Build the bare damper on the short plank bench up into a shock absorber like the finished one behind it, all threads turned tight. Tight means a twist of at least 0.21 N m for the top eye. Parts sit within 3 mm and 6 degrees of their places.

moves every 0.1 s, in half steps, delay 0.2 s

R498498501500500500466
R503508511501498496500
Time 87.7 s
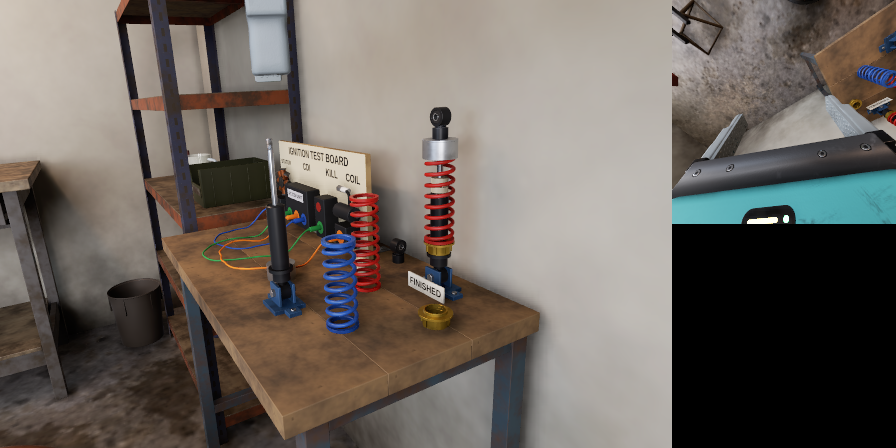C516 R489497334500600500486500599108

R512524526500492490500
R525548547502486484500
R537570567504478476500
R546588579507474473500
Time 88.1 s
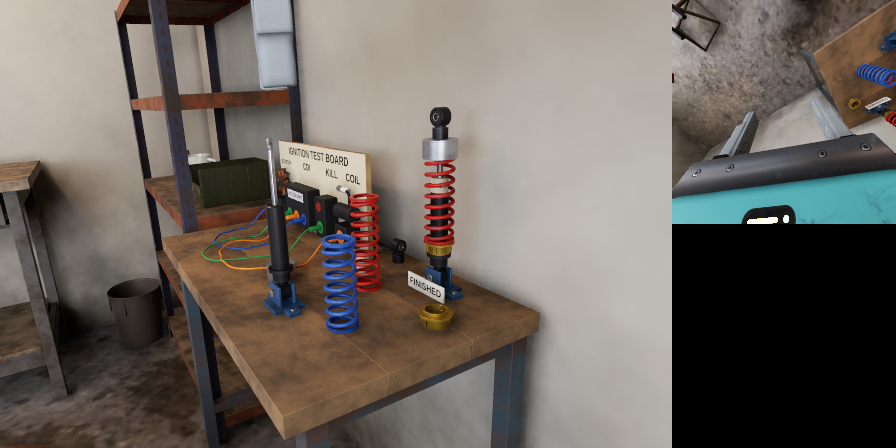C516 R491500337504600501482500598076

R549594586508474469500
R550598591510474467500
R551598593512472468500
R551598595512472468500
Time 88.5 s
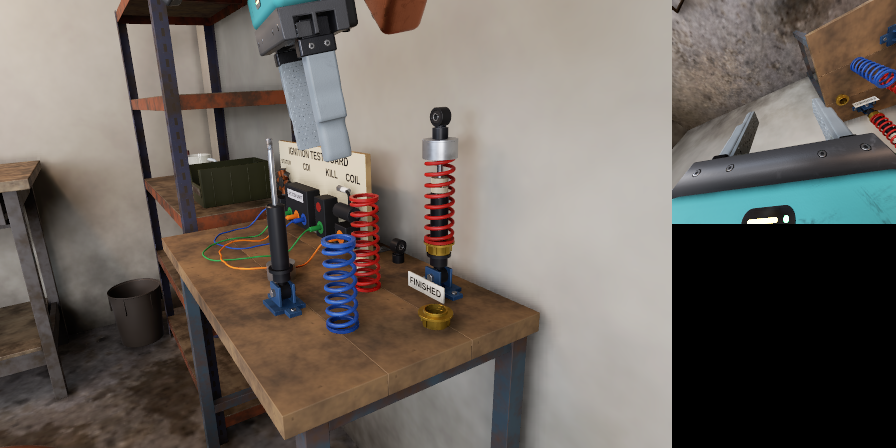C516 R500518352521598507467500594076

R549598594514472468500
R549598594516474469500
R546598596518476469500
R546598596518476469500
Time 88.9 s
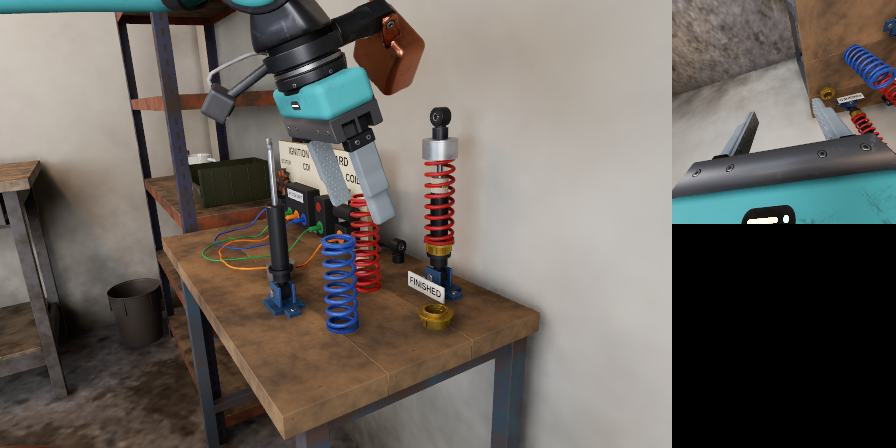C516 R508532365533593517454500589076

R546598596517476471500
R545596595519478472500
R545596595519478474500
R545596595521480474500
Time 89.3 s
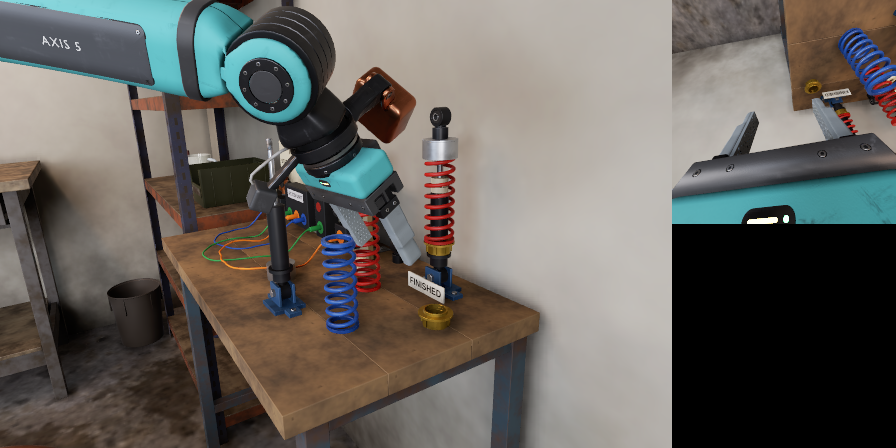C516 R515548380544584531442500582076

R543596595521480474500
R541596594520482476500
R539592592520484476500
R534578580517486480500
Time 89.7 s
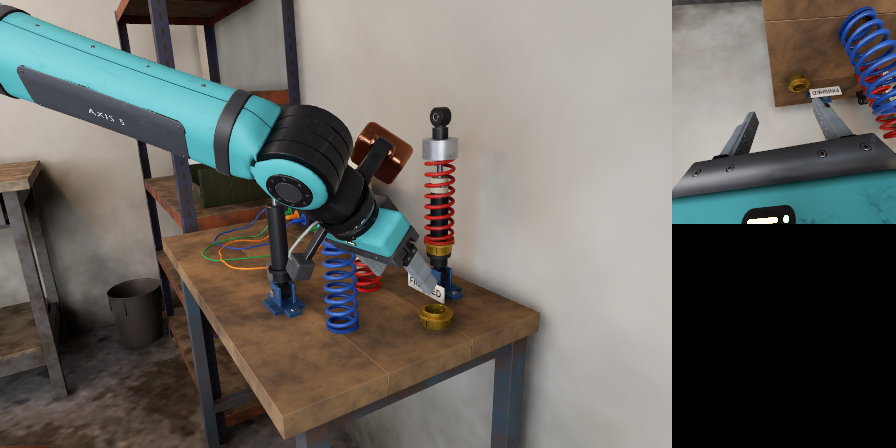C516 R523564396551573545433500575076

R525562564514490485500
R515540541511492490500
R507520522
hold
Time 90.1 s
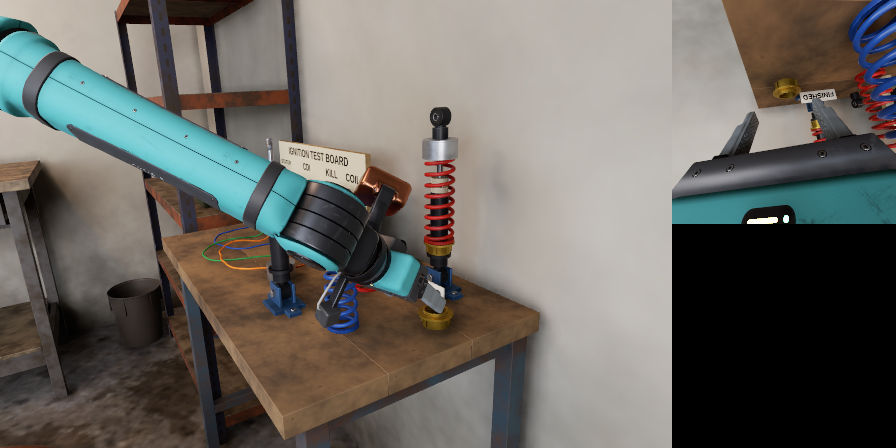C516 R528576408554564555428500570076

hold
hold
R498498501
hold
hold
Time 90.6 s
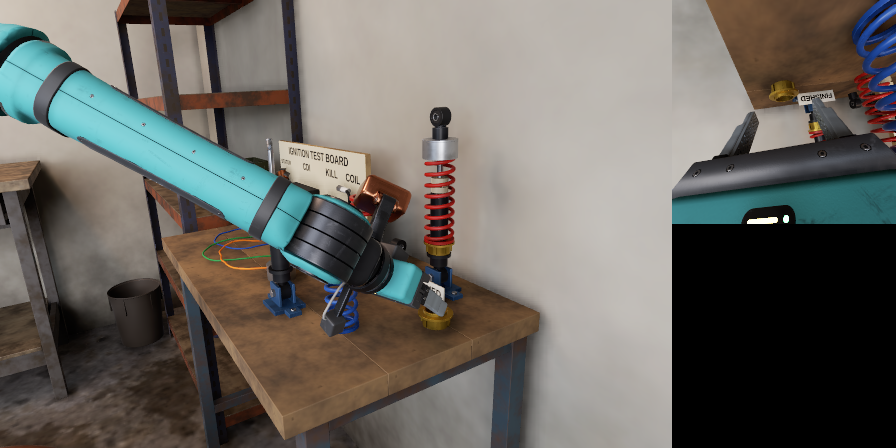C516 R528577408554563556428500569076

R495496503
hold
hold
R498496501
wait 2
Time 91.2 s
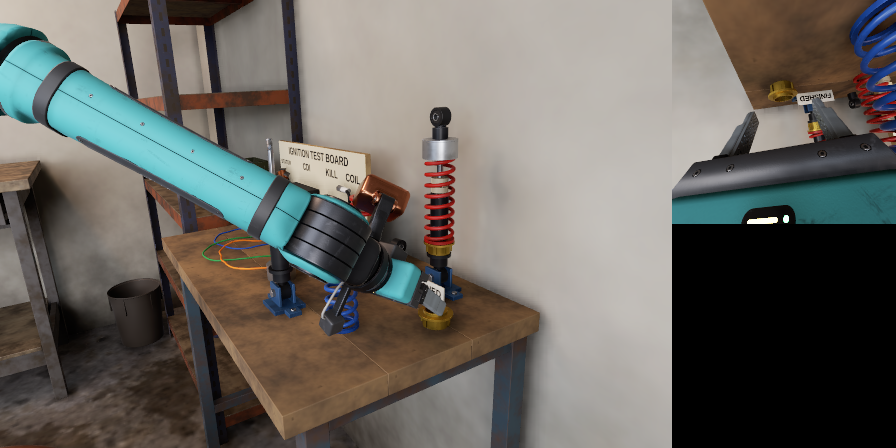C516 R528577409554563556428500569076

R505504503503494495500
R515512506508488492500
R526522513511482488500
R532530520513478489500
R538536536510484492500
R540542547507490496500
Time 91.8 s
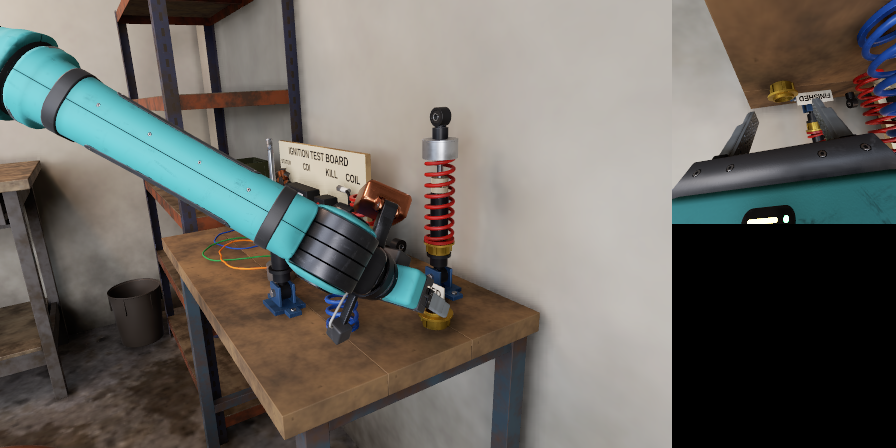C516 R530579410552558562423500564076

R536538548
R525528539
R515516524
hold
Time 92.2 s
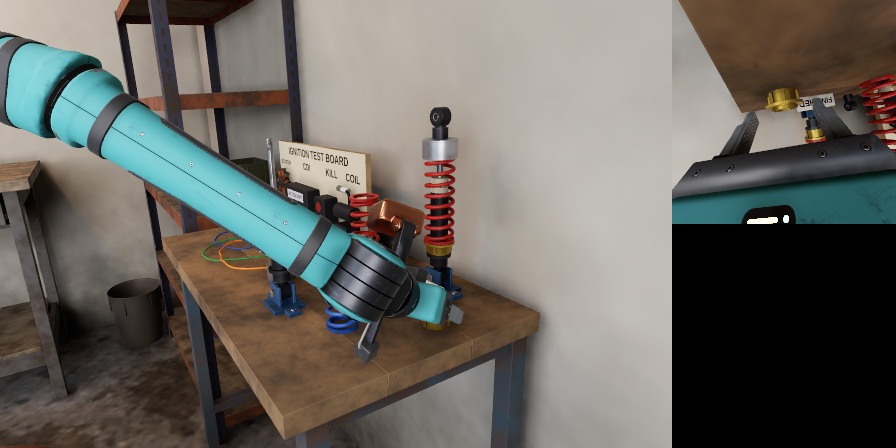C516 R537586417550554568420500560076

R501500504
R500498502500500500460
R500498500500500500460
R500498500500500500460
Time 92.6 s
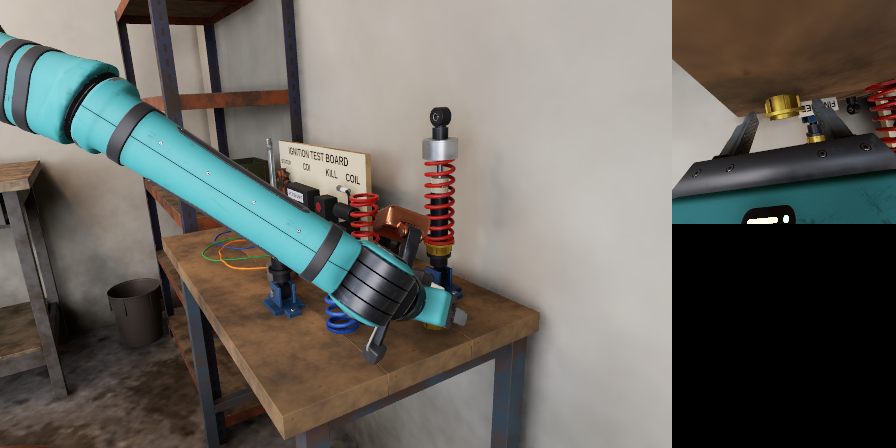C516 R538587419550554568420500560074

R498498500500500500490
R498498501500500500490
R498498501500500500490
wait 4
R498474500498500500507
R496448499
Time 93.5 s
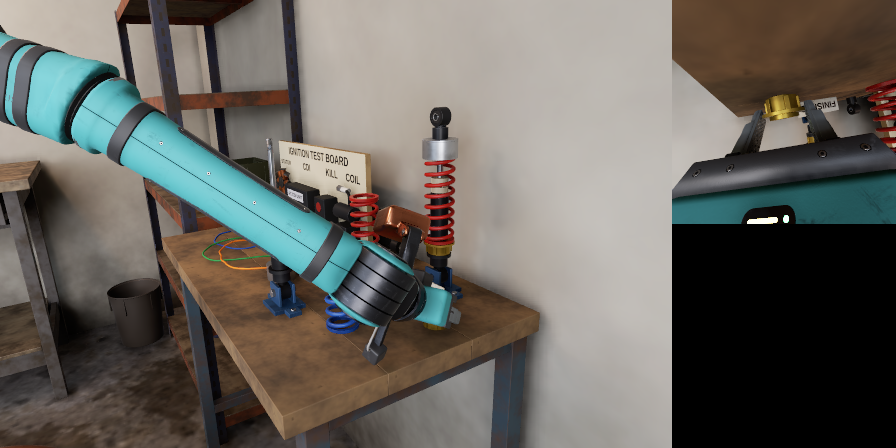C516 R538587419550554568420500560055

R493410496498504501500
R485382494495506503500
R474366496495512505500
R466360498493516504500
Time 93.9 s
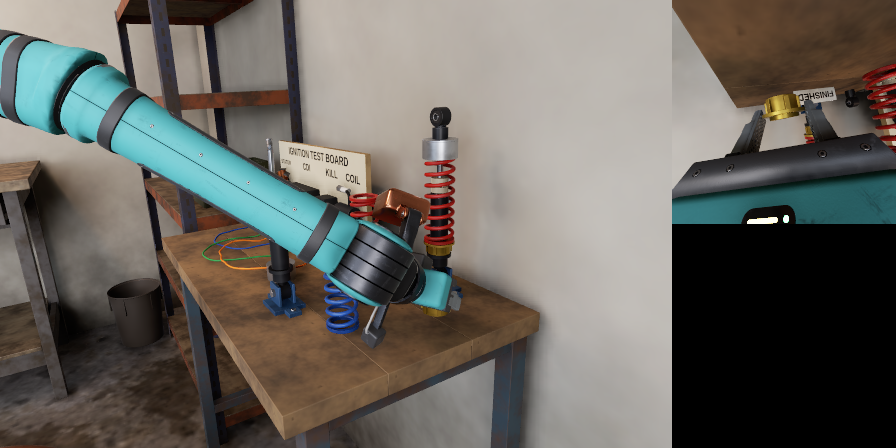C516 R537577418550556566421500561055

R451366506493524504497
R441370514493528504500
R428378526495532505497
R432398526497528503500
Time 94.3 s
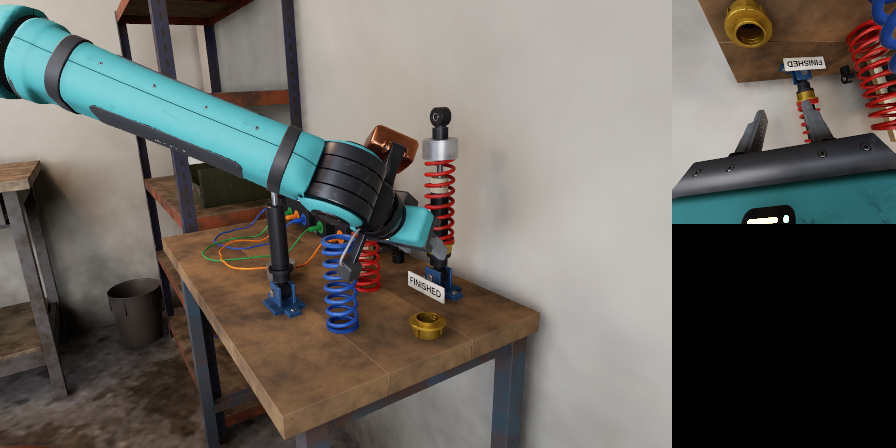C516 R531555419556560558428500569049

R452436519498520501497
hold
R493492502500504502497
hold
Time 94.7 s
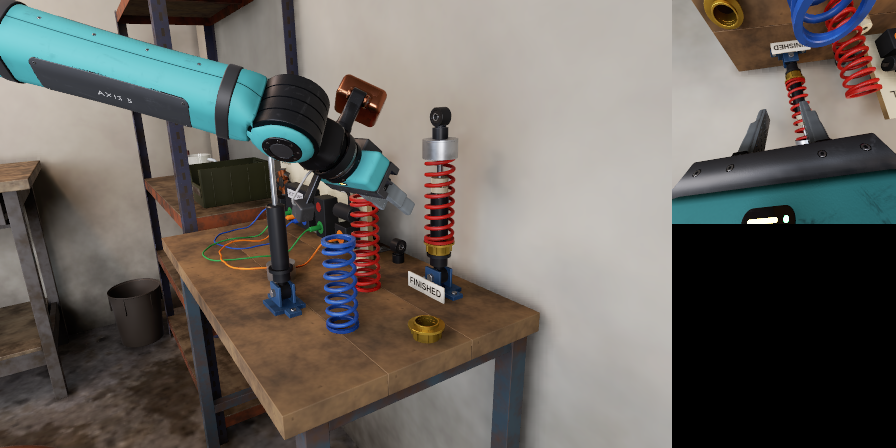C516 R522542422562562549438500578040

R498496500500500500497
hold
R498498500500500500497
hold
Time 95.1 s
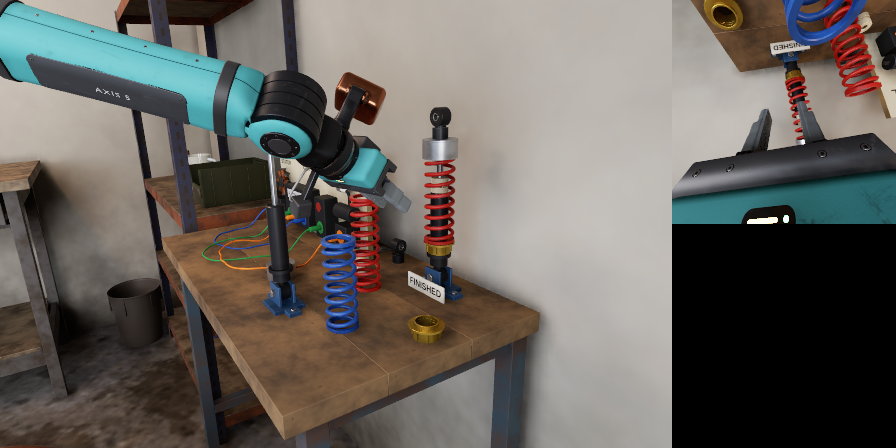C516 R522542422561562549438500578034

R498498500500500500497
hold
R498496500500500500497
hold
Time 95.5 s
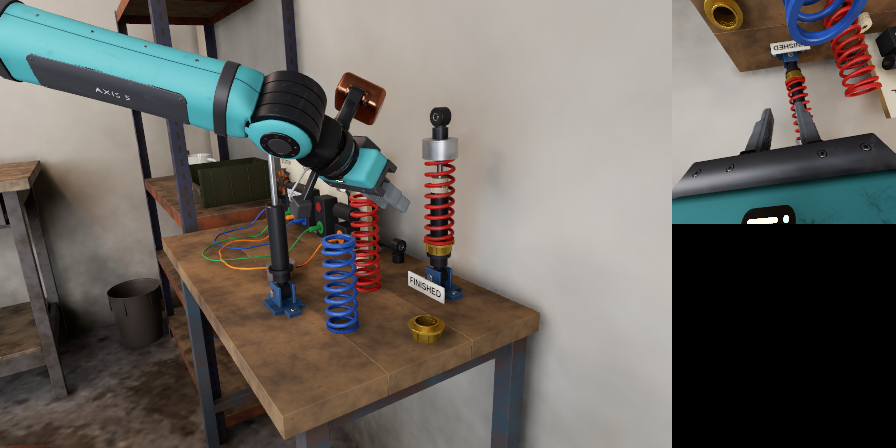C516 R522542422561562549438500578028

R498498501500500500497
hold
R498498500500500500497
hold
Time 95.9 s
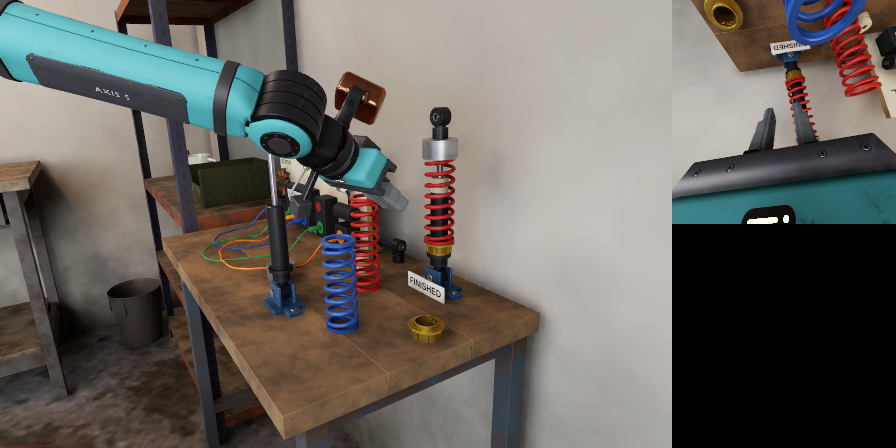C516 R522542422561562549438500578025

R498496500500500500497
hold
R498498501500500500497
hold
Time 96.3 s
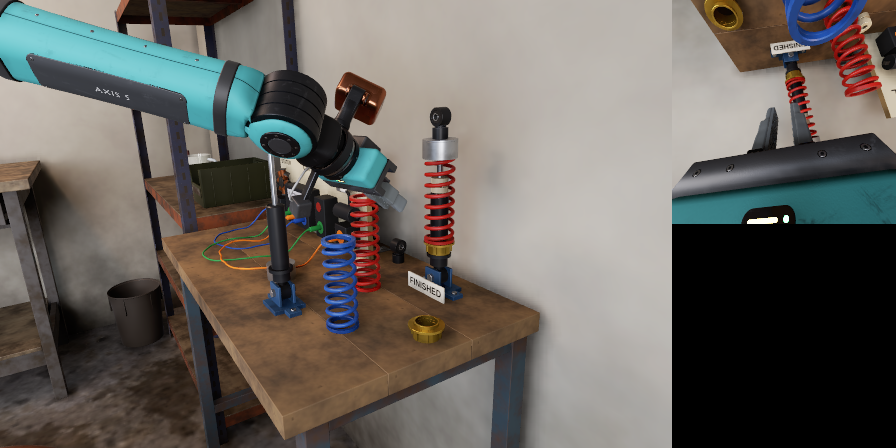C516 R522542422561562549438500578019

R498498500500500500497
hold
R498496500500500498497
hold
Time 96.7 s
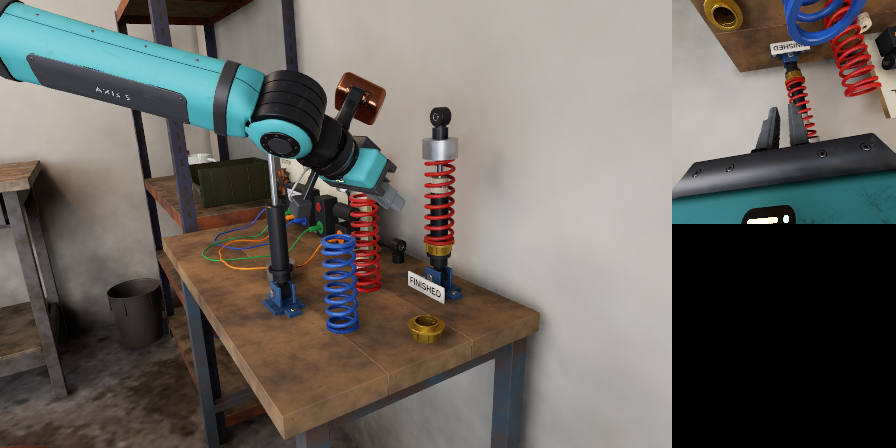C516 R522542422561562549438500578010

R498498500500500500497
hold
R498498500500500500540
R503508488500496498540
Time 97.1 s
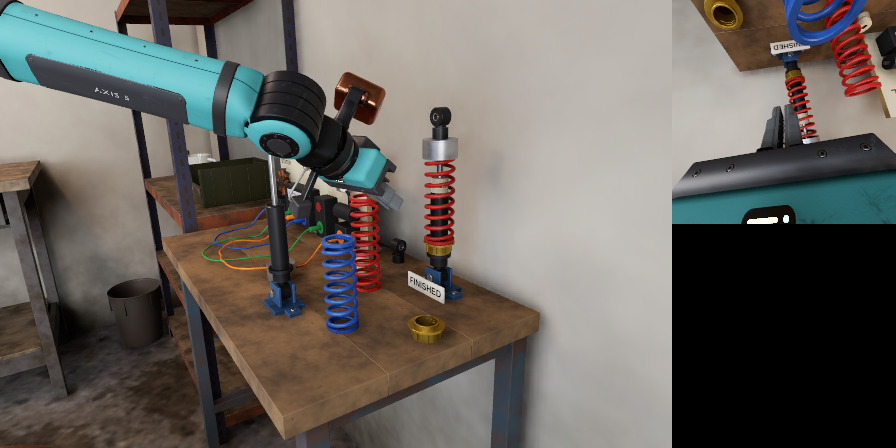C516 R522542422561562549438500578004

R512522470500492498540
R520548445503486497540
R524570426503480497532
R518592418505472495500
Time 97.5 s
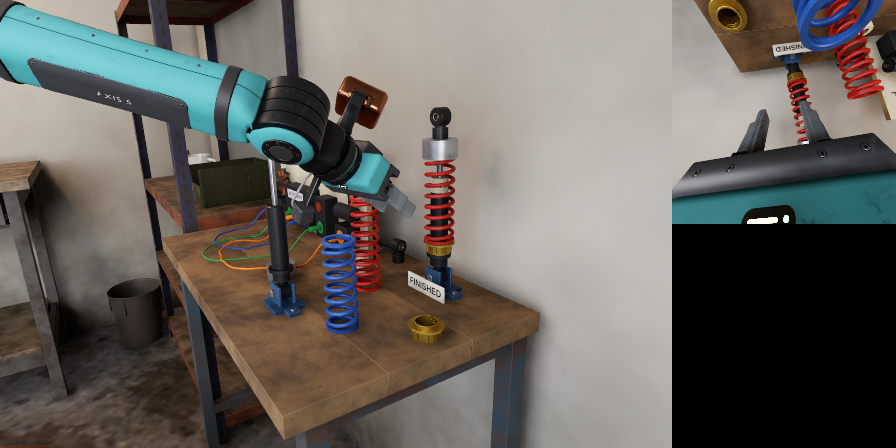C516 R524546418560561551435500576065

R506604417505468495500
R494612424506468493500
R486612431508468494500
R485600443507472496500
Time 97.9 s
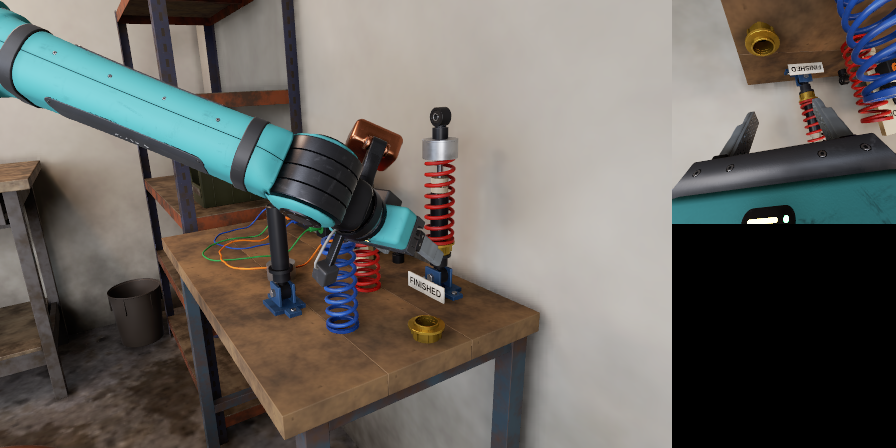C516 R526562405552558562423500564076

R488578456505478497500
R490550473502486499500
hold
hold
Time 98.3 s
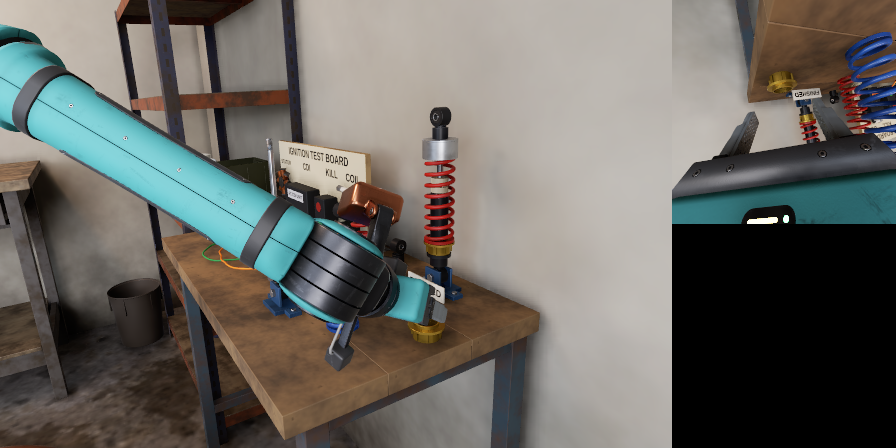C516 R524576397545555571415500553076

hold
hold
R512512519
R523526539
R535542560
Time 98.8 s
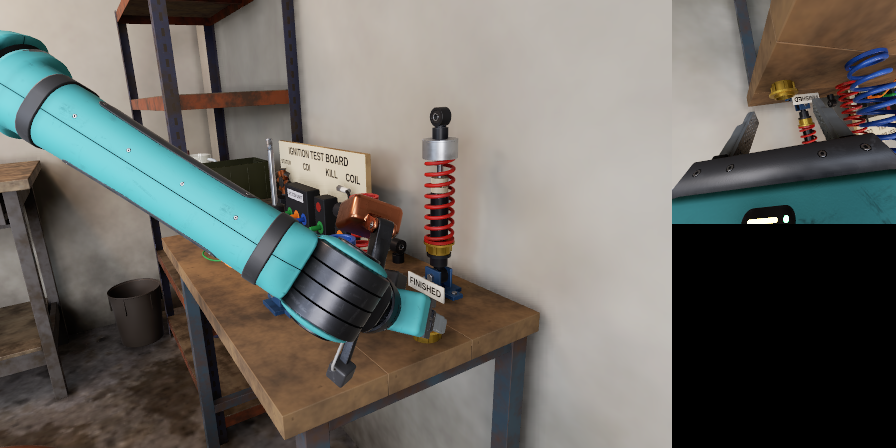C516 R524578396544555571415500552076

R541548568
R534542562
R526530545500498498500
R514516528
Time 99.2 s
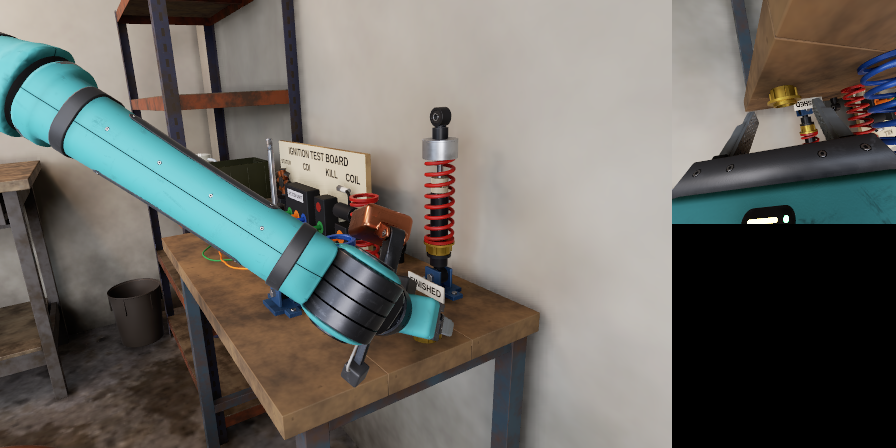C516 R530584405544555571415500552076

hold
hold
R500498502500500500460
R500498502500500500460
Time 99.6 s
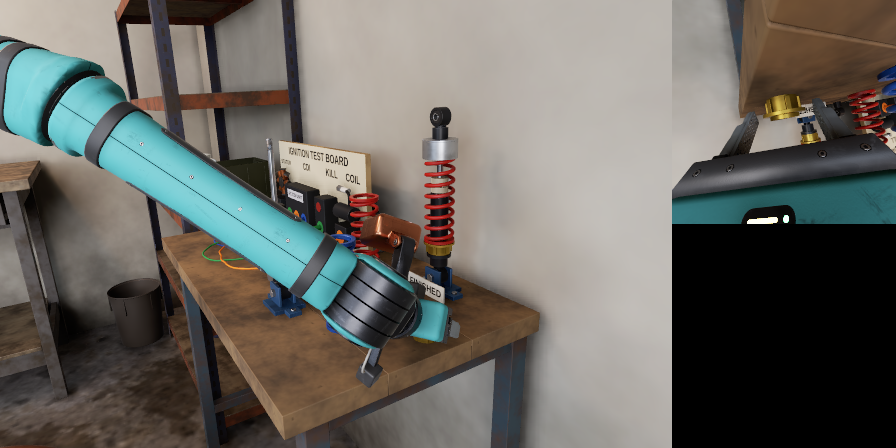C516 R532588409543554572414500552076

R500498502500500500460
R498498501500500500490
R498498501500500500490
R498498501500500500490
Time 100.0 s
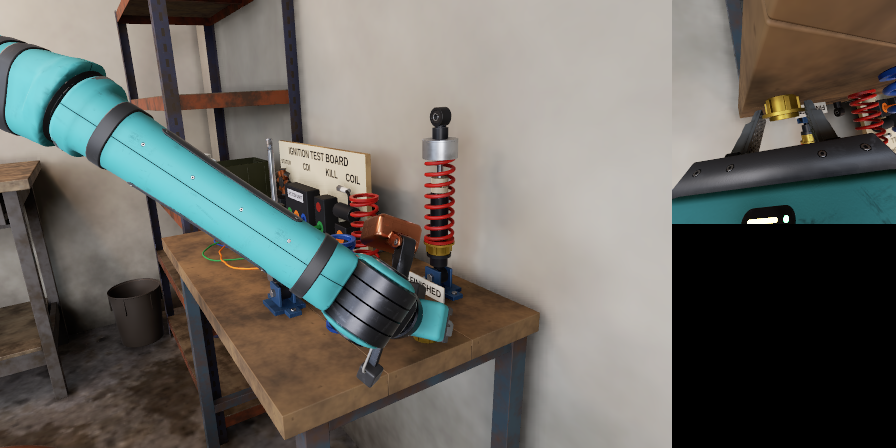C516 R532588410544554572414500552055

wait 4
R498476501500502500507
R498450501500504502500
R492412506498510501500
R487384511496516501500
R479368518495524503500
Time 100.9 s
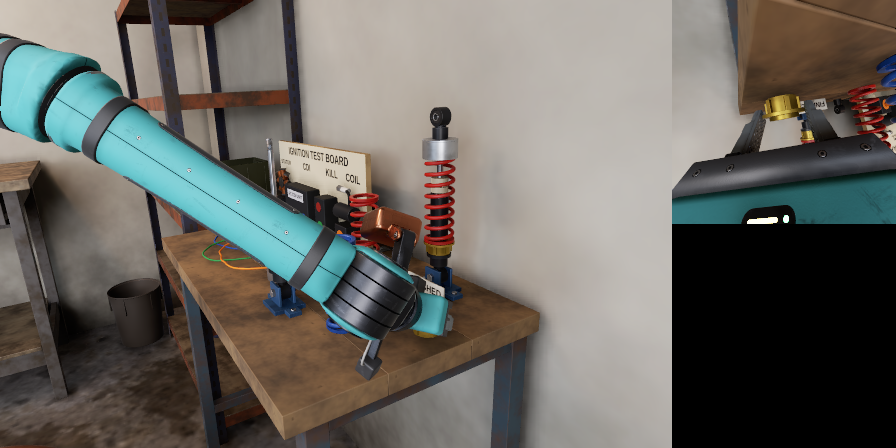C516 R532582410544555571415500553055

R470362523495530503500
R460364529495536505500
R450368535495538505500
R441374539495538503500
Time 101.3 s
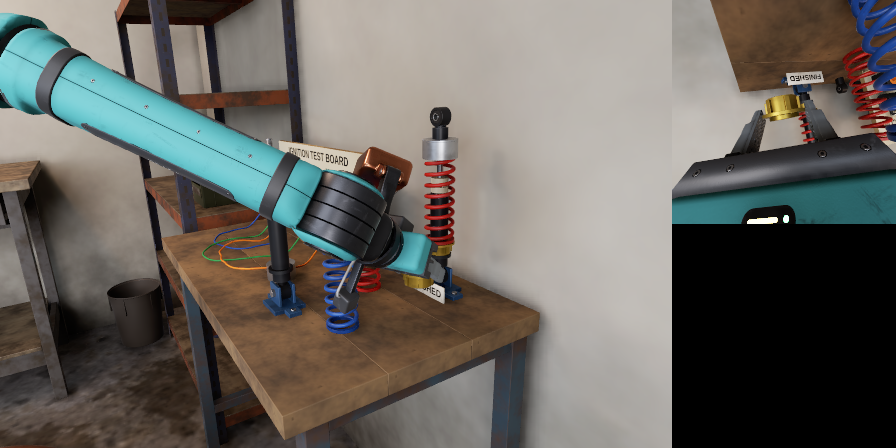C516 R528561413553558562425500566055

R432380543495538503500
R423386545498538501500
R416390547498538501500
R412394548500536498500
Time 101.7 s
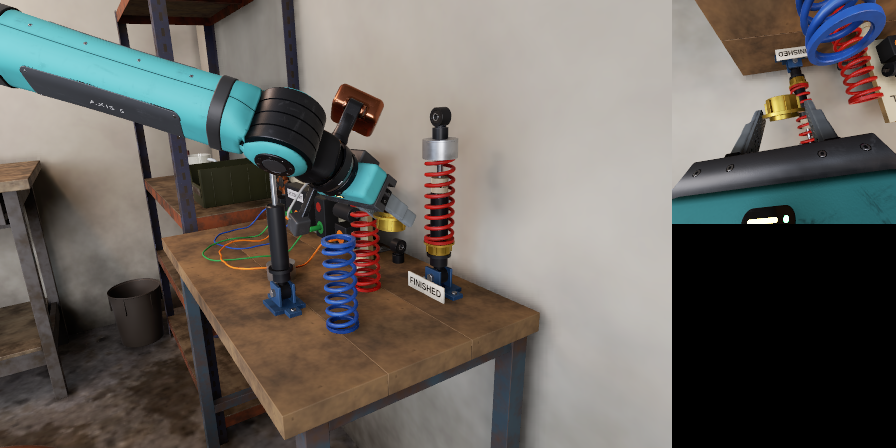C516 R517539421565561545443500582055

R409396550500534498500
R408400547503532497500
R410404546503530495500
R411410544503528495500
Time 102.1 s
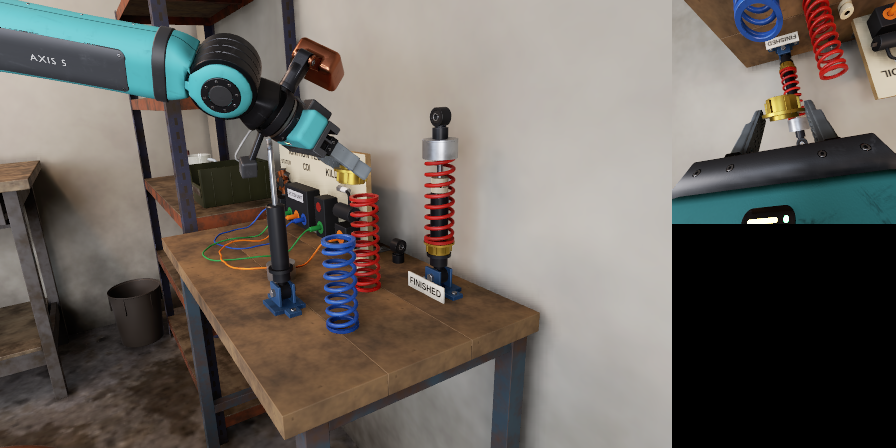C516 R504525428572561533457500590055

R413416544503528495500
R411424544504528493500
R411432544502528492500
R416450541502526492500
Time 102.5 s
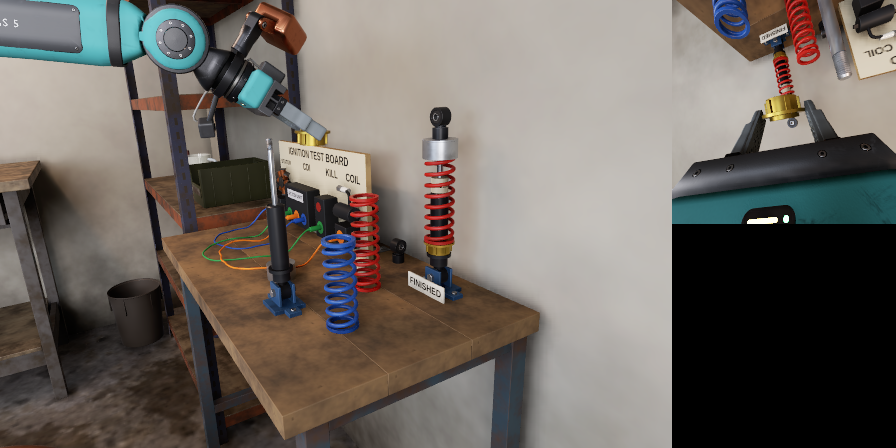C516 R490512435578559522472500596055

R423472535502522492500
R442510525501516494500
R461548515501512496500
R480588507
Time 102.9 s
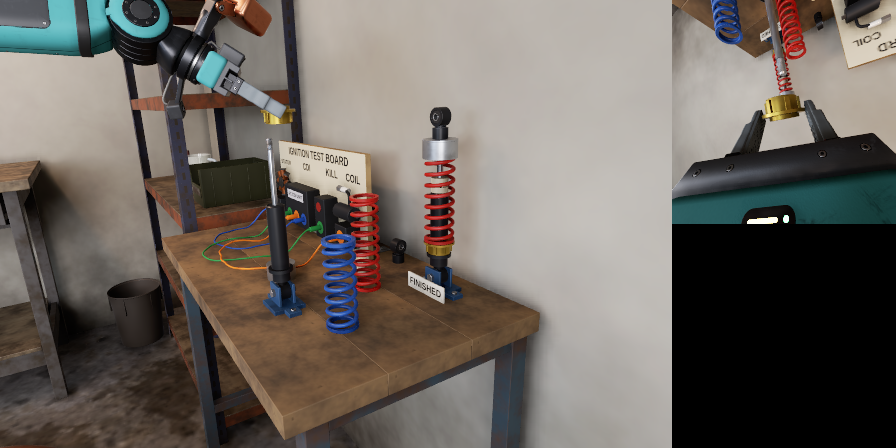C516 R477507441582555512485500599055

R489616503
R494628501
R496624499
R496602499
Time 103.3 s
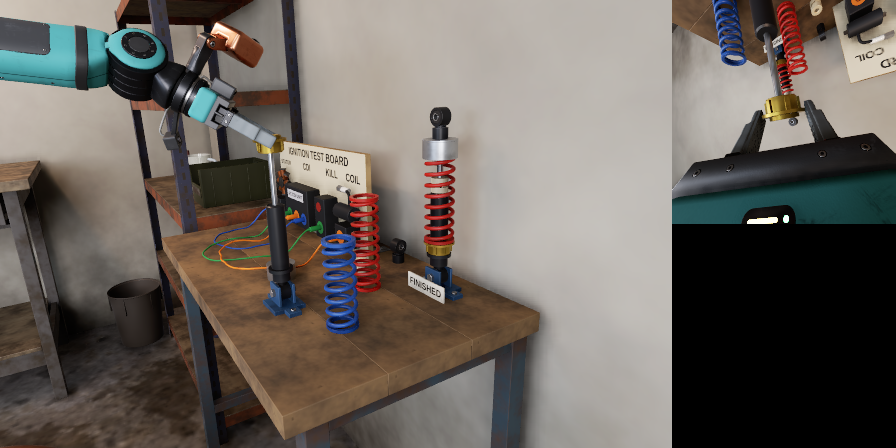C516 R475523442583554510488500599055

R496574499
R498542500
R498520500
hold
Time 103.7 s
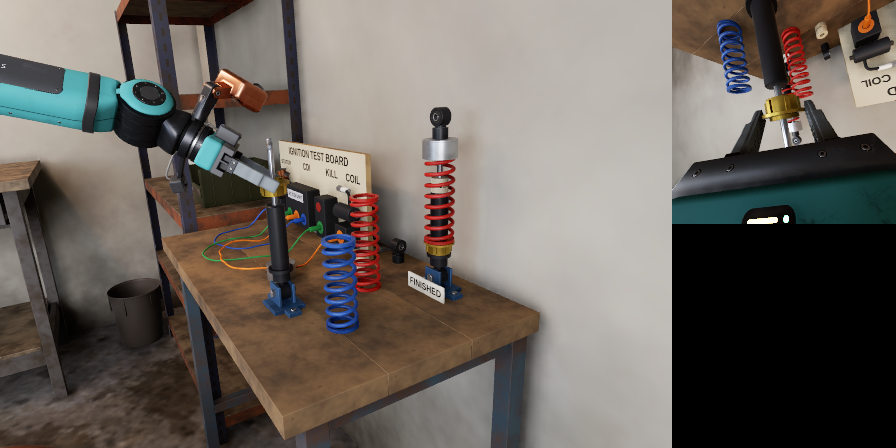C516 R475537442583554510488500599055

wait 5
R499496498
hold
hold
hold
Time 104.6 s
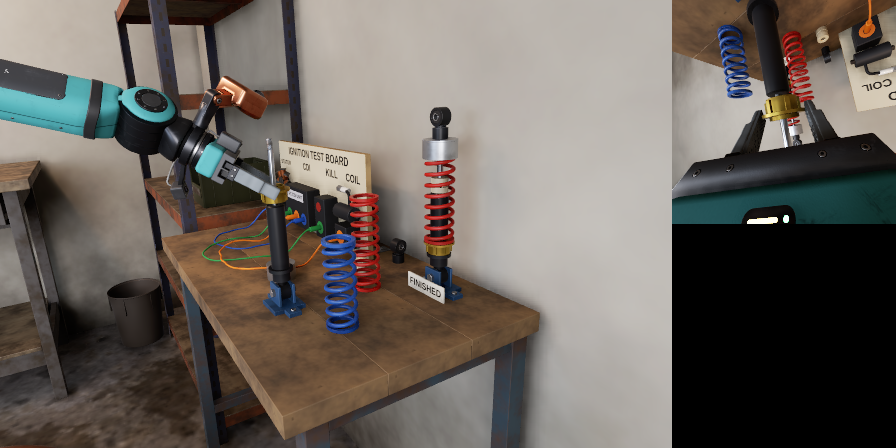C516 R475539442583555510488500599055

R499506498500500498490
R497514497
R497524497
R499534498500500500500
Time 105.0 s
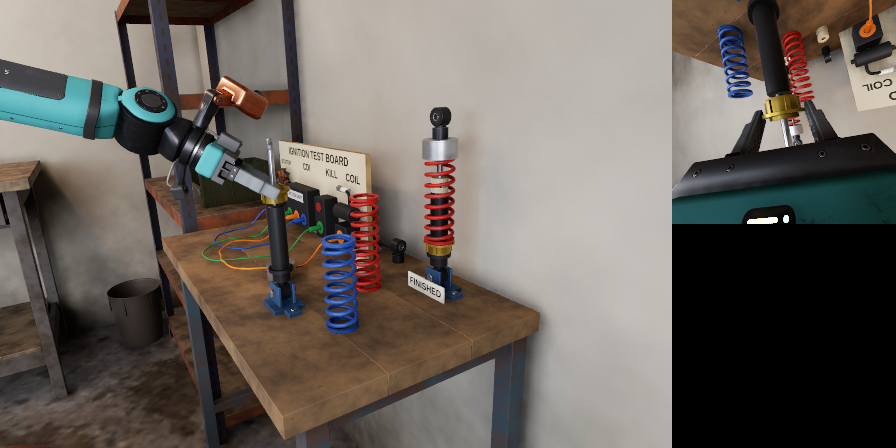C516 R475540442583554510488500599055

R498554500
R498576500
R498594500
R498602500
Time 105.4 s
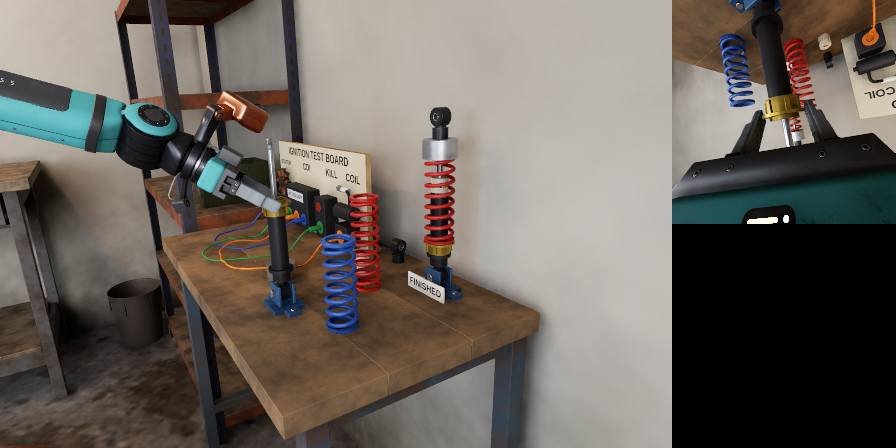C516 R475548442583554510488500599055

R498596500
R496582499
R496560499
R496540499
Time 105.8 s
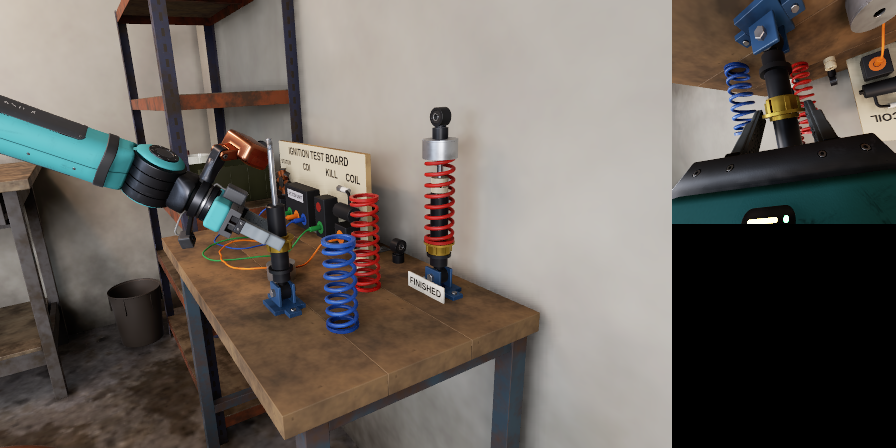C516 R475565441583554510488500599055

R498522500
R498508500
R498502500
hold
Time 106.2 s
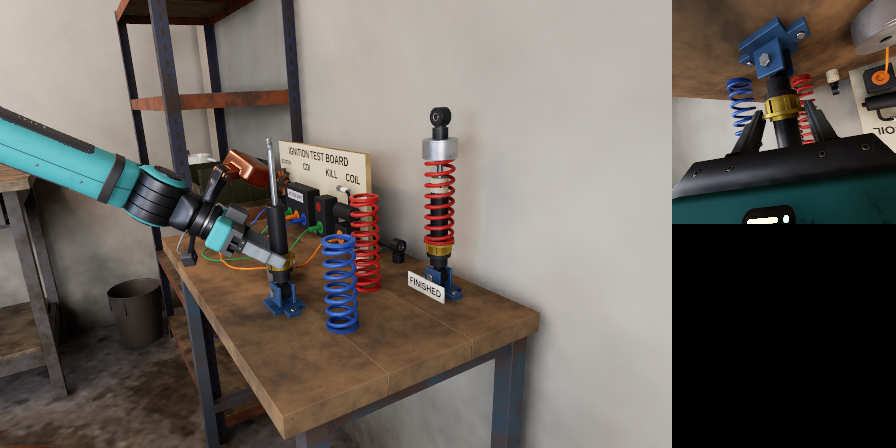C516 R475569442584554510488500599055

hold
R498502500500500502517
hold
hold
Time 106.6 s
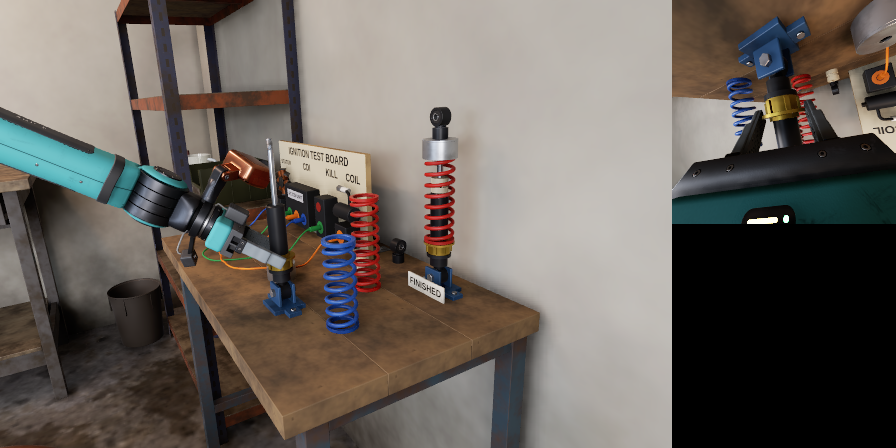C516 R475569442583554510488500599067

hold
R494494499
R478484497
R458472496
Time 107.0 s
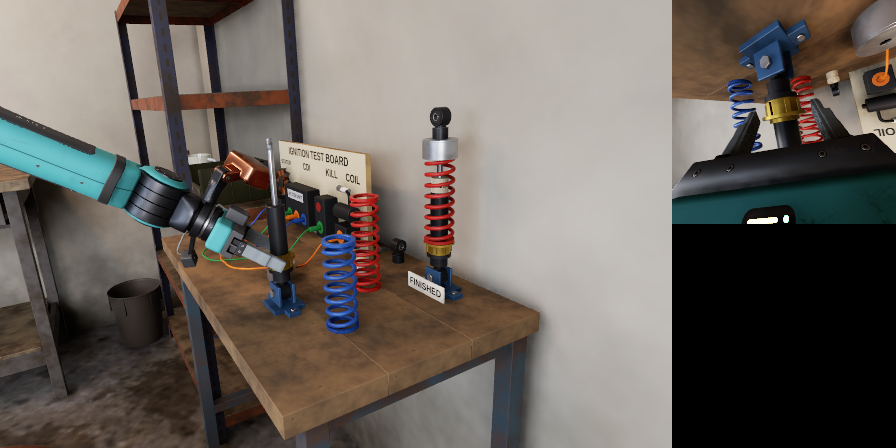C516 R475569442583555510488500599072

R439462504
R433462521501500504500
R442470554500498508500
R459482585499498512500
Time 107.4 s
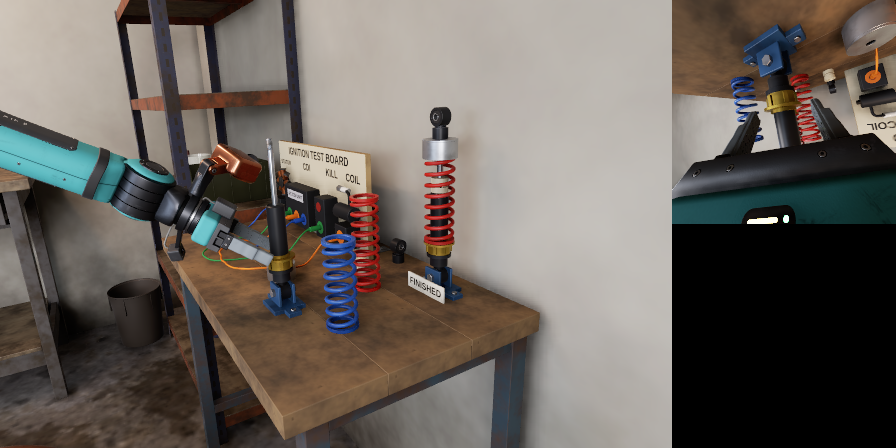C516 R467564442583555510488500599072

R486496606498494516500
R518506610498492516474
R554518598499488514500
R587528581499486512500
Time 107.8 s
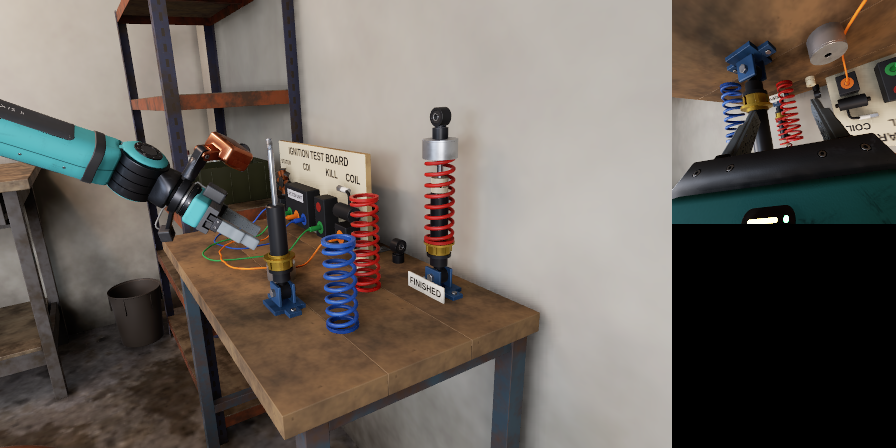C516 R463563457578561511486500599066

R608536564498486510500
R621540550498486508500
R624542541498486508500
R619542535501486506500
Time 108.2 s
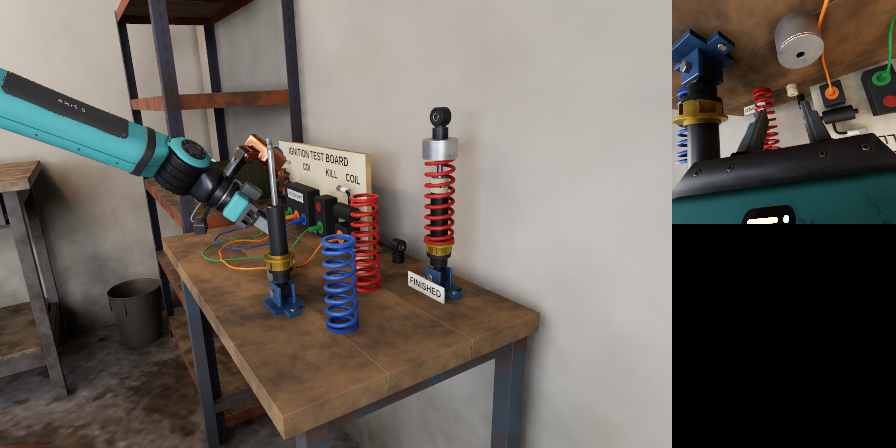C516 R479568469573566516479500598046

R601534527
R576524519500492502500
R545512511
hold
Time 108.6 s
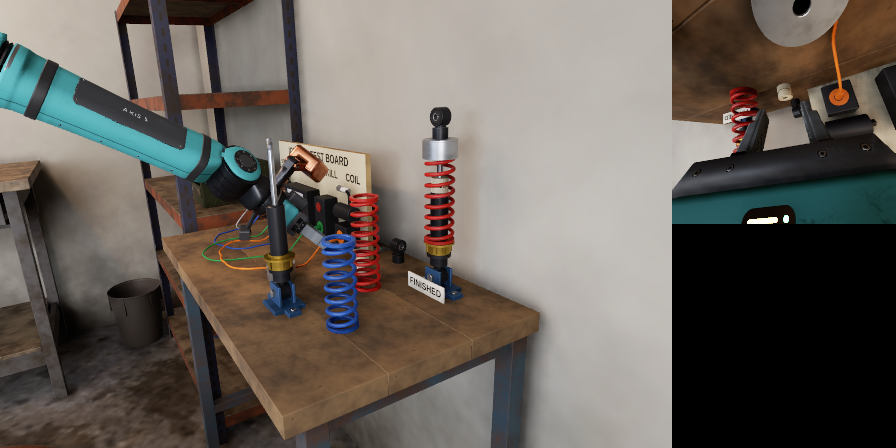C516 R496575475570569520472500596046

hold
hold
hold
R516514502
R533530508
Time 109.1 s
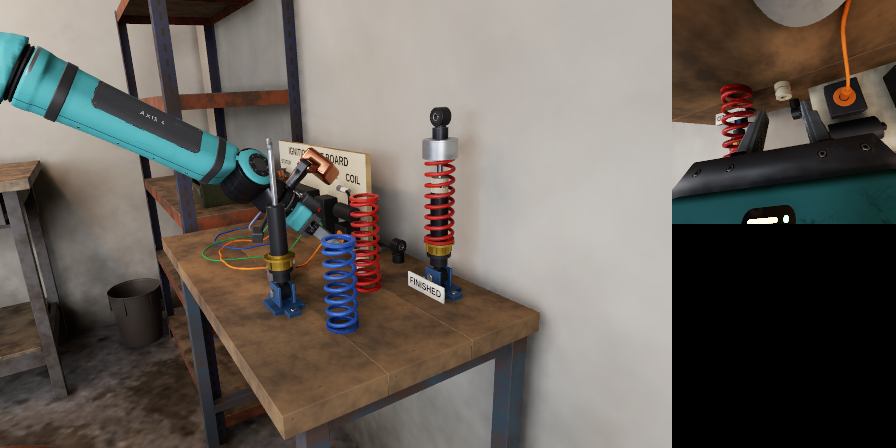C516 R499576475569569520471500596046

R550548512
R556554514
R550548512
R539536510
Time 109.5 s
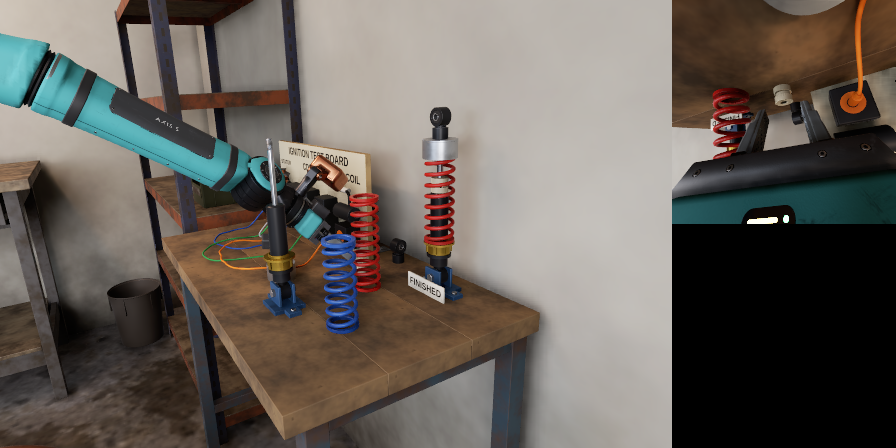C516 R506582477569569520471500596046

R521518505
R510508500
hold
R499498498500500498460
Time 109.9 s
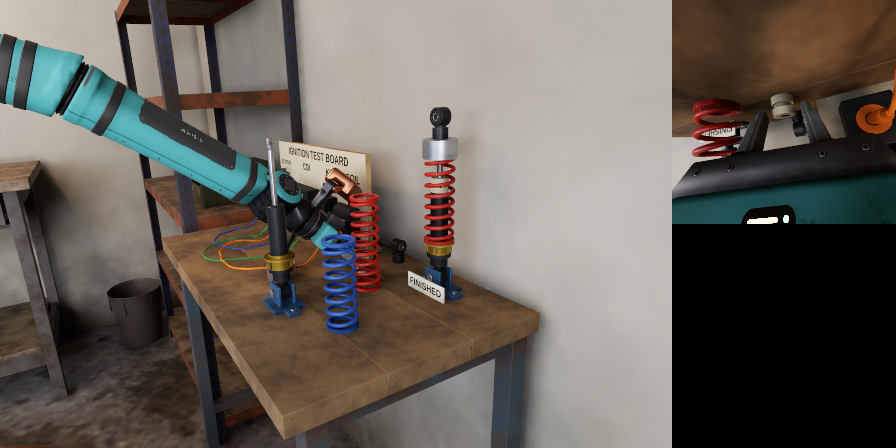C516 R511587479569569520471500596046

R499498498500500500460
R499498498500500500460
hold
hold
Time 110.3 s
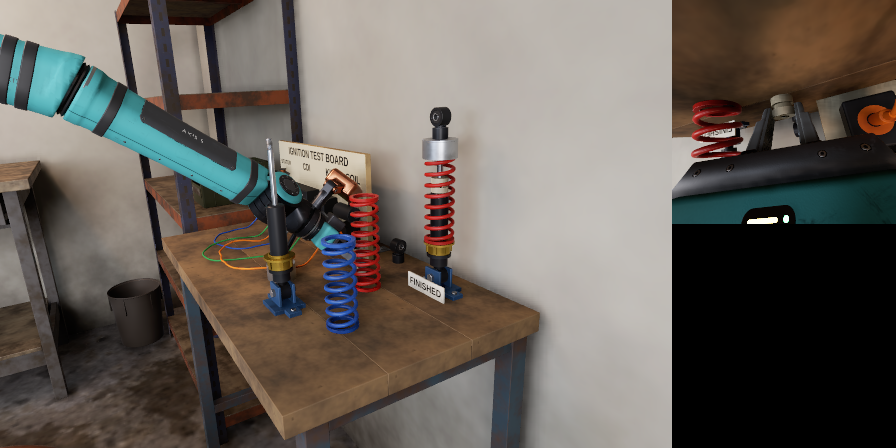C516 R511587478570569520471500596029

hold
R496476499502500500507
R490452498
R475418492500502498500
R458396486500504498500
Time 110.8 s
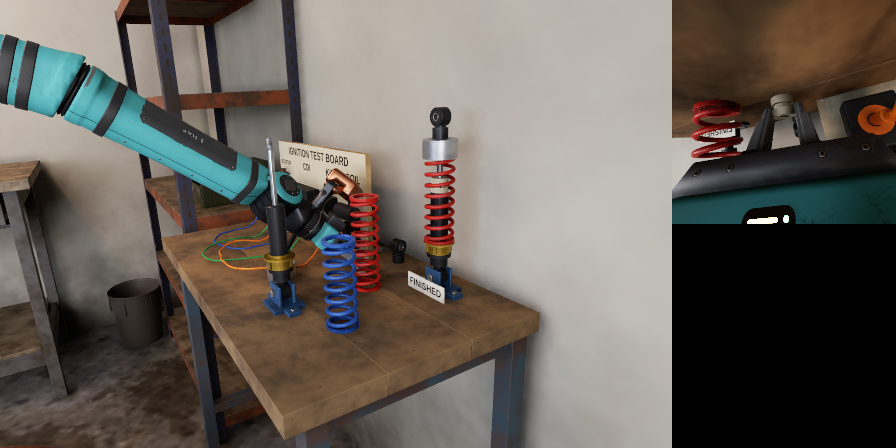C516 R511586478569569521471500596029

R443382480500506498500
R434376474500508498500
R435374470500510500500
R438372466500510500500
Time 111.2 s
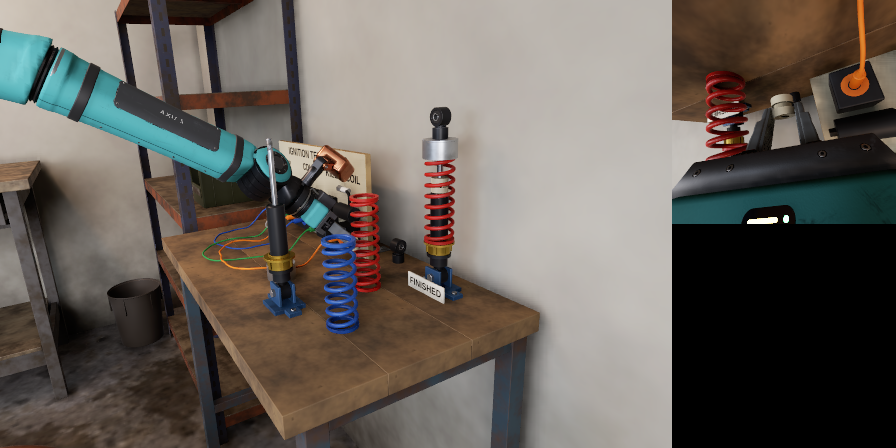C516 R505570476570568519474500596029

R443372465500512500500
R444372461500512500500
R444372459500510500500
R445372456500510500500
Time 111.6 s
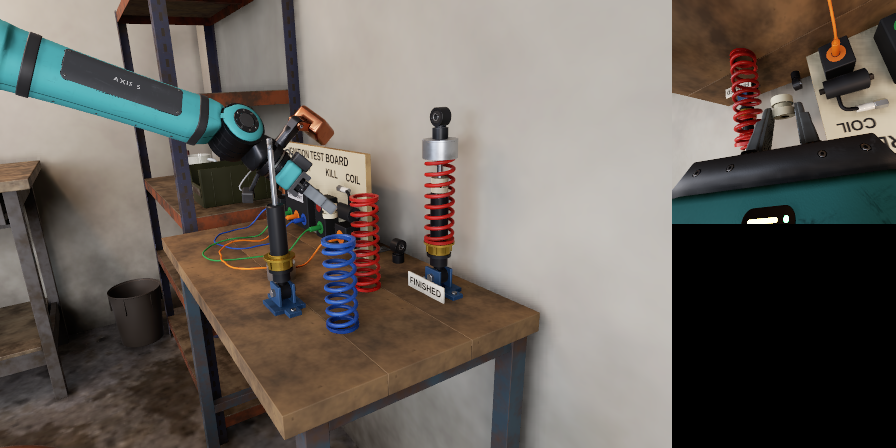C516 R494547470572568514480500598029

R447374448500508500500
R448374442500508500500
R453380433
R454384427500504500500
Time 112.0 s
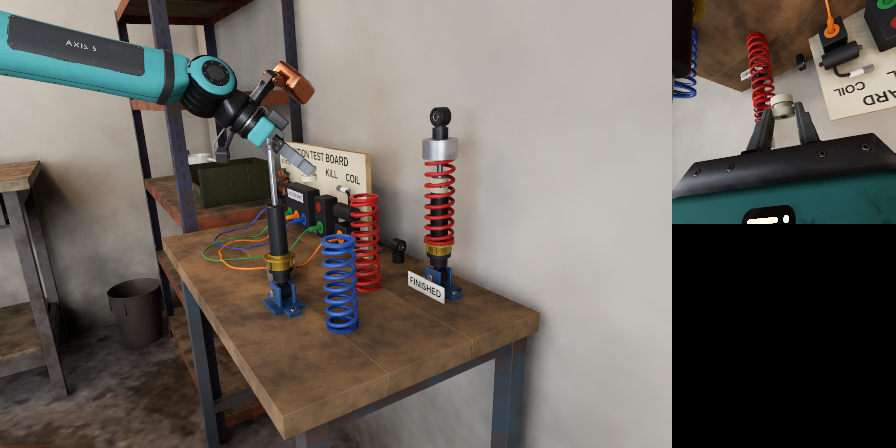C516 R486530464572568511485500599029

R458394420
R458408418500504500500
R463440425
R468474437
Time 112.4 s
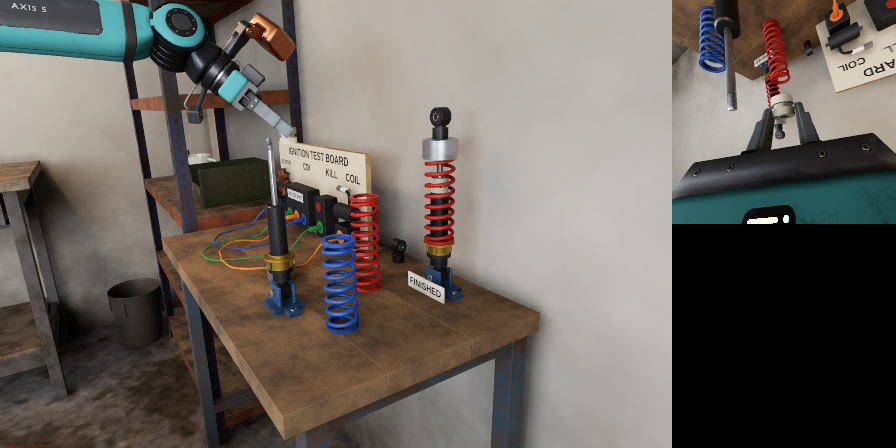C516 R478510450572568510487500599029

R479506458
R488524474
R495524488
R497514495
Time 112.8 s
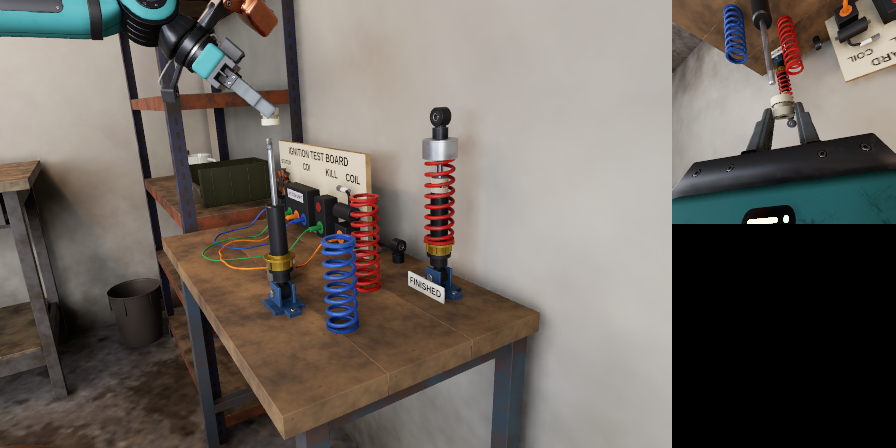C516 R475508442572569509488500599029

hold
hold
hold
hold
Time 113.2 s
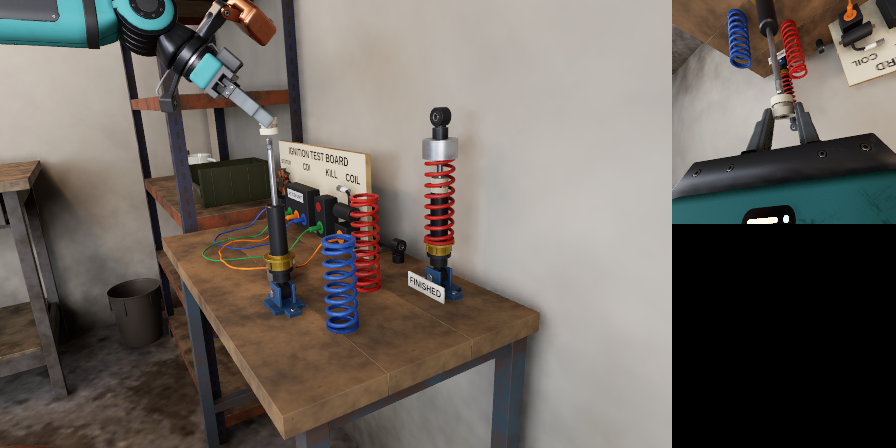C516 R475510442572569509488500599029

R496504499500500500490
R496512499
R498524500
R498534500
R498554500
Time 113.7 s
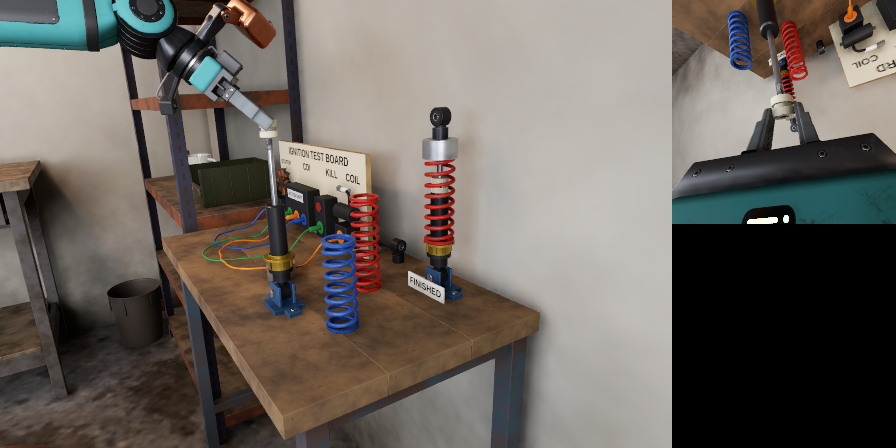C516 R474513442572569509488500599029

R498574500
R498592500
R498598500
R498592500
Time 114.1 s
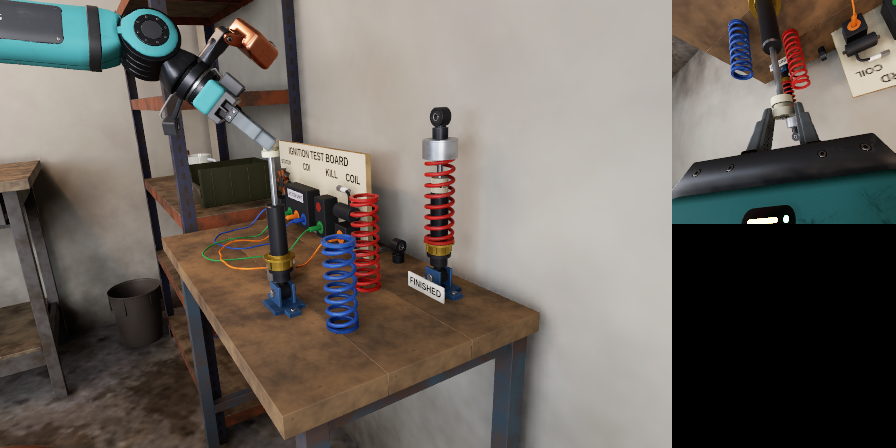C516 R474523442572568509488500599029

R496580499
R496560499
R496540499
R498522500
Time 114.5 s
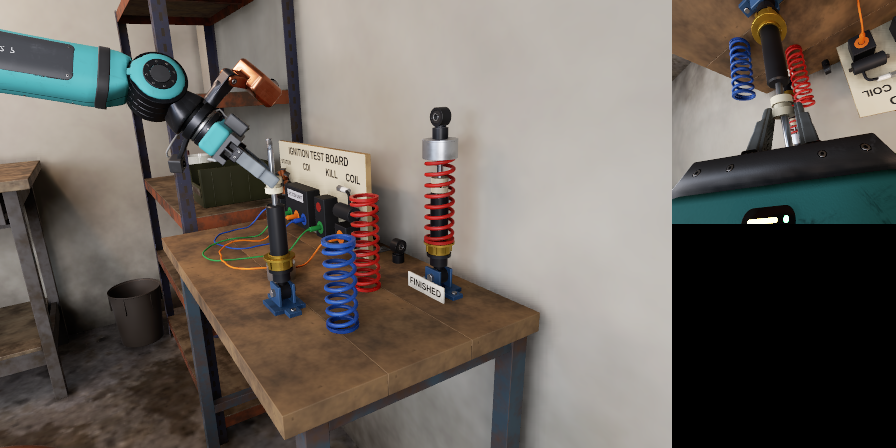C516 R474538442572568509488500599029

hold
hold
hold
R498500500500500502519
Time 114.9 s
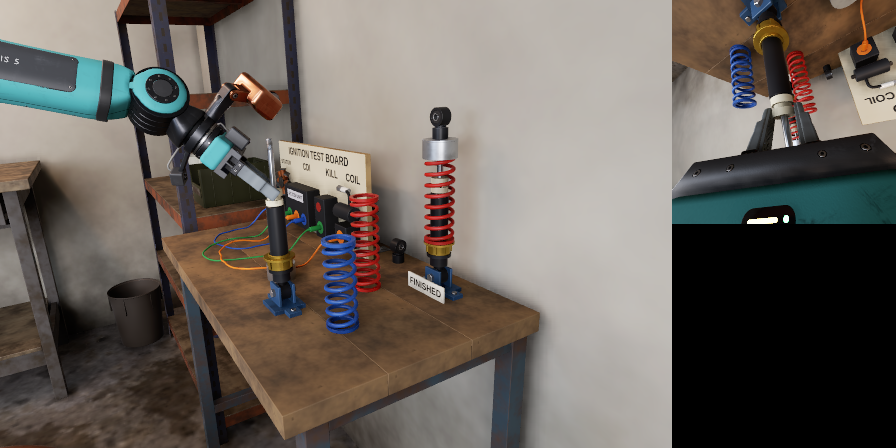C516 R474540442572568509488500599029

hold
hold
hold
R488488497
R472472495
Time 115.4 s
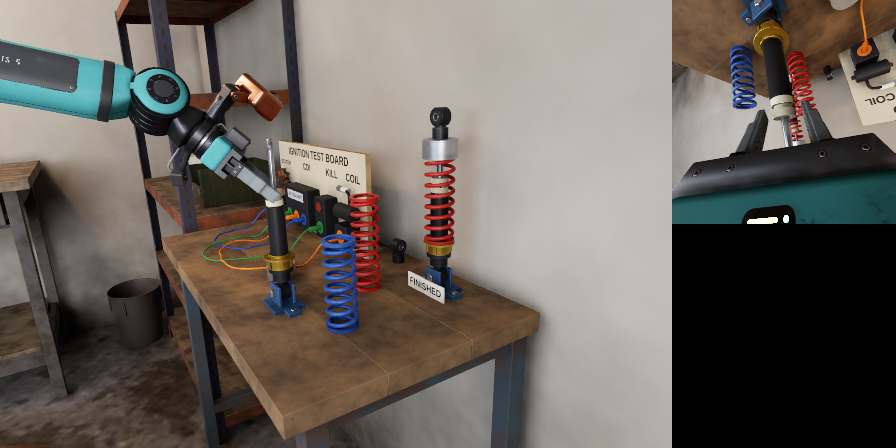C516 R474540442572569509488500599048

R455458499500502500500
R448454512500504500500
R454466536500508500500
R470484565500512502500
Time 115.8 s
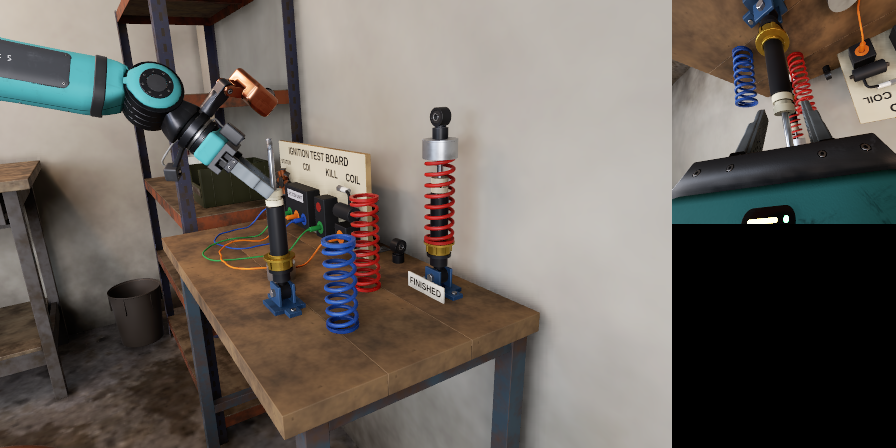C516 R470536441572569508489500599048

R498500582500516502500
R534512589500518500500
R572520575500520498532
R604530556501520496500
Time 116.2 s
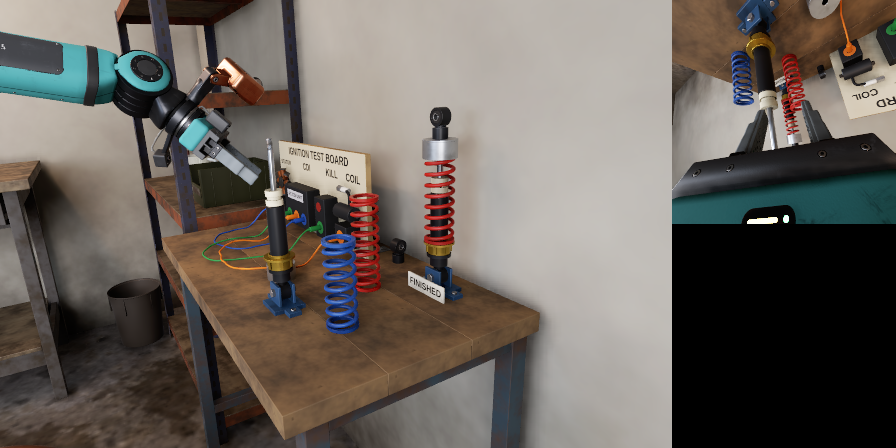C516 R466534451572570503495500600048

R621534534501520496500
R629538513501518496500
R617534500499516496500
R595528492499512494500
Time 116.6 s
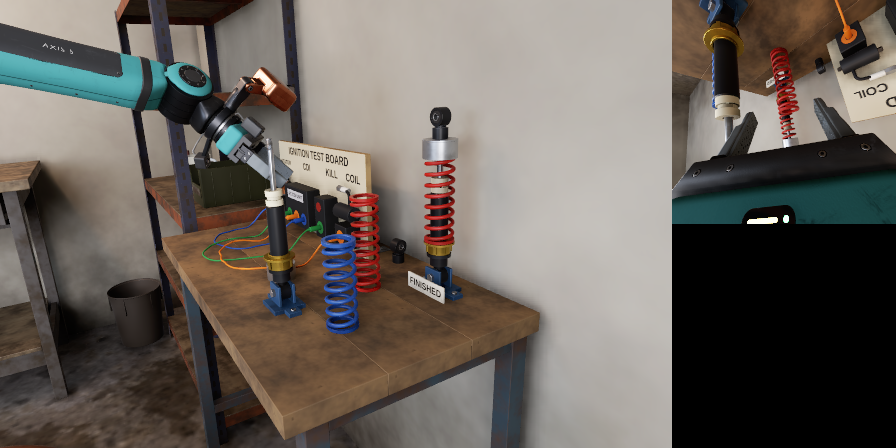C516 R483539460572569495507500600080

R564516493
R533508492
R514500495500502498500
hold
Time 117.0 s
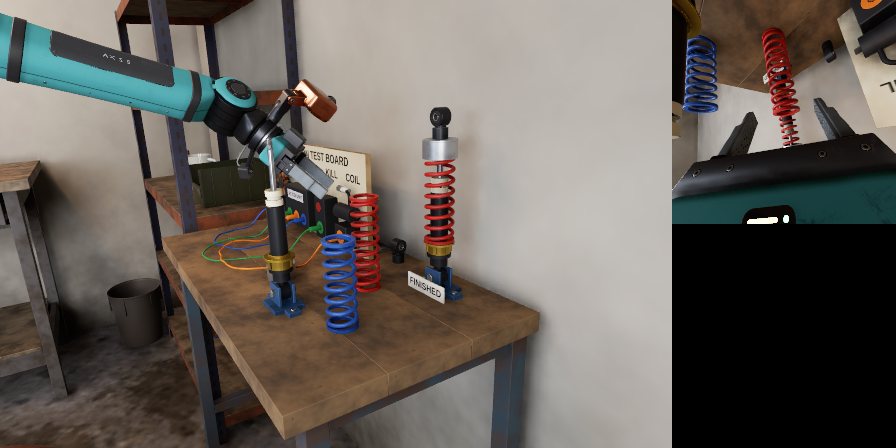C516 R498544460573567490513500599080

hold
hold
R514510495
R529526493
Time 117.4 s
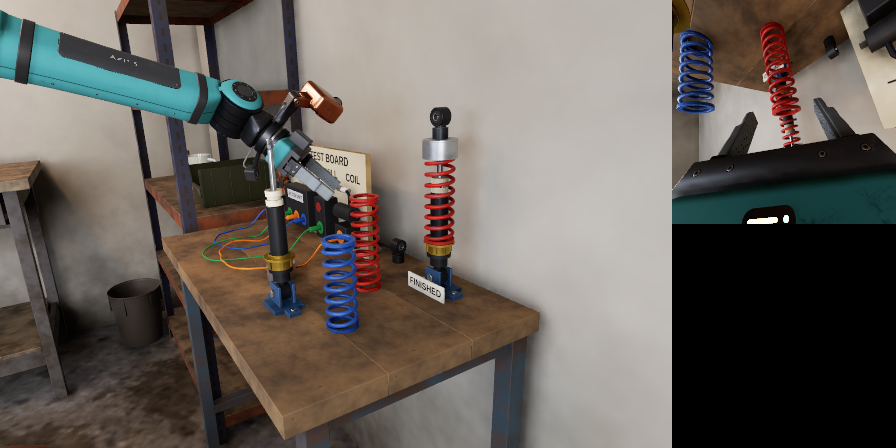C516 R499544460574567490514500599080

R552546488
R567560488
R571560487
R563554487
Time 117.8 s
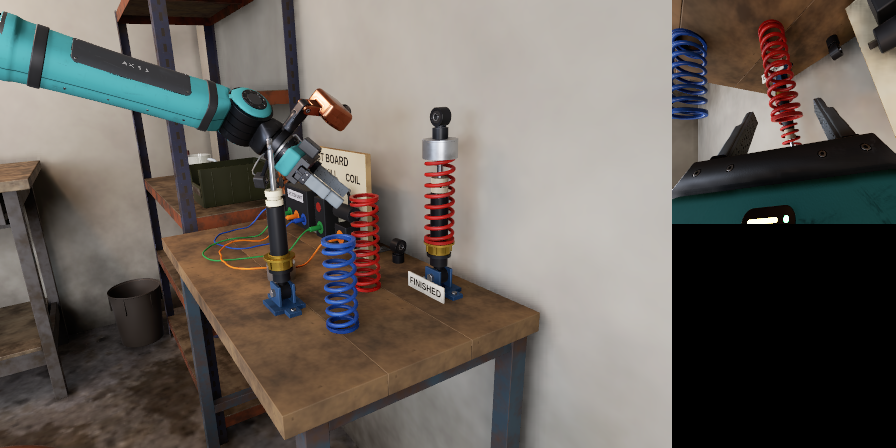C516 R506550459574567490514500599080

R548540489
R533530492
R520516495
hold
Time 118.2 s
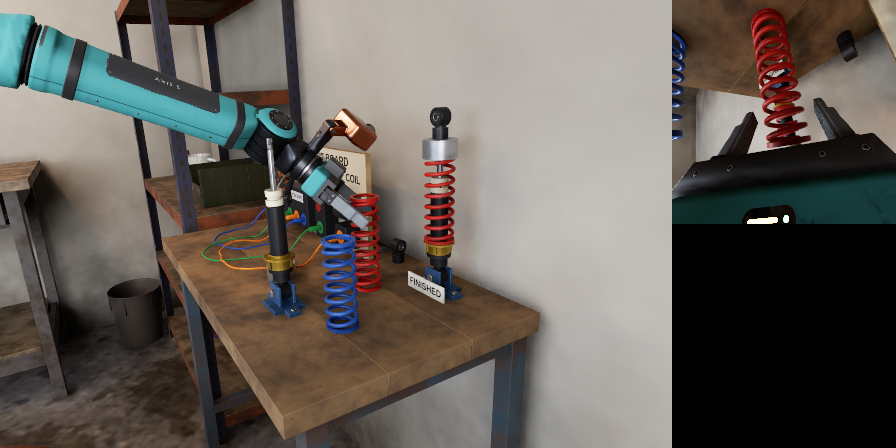C516 R515558457574567490514500599080

hold
R499498498500500500460
R499498498500500500460
R498498500500500500460
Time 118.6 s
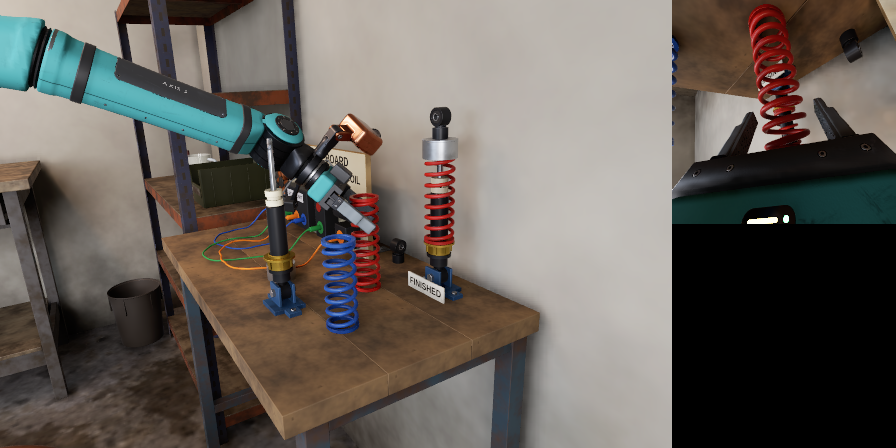C516 R516559457574567490514500599076

R499496498500500500460
R499496498500500500490
R499496498500500500490
R499496498500500500490
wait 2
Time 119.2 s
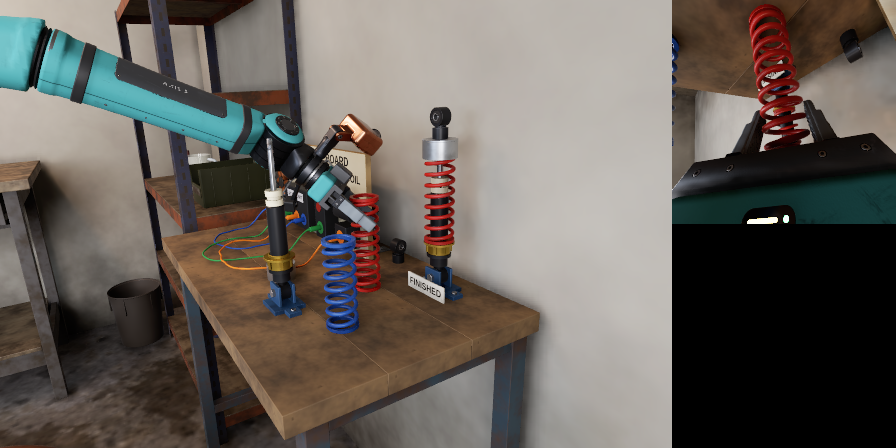C516 R517559457574567490514500599054

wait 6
R497474497
R495448497
R488412497
R479386495
R469370492500498498500
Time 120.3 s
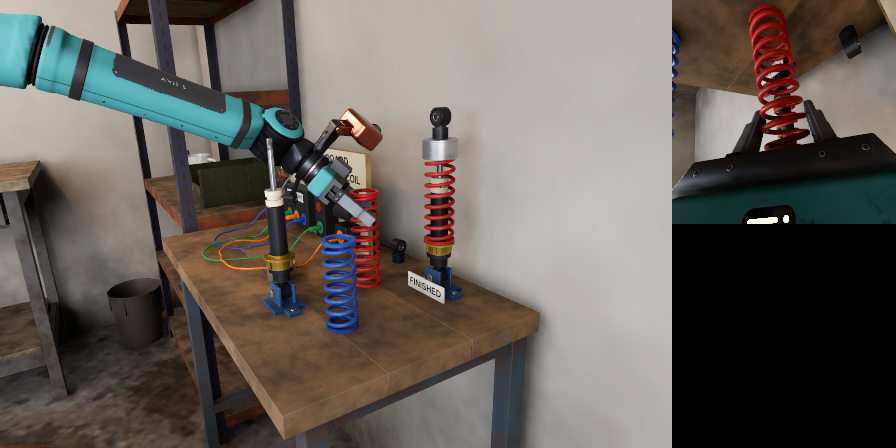C516 R516553457573567489514500599054

R462364489501494496500
R454364485501492496500
R453364482501490496500
R449366481501490496500
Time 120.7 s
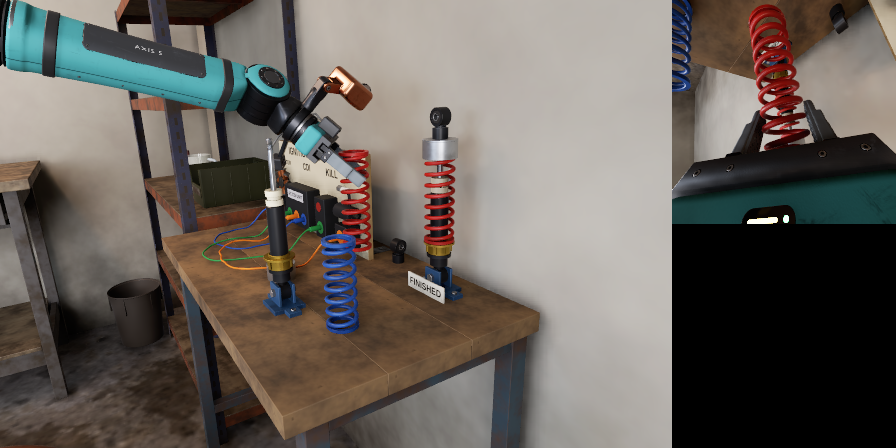C516 R511533455574566491512500599054

R448364479499488496500
R448366479499488496500
R446366478501488496500
R446368478501488496500
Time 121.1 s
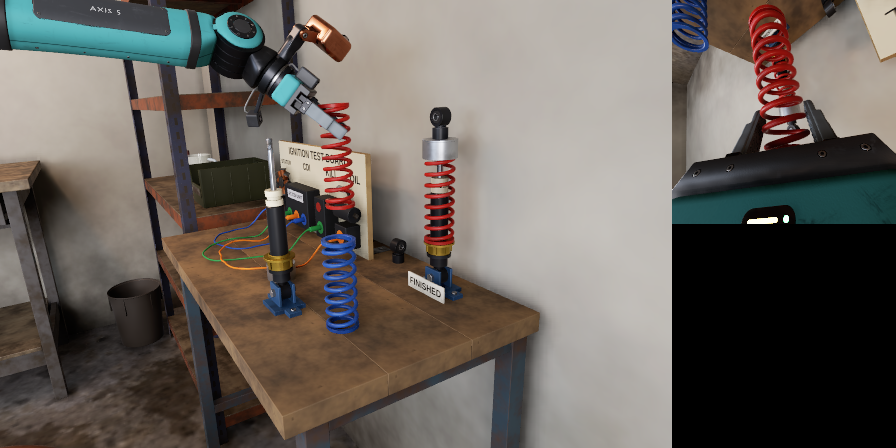C516 R503512452576565496505500600054

R442368475501486496500
R436372474500486498500
R431378471500486498500
R425396469500486502500
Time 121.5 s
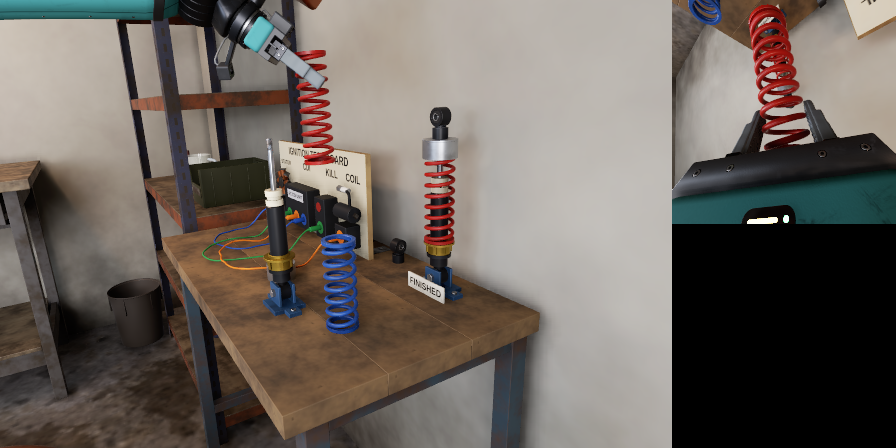C516 R494491449577564502498500600054

R424420467499486504500
R431460471499488506500
R443500474501492504500
R463548483
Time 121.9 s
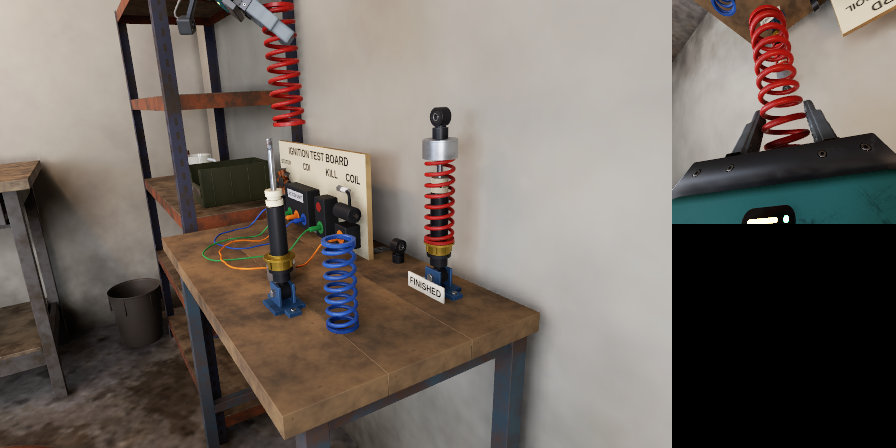C516 R482477444575566507490500600054

R478582490500498502500
R491604496
R494608499
R494592499
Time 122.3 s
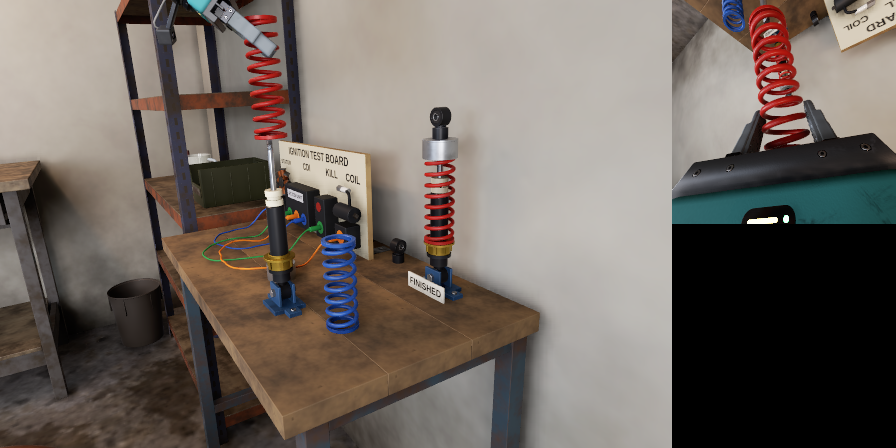C516 R478488442574566509488500599054

R494568499
R496538499
hold
hold
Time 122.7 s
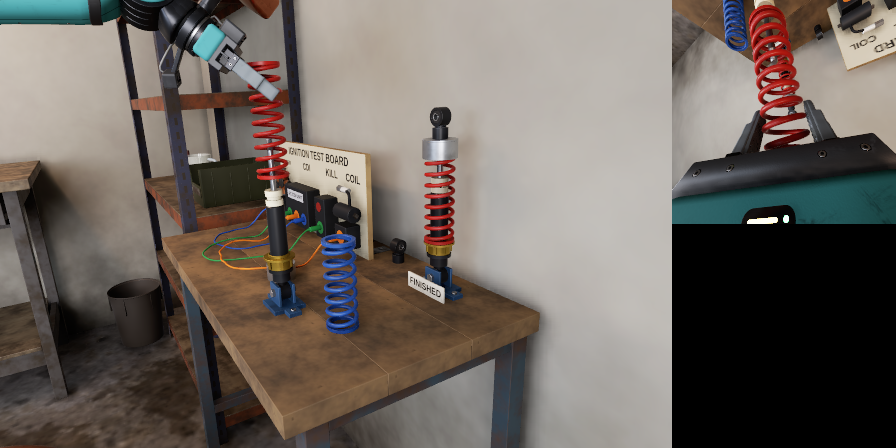C516 R478502442574567509488500599054

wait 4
R498498500
hold
hold
R496496499
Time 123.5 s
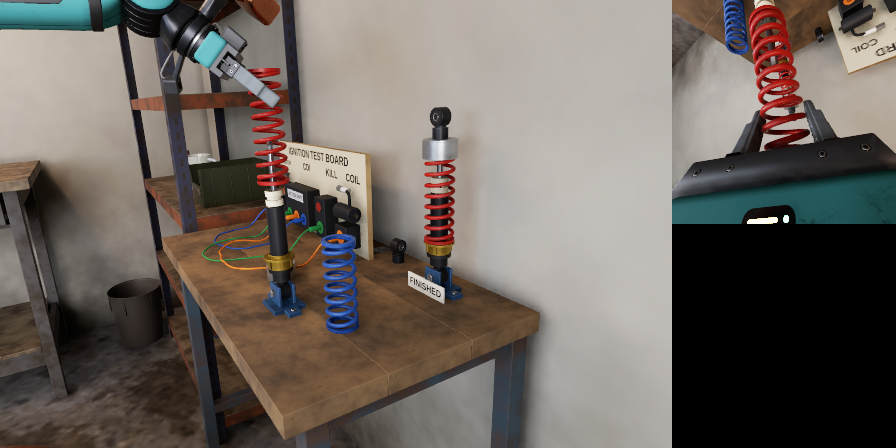C516 R478503442574567509488500599054

hold
hold
R496504499
R496516499
R496536499
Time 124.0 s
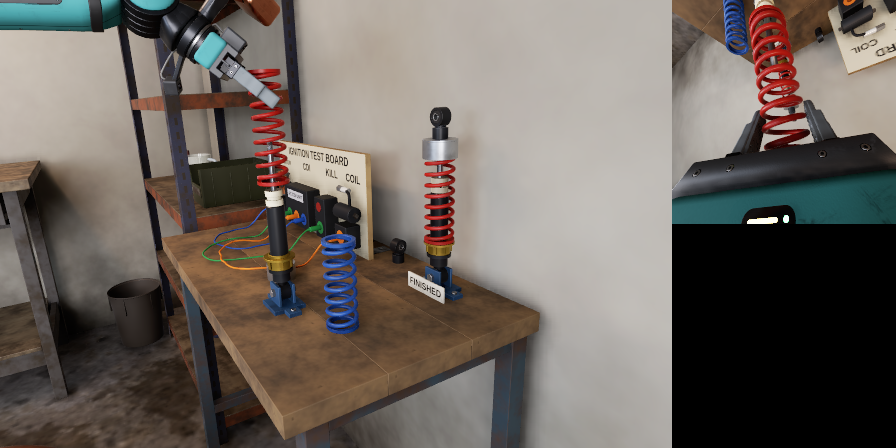C516 R477503442574567509488500599054

R498556500
R496578499
R496594499
R496602499
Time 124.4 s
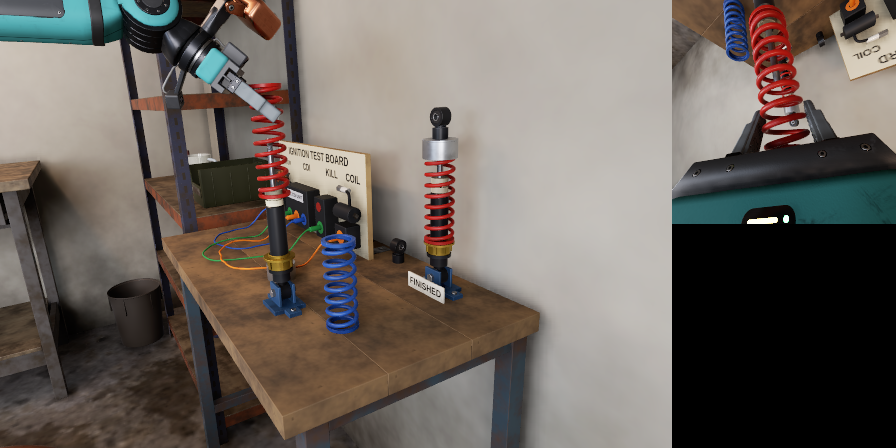C516 R478511442574567509488500599054

R496600499
R496586499
R496566499
R496546499
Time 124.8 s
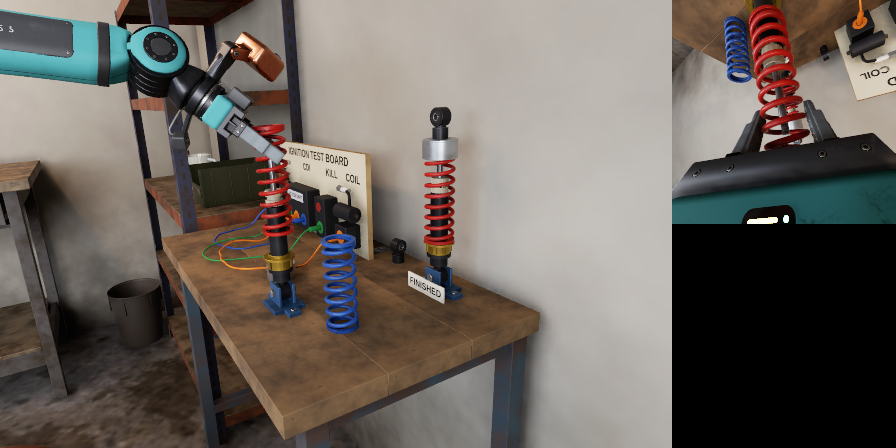C516 R477529442574567509488500599054

R496530499
R496518499
hold
hold
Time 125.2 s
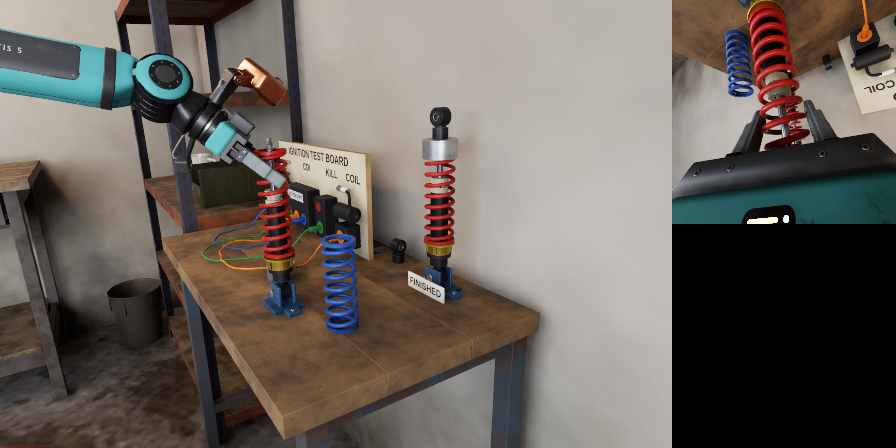C516 R477535442574567509488500599054

hold
R500502500500500500522
hold
hold
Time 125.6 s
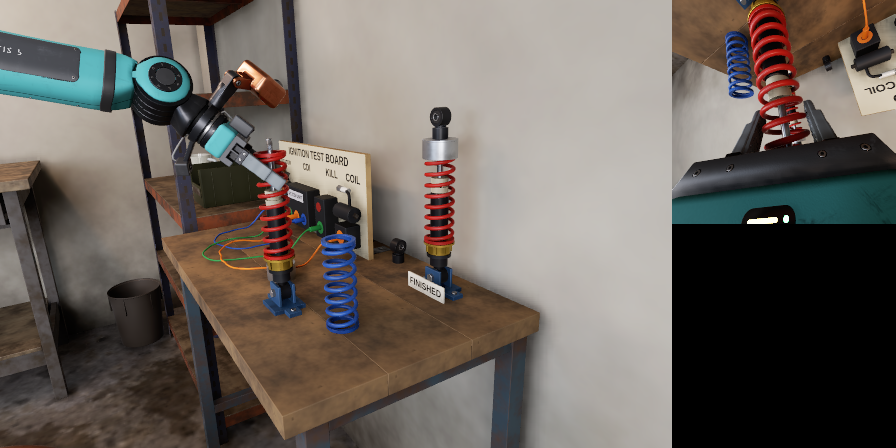C516 R477535442574567509488500599069

hold
R494494499
R480480497
R462466495
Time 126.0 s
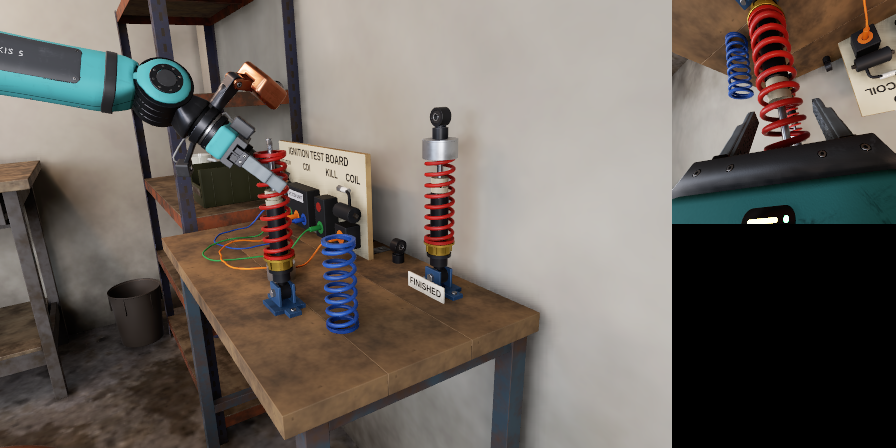C516 R477535442574567509488500599076

R444460492500502500500
R434468492501502502500
R432500502501504504500
R435534515
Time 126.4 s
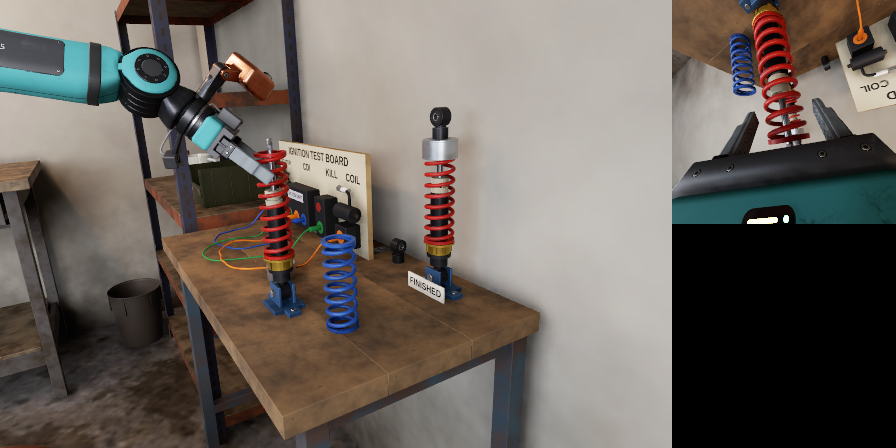C516 R469530441574567508489500599076

R441570537499502504500
R453592558499498504508
R465606574499496504500
R478612583499494504500
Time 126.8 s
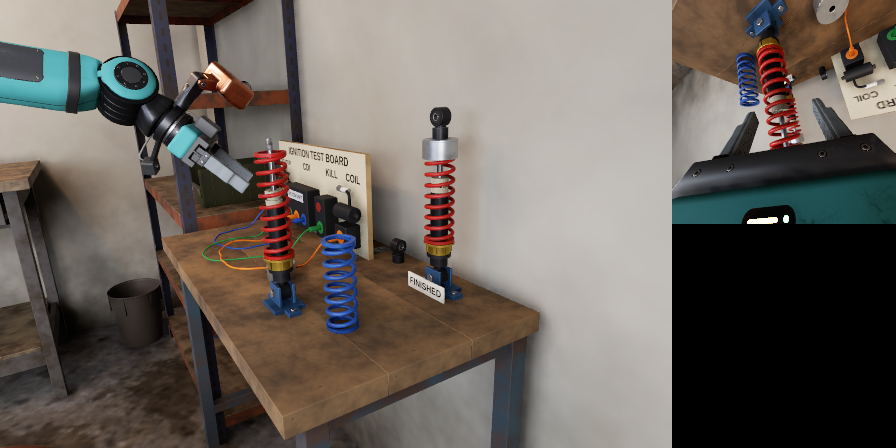C516 R461539446573568507490500600079

R485612587499492504500
R491612588501490502500
R492610584501490502500
R494604581501490502500
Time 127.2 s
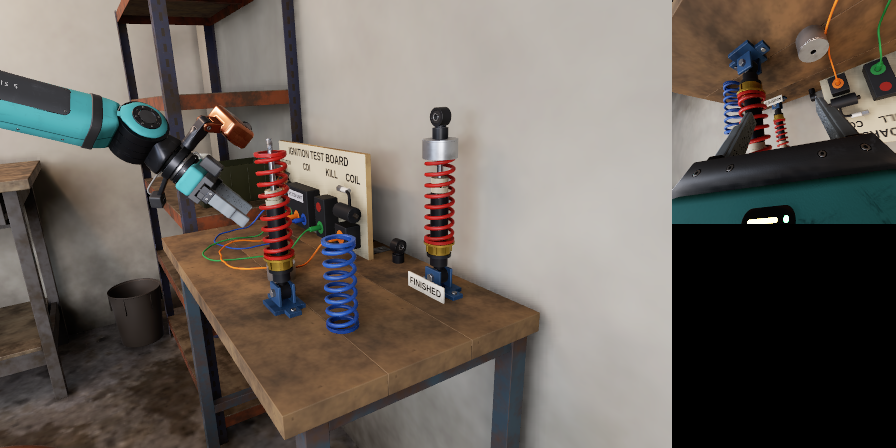C516 R458557459571570509486501599084

R494586566500490502500
R496564550500492502500
R495536530
hold
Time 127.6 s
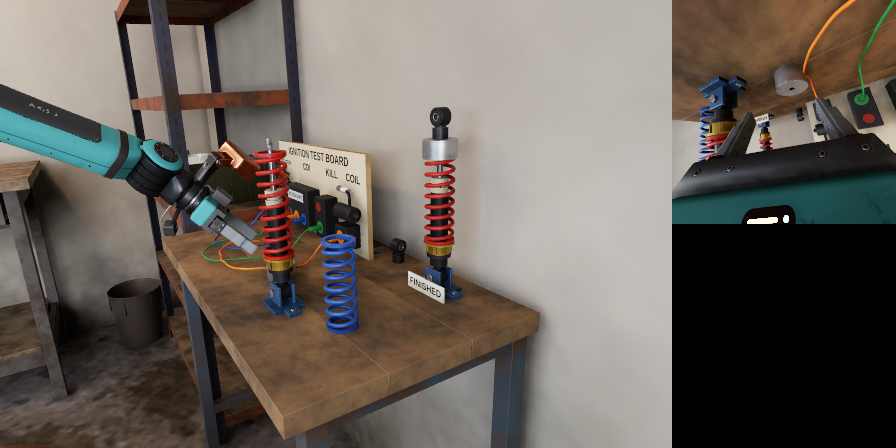C516 R457573471570570513481501598084

R497504503
hold
hold
hold
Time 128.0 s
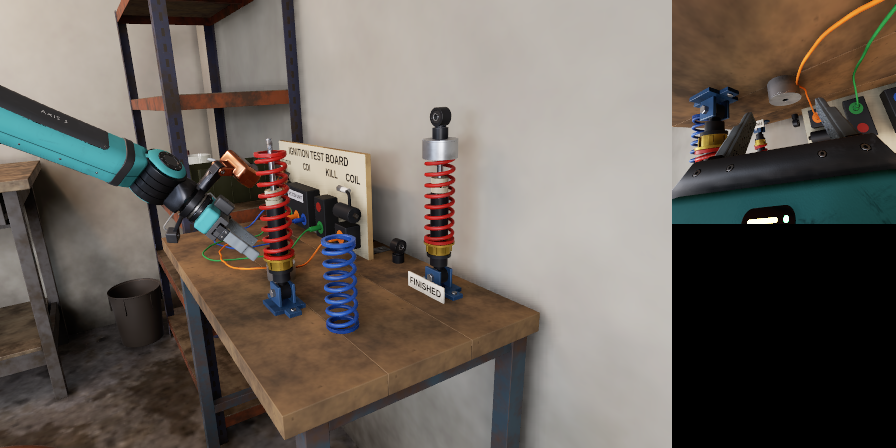C516 R457575473570570514480500598084

R512510501
R526524504
R543542509
R553552509
R555554509
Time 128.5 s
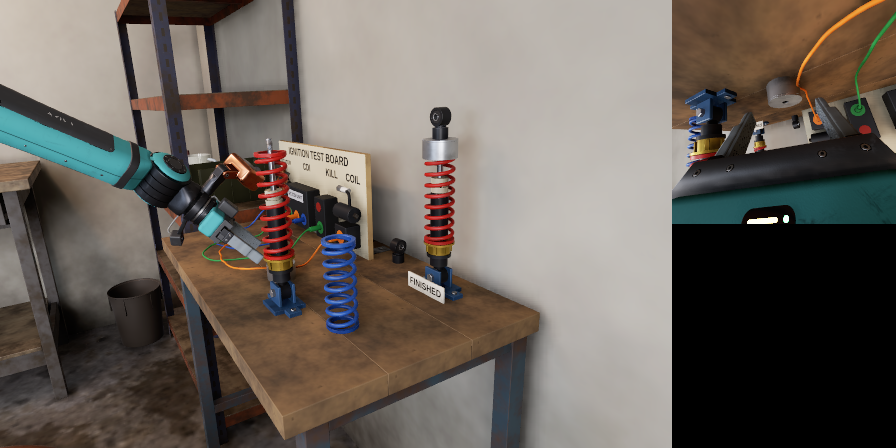C516 R460578474570571514480500598084

R550548508
R537536507
R526524502
R514512501
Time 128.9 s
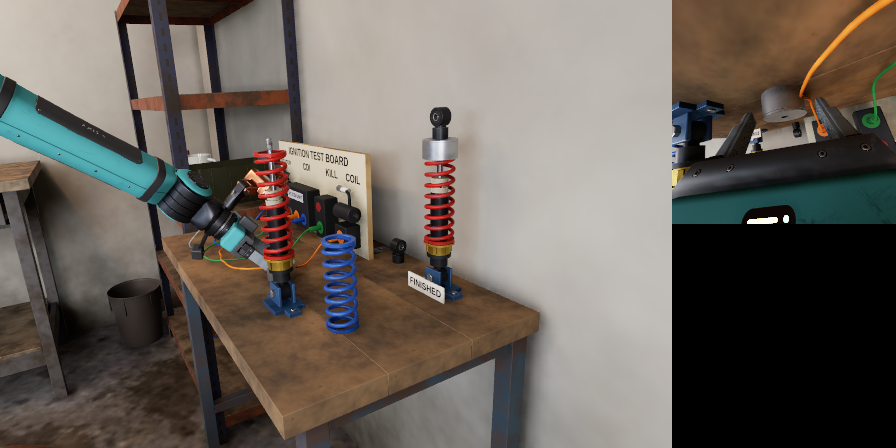C516 R469587475569571514480500598084

hold
R502500499
R500498498500500500460
R500498498500500500460
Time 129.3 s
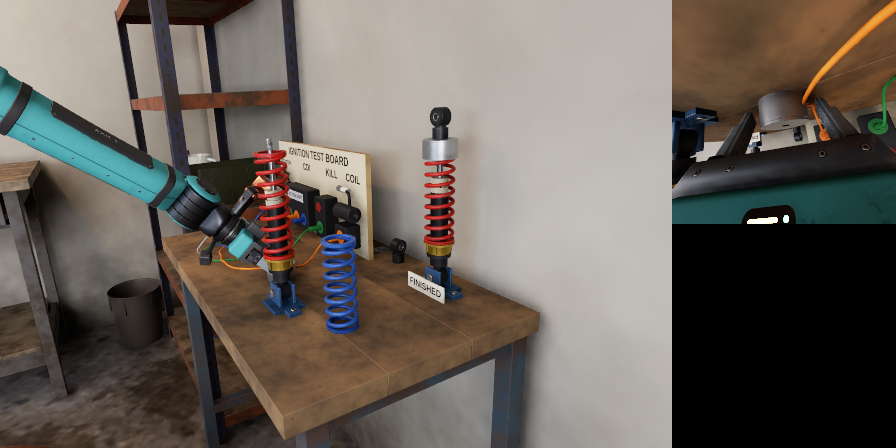C516 R471589476570571514480500598084

R498496500500500500460
R498496500500500500460
R498496500500500500490
R499496498500500500490
R499496498502500500490
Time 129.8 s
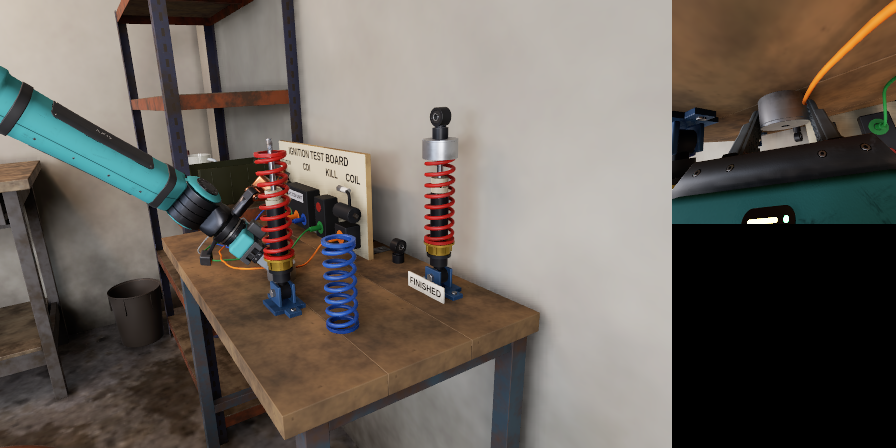C516 R471589476569571514480500598060

hold
hold
hold
hold
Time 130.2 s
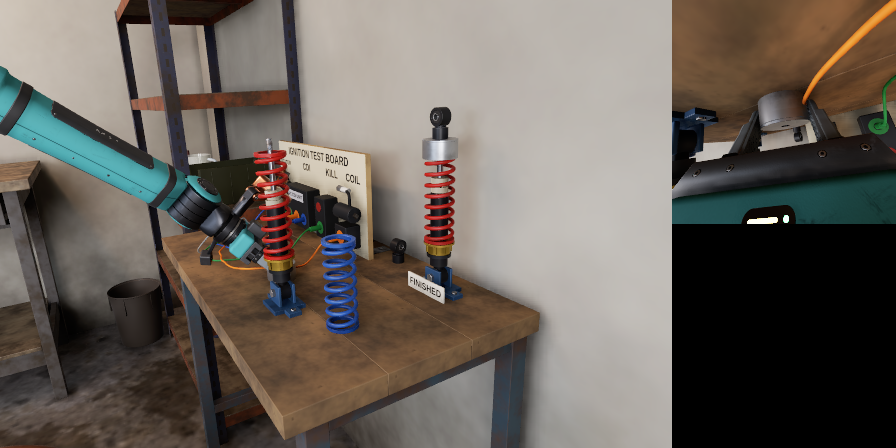C516 R471589476569571514480500598060

hold
R499474498500500500507
R499448498
R501410494500500498500
R502382490
R503362486500498498500
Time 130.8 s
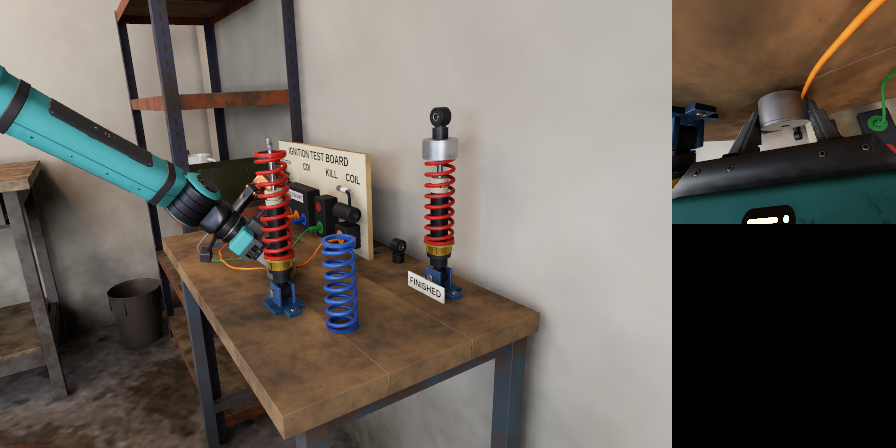C516 R471584476569571514480500598060

R504352483500496498500
R507350481
R508350477501496496500
R508350477501496496500
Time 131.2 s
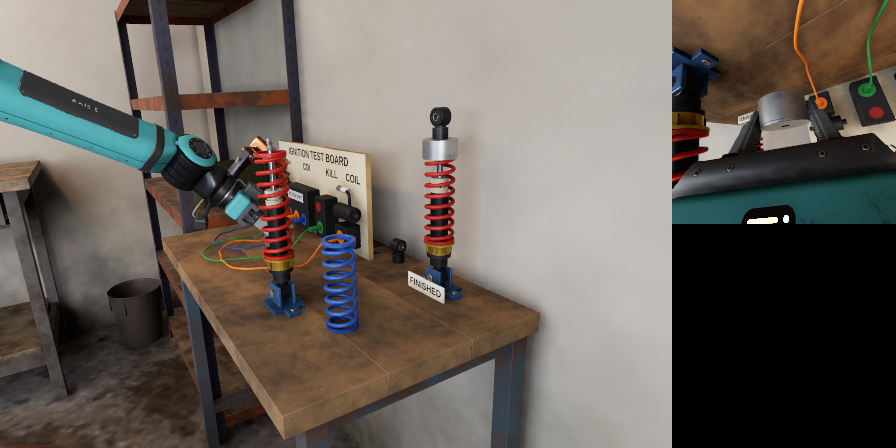C516 R472563474570570515479500598060

R506352475500494498500
R508352469500494498500
R507354463500494498500
R506358450
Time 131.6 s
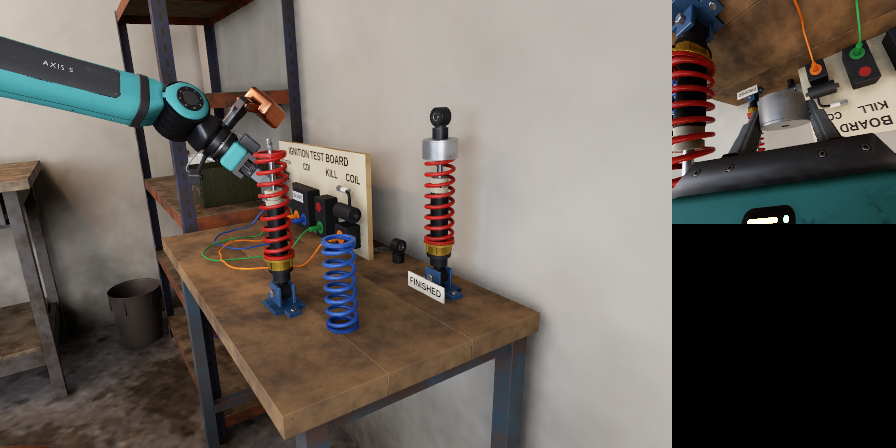C516 R473539470570570517477500597060

R506366434500496500500
R505384415
R503402398500500502500
R501432397
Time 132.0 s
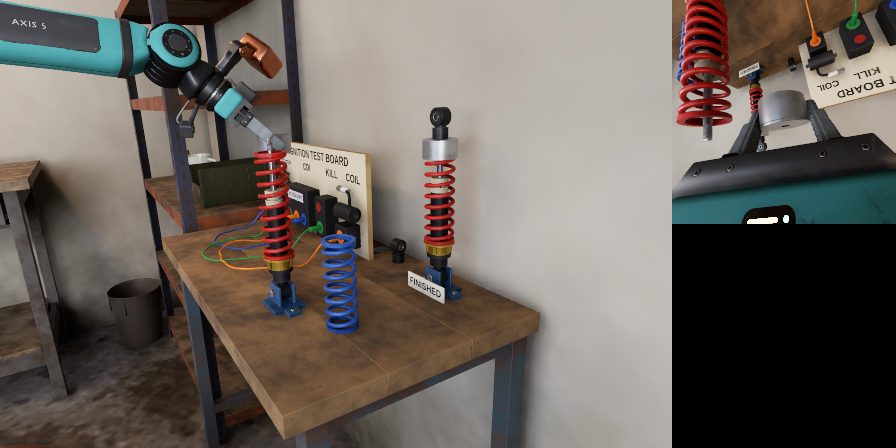C516 R475517462569570519474500597060

R498464407498504501500
R498506432
R499540454
R499558477
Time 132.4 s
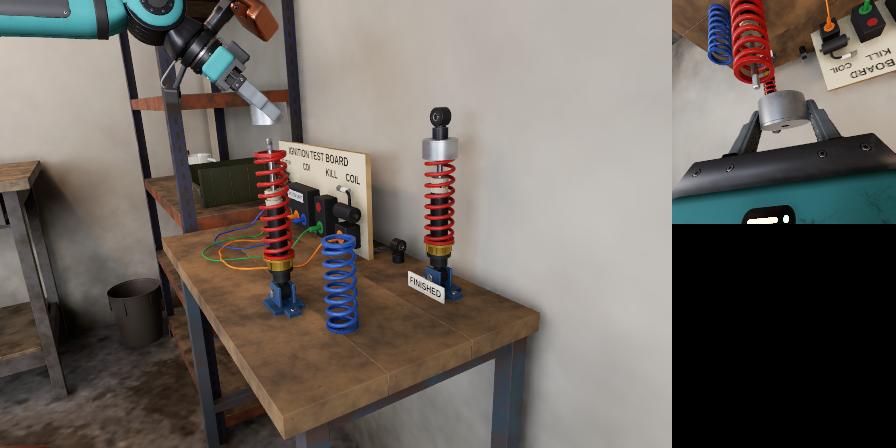C516 R475507446569570518475500597060

R499556489
R497536495
hold
R496504499
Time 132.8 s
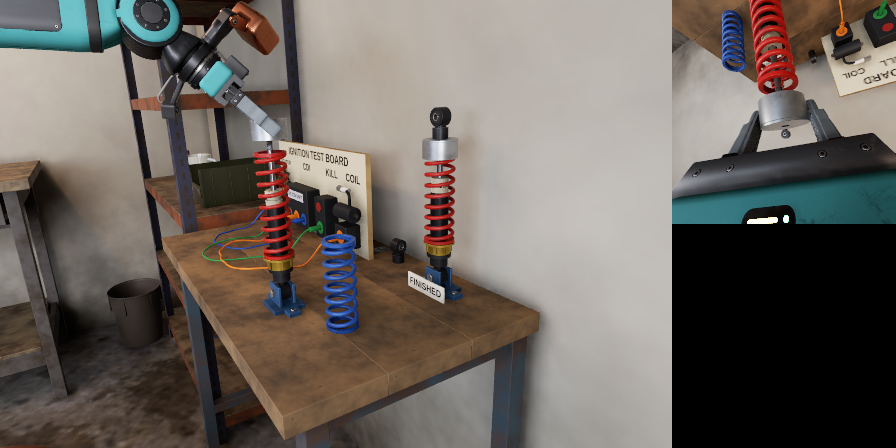C516 R476516442569570517475500597060

hold
hold
hold
R498504500500500500490
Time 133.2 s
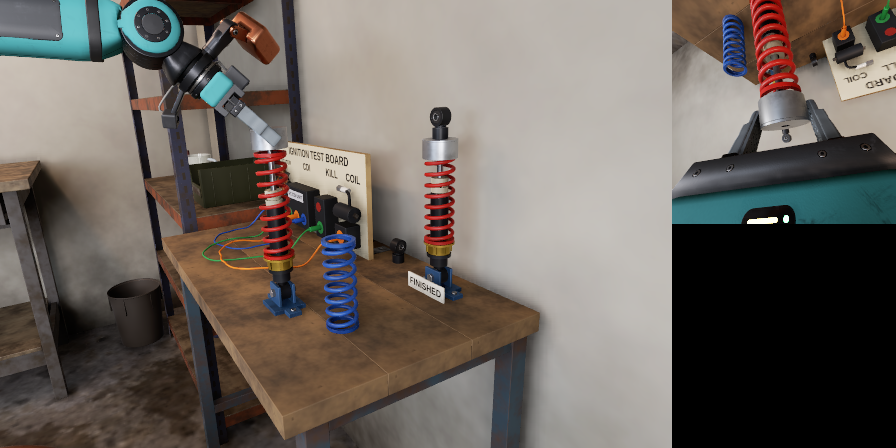C516 R475517442569571517475500597060

R498512500
R496518501
R496522501
R496526499
R498530500
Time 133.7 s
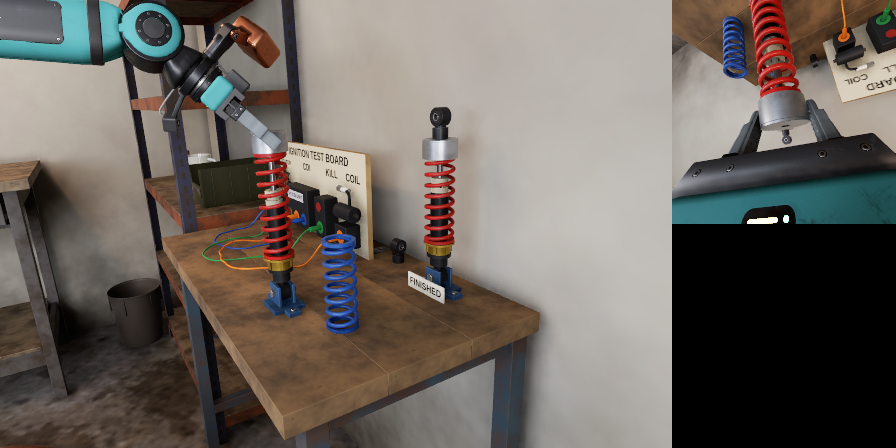C516 R475520442569571517475500597060

R498532500
R498528500
R498518500
hold
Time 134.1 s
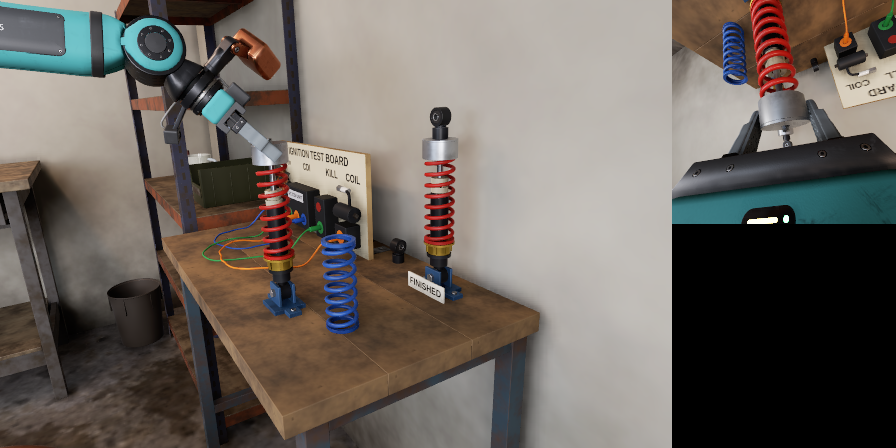C516 R475525442569571517475500597060

hold
hold
R498500500500500500520
hold
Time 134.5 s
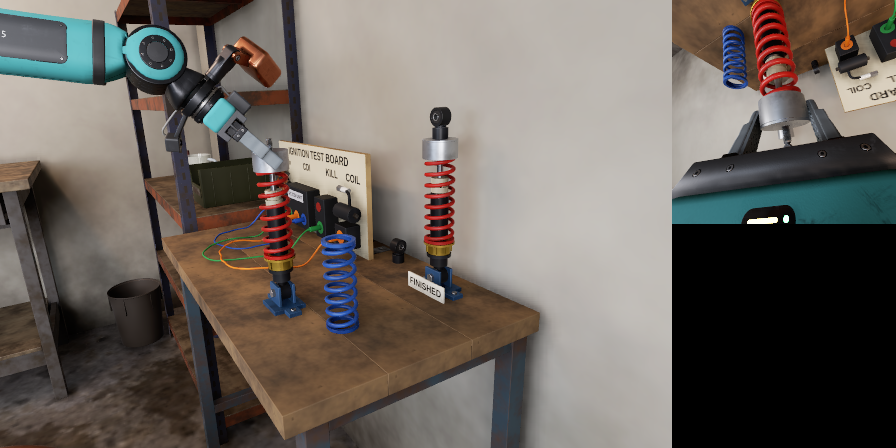C516 R475526442569571517475500597060

hold
hold
R494494499
R481480495
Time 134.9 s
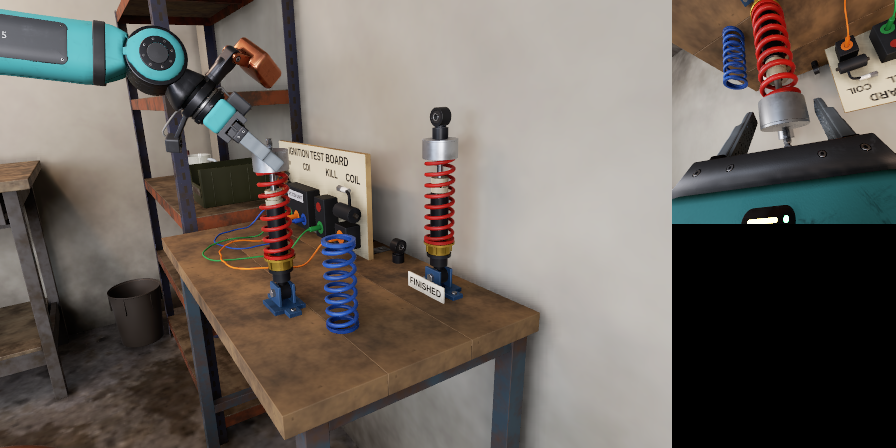C516 R475527442569571517475500597080

R465462491500502500500
R459450490499508504500
R465446491500516510500
R479452495498526516500
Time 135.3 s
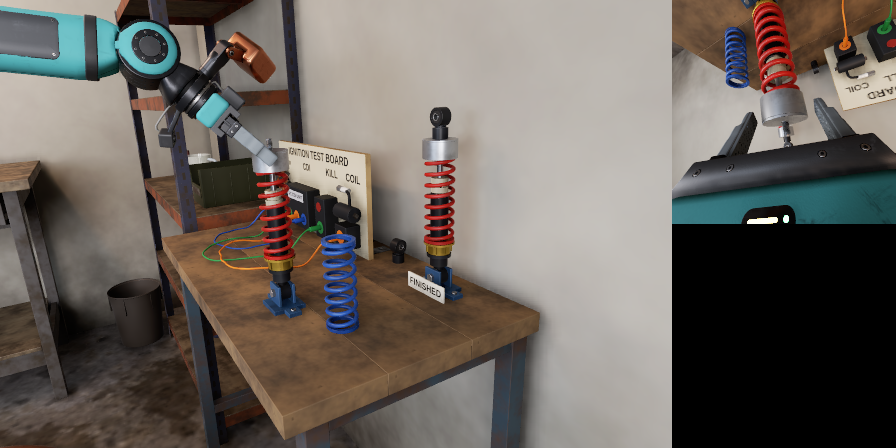C516 R471522441569571516477500597080

R490454498497536520500
R498458501499542522500
R501460502498544524500
R501462504501546523500
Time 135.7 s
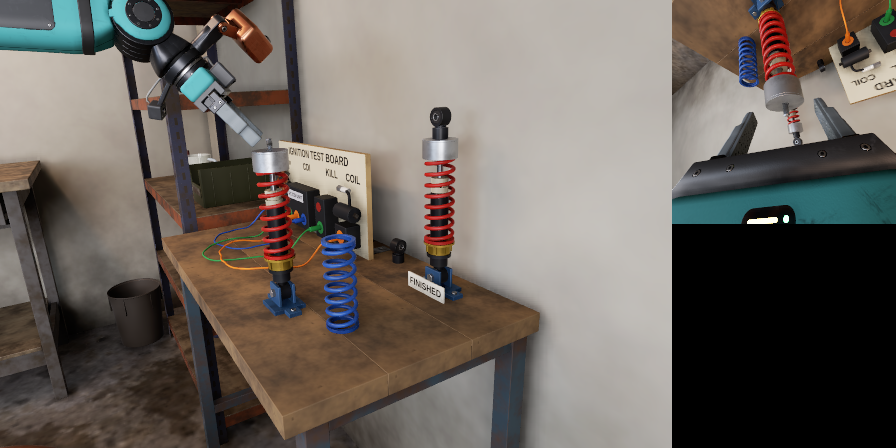C516 R469515441563578504494500600080

R501464504501546523500
R501462504503546521500
R501464506505546522500
R500464508505546520500
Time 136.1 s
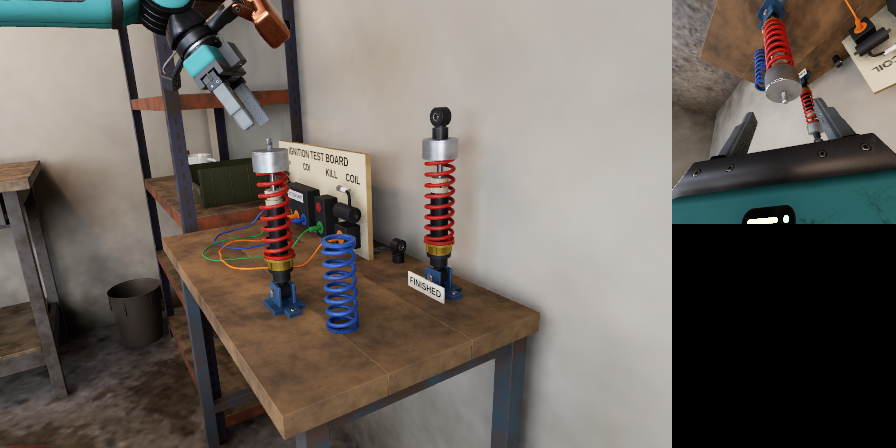C516 R469509441551585490519500598080

R498464508508546518500
R498464508508544518500
R498464508508542516500
R500470508507536514500
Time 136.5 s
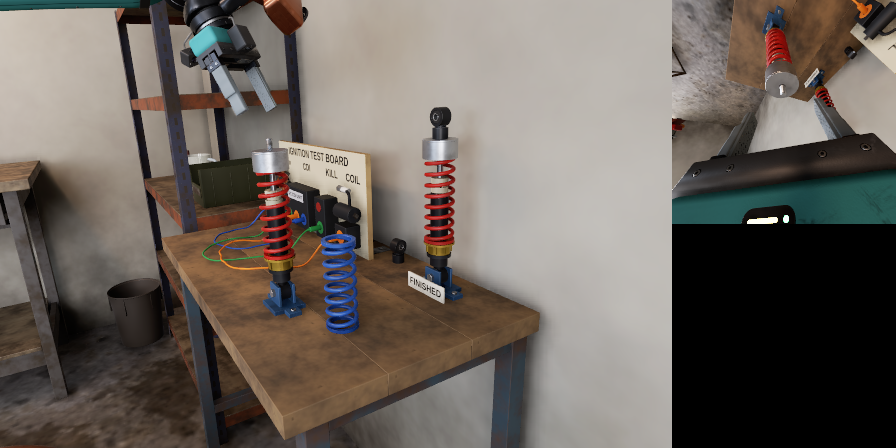C516 R470504443538591482544499590080

R499478506505528512500
hold
R498492500
hold
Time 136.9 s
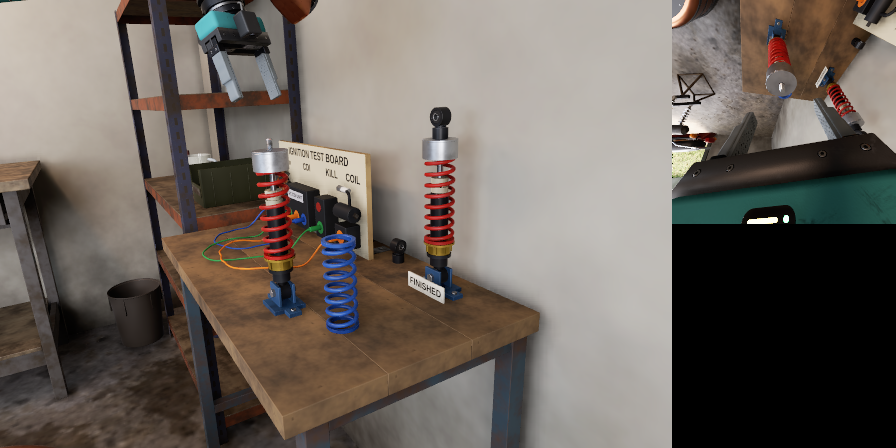C516 R470500444528594480559500581080

hold
hold
hold
B502495505
B505487513
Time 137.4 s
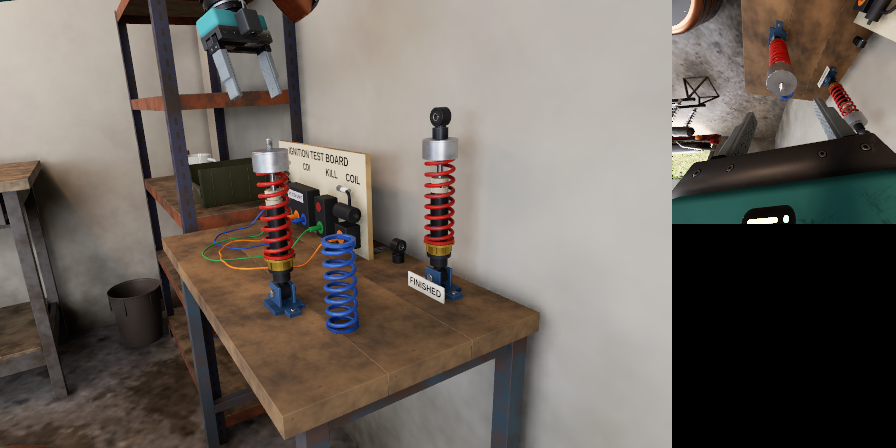C516 R470500444527594479559500580080

B508478522
B512470530
B515462538
B518454546
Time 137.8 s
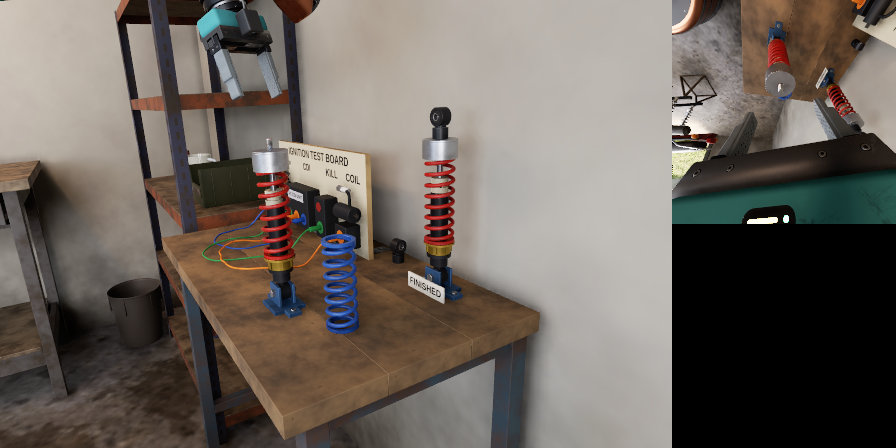C516 R470500445528594481556500583080

B521448552
B524443557
B526440561
B527438564
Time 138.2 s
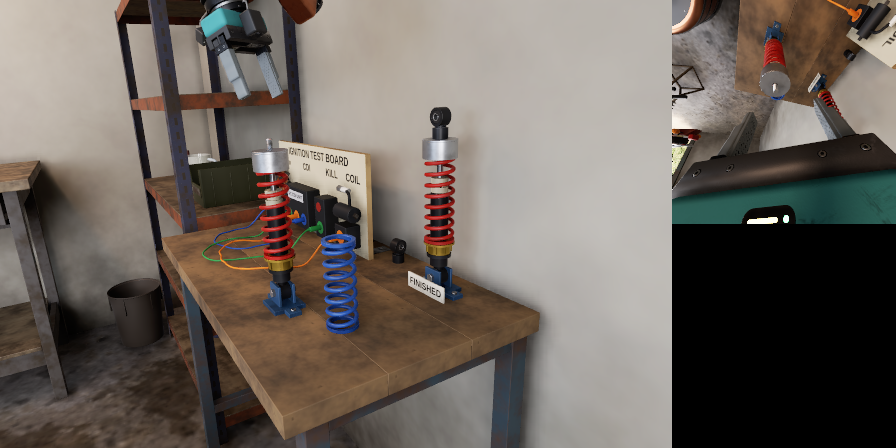C516 R472500447531594485543500590080

B527436565
B527436565
B527437564
B526440562
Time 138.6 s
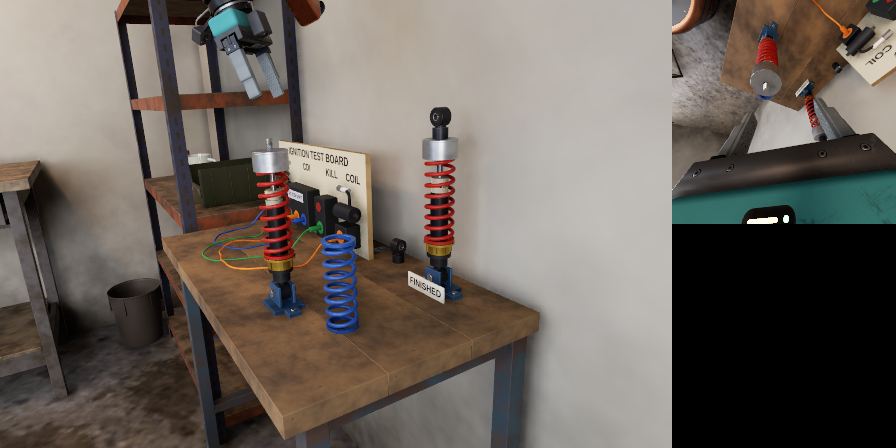C516 R474500450533594491525500597080

B524444558
B521449552
B518455546
B515462539
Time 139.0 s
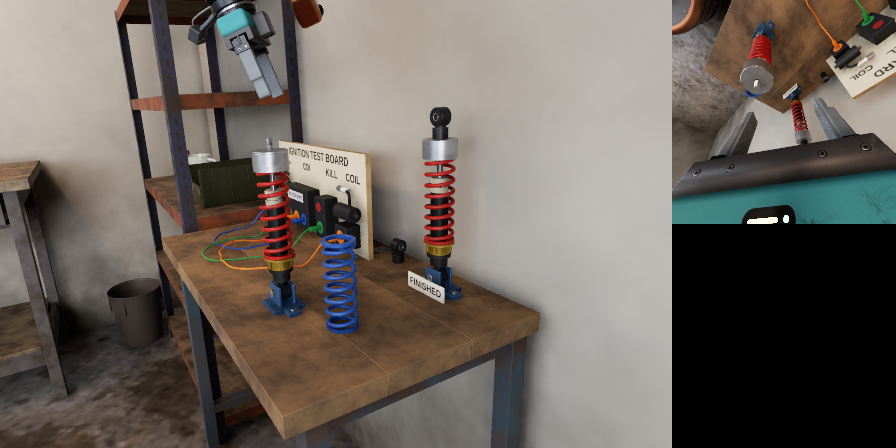C516 R475500453534594497507500600080

B512469531
B509478522
B505487513
hold
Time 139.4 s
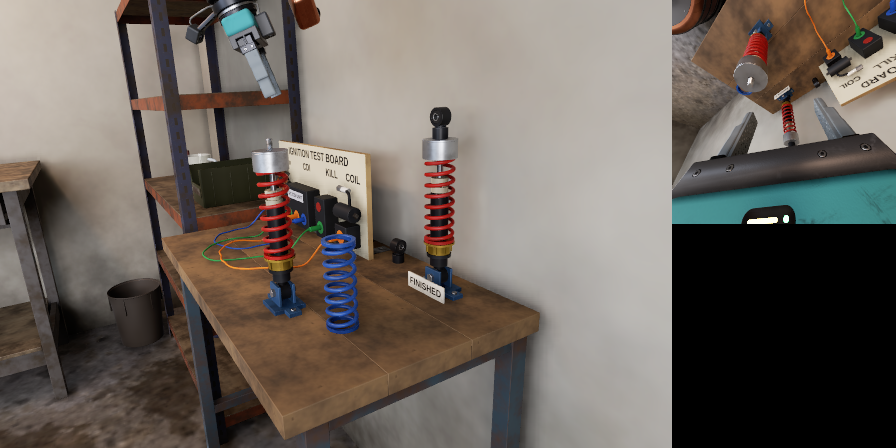C516 R475500455534594501496500600080

hold
hold
hold
hold
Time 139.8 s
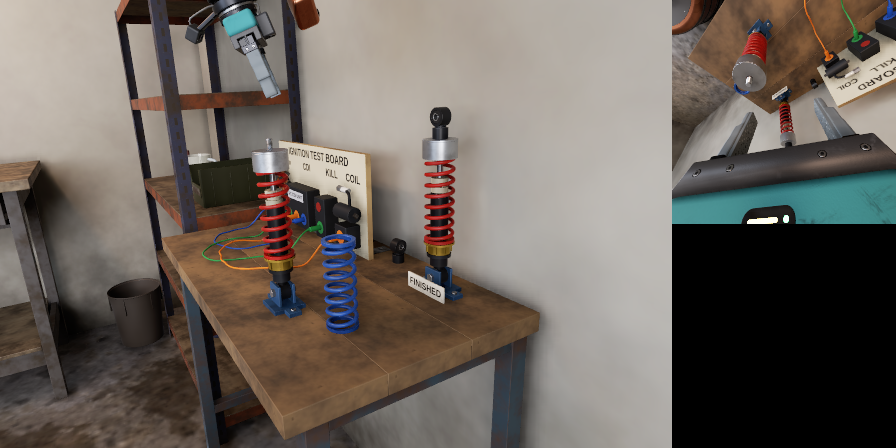C516 R475500455534594502495500600080

hold
R504506499499508504468
R512514503501516506500
R518528509501528513500
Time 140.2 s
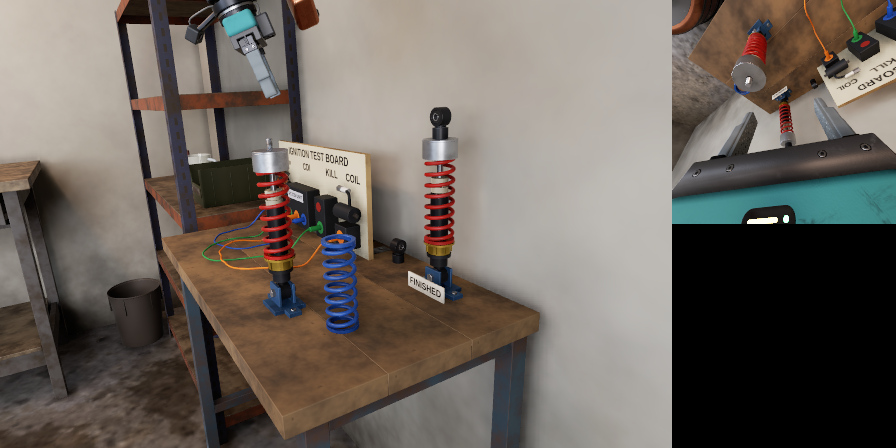C516 R475500456534594501496500600079

R524536512502536515500
R528540513502542517500
R530544513503544519500
R530544513503544519500
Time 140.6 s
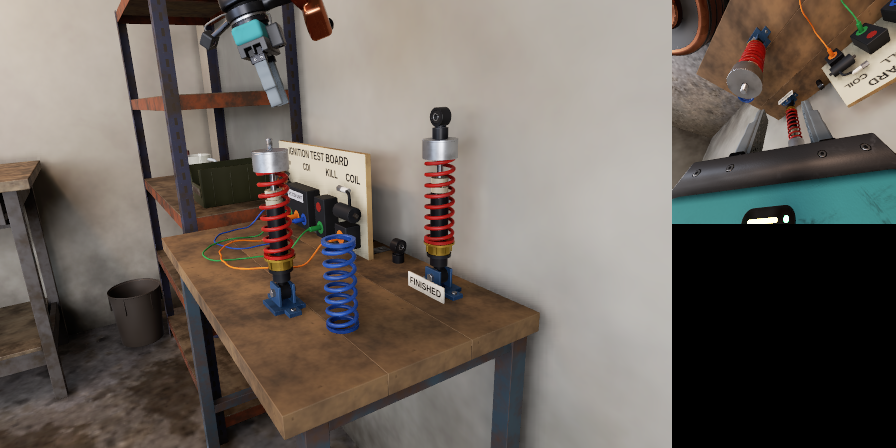C516 R479506458525597496517500599048

R529544515505544520500
R529544515508544518500
R529544515508546518500
R529546515508546516500
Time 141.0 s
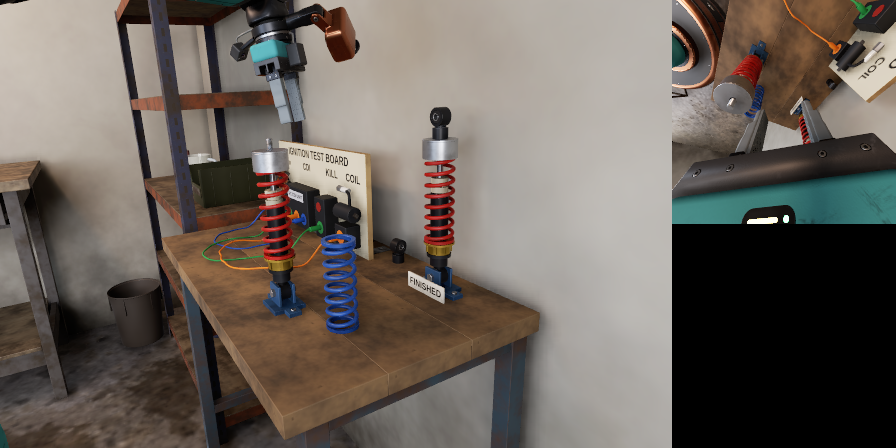C516 R484513460514599494538500592048

R529546515510546517500
R529546515511546515500
R529546515513544515500
R529546515513544514500
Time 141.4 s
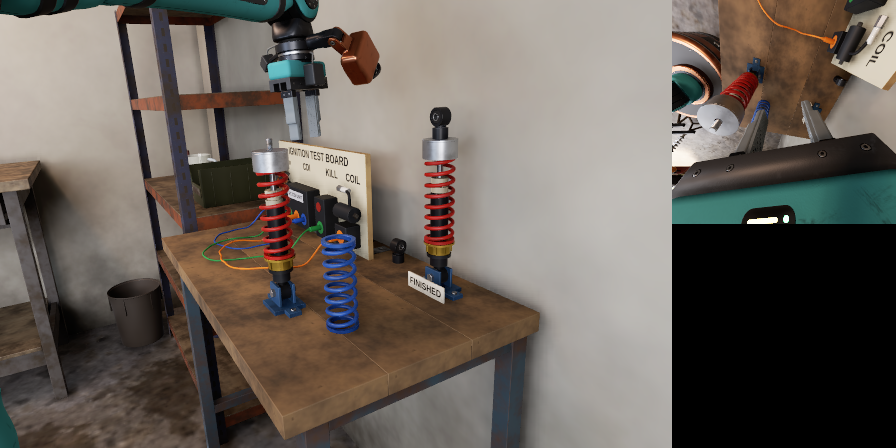C516 R489522464502600498563500577048

R529548515516544512500
R530548513516546512500
R529548515516546512500
R531546516516546510500
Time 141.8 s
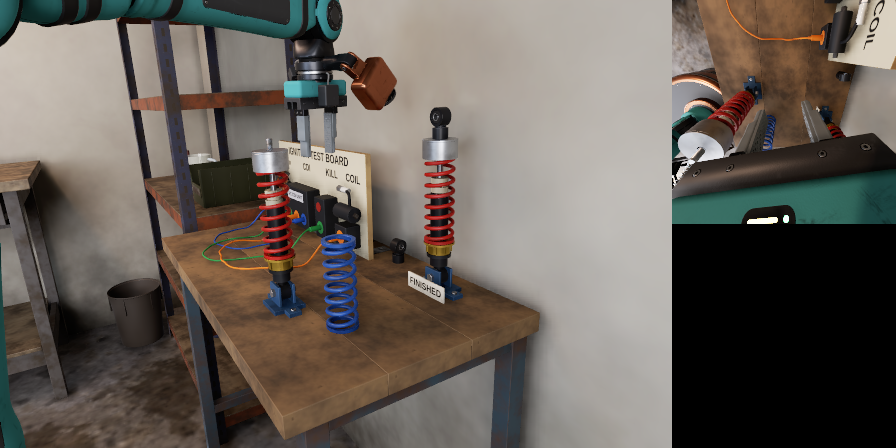C516 R493529466496600505579500562048

R533548516517544508500
R535546517519544507500
R535548515519546507500
R537548517519546505500
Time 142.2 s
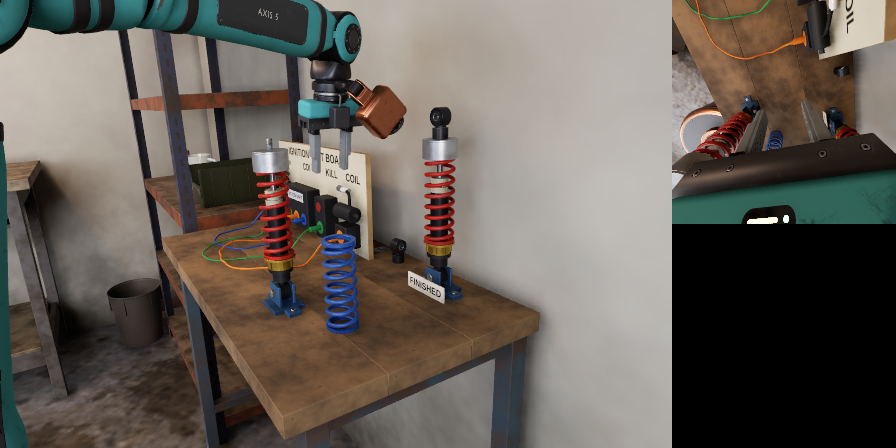C516 R499537469493599516592500540048

R539548518519546505500
R541548518522544503500
R543548517522544503500
R545548517522544501500
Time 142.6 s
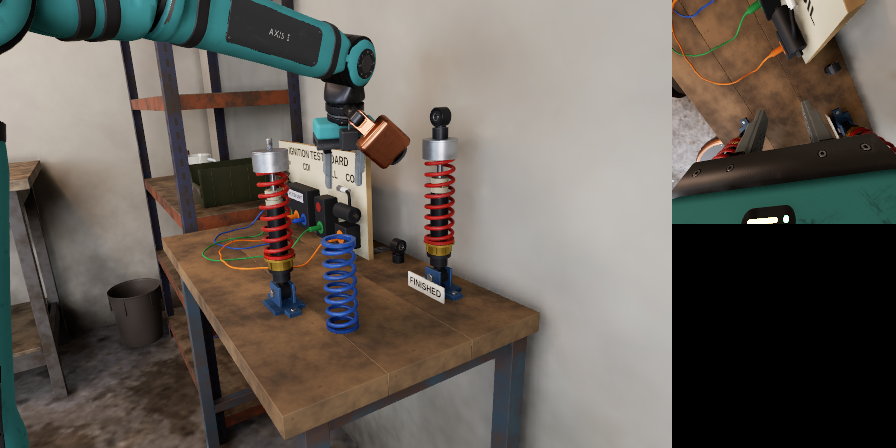C516 R505546472496596528599500515048

R547550518521544499500
R549550518521544497500
R549552518522544495500
R551552517522544493500
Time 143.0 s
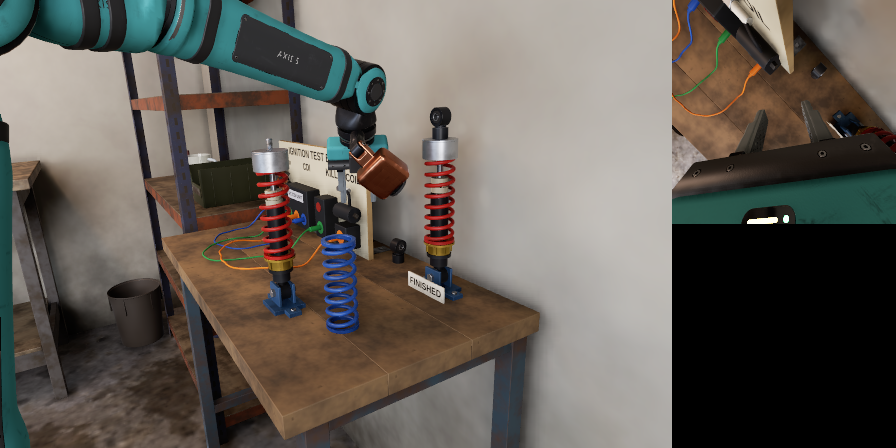C516 R514555476505591541599500487048

R553550517522544493500
R554550515522542493500
R552548515521540491500
R543540511518534492500
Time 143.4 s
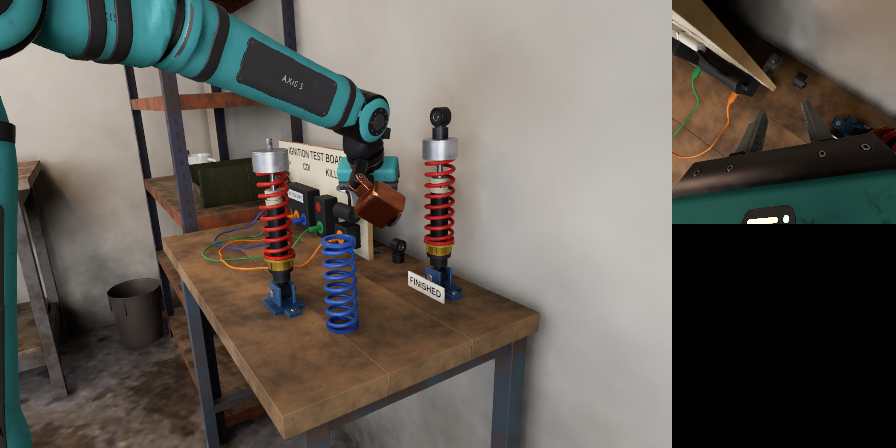C516 R521563479517586548594500466048

R531530508514524493500
R517516504509514496500
hold
hold
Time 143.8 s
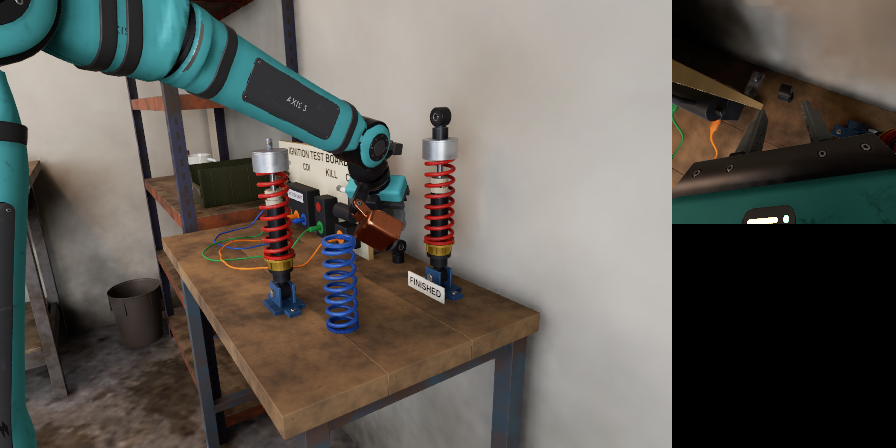C516 R528569481528581552587501451048

hold
hold
R507516512
R514538526
R521560540
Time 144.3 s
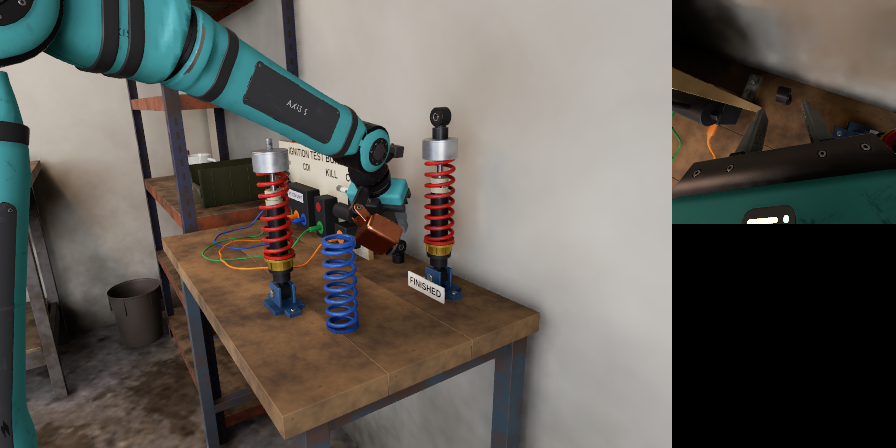C516 R528570482529580552587501451048

R524568545
R521560538
R516544529
R508524516
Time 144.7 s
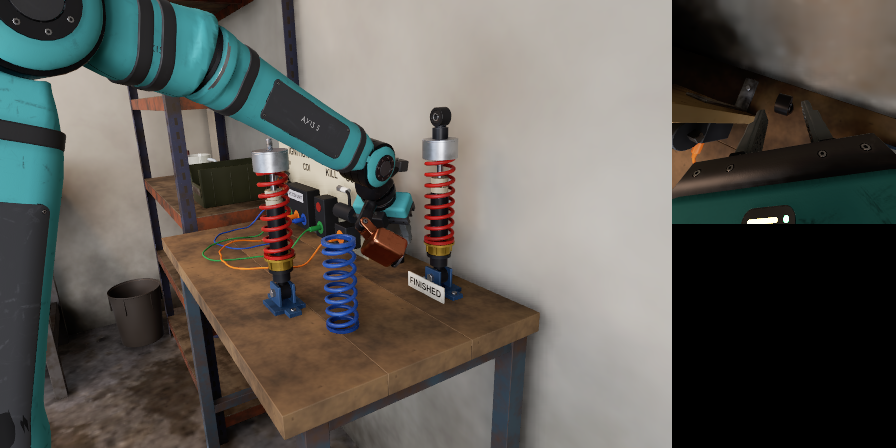C516 R532580488529581552587501451048

hold
hold
R500498500500502498460
R500498500500502500460
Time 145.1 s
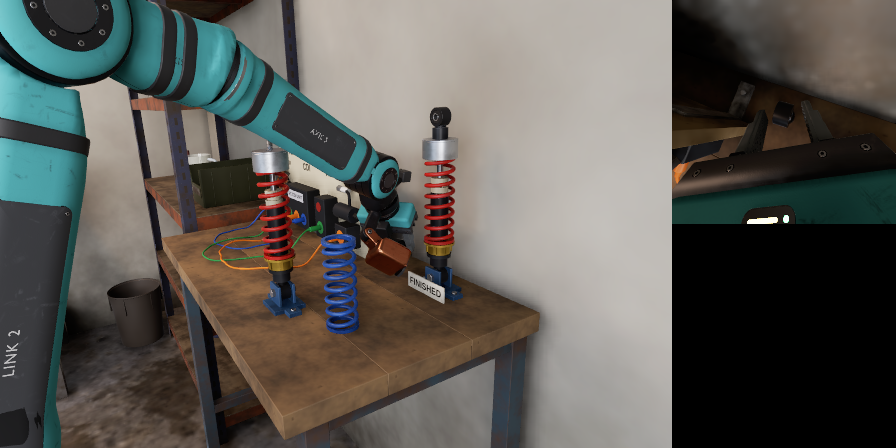C516 R533583490529580552587501451048

R498498500500500500464
hold
hold
hold
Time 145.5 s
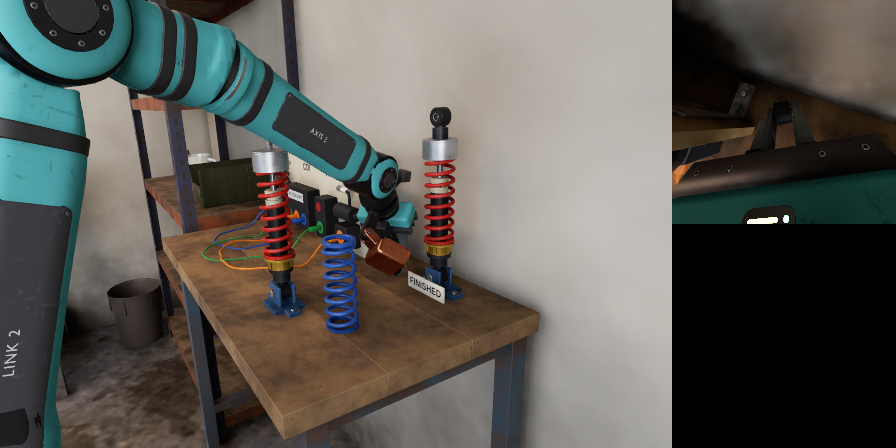C516 R533583490529580552587500450022

R497476497
R492450492
R477418476500496500500
R459398459500492500500
R444390445500484500500
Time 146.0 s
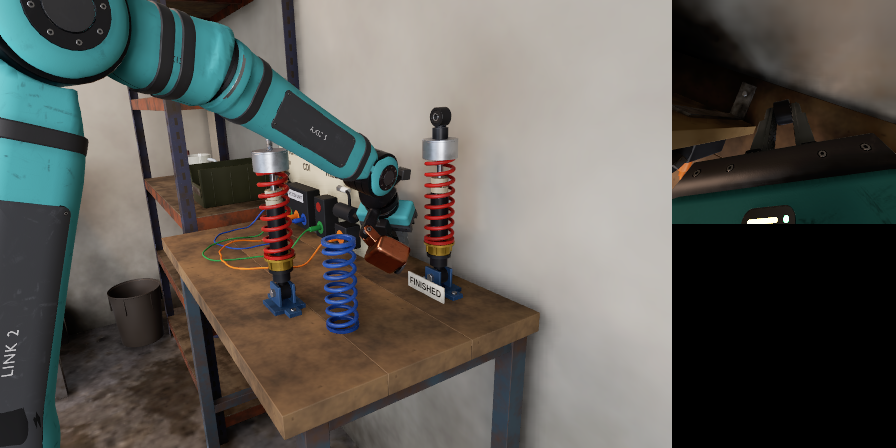C516 R532580490529581552587500451022

R433388438498476500500
R429386437498466500500
R426382441498460501500
R426380443500454502500
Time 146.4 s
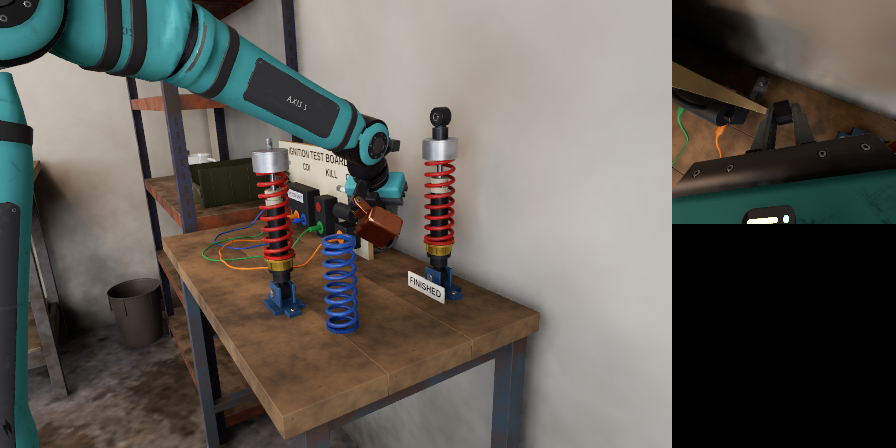C516 R522560480523581554592500461022

R423380444500452502500
R421382444500448500500
R420384441500448500500
R420384441500448500500
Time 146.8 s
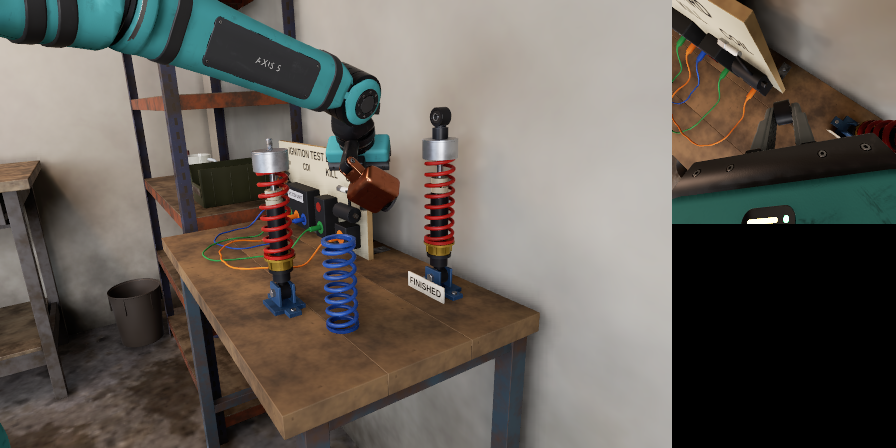C516 R510541471508581557599500486022

R420388439502448500500
R420390441502448500500
R420394441502448500500
R420398439501448502500
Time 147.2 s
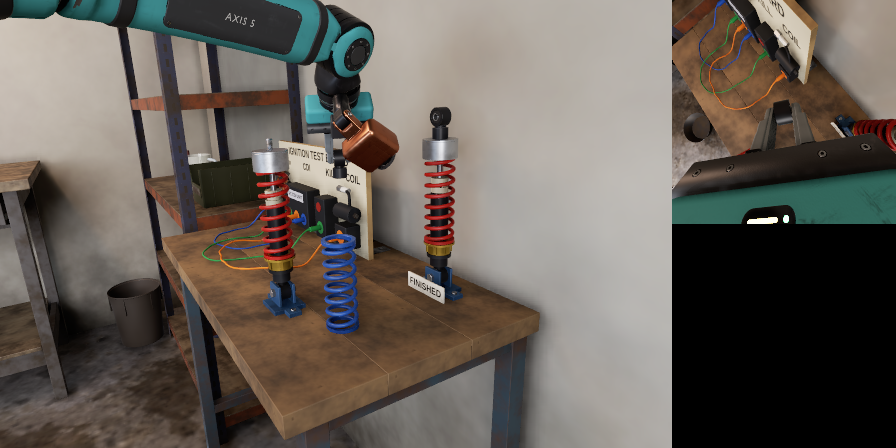C516 R499525463493581558599500512022

R421406437501448502500
R419414435501448502500
R419426435500450500500
R428448443500456500500
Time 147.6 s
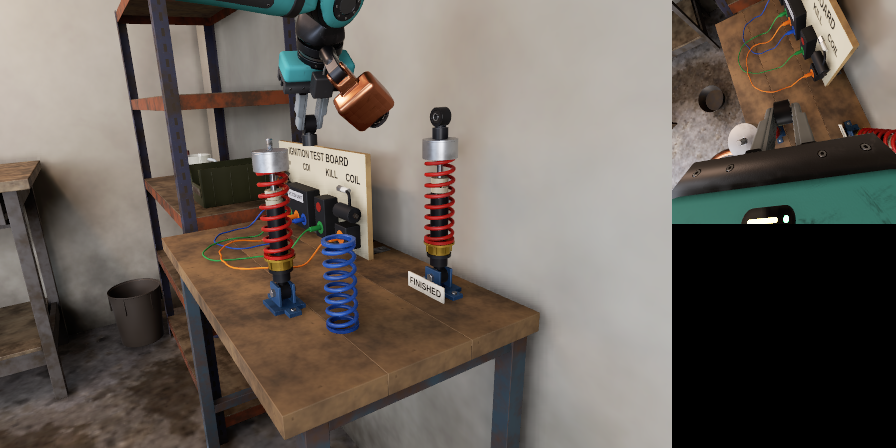C516 R484508451475581553590500543022

R440476450500464500500
R459506467500474502500
R474526479500484502500
R486524488
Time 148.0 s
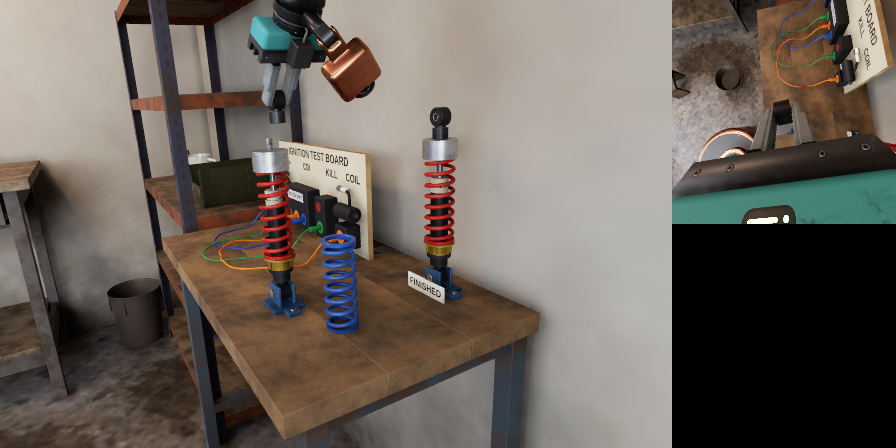C516 R475502444465581547580500560022

hold
hold
hold
hold
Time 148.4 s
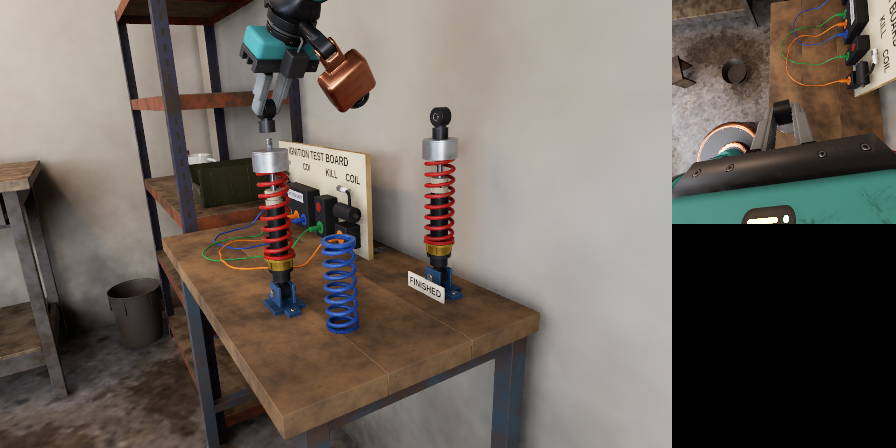C516 R472506442462580546577500564022

R500506498
R501514496
R501520496
R499522498
R499522498
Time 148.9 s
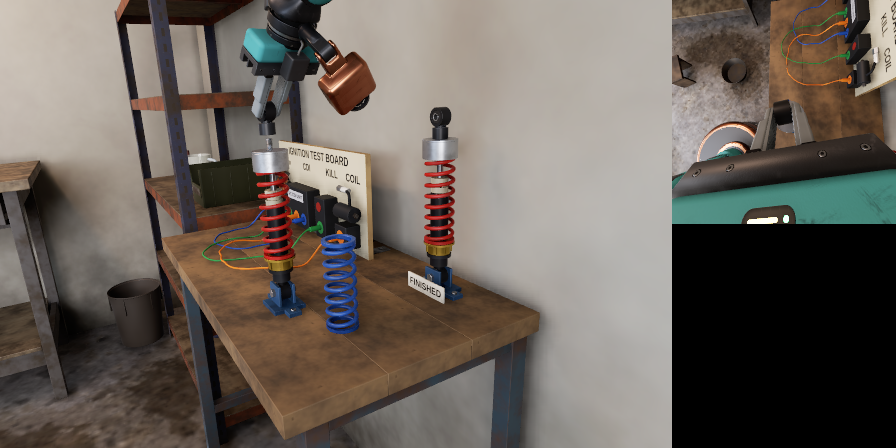C516 R473508442462580545577500564022

R499522498
R499514498500508500500
R498506500500516500500
R498500500500528500500
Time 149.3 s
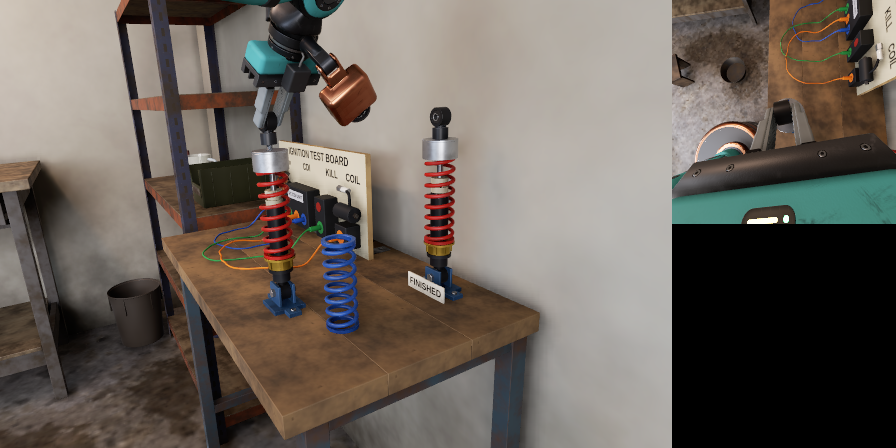C516 R473511442462581546577500564022

R498500500500536500500
R500500500500542500500
R500500500500546500500
R500500500500546500500
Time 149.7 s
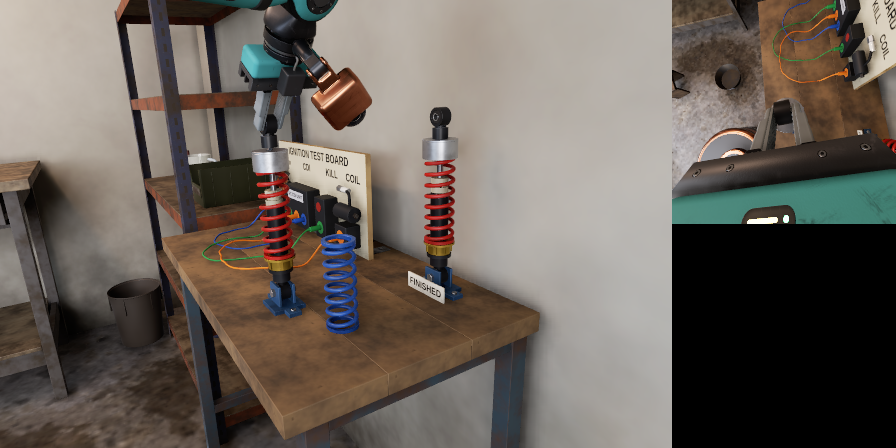C516 R473511442470580551586500551022

R500500500500548502500
R500500500500546502500
R500500500500546502500
R502500500500546502500
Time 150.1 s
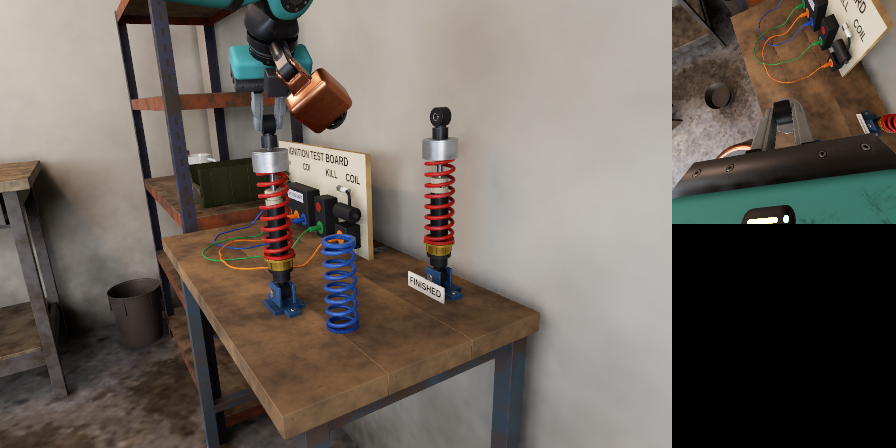C516 R473511442484580558596500527022

R502500500500546502500
R502500500500546500500
R502500500500544500500
R502500500500536500500
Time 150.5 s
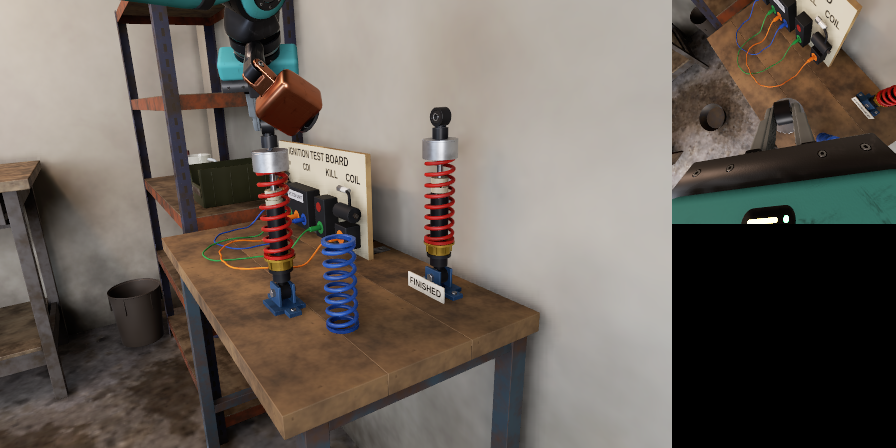C516 R473511442502580560600500497022

R502500499500526502500
hold
R502500500500508500500
hold
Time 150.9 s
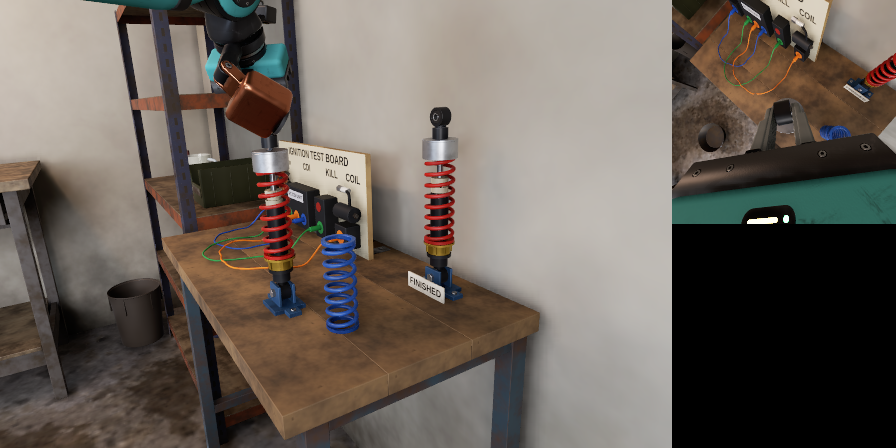C516 R473511442511580559598500481022

R502500500500502500500
hold
hold
R502500500500500500525
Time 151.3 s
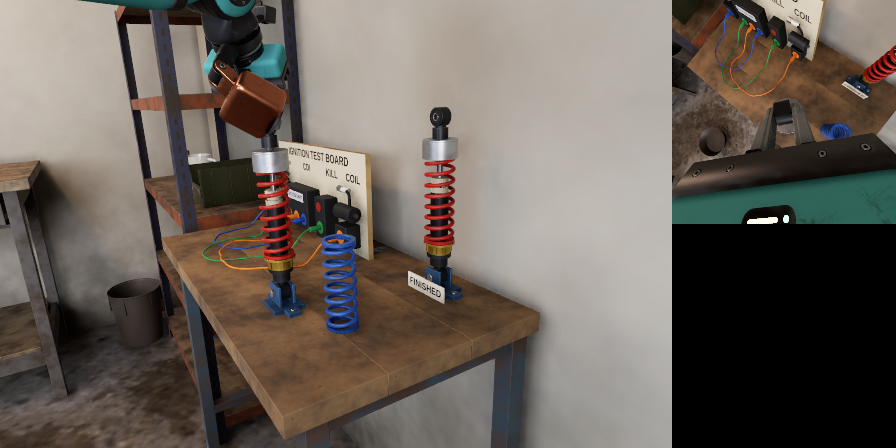C516 R473511442512580558598500479022

hold
hold
hold
R497498495493496502500
R497500495479488503500
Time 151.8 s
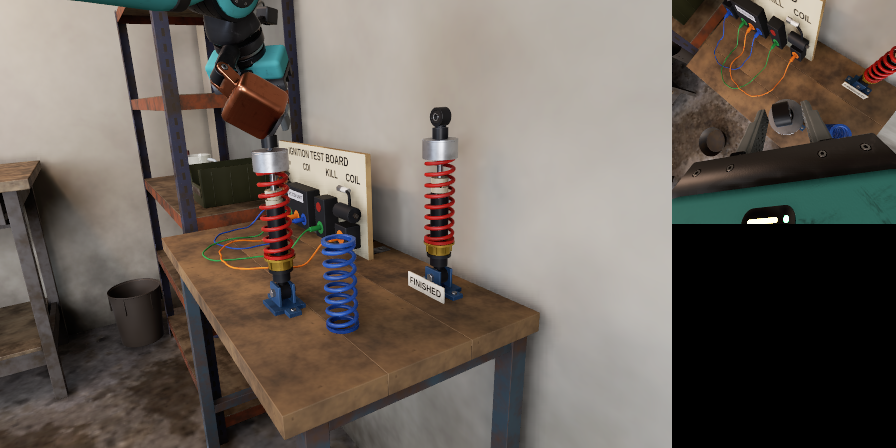C516 R474512442512580558598500479047

R499502498466482506500
R498502500459478506500
R497500497455476506500
R495500497456474504500
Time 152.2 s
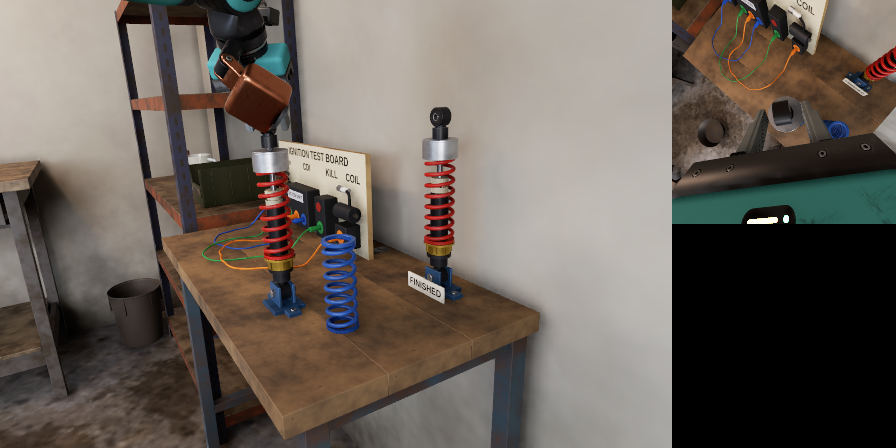C516 R474512442507587549599500485047

R497500497454474503500
R497500495454476501500
R499500496455476499500
R499500496455476497500
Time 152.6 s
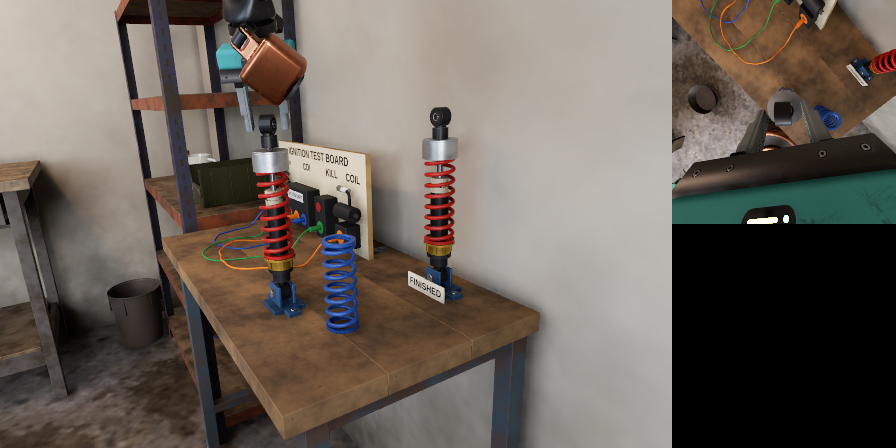C516 R473513442500597526600500500047

R499500498462454495500
R499500498477418494500
R499498498488384497500
R499496496496364499500
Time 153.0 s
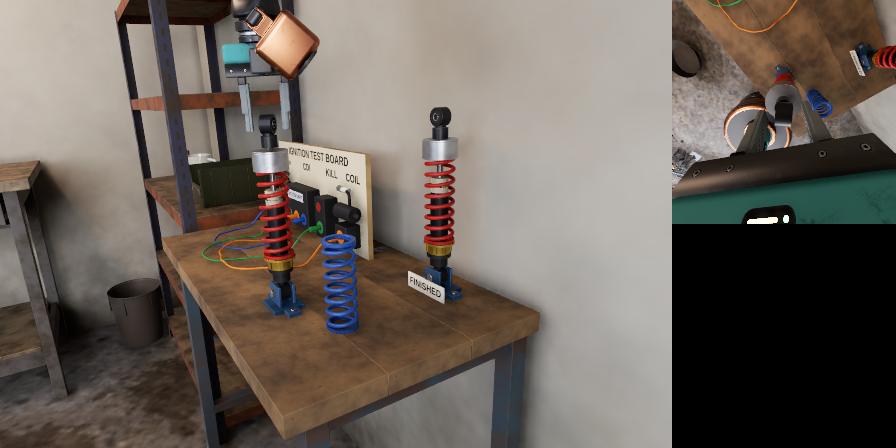C516 R473513442500600503598500519047

R499498498500356500500
R498498500502354500500
R499498498502352500500
R499498498500352500500
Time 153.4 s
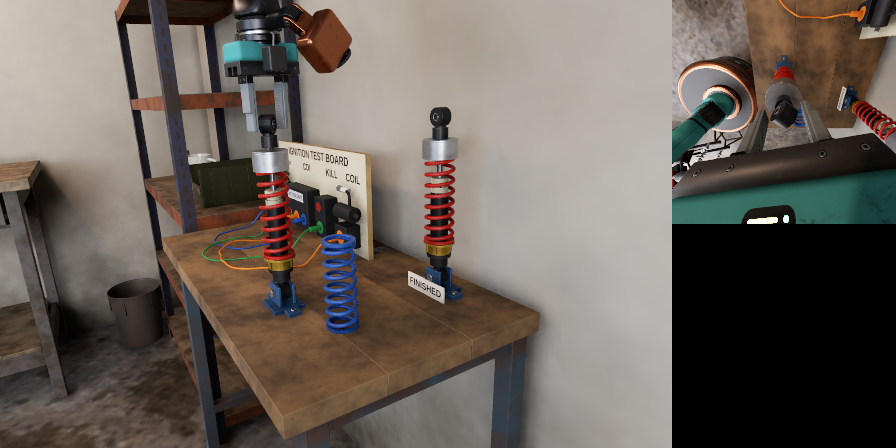C516 R473513441500600499559501581047

R499498498500352500500
R500498498500352500500
R500498498502352500500
R500498498502352500500
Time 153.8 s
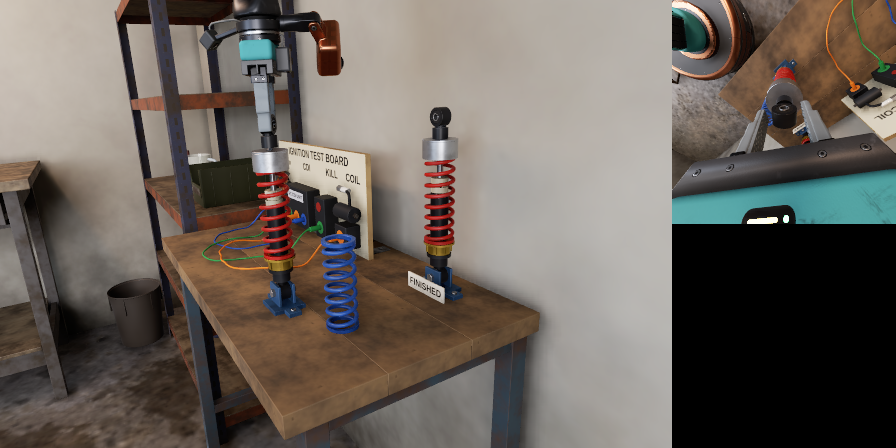C516 R473513441500600499480501598047

R499498498502354500500
R499498498500354500500
R499498498500354500500
R499498498500352500500
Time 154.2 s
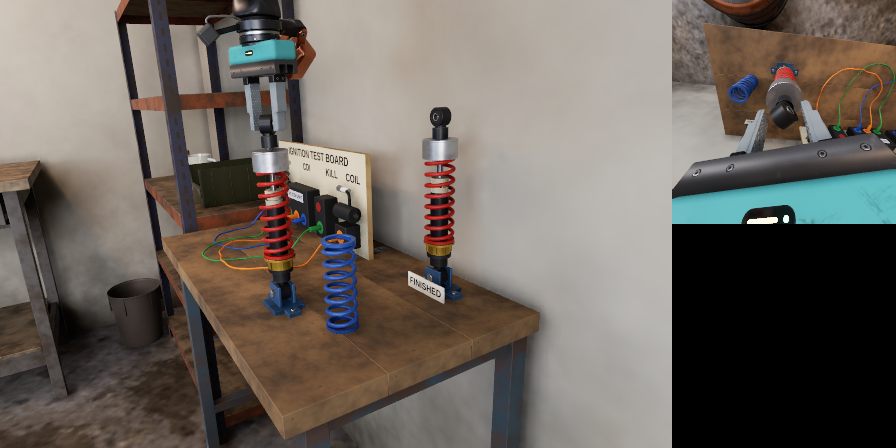C516 R473513441500600500414500551047

R499496498500352502500
R500496498500352502500
R500498498500352502500
R500498500500352500500
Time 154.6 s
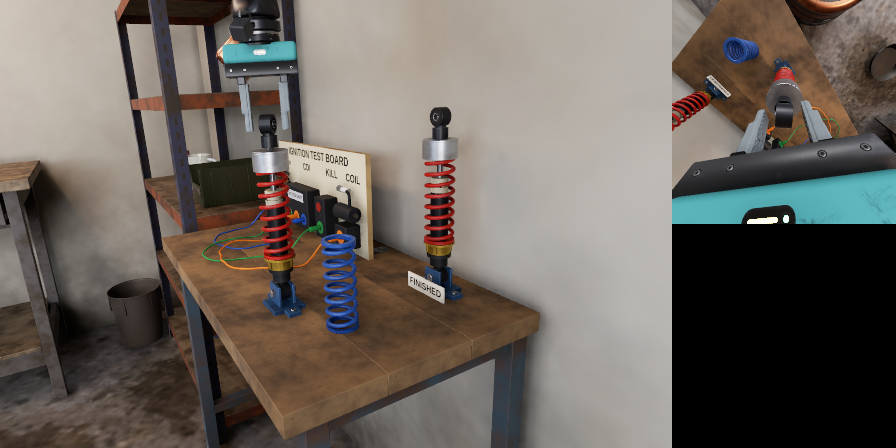C516 R473513441500600500404500471047

R498498500500354500500
R499498498500354500500
R499498498500354500500
R499498498500352500500
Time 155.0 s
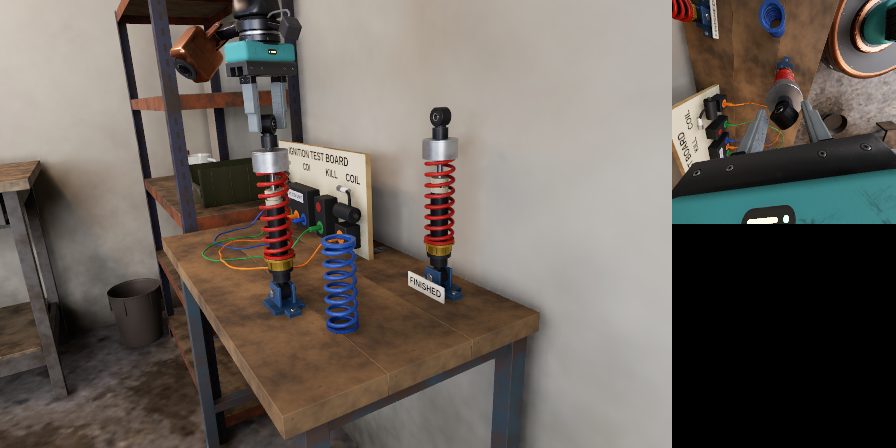C516 R473513441500600500457500410047

R499498498500352500500
R499498498498352500500
R500498498498378500500
R500498498498422500500
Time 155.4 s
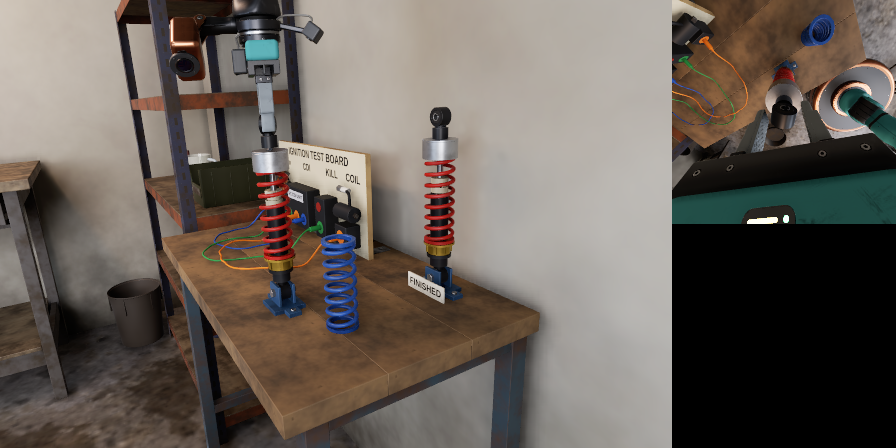C516 R473513441500600501547501412047

hold
R499498498500488500500
R498498500500496500460
R498498500500500500460
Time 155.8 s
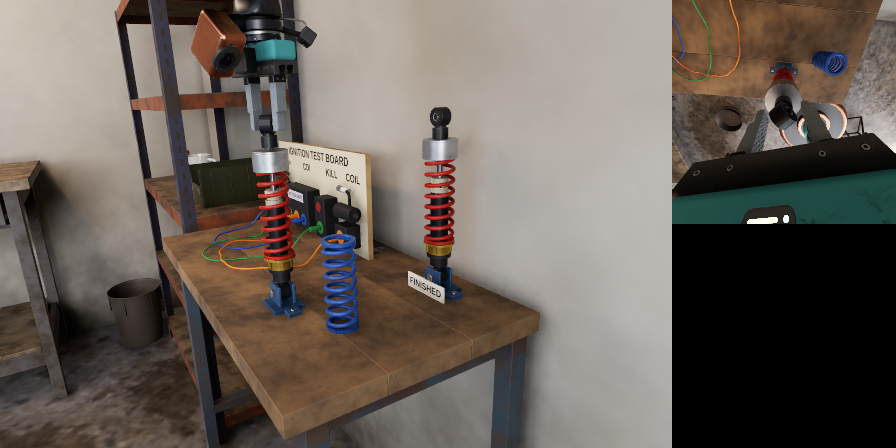C516 R473513441500600500574500433047

R499498498500500500460
hold
R499498498500526500500
R499498498500570500500
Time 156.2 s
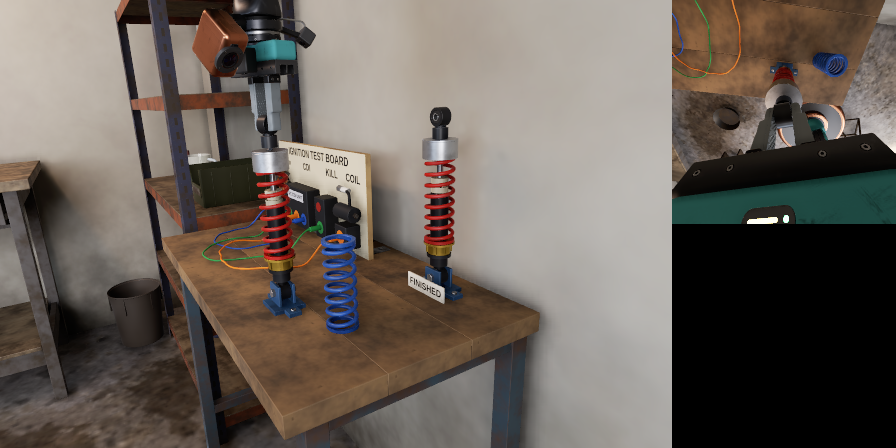C516 R473513441500600500574500433022

R499498498500612500500
R499498498500636500500
R499498498500644500500
R499498498500646500500
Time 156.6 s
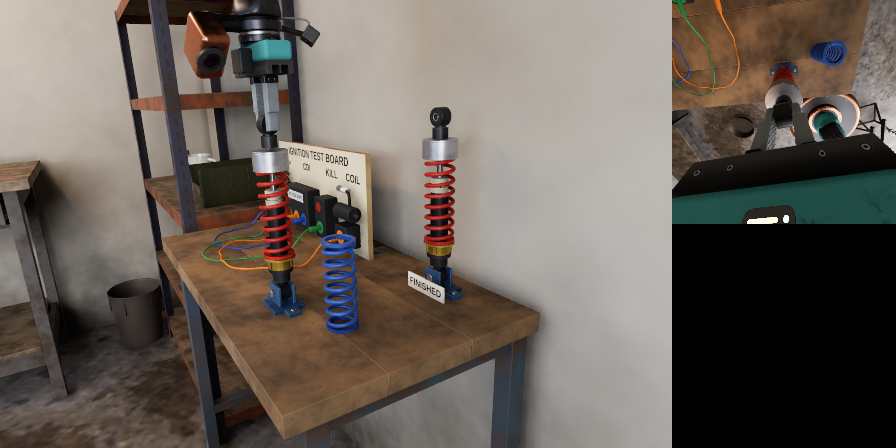C516 R473513441500600500533500406022

R499498498500648500500
R500498498500648498500
R500498498500648498500
R499498498500648500500
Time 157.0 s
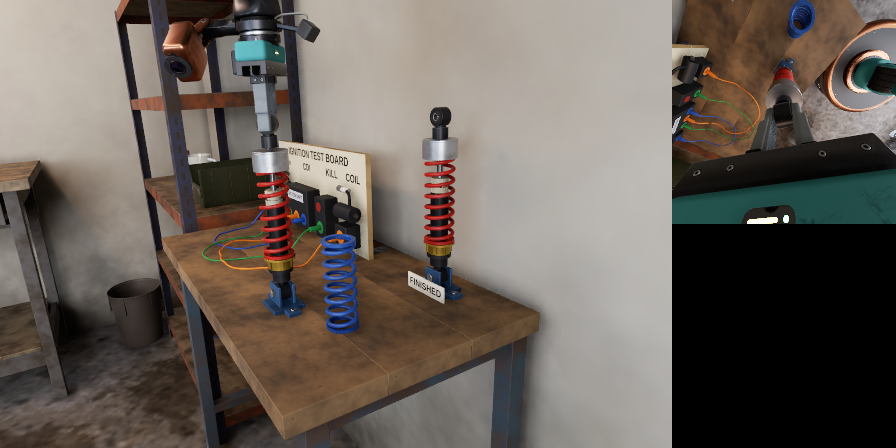C516 R473513441500600500462500407022

R499498498500648500500
R499498498500648500500
R499498498500648500500
R499498498500648500500
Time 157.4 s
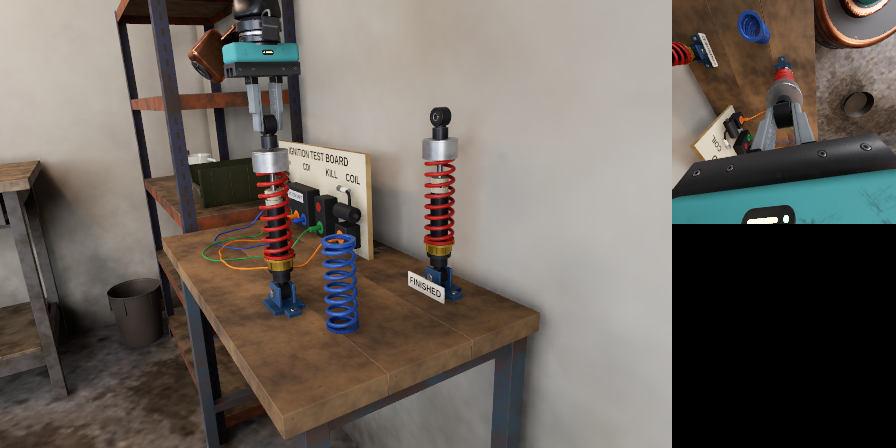C516 R473513441500600500403500476022

R499498498500648500500
R499498498500648500500
R499498498500648500500
R499498498500648500500
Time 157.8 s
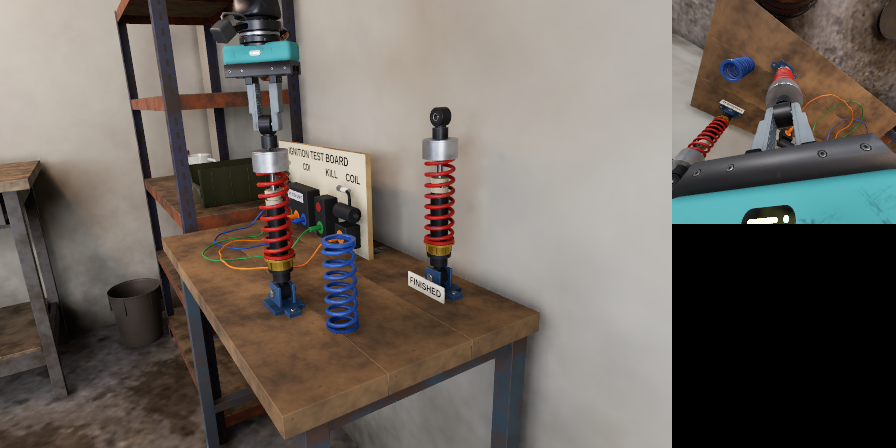C516 R473513441500600500417500556022

R499498498500648500500
R499498498500648500500
R499498498500648500500
R499498498500648500500
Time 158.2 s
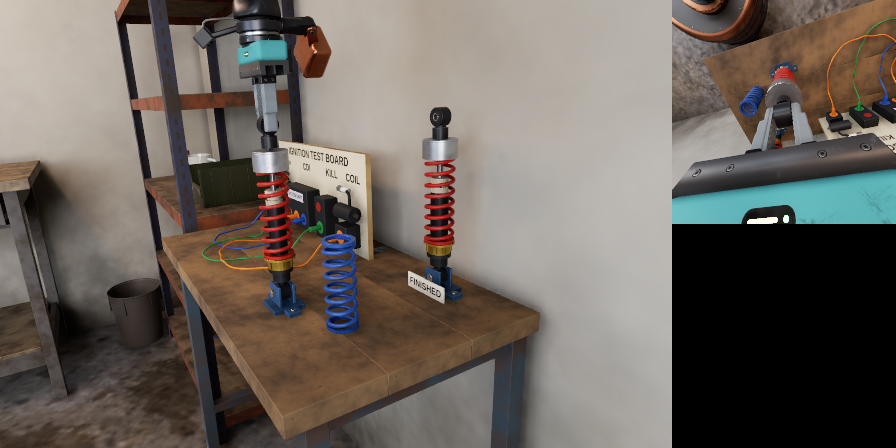C516 R473513441500600500475500597022

R499498498500648500500
R499498498500648500500
R499498498500648500500
R499498498500648500500
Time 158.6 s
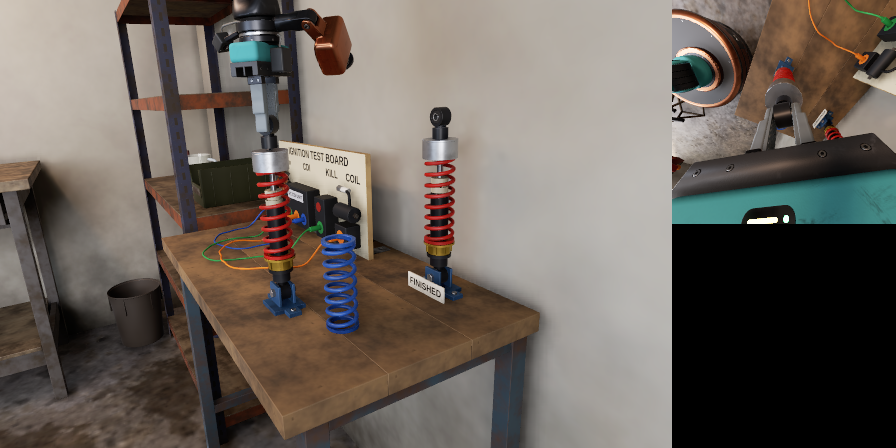C516 R473513441500600500555500583022

R499498498500648500500
R499498498500648500500
R499498498500624500500
R499498498500580500500
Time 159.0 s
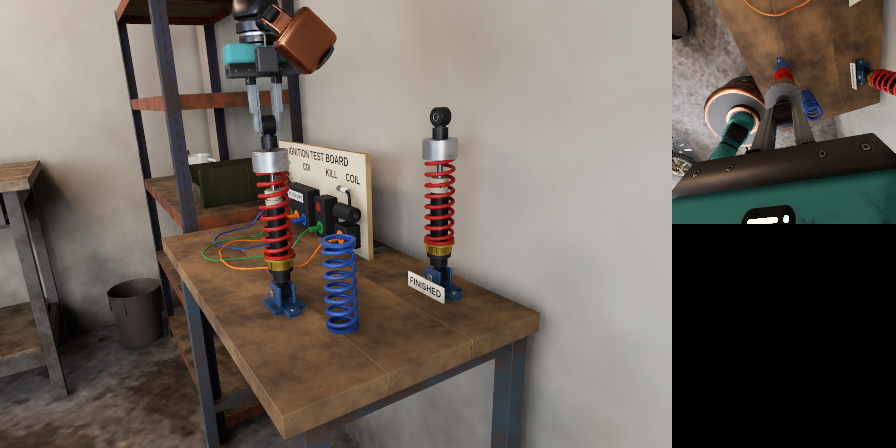C516 R473513441500600500599500515022

hold
hold
hold
hold
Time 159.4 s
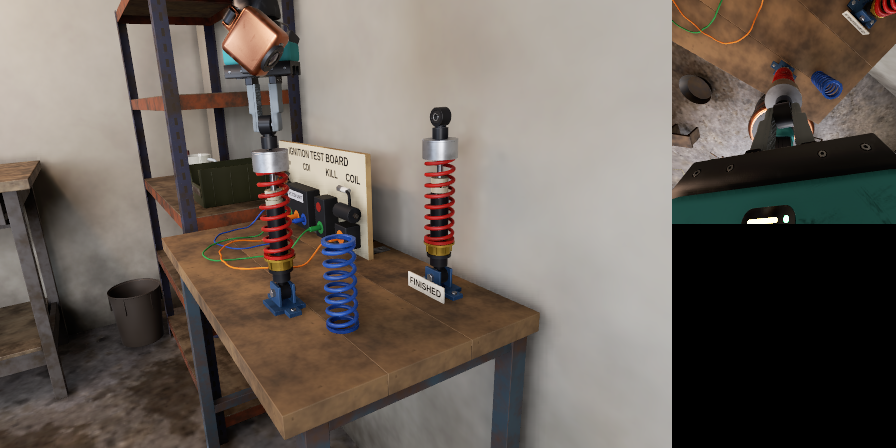C516 R473513441500600500596500470022

R499498498500500500525
hold
hold
hold
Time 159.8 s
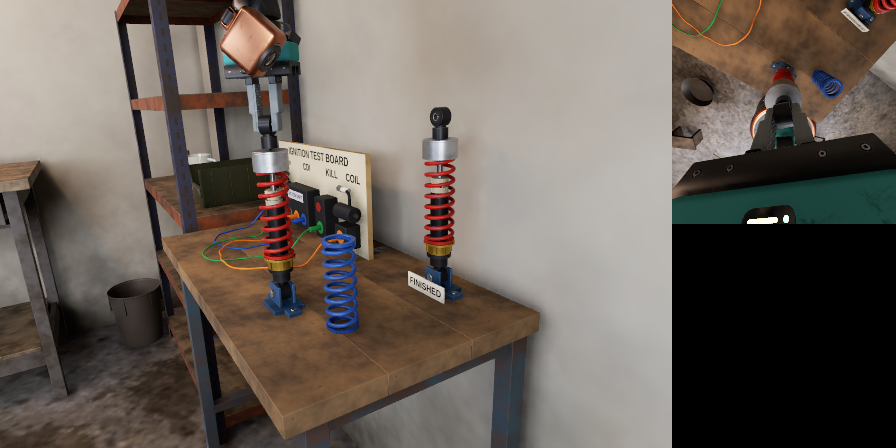C516 R473513441500600500595500470039

R500498498500492500500
R500498498500454500500
R500498498500410500500
R499498498500374500500
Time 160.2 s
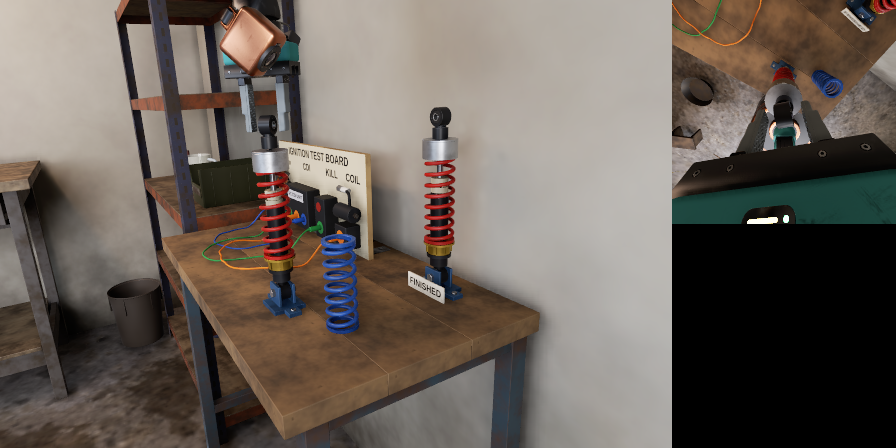C516 R473513441500600500596500473047

R499498498500358500500
R499498498500354500500
R499498498500352500500
R499496498500352500500
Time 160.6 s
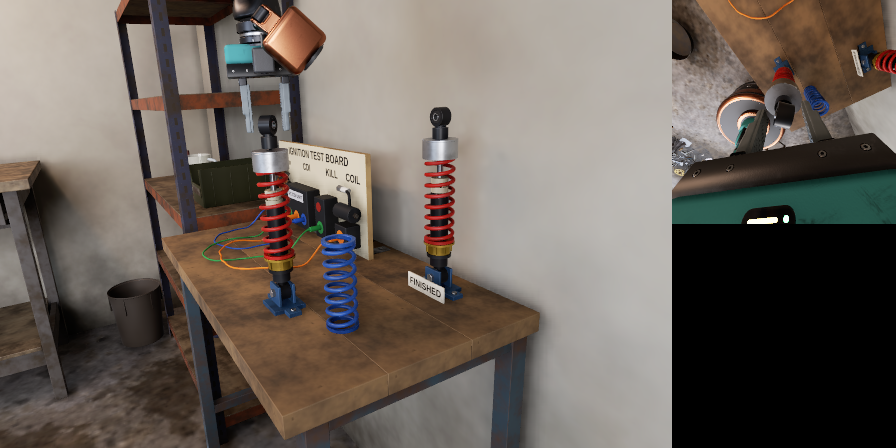C516 R473513441500600500592500539047

R499496498500352500500
R499498498502352500500
R500498498502352500500
R500498498502352500500
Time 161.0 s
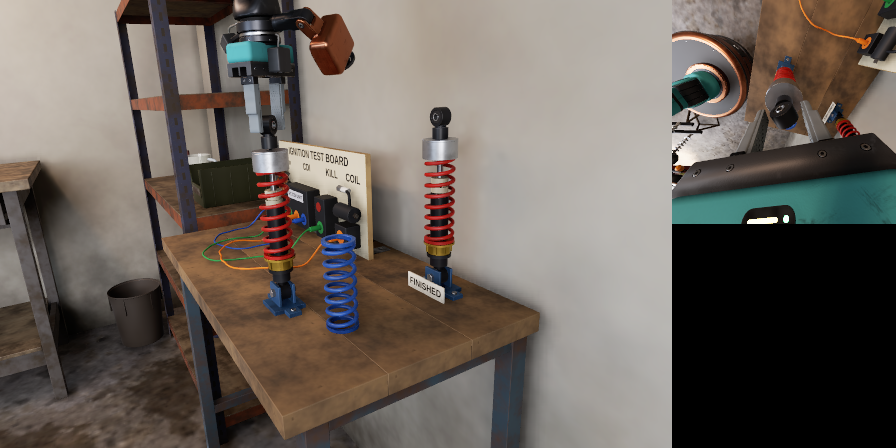C516 R473513441500600499523501597047

R499498498502352500500
R499498498500352500500
R499498498500352500500
R499498498500352500500
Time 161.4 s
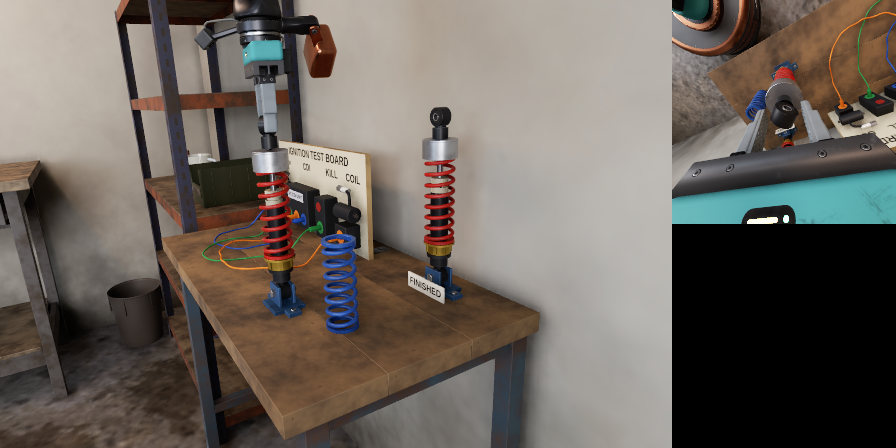C516 R473513441500600500452500588047

R500498498502352500500
R500498498502352500500
R500498498500352500500
R498498500500352500500
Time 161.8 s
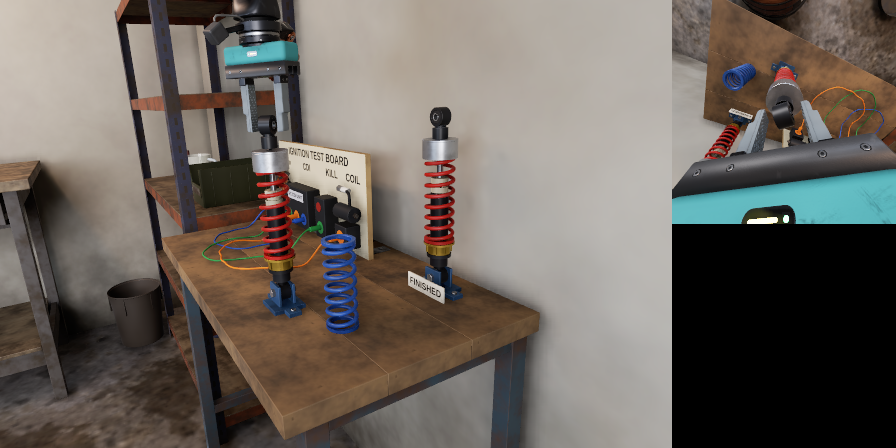C516 R473513441500600500401500513047

R498498500500352500500
R499498498500352502500
R499496498500352502500
R500498498500352500500
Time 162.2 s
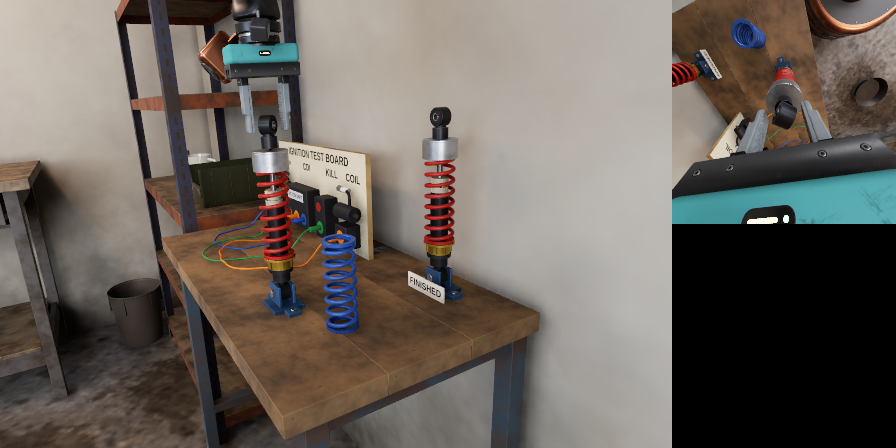C516 R473513441501600500417501443047

R500498498500352500500
R499498498500352500500
R499498498498352500500
R499498498498352500500
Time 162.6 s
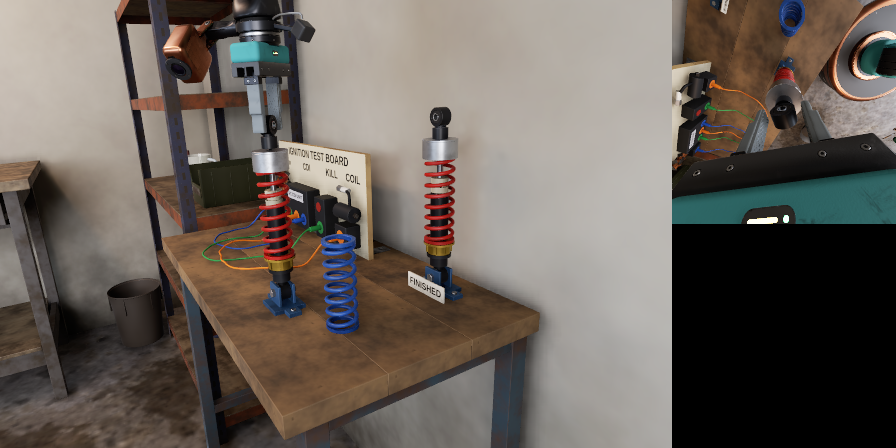C516 R473513441500600501487501401047

R499498498500360500500
R499498498500398500500
hold
hold
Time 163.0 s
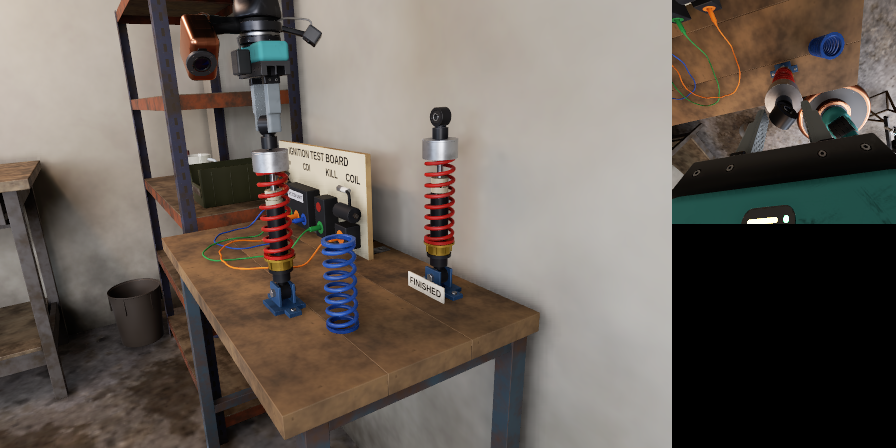C516 R473513441499600500563501422047

R498498500500494500460
R500496500500498500460
R500496498500500500463
hold
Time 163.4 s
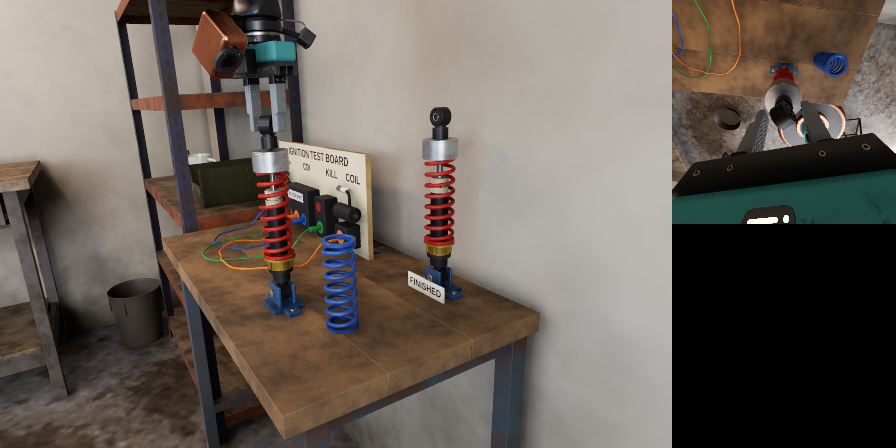C516 R473513441499600500575500433022

R500498498500508498500
R499498498500546498500
R499498498500592500500
R499498498500626500500
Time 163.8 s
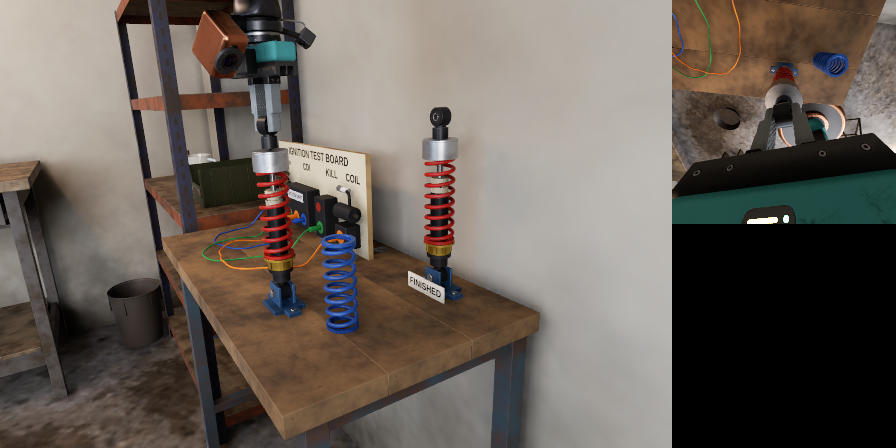C516 R473513441500600500570500429022

R499498498500642500500
R500498498500646500500
R500498498500648500500
R500498498500648500500
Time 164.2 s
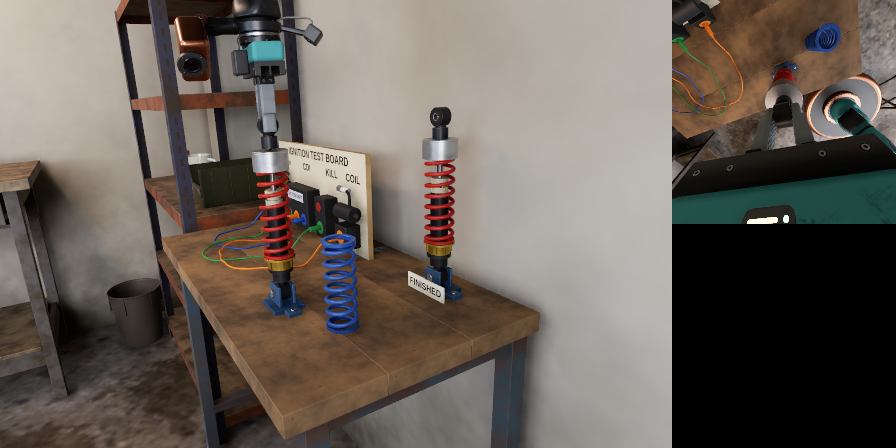C516 R473513441500600500514500401022

R500498498500648500500
R499498498500648500500
R499498498500648500500
R499498498500648500500
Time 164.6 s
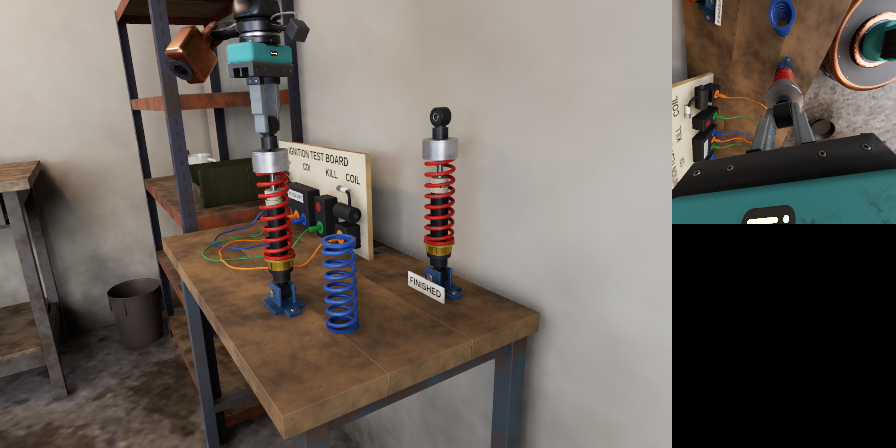C516 R473514441500600500436500423022

R499498498500648500500
R499498498500648500500
R499498498500648500500
R499498498500648500500
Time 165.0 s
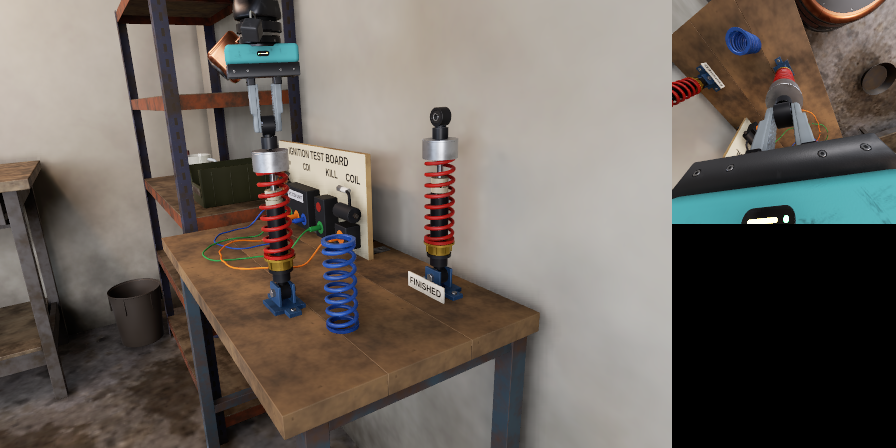C516 R473514441500600500400500496022

R499498498500648500500
R499498498500648500500
R499498498500648500500
R499498498500648500500
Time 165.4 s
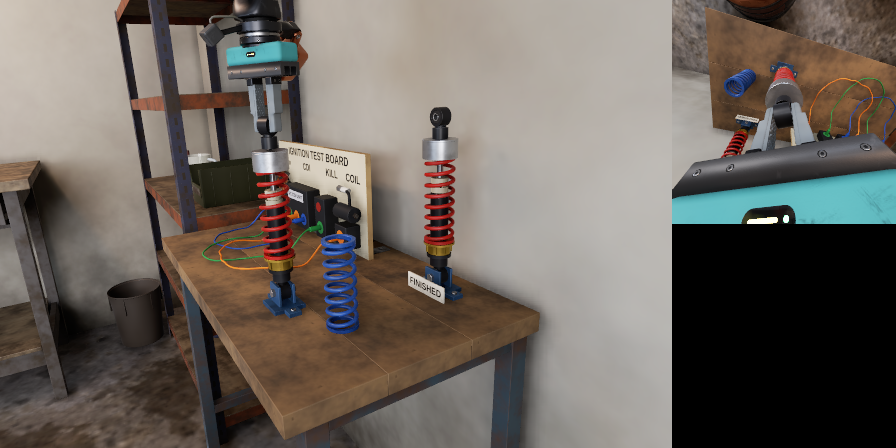C516 R473514441500600500438500579022

R499498498500648500500
R499498498500648500500
R499498498500648500500
R499498498500648500500
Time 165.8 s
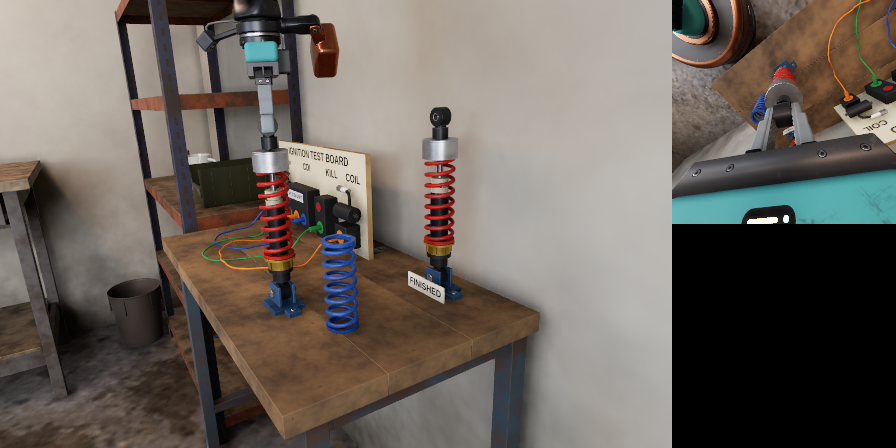C516 R473514441500600500517500599022

R499498498500648500500
R499498498500648500500
R499498498500648500500
R499498498500648500500
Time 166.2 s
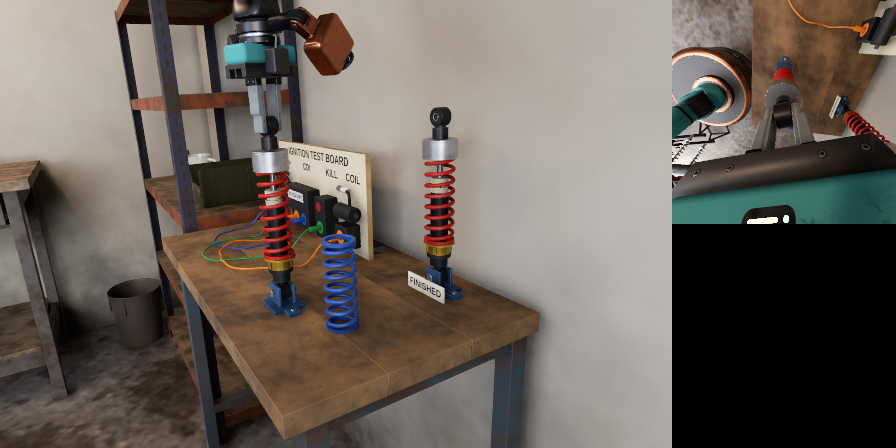C516 R473514441500600500578500562022

R499498498500642500500
R499498498500602500500
R499498498500558500500
hold
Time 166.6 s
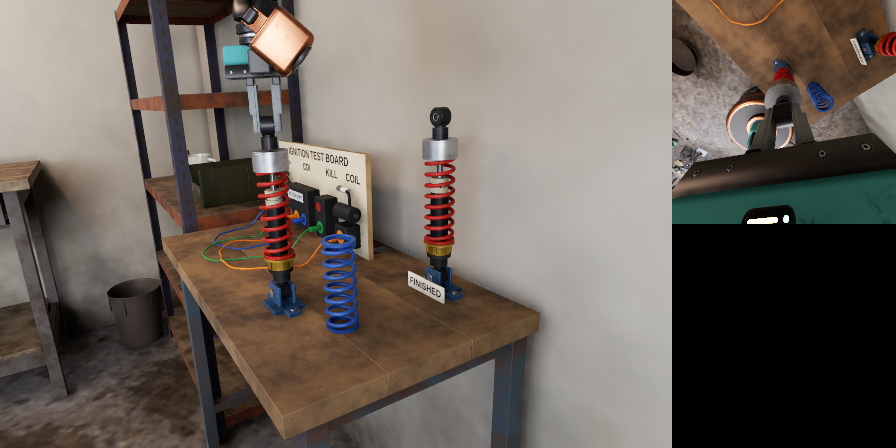C516 R473514441500600500598500480022

hold
hold
hold
R499498498500500500525
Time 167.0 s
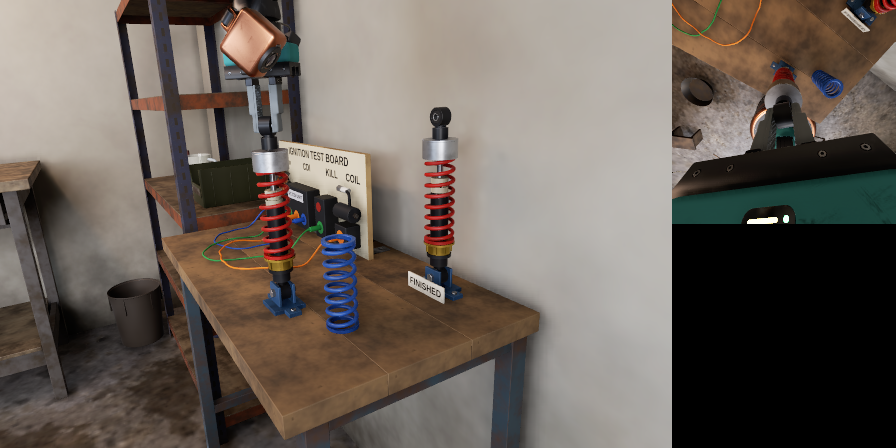C516 R473514441500600500595500470022

hold
hold
hold
R500498498500474500500
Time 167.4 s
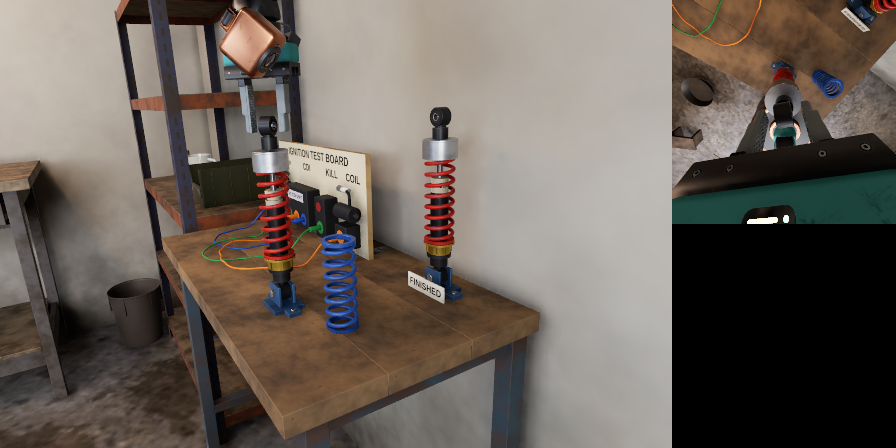C516 R473514441500600500595500470047

R500498498500430500500
R500498498500390500500
R499498498500366500500
R499498498500356500500
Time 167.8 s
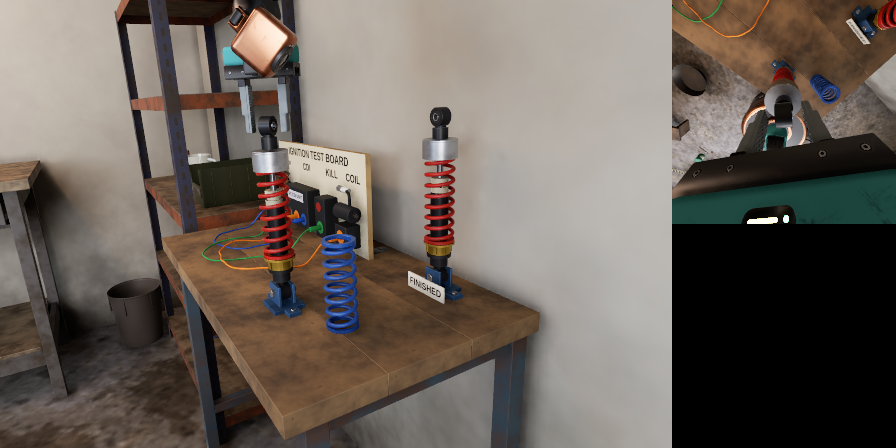C516 R473514441500600500600500499047

R499496498500352500500
R499496498500352500500
R499498498500352500500
R499498498502352500500
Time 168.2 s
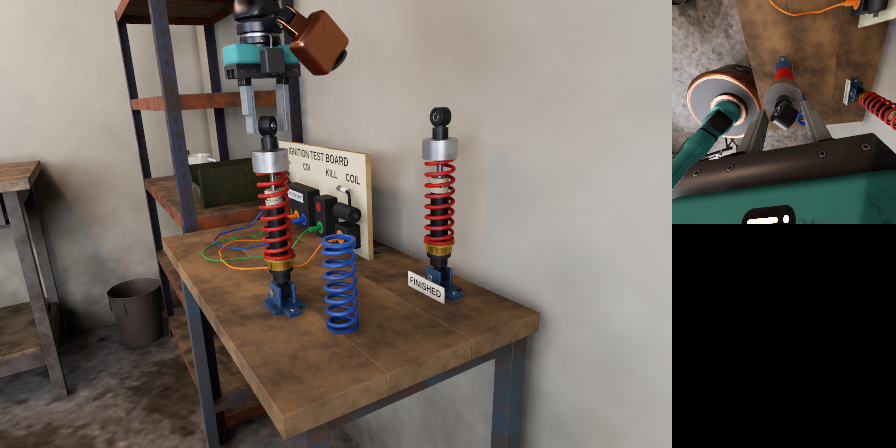C516 R473514441500600499569501573047

R499498498502352500500
R500498498502352500500
R500498498500352500500
R500498498500352500500
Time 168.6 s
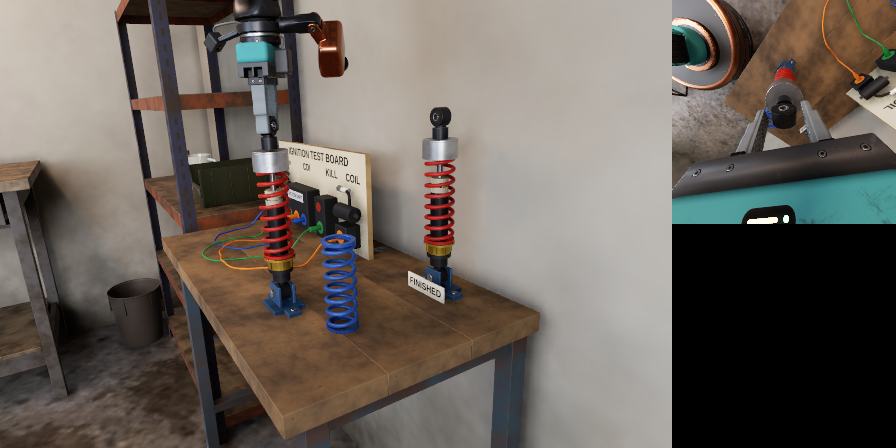C516 R473514441500600500492500600047

R499498498502352500500
R499498498502352500500
R499498498502352500500
R498498500500352500500
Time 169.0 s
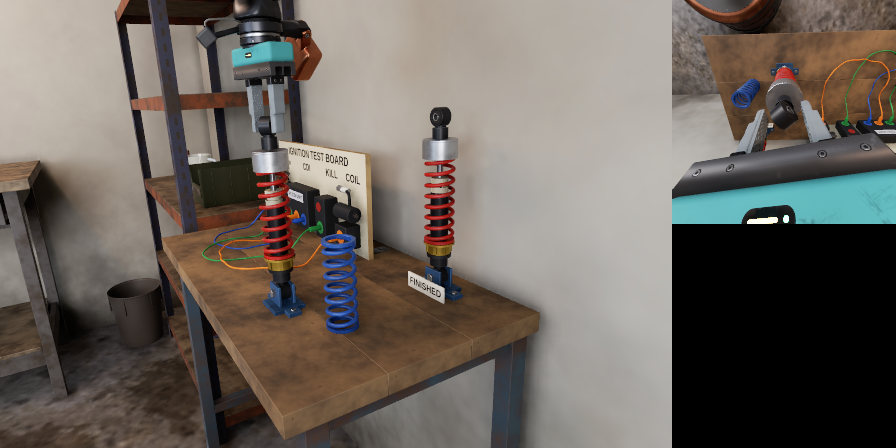C516 R473514441500600500421500561047

R498498500500352500500
R499498498500352500500
R500498498500352500500
R500496498500352500500
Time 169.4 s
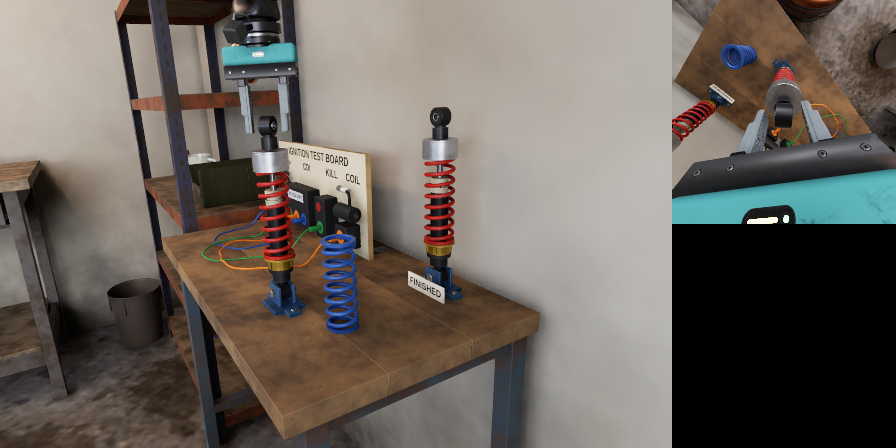C516 R473514441501600500402500482047

R500498498500352502500
R499498498500352502500
R499498498500352502500
R499498498500352500500
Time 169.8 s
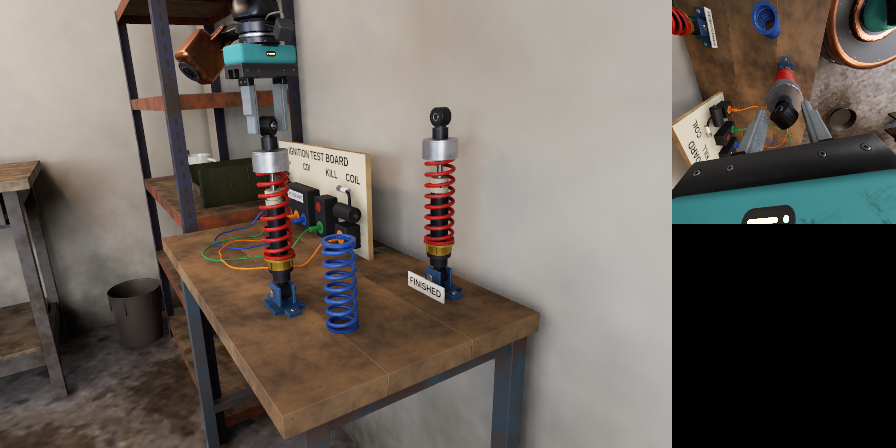C516 R473514441500600500457500410047

R499498498500352500500
R499498498500352500500
R500498498500352500500
R500498500500376500500
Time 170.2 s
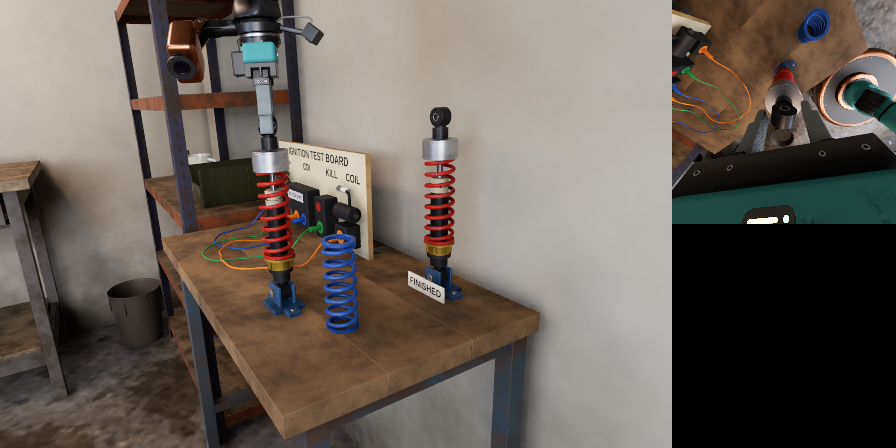C516 R473514441499600500538501407047

R500498498500422498500
R499498498
R499496498499488498500
R499496498498496500460
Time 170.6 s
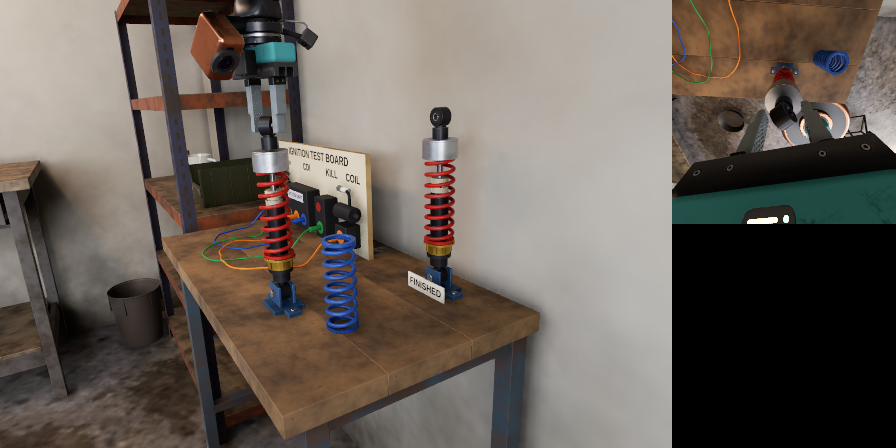C516 R473514441500600500573501432047

R498498500500500500460
R499498498500500500468
hold
hold
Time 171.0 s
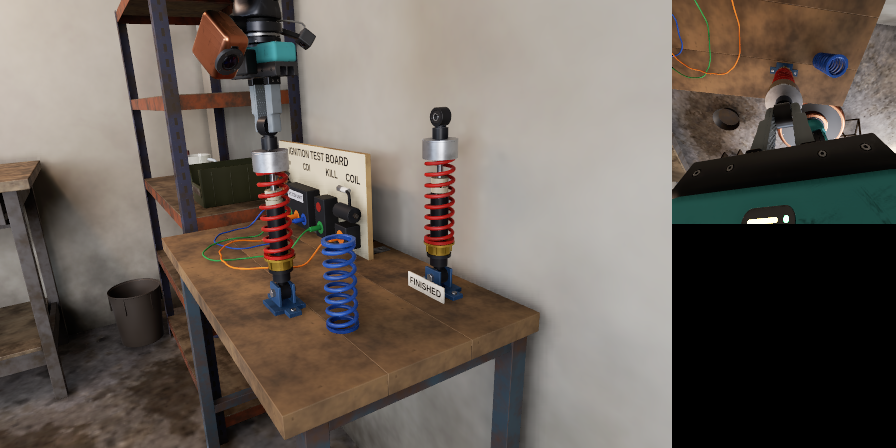C516 R473514441500600500574500433022

R499498498
R499498498500526500500
R499498498500570500500
R499498498500612500500
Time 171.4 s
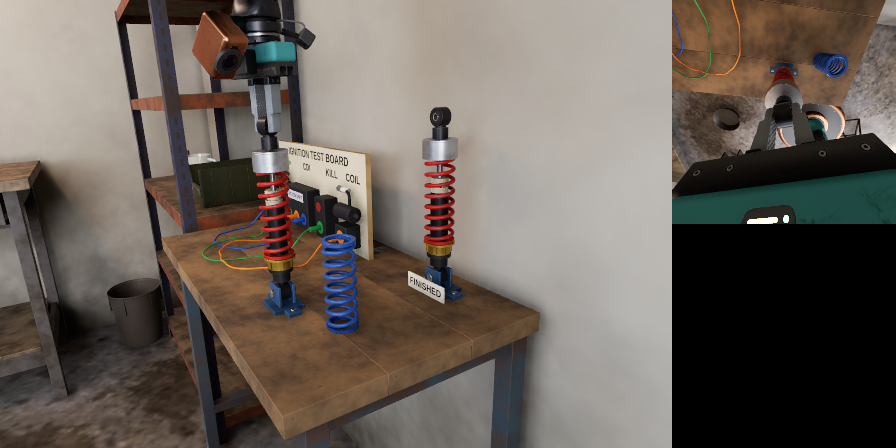C516 R473514441500600500573500431022

R499498498500636500500
R499498498500644500500
R499498498500646500500
R499498498500648500500
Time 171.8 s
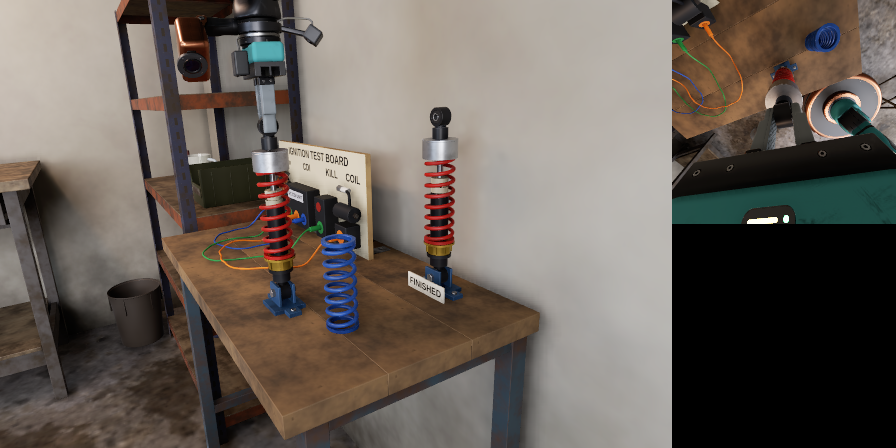C516 R473514441500600500513500401022

R499498498500648500500
R499498498500648500500
R499498498500648500500
R499498498500648500500
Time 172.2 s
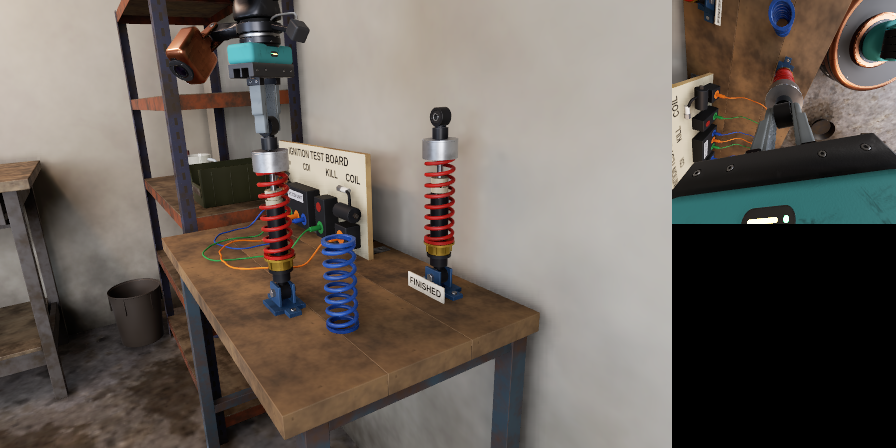C516 R473514441500600500436500423022

R499498498500648500500
R499498498500648500500
R499498498500648500500
R499498498500648500500
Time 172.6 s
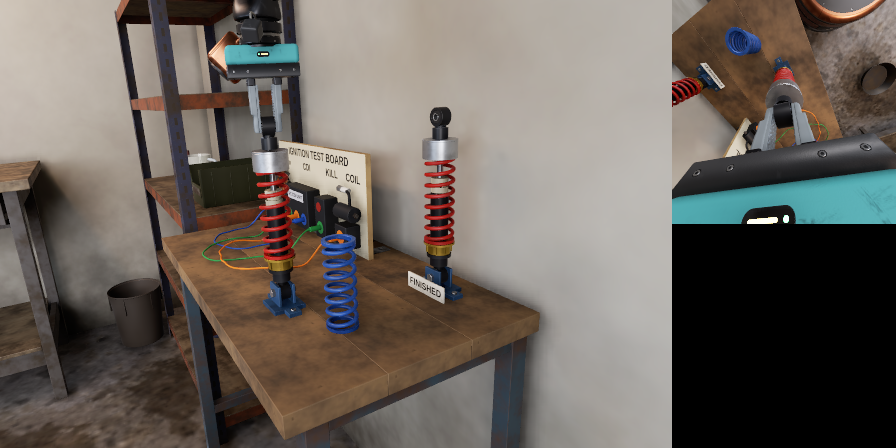C516 R473514441500600500400500496022

R499498498500648500500
R499498498500648500500
R499498498500648500500
R500498498500648500500
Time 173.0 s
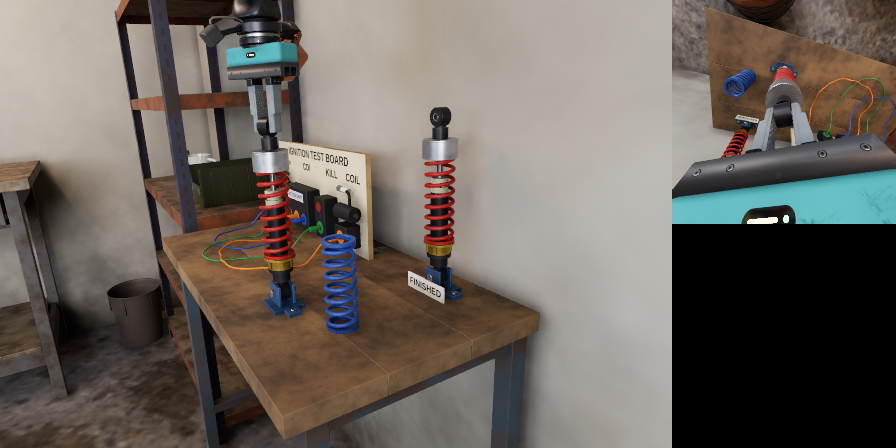C516 R473514441500600500430500572022

R500498498500648500500
R500498498500648500500
R499498498500648500500
R499498498500648500500
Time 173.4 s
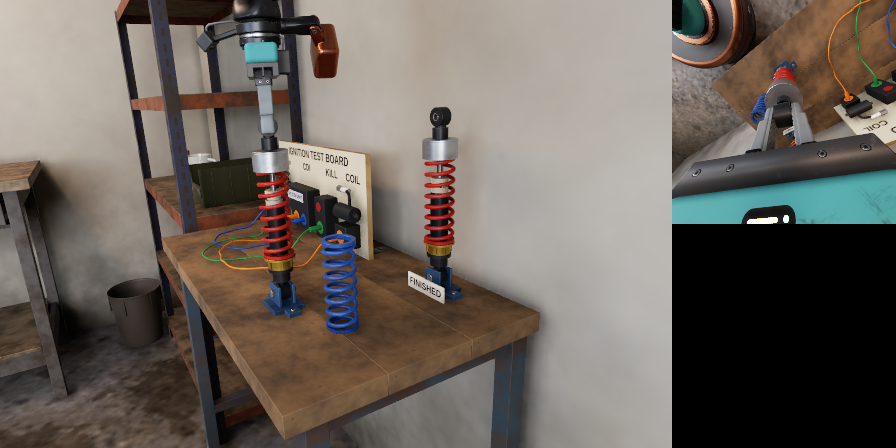C516 R473514441500600500506500600022

R499498498500648500500
R499498498500648500500
R499498498500648500500
R499498498500648500500
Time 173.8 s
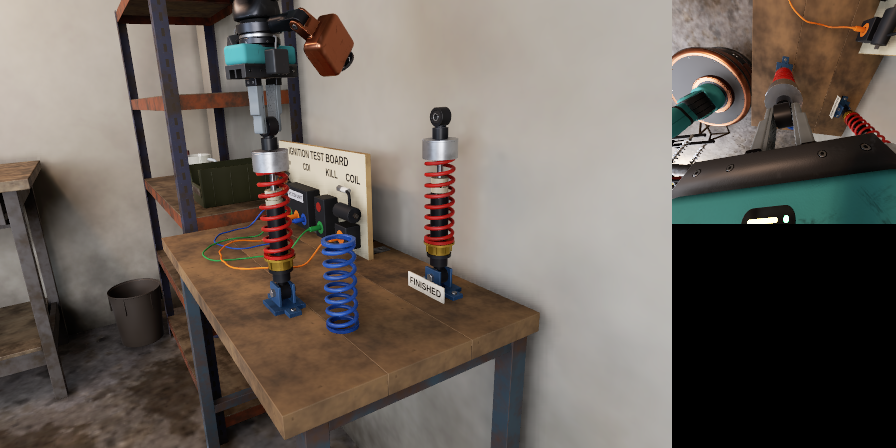C516 R473514441500600500584500554022

R499498498500648500500
R499498498500624500500
R499498498500580500500
hold
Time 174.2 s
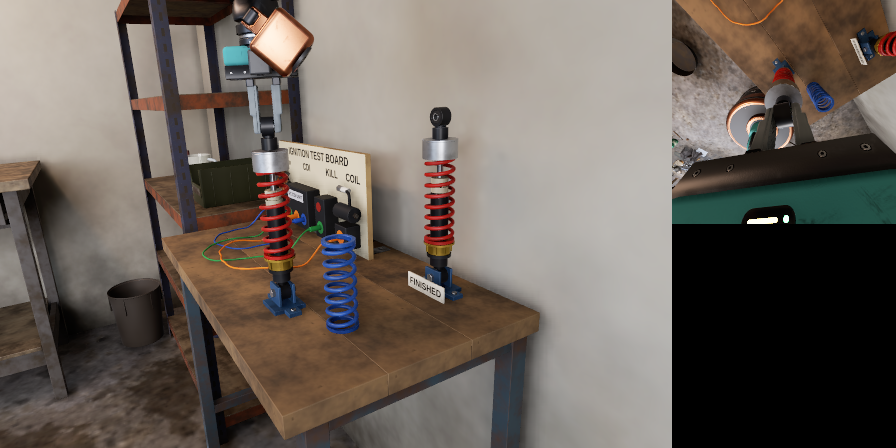C516 R473514441500600500598500480022

hold
hold
hold
R499498498500500500525
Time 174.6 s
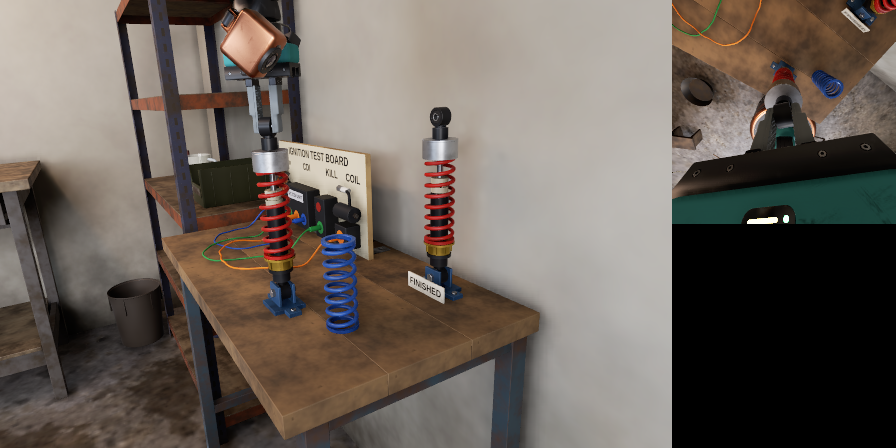C516 R473514441500600500595500470022

hold
hold
hold
R500498498500492500500
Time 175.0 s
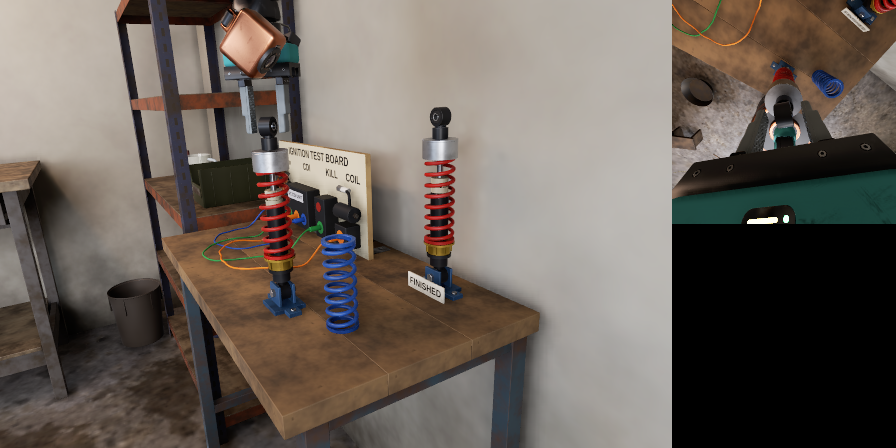C516 R473514441500600500595500470047

R500498498500454500500
R500498498500410500500
R499498498500374500500
R499498498500358500500
R499498498500354500500
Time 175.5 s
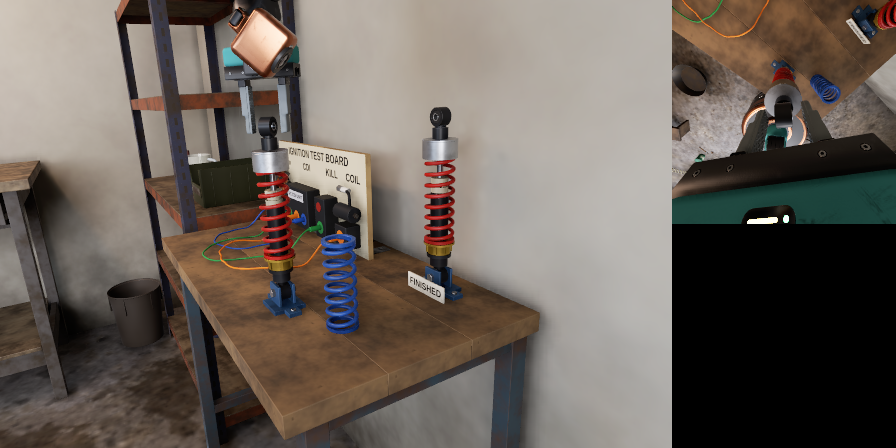C516 R473514441500600500600500499047

R499498498500352500500
R499498498500352500500
R499498498500352500500
R499498498502352500500
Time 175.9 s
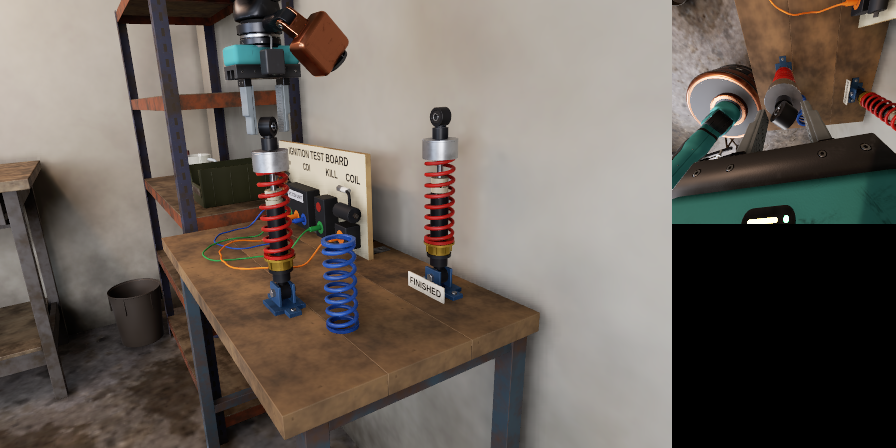C516 R473514441500600499569501573047

R499498498502352500500
R499498498502352500500
R500498498502352500500
R500498498500352500500
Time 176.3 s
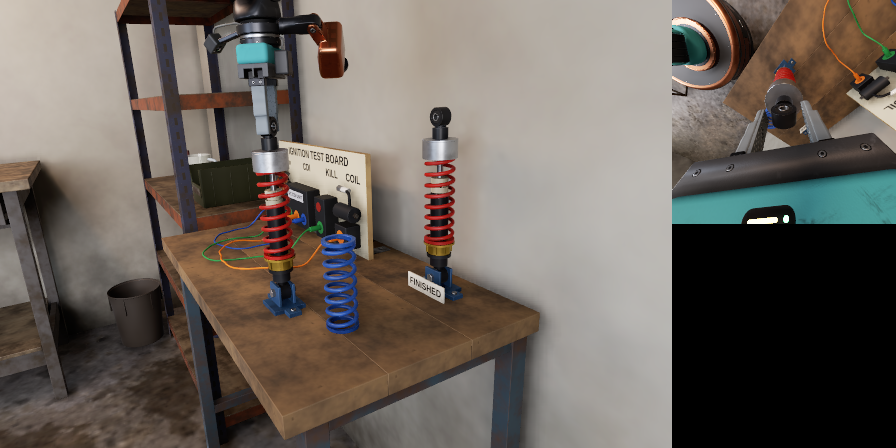C516 R473514441500600499492500600047

R500498498500352500500
R499498498500352500500
R499498498502352500500
R499496498502352500500
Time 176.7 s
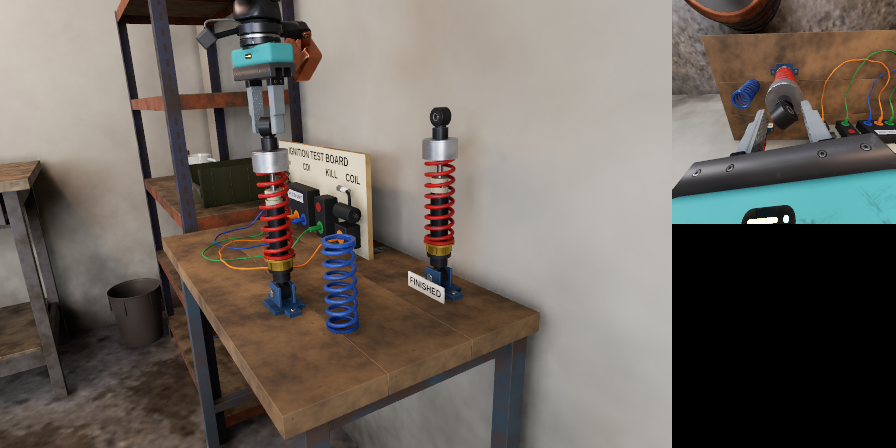C516 R473514441500600499415501552047

R499496498502352500500
R500498498500352500500
R500498498500352500500
R500498498500352500500
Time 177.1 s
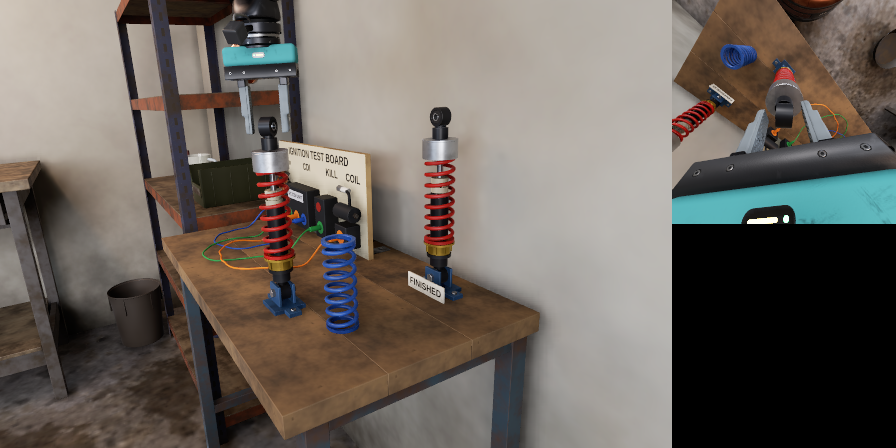C516 R473514441500600500402500482047

R498498500500352500500
R499498498498352500500
R499498498498352500500
R499498498498352500500
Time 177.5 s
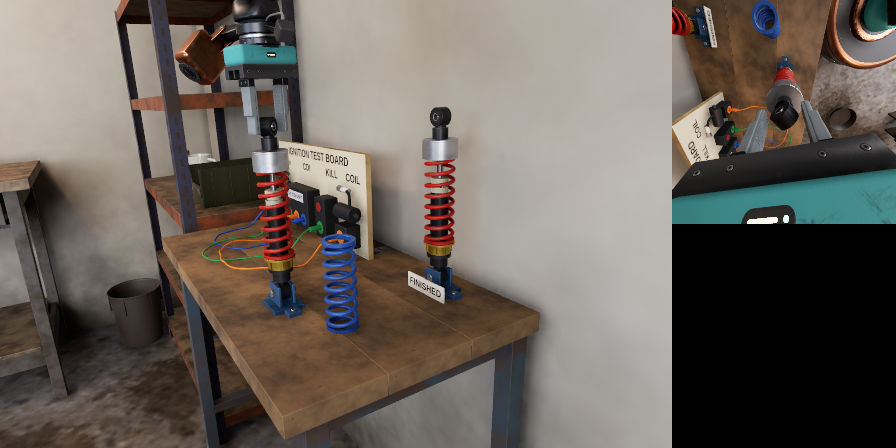C516 R473514441500600501447501415047

R499498498500352500500
R498498500500352500500
R499498498500360500500
R500498498498398500500
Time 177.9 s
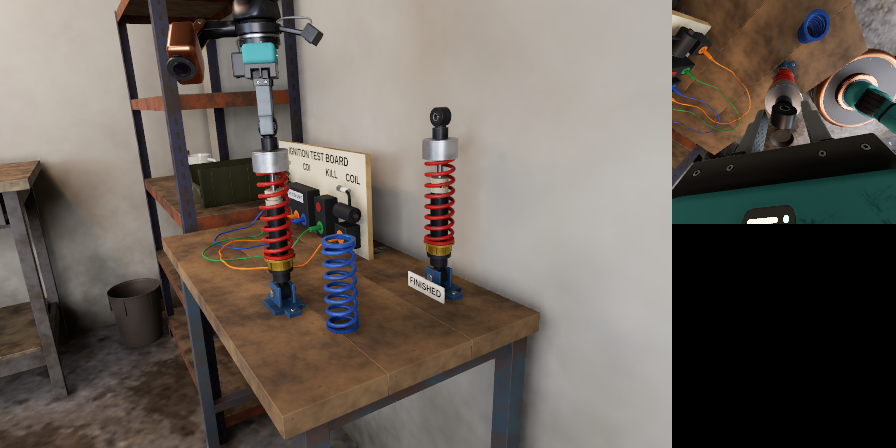C516 R473514441500600501528501404047

hold
hold
R498498500500494500460
R498498500500498500460
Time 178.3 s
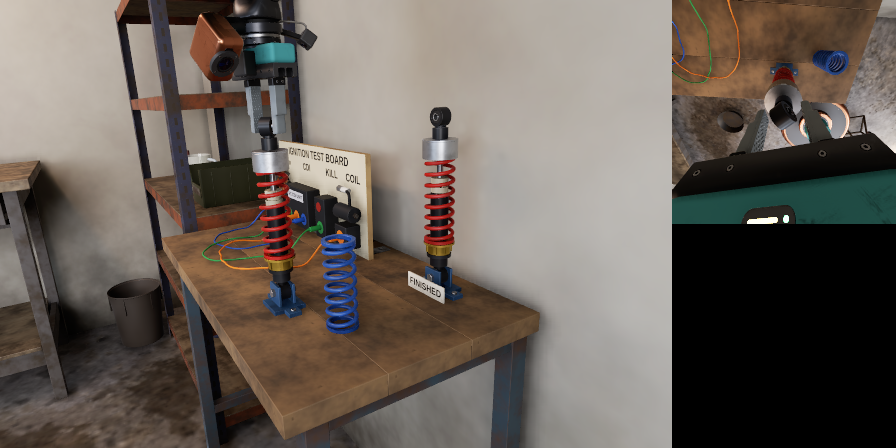C516 R473514441500600500573500432047

R499498498500500500461
hold
R500498498500508500500
R500498498500546500500
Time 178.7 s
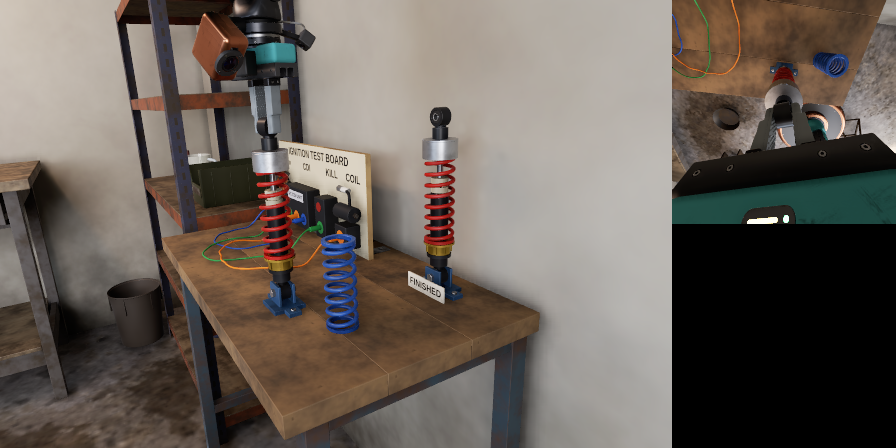C516 R473514441500600500575500433022

R500498498500588500500
R499498498500622500500
R499498498500636500500
R500498498500642500500
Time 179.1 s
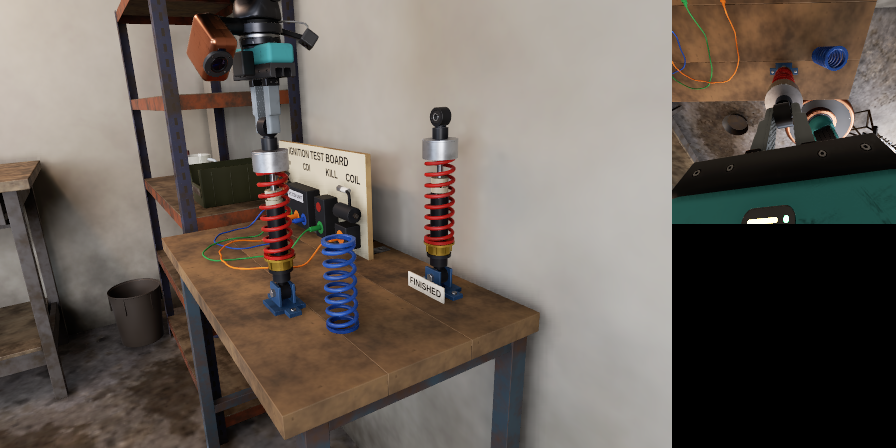C516 R473514441500600500552500415022

R500498498500642500500
R500498498500644500500
R500498498500644500500
R500498498500644500500
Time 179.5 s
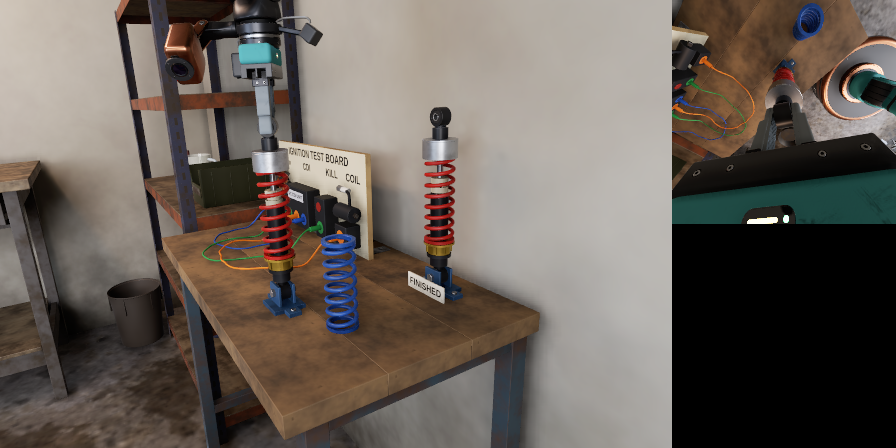C516 R473514441500600500466500406022

R500498498500644500500
R499498498500644500500
R499498498500642500500
R499498498500642500500
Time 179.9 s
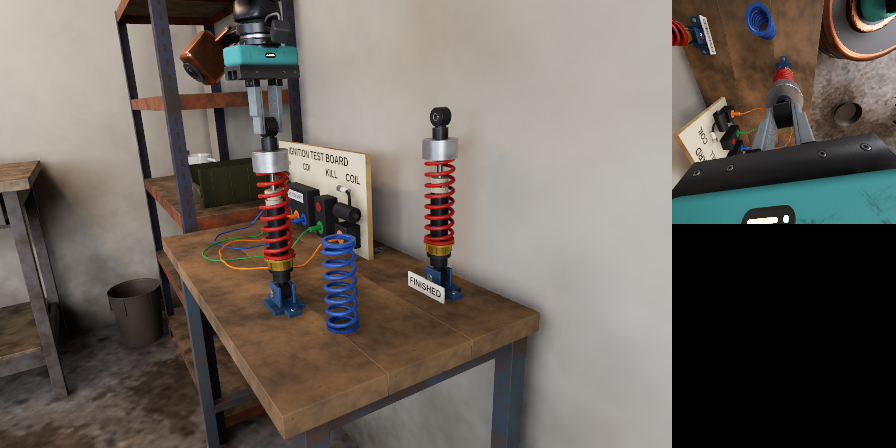C516 R473514441500600500413500451022

R499498498500642500500
R499498498500644500500
R499498498500644500500
R499498498500644500500
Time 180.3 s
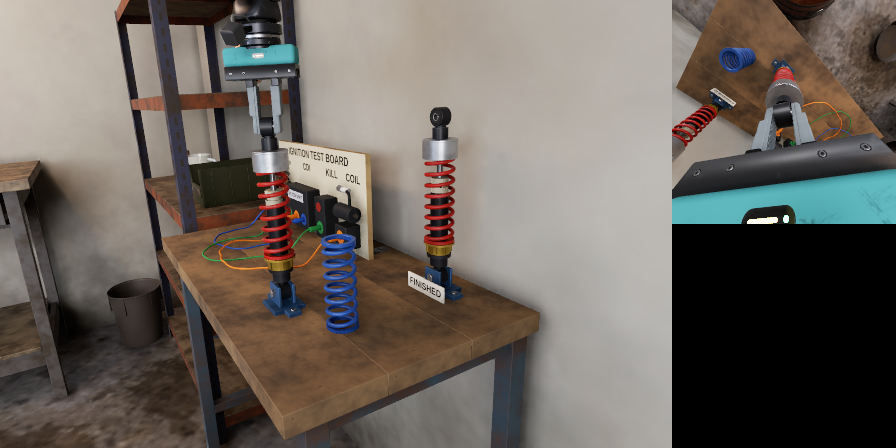C516 R473514441500600500404500528022

R499498498500644500500
R499498498500644500500
R499498498500644500500
R499498498500642500500
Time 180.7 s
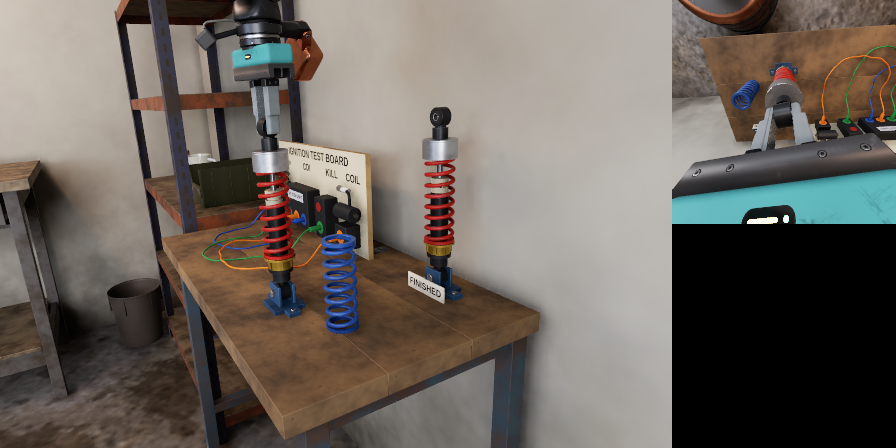C516 R473514441500600500455500589022

R499498498500642500500
R499498498500644500500
R499498498500640500500
R499498498500620500500
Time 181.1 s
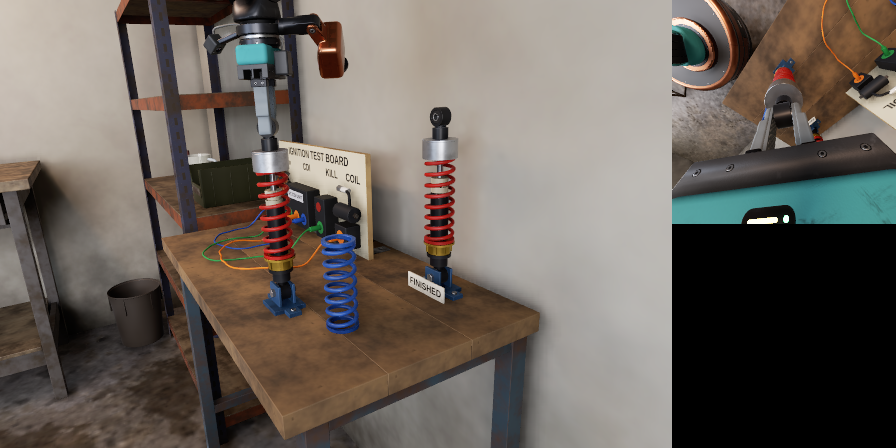C516 R473514441500600500533500594022

R499498498500594500500
R499498498500568500500
R499498498500548500500
R499498498500530500500
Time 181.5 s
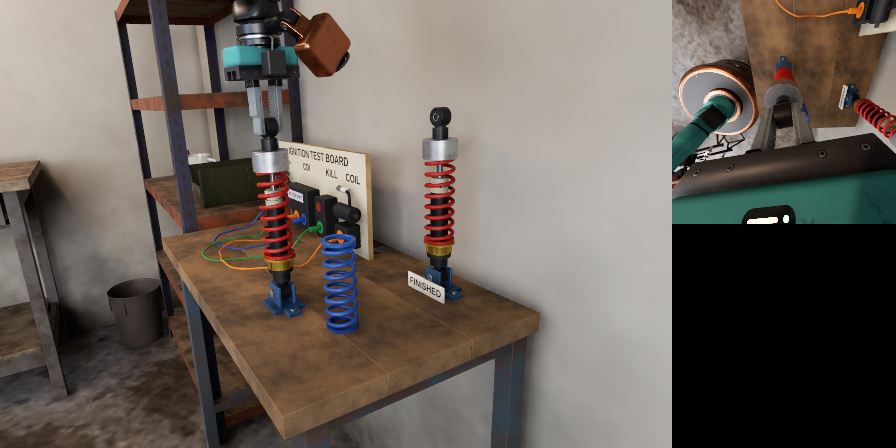C516 R473514441500600500585500552022

hold
hold
hold
hold
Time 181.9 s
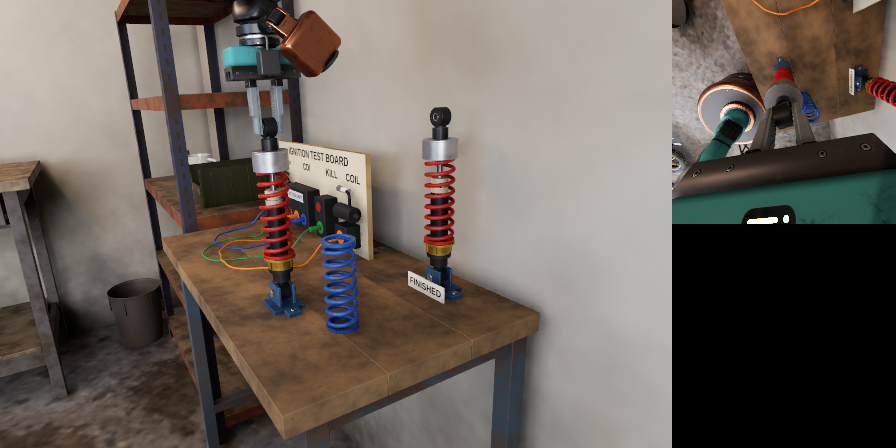C516 R473514441500600500591500542023

R499498498500504500533
hold
hold
hold
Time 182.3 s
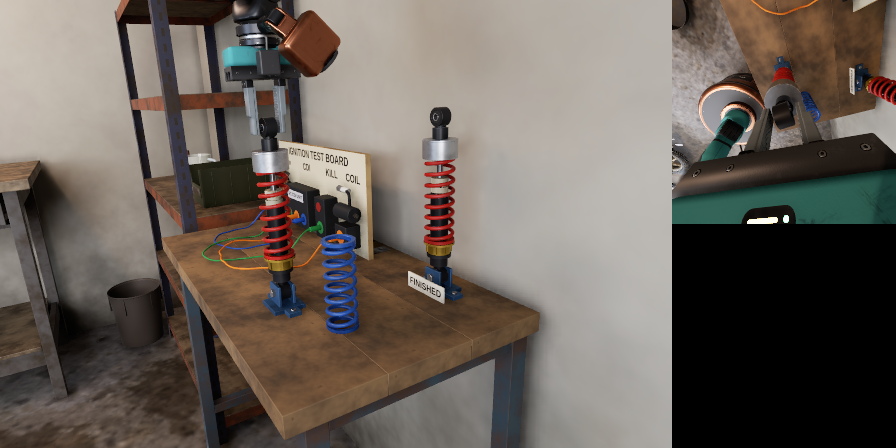C516 R473514441500600500591500541056

R500494498500500500534
R500476498
R499454498
R496434493
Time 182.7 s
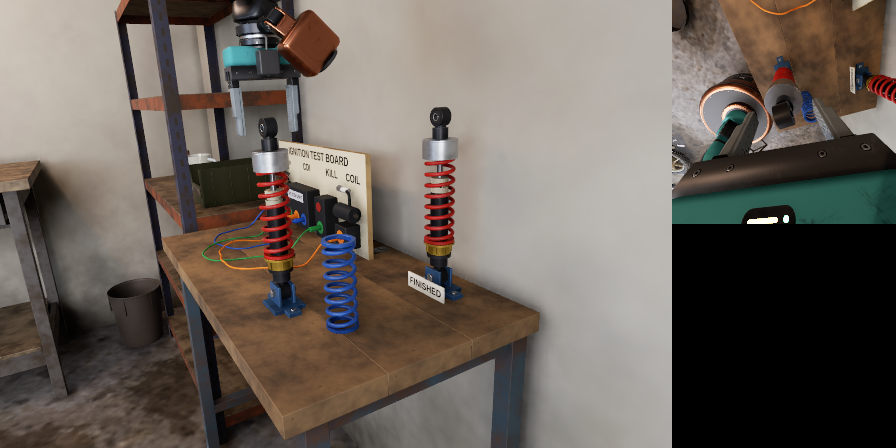C516 R473513441500600500591500540090

R490426483
R479430462
R464438438
R452444418
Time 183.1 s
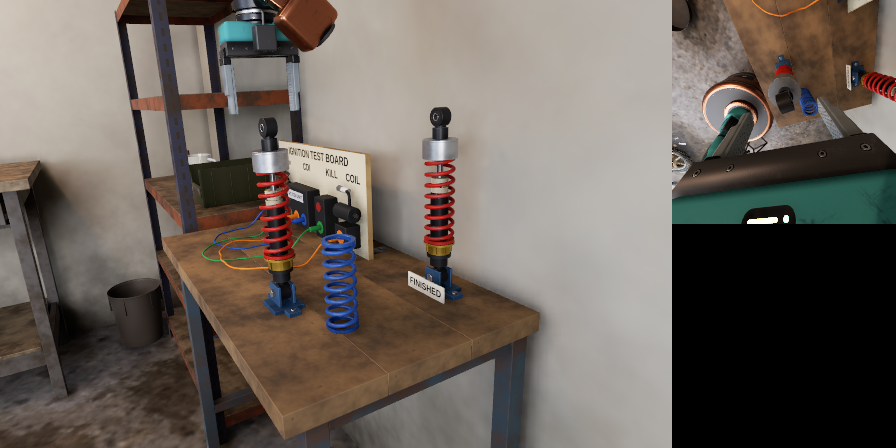C516 R472503439500600500591500541090

R448450409
R456460421
R466472438
R480484464
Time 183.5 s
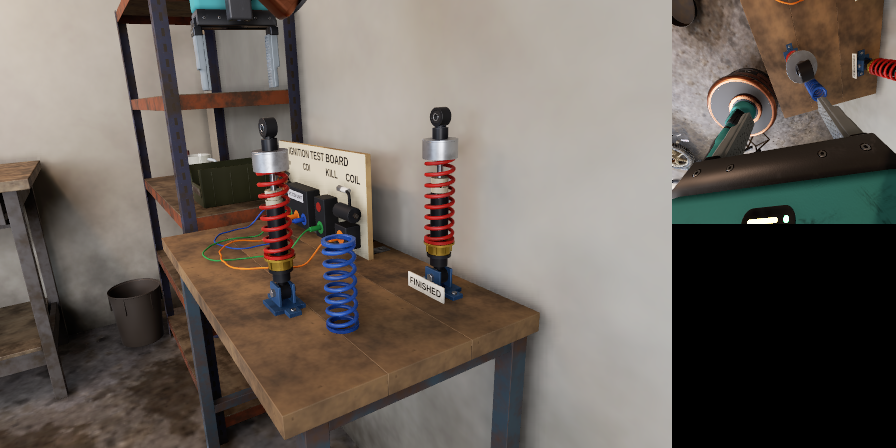C516 R464495426501600500591500540090

hold
R496496493
hold
hold
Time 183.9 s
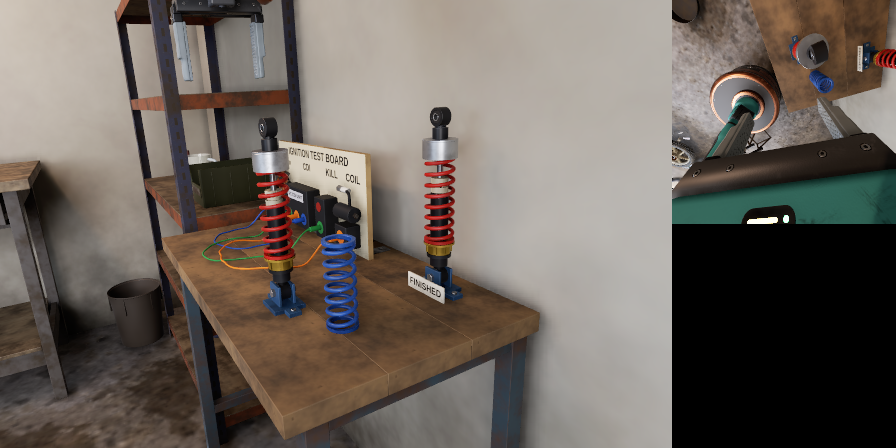C516 R462493422500600500591500541090

hold
hold
hold
hold
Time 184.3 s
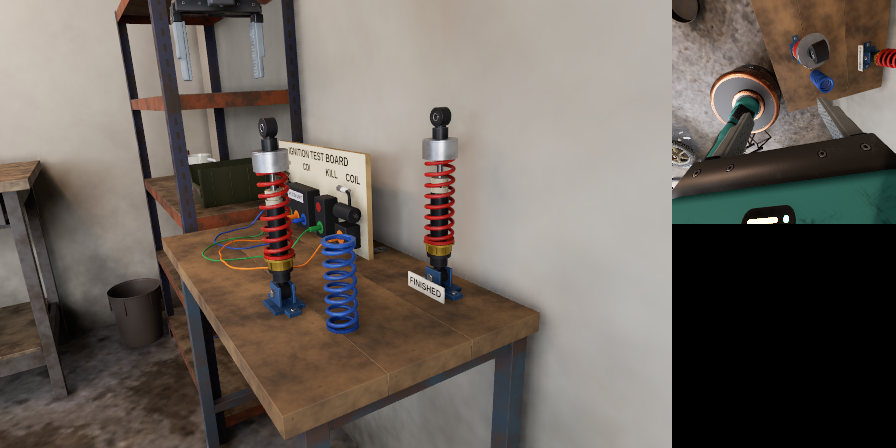C516 R462493422500600500591500541090

hold
hold
hold
hold
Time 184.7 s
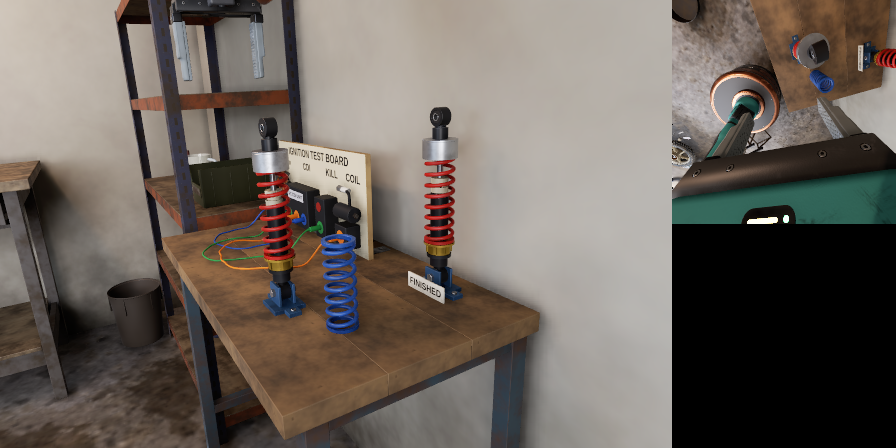C516 R462493422500600500591500541090

done
